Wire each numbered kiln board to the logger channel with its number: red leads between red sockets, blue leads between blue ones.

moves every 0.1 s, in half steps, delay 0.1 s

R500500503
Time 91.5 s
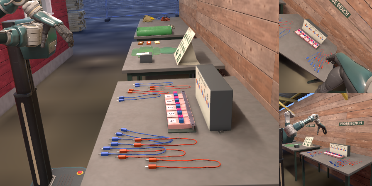C520 R413549548500600500600500499096t515488623i521606624m504606625r487607622l472604602e316538554

B503502500
B510508499
R504498505 B520517498
B529525498
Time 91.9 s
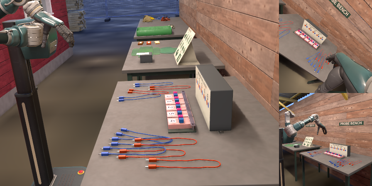C520 R414550549500600501600500498096t515488623i521606624m504606625r487607622l472604602e318538556

B537531498
B543536498
B547539497
B549540496
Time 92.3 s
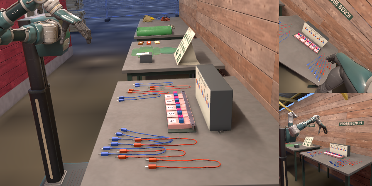C520 R432549564500600500600500498096t515488623i521606624m504606625r487607622l472604602e333538568

B548539496
B545537497
B540534497
B534528497
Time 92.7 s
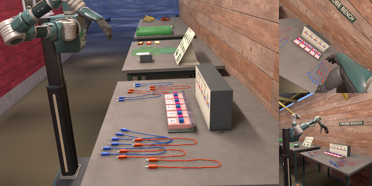C520 R452549579499600500600501497096t515488623i521606624m504606625r487607622l472604602e353538585

B526522498
B517514499
B508506499
hold
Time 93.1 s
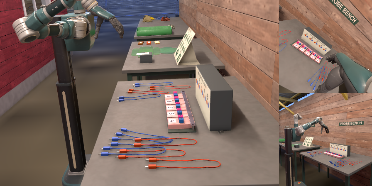C520 R462549587499600500600501496096t515488623i521606624m504606625r487607622l472604602e365538595

hold
hold
hold
hold
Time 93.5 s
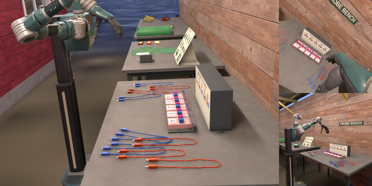C520 R461549586500600501600500496096t515488623i521606624m504606625r487607622l472604602e365538595

hold
hold
hold
hold
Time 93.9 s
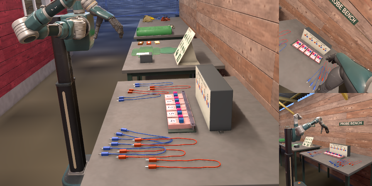C520 R462549587500600500600500496096t515488623i521606624m504606625r487607622l472604602e365538595

hold
Ri499500500m500496500
Ri497500500m500476497r500484501l500495502
Ri496500500m501449480r500456492l502471507
Ri495500500m502444456r502437465l506442492
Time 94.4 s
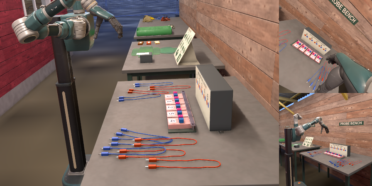C520 R461549587500600500600500496096t515488623i519606624m504592624r487598623l472601604e365538595

Rm502464456r503451448l507441464
Rm501486472r503477456l505465455
Rr501496478l501492466
Rm500499495l500500485
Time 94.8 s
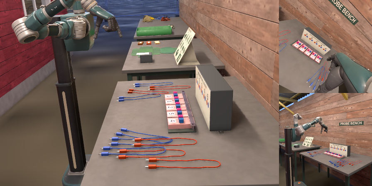C520 R461549587500600500600500496072t515488623i515605624m506544579r490540572l479538569e365538595

Rr500500496l501500494
hold
Rr500500498l500500499
Rr500500499
hold
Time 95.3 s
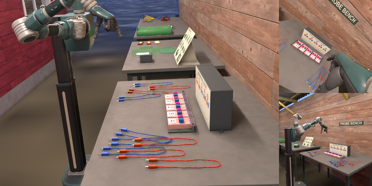C520 R461549587500600500600500496072t515488623i515605624m506544575r490540566l479539560e365538595

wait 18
R514516529505492506500t500505502i500490502
R529534558510482513500t500510502i500484502
R541550574512476519500t500511501i500484501
R543558580513474520500t500512500i500488500
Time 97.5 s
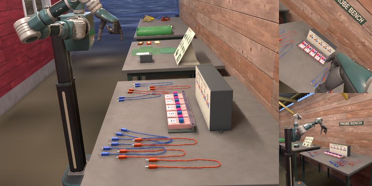C520 R465554595493600505600507505059t515494625i515593626m506544575r490540566l479539560e368538593

R544562582514476519500t500510500i500489500
R542564583514476519500t500511500i500488500
R541564582514474519500t500512500i500488500
R541562582514474519500t500510500i500488500
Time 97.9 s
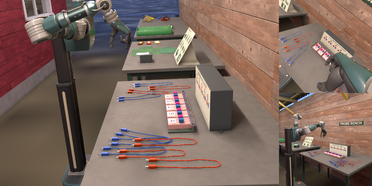C520 R473568613476596512595521525039t515508625i515579626m506544575r490540566l479539560e383539587

R541562582514474519500t500510500i500488500
R541562584513476518500t500509500i500489500
R541564584515476516500t500509500i500494500
R540564583516476518500t500511500i500496500
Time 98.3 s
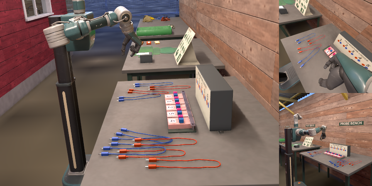C520 R482582631459590516584530545020t515520625i515565626m506544575r490540566l479539560e403545583

R540564583514474519500t500503499i500494499m500500499
R538564584513474518500t501518495i503480493m500500497r500501498l500501498
R538562584514474515500t500503500i500501500m500500499r500501500l501500500e595550526
R535562584513474510500t501509498i501495498r500500499l500500499e590542533
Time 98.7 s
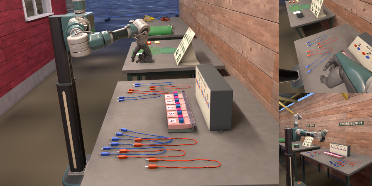C520 R490596649444581516568535564001t516532623i517552623m506544573r490540565l478539559e427557586

R535562584514472502500t501517494i502488494m500500498r500500498l500500498e582548539
R535562584515470496500t499498501i499504501m500500501r499500500l500500501e572552543
R535562584516470495500i498511503r500500501l500500501
R535562584515470494500t499492503r500500502
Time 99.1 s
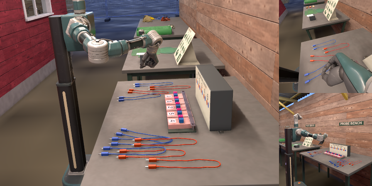C520 R498609666439578511551528581000t515537622i517553623m506544573r490540565l479539559e446567594

R534562585515470494500
R534560585515470494500
R534560582515470494500
R534562582515470494500
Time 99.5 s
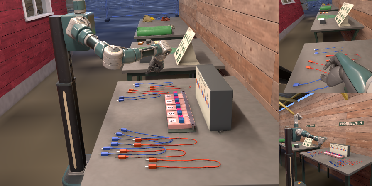C520 R506623685440580506531516594007t515531624i515562625m506544574r490540566l478539559e461579609

R532562583515470494500
R534562582515470494500e554526602
R527562570512474496500
R521558554509480496500
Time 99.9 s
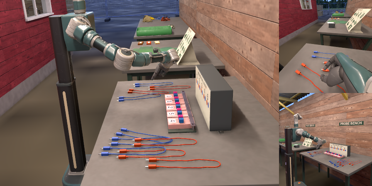C520 R514637702441581502509504600007t515531624i515562625m506544574r490540566l478539559e473587630

R510554530505488496500
R504546512503496498500
R500526503
R497508502
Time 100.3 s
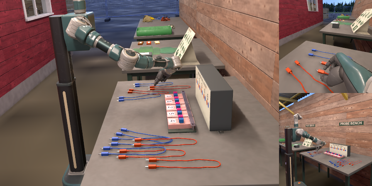C520 R516648708442582501501500600007t515531624i515562625m506544574r490540566l478539559e477591644

hold
hold
R498498501
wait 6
R497498502
hold
hold
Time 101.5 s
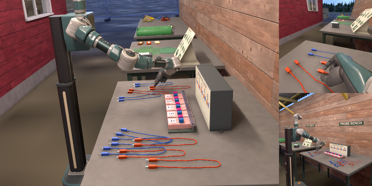C520 R516648708443582501502500600007t515531624i515562625m506544574r490540566l478539559e477591644

hold
R486510515500498500500t500497500i499503500
R476522525498496501500
R475528524
R485528516499498498500i500502500
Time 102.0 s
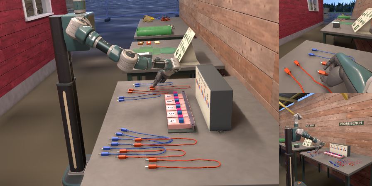C520 R514651710442582500500500600010t515529624i515564625m506544574r490540566l478539559e477593645

R492526509
R497520502
R497510500
hold
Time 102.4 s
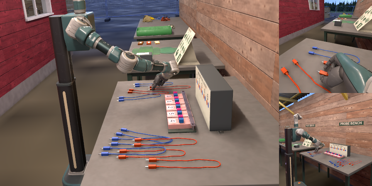C520 R512656712443582499499500600012t515528624i515565625m506544574r490540566l478539559e476595648

R497500502
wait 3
Rt500505500i500497500
hold
Rt500505500
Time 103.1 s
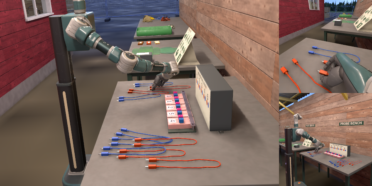C520 R512657712443582499499501600010t515530625i515564625m506544574r490540566l478539559e476595648

Rt500505500i500497501
Ri500497501
Rt499501500i500498500
Rt500507498i501493498m500500499r500500499
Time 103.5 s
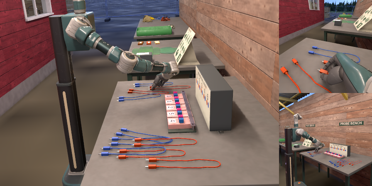C520 R512657712443582499499500600003t516534625i515561626m506544574r490540566l478539559e476595648

Rt500511497i501490497m500500497r500500497l501500497
Rt500510497i501492497
R498498501i501492497m500500497r500500497
Rm500500497r500500497l501501497
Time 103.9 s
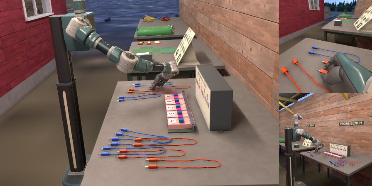C520 R512657712443582499499500600001t516536624i516559625m506544572r490540564l479539557e476595648

Rm500500497r500500497
Rm500500497r500500497
Rm500500497r500500497l500500498
hold
R498480501502500499500t501513496i502488496m500500497r500501497l500500498
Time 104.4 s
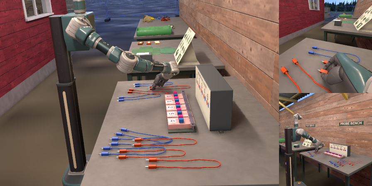C520 R512657712443582499499500600001t515536624i516560625m506544568r490540560l479540554e476595648

R499446498502500496500t502514495i502486495m500500497l500501498e503480468
R501426492506500488500
R502426483512502476500m500501497r499501499
R503432478517502470500l500501499
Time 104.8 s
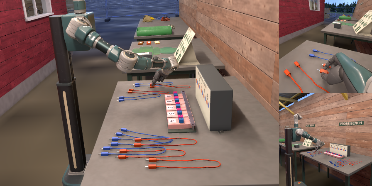C520 R513647711446584501499498600000t515537624i516560625m506544565r491541557l479541552e476592641

R502438476518502467500t502516494i503483494r499501499
R503442478518502467500t502515495i503485495r500501499
R503444478518502467500t501513495i502486495r500502499
R504446475516502468500e468486447
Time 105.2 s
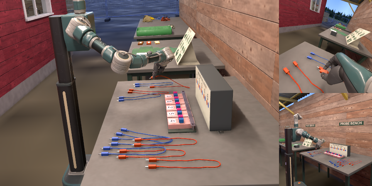C520 R515634706469594514499485599000t516537624i516560625m506545563r490542556l478542551e469590626

R504450472516500468500e466486451
R508460464518500467500
R511476454518502467500
R513488448518502467500
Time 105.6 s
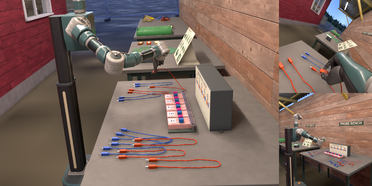C520 R517623700493596527494473596001t515537624i516559625m506545562r490543556l478542551e461588614

R516492445516500468500
R516492445510500467500
R516492445504502465500
R515492446495502464500
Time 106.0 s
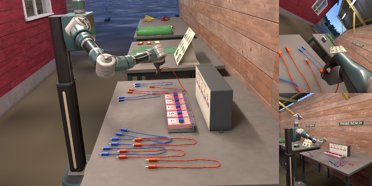C520 R522621688517591537487464593001t515537624i516559625m506545562r490543556l478542551e450589607

R516492448491500464500
R517492450488500464500e471484474
R517494450488502464500e468484474
R518498451488502464500
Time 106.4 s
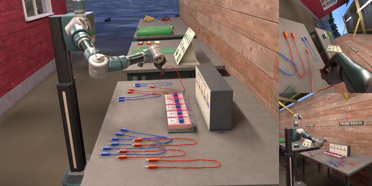C520 R527619676542585533479474594001t515537624i516559625m506545562r490543556l478542551e443587601

R522508456488502464500
R528518464488502464500
R533526468489502466500
R532534473490502467500
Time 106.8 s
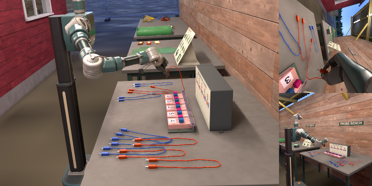C520 R533620665564573525476488596001t515537624i516559625m506545562r490543556l478542551e437586598

R529542478490502470500
R519546486492500479500
R510546493496500488500t502514495
R502536499
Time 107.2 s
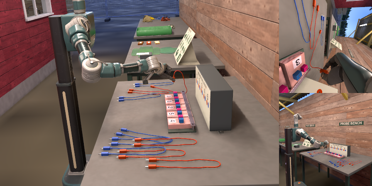C520 R541629660578559521475499597001t515537624i516559625m506545562r490543556l478542551e434592600

R498516501
hold
R498498504
hold
hold
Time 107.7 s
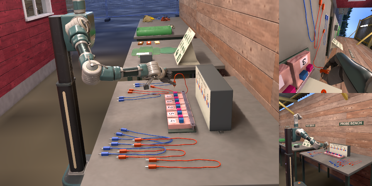C520 R541634659579557520475500597001t515537624i516559625m506545562r490543556l478542551e434595602

hold
R498506501
R501516502502500499500
R503520500503500500500e503510508
R503518500503500500500e503508508
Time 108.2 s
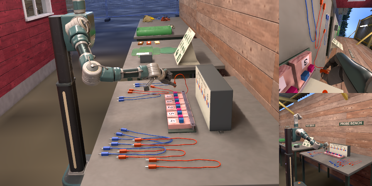C520 R542636659579557521475499597001t515537624i516559625m506545562r490543556l478542551e434596603

R501516502e500508507
R498516504
R497514502
R498510501
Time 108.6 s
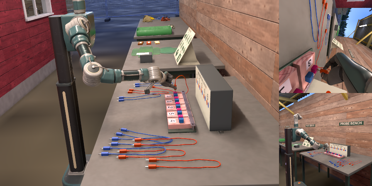C520 R542640659579557522475498597001t515537624i516559625m506545562r490543556l478542551e435598604

hold
Rt504515495i503485495
Rt504518493i503482493
Rt505521492i504479492
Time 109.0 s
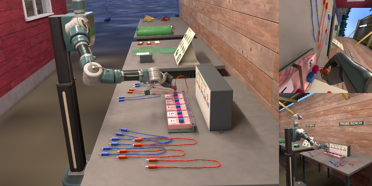C520 R542640659579557521475498597000t515537624i516560625m506545562r490543556l478542551e435598605

Rt504524490i504476490
Rt505527488i505473488
Rt505529487i504470485
Rt505529486
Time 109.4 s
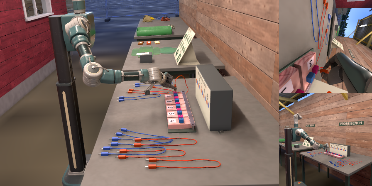C520 R542640659579557522475498597000t515538624i516559625m506545562r490543556l478542551e435598605

hold
R498502501t505527487i505472487
R498504501499500508500t505525489i505475489
R499508498496502518500t505523490i504476489
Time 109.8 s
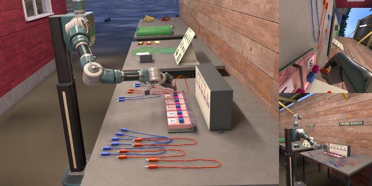C520 R542641659579557522475498597000t515538624i516560625m506545562r490543556l478542551e435598605

R500514497494502522500t505522491i504477490
R500512497493500520500t505521491i504478490
R499512496495500514500t505520492i503478491
Rt505519492
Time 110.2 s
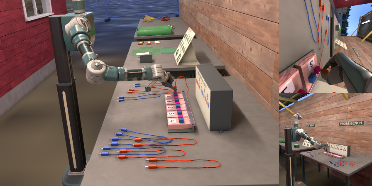C520 R542642659571568519476498597000t515539623i516560625m506545562r490543556l478542551e439595605

R496512498i503478491
hold
Rt507518493i497477490
Rt509518493i500478491
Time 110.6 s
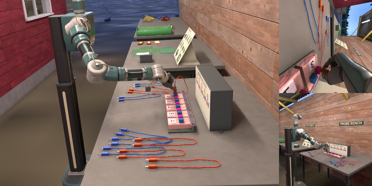C520 R542643659570569519476497597000t513539623i519561626m506545562r490543556l478542551e440595605

hold
hold
R500506497496500511500t510519492i504480492
R502510496491500522500t510526488i506472487
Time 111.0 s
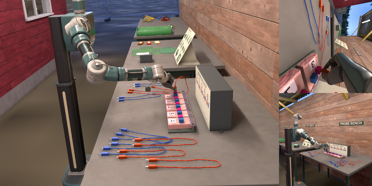C520 R542643658569570519476498597000t514538623i515561625m506545562r490543556l478542551e440595605

R501514494492502526500t510528486i506470485
R500518493492502526500i506469485
R498518491493500518500t509527487i506470486
Rt503527487i506468485
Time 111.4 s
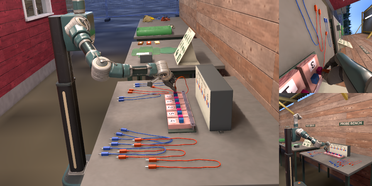C520 R542644658556581516476498597000t515540623i515561625m506545562r490543556l478542551e446593606

hold
hold
R498514501
R499514506
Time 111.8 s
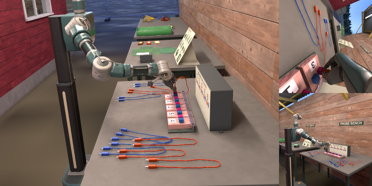C520 R542644658555582516476498597000t513541623i515562626m506545562r490543556l478542551e447592607

R499514506498500501500
R498510504
R498502504
R499494506500500500500
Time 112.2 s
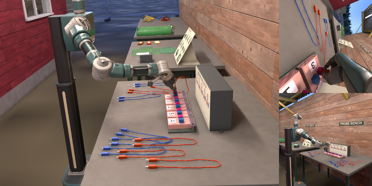C520 R542644659555582515476498597000t513540623i516561626m506545562r490543556l478542551e447593607

R499492506
R498490504
Rt505529486i506468484
hold
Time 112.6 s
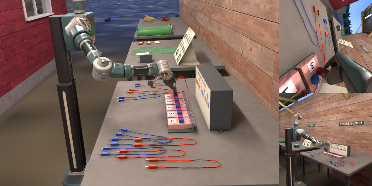C520 R542644659555582516476498597000t514539623i516560626m506545562r490543556l478542551e447593607

hold
R498492504
hold
R498494504t503522490i505475489m500500502r500499502l500499501
Rt501506497i501491496m500499504r500498506l501498505
R498496504t501493501i500503500m500497508r500498505
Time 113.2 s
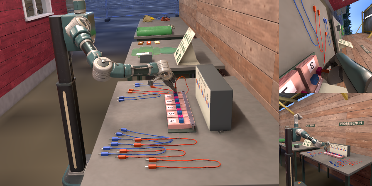C520 R542643659555582516476498597000t515538624i516560625m506545563r490543556l478542551e447592607

Rt500491501i499505500m500499506r500498508l501498507
Rt499491501i499506501m500500504r500499505
Rt499494500m500500502r500499504
R497504500t500498500i500501500m500500502
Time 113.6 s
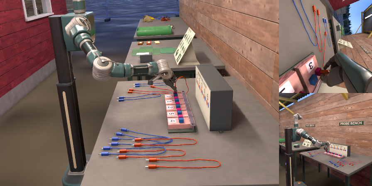C520 R542643660556582516476498597009t515530625i515564625m507543570r490540564l479539558e447592607

Rt500501500m500500502r500500501l500500501
Rm500500502
Rm500500502
Rm500500502
R496496501
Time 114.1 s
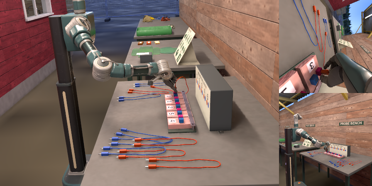C520 R542643659556582516476498597011t515529625i515565625m507543573r490540566l479539560e447592607

R483470500e491480482
R468440501501500504500
R456428515505500514500
R451434534511500524500
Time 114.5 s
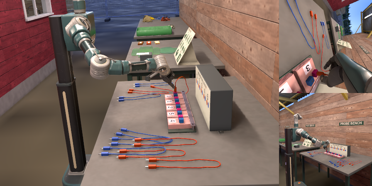C520 R538635659553583516476496597011t515529625i515565625m507543574r490540566l479539560e445589603

R455442546514500532500
R457452552514498535500t500502500i500498500
R459472558515498536500t501506499i501494499
R460492563516498535500t500502500i500498500
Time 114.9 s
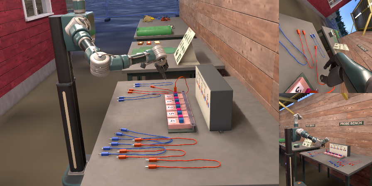C520 R527624669532591525478482596009t515530625i515564625m507543574r490540566l479539560e445585601

R460510567515498534500
R462520569514500535500e520520523
R461522574506500535500
R460522577499500536500
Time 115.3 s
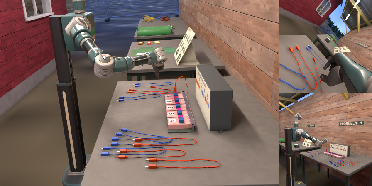C520 R518627684507594535485467593007t515531625i515563625m507543574r490540566l479539560e450588606

R460522577490500533500
R462520576483500530500
R462518576480498530500
R462522576480498530500
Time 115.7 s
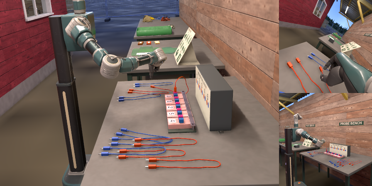C520 R508631700483595526492473596007t515531625i515563625m507543574r490540566l479539560e457592613

R462522576480500530500e544502552
R462522576478500531500
R464522575478500531500
R462524573480500530500
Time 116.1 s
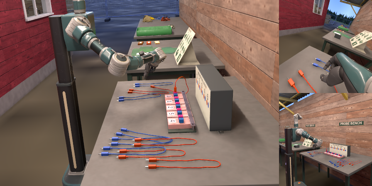C520 R499636716460591510496487599007t515531625i515563625m507543574r490540566l479539560e466593625

R465528566482500526500
R470534557486498521500
R482540536491500514500
R489544516
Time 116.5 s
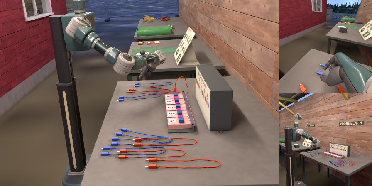C520 R492643729444583499496499600007t515531625i515563625m507543574r490540566l479539560e472596640

R495530504498500501500
hold
hold
hold
hold
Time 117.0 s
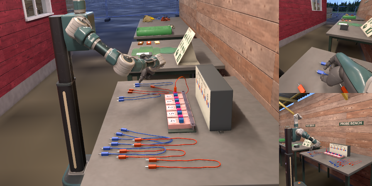C520 R491648729443582498496500600007t515531625i515563625m507543574r490540566l479539560e472598643

R487512510
R475526516
R475532514
R486532508e495510506
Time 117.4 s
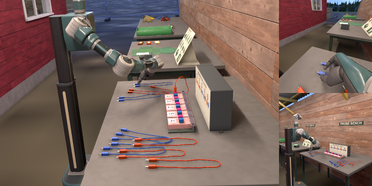C520 R488651731443582498496500600007t515531625i515563625m507543574r490540566l479539560e471600644

R495528504502500499500e498506507
R498520501
R498512501500500500500
hold
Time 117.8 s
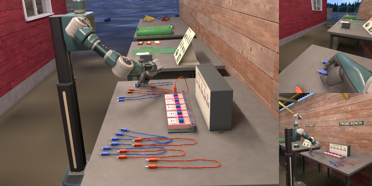C520 R488656732443582498496499600007t516531625i515563625m507543574r490540566l479539560e470602645

hold
R496500501
Rt498503500i500497500
R498498501t499504499i500496499
Rt501512497i502489497m500500498r500500498l500501498
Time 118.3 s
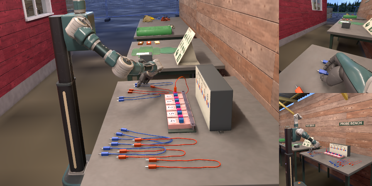C520 R488656732443582498496500600006t516532625i515562626m507543574r490540566l479539560e470602645

Rt502519493i503482493m500500497r500500497l501500497
R497500502t501513496i502487496m500500497
Rt500507498i501493498m500500497r500500497l501501497
Rm500500497r500500497l501500497
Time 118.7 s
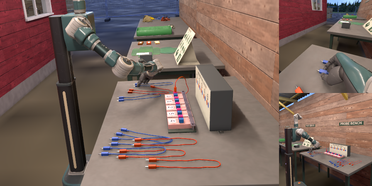C520 R488656732443582498496500600000t515536624i516559625m507543571r490540563l479539557e470602645

Rm500500497
Rt501507498m500500497r500500497l500500498
hold
Rm500500497r500501497l500501498
R498494501t501509497i501491497m500500497
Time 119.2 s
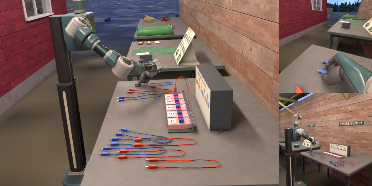C520 R487656732443582498496500600001t515535624i516559625m507543567r490540559l479540554e470602645

R504466502502500499500t501512496i502488496
R511434502504500495500t501513496m500501498r499501498l500501499
R528416501506502488500i502487496
R546410501510502480500
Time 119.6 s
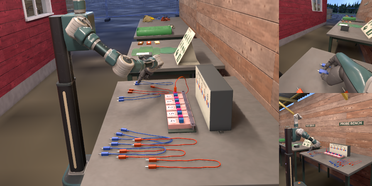C520 R490647732445584500496498600001t515536624i516559625m507544564r490541557l479541552e471600643

R557412500512502476500i502486495m500501499r500502499l500501499e522460483
R561416502512502473500e522460486
R564418502514502472500e519464488
R564420499515502474500e517466492
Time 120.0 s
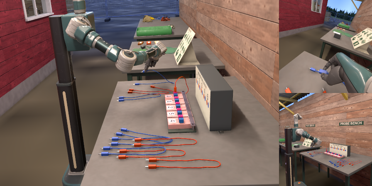C520 R503629732462592509497489599002t515535624i516558625m507545563r490543556l478542551e475591639

R569426498514504475500
R574432502514504475500
R577436502514502472500
R578438501514502472500
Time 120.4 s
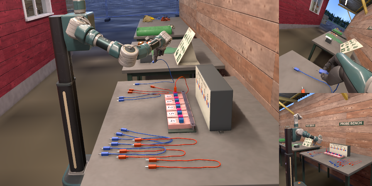C520 R520613732481596520496479598002t515535624i516558625m507545563r490543556l478542551e479585638

R580440500512504473500
R576442495512504473500
R562454476516502471500
R542470453514502469500e486500465
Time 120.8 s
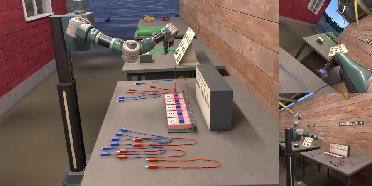C520 R538600731501595530493470595002t515535624i516558625m507545563r490543556l478542551e482579642

R514494425512504469500t502515495i503486495e465516434
R489514408506504471500t502513495i502487495e445528416
R477524400500502473500t502515495i502486495e438526417
R477524402494502472500t502513496i502487495e437516422
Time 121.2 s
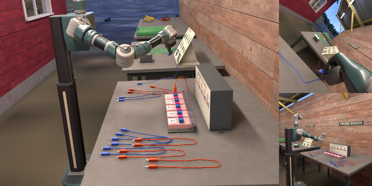C520 R542600714523590537487465593001t515536624i516558625m507545563r490543556l478542551e475582629

R478524404491502472500e433510428
R478524404490502473500e430504430
R477524402490504473500
R477524402490504473500
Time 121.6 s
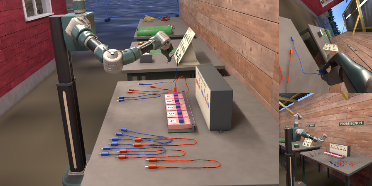C520 R538605692543585531483474595002t515535624i517558625m507545563r490543556l478542551e460585612

R478524404488502471500
R480526403490502470500
R484530405491502472500
R490538410490502470500
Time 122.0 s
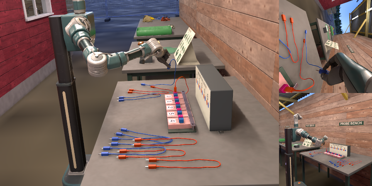C520 R535610669561575524481485597002t515535624i517558625m507545563r490543556l478542551e443584599

R508556427488504471500t502515495i501486495e452508486
R525574446490504473500t502514495i501487495e476526505
R529580466492502476500e490538517
R523574478494502482500t502515495i502486495
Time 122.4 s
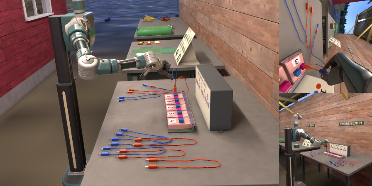C520 R538624654576562518481495598002t515535624i516558625m507545563r490543556l478542551e432586596

R510558487496502491500t502513495i502487495
R502546496496500495500
R498526501t502513496
hold
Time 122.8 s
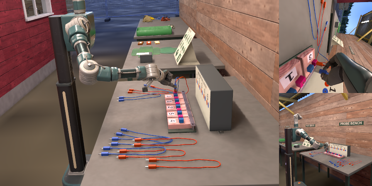C520 R541636651580557516481499598002t515535624i516558625m507545563r490543556l478542551e431594600

hold
hold
hold
R500504500506500501500
R503512498511500502500
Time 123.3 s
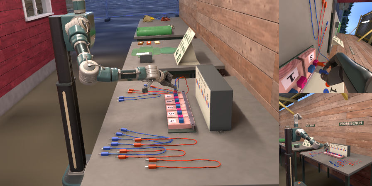C520 R541636651580557516481499598002t515535624i516558625m507545563r490543556l478542551e431594600

R503514500510500500500
R500512503
R497510502
R497508502
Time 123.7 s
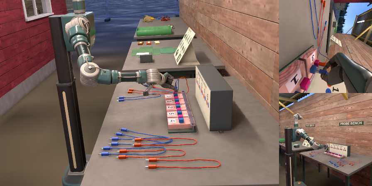C520 R542639651580556519481493598002t515535624i516558625m507545563r490543556l478542551e431598603

hold
hold
Rt502515495i502486495
Rt503519493i503483493
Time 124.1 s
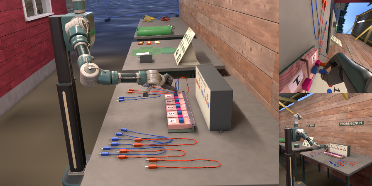C520 R542640651580556519481493598002t515535624i516558625m507545563r490543556l478542551e431598603

Rt504522491i504480491
Rt504524490i504477490
Rt504527488i504474487
Rt504529487i502471485
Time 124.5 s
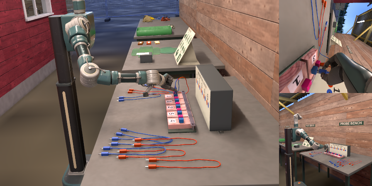C520 R542640651580556519481493598000t516536624i520558625m507545563r490543556l478542551e431598603

hold
Rt504521491i503479490
Rt503515495i502486495r500500499
Rt503512496i502489496
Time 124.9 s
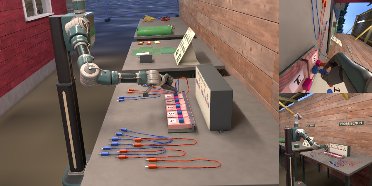C520 R542640651580556519481493598001t515536624i516558625m507545563r490543556l478542551e431598603

R498500501498500507500t502511496i501490496
R500504500498502517500t502510497
R500510497496502521500i501490497
R500512497496500521500
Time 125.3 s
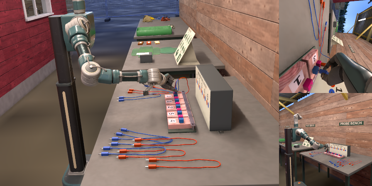C520 R542641651576563518482493598002t515535624i516558625m507545563r490543555l478542551e433597603

R499510498496500515500t503512496i502488496
R499508498t504513496i503485495
Rt504515495i503483493
Rt504516494i503481492
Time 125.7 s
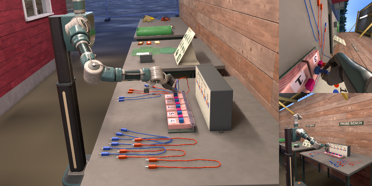C520 R542642650570569517483493598001t515537624i516559625m507545563r490543555l478542551e436595603

Rt504519493i504478491
R499508498497500510500t505527488i506471486
R499512498496500521500t505528487i506470485
R500516497494500525500i503469484
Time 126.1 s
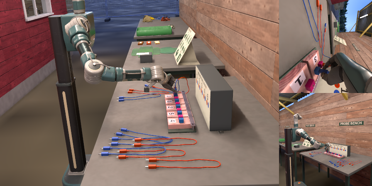C520 R542642650567572517483493598000t515537624i517559625m507545563r490543555l478542551e437594603

R502516496493500528500t506527487i506470484
R499514496494502519500
R498514494496502511500
Rt505528487i506469485
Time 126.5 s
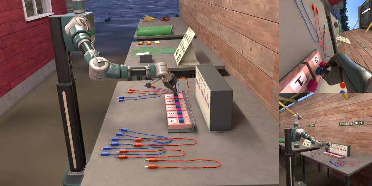C520 R542643650556582514484494599000t514539623i516560625m507545563r490543555l478542551e443592604

hold
R496514495498500501500
R498508501e500496497
R498498507500500500500
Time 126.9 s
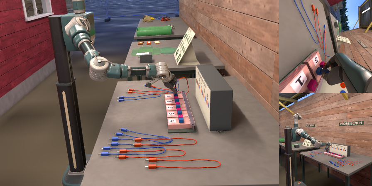C520 R542643650555582514484494598000t513539623i515560625m507545563r490543555l478542551e444592604

R499494508
R498492507
R496492505499500498500
R498494504t503522491i504475490
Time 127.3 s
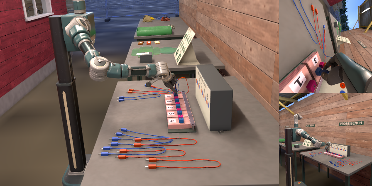C520 R542643651555582514484494599000t514538623i516559625m507545563r490543555l478542551e444591604

Rt504525489i505473488
Rt504528487i505470485
Rt505531485i506468483
Rt504526489i505473487m499499501r500500501l500500501
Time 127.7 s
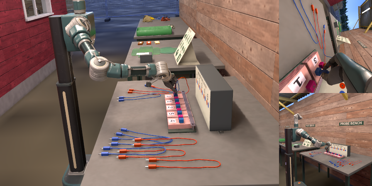C520 R542643651555582514484494598000t514537624i516558626m507545563r490543555l478542551e443591603

R498498504t502511496i502488495m499501504r500497503l500499503
Rt501496500i500502499m499499509r500498506l501498507
Rt501492501i499506500m500499510r500498509l501498505
R497500502t500492500i498507500l500499502
Rt500493500l500500502
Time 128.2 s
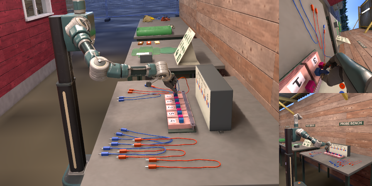C520 R542642651556582514484494598006t515532624i516562625m506544572r490540563l479540556e444591604

Rt500498500i499502500r500500502
hold
Rl500500502
Rt500501500
hold
R487478500l501499501
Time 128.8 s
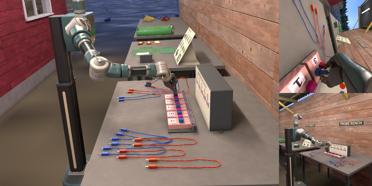C520 R542643651555582514484494598011t515528624i515565625m506544574r490540566l478540559e443591604

R472448499501500502500
R458432511500502510500
R452432529500506523500
R451438542501508532500
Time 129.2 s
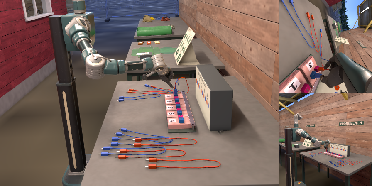C520 R535632652551585514485493599011t515529624i515565625m506544574r490540566l479539560e440587599

R452450546501506534500t500501500i500499500
R453468550501506534500t500504499i501496499
R452490556502508536500t500501500i500500501e518490504
R450506560502508536500t500505499i500495499l500500499
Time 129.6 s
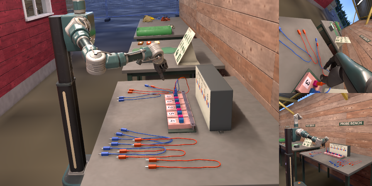C520 R524624662528595512493490599008t515530624i516563625m506544574r490540566l479539560e441581597

R450516560501508534500t501516495i502485495m500500498r500500498l500500498
R450520560501508534500t500499501i500499500m500500501r499500500l500501500
R448522561502508536500t499496501m500500501l500500501
R448522561502508536500t499491503r500500501l500500501
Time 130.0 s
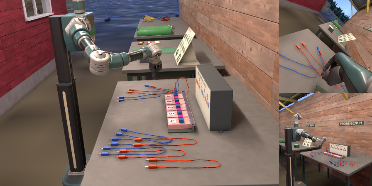C520 R512627675503599511502489599000t515537623i516557624m506544574r490540565l479539559e445582600

R450522560501508534500
R449522558501508534500
R449522558501508534500
R448522561500510533500
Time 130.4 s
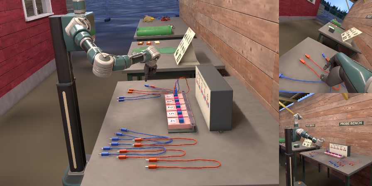C520 R500632687477596512511490599008t515531625i515562625m506544575r490540566l479539560e449587604

R448524561498514531500
R447524560498518531500
R447522560499522528500e497518512
R452528553498520524500e496518511
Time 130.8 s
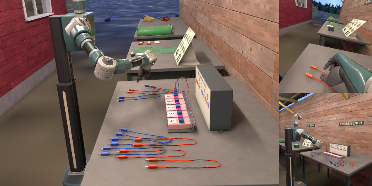C520 R488637700456588515524495597008t515531625i515562625m506544575r490540566l479539560e450592609

R460536543498516521500
R474542529501510514500
R488544514499506506500
R496530505
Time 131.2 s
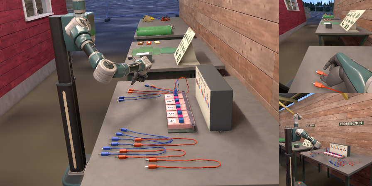C520 R481645708446582520534500594008t515531625i515562625m506544575r490540566l479539560e449597612

R497512502500500500500
hold
hold
hold
R490512513
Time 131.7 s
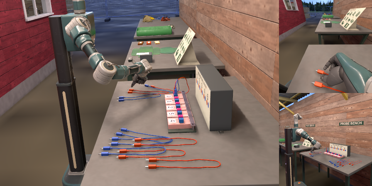C520 R480648709446582520535500594008t515531625i515562625m506544575r490540566l479539560e448599613

R482526526
R482532526499498498500
R488532517
R495528506
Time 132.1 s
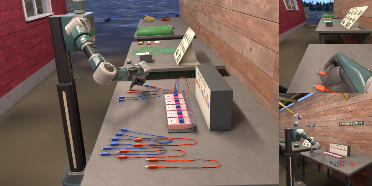C520 R478652712446582519534500594008t515531625i515562625m506544575r490540566l479539560e448601615

R497522502
hold
hold
R497504502
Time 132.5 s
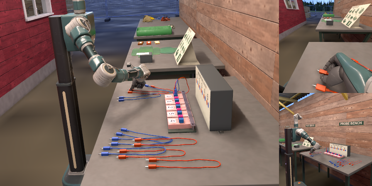C520 R478656713446582519534500594008t516531625i515562625m506544575r490540566l479539560e448603617

hold
Rt499500499i500501500
R496500501
Rt499505500i500498500
R497498502t499504499i500496499
Rt500509498i501492498m500500497r500501498l500500498
Rt501513496i502487496r500500497l501500497
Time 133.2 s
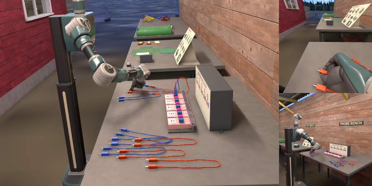C520 R477656713446582519534500594004t515534624i516560625m506544574r490540566l479539560e448603617

Rt501508498i501492498m500500497
Rm500500497r500500497l501501497
Rm500500497r500500497
Rm500500497l500500498
Rm500500497r500500497l500500498
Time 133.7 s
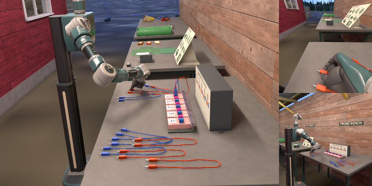C520 R477656713446582519534500594002t515535624i516558625m506544570r490540562l479540556e448603617

hold
R498500501m500500497r500501497l500501498
R498494501t501509497i501492497m500500497l500501498
R500464497500498497500t502512496i502489496m500500497r500501498
R505430494501496492500t502513496i502488496m500500497
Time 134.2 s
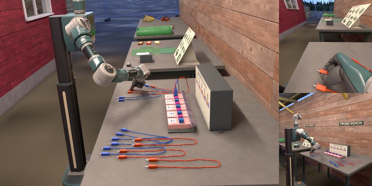C520 R477656713446582519534500594002t515535624i516558625m507544566r490541558l479540553e448603616

R511416482500490483500i502487496m500501498r499501499l500501499
R519416468500484473500t501515495i502486495r499501499e509450466
R522420463499482468500t502518494i503482493
R521424462499482468500t502516495i503484494r500501499
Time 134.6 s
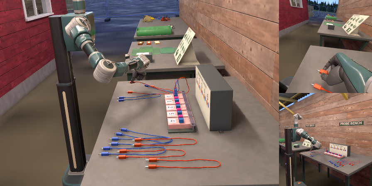C520 R480640708456588516527496596001t515535624i516558625m507545563r490542557l478541551e449595610

R523428460499480468500t501512496i502487495
R525436456499480468500r500501499
R533456450499482468500
R542474443500482467500
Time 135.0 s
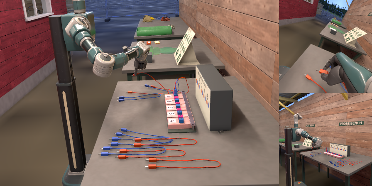C520 R487625698477597511511492599002t515535624i516558625m507545563r490542556l478542551e449586604

R548486437500480467500
R549492436499480468500
R549494436498482467500
R551492434498484467500
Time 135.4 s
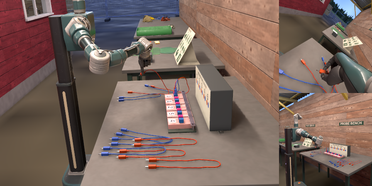C520 R498621685500600509495491599002t515535624i516558625m507545563r490543556l478542551e445581599

R550492433498492464500
R550494433497500462500
R548496434497506462500
R549494436500510463500
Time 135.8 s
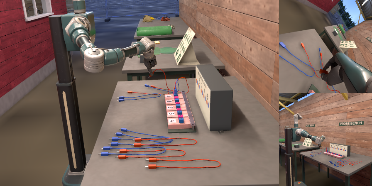C520 R511620670526596509487495599002t515535624i516558625m507545563r490543556l478542551e439577594

R549494436500510463500
R549496436498510464500e467482482
R549500438497510462500t502513495
R548504441498510461500
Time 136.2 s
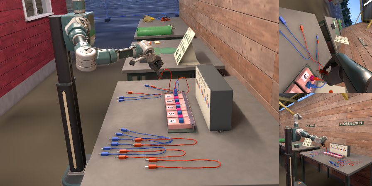C520 R523619655552585506493498600002t515535624i516558625m507545563r490543556l478542551e431574590

R549524448500510463500t502515495i502486495
R548544457498508464500t502513496i502488495
R543554468499508468500t503516495i503485494
R534558475498508474500t503519493i504482492
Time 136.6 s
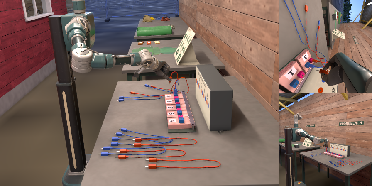C520 R535623643574568501500499600002t515535624i516558625m507545563r490543556l478542551e427577590

R518556487498504484500t502516494i503485494
R505548496500502493500t501514495i501486494m500500499l500500499
R498526501t502513496i499488495
R498508504499500498500
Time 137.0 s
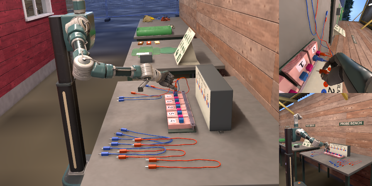C520 R541635639582558498503499600001t515536624i518558625m507545563r490543556l478542551e426587594

hold
hold
hold
hold
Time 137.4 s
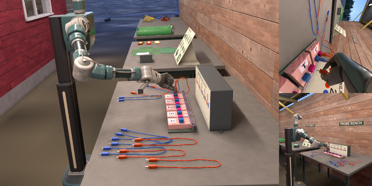C520 R541636639582557497503499600002t515535624i516558625m507545562r490543556l478542550e426588595

hold
R498496501
hold
R500496503
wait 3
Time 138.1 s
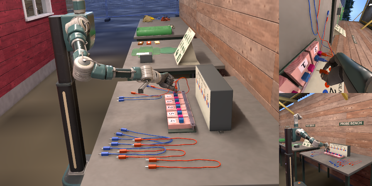C520 R541636639582557497503499600002t515535624i516558625m507545562r490543556l478542550e426588595

R500508503508500497500
R500516503515500496500
R498518501510500497500
R498512501
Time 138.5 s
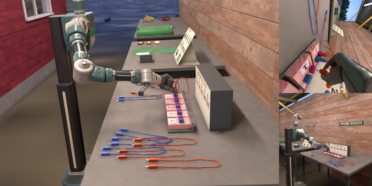C520 R541638639583556501503493600002t515535624i516558625m507545562r490543556l478542550e425591597

R498510504502500499500
R500508503
hold
Rt504513496i502488496m500500501
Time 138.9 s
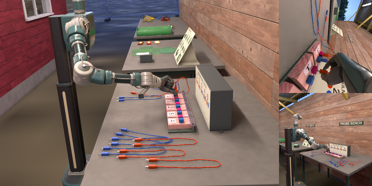C520 R541640639583555502503492600002t515535624i516558625m507545562r490543556l478542550e424594598

R498502504t504516494i502485494l501500501
Rt505520493i503482493
Rt505523491i504479491
Rt506525489i505476489
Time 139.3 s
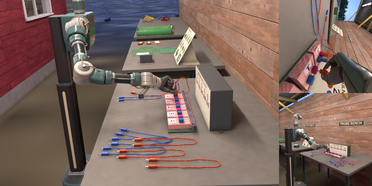C520 R541640639583555502503492600001t515536624i516558625m507545563r490543556l478542551e424594599

Rt506528487i505473487
Rt506529486i506472486
hold
Rt506528487
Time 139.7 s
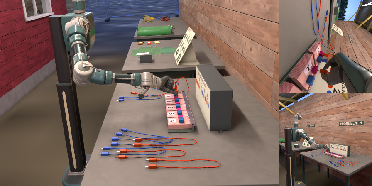C520 R541640639583555502503492600000t515537623i516558625m507545563r490543556l478542551e424594599

R498502501499500506500t506525489i505475488
R498506501501500514500t506523490i505476489e517480492
R500510500501500522500t506522491i504478490
R499514498500500523500t506521491i504479491
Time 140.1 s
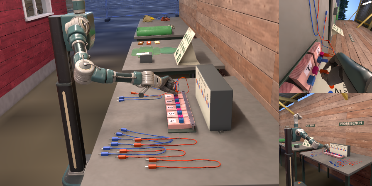C520 R541641639579561502504492600000t515537624i516558625m507545563r490543556l478542551e426592598

R498510497499502518500t506520492
R496510498498502511500i503480491
Rt506519493i504480492
hold
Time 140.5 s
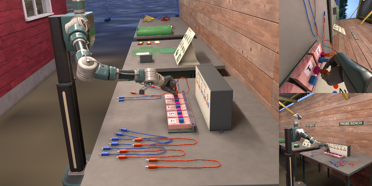C520 R541642638573568501505492600000t515537623i519559625m507545563r490543556l478542551e430589597

hold
Rt507517493i498478490
hold
Rt508518493i499479491
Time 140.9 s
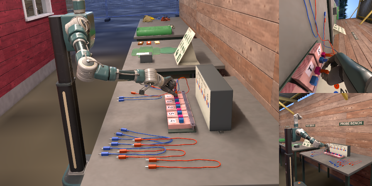C520 R541643638573569501505492600000t514537623i518559625m507545563r490543556l478542551e430589597

Ri504482493
R498502501500500503500t509523490i504477490
R497506500500500513500t509527487i503471485
R498510497500500523500t509528487i503470484
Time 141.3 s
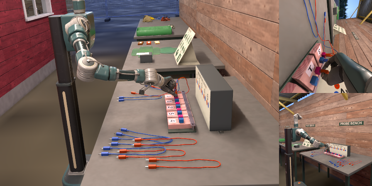C520 R541643638571570501505493600000t515537623i519559625m507545563r490543556l478542551e430589597

R499514496500500527500i504470485
R498516494500500527500i506471486
R498516494499500518500
hold
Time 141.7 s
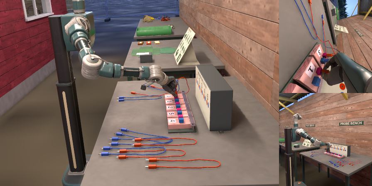C520 R541644638558581502506493600000t514538623i516559625m507545563r490543556l478542551e436587598

Rt504528487i506469485
hold
R495514496
R498514501
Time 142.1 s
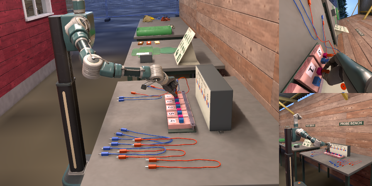C520 R541644638557582502506493600000t512539623i516560626m507545563r490543556l478542551e437587598

R501516504
R501516504
R500514503498500501500
R499504506500500500500
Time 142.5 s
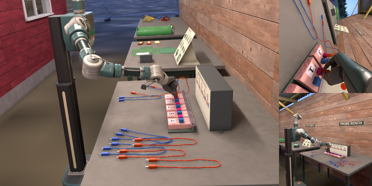C520 R541644638557582502506493600000t512539623i516560625m507545563r490543556l478542551e437587598

R500496507
R500492507
R499492506t506529486i506469484
hold
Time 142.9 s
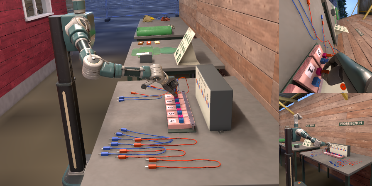C520 R541644639557582502506493600000t513537623i516559625m507545563r490543556l478542551e437587598

hold
Rt506529487i506470485
R501496504t504520492i504479491m500500502r500499502l500499501
Rt503503498i501495497m500498507r500498506l501498506
R499498506t501493501i498506500m499499507r500497507l501498505
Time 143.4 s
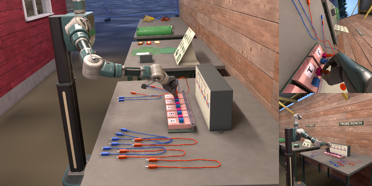C520 R541643639557582502506493600000t514537624i519558626m507545564r490542557l478541552e437586598

Rt501492501i495507500m499498508r500499507l500499504
R497500502t501492501i496508501m500500506r500500505
Rt501496500i499504500m500499503r500500502l500500502
Rt500499500i500501500m500500502r500500502
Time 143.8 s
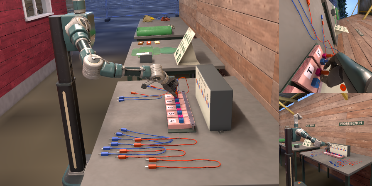C520 R541644639557582502506493600011t515528625i515565625m506543573r490540565l478539557e437587598

Rt500501500i500499500r500500502
Rl500500502
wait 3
R498500501l501500500
hold
hold
R482468503
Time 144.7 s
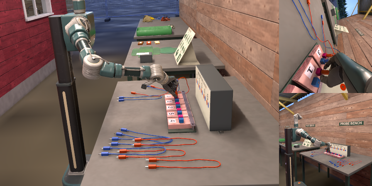C520 R541644639557582502506493600011t515528625i515565626m506543574r490540567l479539559e437587598

R464436505501500504500
R450422510499498516500r500500499e480444467
R443426520498494527500
R444438525498494534500
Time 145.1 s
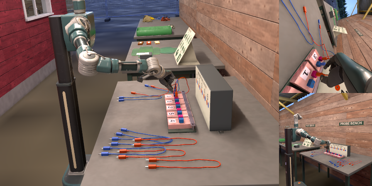C520 R534633639553585502506493600011t515528625i515565625m506543574r490540567l479539559e433579593

R442454526498494537500t500502500i500498500
R436480528498494537500t500507498i501493498m500501499r500500499
R431502532498492537500t500502500i500498500m500501500r500499500
R428518534498492537500t500508498i501492498m500500499r500500499l500500499
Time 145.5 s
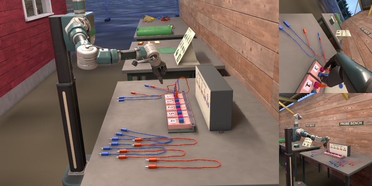C520 R521624644529596502503497600008t515530624i515563625m506543574r490540566l479539559e433572590

R428522534496494538500t501514496i502487496m500500497r500500497l500500497
R428522534496494538500t500498501i500502501m500500501r500501500l500500501
R427522532498494537500i499507502m500500501r500500501l500500501
R427524532498494537500e509506506
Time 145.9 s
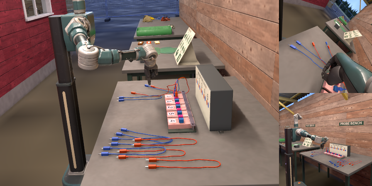C520 R504629651501600500498500600000t516540622i517554623m506544572r490540564l479539558e434573591

R428526534499494538500
R430524533498494537500
R427526532498494537500
R428524534498494537500
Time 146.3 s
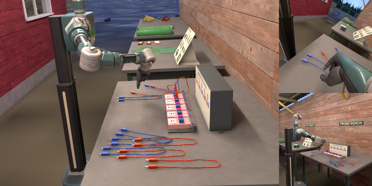C520 R487634657474596498493501600007t515531625i516562625m506544574r490540566l479539559e436576593

R430528533498492537500
R436532528497494532500
R448538524498496527500
R466544515499498516500
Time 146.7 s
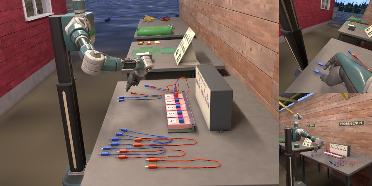C520 R471640664449586494488500599007t515531625i516562625m506544574r490540566l479539559e438581596

R485542506499498506500
R495526504
R498508501500500500500
R498500501
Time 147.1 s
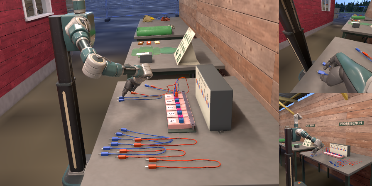C520 R467648666443582492486500599007t515531625i516562625m506544574r490540566l479539559e439586598

hold
hold
R489514508499502498500
R478526514
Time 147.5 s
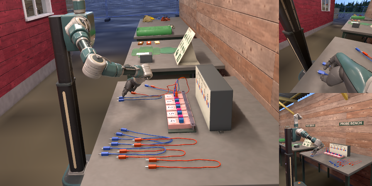C520 R467648666443582493487500599007t515531625i516562625m506544574r490540566l479539559e439586598

R481530512e497506502
R490528507500502500500e502506503
R496526505
R497520502
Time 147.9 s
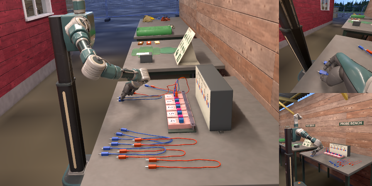C520 R463655667443582493488500599007t515531625i516562625m506544574r490540566l479539559e438588599

R498510501
R498504501
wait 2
Rt499503500i500499500
Rt500508498i501494498m500500499
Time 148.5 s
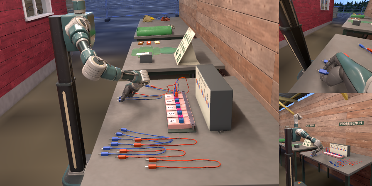C520 R464657667443582493488500599007t516531625i516562625m506544574r490540566l479539559e438589600

Rt501515496i502487496m500500497r500500497l500500498
Rt501520492i503482493
Rt501513496i502488496m500500497r500500497l501500497
Rt500509497i501492497m500500497r500500497
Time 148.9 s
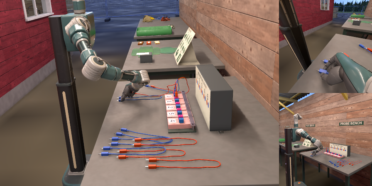C520 R463657667443582493488500599000t516536624i516559624m506544572r490540563l479539558e438589600

Ri501491497m500500497r500500497l501501498
Rm500500497l500500498
R498498501t501510497i502490497m500500497r500500497l500500498
Rm500500497l500500498
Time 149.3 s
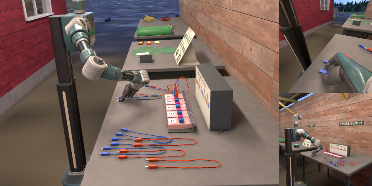C520 R463657667443582493488500599001t516536624i516559625m506544568r490540560l479540555e438589600

Rt501511497i502489497m500500497r500501497l500501498
Rt501511496i501489496m500500497l500501498
Rt501512496i501488496l500501498
R500480503500500497500t501513495i502487495m500501498r499501499
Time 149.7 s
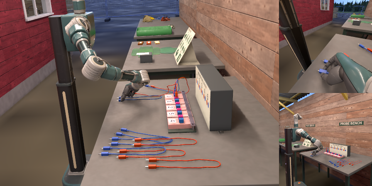C520 R463657667443582493488500599001t516536624i516559625m507544564r490541557l479541552e438589599

R503444500502498496500t501514495i502487495l500501499
R510418493506498488500i502486495r500501499
R521412484512498476500t501515495r500501499
R527414480517496470500t502516494i503485494r500502499
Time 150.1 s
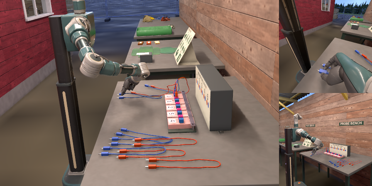C520 R466644666449586496487498599001t516536624i516559625m507545563r490542556l478542551e436584596

R529416478518494467500t502518493i503483493
R530422477518494467500t502519493i503481492
R535430476518494467500
R545448474515496466500i503482493
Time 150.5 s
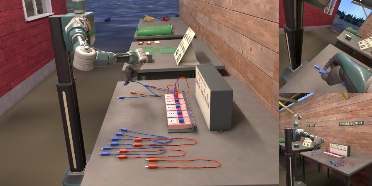C520 R473627661472596507481488598000t516536624i516559625m507545563r490543556l478542551e430573590

R559470468511496464500
R569486466508496464500e496484495
R572492463507498462500
R572492466506498461500
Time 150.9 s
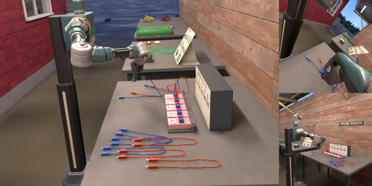C520 R488621654499599515475486596000t516537624i516559625m507545563r490543556l478542551e427569588

R569494466507498462500
R571492464507498462500
R574494465506498461500
R572494466506498461500
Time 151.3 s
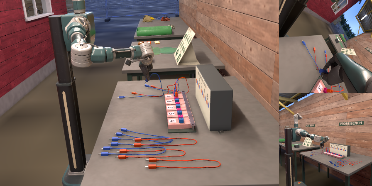C520 R506620646526594520470488595000t516537624i516559625m507545563r490543556l478542551e427569588

R572494466507498462500
R572496466507498462500
R571498464506498461500
R566510465506500461500
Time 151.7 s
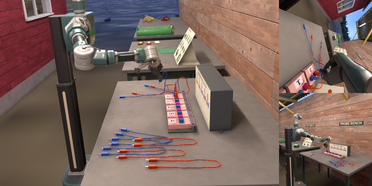C520 R523619638551582526465492594000t516537624i516559625m507545563r490543556l478542551e430573590

R560532470506500461500e518534517
R550550473505498464500
R542558476504498469500
R528560484502498479500
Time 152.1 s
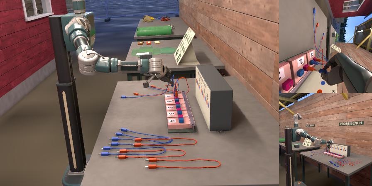C520 R537626632571563530463497593000t516537624i516559625m507545563r490543556l478542551e434580594

R514554495500500487500
R503538500
R498516501
hold
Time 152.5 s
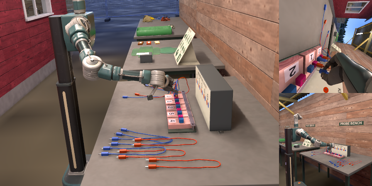C520 R541636630576557531463499593000t516537624i516559625m507545563r490543556l478542551e436588598

hold
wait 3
R500506500507500500500
R500512497514500499500
R500516497512500499500
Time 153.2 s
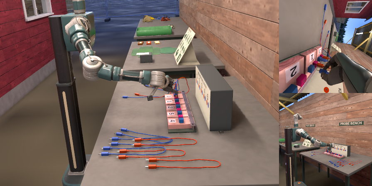C520 R541636630576556532463497593000t516537624i516559625m507545563r490543556l478542551e437589599

R500512500
R498508501
R498506504
R498504504
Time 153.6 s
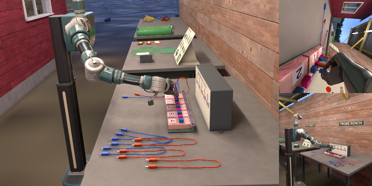C520 R541639629576554535463492593000t515537624i516559625m507545563r490543556l478542551e438592601

hold
Rt504518494i504481492
hold
hold
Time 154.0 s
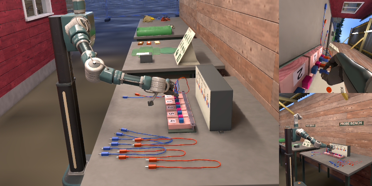C520 R541640629576554535463492593000t515537624i516559625m507545563r490543556l478542551e438592602

hold
hold
hold
R499506498494500509500
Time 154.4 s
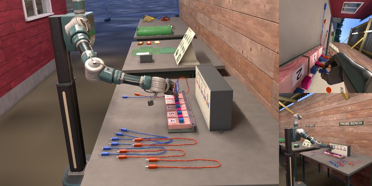C520 R541640630576554535463492592000t516537624i519559625m507545563r490543556l478542551e438592602

R500510497492502519500t504518493i500480491
R500514497490502523500e524482499
R500514497490500523500
Rt506518493i503481492
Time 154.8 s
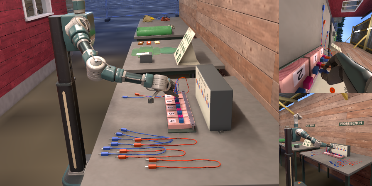C520 R541641629570563532464493593000t515537624i516559625m507545563r490543556l478542551e441589602

hold
hold
R497514500492502513500t506526488i505473487
R499518498488502524500t506528487i505471485
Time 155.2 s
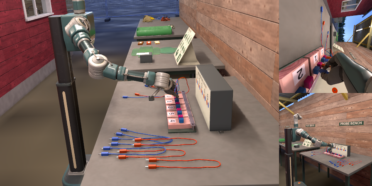C520 R541641629567568531464493593000t516537624i517559625m507545563r490543556l478542551e443588602

R502516496488500527500
R501518494488500527500i506471486
R499514496492502519500
hold
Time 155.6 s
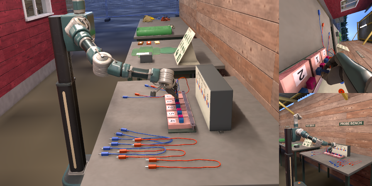C520 R541644629554580526465493593000t517538623i516560625m507545563r490543556l478542551e449586604

Rt502528486
hold
hold
R497510500
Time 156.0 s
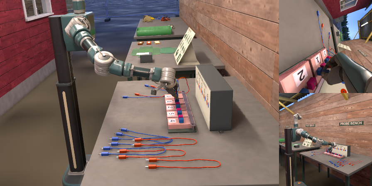C520 R541644629551582525466493594000t515539623i516560625m507545563r490543556l478542551e450585604

R498512504498500501500
R498512504
R498508504
R498500504500500500500
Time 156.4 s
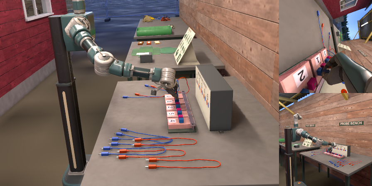C520 R541644629551582525466493594000t515539623i516560625m507545563r490543556l478542551e450585604

R496494505
R496490505
R498488504
R498490504
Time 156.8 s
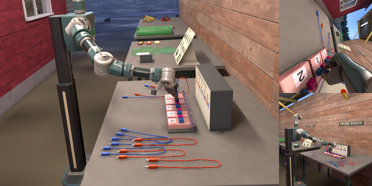C520 R541644629551582525465493594000t516538623i516560625m507545563r490543556l478542551e450585604

hold
hold
hold
Rt502526488i505473487m500500501r500500501
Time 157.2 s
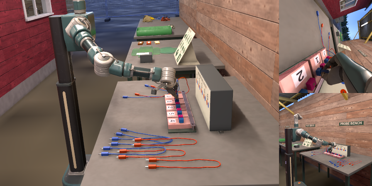C520 R541643629551582525465493594000t517538624i516559625m507545563r490543556l478542551e449585604

R498494504t500513495i503485494m500500502r500499502l501499503
Rt499497500i500500499m500500506r500499505l501497505
R495496504t498491501i499505501m500499506r500498505l500498504
R497498502t497491500i498506500l500499503
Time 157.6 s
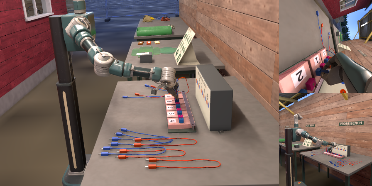C520 R542643629551582525465493594001t517536624i517559625m507545565r490542558l479540553e450585604

Rt497492501i498506501m500500503r500500502l500500502
Rt499497500i499502500r500500502
Rt500501500m500500502r500500502l500500502
Rt501502500i500499500m499500502r500500502
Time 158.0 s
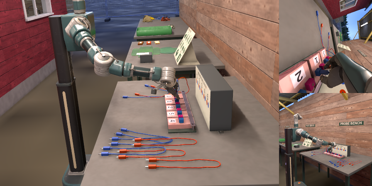C520 R542643630551582525465493594013t514527625i515566626m507544570r490541562l478539557e450585604

Rm499500502r500500502l501500502
R494494502502500499500m500500502
R484470495509500498500m500500502
R472444489516500498500r500499501
R461424492522500499500e464478469
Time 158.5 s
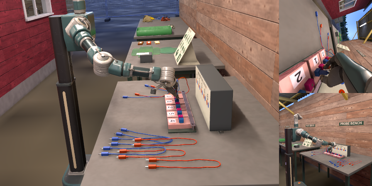C520 R540641629552581528465490593011t515529625i515565626m506544573r490541565l479539559e448585603

R457414500526500498500r500499501e460476467
R458410504526500498500e458478471
R460414507526500498500e462482476
R464422509524500499500e467484480
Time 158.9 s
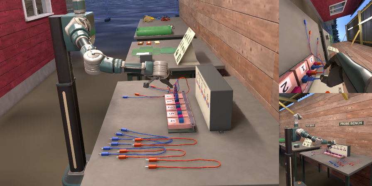C520 R532623628553574541466474590011t515529625i515565626m506544574r490540566l479539559e438580595

R467434510522498499500e471486484
R473446508517498500500
R479460506513500500500
R489478506507500500500
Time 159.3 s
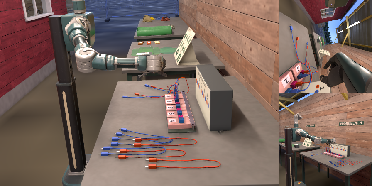C520 R525608630553567553465461585011t515529625i515565626m506544574r490540566l479539559e431576591

R495492504
hold
hold
hold
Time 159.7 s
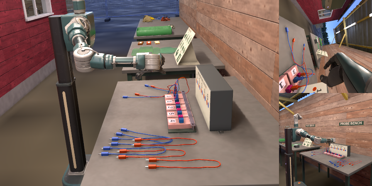C520 R524605630553565555465458584011t515529625i515565626m506544574r490540566l479539559e430575590

B501497499
B503493498
B506487496
B508482495
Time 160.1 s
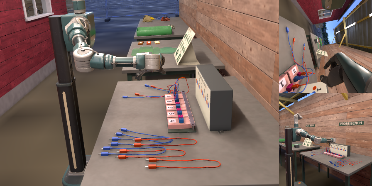C520 R524605628553565554465458584011t515529625i515565626m506544574r490540566l479539559e430575589

B510477494
B512472492
B514468491
B515464490
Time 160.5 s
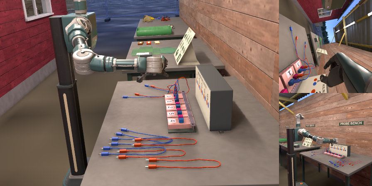C520 R527605614554565553467458585011t515529625i515565626m506544574r490540566l479539559e432575579

B516461489
B517459487
B519457487
B520454487
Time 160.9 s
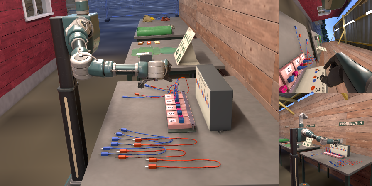C520 R529605591556565551470458586011t515529625i515565626m506544574r490540566l479539559e433575560

B520452487
B520452486
B520452486
B520452486
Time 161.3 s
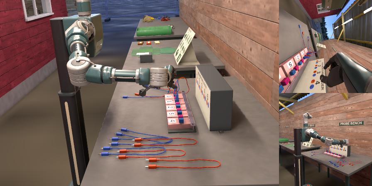C520 R532605564558565549474458587011t515529625i515565626m506544574r490540566l479539559e435575538

B520453486
B519455487
B518458488
B517460489
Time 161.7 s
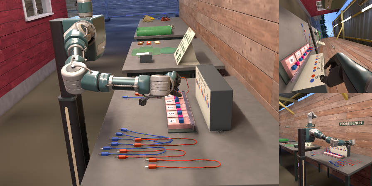C520 R534605538560565547477458588011t515529625i515565626m506544574r490540566l479539559e435575515

B516463489
B514466490
B512471491
B511475493
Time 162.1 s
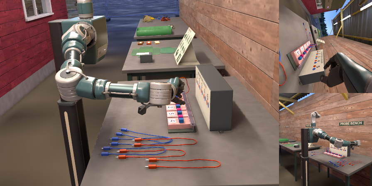C520 R534605518562565545480458588011t515529625i515565626m506544574r490540566l479539559e434575497

B509480494
B507484496
B505490497
B502495498
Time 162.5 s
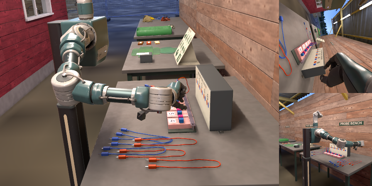C520 R534605507562565544482458589011t515529625i515565626m506544574r490540566l479539559e434575487

hold
hold
hold
hold
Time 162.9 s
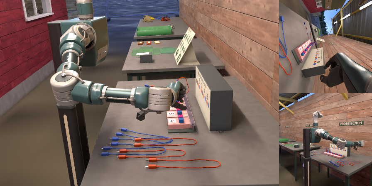C520 R533605506562565543482458589011t515529625i515565626m506544574r490540566l479539559e434575485

hold
R498500504
R498504507500498503500
R496512511500498507500
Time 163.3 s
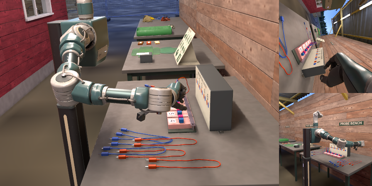C520 R534605506562565544482458589011t515529625i515565626m506544574r490540566l479539559e434575485

R496522515501496512500e514500502
R494530519502494516500e521500502
R492536523503492520500e527500502
R490544527502492526500e528502504
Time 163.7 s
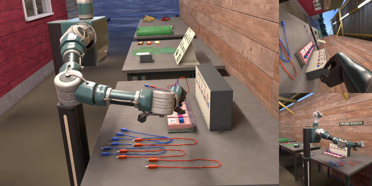C520 R533611509554570547483455588011t515529625i515565626m506544574r490540566l479539559e436575486

R489546528500490530500e532500506
R483550528498490534500e536498505
R482550526496488535500e540496507
R477550522493488538500e542490506
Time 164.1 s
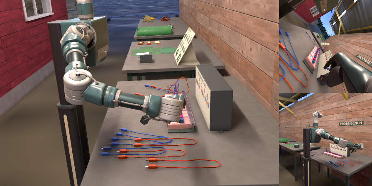C520 R529622515532581550487451587011t515529625i515565626m506544574r490540566l479539559e443575487

R475548516490488540500e545486506
R472542509488488541500e544486509
R471536502486490541500e544480509
R470530493481492542500e544478509
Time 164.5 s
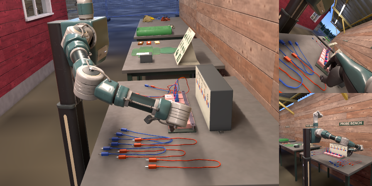C520 R523633517501589545494455589011t515529625i515565626m506544574r490540566l479539559e452573488

R468522484478492541500e543476510
R469516476477494540500e543474510
R472508469476496535500e540474510
R472500463475496534500e536476511
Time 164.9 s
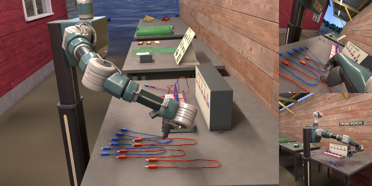C520 R515638511472591530501469595011t515529625i515565626m506544574r490540566l479539559e460567490

R474492462476498531500e530474510
R477488462476498525500e526474508
R481486464477500522500e526478508
R484484469480502520500e522480509
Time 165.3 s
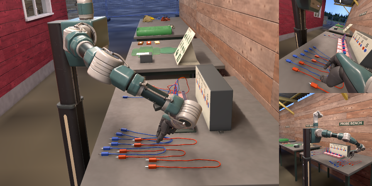C520 R509636502452587513504488599011t515529625i515565626m506544574r490540566l479539559e466561491

R488484474484500515500e519484508
R491486482488500511500e513492508
R493492490492500506500e508498504
R495496496497500502500e508500504
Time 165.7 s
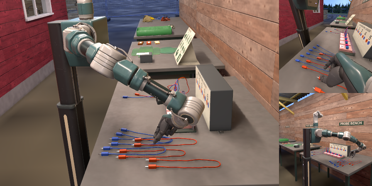C520 R507633496443582504506499600011t515529625i515565626m506544574r490540566l479539559e469556492

hold
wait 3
R498498504
hold
R498498507
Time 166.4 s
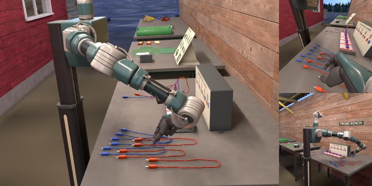C520 R507633495443582503505500600011t515529625i515565626m506544574r490540566l479539559e470556492

hold
hold
R498502501t500501500i500498500
R498522501t500504499i500496499
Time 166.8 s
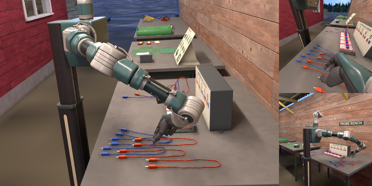C520 R507633496443582503505500600011t515529625i515565626m506544574r490540566l479539559e469556492

R498542501t501510498i502490498m500500499r500500498l500500499e511542514
R497550502t500501500i500499500m500500501r499500500l500500501
R496548501r500500501
R497540502r500500501l500500501
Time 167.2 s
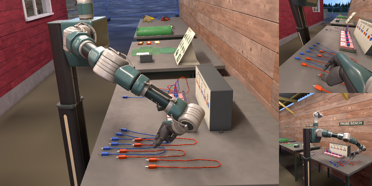C520 R507641495443582503505500600001t516535623i516558624m506544573r490540565l479539559e471562494

R497530502
R498516504i500501500
R498504504
hold
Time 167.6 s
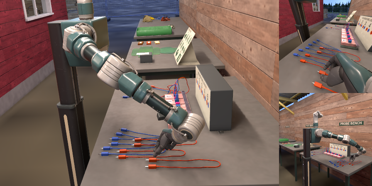C520 R507648495443582504505500600007t515531624i515562625m506544575r490540566l479539560e473568497

hold
hold
R491512512497500500500
R486526521
R488530517
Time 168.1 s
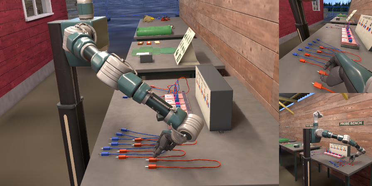C520 R506650496443582503505501600008t515531624i516562625m506544575r490540566l479539560e473568497

R493528510
R496524505
R497518502
R497508502
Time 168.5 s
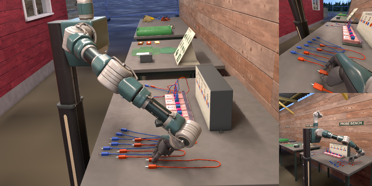C520 R505656498443582503505501600008t515531624i516562625m506544575r490540566l479539560e473571498

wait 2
R498498504
hold
R498500504
R497502502
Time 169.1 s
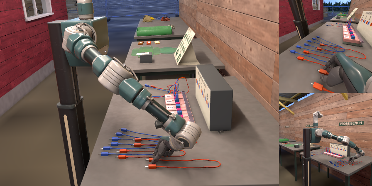C520 R505657498443582503505501600008t515531624i516562625m506544575r490540566l479539560e473572499

R497502502
Rt499500500
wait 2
R497500502
R497498502t499503500i500498500
Rt499504499i500496499
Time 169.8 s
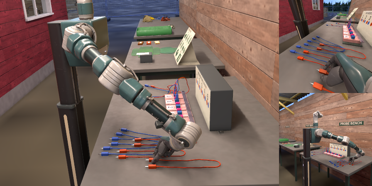C520 R505657498443582503505501600007t516531624i516562625m506544575r490540566l479539560e474573499

Rt500512497i501489497m500499497r500500498l500500498
Rt501518494i503483494r500500497l501500497
Rt501516495m500500497
Rt500509497i501492497m500500497r500500497l501501497
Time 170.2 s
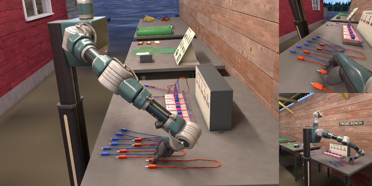C520 R505657498443582503505501600000t516535624i516558625m506543572r490540564l479539558e474573499

Rt500506498i500494498m500500497r500500497
Rm500500497l500500498
Rm500500497r500500497l500500498
Rt501507498m500500497l500500498
hold
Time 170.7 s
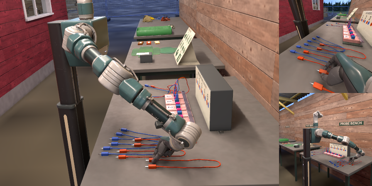C520 R505657498443582503505501600002t515535624i516559625m506544568r490540560l479540554e474573499

R498492504t501509497i501492497m500500497r500501498l500501498
R499464506498500497500t501512496i502489496m500500497r500501498
R500434510495500494500i502488496l500501498
R502422523489496486500t501512496m500501498r500501498e455424456
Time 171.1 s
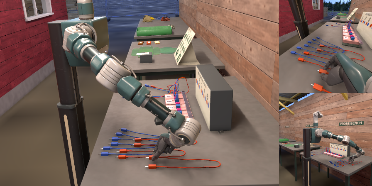C520 R505652498444583502505502600001t516535624i516558625m507544565r490541558l478541552e472570497

R505426536482492479500l500501499e450420460
R507432542478492474500m500501499r499501499
R508438544477492472500r499502499
R508440541477490472500
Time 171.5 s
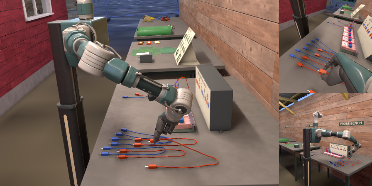C520 R507637505459590487501515599002t516535624i516558625m507545563r490542556l478542551e460553487

R508442541480490473500
R508446544480492473500
R508452547478492474500e472470493
R511466554478492474500e489474498
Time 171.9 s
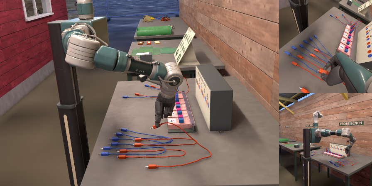C520 R510625513480593469500532595002t516535624i516558625m507545563r490543556l478542551e450545484

R515482564478492474500e504484502
R516490568478490474500e518484507
R517494570480490473500
R517494572483490470500
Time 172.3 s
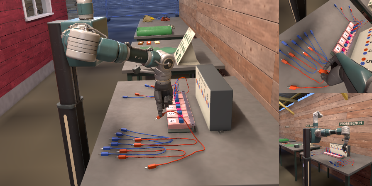C520 R514621525501588453501547588002t516535624i516558625m507545563r490543556l478542551e451540485

R517494572487492470500
R517494570500492470500
R516494565513492470500
R514492562519490468500t502514496i502487495
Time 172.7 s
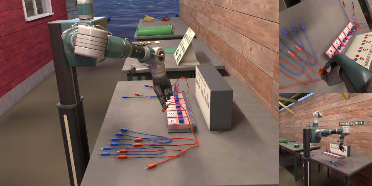C520 R519620540524583450507550586002t516535624i516558625m507545563r490543556l478542551e457539487

R516492561519490468500t503517494i503484493
R517494562520492470500t502514495i502487495m500500499e495516496
R517496562520492470500t502517494i503484494e499518498
R516496561520490470500t502520492i503481492
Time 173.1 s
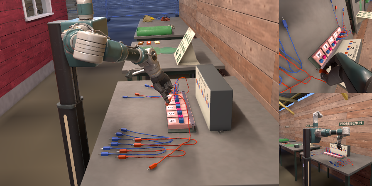C520 R523619554546582464511534593001t516536624i516558625m507545563r490543556l478542551e456542486

R516496561520490470500t502523491i504478490
R519504556520490470500t503525489i505475488
R527512550520490470500t503528487i505472486
R537522540518492471500i505472486
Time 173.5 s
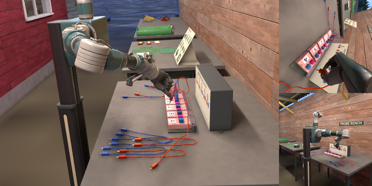C520 R528619567565574481510517598000t516536624i516558625m507545562r490543556l478542551e457550486

R541532532517492470500
R538542524517492472500
R530548517513492478500
R517550510508496487500
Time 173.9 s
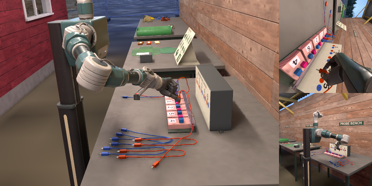C520 R538626574579561494506502600000t516537623i516558625m507545562r490543556l478542551e457565488

R506546505502498493500
R500526503t503524489i505475488
R498508501t502516494i503482493l500500499
Rt501510497i502488496
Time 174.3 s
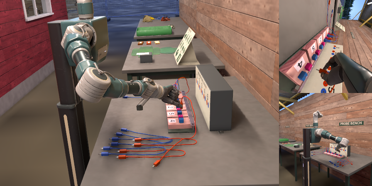C520 R539633575582558497505499600000t516537623i516558625m507545562r490543556l478542551e455576490

hold
hold
Rt501512496l501500501
R500498503
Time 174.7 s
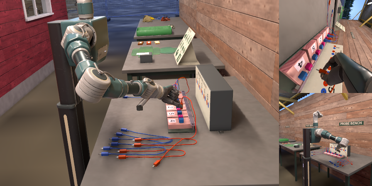C520 R539633575582557497505499600002t516535624i516558625m507545562r490543556l478542550e454576490

R501498502
hold
hold
hold
R496508501499500498500
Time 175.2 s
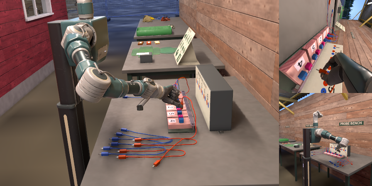C520 R540633575582558497505499600002t516535624i516558625m507545562r490543556l478542551e455576490

R493516500499500496500
R491520502498500494500
R494520502
R497518502500500497500
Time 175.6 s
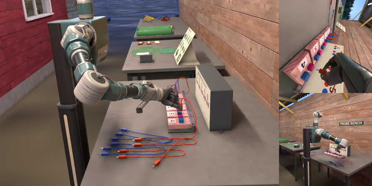C520 R539636575583555497504499600002t516535624i516558625m507545562r490543556l478542551e452579491

R497514502
R497512502499500498500
R500510503
hold
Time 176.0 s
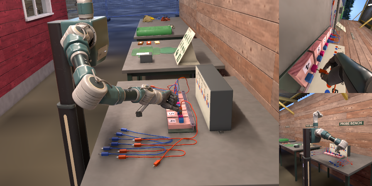C520 R538639575584554497504499600001t516535624i516558625m507545562r490543556l478542551e451583492

R498504501t502515495i503485494
Rt502518493i503481492
Rt503521491i504479490
Rt503524490i505476489
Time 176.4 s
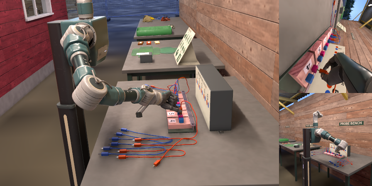C520 R538640575584554497504500600001t516536624i516558625m507545562r490543556l478542551e451583492

Rt503526488i505474487
Rt504528487i506472486
hold
R500502500500500503500t503526488i505474487
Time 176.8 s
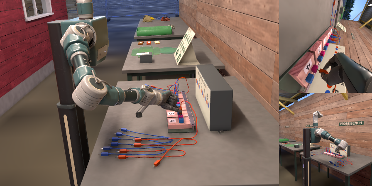C520 R538640575584554497504500600000t516536623i516558625m507545562r490543556l478542551e450583492

R500506500500500510500t503523490i505476489
R500510497502502519500t503522491i504478490
R502512496501502524500t503520492i504479491
R502512496500502523500t503519492
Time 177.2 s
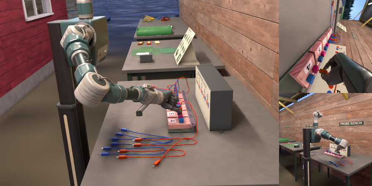C520 R538641575580560497505499600000t516537623i516558625m507545562r490543556l478542551e454579491

R499512496499502516500t503518493i503480491
hold
Ri504480492
hold
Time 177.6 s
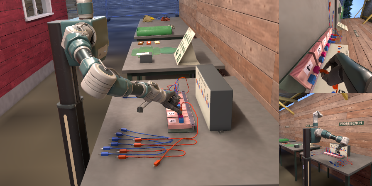C520 R539641575574567497505499600000t515537623i516559625m507545562r490543556l478542551e460573491

R498512497498500504500t504520492i504476490m500500501
R499514496499500516500t505525489i503471485
R500516493499502526500t506525489i503470484
R501520492498502531500
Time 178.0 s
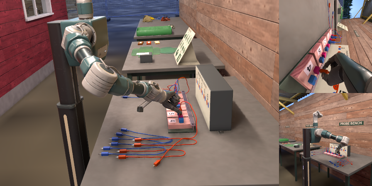C520 R538642575571570498504499600000t514538623i518559625m507545563r490543556l478542551e462570491

R500520490500502530500t509526488i506471485
R501516492499502518500
hold
hold
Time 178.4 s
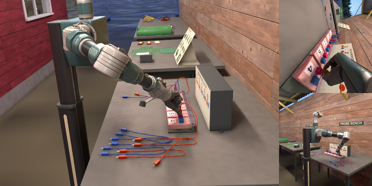C520 R538643574558581498504499600000t514537623i516559625m507545563r490543556l478542551e472558494

R500506500
R503498508498500501500
R502496509
R499496506
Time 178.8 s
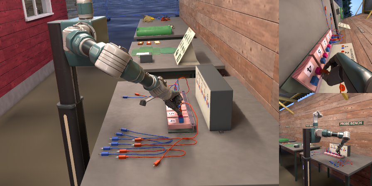C520 R538643574557582498505500600000t515537623i516558624m507545563r490543556l478542551e473557495

R499496506
hold
hold
Rt505521491i504479490
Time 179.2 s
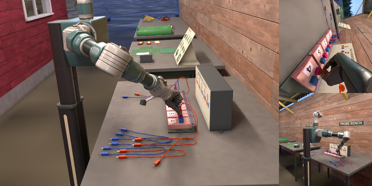C520 R538642575557582497505500600000t516536623i516558624m507545563r490543556l478542551e473557495

R498498504t501507498i501492498
R498500504t500499500i500501500
Rt500499500
R500502503t500499500i499502500
Rt500499500i499503500
Rt500498500i499503500
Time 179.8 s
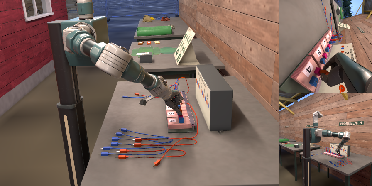C520 R539643575557582498504500600004t515533624i516559625m507545563r490543556l478542551e473557495

Rt500498499i500502500
Ri500500499
Rt500498500i500501500m500500502r500499502l500499501
R497494502m500501504r500500504l500500503
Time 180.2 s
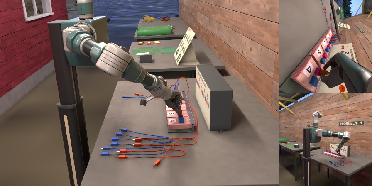C520 R539643575557582498504500600008t515531623i516562624m507545563r490543556l478542551e473557495

R481468502i500502501m500499504r500499504l500499503
R464440499497502502500t500499501i500502501m500499508r501497504l501498506
R454432489490504513500r500497504
R453436478483506520500r500499503l500500503
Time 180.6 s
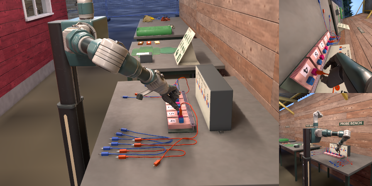C520 R533634574556583496505502600010t515529624i516564625m507544570r490541561l478540556e471552493

R454446469478506527500m499500502r500500502l500500502e502382516
R452458463474508529500t500502500i500498500m499500502r500500503l500499502e495404516
R448480461474508529500t501507498i501494498m500500501l501499501e489444508
R444500459474508529500t500502500i500498500m500500501l501500501e485482496
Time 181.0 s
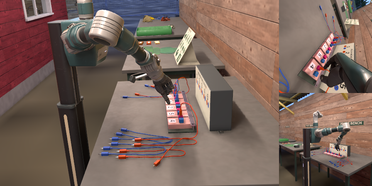C520 R523624565539590478509520598010t515530624i516564626m506544573r490540565l478539559e470529495

R445510456474508529500e483508488
R445514456476506528500i499502501e484522485
R443518458476506528500e486530485
R443518458474508529500e489534486
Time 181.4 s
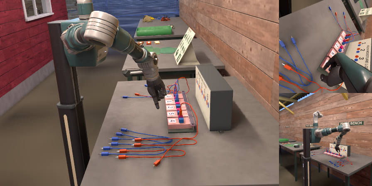C520 R510627554518590461507539592007t515531624i516563626m506544574r490540566l479539560e466529493

R444518455477508530500e482544483
R441520452482508529500e466552475
R438518447497508530500e435558466
R438516444514508529500e411552464
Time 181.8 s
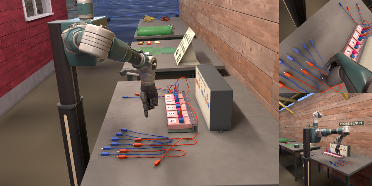C520 R497631543496585447502553585008t515531624i515563626m506544574r490540566l479539560e462539489

R441516444525508526500
R443516448526508525500
R446516451525506524500
R446516451525506524500
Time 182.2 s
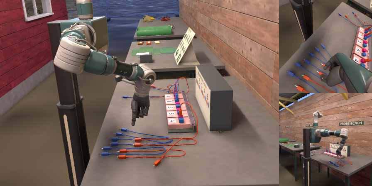C520 R483634531476590464498536593008t515531624i515563626m506544574r490540566l479539560e442547482

R444516449525508526500
R443516448525508526500
R443518448526508525500
R444518449525506524500
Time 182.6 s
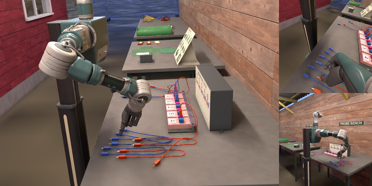C520 R471638520457589484498517599008t515531624i515563626m506544574r490540566l479539560e430550481

R451524454521506522500
R460532463517504520500
R474540479511502512500
R490542493
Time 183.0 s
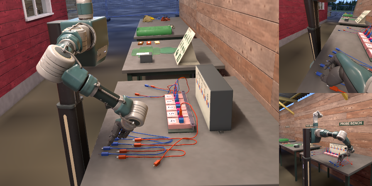C520 R461644511443582500501501600008t515531624i515563626m506544574r490540566l479539560e429553481

R497526500
R498508501498500501500
hold
R498498504500500500500
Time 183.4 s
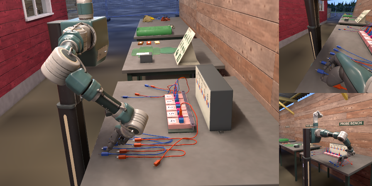C520 R460649511442582501501500600008t515531624i515563626m506544574r490540566l479539560e432555481

hold
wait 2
R487510512500502500500
R474522522499504498500
R474530519499504498500
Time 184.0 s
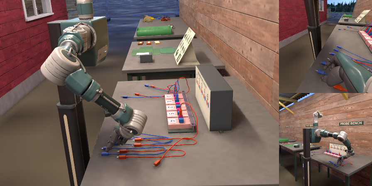C520 R458650512442582501502500600008t515531624i515563626m506544574r490540566l479539560e432555481

R486530511500504500500
R495526506500502500500
R498520504
R498512501
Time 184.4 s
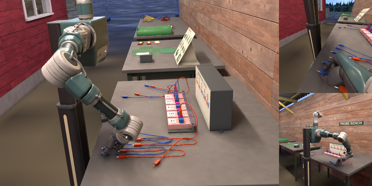C520 R456656514443582503504500600008t515531624i515563626m506544574r490540566l479539560e432557481

R498504501
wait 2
R498500501
R498498501t499503500i500497500
Rt499504499i500496499
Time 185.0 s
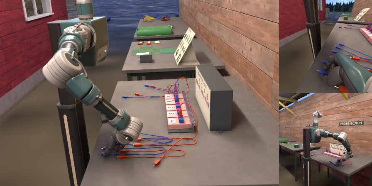C520 R456657514443582503504500600007t516531624i515563626m506544574r490540566l479539560e433558481

Rt500512497i501488497m500500498r500501498l500500498
R498498504t501519494i503482494m500500497r500500497
Rt501513496i502488496m500500497l501500497
Rt501507498i501493498m500500497r500500497
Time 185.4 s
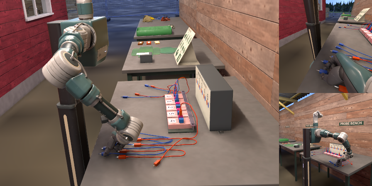C520 R456657514443582502504500600000t515536624i516558625m506544572r490540564l479539558e433558481

Rm500500497r500500497l501501498
Rm500500497l500500498
Rm500500497r500500497l500500498
hold
Rm500500497r500501497l500501498
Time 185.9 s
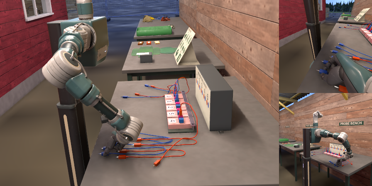C520 R456657514443582503504500600002t515535624i516559625m506544568r490540560l479540555e433558481

R500494503t501509497i502492497m500500497l500501498
R502466503499500498500t501512496i502488496l500501498
R509434506498498494500t501513496i502488495m500501497r500501498l500501498
R524418512495492484500i502487495
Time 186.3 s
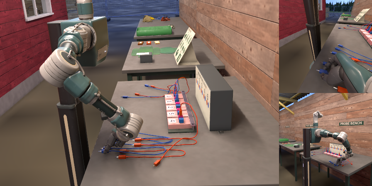C520 R456652515444583502504500600001t516536624i516559625m506544565r490541557l478541552e431557481

R542416519494488475500t501515495i502485494r499501499
R554418522493488470500t502514496i502487496r499502499
R557422522492488469500
R554424522492486469500
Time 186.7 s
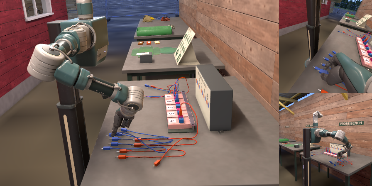C520 R467634518461592494497505600001t515536624i516559625m506545563r490542556l478542551e421552481

R554426522492486469500t501513496i502486495
R558430524492488469500
R564434525492488469500
R568440524492486469500
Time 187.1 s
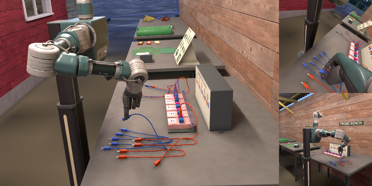C520 R480619522485598485489514598001t516536624i516559625m506545563r490543556l478542551e419549481

R569444526493486468500
R572446526495488466500
R572444526498488467500
R574444525506488468500e526484501
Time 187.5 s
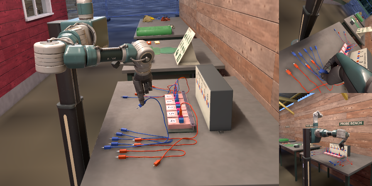C520 R497607527511597480484522596001t515536624i516559625m506545563r490543556l478542551e425547481

R571450524514488469500e524484502
R564472535517488470500
R555496546517488470500t502516494i503483493
R546520558517488470500t503519492i504480491
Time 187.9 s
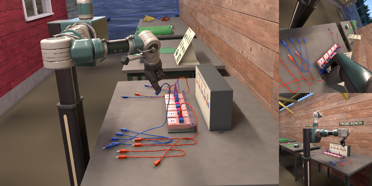C520 R513598534535593492479516596001t515536624i516559625m506545563r490543556l478542551e431544481

R539538568517488470500t503522491i504477490
R536548575517488470500t503525489i504475488
R536550575517488470500t504528487i503473486
R537554570518490471500t505529487i502471485
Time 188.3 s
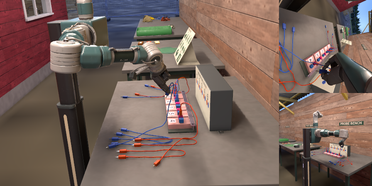C520 R523606549554584508473508596000t514537624i519558625m506545563r490543556l478542551e437548481

R537558562518490471500t506529486i504471485e539534508
R538568551517488470500t507529486
R537578540517488470500
R530580527515490476500
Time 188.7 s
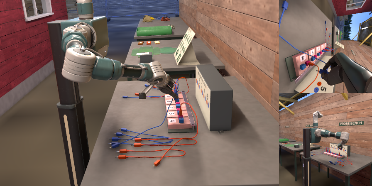C520 R533619562570568524466502594000t515537624i516558625m506545563r490543556l478542551e446556483

R520574520511494482500
R511562514506496488500t505526489i505475488
R503548508t503518493i503482492e495552514
R500526503t502512496i502488496
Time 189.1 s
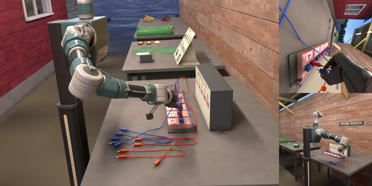C520 R538633566576557532462499593000t517536624i516558625m506545563r490543556l478542551e449572487

hold
hold
Rt501513496i502487495
R498500504
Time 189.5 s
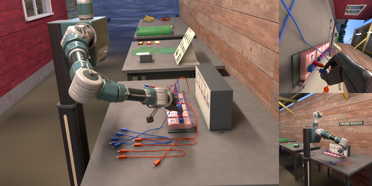C520 R538636566576557532462499593001t517536624i516559625m506545563r490543556l478542551e448576488

hold
hold
hold
R498506501496500495500
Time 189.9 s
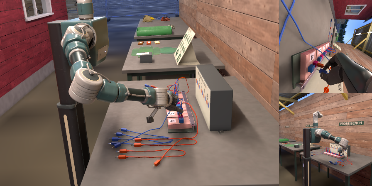C520 R538636566576557531462499593001t517536624i516558625m506545563r490543556l478542551e449576488

R498514501494500492500
R500516503495500494500
R500514503
R498510501
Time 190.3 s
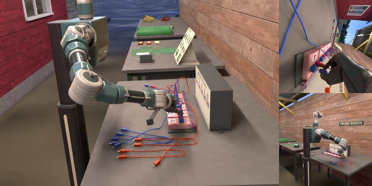C520 R538638566578555530462503593001t517536624i516558625m506545563r490543556l478542551e448577488

R498508501
Rt500513495
hold
Rt501516494i503484494
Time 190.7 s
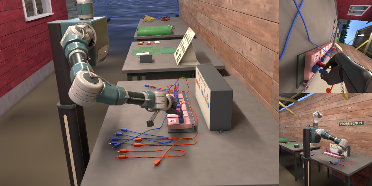C520 R538640566578555530462503593001t516536624i516559625m506545563r490543556l478542551e448578489

Rt501513495i502487495
Rt501516495i503484494
Rt502519493i504481492
Rt502522491i504478490
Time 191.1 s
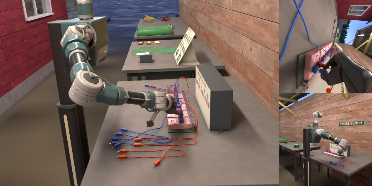C520 R538640566578555530462503593001t516536624i516558625m506545563r490543556l478542551e448578489

Rt503525489i504475488
Rt502527488i502472486
Rt503528487i503471485
Rt503523490i505476489
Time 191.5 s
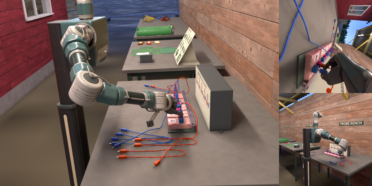C520 R538640566578555530462503593000t516537624i516558625m506545563r490543556l478542551e448578489

Rt502517493i503482493
R500502503496500505500t501512496i502487496m500500499l500501499
R501506502494500515500t501509497i502490497
R502510499491500522500t501511497i502488496
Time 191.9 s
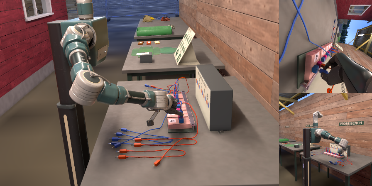C520 R538640566576558529462503592001t516536624i516559625m506545562r490543556l478542551e449577489

R503510498491500522500t502513496i503485495m500500501
R500508497494502515500t502515495i503483494l501499501
R499508498495502506500t503517494i503482493
R497508500497500502500t503518493i503479491
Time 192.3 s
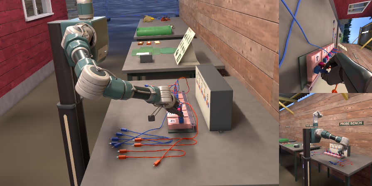C520 R538641565569568526462503592001t515537624i516559625m507545563r490543556l478542551e455573489

Rt504519493
hold
Rt504520492i504478491
R500510500496500508500t505527487i506471485
R502512499492500519500t505528487i506470485
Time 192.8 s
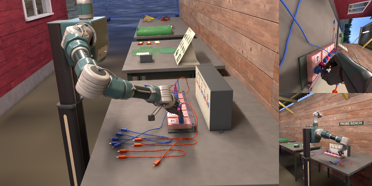C520 R538642565568568526462504592000t515537624i516559625m507545563r490543556l478542551e455573489

R504516495489500526500t505528487i504469484
R502518493488500527500i505470485
R501516494490502520500
hold
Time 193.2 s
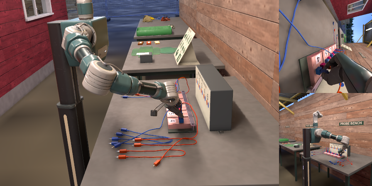C520 R538643565557580522461503592000t514538623i516559625m507545563r490543556l478542551e462570491

Rt505528487i506470485
hold
R498514494
R497508500498500501500
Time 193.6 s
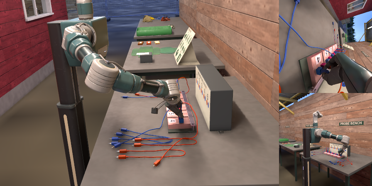C520 R538643565554582520461503592000t513539623i516560625m507545563r490543556l478542551e463569491

R498498507500500500500
R499494508
R498494507
R498494507t505523490i505474488
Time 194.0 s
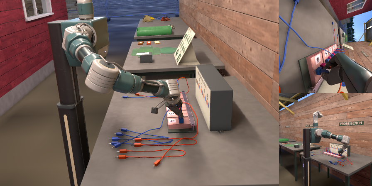C520 R538643565554582520461502592000t514538623i516560625m507545563r490543556l478542551e463569491

Rt503516494i503481493m500500499l500500499
Rt503519492i504479491
Rt503523490i504476489
Rt503523490i504477490
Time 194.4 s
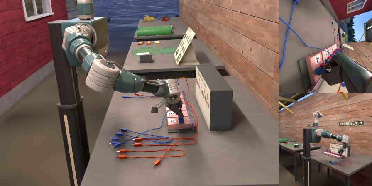C520 R538642565554582520461503592000t514537624i516559625m507545562r490543556l478542550e463568491

Rt501510496i500489496
Rt499500500i498500500
R495500504t499499500i498501500
R497500502t500499500i499502500
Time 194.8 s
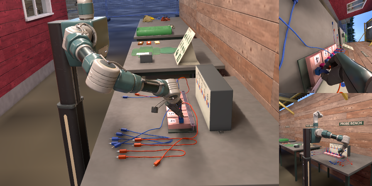C520 R538642566554582520461503592002t515536624i517559625m507545562r490543556l478542550e463568491

Rt500499500i499503500
R500502503t500497500i499504500
Rt500495500i498504500m500498504r500498504l501499503
Ri499502500m500498507r500499504l501497504
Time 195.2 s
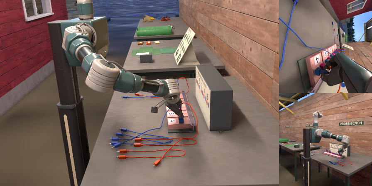C520 R538642566554582520461503592006t514533624i516562626m507545562r490543556l478542550e463568491

Rm500499507r500498507l500499505
Rl500499503
R498498501m500500502r500499503
R488478497m500500502r500500502l501500502
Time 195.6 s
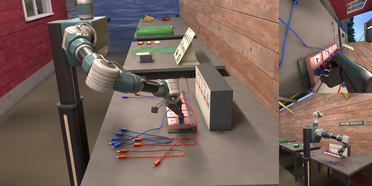C520 R538643566554582520461503592011t514529624i515565626m507543569r490541562l478540555e463569491

R472448493501500502500m500500502r500500502
R460434493504502509500m500500502
R454434492508504521500m500500502r500500502l500500502e467464480
R452444493512504529500m500500502
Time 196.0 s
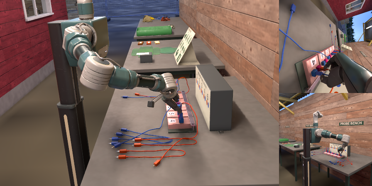C520 R533634564552583521462501592011t514529624i515565626m507543571r490541564l479540557e458564488

R455454494514504532500t501501500i500498500m499501503r500499501l500499502
R454472489514506535500t501504499i500495499
R449490486514506535500t501500500i500499500l501500501
R448506484514506532500t500505499i500495498
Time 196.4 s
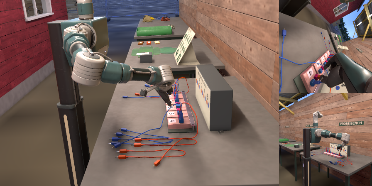C520 R522624562532591527467483593009t515530624i515563626m506544574r490540566l478539559e452560485

R446516481514506532500t500498500i500501500
R444520479512506533500t500502499i500496499e479502496
R444520479511506534500t501509498i502491498m500500497r500501498l500500498
R444518482502506533500t502518495i503482494r500500497
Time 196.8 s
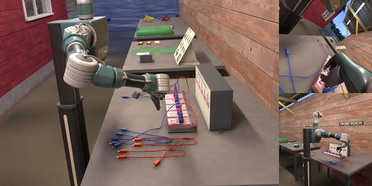C520 R510627557510593536478467592007t515531623i516561625m506544574r490540566l479539560e446561484

R441520482491506532500t500498501i499505501m500499500r500500499l500500499
R442520483484504532500m500500502r500500502l500500502
R445518484481504532500r500500502l500500502
R446518485480506530500m500500501
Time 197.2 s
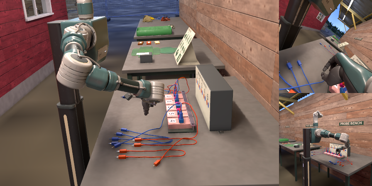C520 R497631552489594532490467594000t516535623i516558624m506543573r490540564l479539558e442560483

R445518484480506530500
R444518485480504530500
R444518485482504529500
R445520484482504529500e497494500
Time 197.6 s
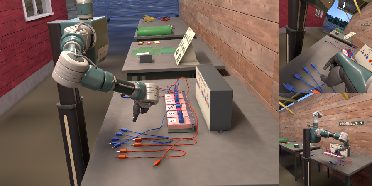C520 R484635548468593519500480598007t515531624i515562625m506544575r490540566l478539560e439559482

R445522484481504532500
R452524486483504528500
R459532488485504524500
R471538494489502516500
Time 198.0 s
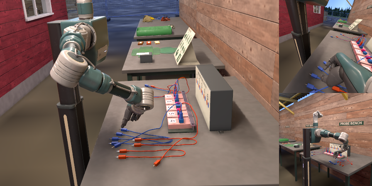C520 R472640543449586508506494600007t515531624i515562625m506544575r490540566l478539560e438558482

R486542498495502506500
R496532501
hold
hold
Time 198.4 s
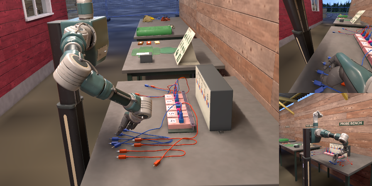C520 R468648542443582505508500600007t515531624i515562625m506544575r490540566l478539560e440561483

hold
hold
R487512512
R474524522498502501500
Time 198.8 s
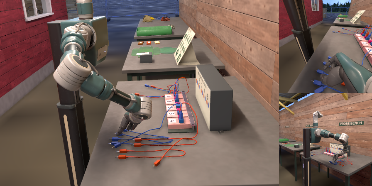C520 R468648542443582505508500600007t515531624i515562625m506544575r490540566l478539560e440561483

R474530519
R486530511
R495528506
R500522503e512506503
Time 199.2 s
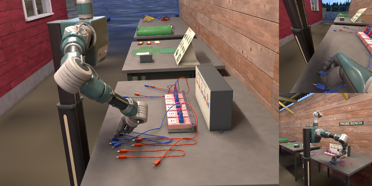C520 R463654545442582505509500600007t515531624i515562625m506544575r490540566l478539560e441564483

R500512503
hold
hold
R498500501t499504499i500498499
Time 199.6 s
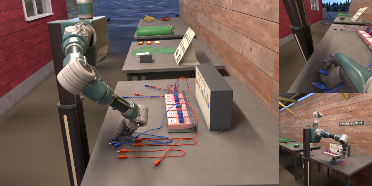C520 R464657546442582505509500600007t516531624i516562625m506544575r490540566l478539560e443565484

R498498501t500510498i501492498m500500497r500500498l501500498
Rt500516495i502486495r500500497
Ri502487496m500500497l501500497
Rt500507498i501493498m500500497r500500497l501500497
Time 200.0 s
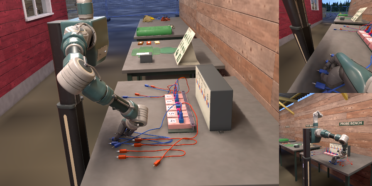C520 R464657545443582505509500600001t516535623i516558624m506544572r490540564l479539558e443565484

Rt500504499i501495499m500500497r500500497
Rm500500497l501500498
Rm500500497r500500497l500500498
Rt501506498i501493498m500500497l500500498
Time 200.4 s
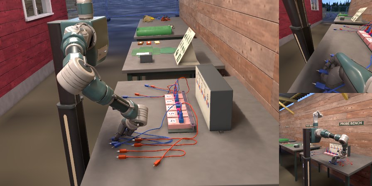C520 R464657546443582505509500600002t515535623i516559625m506544569r490540561l479539555e443565484

hold
Rm500500497r500501498l500501498
hold
R498494501t501509498i501493498m500500497
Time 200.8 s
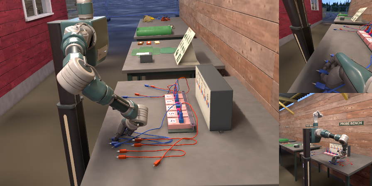C520 R464657546443582505509500600002t516534623i516558625m506544566r490540558l479540553e443565484

R501464504498500497500t501512497i501490496m500501498r500501499l500501499
R504430509497498492500i501489496
R513418518491496482500i502488496l500501499
R521418524487494472500t501514495i502486495r499501499
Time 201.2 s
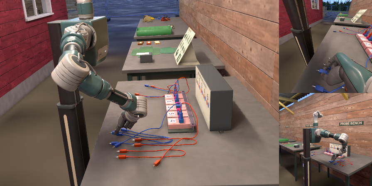C520 R465647546446584503508502600002t516535624i516558625m506545563r490541557l478541552e439561483

R526422528484494469500t502517494i503484494
R527426530483494468500t501512496i502488496m500500499r500501499
R527430530483494468500r500501499e492474499
R528434531483492468500e506476501
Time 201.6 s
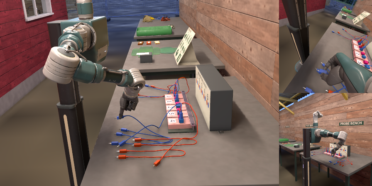C520 R471631551469594490505512599002t516536624i516558625m506545563r490542556l478541551e433554481

R541452534484492469500e524482499
R552470539484494469500
R560484540483494468500
R564492542483492468500
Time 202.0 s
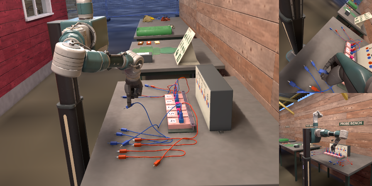C520 R482622558493597477504523597002t516535624i516558625m506545562r490543556l478541551e439550482

R567494542486492465500
R567492542491494464500
R564492539498494464500t502515495i503485494
R563492538505492464500t502518493i503482492
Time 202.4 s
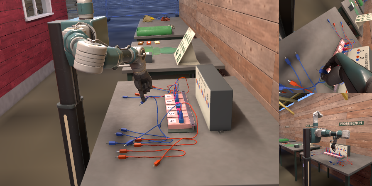C520 R498620567519593469506530595002t516535624i516558625m506545562r490543556l478541551e455550486

R563494538511492464500t503521492i504479491e516508505
R565494536514492465500t503524490i504477489
R564494535512494463500t503527488i505474487
R564496535512494463500t503528487i505473486
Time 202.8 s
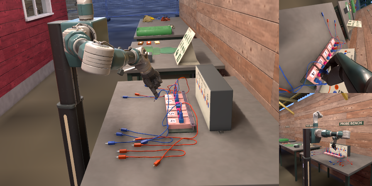C520 R514619574544587478508520598001t516536624i516558624m506545562r490543556l478541551e461553488

R562502536512492466500
R562510533512492466500
R557528532512492463500
R552546529511494464500
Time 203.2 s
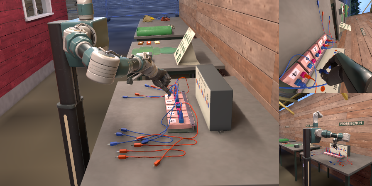C520 R529619582566574489507509599000t516536623i517558625m506545562r490543556l478541551e465561490

R541558524510494470500
R532560519508494474500
R517558512505496484500
R504550505
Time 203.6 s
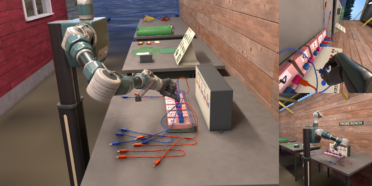C520 R538631588580559497503500600000t516536623i517558625m506545562r490543556l478541551e463578494

R500530503500500497500t503524490i504475488r500501500
Rt501518494i502482493
Rt500512496i501487496
Rt500513496
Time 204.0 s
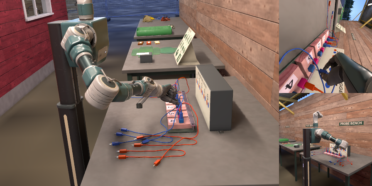C520 R538636588582558498503499600001t516536624i516558625m506545562r490543556l478541551e460585496

hold
hold
R498506501504500495500
R499514498506500491500
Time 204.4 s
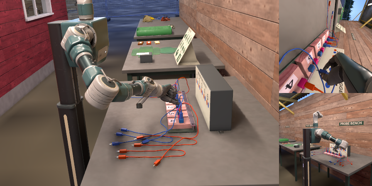C520 R539636588582557498503499600001t516536624i516559625m506545562r490543556l478541551e460585496

R499518498505500494500t501515495i503484494
R498514501t501514496i503486495
R498510504
R500510503t501515495i502484494
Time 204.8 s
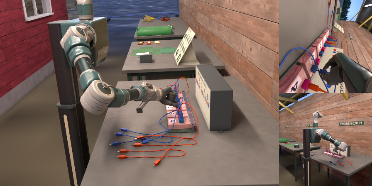C520 R539639588584554500503495600001t515536624i517559625m506545562r490543556l478541551e456590497

Rt502518493i502481492m500500501
Rt504521492i504478491
R499506498t505524490i505475489
Rt506526488i506472487
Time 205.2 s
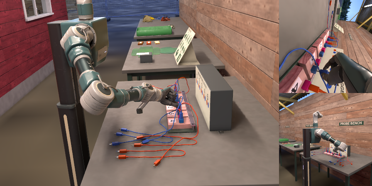C520 R539639588584554500503495600000t513537624i516559625m506545563r490543556l478541551e456590497

Rt506529487i506469485
hold
hold
Rt506529486
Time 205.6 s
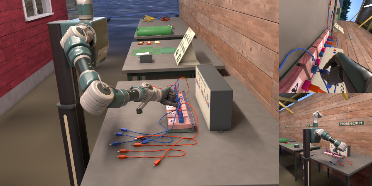C520 R538639588584554500503495600000t513538624i516559626m506545563r490543556l478541551e456590497

Rt506528487
R500498500t505526488i505471486
R500490500t506524489i505472487
R500486500t505524490i504473488
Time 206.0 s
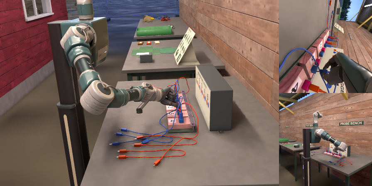C520 R539639588584554500503495600000t513538624i516559626m506545563r490543556l478541551e456590497

R498486501t504517494i503480492
R498490504t503510497i502487496m500500499
Ri501487496
hold
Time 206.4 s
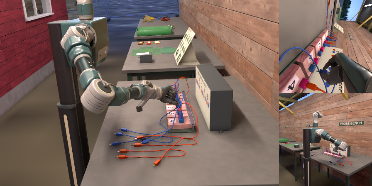C520 R539636588584554500503496600000t514537624i516559626m506545562r490543556l478541551e456588496

R498500501
hold
hold
hold
R498502501514500499500
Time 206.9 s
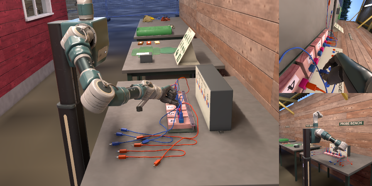C520 R539637587584554500503496600001t514536624i516559626m506545562r490543556l478541551e456588496

R497506500524500499500
R495510496519500498500t502512496i502486495m500500501
R497512500509500498500t502511497i502487496
R500514503
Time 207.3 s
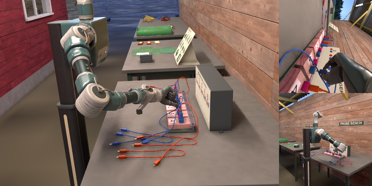C520 R538638587584554506503483599001t514536624i516559626m506545562r490543556l478541551e450593497

R500510503502500499500
hold
R498502501t502513496i501486495
Rt503515495i502484494
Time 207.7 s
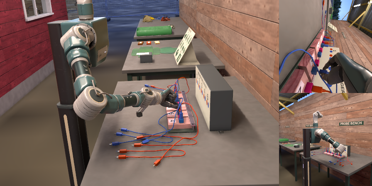C520 R538640587585553507503481598001t514536624i517559626m506545563r490543556l478541551e448595498

R500502503t502513496i502486495
Rt502512497i502487496
Rt502514496i502485495
Rt503516495i503483494
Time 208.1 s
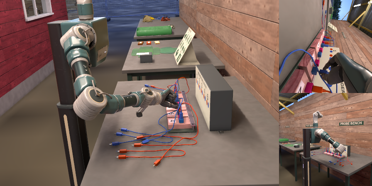C520 R538640587585553507503481598001t513536625i516559626m506545563r490543556l478541551e448596498

Rt504519493i504480492
R500500503500500503500t504522491i504477490
R500504500500500510500t504524490i503475489
R502508496500502520500t504523491
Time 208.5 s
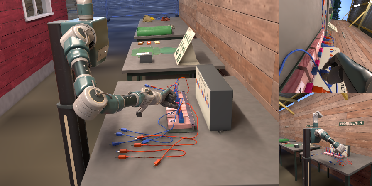C520 R538640588584554507503481598000t514537624i518559626m506545563r490543556l478541551e449595498

R502510496501502524500t504521492i502478491
R502510496500502523500t504522491i504476490
R500510497499500516500
hold
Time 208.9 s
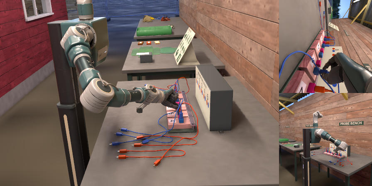C520 R538641587575566507507482598000t513538624i517559626m506545563r490543556l478541551e457587496

hold
R500512497498502514500t506525489i506472487
R502516496499502526500t507530486i507466483
R505516496498502531500t507531485i507465482
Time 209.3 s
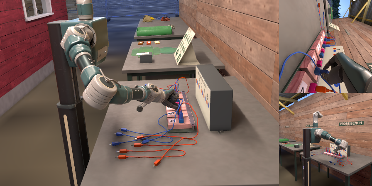C520 R538642587571570507507482598000t512538624i515560626m506545563r490543556l478541551e460583495

R504516495499502528500
R501518494497502520500
hold
hold
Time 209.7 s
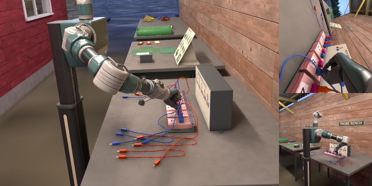C520 R538643587558581507511483598000t511540623i515560626m506545563r490543556l478541551e470571496

R501506502498500501500
R502498506500500500500
R503494508
R500494507500498500500
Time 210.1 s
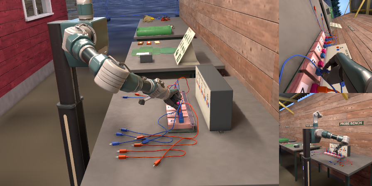C520 R538643587557582507511483598000t511539623i516560626m506545563r490543556l478541551e471571496

hold
R499496506
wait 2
Rt506527487i505468484m500500501r500500501
R499498506t504513494i502482492m500500502r500500503l501499503
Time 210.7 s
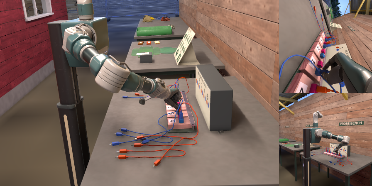C520 R538642587557582508510484598000t512539624i516559626m506545563r490543556l478541551e471570496

R499500506t503497500i499499498m500500506r500496506l501498507
Rt503491500i499506499m500499506r500497508l500499505
Rt503491501i499507500m500499505l500499503
Rt502492501i499507500m500500503r500500504l500500502
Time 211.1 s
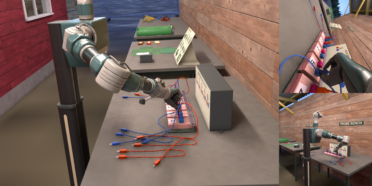C520 R539642587557582508510483598005t514533624i516561625m506544569r490540563l478540557e471571496

R498502501t501497500i500503500m500500502
Rt500499500i500501500m500500502l500500502
Rt500501500i500499500m500500502r500500501
Rm500500502
hold
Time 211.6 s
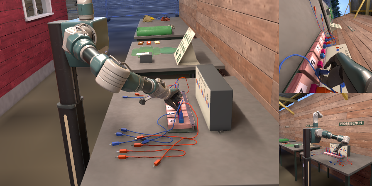C520 R539643587557582508510483598011t516529624i515565625m507544573r490540566l478540559e471570496

Rm500500502
R488484501
R474454499498500501500
R462434493493502508500
R458434487485504516500e512392489
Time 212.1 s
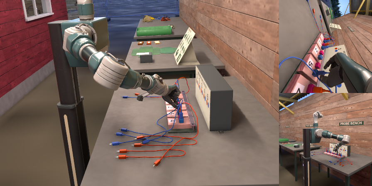C520 R535636587556582507510484598011t516529624i515565625m507544574r490540566l478540559e470567495

R461444482478504524500
R464454479476504528500
R466468475474504529500t499501500e521394522
R467478470473504528500t500509498i501492498m500500499r500500499l501500500e510428517
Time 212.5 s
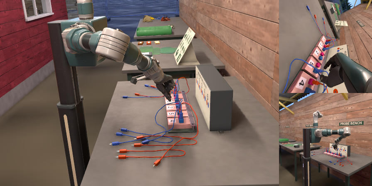C520 R526625581541591492515502599011t516529624i515565625m507544574r490540566l478540559e474543495

R468494464473506528500t500502500i500499500m499500500r499500500l501500501e503462508
R470508460473506528500t501507498i501494498r500500499l501500500e501492502
R473516458474504529500t501516495i502485495m500500497r500500497l500500498e502512499
R475516456474504529500t500501500i500499500m500499500r501500500l500499500e502518499
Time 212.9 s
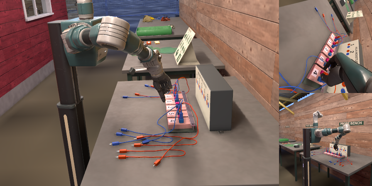C520 R519625571522594472515525596003t516535623i516560624m506544574r490540566l479540559e475534497

R474518455474504529500t500507498i501494499m500500498r500500499l500500499e508506504
R472518456476504528500t499489503i498509503m500500502r500500502l500500502e513498510
R472518453483504528500i499507502
R470520447499504528500
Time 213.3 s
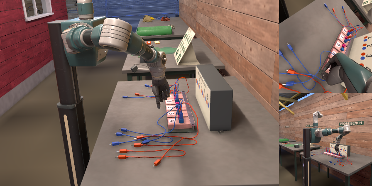C520 R513629560501589455510544589000t515537623i516557624m506544573r490540565l479539559e476536498

R470518443514504529500t500496501e447544460
R470518443522504529500t500499500e442550459
R472518446525506526500e446542468
R474518449525506526500e455532476
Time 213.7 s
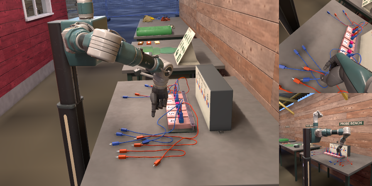C520 R506633548480592466504536593008t515531624i516562625m506544574r490540566l479539560e467543491

R474516449525504526500
R474516449525504526500
R473518448525504526500
R473518448525504526500
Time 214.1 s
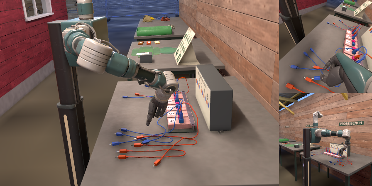C520 R500637537460590485502518598008t515531624i516562625m506544574r490540566l479539560e459550487

R474522452524504525500
R476530458518504521500
R483538470514502515500e517526510
R490542487506500508500
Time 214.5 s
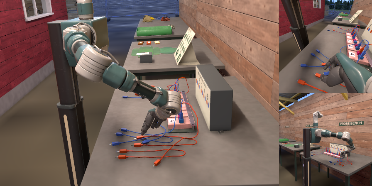C520 R494643527445583501504502600008t515531624i516562625m506544574r490540566l479539560e457557487

R496534498501500504500
hold
R498502501
hold
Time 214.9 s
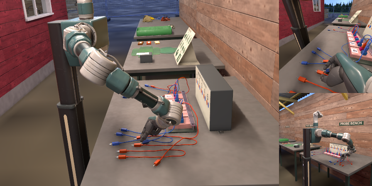C520 R494648526442582503504500600008t515531624i516562625m506544574r490540566l479539560e461560489

hold
hold
R483510510
R469522518499500498500
R470530517
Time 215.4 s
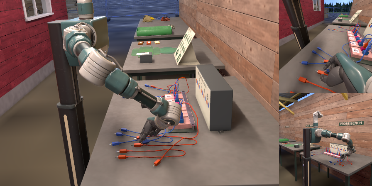C520 R491650527442582502504500600008t515531624i516562625m506544574r490540566l479539560e460561488

R481530512
R490528507
R498522504
R500512503
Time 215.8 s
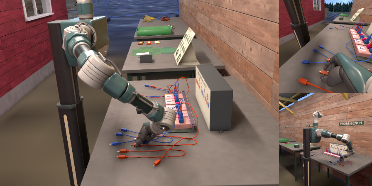C520 R488656529443582502504500600008t515531624i516562625m506544574r490540566l479539560e459564488

hold
hold
hold
R500500500t498500500
R503498500t499502500i500499500
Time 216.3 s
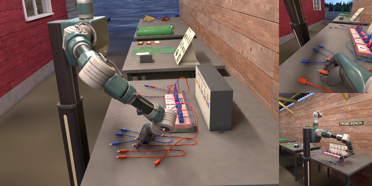C520 R488657529443582502504500600008t516531624i516562625m506544574r490540566l479539560e460565489

Rt499504500i500496500
Rt499502500i500498500
Rt500507498i501493498m500500499r500500499l500500499
Rt500515495i502487495m500500497r500500497l501500497
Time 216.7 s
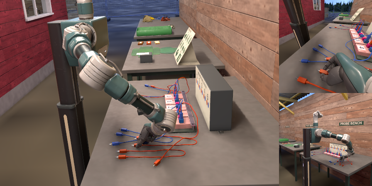C520 R489657528443582502504500600004t516533624i516560625m506544574r490540566l479539560e460565489

Rt500511497i501490497
Rt500507498i501493498m500500497r500500497
Rt501507498m500500497r500500497l501500498
Rt501508498i501492498m500500497r500500497l500500498
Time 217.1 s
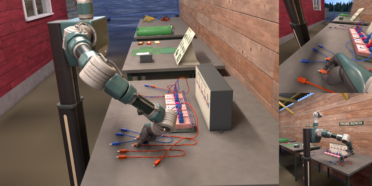C520 R489657529443582502504500600001t515535624i516559625m506544571r490540563l479539557e460565489

Ri501492497m500500497r500500497l500500498
Rt501509497i502491497m500500497r500500497l500500498
Rt501510497i502490497m500500497l500501498
Rt501511497m500500497r500501497l500501498
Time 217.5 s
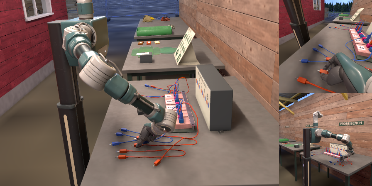C520 R489657529443582502504500600002t515535624i516558625m506544568r490540560l479539555e460565489

Rm500500497l500501498
Ri501489496m500500497l500501498
Rm500501498r499501499
Rt502512496i502488496l500501499
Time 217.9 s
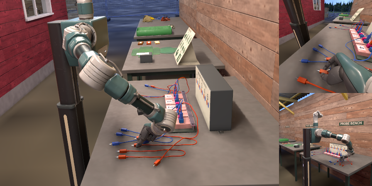C520 R489657529443582502504500600001t516536624i516559625m507544564r491541557l479541552e460565489

Rr499501499
Rt502513495i502487495r500502499
R501474504499500498500t501517494i502483493e492480493
R502438509496500495500t502517494e478458484
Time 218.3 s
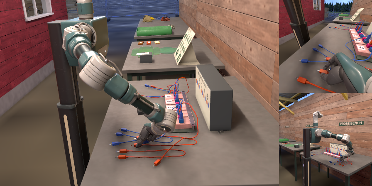C520 R489657529443582502504500600001t516536624i516559625m507545563r490542556l478542551e460565489

R506420518492500486500t502518493i503482493e464448479
R511418532486498475500t502519493
R514422539483498470500i503481493
R517426542482498469500t502520493i503481492
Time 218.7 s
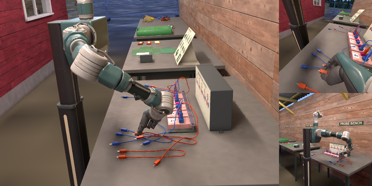C520 R491642532452588497504506600001t516536624i516558625m507545563r490543556l478542551e453554485

R517430542482498469500i504480491
R515432544480498467500t502520492e476464495
R519444548480498467500t503521491i504479491e496468501
R526460555483498468500t503522491e514476505
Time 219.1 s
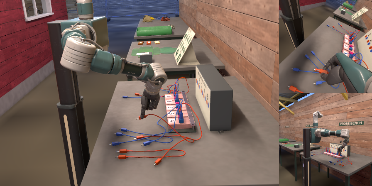C520 R495627540475595483505519598001t516536624i518558625m507545563r490543556l478542551e446546483

R532478563482498469500i501479490
R537488570482498469500t504522491i502478490
R540492573483498468500t504524490i503477489
R538492571484498465500
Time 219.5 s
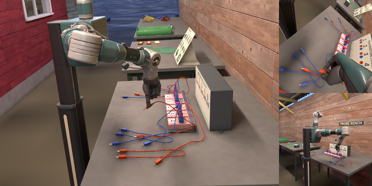C520 R503621552499595469510531595001t516536624i516558625m507545563r490543556l478542551e455541486

R537494572491498464500e564492532
R537494570500498463500
R538492567505498464500
R536492565510498463500
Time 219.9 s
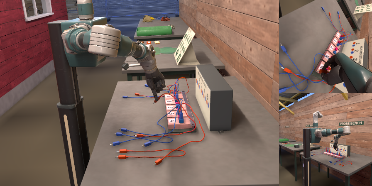C520 R513620567524590463517534593000t515536624i520558625m507545563r490543556l478542551e469540492

R538494567510498463500t506524490i501477489
R538496567510498463500
R540502563510498463500
R540508557510496463500i504478490
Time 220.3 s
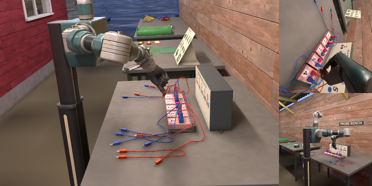C520 R522618582548582470523521595001t517536624i516558625m507545563r490543556l478542551e478548497

R543522548508496461500
R546540538508498461500
R544552529509498466500t500524490e494586519
R537558522506498471500e488578517
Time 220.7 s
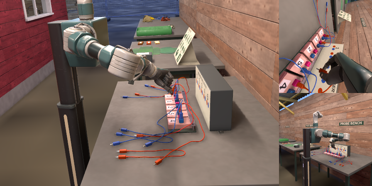C520 R533622593569568477526507596001t520536624i518558625m507545563r490543556l478542551e482565502

R522560513503498480500e484568515
R509556506500498490500e486548508
R501536502e491526504
R498514501e494508499
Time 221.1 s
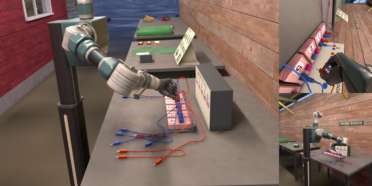C520 R539634597579558480525500597001t519536624i518558625m507545563r490543556l478542551e480578506

Re497500500
hold
hold
R500510500495500494500
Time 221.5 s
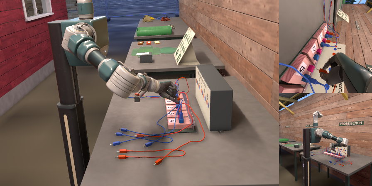C520 R539635597579558480525500597001t519536624i518558625m507545563r490543556l478542551e479580506

R500518497492500489500
R500518500493500490500
R498514501
R498512501499500498500
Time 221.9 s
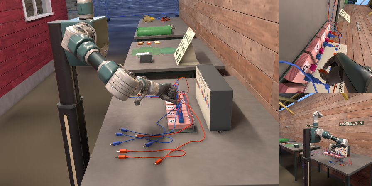C520 R539638596582552478525502597001t519536624i518558625m507545563r490543556l478542551e478583507

R498508501
R498506501
hold
hold
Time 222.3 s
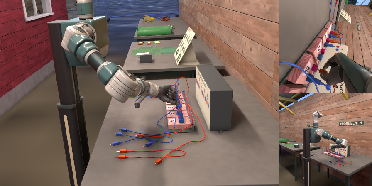C520 R539640596583552478525502597000t518536624i518558625m507545563r490543556l478542551e478584508

hold
hold
R499508498503500510500t502523491
R500510497504500522500t502522491i502479490
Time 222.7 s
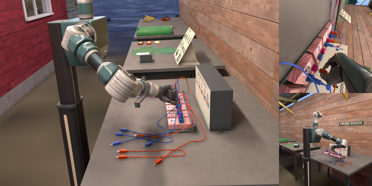C520 R539640596583552478525502597000t518536624i518558625m507545563r490543556l478542551e478584508

R501512494505502526500e518468497
R499512496505502524500t502521492i503480492e518468497
R498510497504502515500e509482498
R499510498500500507500e502494499
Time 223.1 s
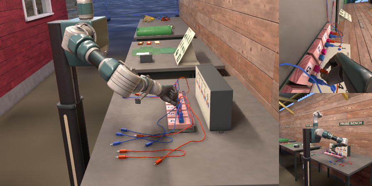C520 R539641596574565480525502597000t517536624i516558625m507545563r490543556l478542551e481578507

Rt502519493
hold
hold
R498514497502502516500t504522491i503475488
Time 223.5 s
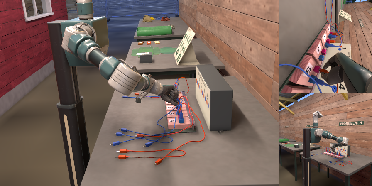C520 R539641596572566480524502597000t517537624i518559626m507545563r490543556l478542551e481577507

R500518493506502528500t504527487i504470484
R501520492506502531500t506528487i505469484
R501522492506502531500
R501520492503502520500t504528486i506470485
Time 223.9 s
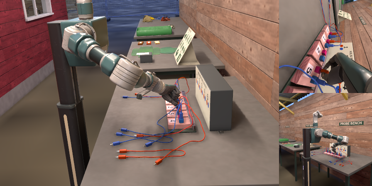C520 R539643595562577483524502597000t515538623i516559625m507545563r490543556l478542551e484572507

R500516493500502510500
hold
hold
hold
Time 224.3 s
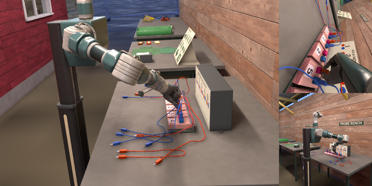C520 R539643595555582484524502597000t514539623i516560625m507545563r490543556l478542551e485569507

hold
R500508500498500501500
R502500506500500500500
R502496506
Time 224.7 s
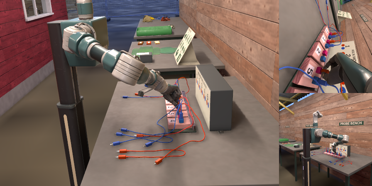C520 R539643595555582485524502597000t515539623i516560625m507545563r490543556l478542551e485569507

R501496504
R501496504
hold
hold
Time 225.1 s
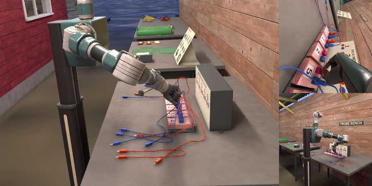C520 R539643596555582484524502597000t516538623i516559625m507545563r490543556l478542551e486569507

hold
R501498504t501515494i502484494
Rt499500500i500499500
R501500504t500499500i500501500
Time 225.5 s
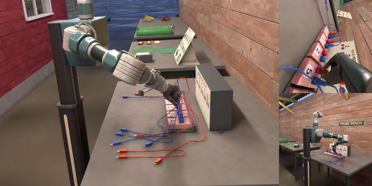C520 R539643596555582484524502597000t516537623i516559625m507545563r490543556l478542551e486569507

Rt500499500i500502500
R500500503t501499500i500502500
Ri499503500
Rt500498499i500503500
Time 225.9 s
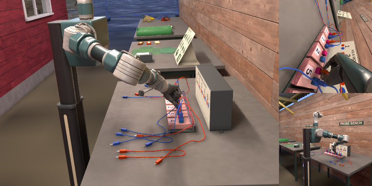C520 R539643596555582484524502597005t516534624i516561625m507545563r490543556l478542551e486569508

Rt500498499i500502500
Rt500498499
Rt500498500m500500501r500500501l500500501
Rt500498501m500498504r500498504l501498503
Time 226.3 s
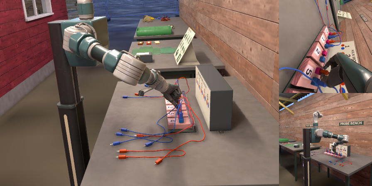C520 R539643596555582485524502597008t516532623i516564625m507545563r490543556l478542551e486569508

R495496504t499498501m500497505r500499503l501497504
R482470506i499501500m500500505r500498506l500499503
R469442508497502502500m500500503r500499505l500500502e507454492
R461434502491506512500t500499500m500500502r500500504l500500502e518428501
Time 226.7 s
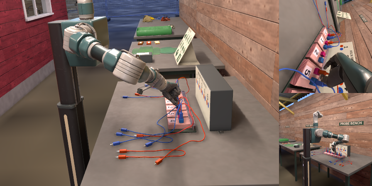C520 R537639596555582484525502597010t515530624i515564625m507543568r490541561l478540555e485568507

R459440496485510524500m500500502r500500502e523418508
R460452490482512529500m500500502r500500502l500500502e524420515
R462460486480514530500t500502500i500498500m499500505r500499502l501500503
R462472483480514530500t500507499i501493498m499500503r500500501
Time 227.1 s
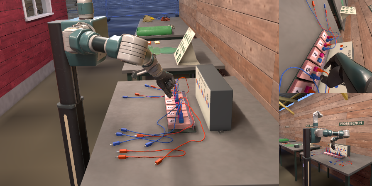C520 R528627594540587471530517594011t515529624i515565625m507543570r490540565l478540557e490552508

R461484482480514530500t500501500i500498500m500500503r500500501
R458498481480514530500t500506498i501493498m500501501
R457510480480514530500t502515495i503485495m500501498r500500497l500500498
R455518476483514530500t500502500i500498500m500501500r499500500l500499500
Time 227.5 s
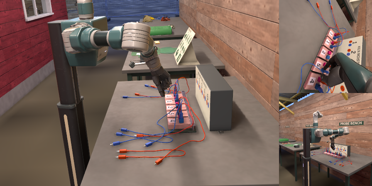C520 R519625588516588455533538586003t515534623i516559624m506543574r490540566l479539559e493541513

R452520473490514530500t501507498i501494498m500500498r500500498l500500499
R450520470505512526500t499490503i498510503m500500502r500500502l500500502
R450518467518512524500l500500501
R452516466526510521500
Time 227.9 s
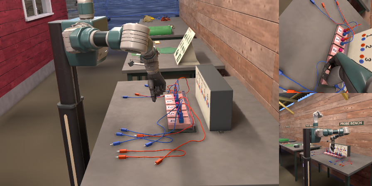C520 R507629581493588453532547582000t516537623i516557624m506544573r490540565l479539559e492542511

R454516469530510520500e426524431
R456518471532510519500t500499500e422524439
R456518471529510518500e418524441
R454518469529510518500e416524448
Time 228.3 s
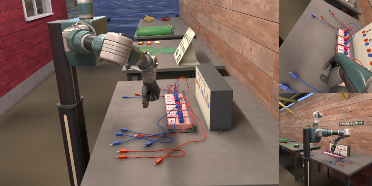C520 R497633575476594474532533589008t515531624i516562625m506544574r490540566l479539560e477547496

R453518468530510520500
R455518466530510520500
R454518469529510518500
R454520469529510518500
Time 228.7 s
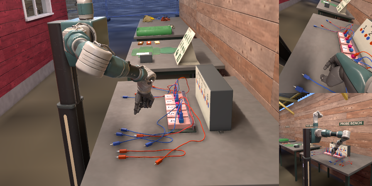C520 R487637568461592498536517592008t515531624i516562625m506544574r490540566l479539560e458553487

R454522469529510518500
R458526471526508515500
R466534478522506513500
R479540488513504510500
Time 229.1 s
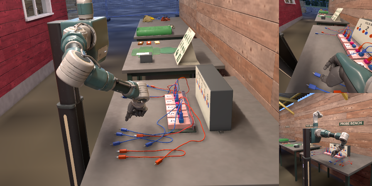C520 R477642562451585520541503591008t515531624i516562625m506544574r490540566l479539560e443558483

R490542497
R497528502500500500500
hold
hold
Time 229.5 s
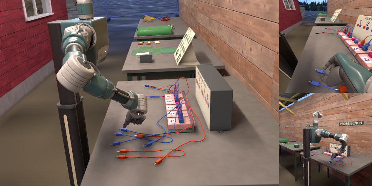C520 R475649561448582524542500591008t515531624i516562625m506544574r490540566l479539560e443563483

R498498501500500500500
hold
hold
hold
R489510518
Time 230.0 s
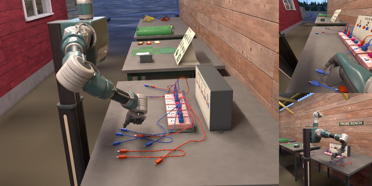C520 R475648561448582524542500591008t515531624i516562625m506544574r490540566l479539560e442563483

R481522532500502500500e514510505
R482530529e516510505
R490530517
R494528509
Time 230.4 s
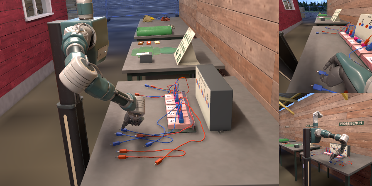C520 R473653566448582525543500590008t515531624i516562625m506544574r490540566l479539560e445564484

R498522504
R498512501
hold
hold
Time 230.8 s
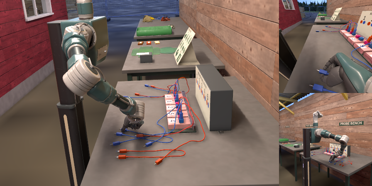C520 R472657567448582525543500590008t516531624i516562625m506544574r490540566l479539560e447567485

R498502501
R498500501t499502500i500499500
R498498501t499504500i500496500
hold
Ri500498499
Rt500508497i501492497m500499498r500500498l500500498
Rt500509497m500500497r500500497l501500497
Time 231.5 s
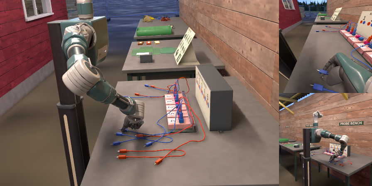C520 R472657566448582525543500590004t516533624i516559625m506544574r490540566l479539560e447567485

hold
Rt500507498m500500497r500500497l501501497
Rm500500497r500500497
Rt501507498m500500497l500500498
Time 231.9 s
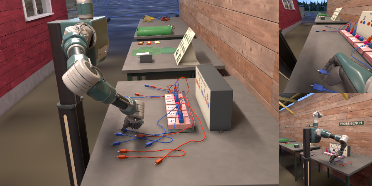C520 R472657566448582525543500590002t515535624i516558625m506544571r490540563l479539556e447567485

Rm500500497r500500497l500500498
hold
Rm500500497r500501497l500501498
R498494504t501509498i501492498m500500497l500501498
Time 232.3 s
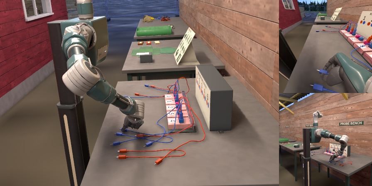C520 R472657566448582525543500590002t515535624i516558625m506544568r490540560l479540554e447567485

R500468513500498497500t501512496i502489496m500500497
R501442524500494493500i502488496m500500497r499501498
R503448550501488484500t501513496i502487496l500501499
R502470576502482476500m500501498e543496510
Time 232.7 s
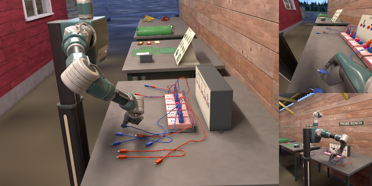C520 R472650569450583524541499591001t516535624i516558625m507544565r490541557l479541552e446564484

R504484589503478470500r500502499
R504488589503478470500i502487495
R503488588503478470500
R502488586503478470500t502513496e581504542
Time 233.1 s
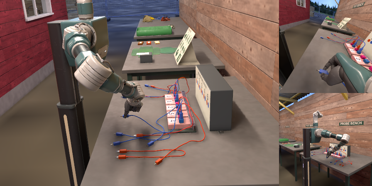C520 R474646586464592519526490596002t515535624i516558625m507545563r490543556l478542551e458565488

R503488588503478470500
R502488586503478470500
R507486580503478470500
R516484565503480470500t501515495i502486495
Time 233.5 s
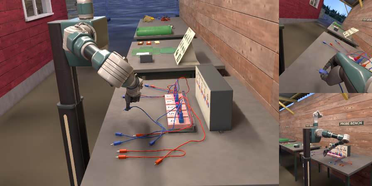C520 R476643604482597516506485599002t516535624i516558625m507545563r490543556l478542551e476567498

R539474538503480470500t501513496i502488496
R558468514503478470500t501515495i502487495
R570464500504478469500t501513495i502488495
R572462496503482468500e523426508
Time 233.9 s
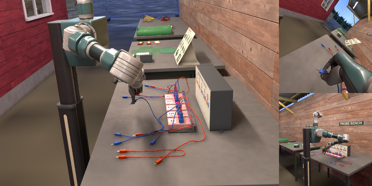C520 R484638613502599517487483598002t516535624i516558625m507545563r490543556l478542551e485565505

R571462494502490466500t501513496e510446503
R571464494501496464500e494474492
R571464494501500464500
R571464494502502463500
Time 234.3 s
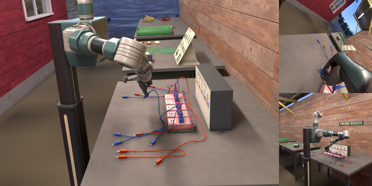C520 R501630612524595520474486596002t516535624i516558625m507545563r490543556l478542551e487554505

R569466496502504463500
R568466494502504463500
R568472494502502463500
R566482495502502463500
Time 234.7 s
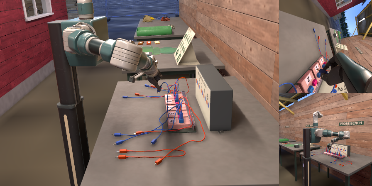C520 R518622610550584521473492596002t516535624i516558625m507545563r490543556l478542551e483555502

R563508498502502463500
R558536497502502463500t500514495i502486495
R546556495502502469500
R535562496502502476500t501517493i503483493
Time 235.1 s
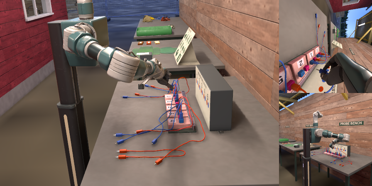C520 R533623609571567522472497596002t516535624i516558625m507545563r490543556l478542551e480567502

R519558498501502484500t501520492i504480492
R506548501t502523490i505477489
R500526503500500497500t501521492i503478491
Rt501512496i499486495l500500499
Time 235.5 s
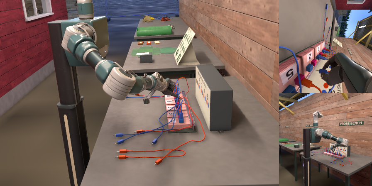C520 R539635608579558522473499596000t516536623i519558625m507545563r490543556l478542551e475581504

Rt501511496i502487495
R497500502t502512496
hold
hold
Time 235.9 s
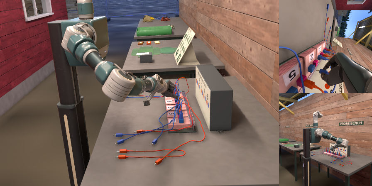C520 R539636608579557522473499596001t515536624i516558625m507545563r490543556l478542550e475582504

hold
R501508502506500501500
R503516500511500502500
R500518500
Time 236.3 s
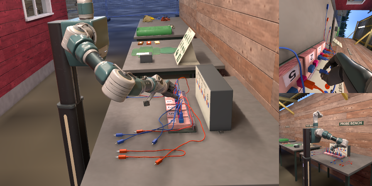C520 R539636608579557523473497596002t516535624i516558625m507545563r490543556l478542550e475583504

R500514500504500499500
R498512501502500499500
R498510501
Rt502514495i502486495l500500501
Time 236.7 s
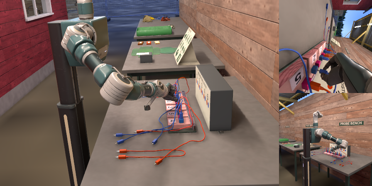C520 R539639608579556526473493596002t515535624i516558625m507545563r490543556l478542550e473585504

Rt503517494i503483494
Rt504520492i504480492
Rt504523491i505477490l501500500
Rt504526489i504474487
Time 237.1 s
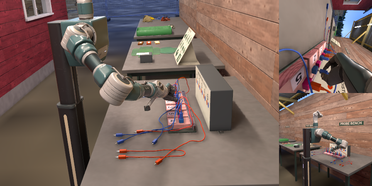C520 R539640608579556526473493596001t515536623i517558625m507545563r490543556l478542551e473586504

Rt504528487i503471484
Ri506472485
hold
R500504503498500501500t505527488i505474487
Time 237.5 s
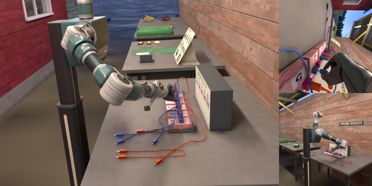C520 R539640608579556526473493596000t515536623i516558625m507545563r490543556l478542551e473586504

R500506500497500510500t505524490i505476489
R502510499493500518500t505522491i504477490
R503514498491502522500t505521491i504478490
R503516498493502520500t505520492i504479491
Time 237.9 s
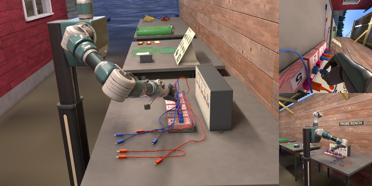C520 R539641608575561525474493596000t515536623i516558625m507545563r490543556l478542551e477581505

R499516496495502514500
R499514496t505518493i502479491
Ri504480492
hold
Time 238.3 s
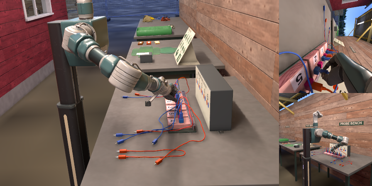C520 R539641608569568523475493596000t514537623i516559625m507545563r490543556l478542551e482575506

R499514498496500505500t506521491i504476489
R500514497495500514500t508525489i503470485
R505514496491502522500t508526488i502469483
R505516496489502526500
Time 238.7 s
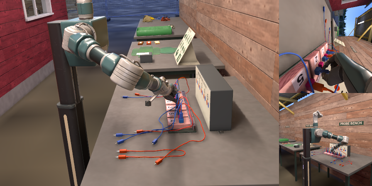C520 R539643608566571523475493596000t514538623i520559625m507545563r490543556l478542551e485571507

R506518495490502527500t510526488i505471486
R505518494493502518500
Rt506527487i506471485
hold
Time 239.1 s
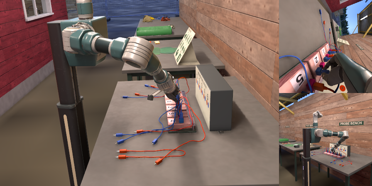C520 R539644607554582519476494597000t513538623i516559625m507545563r490543556l478542551e495555515

hold
R503516500
R501516504t507525489i506469485
hold
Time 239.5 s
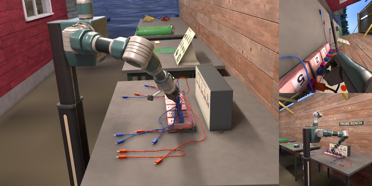C520 R539644607554582519476494597000t511539622i516560625m507545563r490543556l478542551e495556515

R501514502
R501504504498500501500
R500496507500498500500
R500494507t507527487
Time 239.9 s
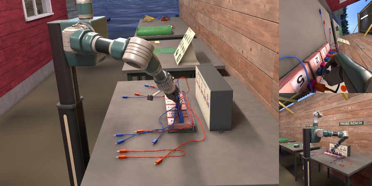C520 R539644608554582518476494597000t512538623i516559625m507545563r490543556l478542551e495556515

R499492506
hold
hold
R499496506t504522491i503478490
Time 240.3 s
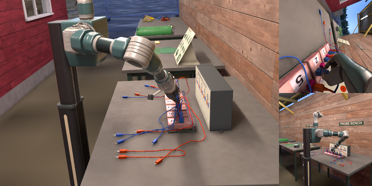C520 R539644608554582519476494597000t513537623i517558625m507545563r490543556l478542551e495555515

Rt502508498i501492498
R499498506t500499500i499501500
Rt499499500i497501500
Rt499499499i499502499
Rt500499499i500502499
Rt500498500i500504500
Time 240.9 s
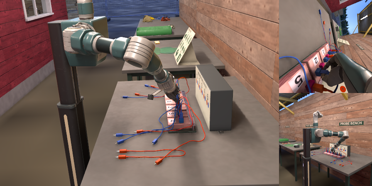C520 R539643608554582519476494597004t513533624i516559625m507545563r490543556l478542551e495555515

Rt500498500
hold
hold
R498502501t500499500i499500500m500499503r500498502l500499502
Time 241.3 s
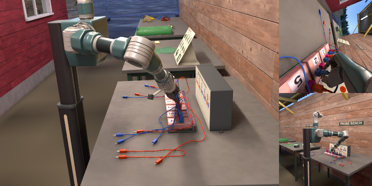C520 R539643608554582519475494597008t513531623i516563625m507545563r490543556l478542551e496555516

Rt501498501i499501500m500498507r500497504l500499503
R489484498m500498507r500498507l501497504
R474452495498500501500m500500504l501499505
R461432482492504506500m500500502r500500503
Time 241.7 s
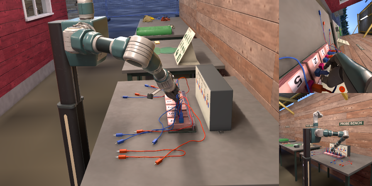C520 R538641608554582519475494597010t514529624i516564625m507543569r490540561l478539554e495554515

R452430469485508514500t501500500m500500502r500500502l500500503
R450438463477508520500r500500502
R453446460474508525500m500500502r500500502l500500502
R458464461475508524500t501503500i500498500m499501503r500500502
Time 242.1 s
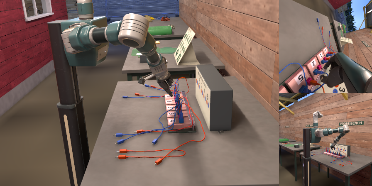C520 R528627599545589506480504598010t515529624i516564625m507543571r490541564l478539558e492535512

R470484463479510516500t501513497i501489497m500500501r500500499l501500500e498392567
R477498462482508513500t500503499i500497499m500500502r500500501l501500501e493450530
R477504462484506515500t499498501i499501501e490486497
R468508454479508518500t499494502l500500501e484516465
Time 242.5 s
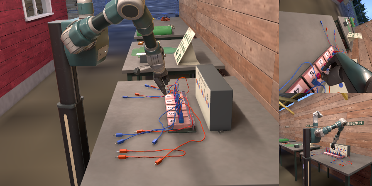C520 R522624590534594490485516598000t516536623i516558624m507543573r490541565l479539559e491511523

R458514444475510524500e477540440
R456518435474510525500e476548438
R458518434472510523500e478550444
R461518434472510523500e478550451
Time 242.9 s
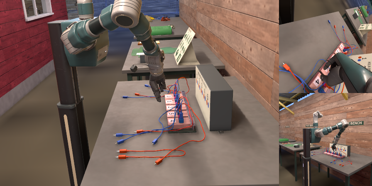C520 R513627575517594471488531594007t515531625i515563626m507543574r490541566l479539560e487517514

R460518433472512523500e476554455
R458520427479512526500e462564443
R456520421489512528500e444574432
R454518419503512528500e420578427
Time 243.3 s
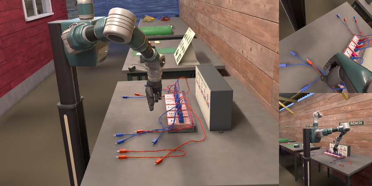C520 R503631559497589455488544589007t515531625i515563626m507543574r490541566l479539560e480529502

R456516421515512526500e404578432
R458516421520512527500e404562445
R460516423523512528500
R460516427522514526500
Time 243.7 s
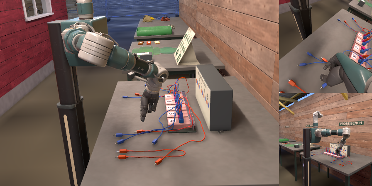C520 R493635541474591467488531594007t515531625i515563626m507543574r490541566l479539560e461544488

R460518427522514526500
R461518424522512526500
R461518424524512525500
R464524432520512523500
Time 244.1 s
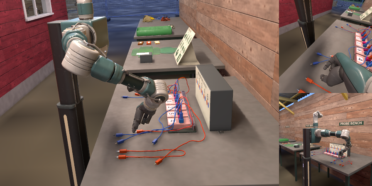C520 R484638525454588487494512599007t515531625i515563626m507543574r490541566l479539560e448550483

R468530444517510520500
R479538466510504513500
R489542486503502508500
R496530498
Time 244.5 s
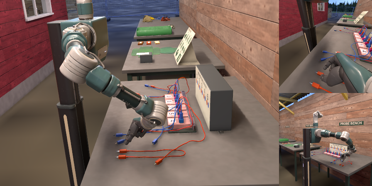C520 R478646515443582500499500600007t515531625i515563626m507543574r490541566l479539560e446556483

hold
hold
R498498501
hold
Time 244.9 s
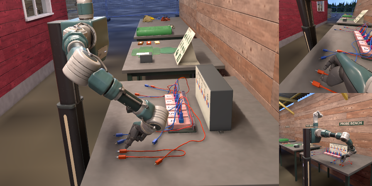C520 R478648515442582500500500600007t515531625i515563626m507543574r490541566l479539560e448558484

hold
hold
R487512512500502497500
R476524518
R476528515500502500500
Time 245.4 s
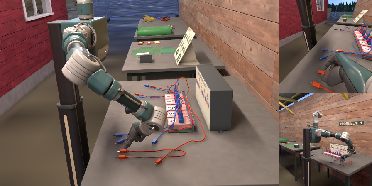C520 R476650516443582500501500600007t515531625i515563626m507543574r490541566l479539560e447558484

R487528510500502500500
R496526505
R498520504
R500512503
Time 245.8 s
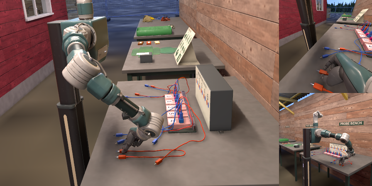C520 R474656518443582501501500600007t515531625i515563626m507543574r490541566l479539560e448561484

hold
hold
R497500502
R497498502t499504500i501496500
Rt500509498i501492498r500500499l500500499
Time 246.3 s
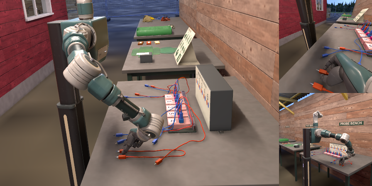C520 R474657518443582501501500600007t516531625i515562626m507543574r490541566l479539560e448562484

Rt501516495i503484495m500500497r500500497l500500497
Rt501516495i502485495l501500497
Rt501511496i502489496m500500497r500500497
Rt500508498i501492497m500500497r500500497l501501498
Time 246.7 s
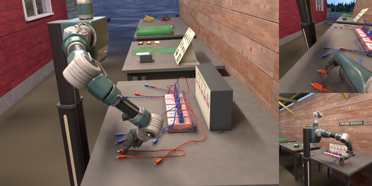C520 R474657518443582501501500600000t515535624i516558625m507543571r490541563l479539557e448562484

Rm500500497l501500498
Rm500500497r500500497l500500498
Rm500500497r500500497l500500498
hold
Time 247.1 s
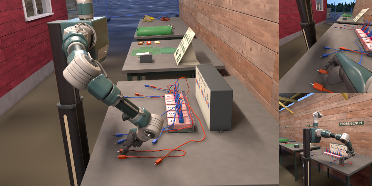C520 R474657518443582501501500600001t515535624i516558625m507543568r490540560l479540555e448562484

Rt501509497m500500497r500501497l500501498
R500494503t502511497i502490497m500500497l500501498
R499466506499500498500t502514495i502487495
R502434513498502494500i502486495m500501498r499501499l500501499
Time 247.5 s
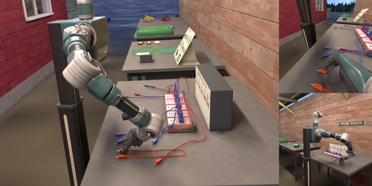C520 R474656518443582501501500600001t515535624i516559625m507544565r490541557l479541552e448561484

R507416532496504485500l500501499
R511412552495504476500r500501499e440458487
R514412562493504470500r500501499
R515414566493504470500
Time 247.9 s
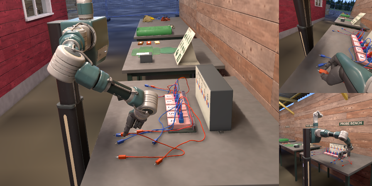C520 R477638525455589499504503600001t515536624i516558625m507545563r490542556l478542551e437554481

R515416566493506470500
R516418565493506470500
R523426570494506469500
R531436574493504468500
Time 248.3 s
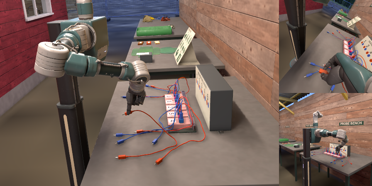C520 R481620539477597495509507599001t515536624i516558625m507545563r490543556l478542551e426549481

R543452578495504466500t502515495i503484494
R554466582498502467500t502518494i503481493e550484503
R558474584497502470500t503521492i504479491e567478502
R558476584496502468500t503525490i505476489e577480510
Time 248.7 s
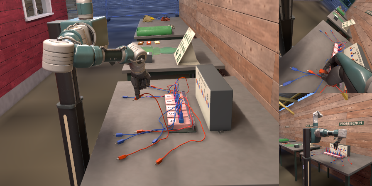C520 R492611556501600492513508599001t515536624i516558625m507545563r490543556l478542551e432546481

R557478582496502468500t503528488i505473487e581482514
R557476582498504467500t504530486i506471485
R558478584496504465500
R556484585496502465500
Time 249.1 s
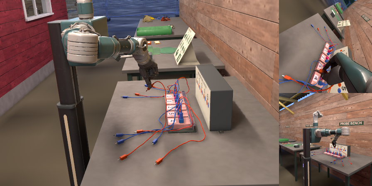C520 R506605574524596489517507598000t515536624i516558625m507545563r490543556l478542551e451542484

R552502586495502466500
R548524587495502466500
R543540588496502465500
R539548586496502465500
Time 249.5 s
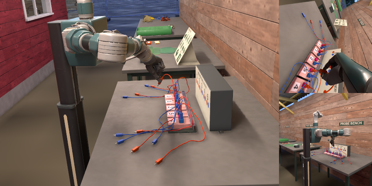C520 R518607592547587486520505598000t516536624i516558625m507545563r490543556l478542551e474545495

R541552584495504466500e577590580
R543556580495504466500e564586582
R550562570495502466500
R555568554495502466500
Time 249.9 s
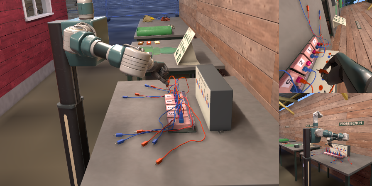C520 R528617610567573483523502597000t516536624i516558625m507545563r490543556l478542551e491563511

R550570537496502471500
R540570523496502478500
R523564510496502488500e494544522
R508552504e494528512
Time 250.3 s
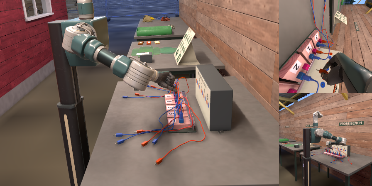C520 R538630618579559481524499597000t516536624i516558625m507545563r490543556l478542551e493580522

R503530500499500498500t503526488i505474487m500501499e495514504
Rt502519493i503481492r500501499
Rt501513496i502486495
hold
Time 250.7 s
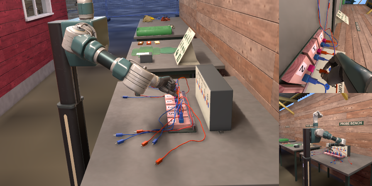C520 R539636618579558480524500597001t515536624i516558625m507545562r490543556l478542551e493583524

hold
R500508500502500496500t502514495
R500516497504500492500
R499518498505500494500
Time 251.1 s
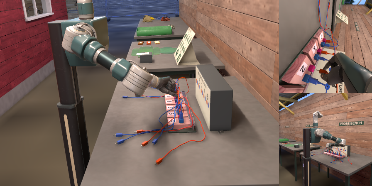C520 R540637618580557481524498597002t515535624i516558625m507546562r490543555l478542551e492584524

R498516501
R498514501
R500510503
Rt502515494i503485494
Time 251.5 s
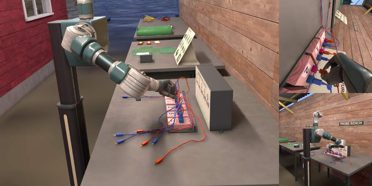C520 R540640617582555482524495597002t515536624i516558625m507546562r490543555l478542551e489588523

Rt503519493i503482492
Rt504522492i504479491
Rt504524490i505476489
Rt504527488i505474487
Rt505530486i506471485
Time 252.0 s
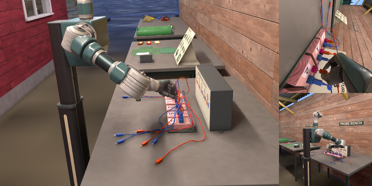C520 R540640618582555482524495597001t515536624i516558625m507546562r490543555l478542551e489588523

hold
hold
R499508498500502510500t505527488i505474487
R499512496502502519500t505525490i505476489
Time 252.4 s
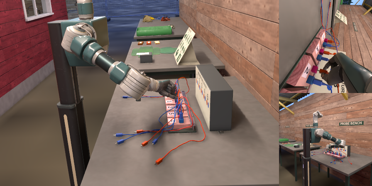C520 R540640618582555482524495597000t515536624i516558625m507546562r490543555l478542551e489588523

R499514496505500524500t505523491i505477490
R499514496504500522500t504522491i504478490
R499514496502502516500t504521492i504478491
R498512497500502507500t505520492i504478491
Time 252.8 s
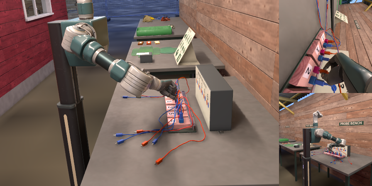C520 R539641617573566484525496597000t514537624i516559625m507546562r490543555l478542551e491585522

R498512497i503478491
hold
R499514496498500504500t506522491i503474488
R499516496501500514500t508527488i506469485
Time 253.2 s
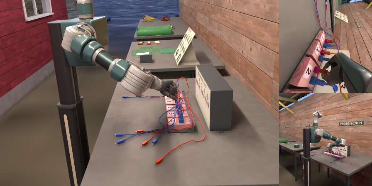C520 R539641617572568484525496597000t514538623i516559625m507545562r490543555l478542551e491584522

R500518493504502525500t508527487i506469484e513472498
R501522492504502529500
R501526492504502529500
R500520493502502519500t505527487
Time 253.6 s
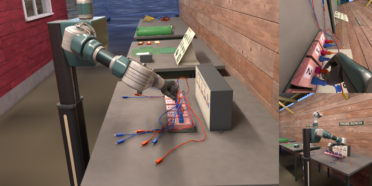C520 R539643617562577487525496597000t514538623i516560625m507545562r490543555l478542551e493579522

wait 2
R498518494498502504500
hold
R500508500500500503500
R502498506498500501500
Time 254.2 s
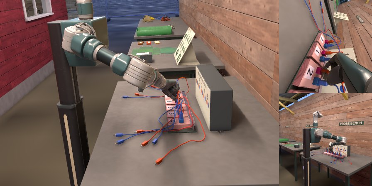C520 R539643617557582488526496596000t512539623i516560626m507545562r490543555l478542551e494577521

R502496506
R502496506500500500500
R501496504t504528487
hold
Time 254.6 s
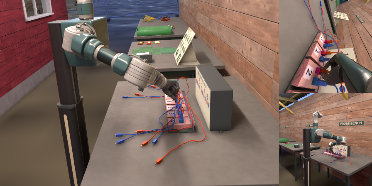C520 R540643617556582488526496596000t514538623i516559625m507545562r490543555l478542551e494577522

hold
Rt502515494i502484494
R500500503t500501500i500501500
Rt500499500
R500500503t500499500i500502500
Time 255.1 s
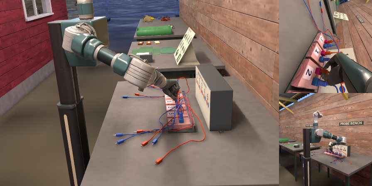C520 R540643617556582488526496596002t514536624i516560626m507545562r490543555l478542551e494577522

Rt500499500i500502500
R498502504t500498500i500503500
Rt501495500i500504500m500499504r500498504l500499503
Rt501494500i499502500m500499506r500499503
Ri499501500r500498507l501498506
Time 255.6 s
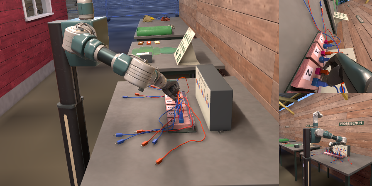C520 R540643617556582488526496596007t514533624i516564626m507545563r490543556l478542551e494577522

Rt501498501m499499504r500499504l500499504
Rm499500502l500500503
Rm500500502r500500502l500500502
Rm500500502r500500502
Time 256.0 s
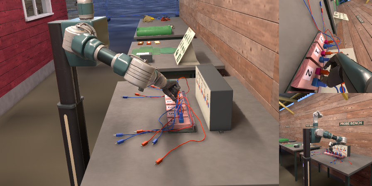C520 R540643617556582488526496597011t515529625i515565626m506544569r490541563l478540558e494577522

R498500501m500500502r500500502
Rm500500502r500500502l501500501
Rm500500502r500500502
Rm500500502
Rm500500502r500499501l500499501
R491486504500496500500m500500502
R478458507500488500500
R466434505500480500500
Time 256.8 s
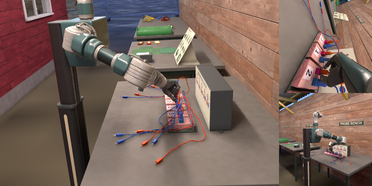C520 R539642617556582489525496597011t515529625i515565626m507544573r490540566l479539559e494576521

R461418504500474500500e508416477
R460412503500472500500e506402478
R460410503498474501500
R461416502498476501500
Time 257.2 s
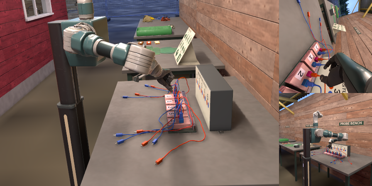C520 R531625618558581499507496600011t515529625i515565626m507544574r490540566l478539560e495560516

R466426501500478500500
R473440500500482500500
R480452503500486500500
R485468504500490500500
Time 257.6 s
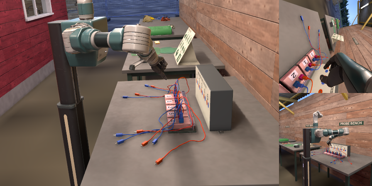C520 R524609618557582508491496599011t515529625i515565626m507544574r490540566l478539560e493541513

hold
hold
hold
hold
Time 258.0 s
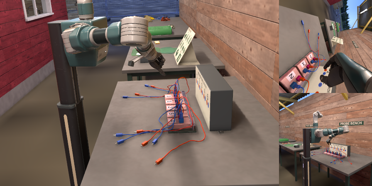C520 R522605618557582511486496599011t515529625i515565626m507544574r490540566l478539560e492536512

hold
B500501501
B497503509
B492506524
B487510541
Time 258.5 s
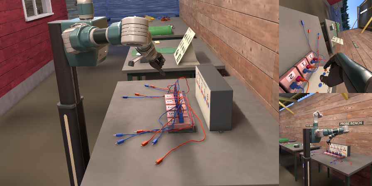C520 R522605619557582512486496599011t515529625i515565626m507544574r490540566l478539560e493536514

B483513554
B480515562
B478516567
B478516566
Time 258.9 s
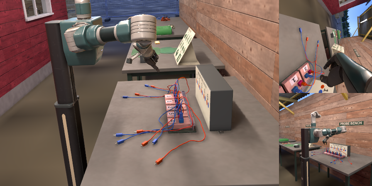C520 R514605641554582520471496596011t515529625i515565626m507544574r490540566l478539560e501536532

B480514561
B484512551
B489509538
B494505522
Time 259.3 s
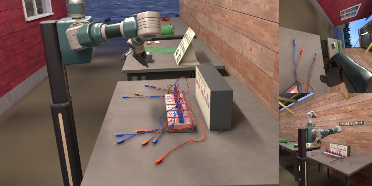C520 R499605665550582530453496588011t515529625i515565626m507544574r490540566l478539560e507536556

hold
hold
hold
hold
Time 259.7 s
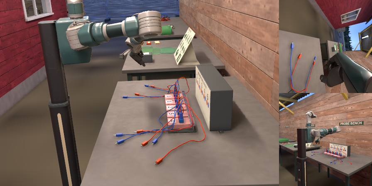C520 R496605670549582531450496587011t515529625i515565626m507544574r490540566l478539560e508536561

hold
R499504468490498503500t500502500i500498500
R501510432479496506500t500506499i500495499
R502516409475494506500t500502500i500499500
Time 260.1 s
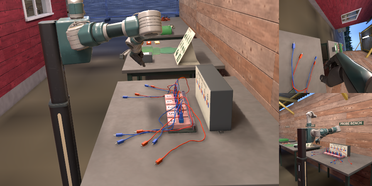C520 R496606667548583529450499586010t515529625i515565626m507544574r490540566l478539560e507533560

R501522404470492507500i500499500
R502524409470494507500i500501500e458390514
R504524415472496506500t500499500e461410522
R505524416475496506500e470448500
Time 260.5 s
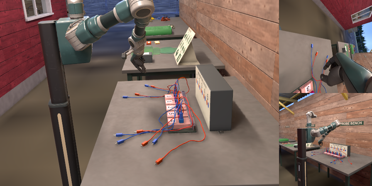C520 R497611645542589514445513583007t515531625i516562625m507544574r490540566l478539560e498512557

R505524414473496508500e482506453
R503526408473494510500e488560407
R503528400476494518500e481596382
R505528396480496523500e468604384
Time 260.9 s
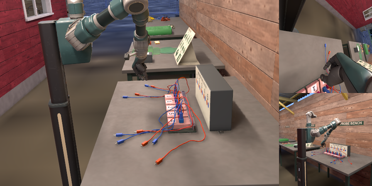C520 R498616626537593498441525577007t515531625i516562625m507544574r490540566l478539560e493511547

R502530396482496526500e457598400
R503530398483496528500e454588419
R506528398483496528500e456578438
R506528395483496528500e458568451
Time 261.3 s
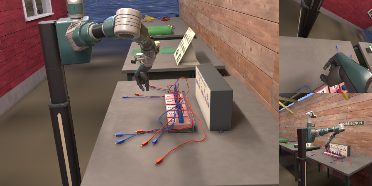C520 R499622602519597487434522572007t515531625i516562625m507544574r490540566l478539560e485532525

R508530394483496528500e465556464
R508530394483496528500e476540478
R508530397483496528500e485530486
R508528397482496526500
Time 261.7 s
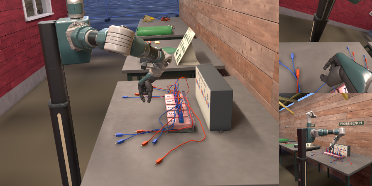C520 R500629578498597477428515568007t515531625i516562625m507544574r490540566l478539560e477544517

R508530397482496526500
R508532397482496526500
R509530396483496528500
R508532401482496526500
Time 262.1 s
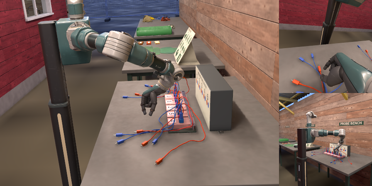C520 R501635555480592466424507564007t515531625i516562625m507544574r490540566l478539560e477549516

R506538415484496522500
R503542438488498517500
R502544466493498508500
R500540487496498501500
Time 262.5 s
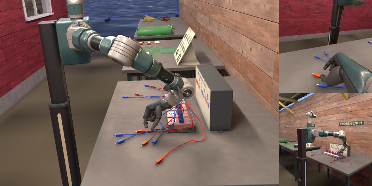C520 R502643536464583457422499563007t515531625i516562625m507544574r490540566l478539560e481555520

R499520498
R498504501
hold
hold
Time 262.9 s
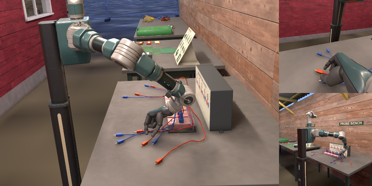C520 R502648534464582455422500562007t515531625i516562625m507544574r490540566l478539560e483558522

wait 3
R500498503
hold
R498498501
hold
hold
R479508496
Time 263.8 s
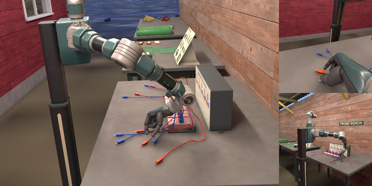C520 R502648534464582455422500562007t515531625i516562625m507544574r490540566l478539560e483558522

R464520489
R467528490
R479530496
R490528500e502524506
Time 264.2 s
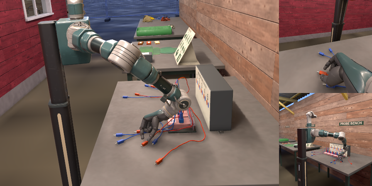C520 R497653532464582455422500562007t515531625i516562625m507544574r490540566l478539560e481559521

R496522501e502522506
R497512500e500516503
R498502501500500500500
hold
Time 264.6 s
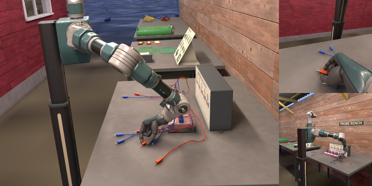C520 R496657532464582455422500562007t516531624i516562625m507544574r490540566l478539560e481563521

hold
Rt499503500i500499500
Rt499504500i500496500
hold
R497498502t499504499i500497499
Rt500510497i501492497m500500498r500501498l500501498
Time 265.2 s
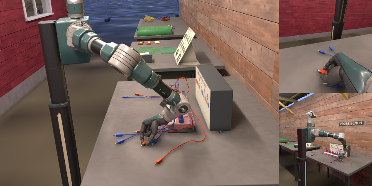C520 R496657532464582455422500562004t516533625i516560625m507544574r490540566l478539560e481563521

Rt501512496i502491497m500500497r500500497l501500497
R498498501t501509497i501493498l501501497
Rt501508498m500500497r500500497l501501497
Rt501507498i501492498m500500497r500500497
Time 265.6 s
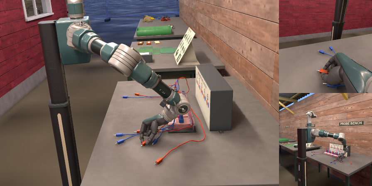C520 R496657532464582455422500562001t515536624i516560625m507544571r490540563l479539557e481563521

Rm500500497l500500498
Rm500500497r500500497l500500498
hold
Rm500500497r500501497l500501498
R497492502500498500500t501509497i501491497m500500497l500501498
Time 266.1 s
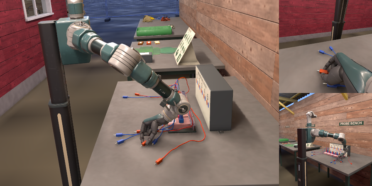C520 R496657532464582455422500562001t515536624i516559625m507544568r490540559l479540554e481563521

R499462506502496499500t502512496i502488495m500500497
R501432512503494498500t502513496i502487495m500500497r499501499l500501498
R506420528505484494500i502487495m500501498r499501499
R512422543510472490500t501515495i502486495
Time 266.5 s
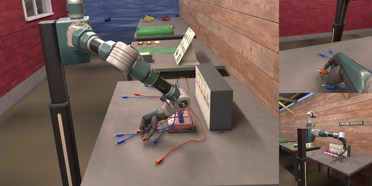C520 R497649533466583455420500560001t516536624i516559625m507544564r490541557l478541552e478559518

R516428551512466489500t502518493i503483493r500501499e495468494
R516432551512466489500t502517494i503484494e502470499
R514432549510468490500t502513496i502487496r500501499e503474500
R514434549512468489500e503476500
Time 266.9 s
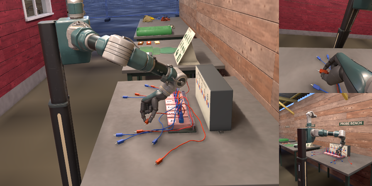C520 R501634543484589457408503540001t516536624i516559625m507545563r490542556l478542551e476552516

R516438551512466489500
R519444556512466489500t502515495i503485494r500501500
R522454563512466489500t501513496i502487495
R527464570513468488500
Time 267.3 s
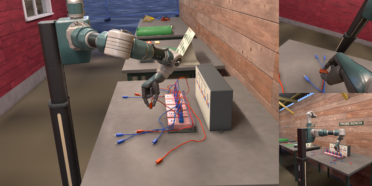C520 R506620554502593463402509516001t516536624i516559625m507545563r490543556l478542551e478547517

R528472571513468488500
R528474571512466489500t502514495
R528472571512466489500e533482530
R528472571513466488500e531480532
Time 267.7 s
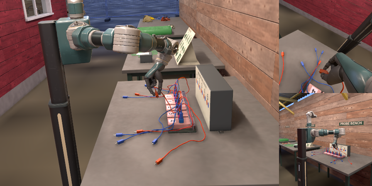C520 R513614570519595474402517492001t516536624i516559625m507545563r490543556l478542551e485544523

R530472570512466486500e530484533
R530474570509466488500e533484540
R530472573503466488500
R531472574498466487500
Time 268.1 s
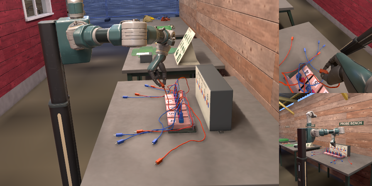C520 R520608585532594489409527469001t516536624i516559625m507545563r490543556l478542551e492540532

R532478573493466488500
R534486569492466489500
R542498566492464489500
R548508561492464489500e532496569
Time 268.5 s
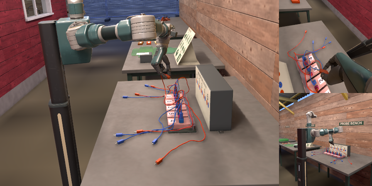C520 R528603601542591495423533446001t516536624i516559625m507545563r490543556l478542551e501537546

R550514560492466489500t502515495i503485494e526494565
R550514560492466486500t502518494i503482493
R550516560492464486500t502521492i504479491
R550516560493464488500t503524490i504477490
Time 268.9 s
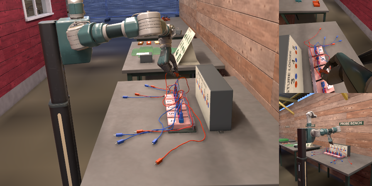C520 R540606615550587502443535425001t516536624i516559625m507545563r490543556l478542551e508536560

R550518560493466488500t503527488i505474487
R548522557490466487500t504529486i503471485
R536538551490464487500
R524556542493466488500
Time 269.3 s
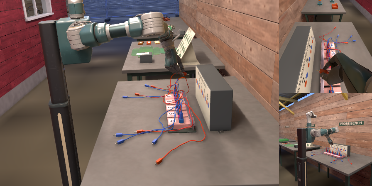C520 R552610628556582511468533411000t515537624i516558625m507545563r490543556l478542551e511538573

R517564532494470489500
R514566525494474492500
R512560516496484495500
R509546508498494497500e502526516
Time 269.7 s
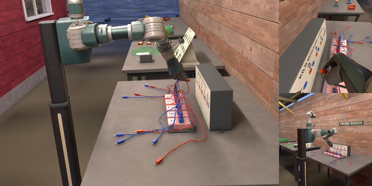C520 R557623636558579520492530405000t515537624i517559625m507545563r490543556l478542551e512545580

R504524502t505525489i504474488e501510512
R498508501t504517493i502481492m500500499r500500499
Rt503512496i501487495
Rt501514495
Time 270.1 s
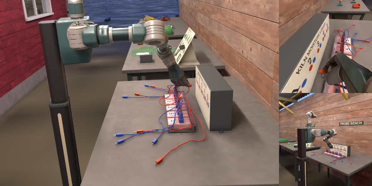C520 R558630637559578521495529404000t516537624i516559625m507545563r490543556l478542551e512548583

Ri502486495
hold
hold
R507502500500500497500
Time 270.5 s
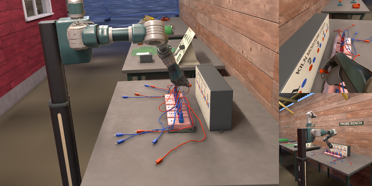C520 R558630637558578521495529404001t515536624i516559625m507545562r490543555l478542550e512548583

R516504498501502494500
R519504498499504496500
R518502501499504496500
R516502501
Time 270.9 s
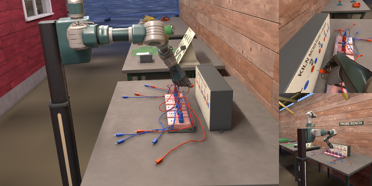C520 R562630636561577520494529405001t515536624i516559625m507545562r490543555l478542550e512549584

R516502501500500497500
R513500500
R510498500
Rt502516495i503484495m500500501
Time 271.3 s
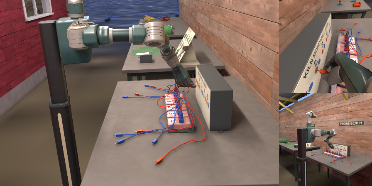C520 R565631636562576520494530405001t514536624i516559625m507545562r490543555l478542550e512550585

R501500502t502515495i502486495
Rt503518494i503483494
Rt503521492i504479491
Rt503524491i504477490
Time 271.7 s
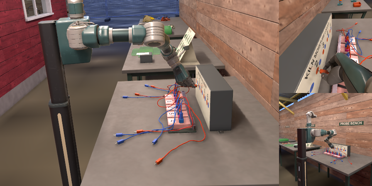C520 R566631636562576520494530405000t514537624i516559625m507545563r490543555l478542550e512550585

Rt504526489i504474488
Rt504528487i501471485
Rt505530485i502469484
Rt505527488i504472487
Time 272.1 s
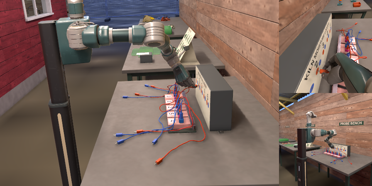C520 R566631636562576520494530405000t513538624i516559625m507545563r490543555l478542550e512550585

Rt505528487i505471486
Rt505530486i505469485
Ri505469484
R500498503499500498500t506528487i505471486
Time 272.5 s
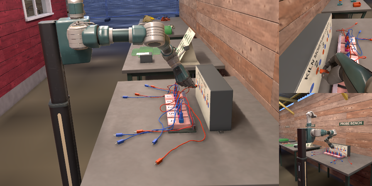C520 R566631636562576520494530405000t513538624i517559626m507545563r490543555l478542550e512550585

R502498503500502493500t506526488i505473487
R506498505499504486500t505525489i505474488
R509498506500506483500t505523490i505475489
R511498504500506483500i505476490
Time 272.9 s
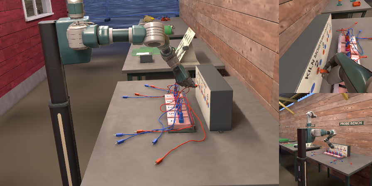C520 R567630636566573518494530405000t513538624i516559625m507545563r490543555l478542550e512551586

R508496504500502487500t504522491
Rt505521491i504477490
Rt505520492
hold
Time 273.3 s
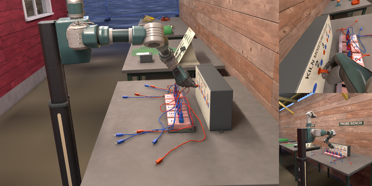C520 R568630637572567517494530405000t512538624i516560626m507545563r490543555l478542550e512552587

hold
Ri494481492
R504496502
R507496502500502493500t508527487i495475487
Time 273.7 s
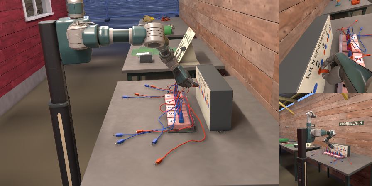C520 R568630637572567517494530405000t511539623i526557625m507545563r490543555l478542550e512552588

R508498504498504484500t508529486i497472485
R511500504499504478500t509529486i499470484
R510502507499504478500
R512502509500504483500e498522514
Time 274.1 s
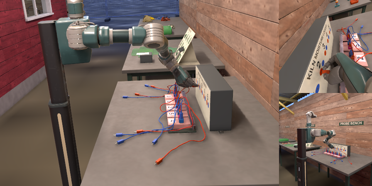C520 R569630637579560514494530405000t505539622i518558625m507545563r490543555l478542550e512553590

R512502506
hold
hold
R503506500t514527488i504471486
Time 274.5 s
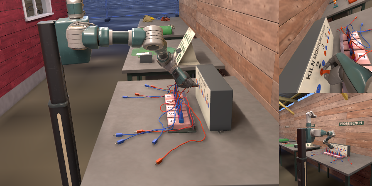C520 R569630637583555512494530405000t504540622i517558625m507545563r490543555l478542550e512556591

R498508497500498500500t514526489i504472487r499500500
R496508498t512518493i502480491m500499502r500499502l500499501
R497508500t511503499i500495498m500497505r500499504l501499503
Rt510493501i499506500m499499509r500498508l501498507
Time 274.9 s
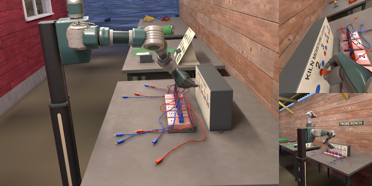C520 R569630636583555512494530405000t505537623i516557625m507544564r490542556l478541551e512555590

R497506502t510492502i499508501m499500508r500499505l500498505
Rt507493501i498508501l500499504
R496500501500500500500r500500502l500500502
Rt500499500i500501500m500500502r500500503
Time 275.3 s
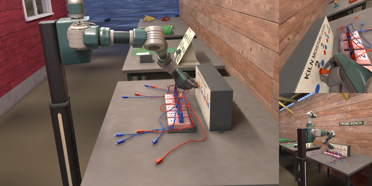C520 R569631637583555512494530405011t516529625i515565626m506544573r490541562l478539557e512556590

R497498500t499501500i500499500r500500504l501500502
Rr500500504
R496500501500500500500t499501500r500499504
R484500502500496507500l500500501
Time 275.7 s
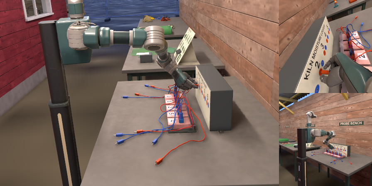C520 R569631636582555512494530405010t516529625i515565626m506543574r490541566l479539559e512556590

R472500503500492517500
R466500505500490520500
R466500505500490520500r500500499
R478500504r500500498
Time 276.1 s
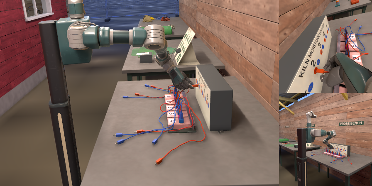C520 R563632637574565517496530405010t515529624i515565626m506543574r490540568l479539560e512554587

hold
hold
Rt500503500i500496500
Rt500505500i501494500
Rt500505500i501494500
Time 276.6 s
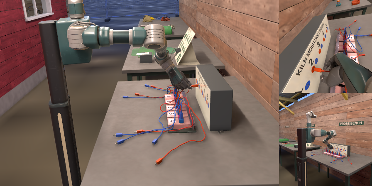C520 R561632637572567518496529405009t515530625i515564626m506543574r490540567l479539560e512553586

Rt500505500i501494500
Rt500505500i500494500
Rt500505500i501494500
Rt500505500i500500499
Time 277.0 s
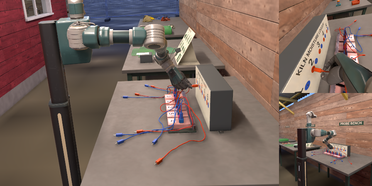C520 R561632637572567518496529405000t515536625i516557626m506543574r490540567l479539560e512553586

Rt500501499i501497499
Rt501510497i502487496m500500499r500501498l500500499
Rt502518493i504478492m500500497r500500497l500500497
Rt503524490i505474488r500500497l501500497
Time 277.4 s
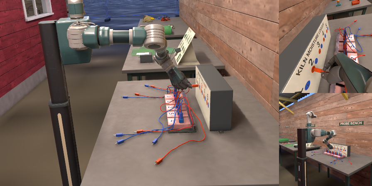C520 R561632637572567518496529405000t515538624i516556626m506544574r490540566l479539560e512553586

Rm500500497r500500497
Rm500500497r500500497l501501497
Rm500500497r500500497
Rm500500497r500500497
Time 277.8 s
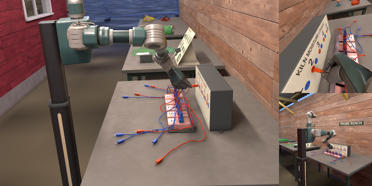C520 R561632637572567518496529405000t515539624i516554626m506544570r490540562l479539556e512553586

R501500502m500500497r500500497l500500498
R503498500
R510494500m500500497r500501497l500500498
R518492501
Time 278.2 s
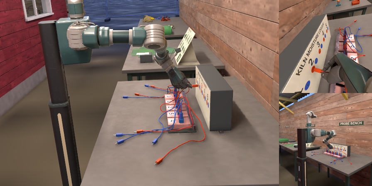C520 R561632637572567518496529405000t515539624i516554626m506544567r490540559l479540553e512553586

R526492501500500497500t503523490m500500497l500501498
R528494501
R524496502499500496500i505475489m500501498r499501499
hold
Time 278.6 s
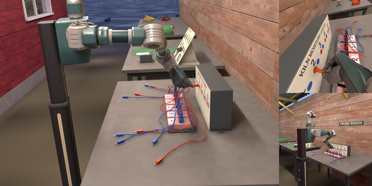C520 R563631637571568518496529405000t512540624i516555626m506544564r490541557l479541551e512553586

hold
Rr500502499l500501500
hold
R518498501500500497500
R517500500
R507500500502500499500
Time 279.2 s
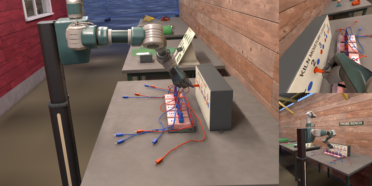C520 R563631637572567518496529404000t512540623i516556626m506545563r490543556l478542551e512553586

R497500500500500500500
R496500501
R494500502
hold
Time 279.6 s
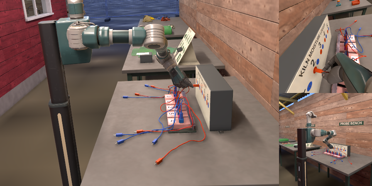C520 R563631637571568518496529405000t513540624i516555626m506545563r490543556l478542551e512553585

R496498501
hold
hold
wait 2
R498498501t503514494i503483492m500500502r500499502l500499501
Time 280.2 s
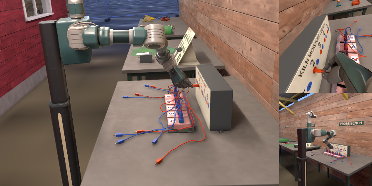C520 R563631637572567518496529405000t513540624i516554626m506545563r490543556l478542551e512553585

Rt502500499i501498498m500499507r500498506l501499503
R496498501t502491500i499509499m500500507r500499506l501498507
Rt502490501i499511500m500499505r500498508l500498504
Rt501489501i499512500m500500502r500499505l500499502
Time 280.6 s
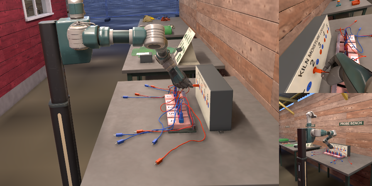C520 R562631637572568518496529405001t515535624i516558625m506544569r490541561l479540556e512553585

Rt500495500i499505500m500500502l500500502
R498500501m500500502r500500502
Rt500501500m500500502r500500501
R497500502i500499500m500500502l500500502
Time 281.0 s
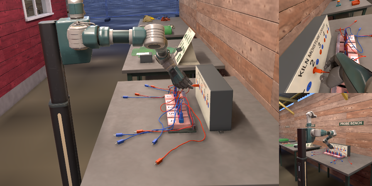C520 R562631637572567518496529405012t515528624i515566625m506544572r490540566l478540558e512553585

Rm500500502
Rl501499502
hold
Rm500500501l501499501
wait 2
R476472495
R455444486504504502500
R449434476510514507500l500500499
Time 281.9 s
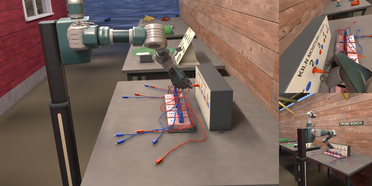C520 R561629636572568517496529404011t515529624i515565625m506544574r490540566l479538560e512551584

R454442465514522512500
R460450460516528515500
R463456460518530517500t500502500i500498500
R464458462519530518500t500506499i501495499r500500499l500501499e487476442
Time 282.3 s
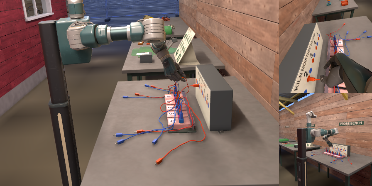C520 R551616628568572514479537410011t515529624i515565625m506544574r490540566l479539560e511544572

R466458461520528517500t500502500i500498500r499500500l500501500
R464462459519530516500t500506499i501494499m500500499r500500499
R460470457518530517500t501512496i502488496m500500497r500500497l500500498
R458486457518528517500t500498500i500501500m499500500r500500501l500499500
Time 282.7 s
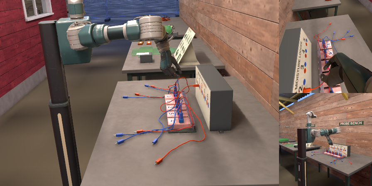C520 R543608619562578510455546423006t515532624i516562625m506544574r490540566l479539559e508540560

R455498456519528516500m500500501r500500501
R454506455519530516500m500500502l500500501
R452508453518530517500
R451508454518528517500
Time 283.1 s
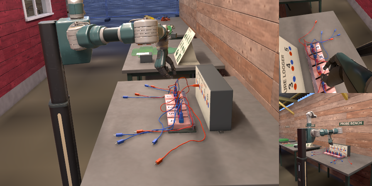C520 R534607609554584509434548442006t515532624i516562625m506544574r490540566l479539559e502542546

R452508456518528517500
R454506455518528517500
R452506453519528516500
R452508453519530516500e438508434
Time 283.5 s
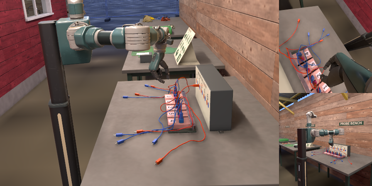C520 R523609598545589510418545465008t515530624i516562625m506544574r490540566l478539559e493545531

R451508452516530515500
R451508452510530517500
R450508453503530518500
R452508456493530518500
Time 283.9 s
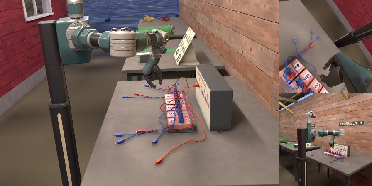C520 R512611587536592512408538490008t515530624i516562625m506544574r490540566l478539559e479547518

R452508459487530520500
R454510459484530519500
R456512458484530519500
R459520458486530518500
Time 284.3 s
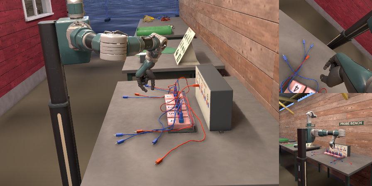C520 R502613577525597498404525509008t515530624i516562625m506544574r490540566l478539559e471549513

R463528458483528518500
R468532457483528518500
R470536457484530519500
R468538457484530519500
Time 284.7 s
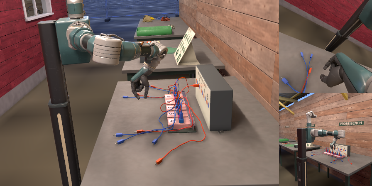C520 R494619567509598483405514528008t515530624i516562625m506544574r490540566l478539559e466551510

R468536457485530516500
R468536457485530516500
R469536456484530519500
R470538457484528519500
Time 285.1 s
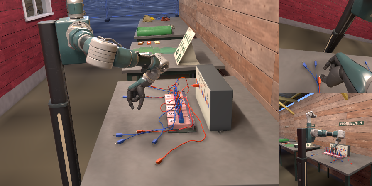C520 R487627556490595471413506549008t515530624i516562625m506544574r490540566l478539559e461553508

R470538457485528516500
R469536456485530516500
R469536456485528516500
R473542460486526515500e504506502
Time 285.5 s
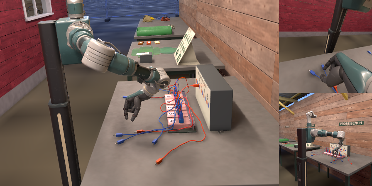C520 R480635546470589465425501567008t515530624i516562625m506544574r490540566l478539559e458554507

R479546468490522513500
R487548482493512508500
R492546493497504502500
R497526500
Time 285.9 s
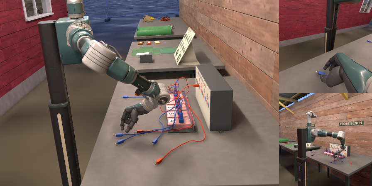C520 R475645539456582464437500577008t515530624i516562625m506544574r490540566l478539559e460556508

hold
R497498502
hold
hold
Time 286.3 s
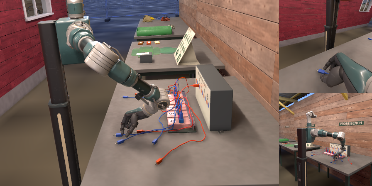C520 R474649538455582464437500578008t515530624i516562625m506544574r490540566l478539559e461558508

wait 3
R498498501
hold
hold
R482510503498500501500
R469524506498498501500
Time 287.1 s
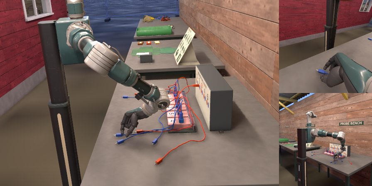C520 R474649538456582464437500578008t515530624i516562625m506544574r490540566l478539559e461557508

R472530506
R484528505
R492526503
R497520502
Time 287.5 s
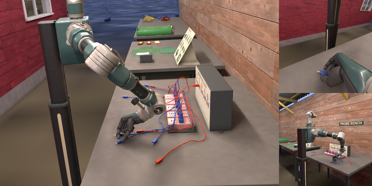C520 R470655539455581463436500577008t515530624i516562625m506544574r490540566l478539559e462559509

R498512501
hold
Rt499500500
Rt499506499i500496499m500500499
Rt500514496i502488496m500500497r500500497l501500498
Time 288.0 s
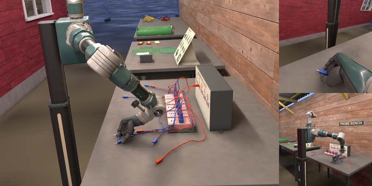C520 R470657539455582463436500577008t516531624i516562625m506544574r490540566l478539559e463561510

Rt501521493i503481493
R497498502t500514495i502487495m500500497r500500497l501501497
Rm500500497r500500497
Rt500509497i501492497m500500497r500500497l501500498
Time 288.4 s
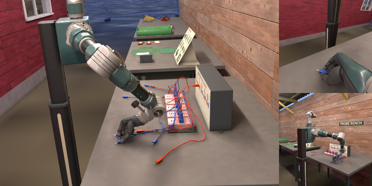C520 R470657539455582463436500577001t516535623i516558624m506544571r490540563l479539557e463561510

R498498501t500504499i501496499m500500497r500500497l500500498
Rm500500497r500500497l500500498
Rm500500497l500500498
Rt500505499m500500497r500501497l500501498
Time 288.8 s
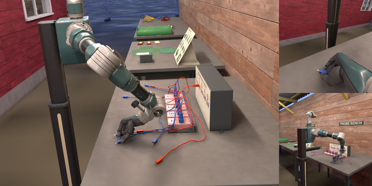C520 R470657539455582463436500577002t516535623i516559624m507544568r490540560l479540554e463561510

hold
Rm500500497l500501498
hold
R497492502t501507498i501493498m500501498r500501499l500501499
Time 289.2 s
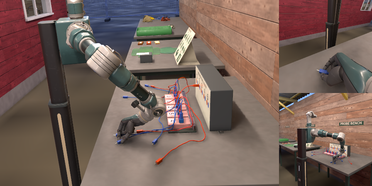C520 R470657539455582463436500577002t516535624i516559624m507544565r490541557l478541552e463561510

R497464510502496499500t501511497i501490497
R497436520505492496500i501489497
R494436539510482493500r499502499
R494450559513474490500t502513496i502487496
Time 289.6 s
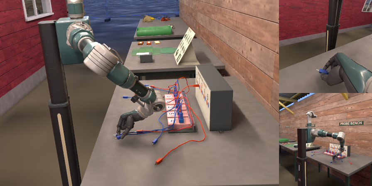C520 R470650541458583463434499575002t516536624i516559624m507545563r490542556l478542551e460558508

R494460569514470489500t501511496i502488496e510492503
R494464569516468488500e516488505
R493464568516468488500e518494507
R496464568516468488500e522498509
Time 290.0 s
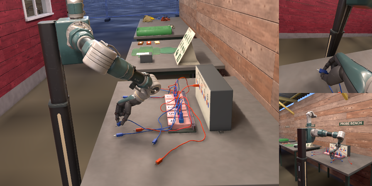C520 R469641554473590465419498559001t517536624i516559625m507545563r490543556l478542551e461555508

R502466566516468488500
R512468563517470490500t501514495i502485494
R521468562517470490500t501512496i502487495
R526468561516468488500t501511497i502489496
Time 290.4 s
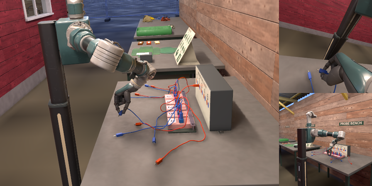C520 R471633569489595472407500537001t517536624i516558625m507545563r490543556l478542551e467555511

R527468560518468487500
R529468558518470487500t500511496
R529468558516468488500
R530468557516468488500
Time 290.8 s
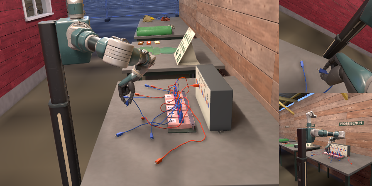C520 R478627582503599484401506515002t517535624i516558625m507545563r490543556l478542551e477555517

R533468550516470488500e534484529
R535470536516470488500e522482519
R544470509518468487500e498480497
R554470482515468486500e480482480
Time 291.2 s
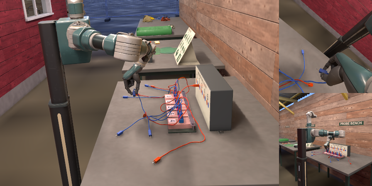C520 R486620593514599498401514492002t517535624i516558625m507545563r490543556l478542551e485552523

R559470468506468488500
R562470469496466488500t501513496i502487495
R561470472489466488500t501516495i503484494
R560472473484468489500t501519493i503481492
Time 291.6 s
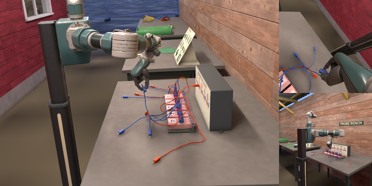C520 R499613588522597508408524469002t517535624i516558625m507545563r490543556l478542551e483548521

R560472473482468489500t502522491i504479490
R557472472480468487500t502524489i504476488
R557470472480470487500t503527488i505473487e510476510
R557474472482470489500e508460511
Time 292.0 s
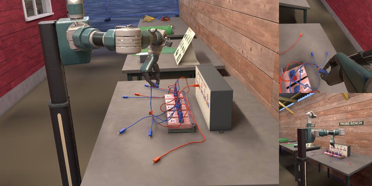C520 R513607581529596503421526444000t516536624i516558624m507545563r490543556l478542551e486545524

R558484474483468488500e507456512
R561494474482468486500e506470511
R563506478480468487500e511484514
R564514479482468489500
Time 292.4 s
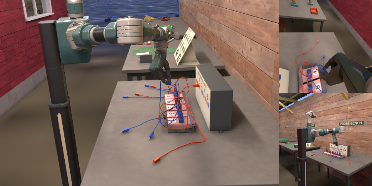C520 R527604575537593498439523424000t516536624i517558625m507545563r490543556l478542551e488537527

R564518479483468488500
R562520479483470488500
R555522484484472489500e511492514
R549522488486474491500e516454531
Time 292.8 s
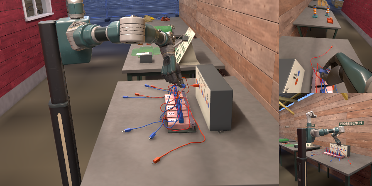C520 R542607569545589496461516410000t516536624i517558625m507545563r490543556l478542551e490537529

R542526489486474488500e516446535
R533542488484472489500e516478528
R528558487484472489500e518512521
R523566488486474491500e518532514
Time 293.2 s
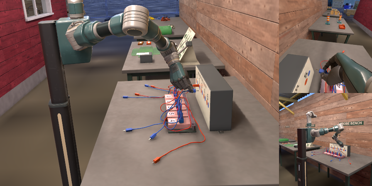C520 R553614566553585497481508402000t516536624i517558625m507545563r490543556l478542551e494529536

R518562494490480493500e515544506
R513554498494490495500e514542509
R507538500498496497500e510530507
R501516502t503521491i503480490
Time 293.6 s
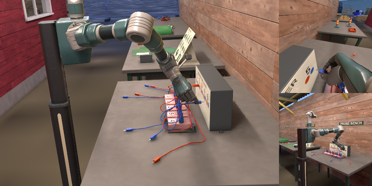C520 R558628564557582498496500400000t516536624i517558625m507545563r490543556l478542551e497537539

Rt502513496i501487495m500500499l500500499
Rt502510497i501489496
hold
R498500501t502511496i502489496m500500501
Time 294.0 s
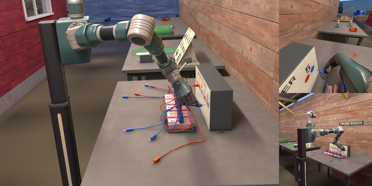C520 R558630564558582498497500400002t517535624i516558625m507545562r490543556l478542551e498538539

hold
hold
hold
R505500504499498498500
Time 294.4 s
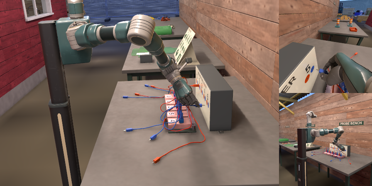C520 R558630564558582498497500400002t517535624i516558625m507545563r490543556l478542550e498539539

R515500504500496497500
R517500502
R514500502
R511500502
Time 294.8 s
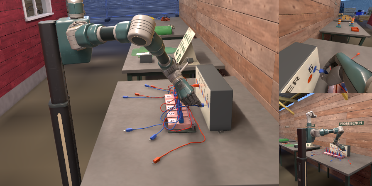C520 R561630565559581499498501400002t517535624i516558625m507545563r490543556l478542550e498539540

R508498501
Re503494508
hold
Rt501514495i502486495l501500501
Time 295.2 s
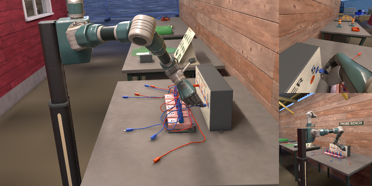C520 R563631565558581499498501400002t517535624i516558625m507545563r490543556l478542550e499539541

Rt502518494i503483493
Rt502520492i503480491
Rt503523490i504477489
Rt503526489i505475488
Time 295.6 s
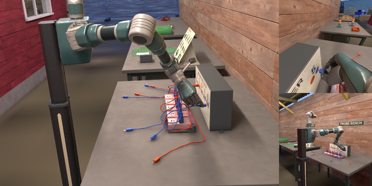C520 R563630565559581499498501400001t516536624i516558624m507545563r490543556l478542551e499538542

Rt502518493i503482492
Rt503519492i503480491
R500500503499500498500t502517494i503483493m500500499r500500499l500500499
R502498503498498491500t502510497i502489496
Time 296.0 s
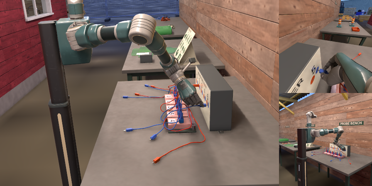C520 R563630565559581499498501400001t516536624i516558624m507545563r490543556l478542551e499538542

R505498504500498483500t502512496i502488495e497522490
R508498504500500480500t502514495i502486495e496530488
R508498504500500480500t502512496i502488496e499524496
R506496505499500486500t502513495i502487495l500500501e499518496
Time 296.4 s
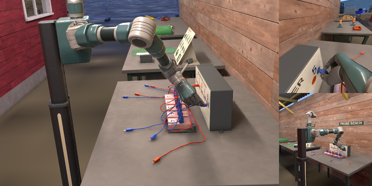C520 R564630565566575499499500400001t516535624i516558624m507545562r490543555l478542550e499542541

Rt503515495i503484494m500500501e501504502
Rt503516494i503482493
Rt503518493i503481492
Rl501500500
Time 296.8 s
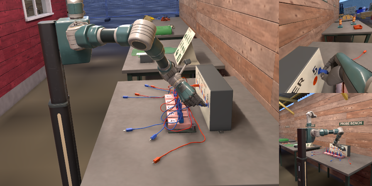C520 R565630565570571499499500400001t516536623i516558625m507545562r490543555l477542551e499543541

R505498504t503521491i504478490r500500501
R508498504499500488500t504526489i505473487
R511500504499498478500t505527488i506472486e499528496
R514500505500498473500e497538492
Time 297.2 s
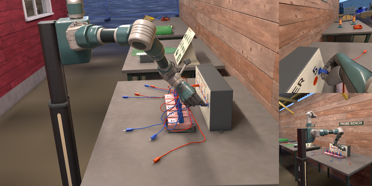C520 R565630565572569499498500400000t516537623i517558625m507545563r490543556l478542551e499544541

R516500505500498473500
Rt504529487
R510496507500500493500
hold
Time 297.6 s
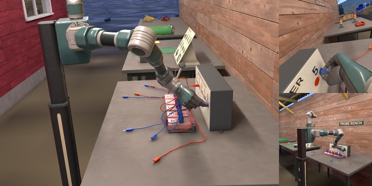C520 R566630565582558499499499400000t514537623i516558624m507545563r490543556l478542551e499550540

R511496504500498497500
hold
hold
R511496502
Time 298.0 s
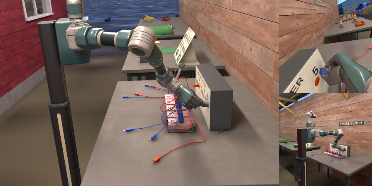C520 R566630565582557499499500400000t514537623i516559625m507545563r490543556l478542551e499550540

R514498499499500498500
hold
R512498499
R503498498
R496500498500500500500
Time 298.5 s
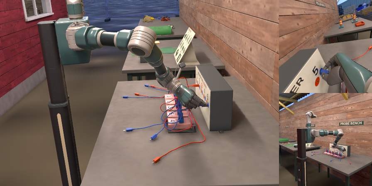C520 R566630565582557498498499400000t514537623i516559624m507545563r490543556l478542551e499550540

R493500498
R492498499
hold
hold
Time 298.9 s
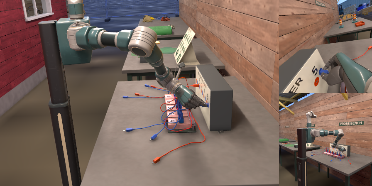C520 R566631565582557498499499400000t515537624i516558624m507545563r490543556l478542551e499550540

R496498501i506472486
R497498500t503521491i504479491m500500502r500499502l500499501
Rt501505498i501494498m500499504r500499503l501498505
Rt500494501i499505501m499499509r500498508l500499506
R497498500t500492501i499507501m499499506r500498507l501498507
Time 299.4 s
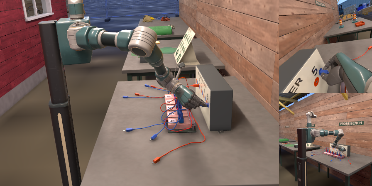C520 R566631565582557498499499400001t515536624i516558625m507545564r490542558l478541552e499550539

Rt500493501i499508501
R498500501i500504500m500500502r500499503
Rt500499500i500501500m500500502l500500501
R500498503m500500502
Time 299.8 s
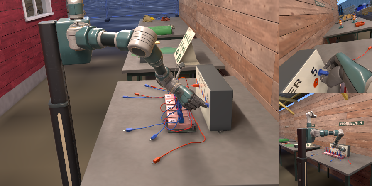C520 R566631564582557498498499400012t515528625i515566625m506544571r490540565l479539559e499550539

Rm500500502
Rm500500502
hold
R485486504r500501501
R462462503503502500500
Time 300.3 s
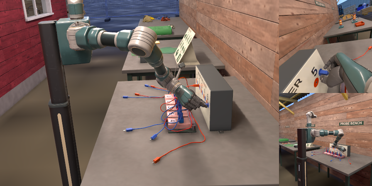C520 R566630564582557498498499400012t515528625i515566625m506543574r490540566l478539559e499550539

R450448503508508501500
R452454503517516502500
R462466503524524502500
R472472503527526502500
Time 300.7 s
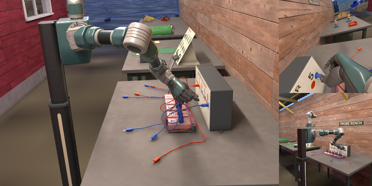C520 R556621565581559497490508401012t515528625i515566625m506543574r490541567l478539559e494545534

R474476502528526504500
R472476503528526504500
R472474503525526504500
R474474502525524504500r500499500
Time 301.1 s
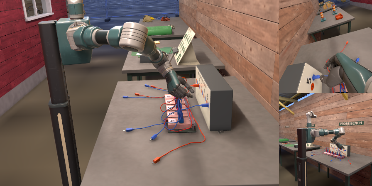C520 R551616565578562493470528409012t515528625i515566625m506543574r490541567l478539559e490543529

R475476504527524502500
R474476502527526502500
R474474502525526504500t500505500i500495500
R474474502526524505500
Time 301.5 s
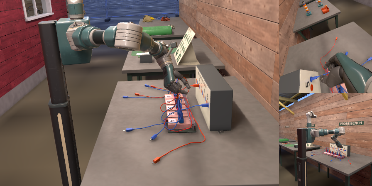C520 R545611565575566491453544424011t515528625i515565626m506543574r490540567l478539559e486542525

R474476502528524504500t500505500i500494500
R472478503527526502500t500505500i501494500
R472484506525526504500t500505500
R470490510525524504500t500503499i500496499r500500499
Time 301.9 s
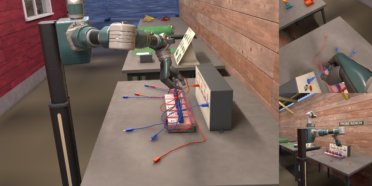C520 R539606565571570491438556444002t515535625i516558626m506544574r490540567l478539559e481541520

R468494511527524502500t501510497i502490497m500500498r500501498l501500499
R466498511528526504500t500501500i500499500m500500501r500501500l501500500
R466500511525526504500m500500501
R467498512524528502500i499503501r500500501l500500501
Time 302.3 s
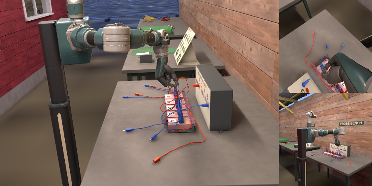C520 R532605567567573492428562470000t515539624i517554625m506543574r490541566l479539559e475542516

R468498514522530503500
R468498514522530503500
R467500512520530503500
R465498514520530503500
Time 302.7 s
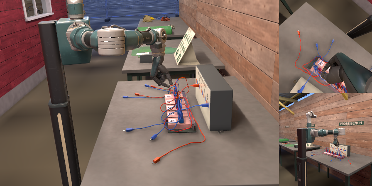C520 R526605569564576490423564497000t515538624i516556626m506544575r490540566l479539560e471543513

R465498514521530502500
R467498512521530502500
R467498512520530503500
R467500512521530504500
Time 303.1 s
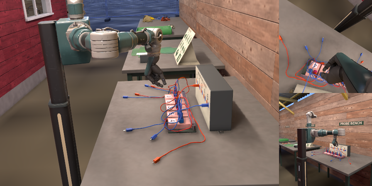C520 R518605571559579487425561525000t515538624i516556626m506544575r490540566l479539560e465545510

R471502512522530503500
R477508512521530502500
R482516513520530503500
R492524513520530503500
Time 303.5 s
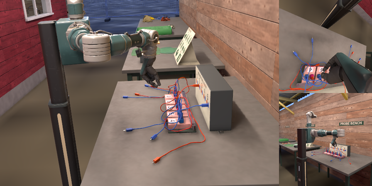C520 R513607574554583487432553551000t515538624i516556626m506544575r490540566l479539560e458547507

R500528513521530502500
R500530513521530502500
R498530511520530503500
R497530512520530503500
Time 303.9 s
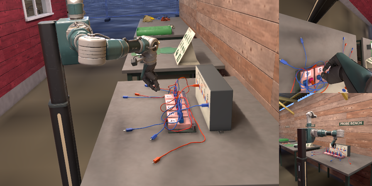C520 R512613576549586488445542573000t515538624i516556626m506544575r490540566l479539560e454549505

R497530512521530502500
R498530511521530502500
R498532511521530502500
R498532511521530502500
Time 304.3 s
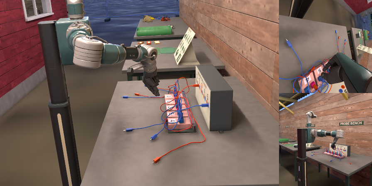C520 R512620579545589491464528589000t515538624i516556626m506544575r490540566l479539560e451550504

R497530512518530501500
R498530514520530503500
R498530514521530502500
R498530511520532500500
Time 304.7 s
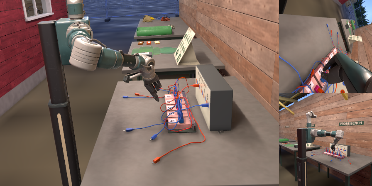C520 R512627581541591494485513598000t515538624i516556626m506544575r490540566l479539560e449551503

R503538510518528501500
R512552509514520502500e528504507
R519556506508512501500e537504510
R522548503
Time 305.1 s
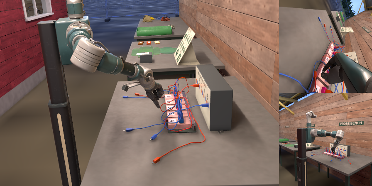C520 R514637583538592498504500600000t515538624i516556626m506544575r490540566l479539560e450552504

R514534502
hold
hold
R497498502
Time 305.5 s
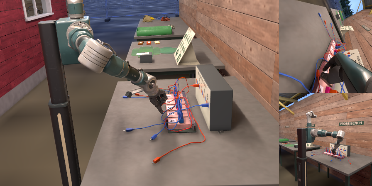C520 R517643583538592499505500600000t515538624i516556626m506544575r490540566l479539560e456554506

hold
hold
hold
hold
hold
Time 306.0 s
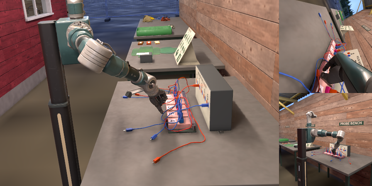C520 R517643583539592499505500600000t515538624i516556626m506544575r490540566l479539560e456554506

hold
R496498505
hold
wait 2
R497494502500512503500t500495500i499506500
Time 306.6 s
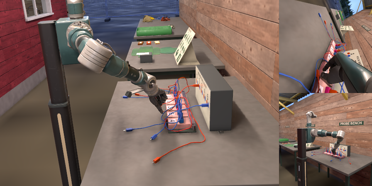C520 R517643583539592499505500600000t515538624i516556626m506544575r490540566l479539560e456554506

R496490501502522509500
R496492501501530512500t500495500
R498496501500534513500
R501496502501534514500
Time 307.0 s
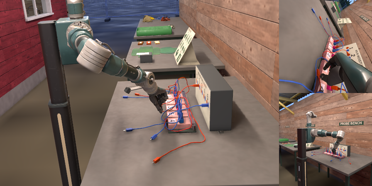C520 R517642583532595493522500598005t515533624i515561625m506544575r490540566l479539560e455554506

R503496500502534513500
R500496500502534513500
R499496498502536513500
R502496499501536514500
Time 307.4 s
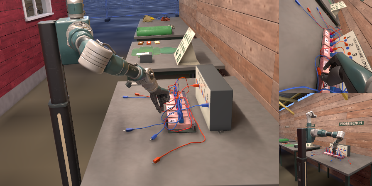C520 R517641582519597488546503589005t515532624i515561625m506544575r490540566l479539560e456555506

R502498499502534513500
R500498497502534506500
R498496497500534500500
R496496498498534491500
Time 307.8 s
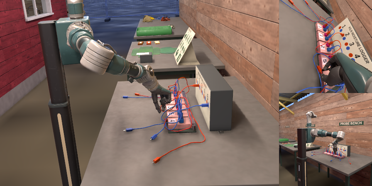C520 R517641581508599485567506574005t515532624i515561625m506544575r490540566l479539560e458556507

R496498498500534483500
R497498500501532482500
R497498500500532483500
R497498500498532481500
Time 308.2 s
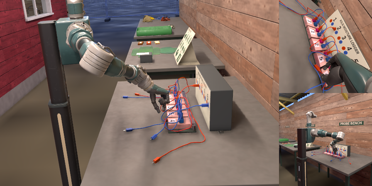C520 R517640580514597483584497555005t515532624i515561625m506544575r490540566l479539560e457558507

R497496500500532480500
R497496500500532480500
R497498500498532481500e525520514
R499498498500530483500
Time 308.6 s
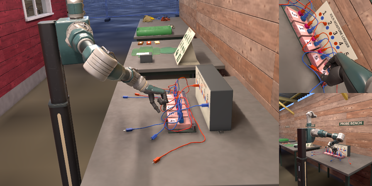C520 R517640579523595478593485533005t515532624i515561625m506544575r490540566l479539560e460562508

R500500497499526486500
R506510488498518491500
R512516483500512493500
R509512488499506496500
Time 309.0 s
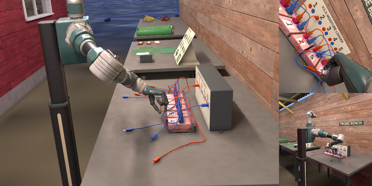C520 R519641577528592474596476517005t515532624i515561625m506544575r490540566l479539560e464566511

hold
hold
R497498502
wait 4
R500498500
hold
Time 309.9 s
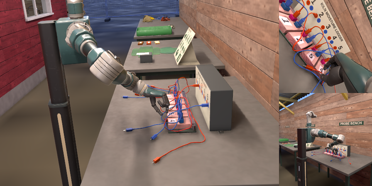C520 R520642576528592473596475515005t515532624i515561625m506544575r490540566l479539560e465567512

hold
hold
R503510500
R508520497
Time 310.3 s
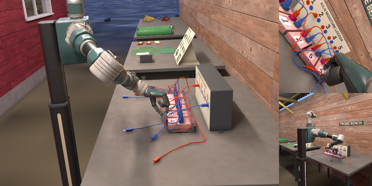C520 R520642576528592473596475515005t515532624i515561625m506544575r490540566l479539560e465567512

R508524497
R505522496
R503518498
R502514499
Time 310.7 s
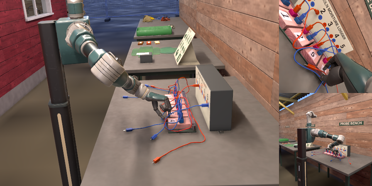C520 R522647575528592473596475515005t515532624i515561625m506544575r490540566l479539560e465569512

R500508500
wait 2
Rt500501500i500499500
Rt500507498i501494498m500500499r500500499l500500499
Rt500503500i500498500l501500500
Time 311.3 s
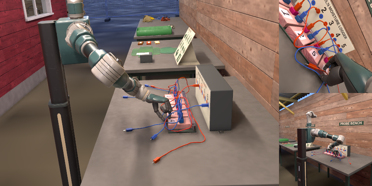C520 R522649574528592473596475515005t515533624i515561625m506544575r490540566l479539560e466570513

Rt500504499i500497499
Rt501508497i501492497m500500498r500500498l500500498
Rt500500501i500500501m500500501r500500501l499500500
Rt500502500i500498500m500499500r499500500l499500500
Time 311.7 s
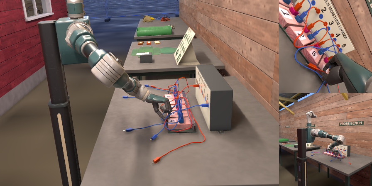C520 R522649574528592473596475515000t516539623i516555624m506544573r490540565l479539558e466570513

Rt501508497i502492497m500500498r500500498l500501499
Rt500498500i500501500m500500501r500500501l501500501
Rt499497501m500500501r500500501
Rt500503499i500497499m500500501r500500501l501500501
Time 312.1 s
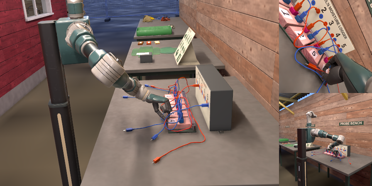C520 R522649574528592473596475515000t516538623i517556625m506543573r490540565l479539559e466570513

Rt501512496i502488496m500500497r500500497l500500498
Rt502519493i503482493l501500497
Rm500500497r500500497
Rm500500497r500500497l501501497
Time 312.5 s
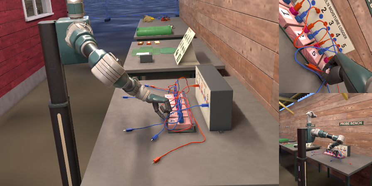C520 R522649574528592473596475515000t516539623i517554624m506543571r490540563l479539557e466570513

Ri503484493m500500497r500500497
Rt502518493m500500497l500500498
Rm500500497r500500497l500500498
Rm500500497l500500498
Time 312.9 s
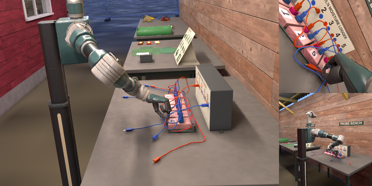C520 R522649574528592473596475515000t516539624i518554625m506544568r490540560l479540555e466570513

Rm500500497r500501497l500501498
Rm500500497l500501498
hold
Rm500501498r500501499l500501499
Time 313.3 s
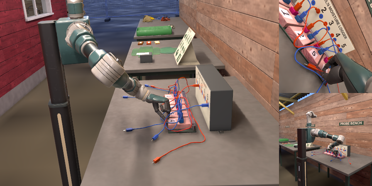C520 R522649574528592473596475515000t516539624i518554625m506544564r490541557l479541552e466570513

R497490500l500501499
R496476501m500501499r499501499
R492464499r499501499
R486458498
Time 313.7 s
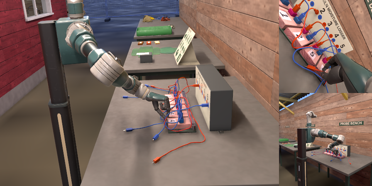C520 R522646574528592473596475515000t516539624i518554625m506545563r490542556l478542551e465569512

R483462498r500501499
R482468499
R483476498
R483480498
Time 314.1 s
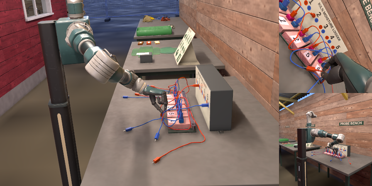C520 R519638573529592473596475515000t516539624i518554625m506545563r490543556l478542551e461565509

R489488498
R494494502
hold
hold
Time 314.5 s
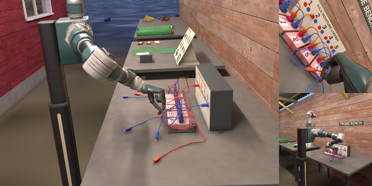C520 R517636573529592473596475515000t516539624i518554625m506545563r490543556l478542551e459563508

hold
R488500497498488497500
R480500493496476495500
R472500489496470495500
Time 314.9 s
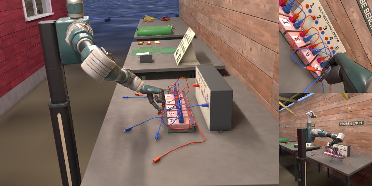C520 R516636572531591474594474521000t516539624i518554625m506545563r490543556l478542551e458562508

R470500490495466494500
R470502490494464495500
R472500489494462495500
R470500487494462495500
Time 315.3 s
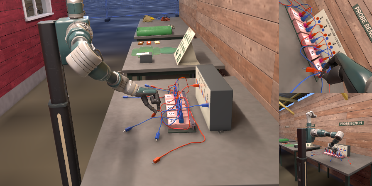C520 R511636570541589480584471545000t516539624i518554625m506545563r490543556l478542551e447556503

R470502487495464496500
R472502486496464498500
R475504484496464501500e451472494
R477504482497466510500e450474497
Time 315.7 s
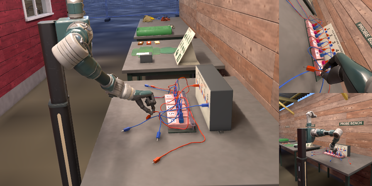C520 R505637567548587489568471568000t516539624i518554625m506545563r490543556l478542551e436547501

R478504481499470518500e462472499
R480504480498472524500e476474501
R482504483496472525500
R484502485496472525500
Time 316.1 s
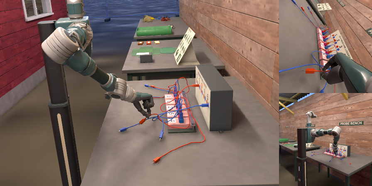C520 R501639562538593497553481582000t516539624i518554625m506545563r490543556l478542551e429542501

R484502485498472524500
R485502486498472524500
R485502486496472525500
R485504486496472525500
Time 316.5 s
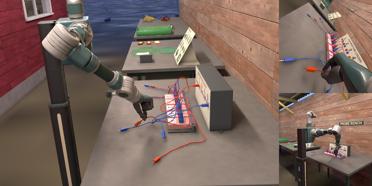C520 R497640558520598501537491593000t516539624i518554625m506545563r490543556l478542551e429539501

R485506486498472524500
R484514485496472525500
R486524485498474524500
R496548491498484517500
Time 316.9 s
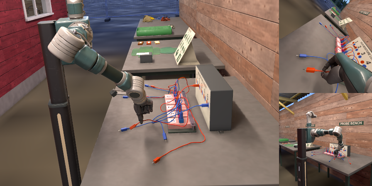C520 R493643554502600501517499598000t516539624i518554625m506545563r490543556l478542551e434542501

R506566501498492507500
R512562506
R515546506500500500500
R508524504
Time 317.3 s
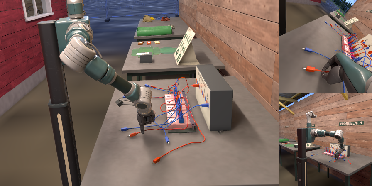C520 R494655554496600500511500599000t516539624i518554625m506545563r490543556l478542551e442551502

hold
R498498501
hold
R500500503
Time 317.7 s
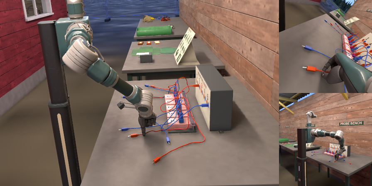C520 R495657554496600500512500599000t516539624i518554625m506545563r490543556l478542551e444553502

hold
Rt500512495i501489495m500500502r500499502l500499501
Rt499500499i499500499m500499504r500499504l501498505
Rt499493501i499508501m500499509r500498508l500499506
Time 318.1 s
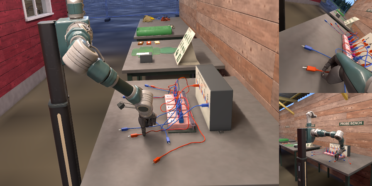C520 R495657554496600500512500599000t516539624i517555625m506545564r490542557l478541551e444553502

Rt499491501i498509501m500499506r500499505l501498507
Rt499491501i498509501
Rt499492501i497508501m500500502r500500502
Rm500500502r500500502l500500501
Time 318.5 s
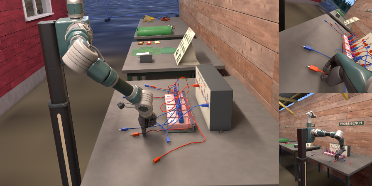C520 R495657554496600501512500599007t515531624i516562625m506544570r490541563l479539559e444553502

Rm500500502r500500502
R498498501m500500502r500500502
R498494501t500502499i499502500
Rt501511497i501492498m499500500r500500499l501500499
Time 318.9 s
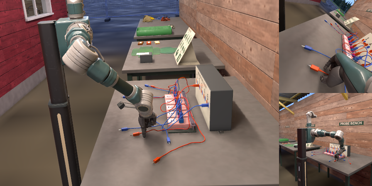C520 R495657554496600500512500599012t514527625i515565626m507544573r490540565l478539559e444553502

Rt502518495i503484495m500500497r500500497l501500497
Rt502520494i503481494
Rt500496501i499503501m500500502r500500502l500500501
Rt500497501i500502501m500500501r500500501l500500501
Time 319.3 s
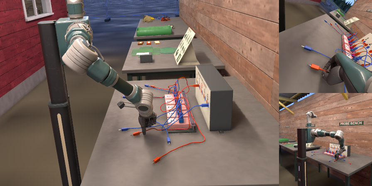C520 R495657554496600500512500599000t516542621i517553622m507544571r490540563l479539557e444553502

Rt500499501i500500501m500500497r500501498l500501498
Rt499493502i499506502m500500501r500500501l500500501
hold
Rm500500502r500499503l500500502
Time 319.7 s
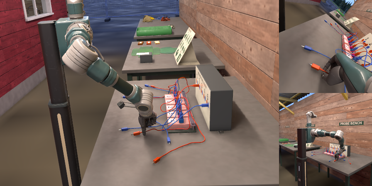C520 R495656554496600500512500599000t515536623i516558624m506543572r490540564l479539558e444553502

Rm500500501l500500501
R495480504500498503500m500500501r500500501
R492452509499496506500
R484448515500492513500
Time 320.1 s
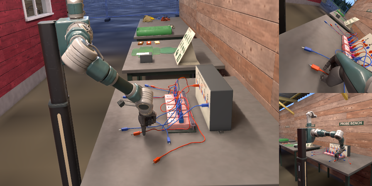C520 R495653554495600500511500599007t515531624i515562625m506544574r490540566l478539559e443552502

R476466521500488523500
R474480525499486528500
R472486526498484531500
R469486526498484531500
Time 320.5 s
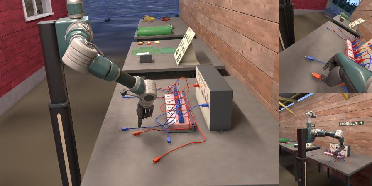C520 R489646558478598498501502600007t515531624i515562625m506544574r490540566l478539559e444552502

R469486526498484531500
R469486526500484530500
R469488526500484530500
R472496523499486528500
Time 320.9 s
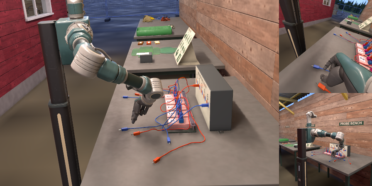C520 R482643563457590493488502599007t515531624i515562625m506544574r490540566l478539559e450558504

R476506521498488524500e535528516
R482520516499490516500e532524516
R489534508500494507500
R495530504
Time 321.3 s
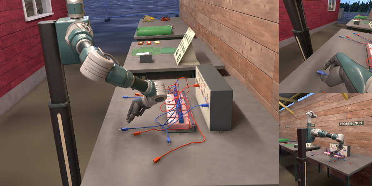C520 R478646566445582488479500598007t515531624i515562625m506544574r490540566l478539559e457564507

R497514502
hold
hold
R498498501
hold
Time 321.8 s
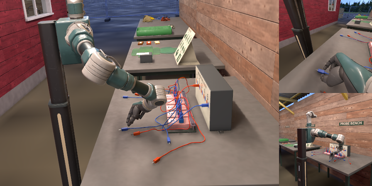C520 R477649566444582488479500598007t515531624i515562625m506544574r490540566l478539559e458566508

hold
R484512509498500501500
R472524519
R475530516
R484530509
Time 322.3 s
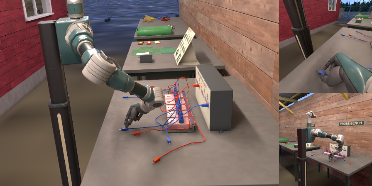C520 R474652569444582488479500598007t515531624i515562625m506544574r490540566l478539559e458567509

R491526504
R497520502
R498512501
R498504501
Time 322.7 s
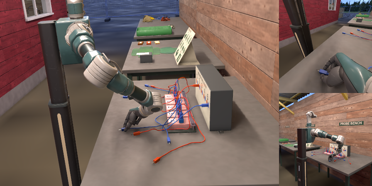C520 R473657569444582488479500598007t516531624i516562625m506544574r490540566l478539559e459570510

hold
Ri499501500
hold
R497500500
R497498500t499502500i500498500
Rt499503499i500497499
Rt501510497i502490497m500500497r500500498l501500498
Rt502517495i503484495r500500497
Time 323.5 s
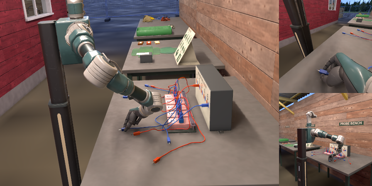C520 R473657569444582488479500598005t515532624i515561625m506544574r490540566l478539559e459570510

Rt501514496i502487496m500500497l501501497
Rt501507498i501493498m500500497r500500497
Rt500505499i500494498m500500497r500500497l501500498
Rm500500497r500500497l500500498
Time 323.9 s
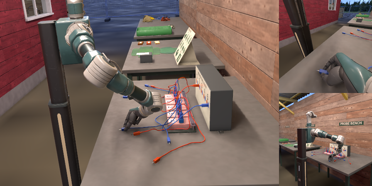C520 R473657569444582488479500598001t515535623i516558625m507544571r490540563l479540557e459569510

Rm500500497r500500497l500500498
Rt501508498i501493498m500500497r500500497l500500498
hold
Rm500500497r500501497l500501498
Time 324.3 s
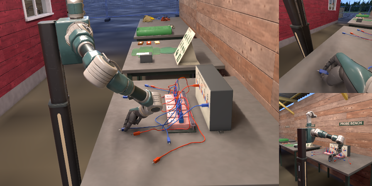C520 R473657569444582488479500598002t515534624i516558625m507544567r491540560l479540554e459569510

hold
R500494503t501509497i502491497m500500497
R501464504502498499500t501512496i502487496m500501498r499501499l500501499
R503432508504494495500t501513496i502487495
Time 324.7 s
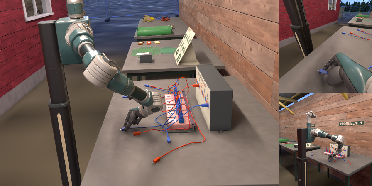C520 R473656569444582488479500598002t515535624i516559625m507544564r491541557l479541552e459569510

R508428514507484490500r499501499l500501499
R513438520511474484500i502487495r500502499
R518448521512470483500
R520452523514470482500
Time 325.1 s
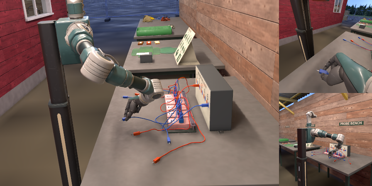C520 R475643571452587487468497595002t515535624i516558625m507545563r490542556l478542551e457564508

R517452522514470482500
R518450521513472480500
R518452521513472480500
R516454521514470482500
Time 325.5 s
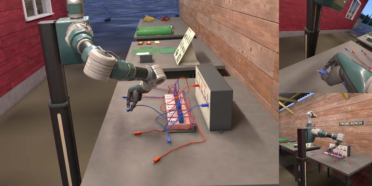C520 R480632576468594487447494585002t515535624i516558625m507545563r490543556l478542551e459563508

R518454521514470482500
R518454521514470482500
R524460525513470480500
R528468527511472482500
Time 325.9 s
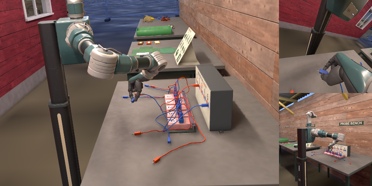C520 R486622580484598492428494570002t515535624i516558625m507545563r490543556l478542551e462562509

R532474529512472483500
R534478529514470482500
R536480531513470480500e530502517
R536480531513472480500e530496517
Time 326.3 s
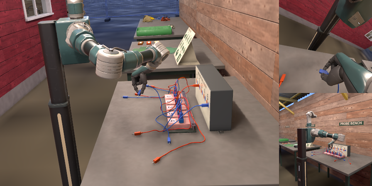C520 R493617586499600500414499552002t515535624i516558625m507545563r490543556l478542551e468563513

R536480531513472480500e528500517
R536478531513470480500
R536478531513470480500
R537480530513470480500
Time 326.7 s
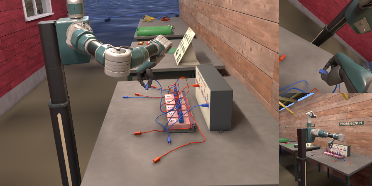C520 R502612593512599511406508532002t515535624i516558625m507545563r490543556l478542551e475564517

R537480530513470480500
R536478531508470481500
R537478532500470480500t502514496
R538480534493470480500
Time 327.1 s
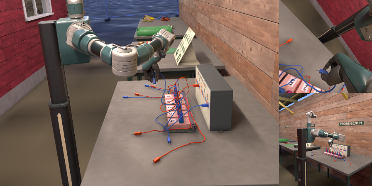C520 R511608600522594524403520511002t515535624i516558625m507545563r490543556l478542551e482564522

R538482534488470481500
R537484532487470482500
R539492528486472481500e538480541
R542500523486472481500e536472541
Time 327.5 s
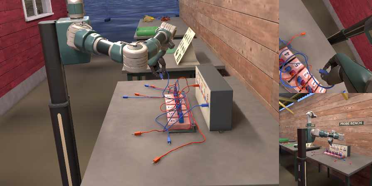C520 R521604607530593524407533486002t515535624i516558625m507545563r490543556l478542551e492563533

R546506521486470481500e530476537
R546510521486470481500e528476537
R544512522486470481500t502517494i503484494e524470532
R546510521487470480500t502520492i503481492
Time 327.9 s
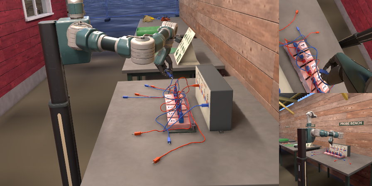C520 R531605611537590522418543463002t515535624i516558625m507545563r490543556l478542551e499557541

R546510521487472482500t503523491i504478491
R546510521487472482500t503525489i505476489
R546512521486470481500t503523490i505477490
R544510519487470480500t503525489i505475488
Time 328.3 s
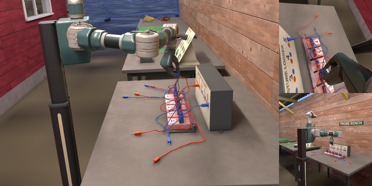C520 R542608616545587522435548441000t515536624i516558625m507545563r490543556l478542551e504554549

R544512519487470480500t504527487i506473486
R542514519486470481500t503526488i505474487
R534524522486470481500t503527487i505473486
R525534524486470481500t504529487i506472486
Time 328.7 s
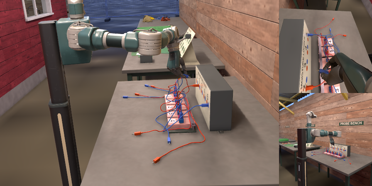C520 R553611620551582525458549424000t516536624i516558625m507545563r490543556l478542551e506554555

R518542524487470482500i505471485
R515544524488472481500t504528487
R514548522488474481500
R513548518489478486500
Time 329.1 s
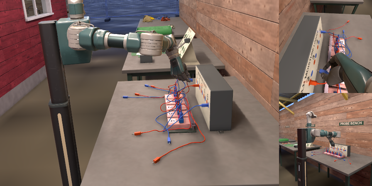C520 R558619625557577529483545412000t515536624i516558625m507545563r490543556l478542551e508557560

R513546510493486490500
R511544504t504526489i505474488
R506526501499498498500t503518493i503482492m500500499
Rt502512496i502487495
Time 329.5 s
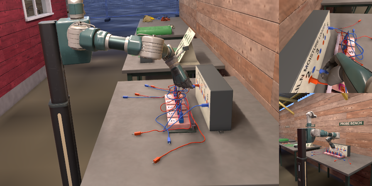C520 R562630627559575531496541409000t515536624i516558625m507545563r490543556l478542551e508562563

hold
hold
hold
R504500505500504497500
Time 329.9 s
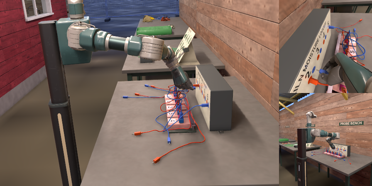C520 R562631627559574532497541409001t516535624i516558625m507545562r490543556l478542551e508562563

R508498507501508494500
R509498506
R510498503
R507498500
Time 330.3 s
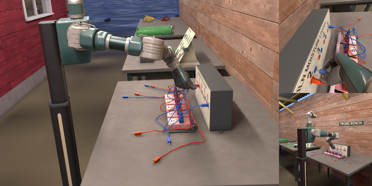C520 R564630628562573530495541409001t516535624i516558625m507545562r490543556l478542551e509563565

R506498501
hold
hold
hold
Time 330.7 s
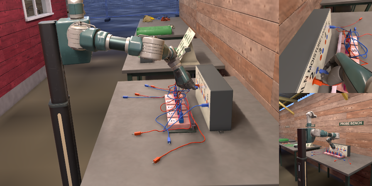C520 R565630628562573530495541409001t515535624i516558625m507545562r490543556l478542551e509563565

hold
hold
R502498503500504493500t502515495i503485495m500500501
R505498504499506486500t502518494i503482493
R508498504498508481500t503521492i504479491
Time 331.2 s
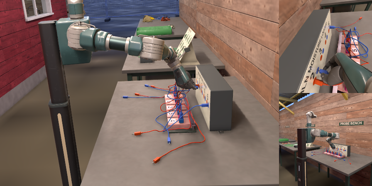C520 R566630628565571529495542409001t515536624i516558625m507545562r490543556l478542551e509563566

R508496504500508483500t503523491i504476489
R507496502500504490500t504525489i505473487
Rt504528487i506470485
R504496502500500497500
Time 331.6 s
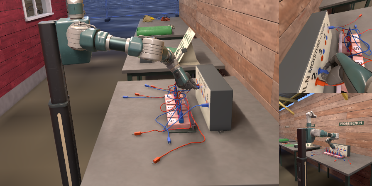C520 R567630628572565526495542409000t515537624i516558625m507545563r490543556l478542551e509564567

hold
Rt505527487
R505498504500500497500
R508498504500504490500
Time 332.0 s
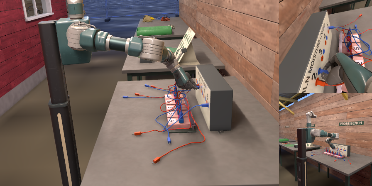C520 R567630628572565526495542409000t514537623i516559625m507545563r490543556l478542551e509564567

R511498504498508481500
R512496506498510477500
R514496505500508477500
R512494503501506484500
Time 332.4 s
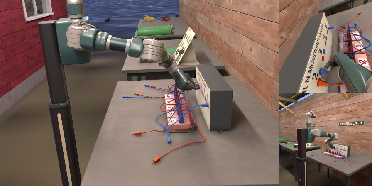C520 R568630628580556521494541409000t514538623i516559625m507545563r490543556l478542551e509566570

hold
R512494503499500496500
Rt508526488
R510494503
R503498500
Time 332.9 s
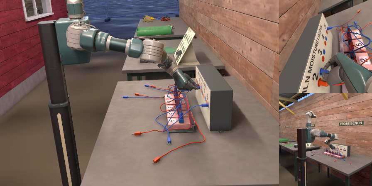C520 R569630628583553519495542409000t513538623i516559625m507545563r490543556l478542551e509567571

R496502498500500500500
R494502499
R494500499
R494500499
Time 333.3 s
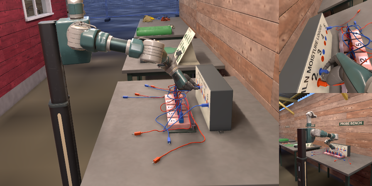C520 R568630628583553519495542409000t515537623i516559625m507545563r490543556l478542551e509567571

Rt506524490i506472486
Rt505516494i504480491m500500499
Rt504510497i502486495
Rt504511496
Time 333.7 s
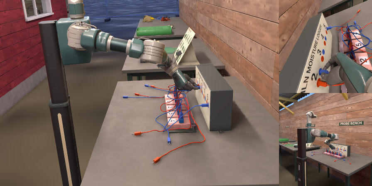C520 R568631628583553520495542409000t515536624i517558625m507545563r490543556l478542551e509567571

Rt500517494i499482493
R498498501t501516495i502484494m500500501r500500501
R498498501t500507497i501493497m500500502r500498503l500500502
Rt501497500i500503500m499499506r500499505l501498504
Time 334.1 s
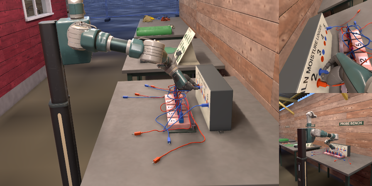C520 R568631628583553519495542409001t514535624i516558625m507545562r490543556l478542551e509567571

R498498501t500493500i499507500m499499507r500498506l501497507
R498498501t501493501i499507500
Rm500500503r500500502l500499504
R500500503t501498500i500502500m500500502r500500502
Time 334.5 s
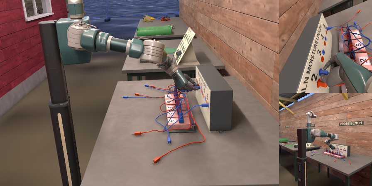C520 R568630628583553519495542409009t515530624i515564625m506544569r490541562l479539557e509567571

Rm500500502r500500502l500500502
Rt500501500i500499500m500500502
Rm500500502r500500502
Rm500500502
R483484498m500500502
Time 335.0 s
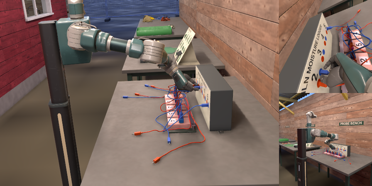C520 R568631628583553519495542409011t515529624i515565625m506544572r490541565l479539560e509567571

R460460490498502501500m500500502
R440442480496510501500e504456482
R431434472491520504500e510430500
R431434464486530508500e512414516
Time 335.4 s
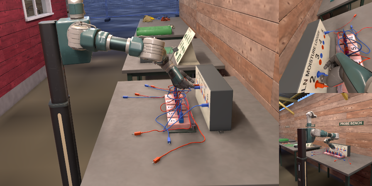C520 R561623625583553516492540409010t515529624i515565625m506543574r490541566l479539560e509562568

R434438462484534509500
R439444458483536508500t500503499i500498499
R441452452484536509500t501513497i502489497m500500498r500500499l500500498
R450470440484536509500t500503499i500498499m500501500r500499500l500500499
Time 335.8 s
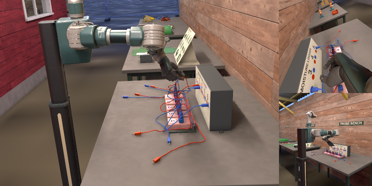C520 R547610615581558491469529410010t515529624i515564625m506543574r490541566l479539560e511550569

R462494426483536508500t501512496i502489497m500500498r500500498l500500498e495376536
R472510416483536508500t499494502i499505502m500500501r500500501l500500501e494396535
R477512412485538506500t500503500i500498500r499500500l501500500e494470495
R476522408487538510500t501511496i501490496m500500498r500500498l501501498
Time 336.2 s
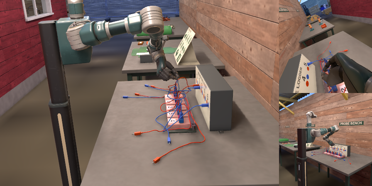C520 R538608599572560464445516418000t516539622i517556623m506544573r490540565l478539558e510532573

R476520405487538510500t500495501i499504501m500500501r500500501l500500501
R476518408493536510500t499492502l500500501
R477516410503536508500r500500502
R480514407510536507500
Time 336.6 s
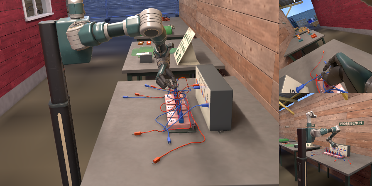C520 R533613577554561442424505435001t516535623i516559624m506544574r490540565l479539559e508535563

R482512406512536506500
R482512406514536505500
R483512408515534506500
R486518415513534508500
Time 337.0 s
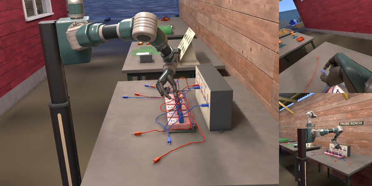C520 R529616556534568435409506459007t515531624i515563625m506544574r490540566l479539559e501537544

R488532431513536508500
R494556455515536506500
R498578481514534505500
R499588496512530506500
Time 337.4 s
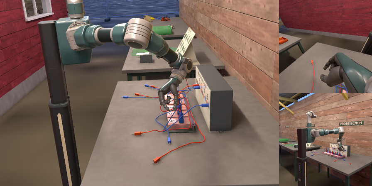C520 R526624540512577437401504486007t515531624i515563625m506544574r490540566l479539559e495542535

R500586500511526504500
R500574500507518502500
R498558501503508500500
R497538502
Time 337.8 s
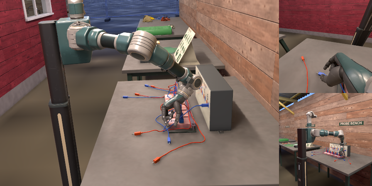C520 R526643540497581442400500506007t515531624i515563625m506544574r490540566l479539559e498555539

R497516502
hold
hold
hold
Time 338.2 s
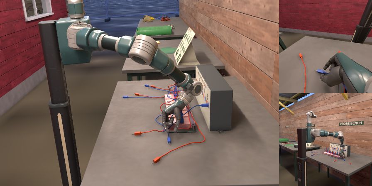C520 R526649540496582443400500506007t515531624i515563625m506544574r490540566l479539559e499558541

hold
R487510490500492500500
R476522478500486500500
R477528482500488500500e485522484
R486528491500492500500e488526491
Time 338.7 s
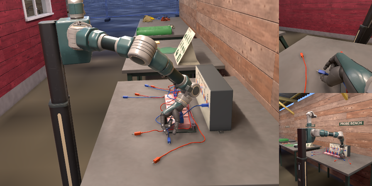C520 R524651537499582443400500501007t515531624i515563625m506544574r490540566l479539559e498558539

R493526498
R498520501
hold
R496502501
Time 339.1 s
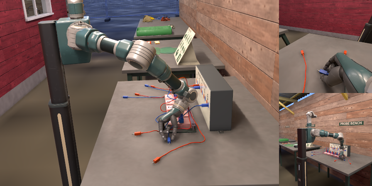C520 R522657536501582443400500497007t515531624i515563625m506544574r490540566l479539559e497563539

hold
hold
R498498501t499503500i500498500
Rt499506500i500496500
hold
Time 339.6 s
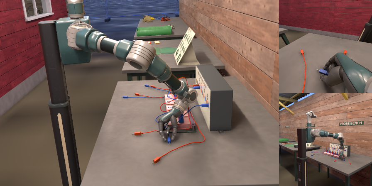C520 R522657536502582443400500498007t515531625i515562625m506544574r490540566l479539559e497563539

Rt500506500i501496500
Rt500505499i501496499
Rt501513496i502488497m500500498r500500498l500500498
Rt502520493i503481493m500500497r500500497l501500497
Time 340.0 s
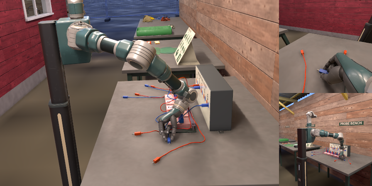C520 R522657536502582443400500498002t515535625i516560626m506544574r490540566l479539559e497563539

Rt501513496i502488496m500500497
Rt500510497i501490497m500500497r500500497l501501497
Rm500500497r500500497
Rm500500497l500500498
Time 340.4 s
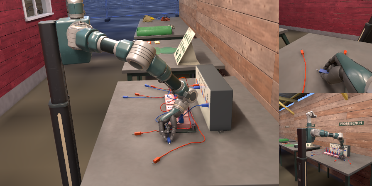C520 R522657536501582443400500498000t515536625i516559626m506544571r490540563l479539556e497563539

Rt501511497m500500497r500500497l500500498
R497492500t501513496i502487496m500500497l500500498
R494466489500498500500t501516494i503484494m500500497r500501497l500501498
R491444474500494500500t501517494m500500497l500501498
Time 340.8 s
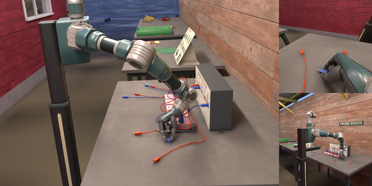C520 R522657536501582443400500498000t515536625i516559626m507544568r490540559l479540554e496563538

R484454442500484500500i503483494m500500497r500501498
R476478411500478500500l500501499e449488438
R472492393498476501500m500501498r499501499l500501499e440498437
R473496390498474501500e436502441
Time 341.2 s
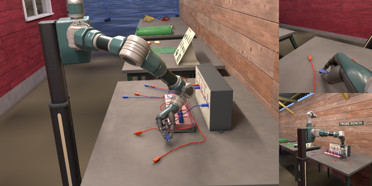C520 R520648524507582444401500487000t515536625i516559626m507544564r490541557l478541552e489556527

R474494395499474498500t502518493i503482493r499501499e434498445
R473492398499474498500t502522492i503479492r500501499e429500448
R476484408499470498500t502517494i503484494m500500499e427492452
R482472429498468501500t502518493i503482493e433486460
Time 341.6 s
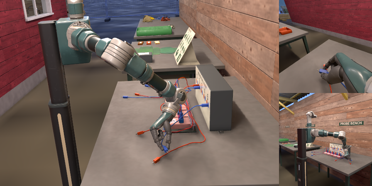C520 R515647500518582446405500468000t515537625i516559626m507545563r490542556l478542551e473556515

R495446486498470501500t502516494i503483494e446482471
R507424542499472498500
R513416568499474498500t502520493i504481493
R514416572500476500500t502523491i504478490
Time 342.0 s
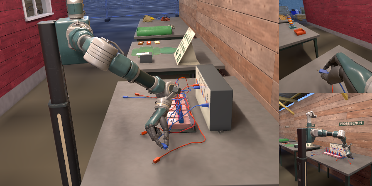C520 R514637495530582452415500447001t515536625i516559626m507545562r490543556l478542551e460552507

R514418572500474500500t503526489i504475488
R515422574500474500500t504528488i502472486
R521438582500474500500t507531485i502470484
R531456592500474500500t509532485i505469484e543486520
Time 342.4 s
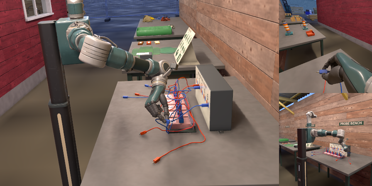C520 R518619511539582459427500432000t511537624i517558626m507545562r490543556l478542551e457549506

R539470598498474501500t509533484e563480530
R540478600500474500500e565480534
R539480598499474498500t508526489i504476489r500501499e567482540
R538480597500474500500t508518494i503484494l500500499e565484544
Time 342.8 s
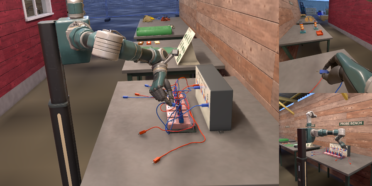C520 R526611532546582467442500418000t512537624i516558626m507545562r490543556l478542551e469546512

R540484597500474500500t508516495i502485495e564492549
R543488598500474500500e561494552
R549492596502474499500t505517494i501484494
R552500593502474499500
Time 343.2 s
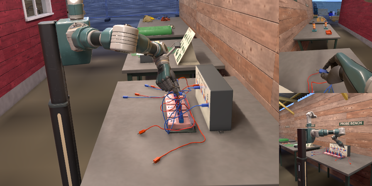C520 R536608553552582476459499409000t516537625i516559626m507545562r490543555l478542550e484543523

R554508592500474500500
R552512589500474500500t501518494i503482493l500500501
R550530580502474499500t501516495i503483494
R546552568502474499500t501519493i503480492
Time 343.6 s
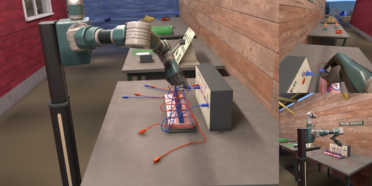C520 R548610574555582487478500403000t517537625i516559626m507545562r490543555l478542550e496543536

R538566547500476500500t502523491i504477491l501500500
R530570530500482500500t503526489i505474489
R519562516499490498500t504529487i506472487
R512546506500494497500t505531485i504469484
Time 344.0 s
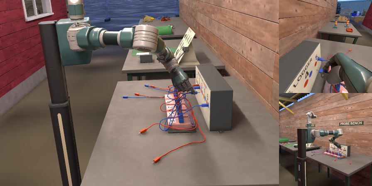C520 R557623585556582497494500400000t515537625i518559626m507545562r490543555l478542551e502549546

R504524502t505530486i505471485
R498508501t504522492i504478491
Rt504516495i503484494
hold
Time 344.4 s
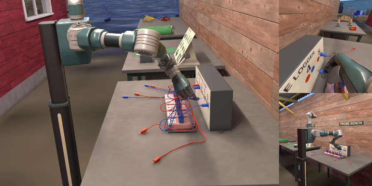C520 R559630586557582499497500400000t515537625i517559626m507545562r490543555l478542551e503552548

Rt504516494
Rt503517494
hold
hold
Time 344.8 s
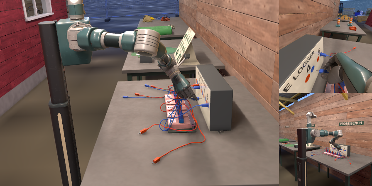C520 R559630586557582499497500400000t515537625i517559626m507545562r490543555l478542551e503552548

R505500504500510490500
R511504504500516483500
R514504505499512486500
R514500502500506493500
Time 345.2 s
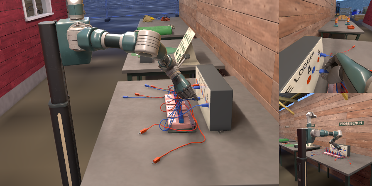C520 R561630586562578495491501400000t515537625i517559626m507545562r490543555l478542551e504554550

R511498502t502517494i502483494
R507498500
hold
R501498502t503518494i502481493
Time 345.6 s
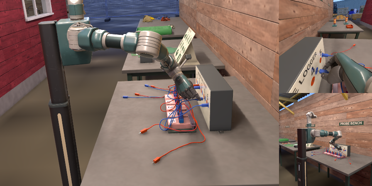C520 R564630586564576493488501401000t514537625i517559626m507545562r490543555l478542551e505555552

Rt504521492i503478491
Rt504524490i503475489
Rt505526488i501472486
Rt508527487i496470484
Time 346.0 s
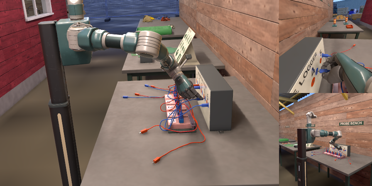C520 R564630586564576493488501401000t512540624i526558626m507545562r490543555l478542551e505555551

Rt513524489i501471485
Rt516517494i501480491
Rt518513496i502485494
Rt518515496i503485495
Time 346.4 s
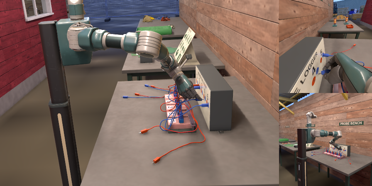C520 R564630586564576493488501401000t505539623i516558625m507545562r490543555l478542551e505555552

hold
R496498501t506518494
Rt500516494i502482493
Rt498515495
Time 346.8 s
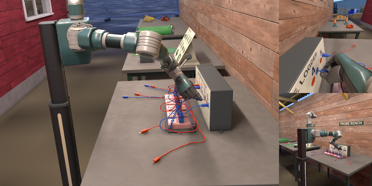C520 R564630586564576493488501401000t520538625i517560627m507545562r490543555l478542551e505555551

hold
hold
R491498502t499516494
R484498502
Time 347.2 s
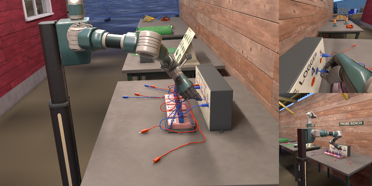C520 R564630586564576493488501401000t517537625i516559626m507545562r490543555l478542551e505555551

R481498502
R484500502
hold
hold
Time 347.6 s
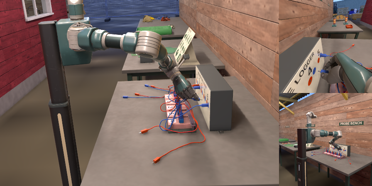C520 R561630586564576493488501401000t516537625i516559626m507545562r490543555l478542551e504555550

hold
R497498502
hold
hold
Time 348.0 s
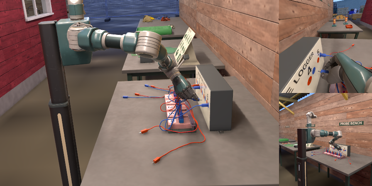C520 R561630586564576493488501401000t516537625i516559626m507545562r490543555l478542551e504555550

hold
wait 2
R500498503
hold
hold
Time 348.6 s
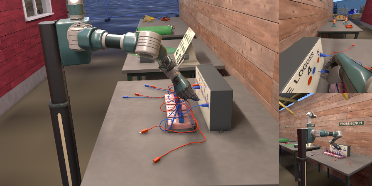C520 R561630586564576493488501401000t516537625i516559626m507545562r490543555l478542551e505555550

hold
R504500502498500491500
R511502504498500481500
R514502502499500486500
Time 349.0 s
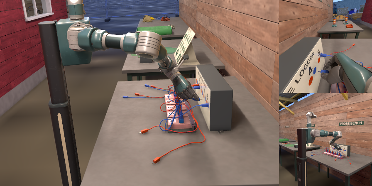C520 R562630586568573493488501401000t515537625i516559626m507545562r490543555l478542551e505555551

R513500500500500493500
R510498500
R508498501
Rt504520493i503480492
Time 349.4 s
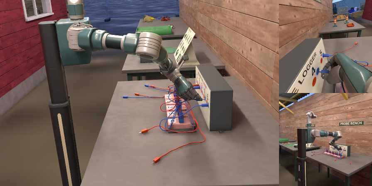C520 R564630586571570493488502401000t513537625i516559626m507545562r490543555l478542551e505557552

Rt504523491i504477490
Rt505526489i505474488
Rt506529487i506471486
Rt506531485i506469484
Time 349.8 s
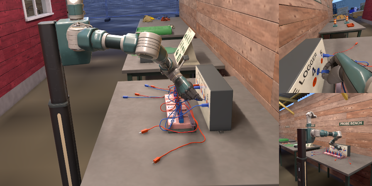C520 R565631586571570493488502401000t512537624i516559626m507545562r490543555l478542551e505557552

Rt507533484i506467483
hold
hold
hold
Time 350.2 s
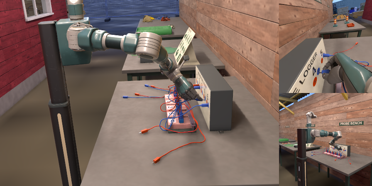C520 R565631586571570493488502401000t510538624i517558626m507545562r490544555l478542551e505557552

hold
hold
R494498502t509531485i505469484
R487498502t509529487i504471486
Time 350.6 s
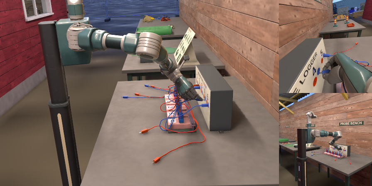C520 R565631586571570493488502401000t509538624i517558626m507545562r490544555l478542551e505557552

R482498503t508525490i504475489
R484498502t507517494i502483493
R488498501t506513496i502487495
Ri502487496
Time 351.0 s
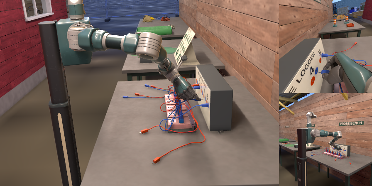C520 R563631587572570493489502401000t512537624i516559626m507545562r490543555l478542551e505557552

hold
Rt503513496
hold
hold
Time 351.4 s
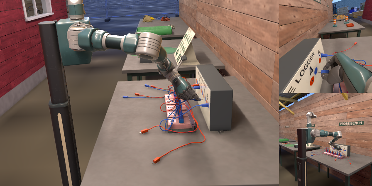C520 R562631586571570493488502401000t513537625i516559626m507545562r490543555l478542551e505557551

R498496504498512491500
R500492507498520484500
R506494508500514487500
R510496503500508493500
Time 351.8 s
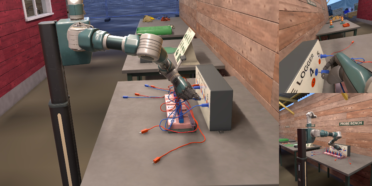C520 R563630587575564486480502402001t513537625i516559626m507545562r490543555l478542551e506558554

R508498501
R507498502
hold
R500498500
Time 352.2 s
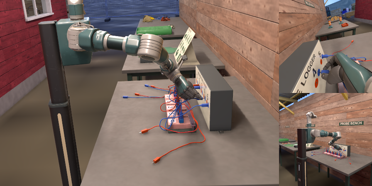C520 R565629587576563484478502403000t513537625i516559626m507545562r490543555l478542551e506559556

hold
hold
hold
R501498502t504517495i503483494m500500501
R504498502t504521493i504479492
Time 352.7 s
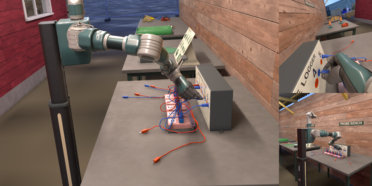C520 R565629587576563484478502403000t513537625i516559626m507545562r490543555l478542551e506559556

Rt505524491i505476490
Rt505527489i504473488
R501500502t506529487i505470486
Rt507532485i507468484
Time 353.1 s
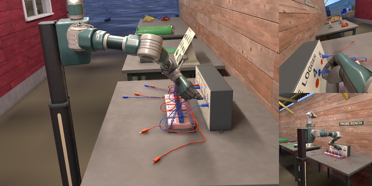C520 R565629587576563484478502403000t512538624i516559626m507545563r490543555l478542551e507559556

hold
hold
R504498502t507529487i506470486
R508498504500500497500t507528488i506472487
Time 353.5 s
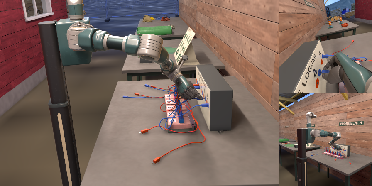C520 R566629587576563484478502403000t511538624i516559626m507545563r490543555l478542551e507559556

R509496506501500494500t507526489i505473488
R511498504
R511498504500498497500t507525490i505474489
Rt507524490
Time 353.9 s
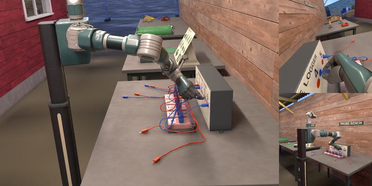C520 R567629587577562484477503403000t510538624i516559626m507545563r490543555l478542551e507559557

Ri504475489
hold
Rt507527489i505471487
R509496506501500494500t508531485i504467483
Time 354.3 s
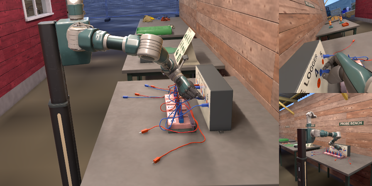C520 R567629587577562484478503403000t510539624i518559626m507545563r490544555l478542551e507559557

R514496505500500490500t509532484i505466482
R515496506500498490500
R518496507500498490500i506466482
R518498507501498492500
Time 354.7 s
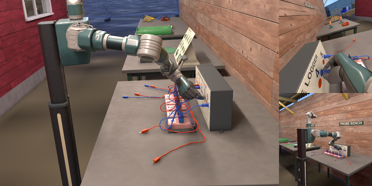C520 R568629587580558484478504403000t507540623i516559626m507545563r490544555l478542551e507560558

hold
hold
R504500502t512528487i506468484
R496504498500500500500t512527488i506469485
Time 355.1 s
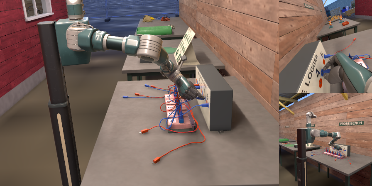C520 R568629587581556484478504403000t506540623i516559626m507545563r490544555l478542551e507560558

R496504498t511519493i504477490m500500502r500499502l500499501
R496502501t509503499i501493497m500499507r500498506l501499503
Rt509491501i500504499m500499506r500498506l501498507
Rt508491501i499506500m499499508r500498508l501499505
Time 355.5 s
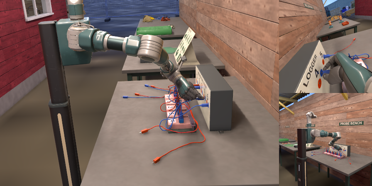C520 R567629587581557484478504403000t508537624i516559626m507544567r490542559l478541552e507560557

Rt507491501i499507500r500499506l500499503
Rt502495500m500499504r500499503l500500502
Rt501498500i500501500m500500502r500500502
Rl500500502
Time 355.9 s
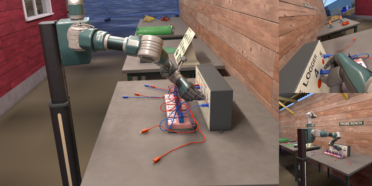C520 R567629587581557484478504403011t515528624i515565625m506543574r490540565l479539557e507561557

hold
R494498502498498501500t500501500
R483502500500490510500l500500501
R472506499500480520500
R466506498501476524500
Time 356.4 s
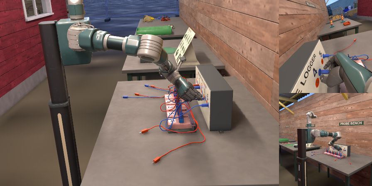C520 R565630587578561488483503402010t516529624i515565626m506543574r490540566l478539559e506560555

R464506499501478522500
R478502501501488514500l501500500
R491500502499496506500
R497500502
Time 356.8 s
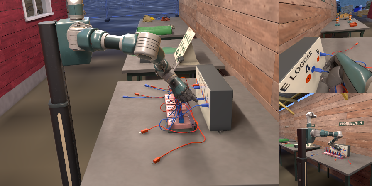C520 R559631587571571498495502400010t516529624i515565626m506543574r490540566l479539559e504556549

Rt499502500i500497500
Rt499505500i500494500
hold
Rt500504500i501494500
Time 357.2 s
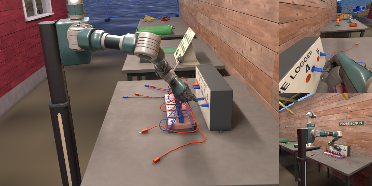C520 R559632587571571498495502400006t515532624i515561626m506543574r490540566l479539559e504556549

Rt500504500i501494500
Rt500504500i501494500
Rt500504500i500499499
Rt500504500
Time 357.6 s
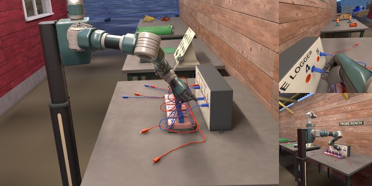C520 R559632587570571498495502400000t515536624i516556626m506543574r490540566l479539559e504556549

Rt501503499i501494498
Rt501509496i502487496m500500498r500500497l500500498
Ri502486496m500500497
R498498501t501510497m500500497l500500497
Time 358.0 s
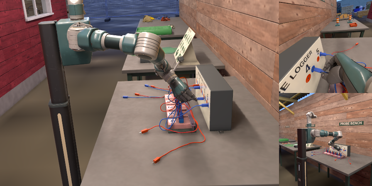C520 R559632587570571498495502400000t515538624i516554625m506544573r490540565l479539558e504556549

Rt501510497m500500497r500500497
R500498503t501511497i502488496m500500497l501500498
R501498502t501511496m500500497r500500497l501501498
Rt501512496i502487495m500500497r500500497l500501498
R504498502t502515495i503485494m500500497l500500498
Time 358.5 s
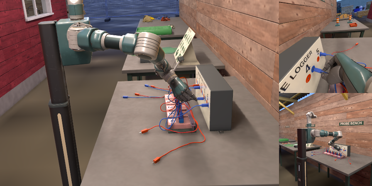C520 R559632586570571498495502400000t515537624i516553626m506544568r490540561l479540555e504556549

R510496503t502517494i503483493m500500497r500500497l500500498
R518492504500500497500t502519493i504481492m500500497l500501498
R526492505t503521492i503478490m500500497r500501498l500501498
R529494506502498496500t504522491i504477489m500501498
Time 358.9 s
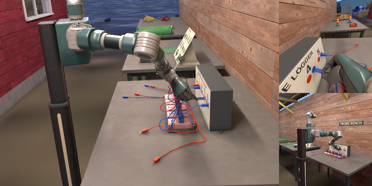C520 R560631586570571498495502400000t513538624i516553626m506544565r491540558l479541552e504556549

R526496505r499501499l500501499
Rm500501499r499501499
hold
hold
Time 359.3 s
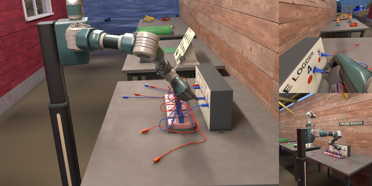C520 R561631586570571498495502400000t512539623i516554626m506545563r490541557l478542551e504556549

R525496506r500501499
R527492510501498494500
R527492510
hold
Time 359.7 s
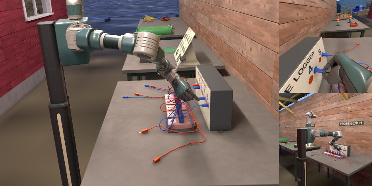C520 R562631586571571498495502400000t512540623i516554626m506545563r490542556l478542551e504556550

hold
R525494506
R521496504500498497500
R510498503499500498500
R497498502500500500500
R494498505
R494496505500498500500
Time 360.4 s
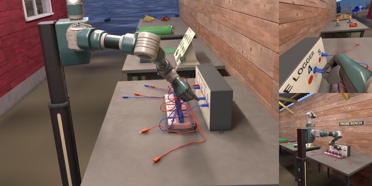C520 R561631586570571497494502400000t513540623i516554626m506545563r490542556l478542551e504556549

hold
hold
Rr500501500
R498496504t502513495i503484493m500500502r500500502l500499501
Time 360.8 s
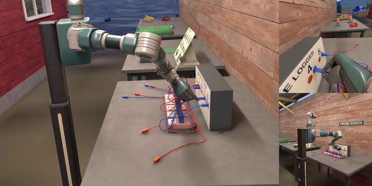C520 R561631586570571498495502400000t514540623i516554626m506545563r490542556l478542551e504556549

R497496502t501499499i500499498m500499504r500499503l501499502
R494496502t501490501i499509500m500497508r500498508l501498507
Rt501489501i499511499m500499509r500499505
Rt501489501i499511500m500500506l500499505
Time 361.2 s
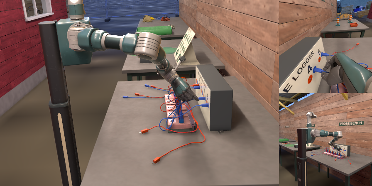C520 R561631586570571498495502400000t515535624i516558625m506543569r490541561l479540555e504556549

Rt500495501i499505500m500501503r500500502l500499503
R498500501t500499500m500500502r500500502
Ri500499500
Rr500500502
R487484502
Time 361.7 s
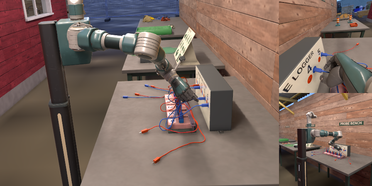C520 R561631587570571498495502400011t515528624i515566625m506543574r490541565l479539560e504556549

R467456502500502500500r500499501e495474486
R457440500507510502500e489466476
R459446498515520506500
R468458494519526508500
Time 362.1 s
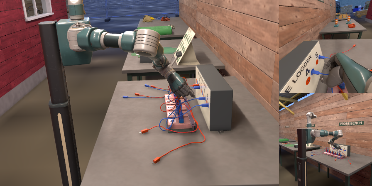C520 R555624586570572497492504400011t515528624i515565625m506543574r490540566l479539560e502552546

R475466494520528510500
R478470494521528512500t500502500i500498500
R478472494521530512500t500509498i501491498m500500498r500500498l500500499
R478470494520530510500t500503499i500497499m500501500r500501500l500501500e490472487
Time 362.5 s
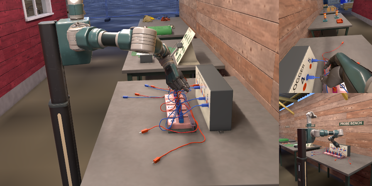C520 R549616585563577495471517406011t515529624i515565625m506543574r490540566l479539560e499549541

R478470494520528510500t500510497i501491497m500500498r500501498l500501498e489468486
R477470492520528510500t500496501i499504501m500500501r500500501l500500501e486480481
R477472492521528512500e483486478
R477472492521530512500e484476482
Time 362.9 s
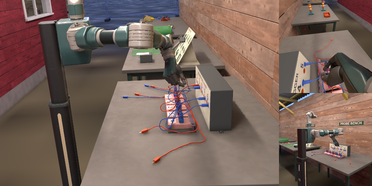C520 R544610583555583494450528418000t515536622i516558623m507543573r490541565l479540559e497544537

R477476492520530510500e483478480
R473484490520528510500
R469494488521528512500
R468502487521528512500
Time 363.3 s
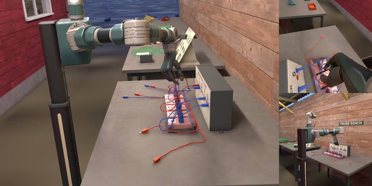C520 R539605580547588496431534436008t515530624i515563625m507543574r490540566l478539560e493540533

R468504487518528511500
R466504488520528510500
R466504488520530510500
R466504488520530510500
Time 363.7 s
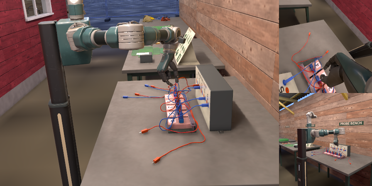C520 R532606577539592501416536459008t515530624i515563625m507543574r490540566l478539560e487543526

R466504488521528512500
R466504488521528512500
R466504488520528510500
R465504486520528510500
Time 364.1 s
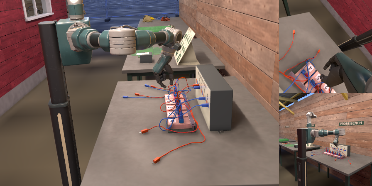C520 R525607574532594507407533484008t515530624i515563625m507543574r490540566l478539560e479545519

R465504486520528510500
R465504486518530511500
R466504488514532512500
R467506490507532512500
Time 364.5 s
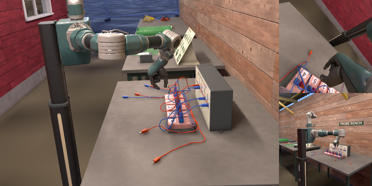C520 R517609571527595515404526510008t515530624i515563625m507543574r490540566l478539560e469548512

R467506490501532512500
R470510490498534514500
R476518491496534515500
R480524490495534514500
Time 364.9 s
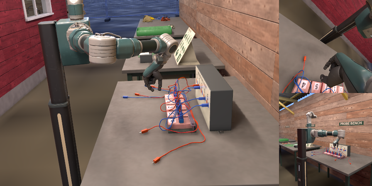C520 R510610569521597511408516534008t515530624i515563625m507543574r490540566l478539560e462549508

R483528490495534514500
R483528490495534514500
R486528491497534512500
R484528489497534512500
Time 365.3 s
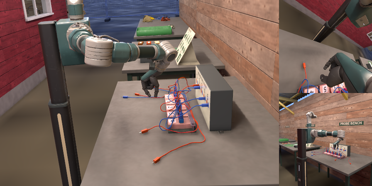C520 R506616566512599503418509557008t515530624i515563625m507543574r490540566l478539560e459551507

R483530490495534514500
R483528490495534514500
R484528489497534512500
R484528489497534512500
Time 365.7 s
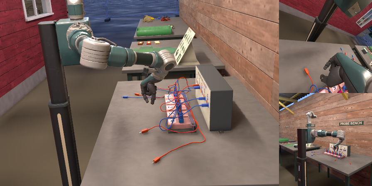C520 R503623563502600498435503576008t515530624i515563625m507543574r490540566l478539560e456552506

R484530489496532515500
R484530489496532515500
R486528488497534512500
R484528489497534512500
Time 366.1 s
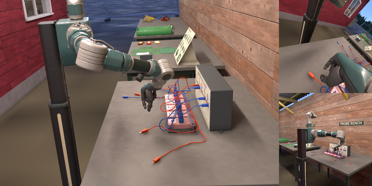C520 R500630560490599496456499590008t515530624i515563625m507543574r490540566l478539560e453553505

R484528489495534514500
R487532490496532511500
R493540490497528510500
R498544494498520507500
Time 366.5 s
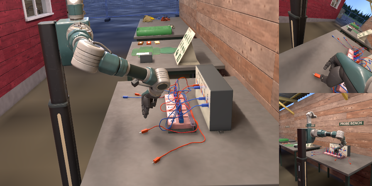C520 R497636558479598497481499598008t515530624i515563625m507543574r490540566l478539560e450553504

R506544498
R507532500498502501500
R503514500
R498502501
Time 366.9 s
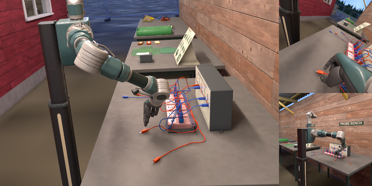C520 R497646557475597498490500599008t515530624i515563625m507543574r490540566l478539560e453555505

hold
hold
hold
R494516512498492511500e534506512
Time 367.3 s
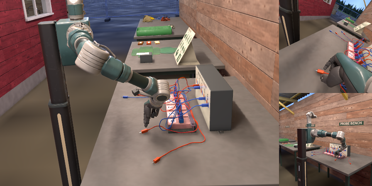C520 R497646556475597498490500599008t515530624i515563625m507543574r490540566l478539560e454555505

R491532522497484522500e565516526
R497538520496484521500e568520531
R498536514498488514500
R498530507499494508500
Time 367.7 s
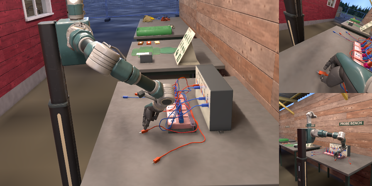C520 R496652559464593493481500598008t515530624i515563625m507543574r490540566l478539560e464558510

R498522504
R500512503
hold
hold
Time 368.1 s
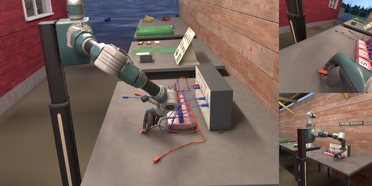C520 R496657560461592492479500598008t515530624i515563625m507543574r490540566l478539560e469561512

Rt500502500i500499500
Rt500504500i501497500
hold
Rt500501500i500499500
Rt500507498i500494498m500500499r500500499l501500498
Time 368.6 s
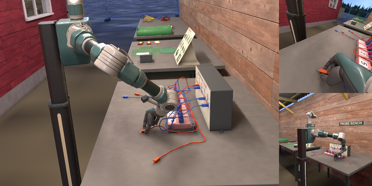C520 R497657560461592492479500598004t515533624i516560625m507543574r490540566l478539560e469561512

Rt501514495i502487495m500500497r500500497l501500497
Rt502519493i503482493
Rt502517494m500500497r500500497l501500497
Rm500500497r500500497
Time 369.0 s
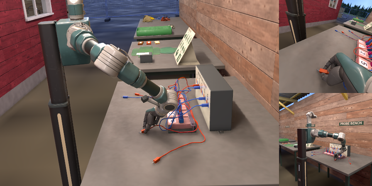C520 R497657560461592492479500598000t515536623i516558624m507544572r490540563l479539557e469561512

Rm500500497l501500497
Rm500500497r500500497
Rm500500497r500500497l500500498
hold
R497494502i503485494m500500497r500501498l500501498
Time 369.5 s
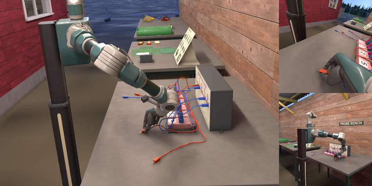C520 R497657560461592492479500598000t515536623i516558624m507544567r491540559l479539554e469561512

R497464502502496499500
R496434501502490496500t502515495m500500497r499501498
R494430499505480494500i502486495r499501499l500501499
R493444498508470491500
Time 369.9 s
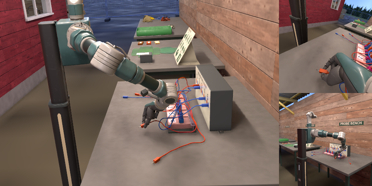C520 R496648560464593491473499596000t515536623i517558624m507544564r490541557l479540552e466558510

R492454496510466493500m500501499r500501499
R490458497510466493500t502514495r500501499l500501499
R490460497508466491500
R490460497508464491500r500502499
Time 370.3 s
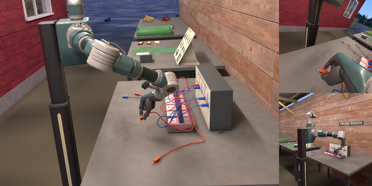C520 R495638559472595490450495586001t516536623i517559625m507545563r490542556l478541551e463555509

R493460498510464490500
R499462498510464490500
R510468503508466491500
R520474507508466491500
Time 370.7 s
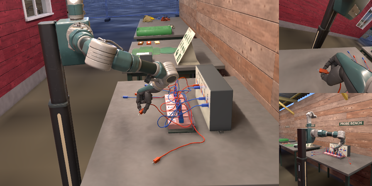C520 R495630558483598491428494569001t516536623i517559625m507545563r490543556l478542551e461553508

R529478508510464493500
R530478507508464491500
R529480508508466491500
R529478508510466490500e528488514
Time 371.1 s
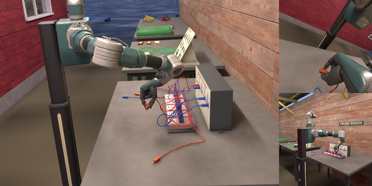C520 R502625559491599494412495547001t516536623i517559625m507545563r490543556l478542551e467553510

R529478508510464490500
R532478509508464491500
R530480507508466491500
R529480508510466490500
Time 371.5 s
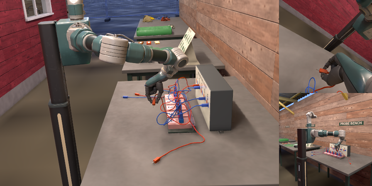C520 R510621561498600500402498522001t516536623i517559625m507545563r490543556l478542551e472551514

R529478508509466488500
R532478509507464490500
R532478509501464492500
R533480510494466492500
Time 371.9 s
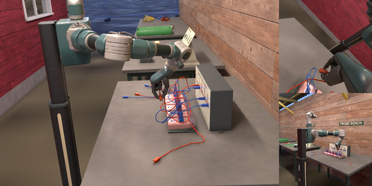C520 R517616562504600507400505495001t516536623i517559625m507545563r490543556l478542551e476550516

R532484513488466491500
R532486513484468492500
R532490513481468492500e539484536
R534494515483468490500e536466538
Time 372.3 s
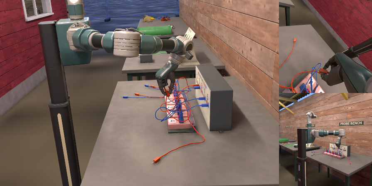C520 R525613564509600500405509470001t516536623i517559625m507545563r490543556l478542551e484548522

R535494516483468490500e536460541
R535492514481468492500t503514495e532470539
R534494512481468492500e530482537
R532496513484468492500e524488532
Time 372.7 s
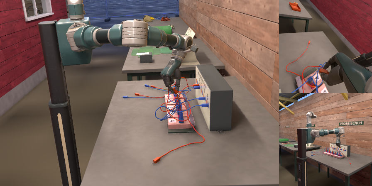C520 R534612567517598490416509446001t516536623i517559625m507545563r490543556l478542551e492541531

R532494513484466492500
R532494513483466490500
R534494515483468490500
R535496514484468492500
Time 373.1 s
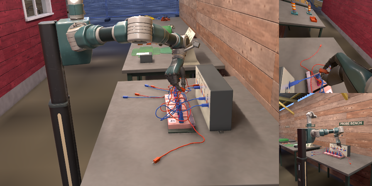C520 R542611569526595483433506426001t516536623i517559625m507545563r490543556l478542551e497538538

R534496512482468493500
R531496512481468492500
R527502512483468490500
R523512510483468490500
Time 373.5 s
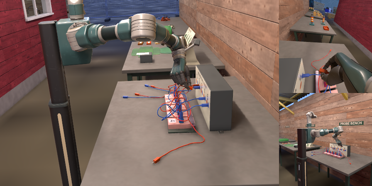C520 R550611571536591479453498412001t516536623i517559625m507545563r490543556l478542551e500537544

R516526508483468490500
R513534508484466492500
R512536506484466492500
R510536507483468490500
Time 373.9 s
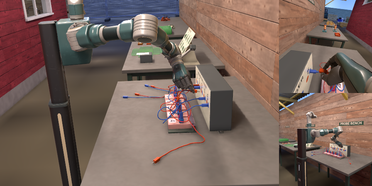C520 R555616573547585479477489403001t516536623i517558625m507545563r490543556l478542551e502538547

R510538507484472492500
R509540506486476495500
R510542503492484496500
R510542500496492498500
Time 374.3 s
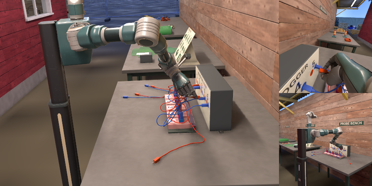C520 R558625574555581480495479402001t516536623i517558625m507545563r490543556l478542551e504542550

R506526501499498498500
hold
hold
hold
R498498501
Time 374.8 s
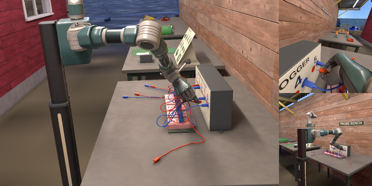C520 R559630574557580480497478402001t516536623i517558625m507545563r490543556l478542551e505546552

hold
hold
hold
R504504502500504490500
R510510503500510483500
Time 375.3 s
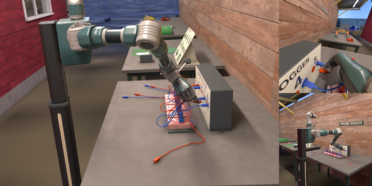C520 R559630574557580480497478402001t516536623i517558625m507545563r490543556l478542551e505546552

R511508502499508486500
R511502502
R510498500
R508498501
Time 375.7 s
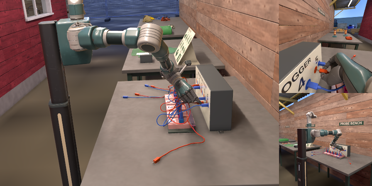C520 R562632574562575477490479403001t516536623i517558625m507545563r490543556l478542551e507549555

R504498502
hold
hold
Rt504514495
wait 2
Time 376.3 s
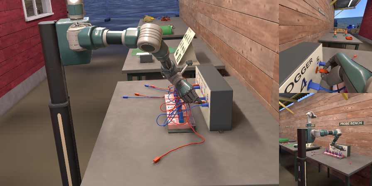C520 R563631574562575477490479403001t516536623i517559625m507545563r490543556l478542551e507549555

R504498502500498493500t505516494i502483493
R508498504499498486500t505517494
R511496504500496483500t501518493i502482493
R514496505500496483500i503482493
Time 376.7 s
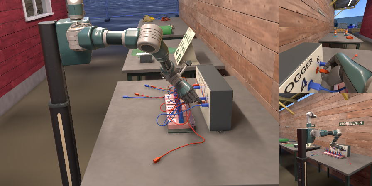C520 R564631574566572478490479403001t516536623i516558624m507545563r490543556l478542551e507550556

hold
hold
hold
R509498506499496488500t504521491i504477490
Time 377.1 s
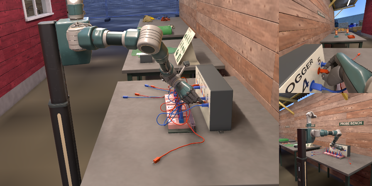C520 R565631574571567479490479403000t513537623i516559625m507545563r490543556l478542551e507551556

R512498506500494480500t505526488i505472486
R515498506500494477500t506527488i505471486
R518498507499494478500
R516500508499496486500
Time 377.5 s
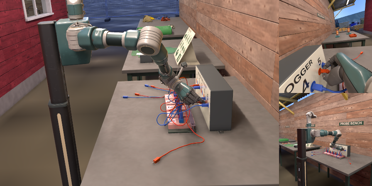C520 R566631574578559480490480403000t510539622i517559625m507545563r490543556l478542551e507553557

hold
Rt510526488i506470485
hold
R513498508t510525489i506471486
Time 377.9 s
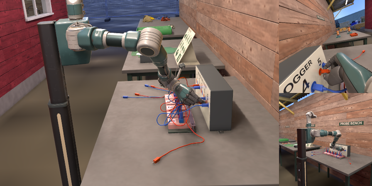C520 R566631574581555480489480403000t508539622i516560625m507545563r490543556l478542551e507554557

R505500504t509523491i505473488
R496502498500498500500t509522491i505474488
R496502498t508515495i503481493m500500502r500499502l500499501
Rt506502500i500494498m500500504r500499503l501498505
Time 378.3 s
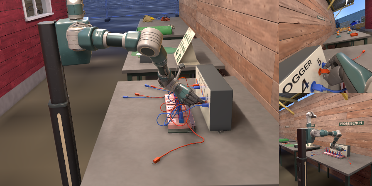C520 R566631574581555480490480403000t509539622i516559625m507545563r490543556l478542551e507554557

R498500504t505492501i499504500m500498508r500497508l501498508
Rt505491501i499505500m499499509r500498505
Rt505491501i499505500r500499503l500499505
Rt502496501r500500502l500500504
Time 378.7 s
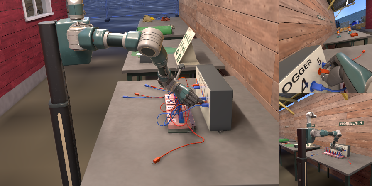C520 R566631574581555481490480402005t514533624i515562625m507543570r490541562l479539557e507554557

R497498500m500500502r500500503
Rt499501500i500499500m500500501
Rr499500504
R494500502498500501500
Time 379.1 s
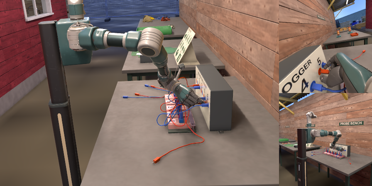C520 R566631574581555481490480402011t516529624i515565625m506543574r490540565l479539561e507554556

R484498502500500510500
R476498501502498519500
R470498500500498523500l500499499
R470498503498498521500r500500499
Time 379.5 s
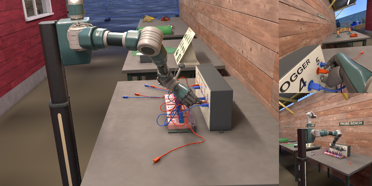C520 R563632574577561481492480402010t515529624i515564625m506543574r490540568l479539561e506552555

R481498504500498513500
Rl500500499
hold
R496498501t500502500i500498500
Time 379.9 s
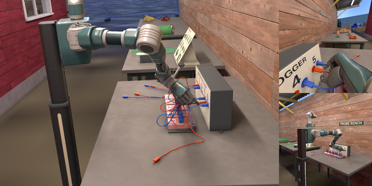C520 R559632574570569482496479402010t515529624i515564625m506543574r490540567l479539560e506550553

Rt500505500i500496500
hold
Rt500504500i500496500
Rt500504500i500496500
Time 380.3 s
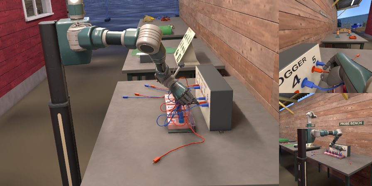C520 R559632574570569482496479402004t515533624i515561625m506543574r490540567l479539560e506550553

Rt500504500i500496500
Rt500504500i501495500
Rt500504500i501495500
Rt500504500i501495500
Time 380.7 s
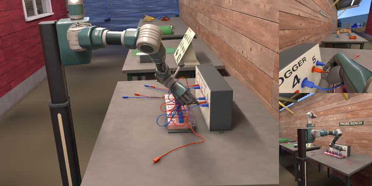C520 R559632574570569482496479402000t515537624i516557626m506543574r490540567l479539560e506550553

Rt500504499i500495499r500500499
Rt501514496i502486495m500500498r500500497l500500498
Rt502523491i504477490m500500497l500500497
Rt503525490i505475489m500500497r500500497l501500497
Rm500500497r500500497l501500497
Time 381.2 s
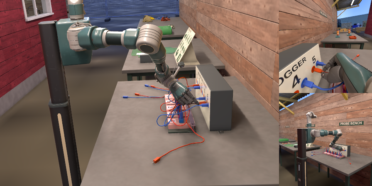C520 R559632573570569482496479402000t515539625i516555626m506543573r490540565l479539558e506550553

Rm500500497r500500497
R500500503m500500497r500500497l500500498
Rm500500497r500500497l500500498
R501498502
R504498502m500500497r500501497l500501498
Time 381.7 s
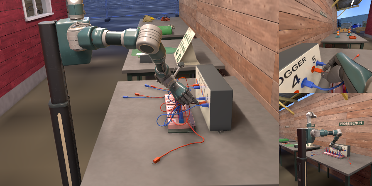C520 R559632574570569482496478402000t515539625i516554626m506544568r490540560l479539555e506550553

R510496503
R518492507m500500497r500501498l500501498
R525492506500498497500
R529496506
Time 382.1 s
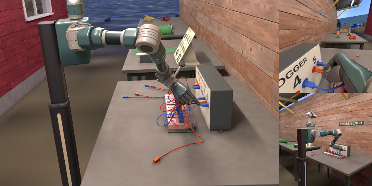C520 R560631574570569481495478402000t512540624i516555626m506544565r490540558l479541552e506550553

R526498505t506524490m500501498r500501499l500501499
hold
hold
Rr499501499
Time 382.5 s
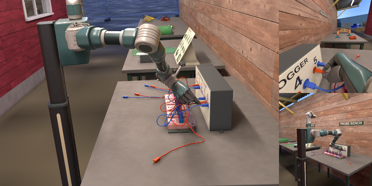C520 R560631574570569481495478402000t511540624i516555626m506545563r490541557l479541551e506550554

R525498506
R529496508501498494500
R532498509
R529498508
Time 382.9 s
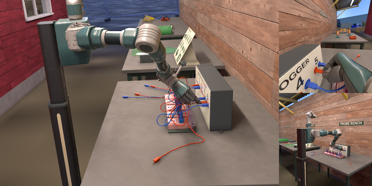C520 R561630574570568481495478402000t511540624i516555626m506545563r490542556l478542551e506550554

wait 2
R525500506500496497500
R522500506
R511500504500498500500
R498500504
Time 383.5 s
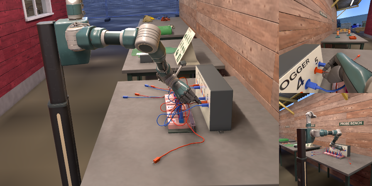C520 R561630574570568481495478403000t511540624i516555626m506545563r490542556l478542551e506550554

R494500505500498500500
R494500505
hold
hold
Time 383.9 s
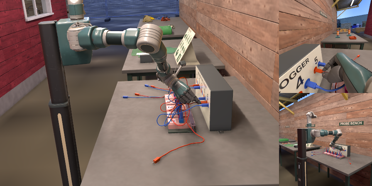C520 R561631574570569481495478403000t512540624i516555626m506545563r490542556l478542551e506550554

Rt505521492i504478490m500500501r500501500
R498498504t504508496i502490495m500499505r500500503l500500502
Rt503494500i500505499m500499510r500498508l501497505
R495498504t502489500i498510499m500500507l501498505
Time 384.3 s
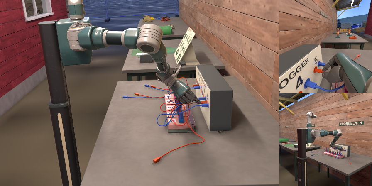C520 R561631574570569481495478403000t513540624i517555626m506544564r490542557l478542552e506550553

Rt502488500i498510499m500500503r500499504l500499503
Rt501492500i499508500m500500502r500500502l500500502
Rt500497500i499503500m500499503r500500502l500500502
hold
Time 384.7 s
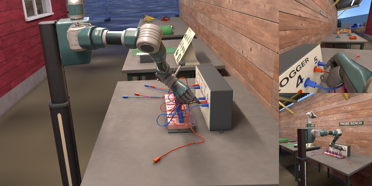C520 R560631575570569482496478402011t515529624i515565625m506544571r490540564l478540556e506549553

Ri500499500m500500502r500500502l500500502
Rt500501500
R486482505
R466454508500502500500
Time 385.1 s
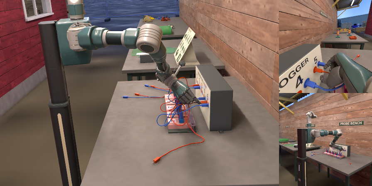C520 R560630574570569482496478402011t515528624i515565625m506543574r490540566l478539559e506549553

R453438500506512501500
R451440484511524502500
R456448471512532503500
R461454464515536504500
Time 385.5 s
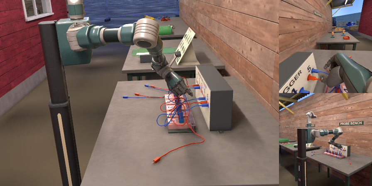C520 R551618572567571477484484403011t515529624i515565625m506543574r490540566l478539559e503543547

R464456465515536504500i500501500
R464456465515536504500t501506499i501495499m500500499r500500499l501500500
R462462463515536504500t500501500i500499500m499500500r500500499
R464470459514536502500t500504499i500497499m499500500
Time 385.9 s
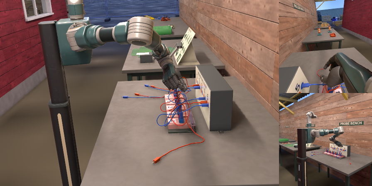C520 R543609563557576469459494409008t515531624i516564625m506543574r490540566l479539559e497539538

R466484455514534502500t501510497i501490497m500500498r500500498l500500498
R469500448515534504500t500499500i500501500m501500500r500500501l500500501
R469510446515536504500t500505499i500495499m500500499r500500499l500500499
R468512444515536504500t499494502i499506502m500500502r500500501l500500501
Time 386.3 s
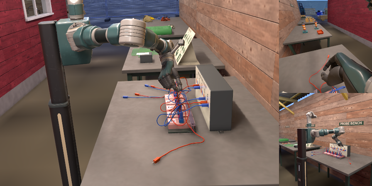C520 R535607552547581464436502423000t516536623i516559624m506543573r490540565l479539559e490539529

R470512443515536504500t500502500i500499500m500500501
R470512443515536504500t501510497i502491497m500500498r500501498l500500498
R470512443512534503500t500497501i500502501m500500501r500500501l500500501
R468512444512534503500i499504502m500500501r500500501
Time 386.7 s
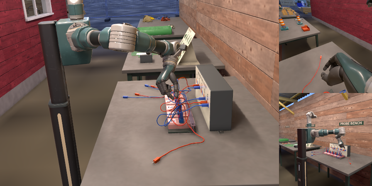C520 R529610539534586463418508444000t516540622i517556623m506543573r490540565l478539558e481542520

R469512446510536503500e462504473
R471512444505538504500
R472512443500538503500t500498500
R474512442495538504500
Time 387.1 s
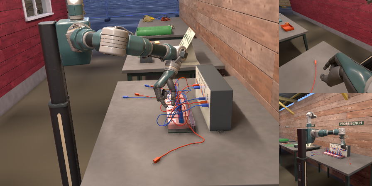C520 R522613526521589460405509469006t515532624i515562626m506543575r490540566l478539560e473544514

R476510441494538505500
R478510441494538505500
R478510441495536504500
R477510440495536504500
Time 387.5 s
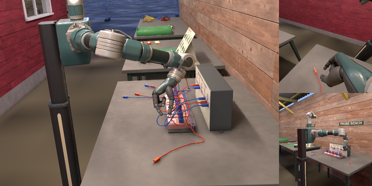C520 R517616513505588452400505497007t515531624i515562626m506543575r490540566l478539560e470546512

R478514444494538505500
R482520453494538505500
R489534468494536505500
R495550486495536504500
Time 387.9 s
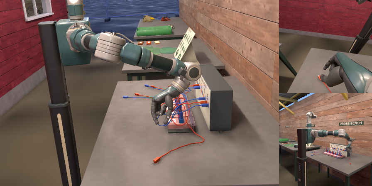C520 R513620501488586450403502526007t515531624i515562626m506543575r490540566l478539560e469548512

R500562497495538504500
R501564502495538504500
R501566502495534504500
R500566500494530502500
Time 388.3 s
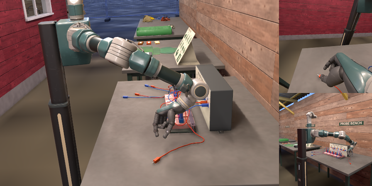C520 R513634500471583453415500552007t515531624i515562626m506543575r490540566l478539560e478555518

R498562501496520501500
R497554502500510500500
R497536502
R496514501499500498500
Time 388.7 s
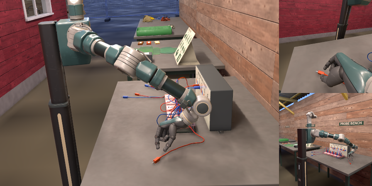C520 R512647500463582456422499563007t515531624i515562626m506543575r490540566l478539560e485566526

R497502502
hold
hold
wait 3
R495496504
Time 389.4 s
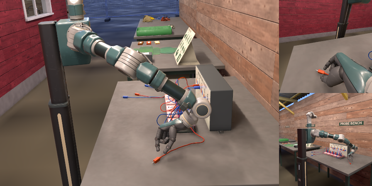C520 R513649500464582455422500563007t515531624i515562626m506543575r490540566l478539560e486567527

hold
hold
hold
R482510499500502500500
R468522497500504500500e495506496
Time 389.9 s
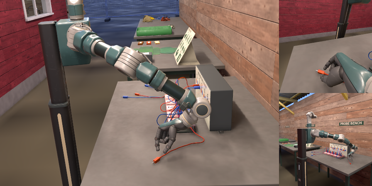C520 R512648500464582455422500563007t515531624i515562626m506543575r490540566l478539560e486567526

R470528497e500512503
R484528499e504524512
R491526502
R495518504
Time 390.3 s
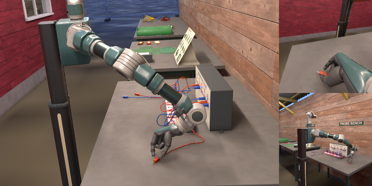C520 R508654499463582456423500564007t515531624i515562626m506543575r490540566l478539560e485569526

R497508502
hold
hold
hold
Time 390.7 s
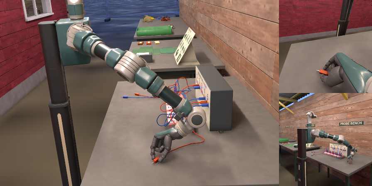C520 R508657499463582456423500564007t515531624i515562626m506543575r490540566l478539560e485571527

R497500502
R497502502
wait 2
R497498502i499501500
R497496502t499502500i500497500
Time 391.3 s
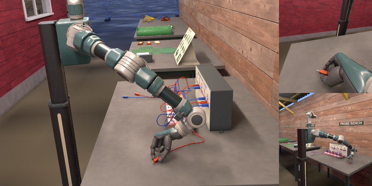C520 R508657499463582456423500564007t516531624i516562626m506543575r490540566l478539560e485572528

Rt499503499i500496499
Rt501509498i502490497m500500497r500500498l501500498
Rt501512497i502488496r500500497l501500497
Rt501508498i501493498m500500497
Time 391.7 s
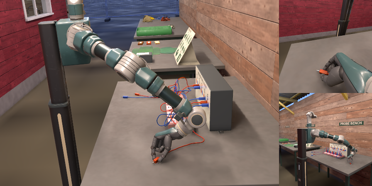C520 R508657499463582456423500564003t515533624i516559625m506543574r490540566l478539559e485572527

Rm500500497r500500497l501500497
Ri501493498m500500497r500500497
Rt500508498i501492498m500500497l501500498
Ri502491497m500500497r500500497l500500498
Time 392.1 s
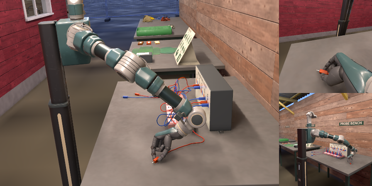C520 R508657499463582456423500564002t515534624i516558625m507544570r490540562l479539556e485571527

Rt501509498i502490497m500500497l500500498
Rt502510497m500500497r500501497l500500498
R495492504t502513496i502488496m500500497l500501498
R498462507502498499500t502514495i502487495m500500497r500501498
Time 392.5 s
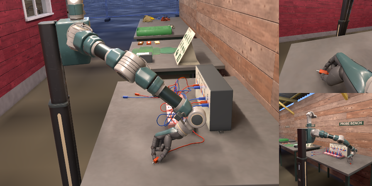C520 R508657499463582456423500564002t515534624i517558625m507544566r490540559l479540553e485571527

R498430511503494498500i502486494r500501498
R500422523509482496500t502516495i502484494m500501498l500501499
R504430535515472494500t502517494i502483493r499501499
R507436540517468492500t502519493i502482492r499501499l500501499
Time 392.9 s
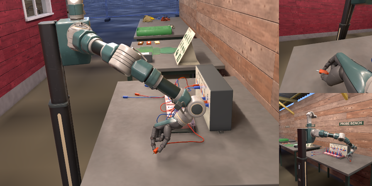C520 R508646501468584457419499559001t515535624i517557625m507544563r490541557l479541552e480561520

R510440540516468491500t503521492i503479491
R509442538516468491500t503522491i504478490r500502499
R506442538517468492500t503523491
R506442538517468492500
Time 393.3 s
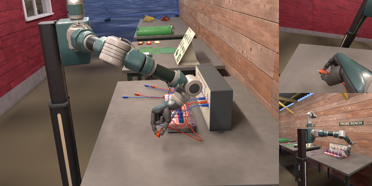C520 R511632510484591461407499537001t515535624i518557625m507545563r490542556l478542551e472552514

R509444538517468492500
R511450544517468492500
R513458550516468491500
R512466556516468491500
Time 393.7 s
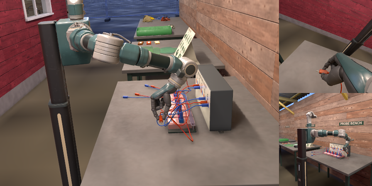C520 R514621518498596471401502513000t515536624i518557625m507545563r490543556l478542551e467549511

R513472560517468492500e505488504
R513474560517468492500t505522491e509486506
R516474561516468491500
R514474559516468491500
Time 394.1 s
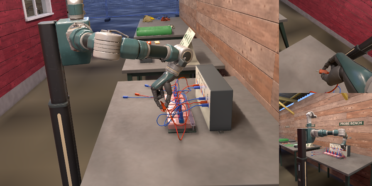C520 R518614531510598485401508489000t515536624i518557625m507545563r490543556l478542551e468546511

R516474561516468491500
R515474564511466492500
R515472566502466493500
R516472568492466493500
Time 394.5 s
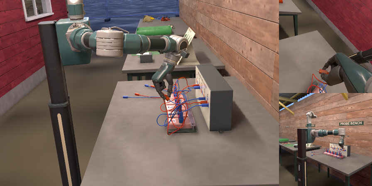C520 R522609545519598499408517466000t515536624i518557625m507545563r490543556l478542551e470544512

R518474567485468494500e550478537
R521480564482470493500e555466546
R523486560481470492500e553464550
R532496556481468492500e552476553
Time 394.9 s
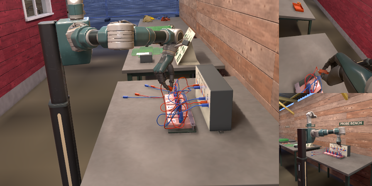C520 R526604559524597495420517442000t515536624i518557625m507545563r490543556l478542551e481539520

R540506553480468493500t505522491e556484561
R543514550480470493500e554482565
R543514550481470492500e549480568
R543512550481468492500e543486568
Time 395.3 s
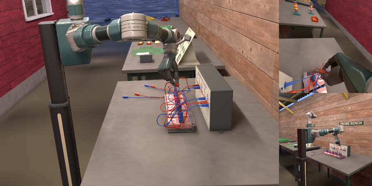C520 R535605570532594487437510423000t516536624i518557625m507545563r490543556l478542551e493534534

R544512549481468492500
R544514549481468492500
R543514548480468493500
R539520546480468493500
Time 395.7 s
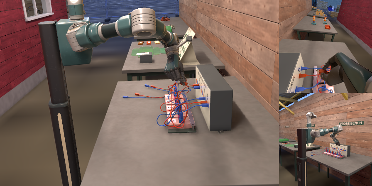C520 R546608581541590482458501409000t516536624i518557625m507545563r490543556l478542551e502532549

R535528544481470492500t506522491
R529540538481470492500
R522550533481468492500
R518556527482472493500e517544540
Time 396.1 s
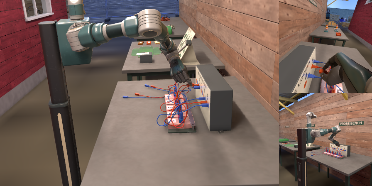C520 R555614590550584480480489403001t517535624i518557625m507545563r490543556l478542551e508536562

R517556522485478494500
R515552514492486496500
R512544506496492498500
R505524504
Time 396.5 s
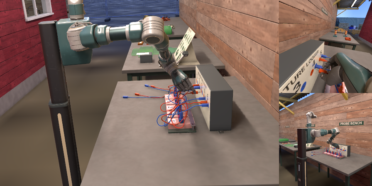C520 R559627595556580480496479402001t519535624i518557625m507545563r490543556l478542551e511544570

hold
hold
R497498500
hold
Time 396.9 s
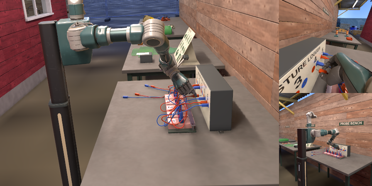C520 R560630595557580481497478402001t519535624i518557625m507545563r490543556l478542551e511547571

Rt502522491
hold
hold
hold
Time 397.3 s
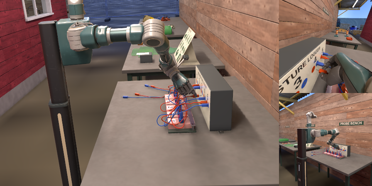C520 R560630595557580481497478402001t518535624i518557625m507545563r490543556l478542551e511547571

hold
R498500501
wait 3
R503502500499498496500
R509506498500498493500
R512506499
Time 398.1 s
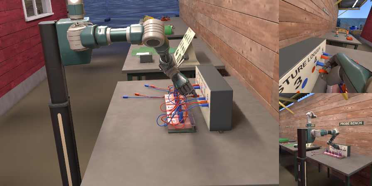C520 R561630595558579481497478402001t518535624i518557625m507545563r490543556l478542551e511547571

R513502500
R511500502
R507498502
R503498500
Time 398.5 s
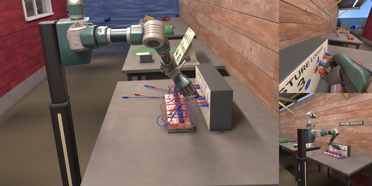C520 R564631594559578481497478402001t518535624i518557625m507545563r490543556l478542551e511548571

hold
hold
hold
hold
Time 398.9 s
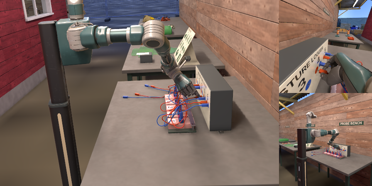C520 R564631594559578481497478402001t517536624i518557625m507545563r490543556l478542551e511548572

R504498502498498491500
R508498504500496483500t504521492i502479491
R511498504500496480500
R511498504500496483500t504520492i503480491
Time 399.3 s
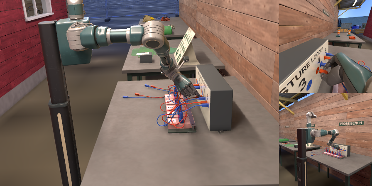C520 R565631595565573482497479402001t516536624i516557625m507545563r490543556l478542551e511549572

R508498504499498488500
R507498502
Ri503480492
hold
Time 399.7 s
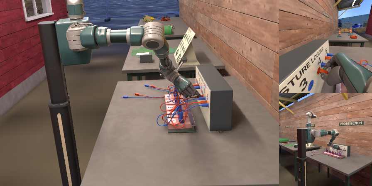C520 R566631595570569482497478402000t516536624i516558625m507545563r490543556l478542551e511550573

R507498502500498497500t505523491i504477490
R510500503499496488500t506528488i506471486
R512500503500496480500t506528487i506470485
R515502504499494476500i506469484
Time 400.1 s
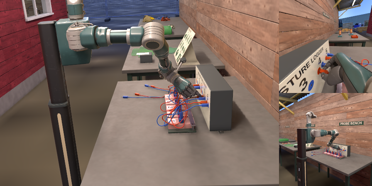C520 R566631595573566483497478403000t515537623i516558625m507545563r490543556l478542551e511550573

R518502504499494476500i506470484
R518500504500496483500t504528487i506469484
hold
hold
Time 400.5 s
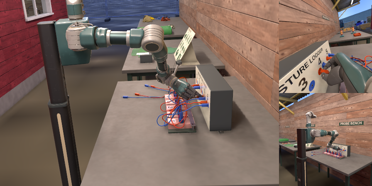C520 R566631595581556485497478403000t513537623i516559625m507545563r490543556l478542551e511553575

hold
R519500506t506532484i507465481
R522500506t507534482i508463479
R522500506t508535482i508462478
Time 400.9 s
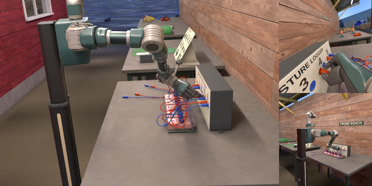C520 R567631595582556485497478403000t512538623i516559625m507545563r490543556l478542551e512554575

R518502507
R518502507
Rt509535481
hold
hold
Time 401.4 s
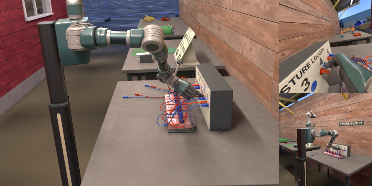C520 R568631595582556484496478403000t511538623i516559625m507545563r490543556l478542551e512554575

R506502498500498500500
R497504492
R492504493
R492502496500500500500
hold
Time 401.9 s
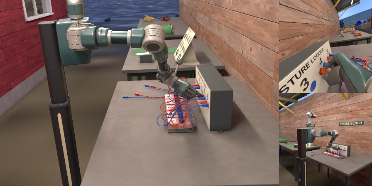C520 R567631595582556485497478403000t513538623i516559625m507545563r490543556l478542551e512553574

hold
R496502498t507535482
R498502497t505526488i505471486m500500502r500499502l500499501
Rt503508497i501490496m500499507r500497506l501498506
R499502496t502494501i499505500r500497509l501498505
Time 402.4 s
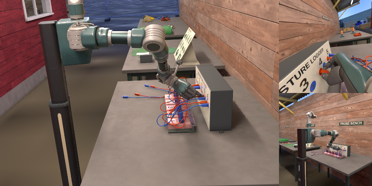C520 R567631595582556485497478403000t513537623i516558625m507545563r490543556l478541551e512553574

Rt502492501i498508500m499499509l501499507
R499502498t502493501i499509501l500499505
Rt501494500i499505500r500500502l500500505
Rt500499500r500500502
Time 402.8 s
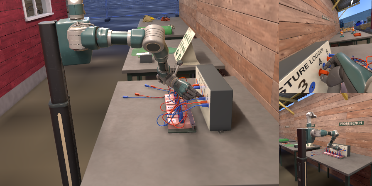C520 R567631594581556485497478403009t515529624i515563625m506543573r490540565l479539558e511553574

Rl500500502
hold
R494496502t500501500i500502501
R473474508498498501500
R453452518497496502500l501500499
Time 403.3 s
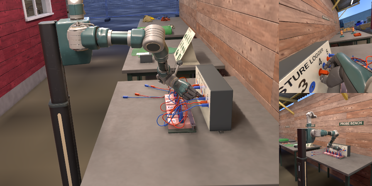C520 R567631594581556485497478403011t515528624i515565625m506543574r490540566l479539561e511553574

R445442534492488506500i500499500
R449446548487478512500l500500498
R455452556484472515500
R459456558482472516500t500502500i500498500
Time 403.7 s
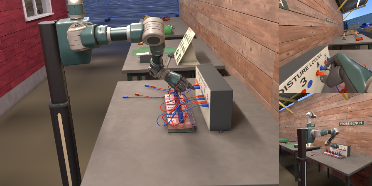C520 R557620600580560489508472404011t515528624i516565626m506543574r490540567l479539561e511544573

R460458557482472516500t501507498i501493498r500500499l500500499
R460458557481472514500t500502500i500498500
R460460557481472514500t501508498i501492498m500500499
R462464559482472516500t501514496i502486495m500500497r500500497l501501498
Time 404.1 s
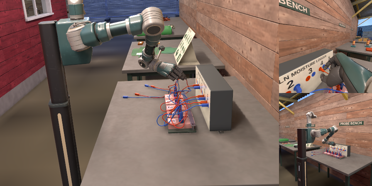C520 R548611613574568497531462413004t516533623i516560625m506543574r490540566l478539559e511534579

R464476565482472516500t499498501i499502501m500500501r500500501l500500501
R466492568482472516500r500500501
R468502571482472516500i498510503
R470506573482472516500
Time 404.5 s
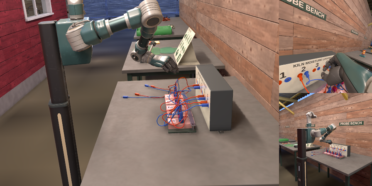C520 R540606626565576501553456428001t515535624i516559625m506543574r490540566l478539559e509527587

R471508574482472516500
R468506574484472515500
R468506574484470515500
R471508574482470516500
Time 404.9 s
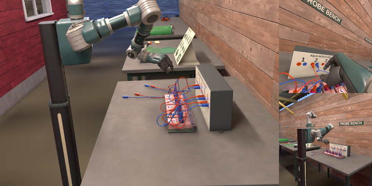C520 R533608642555584503572455448007t515531625i515562626m506543575r490540566l478539560e508525598

R471508574482472516500e498510527
R468508574485472516500e507532510
R470510573492470516500e513544498
R470510573499468516500e514546489
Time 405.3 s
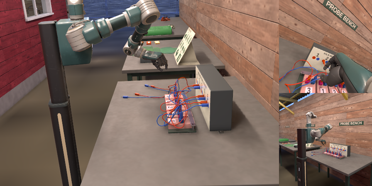C520 R526611658543590502587459471007t515531625i515562626m506543575r490540566l478539560e507527605

R470508570506468515500e510534490
R470510570512468516500
R473514568515468516500
R478522567515468516500
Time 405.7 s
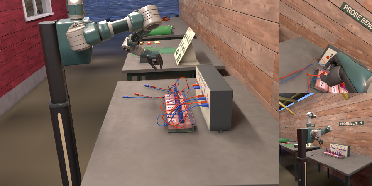C520 R519613675530594514595471492007t515531625i515562626m506543575r490540566l478539560e509534604

R481530564514470515500
R482538563514470515500
R485540564515468516500
R485540564515468516500
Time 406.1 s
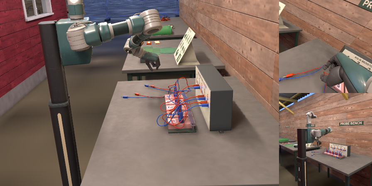C520 R514619690514595528598482512007t515531625i515562626m506543575r490540566l478539560e510539604

R484540562515470516500
R484542562514470515500
R485542564514468515500e501570494
R485542564515468516500e498582494
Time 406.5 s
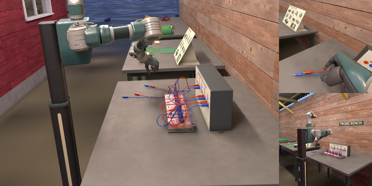C520 R510628704494592539594492534007t515531625i515562626m506543575r490540566l478539560e510548605

R487544562515470516500e491584504
R484544562514470515500e485576516
R486548555512474513500e480574520
R489552546511480512500e477566522
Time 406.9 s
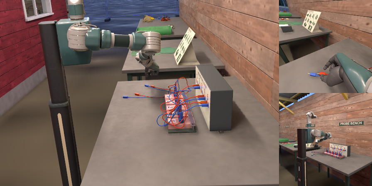C520 R506637718473586544584498555007t515531625i515562626m506543575r490540566l478539560e508565607

R492552526506488508500e478560517
R497546510e480554507
R497528502
R497510500502500499500
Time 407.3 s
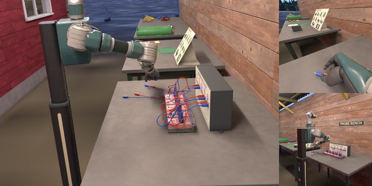C520 R504647725464582544577500563007t515531625i515562626m506543575r490540566l478539560e504578610

hold
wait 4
R499500498
hold
hold
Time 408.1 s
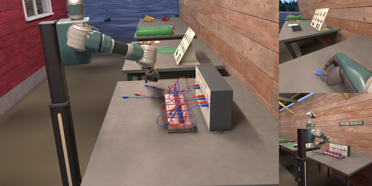C520 R505649725464582545577499563007t515531625i515562626m506543575r490540566l478539560e503580610

hold
R490512513498498501500e490514513
R484526525e479530526
R484532522500498500500e476536521
R491530512e478536511
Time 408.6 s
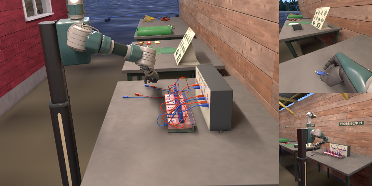C520 R503651728463582544577500564007t515531625i515562626m506543575r490540566l478539560e501583612

R497526502e482530506
R497522500500500500500e487524502
R497512500e493514500
hold
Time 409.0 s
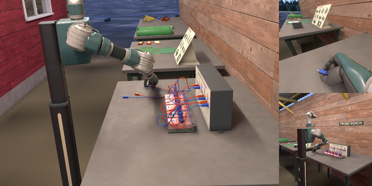C520 R502657729463582544576500565007t516531625i515562626m506543575r490540566l478539560e497589614

R497508500
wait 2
R497504500t498499500
R497500500t498503500i500497500e496506495
Rt499504499i500495499m500500499l501500499e495508496
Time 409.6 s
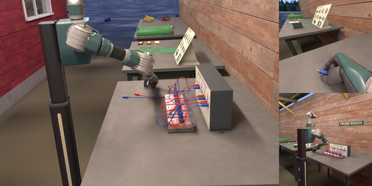C520 R502657729463582544576500565007t516532624i515563626m506543575r490540566l478539560e497590614

Rt500512496i502488496m500500497r500500498l501501498
R499500498t501520493i503482493r500500497l501500497
Rt501517494i503485494m500500497
Rt500509497i501491497m500500497r500500497l501500497
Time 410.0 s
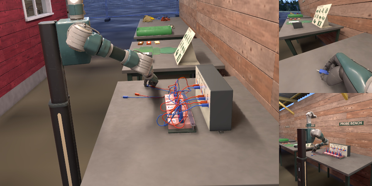C520 R502657729463582544576500565001t516535624i516558625m506544573r490540565l479539558e497591613

Rt500507498i501493498m500500497r500500497
Rm500500497l501500498
Rt501507498m500500497r500500497l500500498
Rm500500497l500500498
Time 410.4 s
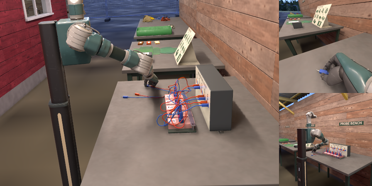C520 R502657729463582544576500564002t515535624i516559625m506544569r490540561l480539555e497591613

hold
Rm500500497r500501498l500501498
R498480497t501511497i502489496m500500497e504500492
R498448494497504500500t501512497r500501498e506504478
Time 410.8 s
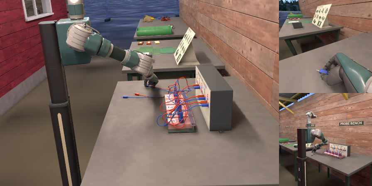C520 R502656729463582544576500564002t515535624i516559625m506544566r490540558l479540553e497591613

R501428482492512496500i502488496m500501498r499501498l500501499e505510466
R505424464487520490500t501512496e508504464
R510430453485526486500t501515495i502486495r499501499
R513434450482530486500t502518493i503483493r500502499l500501499e524466482
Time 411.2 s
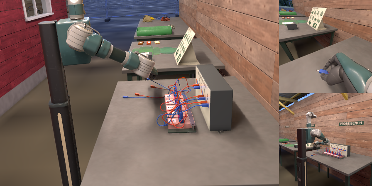C520 R504641723472586542583500556001t515536624i516558625m506545563r490541557l478541551e498592606

R513438450482532486500t503520492i504480491e526458491
R511438452482530486500t503523491i504477490
R508440451482530486500t503525489i503474488
R510442450480530487500t504526488i501473486
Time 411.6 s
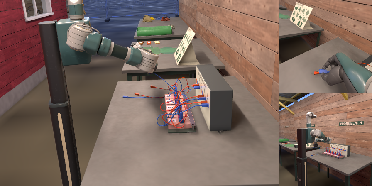C520 R508628712490593535594496535000t515537624i520558625m506545563r490543556l478542551e503585603

R512450446480530487500t506526488e516454508
R516460441480530487500i503474487e519442506
R518468437479530486500e520436503
R521474434479530486500e518428501
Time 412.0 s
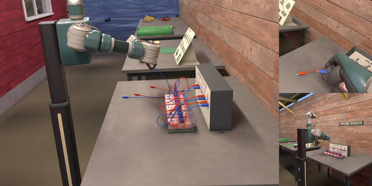C520 R512618699507597522599490514000t514536624i516558625m506545563r490543556l478542551e506575604

R520476433482530486500e515422504
R521476432482530486500e510420507
R521478432480530487500e506422511
R522478433480532487500e503430508
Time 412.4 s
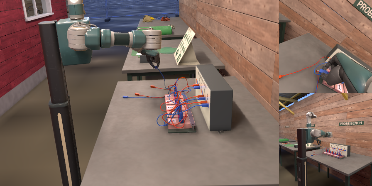C520 R517613684521598506598480494000t515536624i516558625m506545563r490543556l478542551e510559604

R524478432480532487500
R523476430482532486500e500454497
R523478428489532486500e500444493
R523476428498532484500e500440483
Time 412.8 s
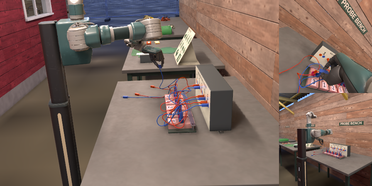C520 R523608668530595489591468474000t516536624i516558625m506545563r490543556l478542551e510547604

R523478428505532486500t504523490i504477489m500500499e497444480
R524480429509532486500t505525489i505476488e496446475
R528488431512532483500t504526488i504474487e494454479
R532500433512532483500t503524490i503476489e500478473
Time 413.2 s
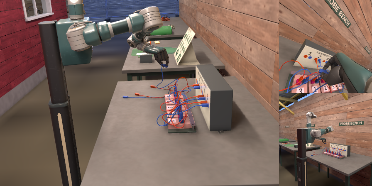C520 R530604651537592485578460452000t517536624i517558625m506545562r490543556l478542551e510535600

R538508434512532486500t502521491i503480491
R542514436512532486500t501514495i501486495
R542514436511532484500t501511496i502489496
R539514436512532483500
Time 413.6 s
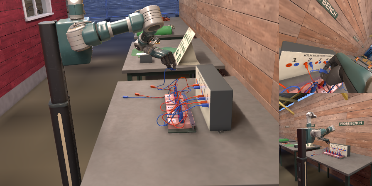C520 R539606637544588484559458431001t517536624i516558625m506545562r490543556l478542551e511533592

R539514438512532483500
R540514437512532483500
R539516438512530486500e500502473
R538518441514530485500e500502483
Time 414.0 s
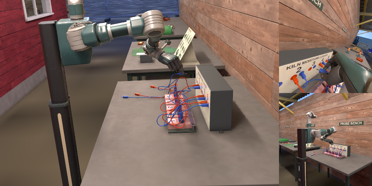C520 R549609622551584481535460415001t517536624i516559625m506545562r490543556l478542551e512538584

R534528449512532483500t500512496i502487495e502522486
R526548455511532484500t500511497i502488496
R522560463512528486500
R521562472510524487500
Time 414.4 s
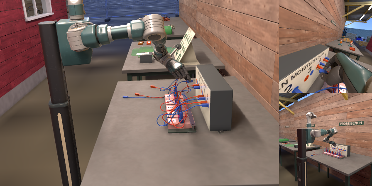C520 R556617611555580477510466406002t517535624i516558625m506545562r490543556l478542551e512542580

R517558480507518490500
R513550490504510495500
R506534498
R501514502
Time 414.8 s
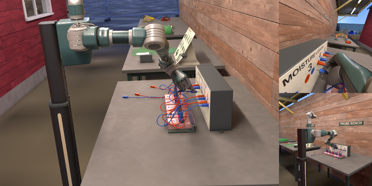C520 R561629607557578474497471404001t517536624i516558625m506545562r490543556l478542551e512553581

hold
R498498501
hold
hold
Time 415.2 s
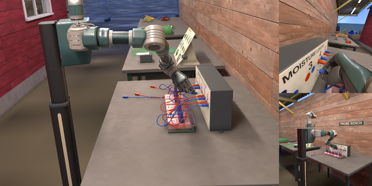C520 R561630607557578475497471404001t517536624i516558625m506545562r490543556l478542551e512554582

hold
hold
hold
R497498502
Rt499511496
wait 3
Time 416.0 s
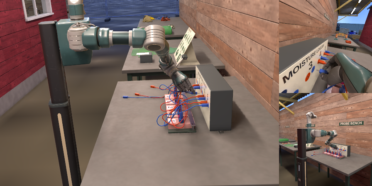C520 R561630607557578475498471404001t516536624i516559625m506545562r490543556l478542551e512554582

R504500502500500493500
R511504502499498488500
R514504502
R511500502500498497500
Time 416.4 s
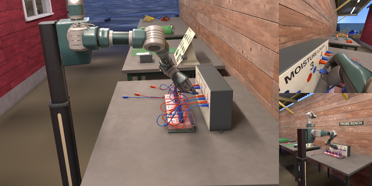C520 R563631607561575475497470405001t516536624i516559625m506545562r490543556l478542551e512555583

R508500501
R506498501
hold
R501500502t501512496i502486495
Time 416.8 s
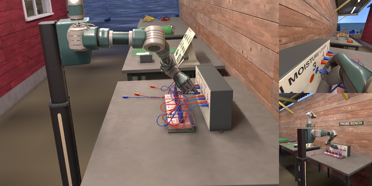C520 R565631607561575475497471404001t515536624i516559625m506545562r490543556l478542551e512555583

R501500502t502515495i503483493
Rt502518494i503481492
Rt503521492i504478490
Rt503524490i505476489
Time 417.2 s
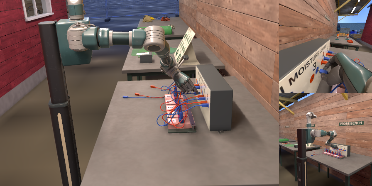C520 R565631607561575475497471404000t515536624i516558625m506545562r490543556l478542551e512555583

Rt503526489i505473487
hold
R501500502499500498500t503525489i505475488
R504500502500498493500t503523490i504477489
R506498505499496486500t503521491i504478490
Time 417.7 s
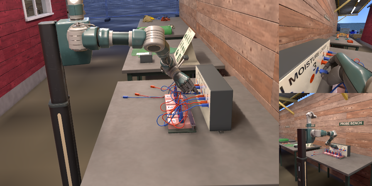C520 R565631607562575475497471404000t515536624i516558625m506545562r490543556l478542551e512555583

R508498504500494483500t504520492i504479490
R511500504500494483500t504519493i504479491
R508500504
Rt503518493i503480491
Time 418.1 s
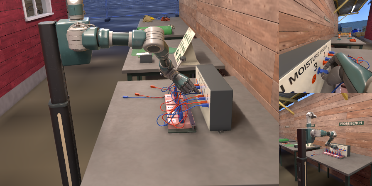C520 R566631608570567477497471404000t515537623i516559625m506545562r490543556l478542551e512556584

hold
Rt504518493i504480492
R507498502500498497500t505521492i505476490m500500501
R510500503499496488500t506526488i506471486
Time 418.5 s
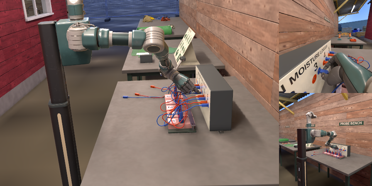C520 R566631608570567477497471404000t515537623i516559625m506545562r490543556l478542551e512557584

R512500503498494481500t505527488i505470485
R515500504500492477500t506527488
R516500505500492477500
R512504503499496486500t505529486
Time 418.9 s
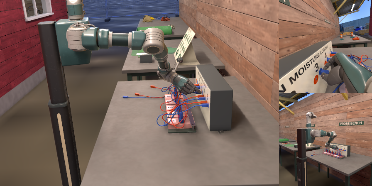C520 R568630608579558480497471404000t514537623i516559625m506545563r490543556l478542551e512558585

hold
hold
R508500504
Rt506531484i507466482
R509500506t507534482i508464480
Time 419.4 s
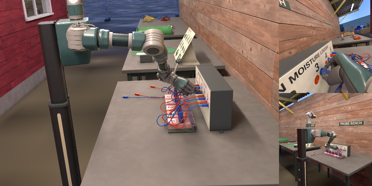C520 R568631608582554480496471404000t513538623i516559625m506545563r490543556l478542551e512559586

R512500506i508463479
R515500506t507535481
hold
R510500507
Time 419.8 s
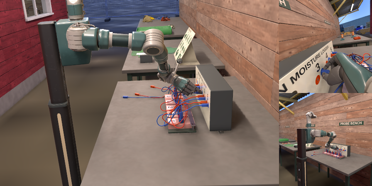C520 R569630608582554480496470405000t513539623i516560625m506545563r490543556l478542551e512560586

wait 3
R512500499
R512502493
hold
R510502497
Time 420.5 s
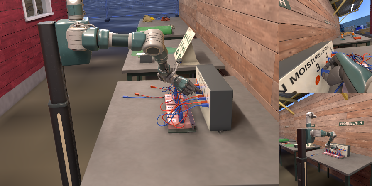C520 R569630608582554480497471404000t512538623i516559625m506545563r490543556l478542551e512559586

R503502498500500500500
R495502496
R493502498
R490502497
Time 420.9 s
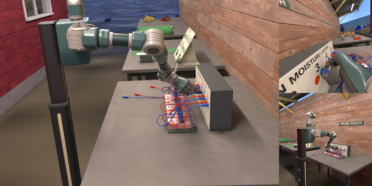C520 R569631608582554480497471404000t513538623i516559625m506545563r490543556l478542551e512559585

hold
hold
hold
R494500499t505532484i507466482r500500501l500500501
R496500498t503517493i503481492m500498503r500499504l501499504
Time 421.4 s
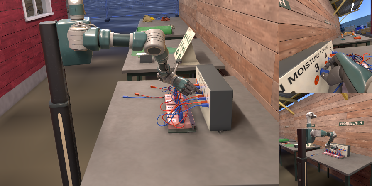C520 R569631608582554481497471404000t514538623i516558625m506545563r490543556l478542551e512559585

Rt501499500i500499499m500497507r500498509l501498506
R498502497498500501500t501492501i499506500m500499510r500499506l501498507
R499502498t501492501i499508501l500499503
Rt501493501i499508501r500500502l500499503
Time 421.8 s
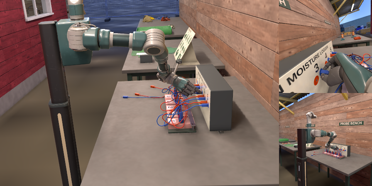C520 R568631607581555480497470405005t515532624i516561625m506542571r490541563l479540557e512559585

Rt500497500i500503500r500500503l500500504
Ri500499500m500500501
Rt500501500m500500501r500499503l501500504
R498498501r500499503
R494494502l501499501
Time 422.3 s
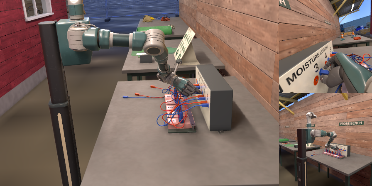C520 R568631607581555480497470405012t515528624i515565626m506543574r490541566l479539561e512559585

R476474508500498500500
R455454516501496502500
R444444529502486506500r500500499l500500499
R446446538501474512500r500500498l500500498
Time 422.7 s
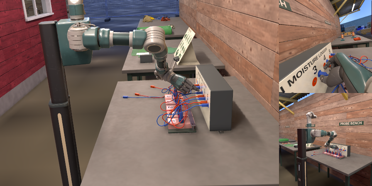C520 R564626609581556482499471404011t515529625i515565626m506543574r490540568l479539562e512555583

R453452540501468514500
R460458540504468515500t500501500i500498500
R461460542504468515500t500506499i501494499r500500499l500500499
R461460542502466516500t500502500i500498500
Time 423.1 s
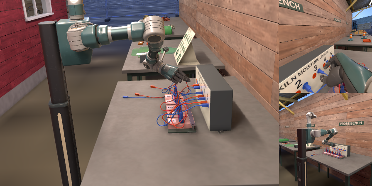C520 R553616617577564500522473406010t515529625i515565626m506543574r490540566l479539560e512543579

R461460542502466516500
R461460542504466515500
R464470545504466515500
R468482551502468516500r500500501
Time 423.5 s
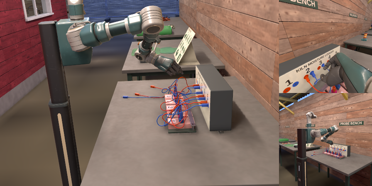C520 R545607627566572520548479415007t515531624i515562626m506543574r490540566l479539560e510532574

R475494556502468516500
R478504561504466515500
R477508562504466515500
R477508562501466514500
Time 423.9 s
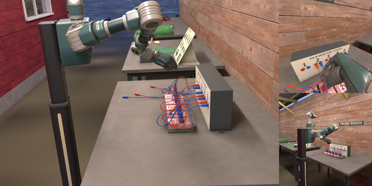C520 R538606639550579536570488429007t515531625i515562626m506543574r490540566l479539560e508528573

R478508564502466513500
R479508566504466515500
R480510563502466516500e500496507
R480508563504466515500
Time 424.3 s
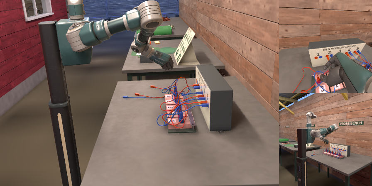C520 R533608653530582548586498449007t515531625i515562626m506543574r490540566l479539560e509528575

R478508564503466510500
R476510565502466506500
R478510567501464502500
R479512566502464499500
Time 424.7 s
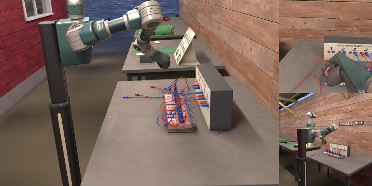C520 R528611667510584554596506473007t515531625i515562626m506543574r490540566l479539560e509528578

R480518563502464499500e505514526
R480524560503462498500e507530520
R485530556503462498500e510556507
R488536554502464499500e511576502
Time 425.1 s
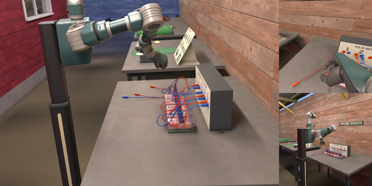C520 R523615681495583556600506501007t515531625i515562626m506543574r490540566l479539560e510532583

R489540556502464499500e509582508
R488540557502464496500e506578511
R488540557502464496500e501570522
R488542557503464498500e498564524
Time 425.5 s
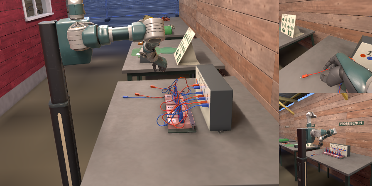C520 R520623693480582553596504529007t515531625i515562626m506543574r490540566l479539560e512548585

R489540558503464498500e496550538
R488540557502464499500e495524556
R486540558502464499500e492488576
R486538558503466498500e486470598
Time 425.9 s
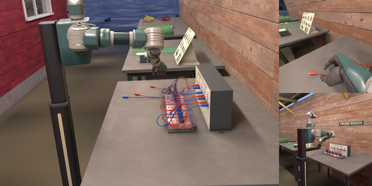C520 R517632706467582547584503554007t515531625i515562626m506543574r490540566l479539560e512557594

R488542551503470498500
R491546542500476497500
R495544524500486497500
R496540508502494499500
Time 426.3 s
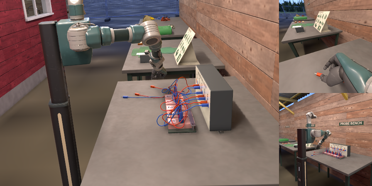C520 R514642716458582540569501572007t515531625i515562626m506543574r490540566l479539560e507552615

R496528498
R497508500500500500500
hold
R497498500
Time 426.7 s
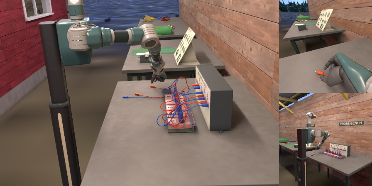C520 R514648718457581539567500574007t515531625i515562626m506543574r490540566l479539560e506557618

hold
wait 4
R499500498
hold
hold
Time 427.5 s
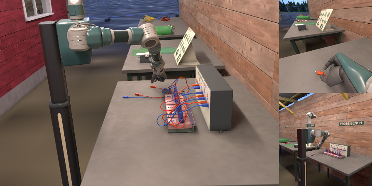C520 R514648717457582539567500574007t515531625i515562626m506543574r490540566l479539560e506557618

hold
R491514512
R486528521499498498500e486532525
R486532521
R493530510
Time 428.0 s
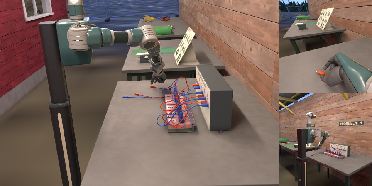C520 R513651720457582538567500575007t515531625i515562626m506543574r490540566l479539560e504560620

R497526502
R497520500
R497512500
hold
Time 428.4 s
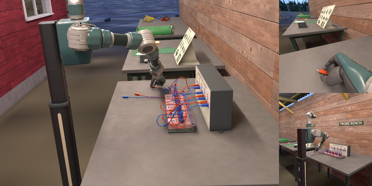C520 R512656721457582538567500575007t515531625i515562626m506543574r490540566l479539560e502565623

hold
hold
R499500498
R499502498
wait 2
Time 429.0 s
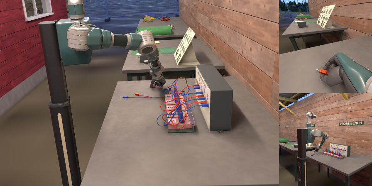C520 R512657721457582538567500575007t516531625i515562626m506543574r490540566l479539560e502566623

R497502500t499500500
hold
Rt499503500i500496500
R497500500t500505499i501495499r500500499
Rt500513496i502487496m500500498r500500498l500501498
Rt501520493i503481493m500500497r500500497l501500497
Rt500514496i502487496m500500497r500500497
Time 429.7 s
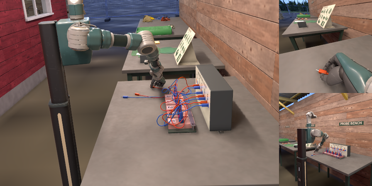C520 R512657721457582538567500575002t516534624i516558625m506543574r490540566l479539559e502566623

Rt500508498i501492498m500500497r500500497l501501497
Rm500500497r500500497l501500497
Rm500500497r500500497
Rm500500497r500500497l500500498
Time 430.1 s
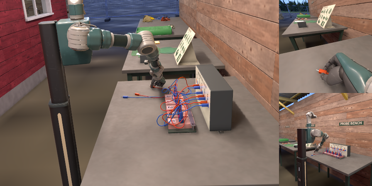C520 R512657721457582538567500575001t516535624i516558626m507544570r491540562l479540555e502566623

hold
Rm500500497r500501497l500500498
R499494498t501509497i502490496m500500497l500501498
R498464497499502498500t501512496i502487495m500500497
R498432491499508498500t501513496i502486495m500501497r499501499
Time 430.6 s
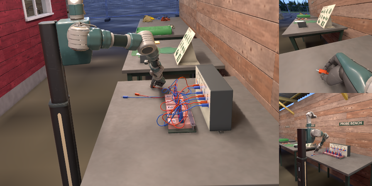C520 R512657721457582538567500575001t516535624i516558625m507544566r491540558l479540552e502566622

R502424476496518495500t501516495i502485495l500501499
R504430462491528492500t501519493i503482493r499501499e528466431
R505436456488532491500t502522492i504479491r500502499e524490425
R506440455488534491500t503524490i505475488e518502437
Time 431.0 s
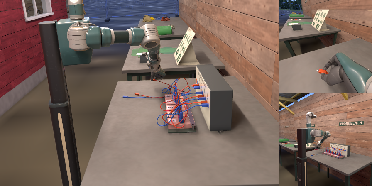C520 R514642717466585540576500565001t516535624i516558625m507545563r490541557l479541551e508556612

R508442457488534491500t503527488i505473486l500501500e511492452
R504440459490534490500t504530486i506470484e507470470
R506440461490534490500
R506446461488534491500
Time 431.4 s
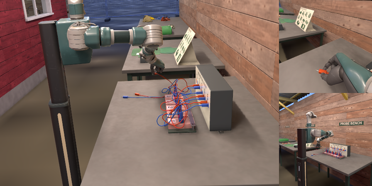C520 R516629707482590540590498544000t516536624i517557625m507545563r490543556l478542551e511554600

R508454454488534491500
R510462447488534491500
R511468442488534491500
R512474439488534491500
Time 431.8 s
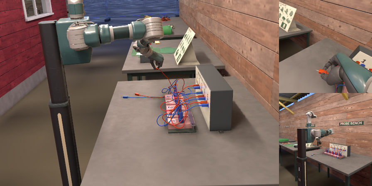C520 R519619696499594535598494520000t516536624i516557625m507545563r490543556l478542551e511545598

R512478439487534490500
R513478438487536490500
R513478438488536491500
R513478438488536491500
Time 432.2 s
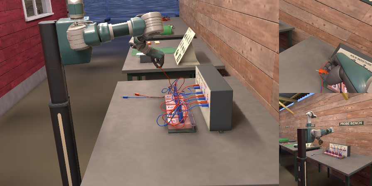C520 R523613682514596526599487495000t516536624i516557625m507545563r490543556l478542551e511540596

R513478438490534490500
R513478438491534492500
R513478438496536491500e496474491
R515476436502536489500e495472486
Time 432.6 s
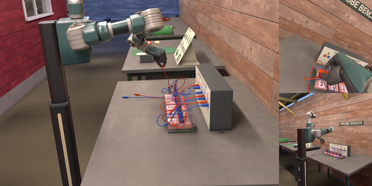C520 R526608668525596515593480471000t516536624i516557625m507545563r490543556l478542551e511536594

R516480438504536489500e499486478
R519486438506536491500t505527488i505474487e501496474
R527498442507536490500t504524490i504477489e504510475
R536508445507536490500t503516495i502484494m500501499r499501499l500500499
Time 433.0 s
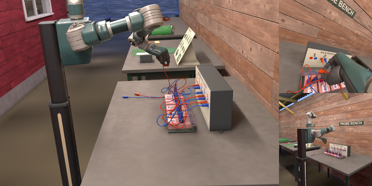C520 R531603653536593509580474446000t516536624i516557625m507545563r490543556l478542551e510532590

R539514446506534491500t502513495i502487495
R540514447504534489500
R539514448506534488500t501514495e502516486
R539516448507534490500e500500493
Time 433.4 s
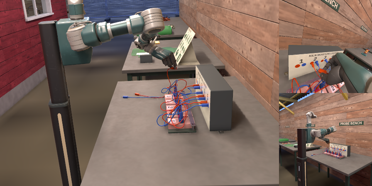C520 R540606641545589503561472426002t518535624i516558625m507546562r489543555l478542550e511536584

R539514448507536490500e500500493
R539512448507536490500t500515495i502485494m500499501l501500501
R536520451507534490500t500514496i502486495
R534528455506534488500
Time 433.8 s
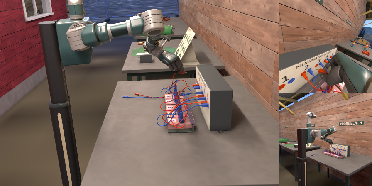C520 R550609629552585495537473411002t518535624i516558625m507546562r489543555l478542550e511537582

R528542461504534489500
R522552469506534491500t500514495
R518558474506530491500
R516556478506524491500
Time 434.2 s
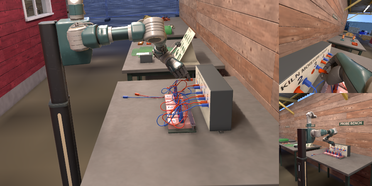C520 R557618619556582485510476404001t518535624i516558625m507545563r489544556l478542551e512546582

R515552486504516495500
R511542494
R504524499
hold
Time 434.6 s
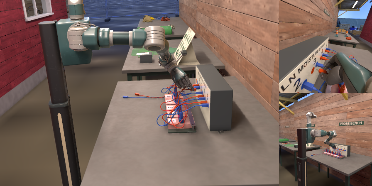C520 R561629616557580480497478402001t517535624i516558625m507545563r489544556l478542551e512555584

hold
hold
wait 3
Rt499513495
R498498504
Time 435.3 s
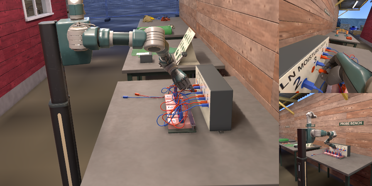C520 R561630616557580481497478402001t517535624i516558625m507545563r489544556l478542551e512556584

hold
hold
hold
R503504500500496493500
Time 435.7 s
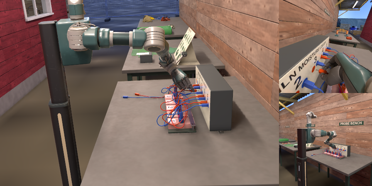C520 R561630616557580481497478402001t517535624i516558625m507545563r489544556l478542551e512556585

R509506498500492490500
R512504499500492493500
R512500499
R508500501
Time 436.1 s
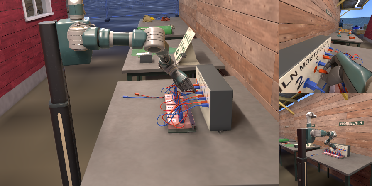C520 R564631616561577483501478402001t517535624i516558625m507545563r489544556l478542551e512556584

R507498502t500515495i503484493
Rt502518494i504481492
R506500501t502521492i504478490
Rt503524491i504476489
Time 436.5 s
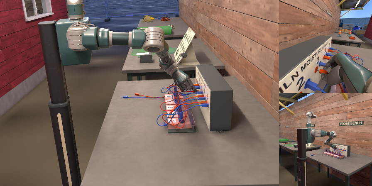C520 R564631616561577483501478402001t514536624i518558625m507545563r489544556l478542551e512556585

Rt506527489i502473487
Rt509529487i503471484
Rt511529487i505471485
Rt511526489i504474487
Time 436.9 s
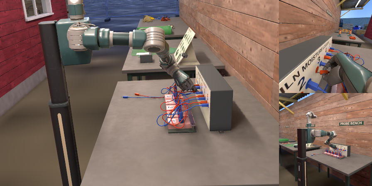C520 R565631616561577483501478402000t511536623i517557625m507545563r489544556l478542551e512557585

Rt510519493i502482492m500500499
Rt510515495i502486494
Rt510518493i503483493
Rt510522492i504479491
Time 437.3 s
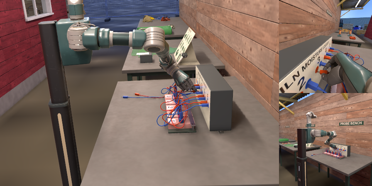C520 R565631616561577483501478402001t513536624i516558625m507545562r489544556l478542551e512556585

Rt509525490i505476489
R496498501t508528488i505473487
R488498501t508529487i506472486
R486500501t507528487
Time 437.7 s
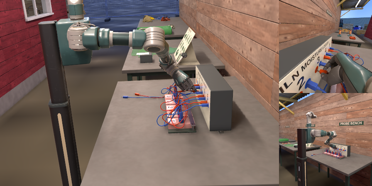C520 R564631616561577483501478402000t516536624i516558625m507545562r489544556l478542551e512556584

R484500502t504524490i504476489
R487498502t502515495i503484494
R492498503t500511496i502487495
hold
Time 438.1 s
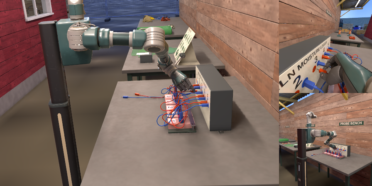C520 R562631616561577483501478402001t520536624i517558625m507545562r489544556l478542551e512556584

hold
Rt500513496
hold
hold
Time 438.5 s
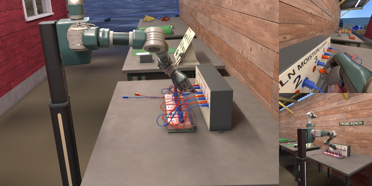C520 R562631616561577483501478402002t519535624i516558625m507545562r489544556l478542551e512556584

R501498502498490501500
R506496501498480501500
R509496498500484500500
R509498498t499513496
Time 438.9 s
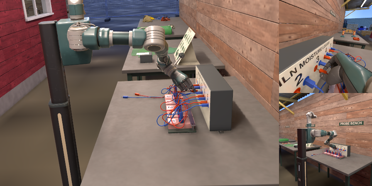C520 R563631616562578488510478403002t519535624i516558625m507545562r489544556l478542551e512555582

R508498501
R507498502
R506498501500500500500t501516494i503485494m500500501
Rt501520493i503482493
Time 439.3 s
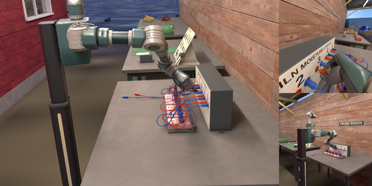C520 R564631616562578489511478403002t517534624i516557625m507545562r489544556l478542551e512554582

Rt502523491i504480491
Rt502525490i504477490
Rt503527488i505474488
Rt503529487i505473486
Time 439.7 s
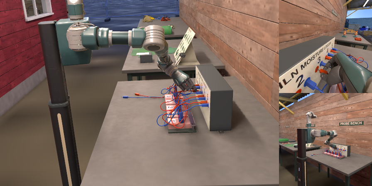C520 R564631616562578489511478403001t517535624i517557625m507545563r489544556l478542551e512554581

hold
Rt505528488
hold
hold
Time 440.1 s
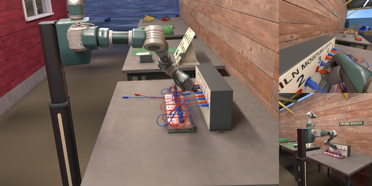C520 R565631616562578489511478403000t514536624i517557625m507545563r489544556l478542551e512554582

hold
hold
R494498502t507526489i504475488
R487498502t507525489i504476489
R484498502t506521491i503480491
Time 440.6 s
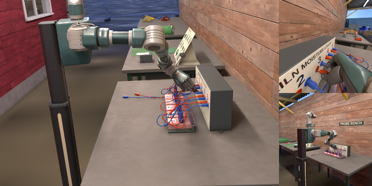C520 R564631616562578489511478403000t515536624i517557625m507545563r489544556l478542551e512554581

R484498502t504513496i501488496m500500499
R488498501t502510497i501491497
R494498502t501510497
Rt501510497
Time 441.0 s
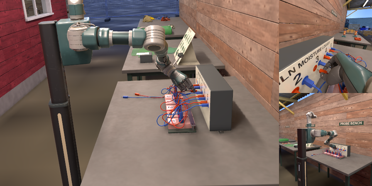C520 R562631616562578489511478403002t518535624i516558625m507545562r489544556l478542551e512554581

hold
hold
R502498503499504496500
R509498506498506491500
R512498503500504493500t500510497m500500501
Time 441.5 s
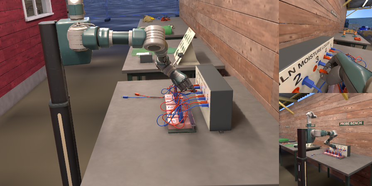C520 R562630616563577489509478403002t518535624i516558625m507545562r489544556l478542551e512554582

R510498500
hold
hold
hold
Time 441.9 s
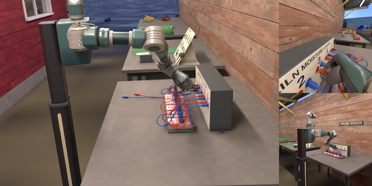C520 R565630616565575487507478403002t517535624i516558625m507545563r489544556l478542551e512555583

hold
hold
R502498503500498493500t500513496i502487495
R508498504499496488500t500514496i502486495
R509500506499496486500t501516495i503484494
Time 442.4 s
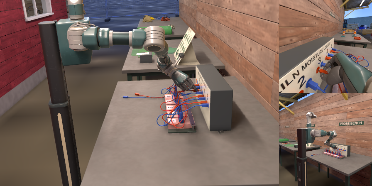C520 R565630616567573488507477403002t517535624i516558625m507545563r489544556l478542551e512555583

R511500504499498486500t502519493i503482492
R510498503500498490500t503522492i504478491
Rt503525490i505476489
Rt504527488i506473487
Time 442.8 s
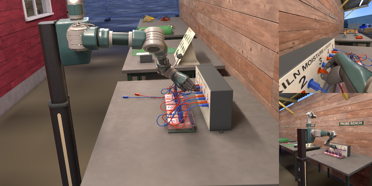C520 R566630616573568489507476403001t516536624i516558625m507545563r489544556l478542551e512557584

R505498504t504530486i506470485
hold
R508498504500498490500i506470484
R514500505500496483500i506470485
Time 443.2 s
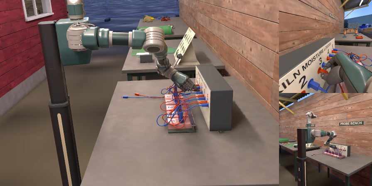C520 R566630617573567489507476403000t516536624i516558625m507545563r489544556l478542551e512557584

R516502505500494480500
R519502506500494480500
R519502506500496487500t504530486
hold
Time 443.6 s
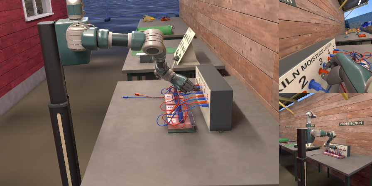C520 R567630617581558490506475403000t514537624i516558625m507545563r489544556l478542551e512559586

R516500505500498497500
hold
hold
R518500507t507533483i507466481
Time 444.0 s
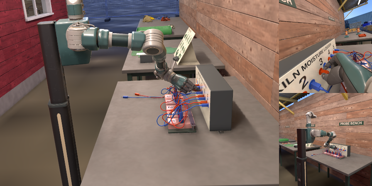C520 R567630617582557490506475403000t512537624i516558625m507545563r489544556l478542551e512560586

R519500508t508535481i508464479
R520500507t508536481
R522502509
Rt509535481
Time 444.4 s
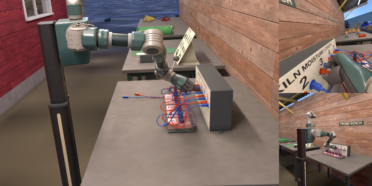C520 R568630617582557490506475403000t511538623i516559625m507545563r489544556l478542551e512560587

Ri508463478
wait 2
R514500502
R515500496
hold
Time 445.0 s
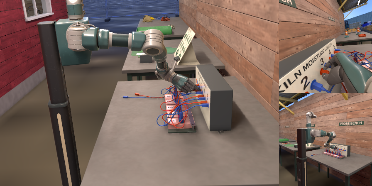C520 R569630617582557490506475403000t510538623i516559625m507545563r489544556l478542551e512560587

R513500500
R503500500500498500500
R496498501
R491498502
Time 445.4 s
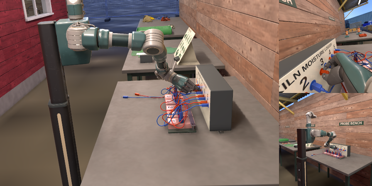C520 R568630616582557491506475403000t511537623i516558625m507545563r489544556l478542551e512559586

R491498502
R491498502t509537480i508463479
Rt508535482i507466481
Rt508536481i507465480
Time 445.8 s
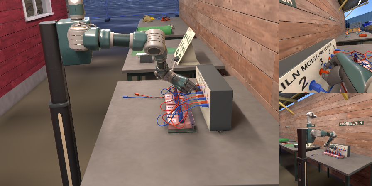C520 R568630616582557491507475403000t512537624i516558625m507545563r489544556l478542551e512559585

Rt508538480i508463478
Rt508537481i508463479l500499500
R494498502t506528487i505472486m500500502r500499502l500499501
R496498501t504509496i502491496m499499507r501498506l501498505
Rt503494500i499505500m499499506r501496507l501499506
R497498502t502493500i498508500m499499508r500498507l501498507
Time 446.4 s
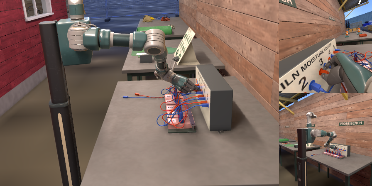C520 R568630616582557491507475403000t513536624i517558625m507544565r490542558l478541552e512559585

Rt502493501i498508501m500500505r500499505
R498498501m500499504
R500500500t500499500i499501500m500500502r500500502l500500502
Ri500499500
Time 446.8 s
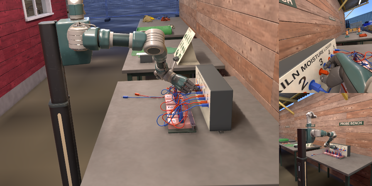C520 R568630616582557491507475403012t515528624i515566626m506544573r490540565l479539559e512559585

Rt500501500
hold
R494494502
R474472505498500501500l501500500
R452450509497496502500
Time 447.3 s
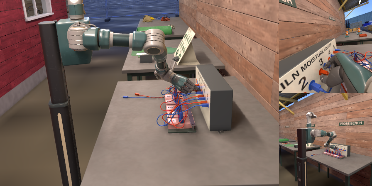C520 R568630616582557491507475403011t515529624i515565626m506543574r490540566l479539560e512559585

R445446516493486508500
R448452521487476512500
R457458522484470515500
R461464522484470515500t500502500i500498500
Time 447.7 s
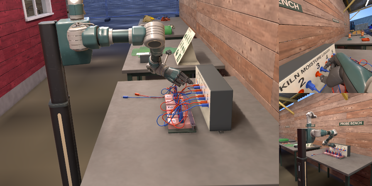C520 R557620619579561496518470406011t515529624i515565626m506543574r490540566l479539560e512549582

R462466523484470515500t500506499i501493499r500500499l500500499
R462466523484470515500t500502500i500498500r500501500
R464464522484470515500
R462466523484468515500
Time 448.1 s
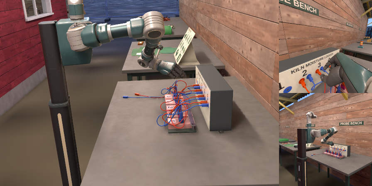C520 R549612624572570505542463418005t515532624i516560625m506543574r490540566l479539559e511538580

R462470523484468515500
R461476524484470515500
R458488527484470515500r500499500
R457500530484470515500
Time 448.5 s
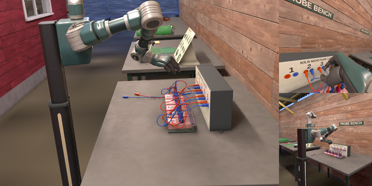C520 R540606628561578511564459435007t515531624i515562626m506544574r490541566l479539559e509527579

R457504530485470514500
R454506529485470514500
R454506529484470515500
R454506529484470515500
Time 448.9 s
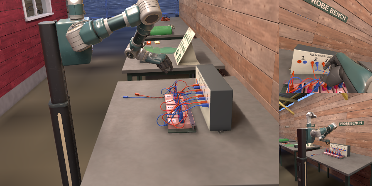C520 R531607634549586514581461457007t515531624i515562626m506544574r490540566l479539559e508523581

R454506529484468515500e498498494
R454506529484468515500e502504489
R456506528484470515500e499496498
R456506531484470515500e496490505
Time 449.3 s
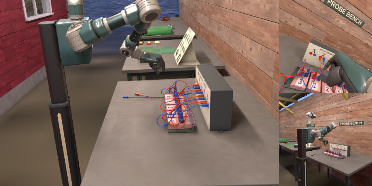C520 R520609640536593513593467483007t515531624i515562626m506544574r490540566l479539559e507521582

R454506532485470516500e501506494
R454506532489468516500e503512488
R455508526495468514500e502506483
R455508526501466514500e499502478
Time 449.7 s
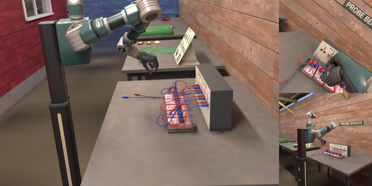C520 R510611646522597509597477508007t515531624i515562626m506544574r490540566l479539559e507521582

R455508526506466515500e498502474
R456508528509466516500
R458510527509466516500
R460516527509466516500
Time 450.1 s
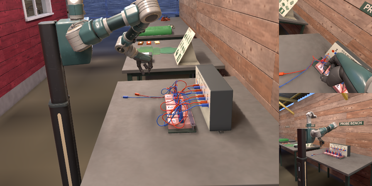C520 R500613652508598516594487532007t515531624i515562626m506544574r490540566l479539559e507522577

R465524526509466516500e507546460
R469532526508468514500e513570450
R471536524508468514500e510580450
R470536527509466516500e503582458
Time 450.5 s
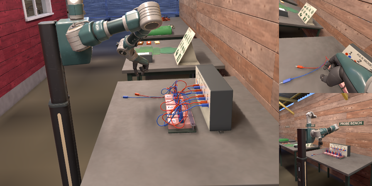C520 R492618658492597522584495554007t515531624i515562626m506544574r490540566l479539559e509531570

R470536527509466516500e499578466
R472536526508468514500e498570477
R473536528508468514500e498562487
R472536529509466516500e498554494
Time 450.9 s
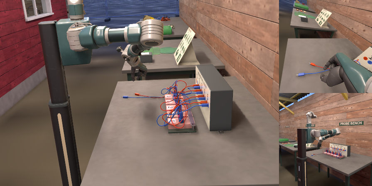C520 R485626663475594523568500574007t515531624i515562626m506544574r490540566l479539559e509547563

R470536527509466516500e500540510
R469538528508466514500e507516530
R468538531508466514500
R471536532509468516500
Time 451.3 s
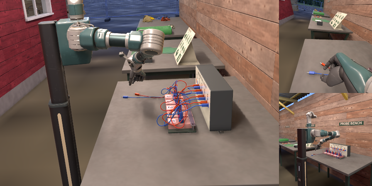C520 R478634669458588520546501589007t515531624i515562626m506544574r490540566l479539559e510556566

R473540528508472514500
R478544521506476511500
R484546512502486506500
R492544506501494502500
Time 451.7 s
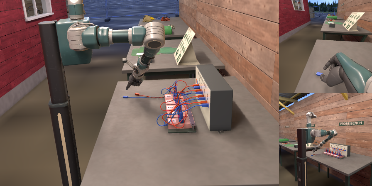C520 R472642675445582514526500597007t515531624i515562626m506544574r490540566l479539559e512551584

R494528499
hold
hold
hold
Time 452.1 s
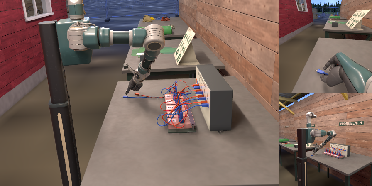C520 R472648675444582514523500597007t515531624i515562626m506544574r490540566l479539559e512555587

hold
hold
R498500501
R500502503
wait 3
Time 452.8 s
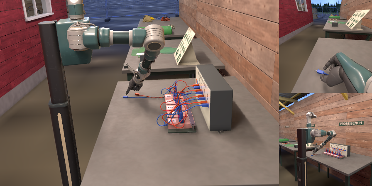C520 R472649675444582514523500597007t515531624i515562626m506544574r490540566l479539559e512555587

R487512512
R477524522
R480532520
R490530513
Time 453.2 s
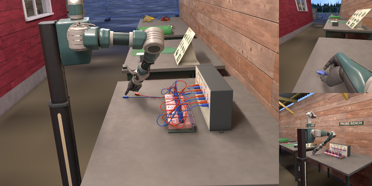C520 R470651677444582514523500597007t515531624i515562626m506544574r490540566l479539559e512559589

R496526505
R497522500498500501500
R497514500
hold
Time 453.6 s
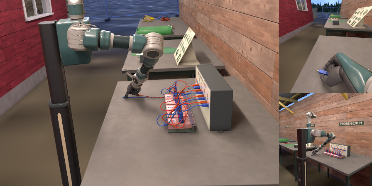C520 R469657679444582513523500597007t516531624i515562626m506544574r490540566l479539559e511564591

hold
R497502502
R497498502t499502500i500497500
Rt499504499i500496499
Rt500512497i502488496m500500498r500501498l500500498
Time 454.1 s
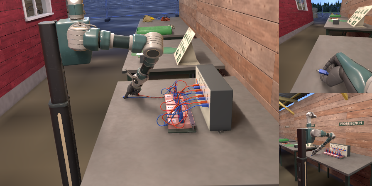C520 R469657679444582513523501597007t516531624i515562626m506544574r490540566l479539559e511564591

Rt501518494i503482493m500500497r500500497
Rt501513496i502488496m500500497l501500497
Rt501507498i501493498m500500497r500500497
Rm500500497r500500497l501501498
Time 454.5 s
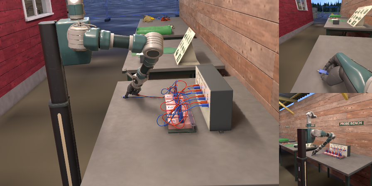C520 R468657679444582513523500597001t515535624i516558625m506544572r490540564l479539557e511564591

Rm500500497r500500497l500500498
Rm500500497r500500497l500500498
hold
Rm500500497r500501497l500501498
R498494501t501509497i501491497m500500497l500501498
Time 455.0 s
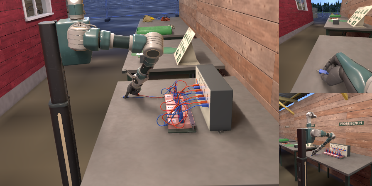C520 R468657679444582513523500597002t515534624i516558625m506544568r490540560l479539554e511564591

R500464500500504500500t502512496i502488496m500500497
R503434498500508503500t502513496m500500497r499501498l500501499
R512432493498518507500i502487496m500501498l500501499
R520442493496530511500m500501498
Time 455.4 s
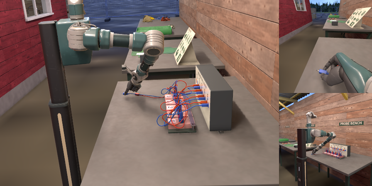C520 R469649679443581515526501597001t515535624i516558625m506544564r490541557l479541552e512559587

R523450490494534512500i502487495r500502499l500501499
R523454490494534512500
R522456493495536514500
R522456493495536514500
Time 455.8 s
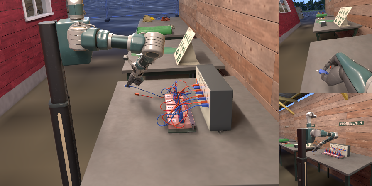C520 R474637677442577525548507588002t515535624i516557625m506545563r490543556l478542551e511561572

R523458490494534512500
R527462490494534512500
R534468489496534511500e489502466
R539474488496534511500
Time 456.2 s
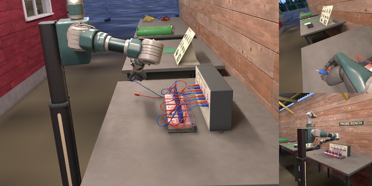C520 R480628675443573538568516571002t515535624i516557625m506545563r490543556l478542551e507566561

R542476489494536512500
R542478489495536514500
R542480489497534512500
R542480489494534512500
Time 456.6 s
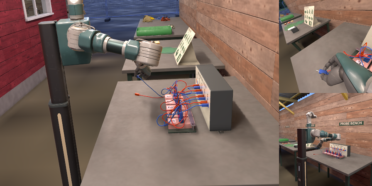C520 R490622673448569550583526550002t515535624i516557625m506545563r490543556l478542551e505566555

R542478489494534512500
R543476488494536512500
R543478488494536512500
R542478489496534511500e502484499
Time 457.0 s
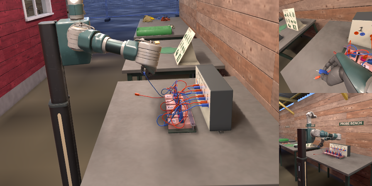C520 R500618670456567560590536526002t515535624i516557625m506545563r490543556l478542551e504565553

R543476490496534511500
R542476489494534512500
R540478490494536509500
R540478490495536506500
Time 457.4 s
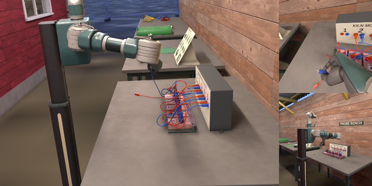C520 R511613668467566568590545500002t515535624i516557625m506545563r490543556l478542551e505562552

R542482489495536504500
R540486487494536502500
R541494484494536499500
R542498483493536498500
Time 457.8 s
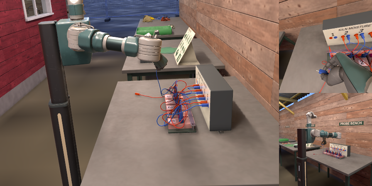C520 R521609665484568572584547474002t515535624i516557625m506545563r490543556l478542551e506560554

R542500483493538498500
R542500486493538498500
R542502486493536498500
R542500486493536498500
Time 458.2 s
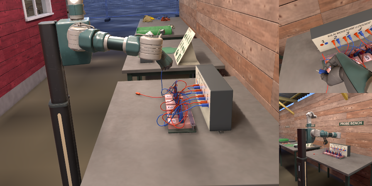C520 R532609661505571570574544449002t515535624i516557625m506545563r490543556l478542551e507560558

R542500483493538498500e509490526
R542500483494538499500
R544502485494536499500
R543500488493536498500
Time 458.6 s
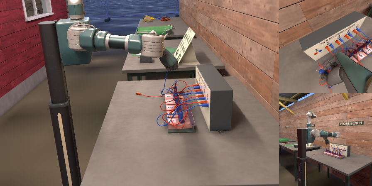C520 R543610657525574562557541429002t515535624i516557625m506545563r490543556l478542551e509559564

R542500486493538498500
R540504487493538498500
R532516489493536498500
R524530492493536498500
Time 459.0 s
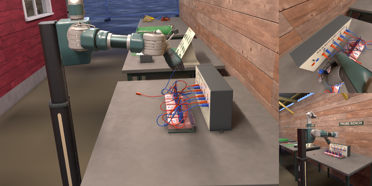C520 R553610653542576549535536414002t515535624i516557625m506545563r490543556l478542551e511559572

R518540491494536499500
R515546494494536499500
R514548495493534498500
R512550496494528499500
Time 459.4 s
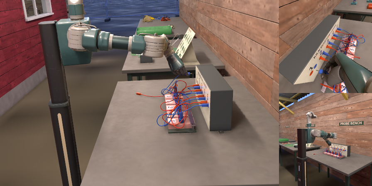C520 R559618651554578533511532406002t515535624i516557625m506545563r490543556l478542551e511563581

R512548496497518500500
R510544497499508498500
R504526499
hold
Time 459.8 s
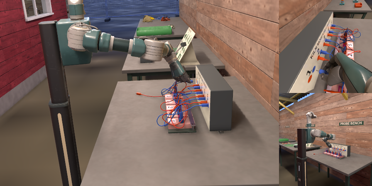C520 R562629649558578523497530405002t515535624i516557625m506545563r490543556l478542551e510569588

hold
hold
hold
hold
R504500502500506497500
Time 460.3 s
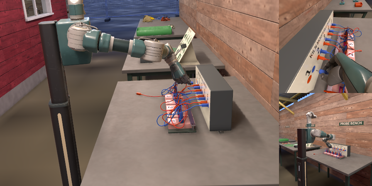C520 R562630649558578523497530405002t515535624i516557625m506545563r490543556l478542551e510570588

R510500503500510493500
R512500503
R510500503499502498500
R508498501
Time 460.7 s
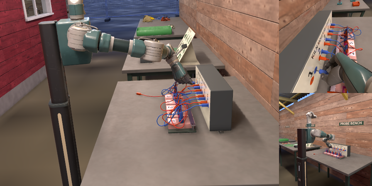C520 R565630649562576520494530405002t515535624i516557625m506545563r490543556l478542551e510570590

R506498501
hold
Rt503517494i503485494
Rt503520493i503482493
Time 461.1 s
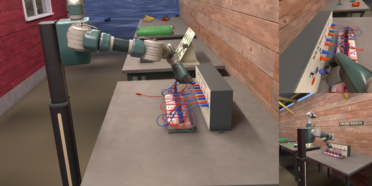C520 R566630649562576520494530405002t515535624i516557625m506545563r490543556l478542551e510570591

Rt504523491i504479491
Rt504525489i504476489
Rt505528487i506473486
Rt505529487i506472486
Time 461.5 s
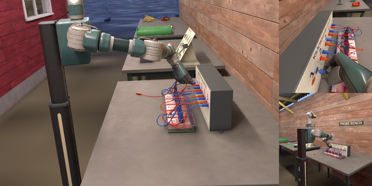C520 R566630649562576520494530405000t515536623i517558625m506545562r490543556l478542551e510570591

Rt505528487i505471485
hold
Rt505527488i506473487
R504498502500502493500t505524489i505476488
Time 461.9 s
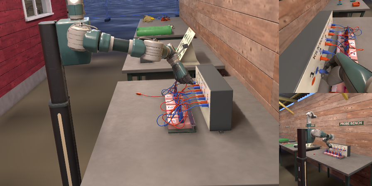C520 R566630649562576520494530405000t515536623i516558625m506545562r490543556l478542551e510570591

R508498501501504484500t504523490i504477489
R511498502500506480500t504521491i504478490
R511498502500506483500t504520492i504479491
R508496504499504488500t502520492i502477490
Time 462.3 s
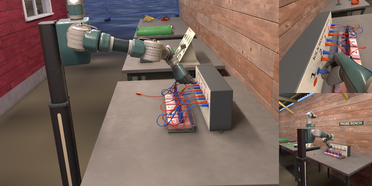C520 R567630649569570517493530405000t515537623i518559625m506545562r490543556l478542551e510571592

hold
Rt503519493i503478491
hold
R505498504500500497500t505522491i501475488
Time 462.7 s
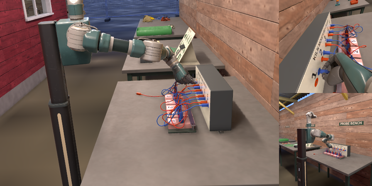C520 R568630649572568516493530405000t512537623i517559625m506545562r490543556l478542551e509571593

R506500505500502490500t507527488i506470485
R511500504498504481500t508528487i506469484
R514500505499506476500e498500517
R515500506499506476500e500492523
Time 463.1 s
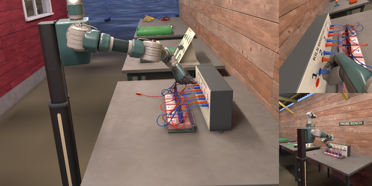C520 R568630649577562514493530405000t510538623i516559625m506545562r490543556l478542551e509572594

R516500505e500492517
R516498505500500493500
hold
hold
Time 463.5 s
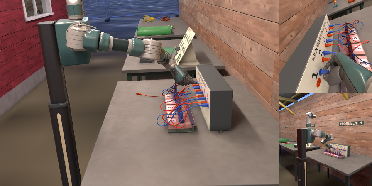C520 R569630650582556512493530405000t509539622i516559625m506545562r490543556l478542551e509571597

R518498504t511532484i508464480
R520498503t511533483i508462479
R521496504t511534482i508462478
R518496504
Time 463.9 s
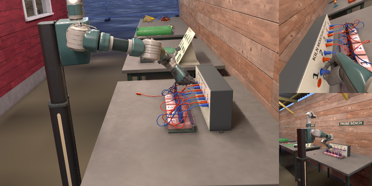C520 R570630650582555512493530405000t508539622i516559625m506545562r490543556l478542551e509571597

R517498502
hold
hold
R506502501
R498506497
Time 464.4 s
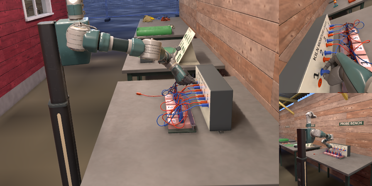C520 R570630650582555512493530405000t508539622i516559625m506545562r490543556l478542551e509571597

R493506498500500500500
R494504499
R494502499
hold
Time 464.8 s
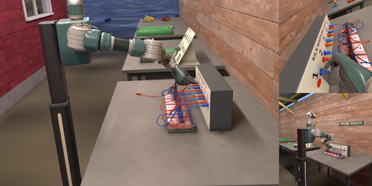C520 R569630650582555512493531405000t510538623i517558625m506545562r490543556l478542551e509571596

hold
R497502500t509532484i506466481m500500501r500500501l500500501
R499502498t507517493i503481491m500499505r500498503l501498502
Rt506498500i500500499m500499509r500499505l500499505
R500502500t505492501i498507500m500499507r500498506l500498505
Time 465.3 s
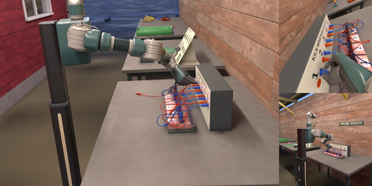C520 R569630649582555512493531405000t510536623i517557625m506544565r490542558l478541552e509571596

R500502500t506492502i498509501l500499504
R500500500t504493501i497508501m500500502r500500502l500499503
Rt501497501i499503501m500500502r500500502l501500504
Rm500500502r500500502l501500504
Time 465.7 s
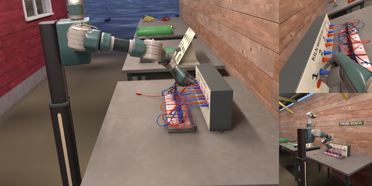C520 R570631649582555512493531405012t516528625i515566626m506544571r490541563l478540557e509571596

Rt499501500i500499500m500500502l501500505
Rr500500502l501499504
R493494500m500500502
R472474499500498500500
R452452499500494500500i500499500l500500499e511464474
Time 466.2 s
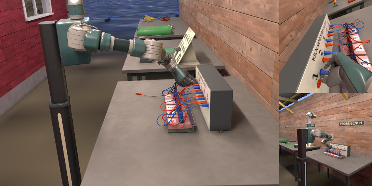C520 R569630649582555512493530405012t515528625i515566626m507544574r490541566l479539563e509571596

R447448502498482501500l500500498e513446470
R453454508498470504500l500501497e510448460
R458460511499464506500l500500498e506458455
R462466513499464506500t500502500i500498500
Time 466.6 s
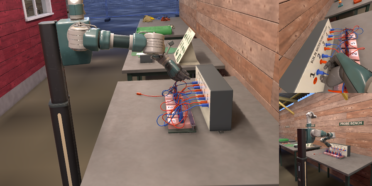C520 R559620650579557522505530405011t515528625i515565626m507544574r490541566l479539561e512561588

R466468515498464504500t500505499i501494499m500500499l500500499
R466466515498462504500t500502500i500498500m499500500
R467466512498462504500
R467468512499464506500
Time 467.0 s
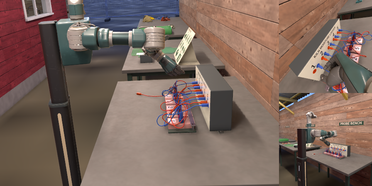C520 R551613653568560543531530410006t515531624i516561625m506544574r490541566l479539560e512553580

R468470514499464506500i500501500
R466472515498462504500
R463484518498462504500
R462496519499464506500
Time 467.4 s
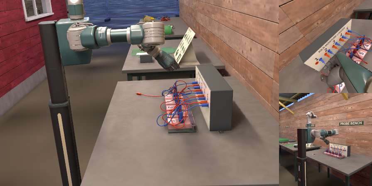C520 R544607656551562559553530421008t515530625i515562626m506544575r490541566l479539559e511547571

R460504520499464506500
R460508520498462504500
R460510520498462504500
R460510523499462506500
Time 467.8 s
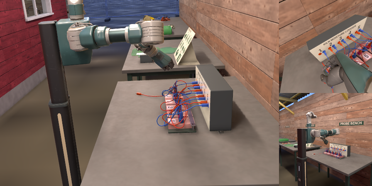C520 R535607660531565570572532439008t515531625i516562626m506544575r490541566l479539559e510546565

R460508523499464506500e495492484
R458508521498464504500e496490491
R458510521496464498500
R458510521498464494500
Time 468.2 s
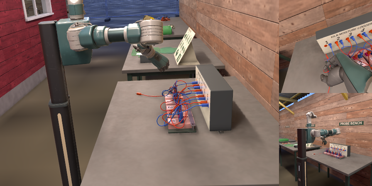C520 R525609665508566574585534460008t515531625i516562626m506544575r490541566l479539559e509544562

R457510522498464491500
R457510522497464490500
R458510524498464487500
R460512523498464487500
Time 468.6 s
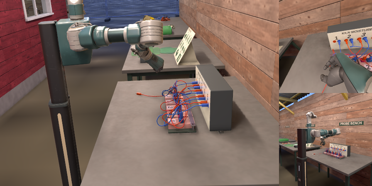C520 R516612669492568573595528485008t515531625i516562626m506544575r490541566l479539559e509545562

R464518522497464490500e502502509
R467526522497464490500e504502512
R471532522499464488500e503516508
R474536519499466488500
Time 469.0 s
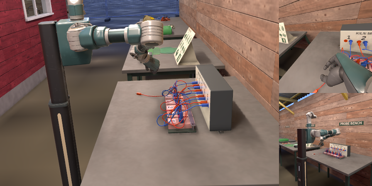C520 R507616674478570568597520511008t515531625i516562626m506544575r490541566l479539559e509546564

R476538518497466490500e498552494
R474536519496464488500e495564494
R474538519499464488500e495558496
R476538521499466488500e498542507
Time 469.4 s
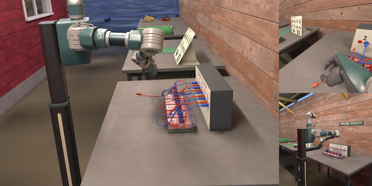C520 R501624677467574559592512537008t515531625i516562626m506544575r490541566l479539559e509556564

R476538521497466490500e498536511
R474536522496464488500e500528517
R473536520498464487500e501522522
R473538520499466488500e502518526
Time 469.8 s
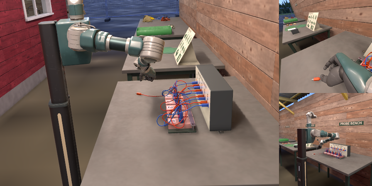C520 R496632681459578548580505560008t515531625i516562626m506544575r490541566l479539559e509564567

R476542518498470491500e502518529
R481548514498476491500e500522527
R487550510498484494500e495534516
R494544505e491540504
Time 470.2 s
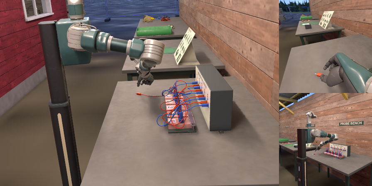C520 R491642684455581537564501576008t515531625i516562626m506544575r490541566l479539559e509569573

R496526501
hold
R498500501
hold
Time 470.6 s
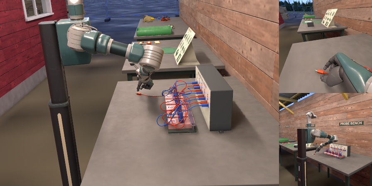C520 R490648685455582536562500578008t515531625i516562626m506544575r490541566l479539559e508574574

hold
R493512518500494500500
R490526533502490499500
R493532530502492499500
R495532516500496500500e494522522
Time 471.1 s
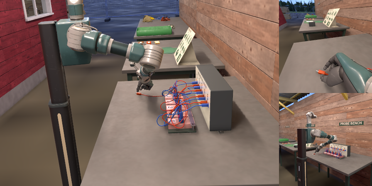C520 R490651688454582534559500581008t515531625i516562626m506544575r490541566l479539559e508575578

R498526507e492524509
R497520502
R496514501
R498506501
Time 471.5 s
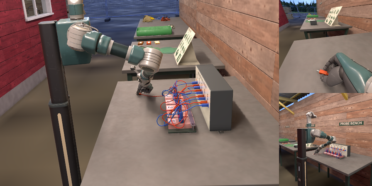C520 R489657690453582534558500582008t515531625i516562626m506544575r490541566l479539559e507579581

hold
Rt498500500
hold
R498502501t497500500
R498500501t498503500i500497500
Rt499504499i501496499
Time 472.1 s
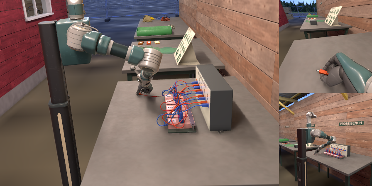C520 R489657690453582534558500582008t516530625i516562626m506544575r490541566l479539559e507579581

R497500500t500513496i502488496m501500497r500500498l500500498
Rt501519493i503482493r500500497
Rt501516495i502485495m500500497l501500497
Rt501509498i501491498m500500497r500500497
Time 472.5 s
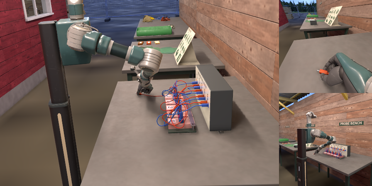C520 R489657690453582533558500582001t516535623i516558624m506544572r490541564l479539558e507580581

Rt501507498i501493498m500500497r500500497l501501497
Rm500500497
Rm500500497r500500497l500500498
Rm500500497l500500498
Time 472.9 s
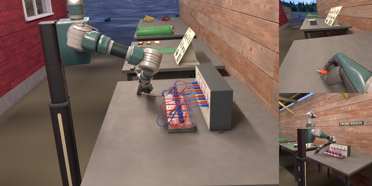C520 R489657690453582534558500582002t516534624i516558625m506544569r490541561l479540555e507580581

Rm500500497r500501497l500500498
hold
Rm500500497r499501498l500501498
R498494501t501509498i501492497r499501498
R498464501498504501500t502512496i502489495m500501498
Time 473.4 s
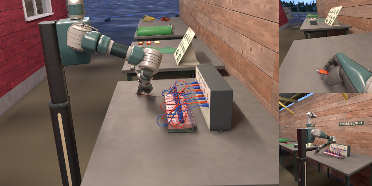C520 R489657690453582534558500582002t516534624i516558625m506544565r490541557l479540552e507580581

R502432499498510501500t502513496i502488495r500501499l500501499
R505426494496520501500m500501499r500501499
R506438488492530503500t501513496
R508444487492536506500t501515495i502486495
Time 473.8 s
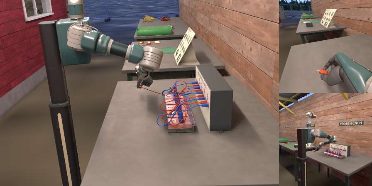C520 R490644689456582537567502575002t516535624i516558624m507545563r490543556l478542551e508576576

R509448486492538506500t502518494i503483494
R509450486492538506500t502521492i503480492e499496488
R510450487494536505500t503523491i504477490
R516454488492536503500t504526489i505474487
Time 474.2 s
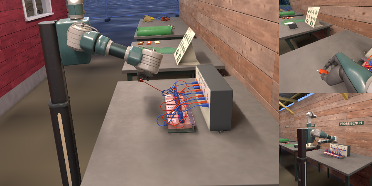C520 R493632686464583543585509552001t515535624i516558625m507545563r490543556l478542551e506578571

R522462486491536504500t504528487i506472486
R530466483492536506500
R534470482492536506500t504525489i505475488
R537472480491538504500t502517494i503482493
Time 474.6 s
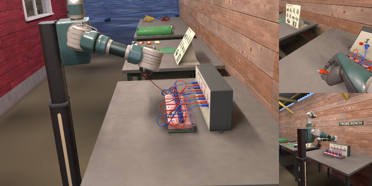C520 R500624682473584547595515527000t516536624i516557625m507545563r490543556l478542551e507575571

R537472482491538504500i503481492
R537472482494536505500t502515495i503484494
R537472482494536505500t502513496i503486495
R538472481491536504500t502512496i502487495
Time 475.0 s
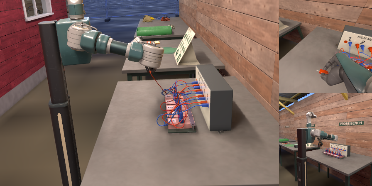C520 R509618678484586549598520498001t515535624i516558625m507545563r490543556l478542551e508572573

R537472482491536504500
R537472482491538502500
R537472482492538499500
R538476484492536493500
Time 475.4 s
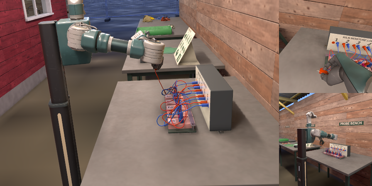C520 R518612673495589546593521469002t516535624i516558625m507545563r490543556l478542551e510568576

R538482484492534489500
R541488484490536487500e506480528
R543496488490536487500e508462534
R544500489490534487500e508450534
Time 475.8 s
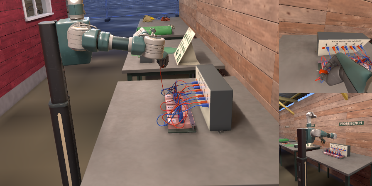C520 R528609669514591539582512444002t516535624i516558625m507545563r490543556l478542551e511564581

R546500488492534486500t502514495i503486494e505458536
R543502488493536488500t502513496i502487495e502462536
R543502488492536489500e500474543
R546500488490536487500t502514495i502486494e498482547
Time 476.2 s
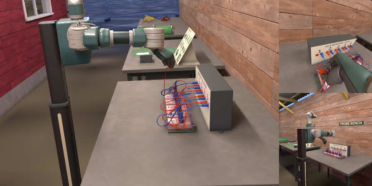C520 R540609666532591528565501424002t516535624i516557625m507545563r490543556l478542551e512555589

R546502488492536489500t501513496i502488496e496480548
R546500488493534488500e494488549
R544504489492534486500e492508546
R537516490490534487500i502487495e489542546
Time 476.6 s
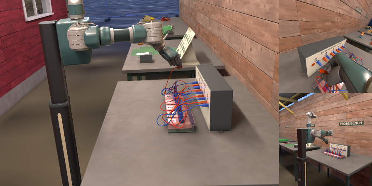C520 R551610662546588512542491410002t516535624i516558625m507545563r490543556l478542551e511551599

R528528491492536489500e485562546
R520542493492536489500t501514495i503485494e479560556
R516548495492534486500t501512496i502487495e474550562
R516552498493530488500
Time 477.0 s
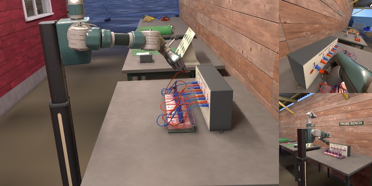C520 R558617660554584493515482403002t516535624i516558625m507545563r490543556l478542551e508561610

R515552496493526490500t501514495i502486494
R514548495495518494500
R510542497t501518494i503483493
R506526498500502497500t501516494i503485494
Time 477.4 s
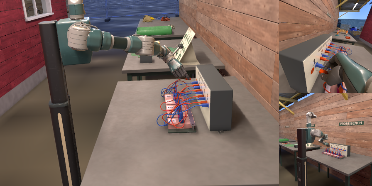C520 R562628659557580480498478403002t516535624i516557625m507545563r490543556l478542551e501570622

Rt501513496i502487496
hold
Rt501512496
hold
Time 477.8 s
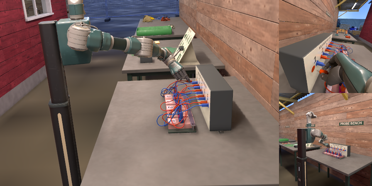C520 R563630659557580480497478403002t516535624i516558625m507545563r490543556l478542551e500572625

hold
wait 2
R498498497
hold
hold
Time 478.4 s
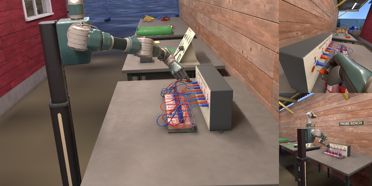C520 R563630659557580480497478403002t516535624i516558625m507545563r490543556l478542551e500572624

hold
R504502499500504490500
R510504497500508483500
R512502499499506486500
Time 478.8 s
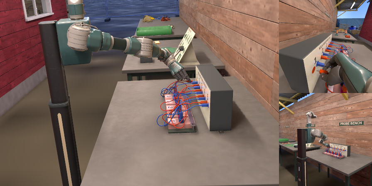C520 R564630658560577479494478403002t516535624i516558625m507545563r490543556l478542551e499573625

R512500499t500514496
R510498500
R506498498
R506500498499500498500t502516495i503484494
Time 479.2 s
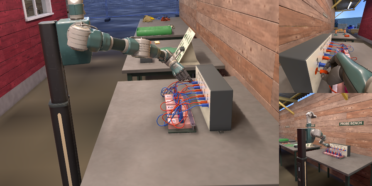C520 R566630659563574478491478403001t514536624i516558625m507545563r490543556l478542551e496574629

Rt503519493i504481492
R502500499t504522492i504478491
Rt505524490i504475489
Rt506527488i502473486
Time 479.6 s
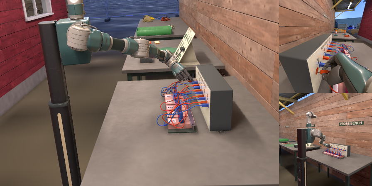C520 R567630659563574477491478403000t511537624i518557625m507545563r490543556l478542551e495575630

Rt507530486i505470484
hold
hold
Rt508526489i504474487
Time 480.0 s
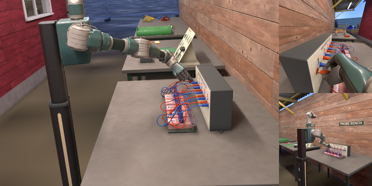C520 R567630658563574477491478403000t510537623i517557625m507545563r490543556l478542551e495575630

R496498498t508523491i504476489
R492498499t508524491i504475489
R484498499t507522492i503477490
R480500500t506514496i502485495m500500499r500501499
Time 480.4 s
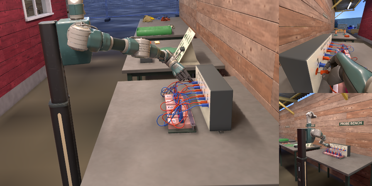C520 R566630658564574477491478403000t510536624i516557625m507545563r490543556l478542551e496574629

R483500500t506512497i501488496
Rr500501500
R494498499
Rm500500501
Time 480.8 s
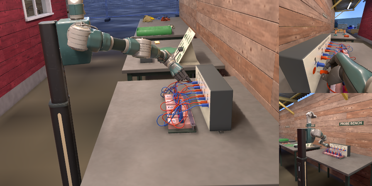C520 R564630659563574477491478403002t513535625i516558626m507545562r490543555l478542551e497574627

hold
hold
R500498503500506487500
R504498505500510477500
R506498505500506483500e471524532
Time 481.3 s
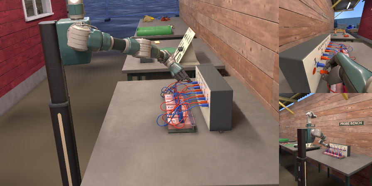C520 R564630659566572476489478403002t513535625i516558626m507545563r490544556l478542551e496575629

R507498500498502491500e478526517
R506500495t503514496e483524510
R505500494t503513496i502488496e486520505
Re492512503
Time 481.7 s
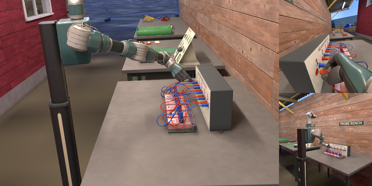C520 R566630659571566474484479404002t513535625i516558626m507545563r490544556l478542551e492579633

R501500494500500500500
hold
Rt503515495i502485495
Rt504517495i503483494
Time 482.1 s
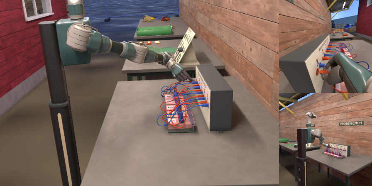C520 R567630659570566474484479403001t513535625i516558626m507545563r490544556l478542551e491581633

Rt504519493i503481492
Rt505521492i504479491
Rt505524491i504477490
Ri504476490
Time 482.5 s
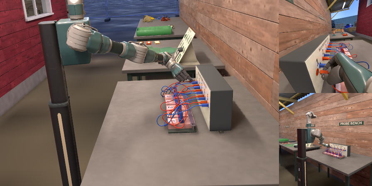C520 R567630659570566474484479403001t512535624i516557626m507545563r490544556l478542551e491581633

R503498498499498496500
R506498498500498493500
R504498499
hold
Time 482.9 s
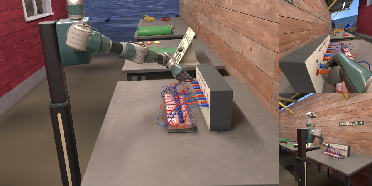C520 R567630659572564474484479403000t511537624i519557626m507545563r490544556l478542551e491581633

hold
R504498499510498497500
R503498498520498497500
R504498495523500498500e537486452
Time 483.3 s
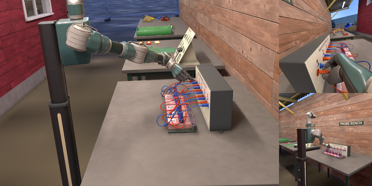C520 R568629659573564476484482403000t511537624i519558626m507545563r490544556l478542551e492581631

R503498498523500498500
R503498500523498498500e528480461
R503498500522498499500
R503498500514500499500
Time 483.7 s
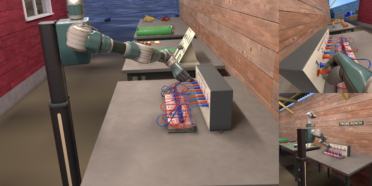C520 R568629658574567487484499401000t510537624i519558626m507545563r490544556l478542551e499578621

hold
hold
hold
hold
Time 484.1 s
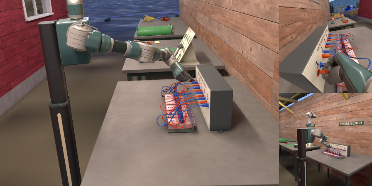C520 R568629658573567491483505401000t511537624i519558626m507545563r490544556l478542551e501578618

R505500504500498497500
R511500504501498494500
R515500506501498494500
R515502506501498494500
R509502506
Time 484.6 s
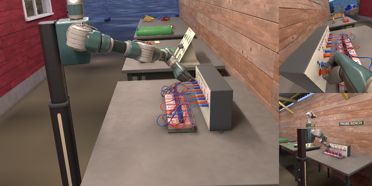C520 R569629659575565491484505401000t508538623i519558626m507545563r490544556l478542551e500578619

hold
hold
R508502504500500493500t510524490i502472487
R512504503500500487500t510530486i503467482
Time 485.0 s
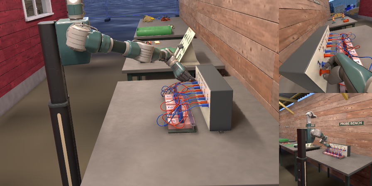C520 R570629659576564491484505401000t508539623i519558627m507545563r490544556l478542551e500578620

R515504504499498486500t511530486i504466482
R518504504499498486500t512530486
R518504504500498490500
hold
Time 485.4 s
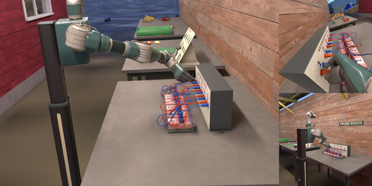C520 R570629659581557490484506402000t504540622i517558626m507545563r490544556l478542551e499579622

hold
R507506500t514528488i506467483
R502506496500498500500t514526489i505469484
R500504497t513519493i504477489m500500502r500499502l500499501
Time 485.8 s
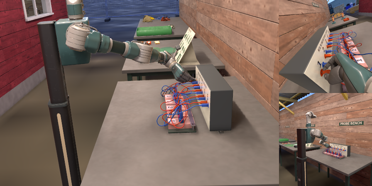C520 R570629659582556490484506401000t504540622i517557626m507545563r490544556l478542551e499579621

Rt511503499i500494496m500499506r500498506l501498506
R502502499t511492501i499506499m500497508r500496507l500499506
Rt511491502i499508500m500499508r500498507l501498507
Rt510492501i499508500r500499505l500499505
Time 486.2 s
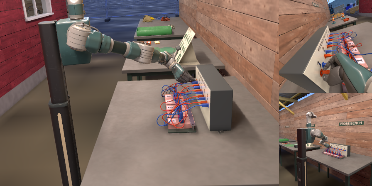C520 R570630659582557490484506401003t511534624i516559625m507543569r490540562l478540556e500579620

Rt504495501i499505501m499501503r500500502l501499504
Rm499500502r500500502l500500503
R499500498
Rm500500501
R496502498501498502500
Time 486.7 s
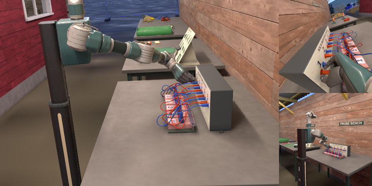C520 R570629659582557491485506401010t515529624i515565625m506543574r490540566l479539560e500579620

R484504499502494509500
R473504500500488517500l500501501
R464504499500484523500t499500500
R463504498500484523500t498501500l500501500
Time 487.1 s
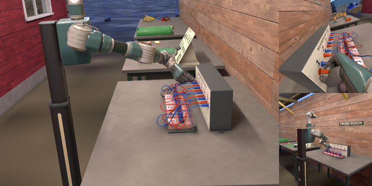C520 R568630659578562495489505401012t517528625i515565626m506544574r490540566l479539561e502579616

R476504501501490514500t498502500i500499500
Rl500500499
hold
R496498501t500503500i500496500
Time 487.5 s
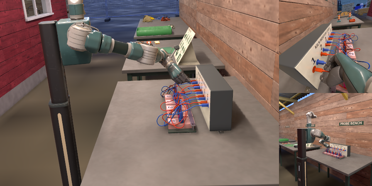C520 R563631659571570500496505400011t515529625i515565626m506544574r490540566l479540561e504578610

Rt500506500i501494500
Ri501494500
Rt500506500i501494500
Rt500505500i500498500
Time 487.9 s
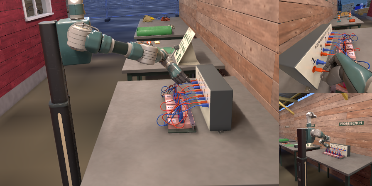C520 R563631659571570500496505400003t515534625i516560626m506544574r490540566l479539560e504578610

Rt500505500
Rt500505499
Rt500506500
Rt500504500i500496499
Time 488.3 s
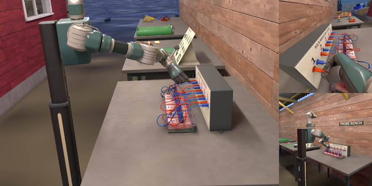C520 R563631659571570500496505400000t515539625i516559626m506544574r490540566l479539560e504578610

Rt501509497i502489497m500500499r500500498l500500499
Rt502514494i503483494m500500497r500500497l500500497
Rt502518492i504480492
Rm500500497r500500497l500500497
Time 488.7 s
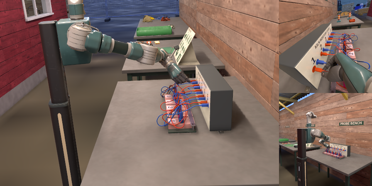C520 R563631659571570500496505400000t515541625i516558626m506544573r490540565l479539559e504578610

Ri502480492m500500497r500500497l501500498
R500500500t501519492i501479491m500500497l501501498
R501500502t501521491i503478491m500500497r500500497l500501498
Rt502522490i504477490m500500497l500500498
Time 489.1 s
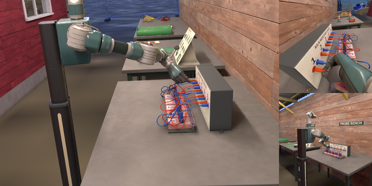C520 R563631659571570500496505400000t515542624i516557626m506544569r490540561l480540556e504578610

Rt502523490i502476489m500500497r500500497l500500498
R503498500i503476489m500500497l500500498
R510496500499500498500m500500497r500501498l500501498
R518494501
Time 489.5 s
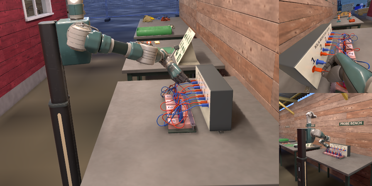C520 R563631659571571500496505400000t516542624i518557626m506544566r491540558l479540553e504578610

R524494499
R529496498499498496500m500501498r499501499l500501499
hold
R520498497
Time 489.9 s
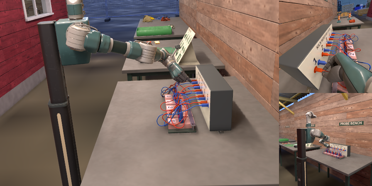C520 R565631659571571500496504400000t513542624i516557626m506544564r491541557l479541552e503578612

R520498497r500502499
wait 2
R522498496500500497500
R521500494
R512498496502500499500
R502498496
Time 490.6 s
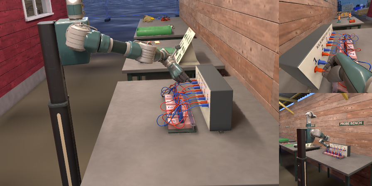C520 R564631659571570500496504400000t514542624i516557626m506545562r490543556l478542551e503578612

R500498497
R498498497
hold
hold
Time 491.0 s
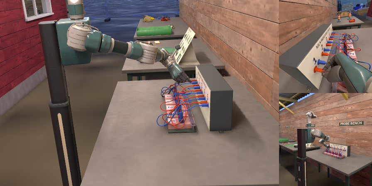C520 R564631659571570500496505400000t514542624i516557626m506545562r490543556l478542551e504578611

Rt503522490
R502498499t502514494i503484493m500500502r500499502l500499501
Rt501499498i500497498m500499507r500498506l500499503
R499498498t501489500i499507500m500499507l501497506
Rt501487500i499509500m500499509l501498507
Rt501488500i499509500r500500502
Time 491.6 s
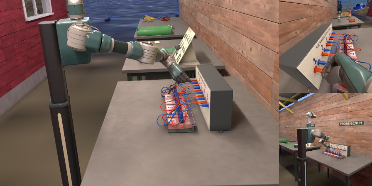C520 R564631659571570500496505400000t515538624i516558625m506544568r490541561l478540554e504578611

Rt500495500i500505500m500499504r500500502l500500504
Ri500501500m500500502r500500502
R493494500500498500500t500498500i500503500r500500502l500500502
R477470500500494500500t500492500i500508500r500500502
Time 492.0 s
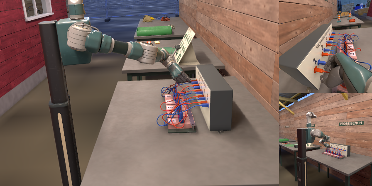C520 R564631659571570500496505400012t515528624i515566625m506543574r490541563l479539560e504578611

R460442500500488500500t500486500i500513500
R447422502500484500500e528440467
R440414503500484500500l500500499e528412471
R440410503500484500500e522398483
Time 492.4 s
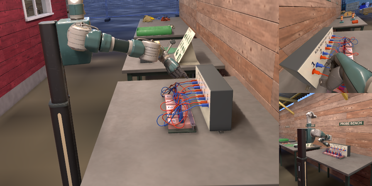C520 R557620659571570506504505400029t515517624i515577625m506544574r490541565l479539561e508571604

R438412501500482500500e515390486
R431420492500482500500e507388482
R424428479498484501500e499390478
R419438468500484503500e490388477
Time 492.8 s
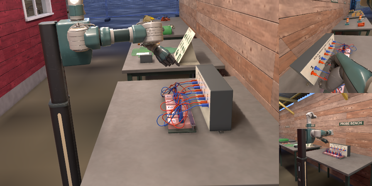C520 R543602659570570516517505402033t515514624i515579625m506544574r490541565l479539560e511548599

R416450461500482503500e482392476
R424454462500484500500e477398480
R435462466500488500500e473414488
R445470474498490501500e473426490
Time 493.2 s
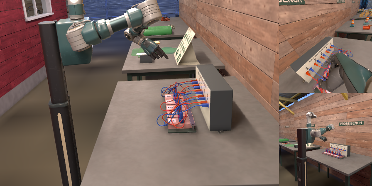C520 R526590650567570524530504405033t515514624i515579625m506544574r490541565l479539560e508524594

R458478481498492501500e475442496
R477488490e485466496
R492496499
hold
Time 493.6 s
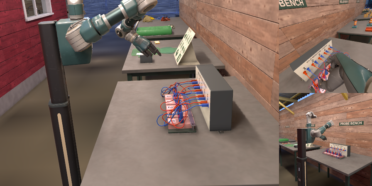C520 R518585646566570528535504407033t515514624i515579625m506544574r490541565l479539560e503512593

hold
hold
hold
R496498505
hold
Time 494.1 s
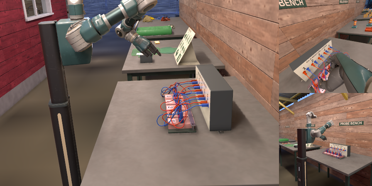C520 R518585646566570528535504406033t515514624i515579625m506544574r490541565l479539560e503512593

hold
R497500502
hold
hold
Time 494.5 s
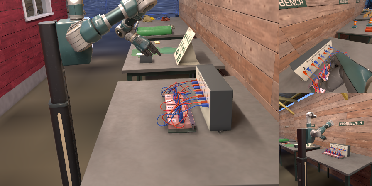C520 R518585646566570528535504406033t515514624i515579625m506544574r490541565l479539560e503512593

hold
hold
hold
hold
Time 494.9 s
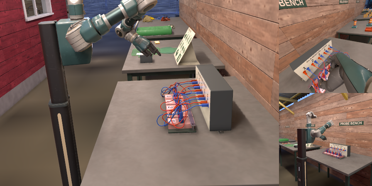C520 R518585646566570528535504406033t515514624i515579625m506544574r490541565l479539560e503512593

hold
hold
hold
hold
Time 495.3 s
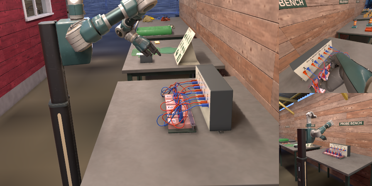C520 R518585646566570528535504406033t515514624i515579625m506544574r490541565l479539560e503512593

done
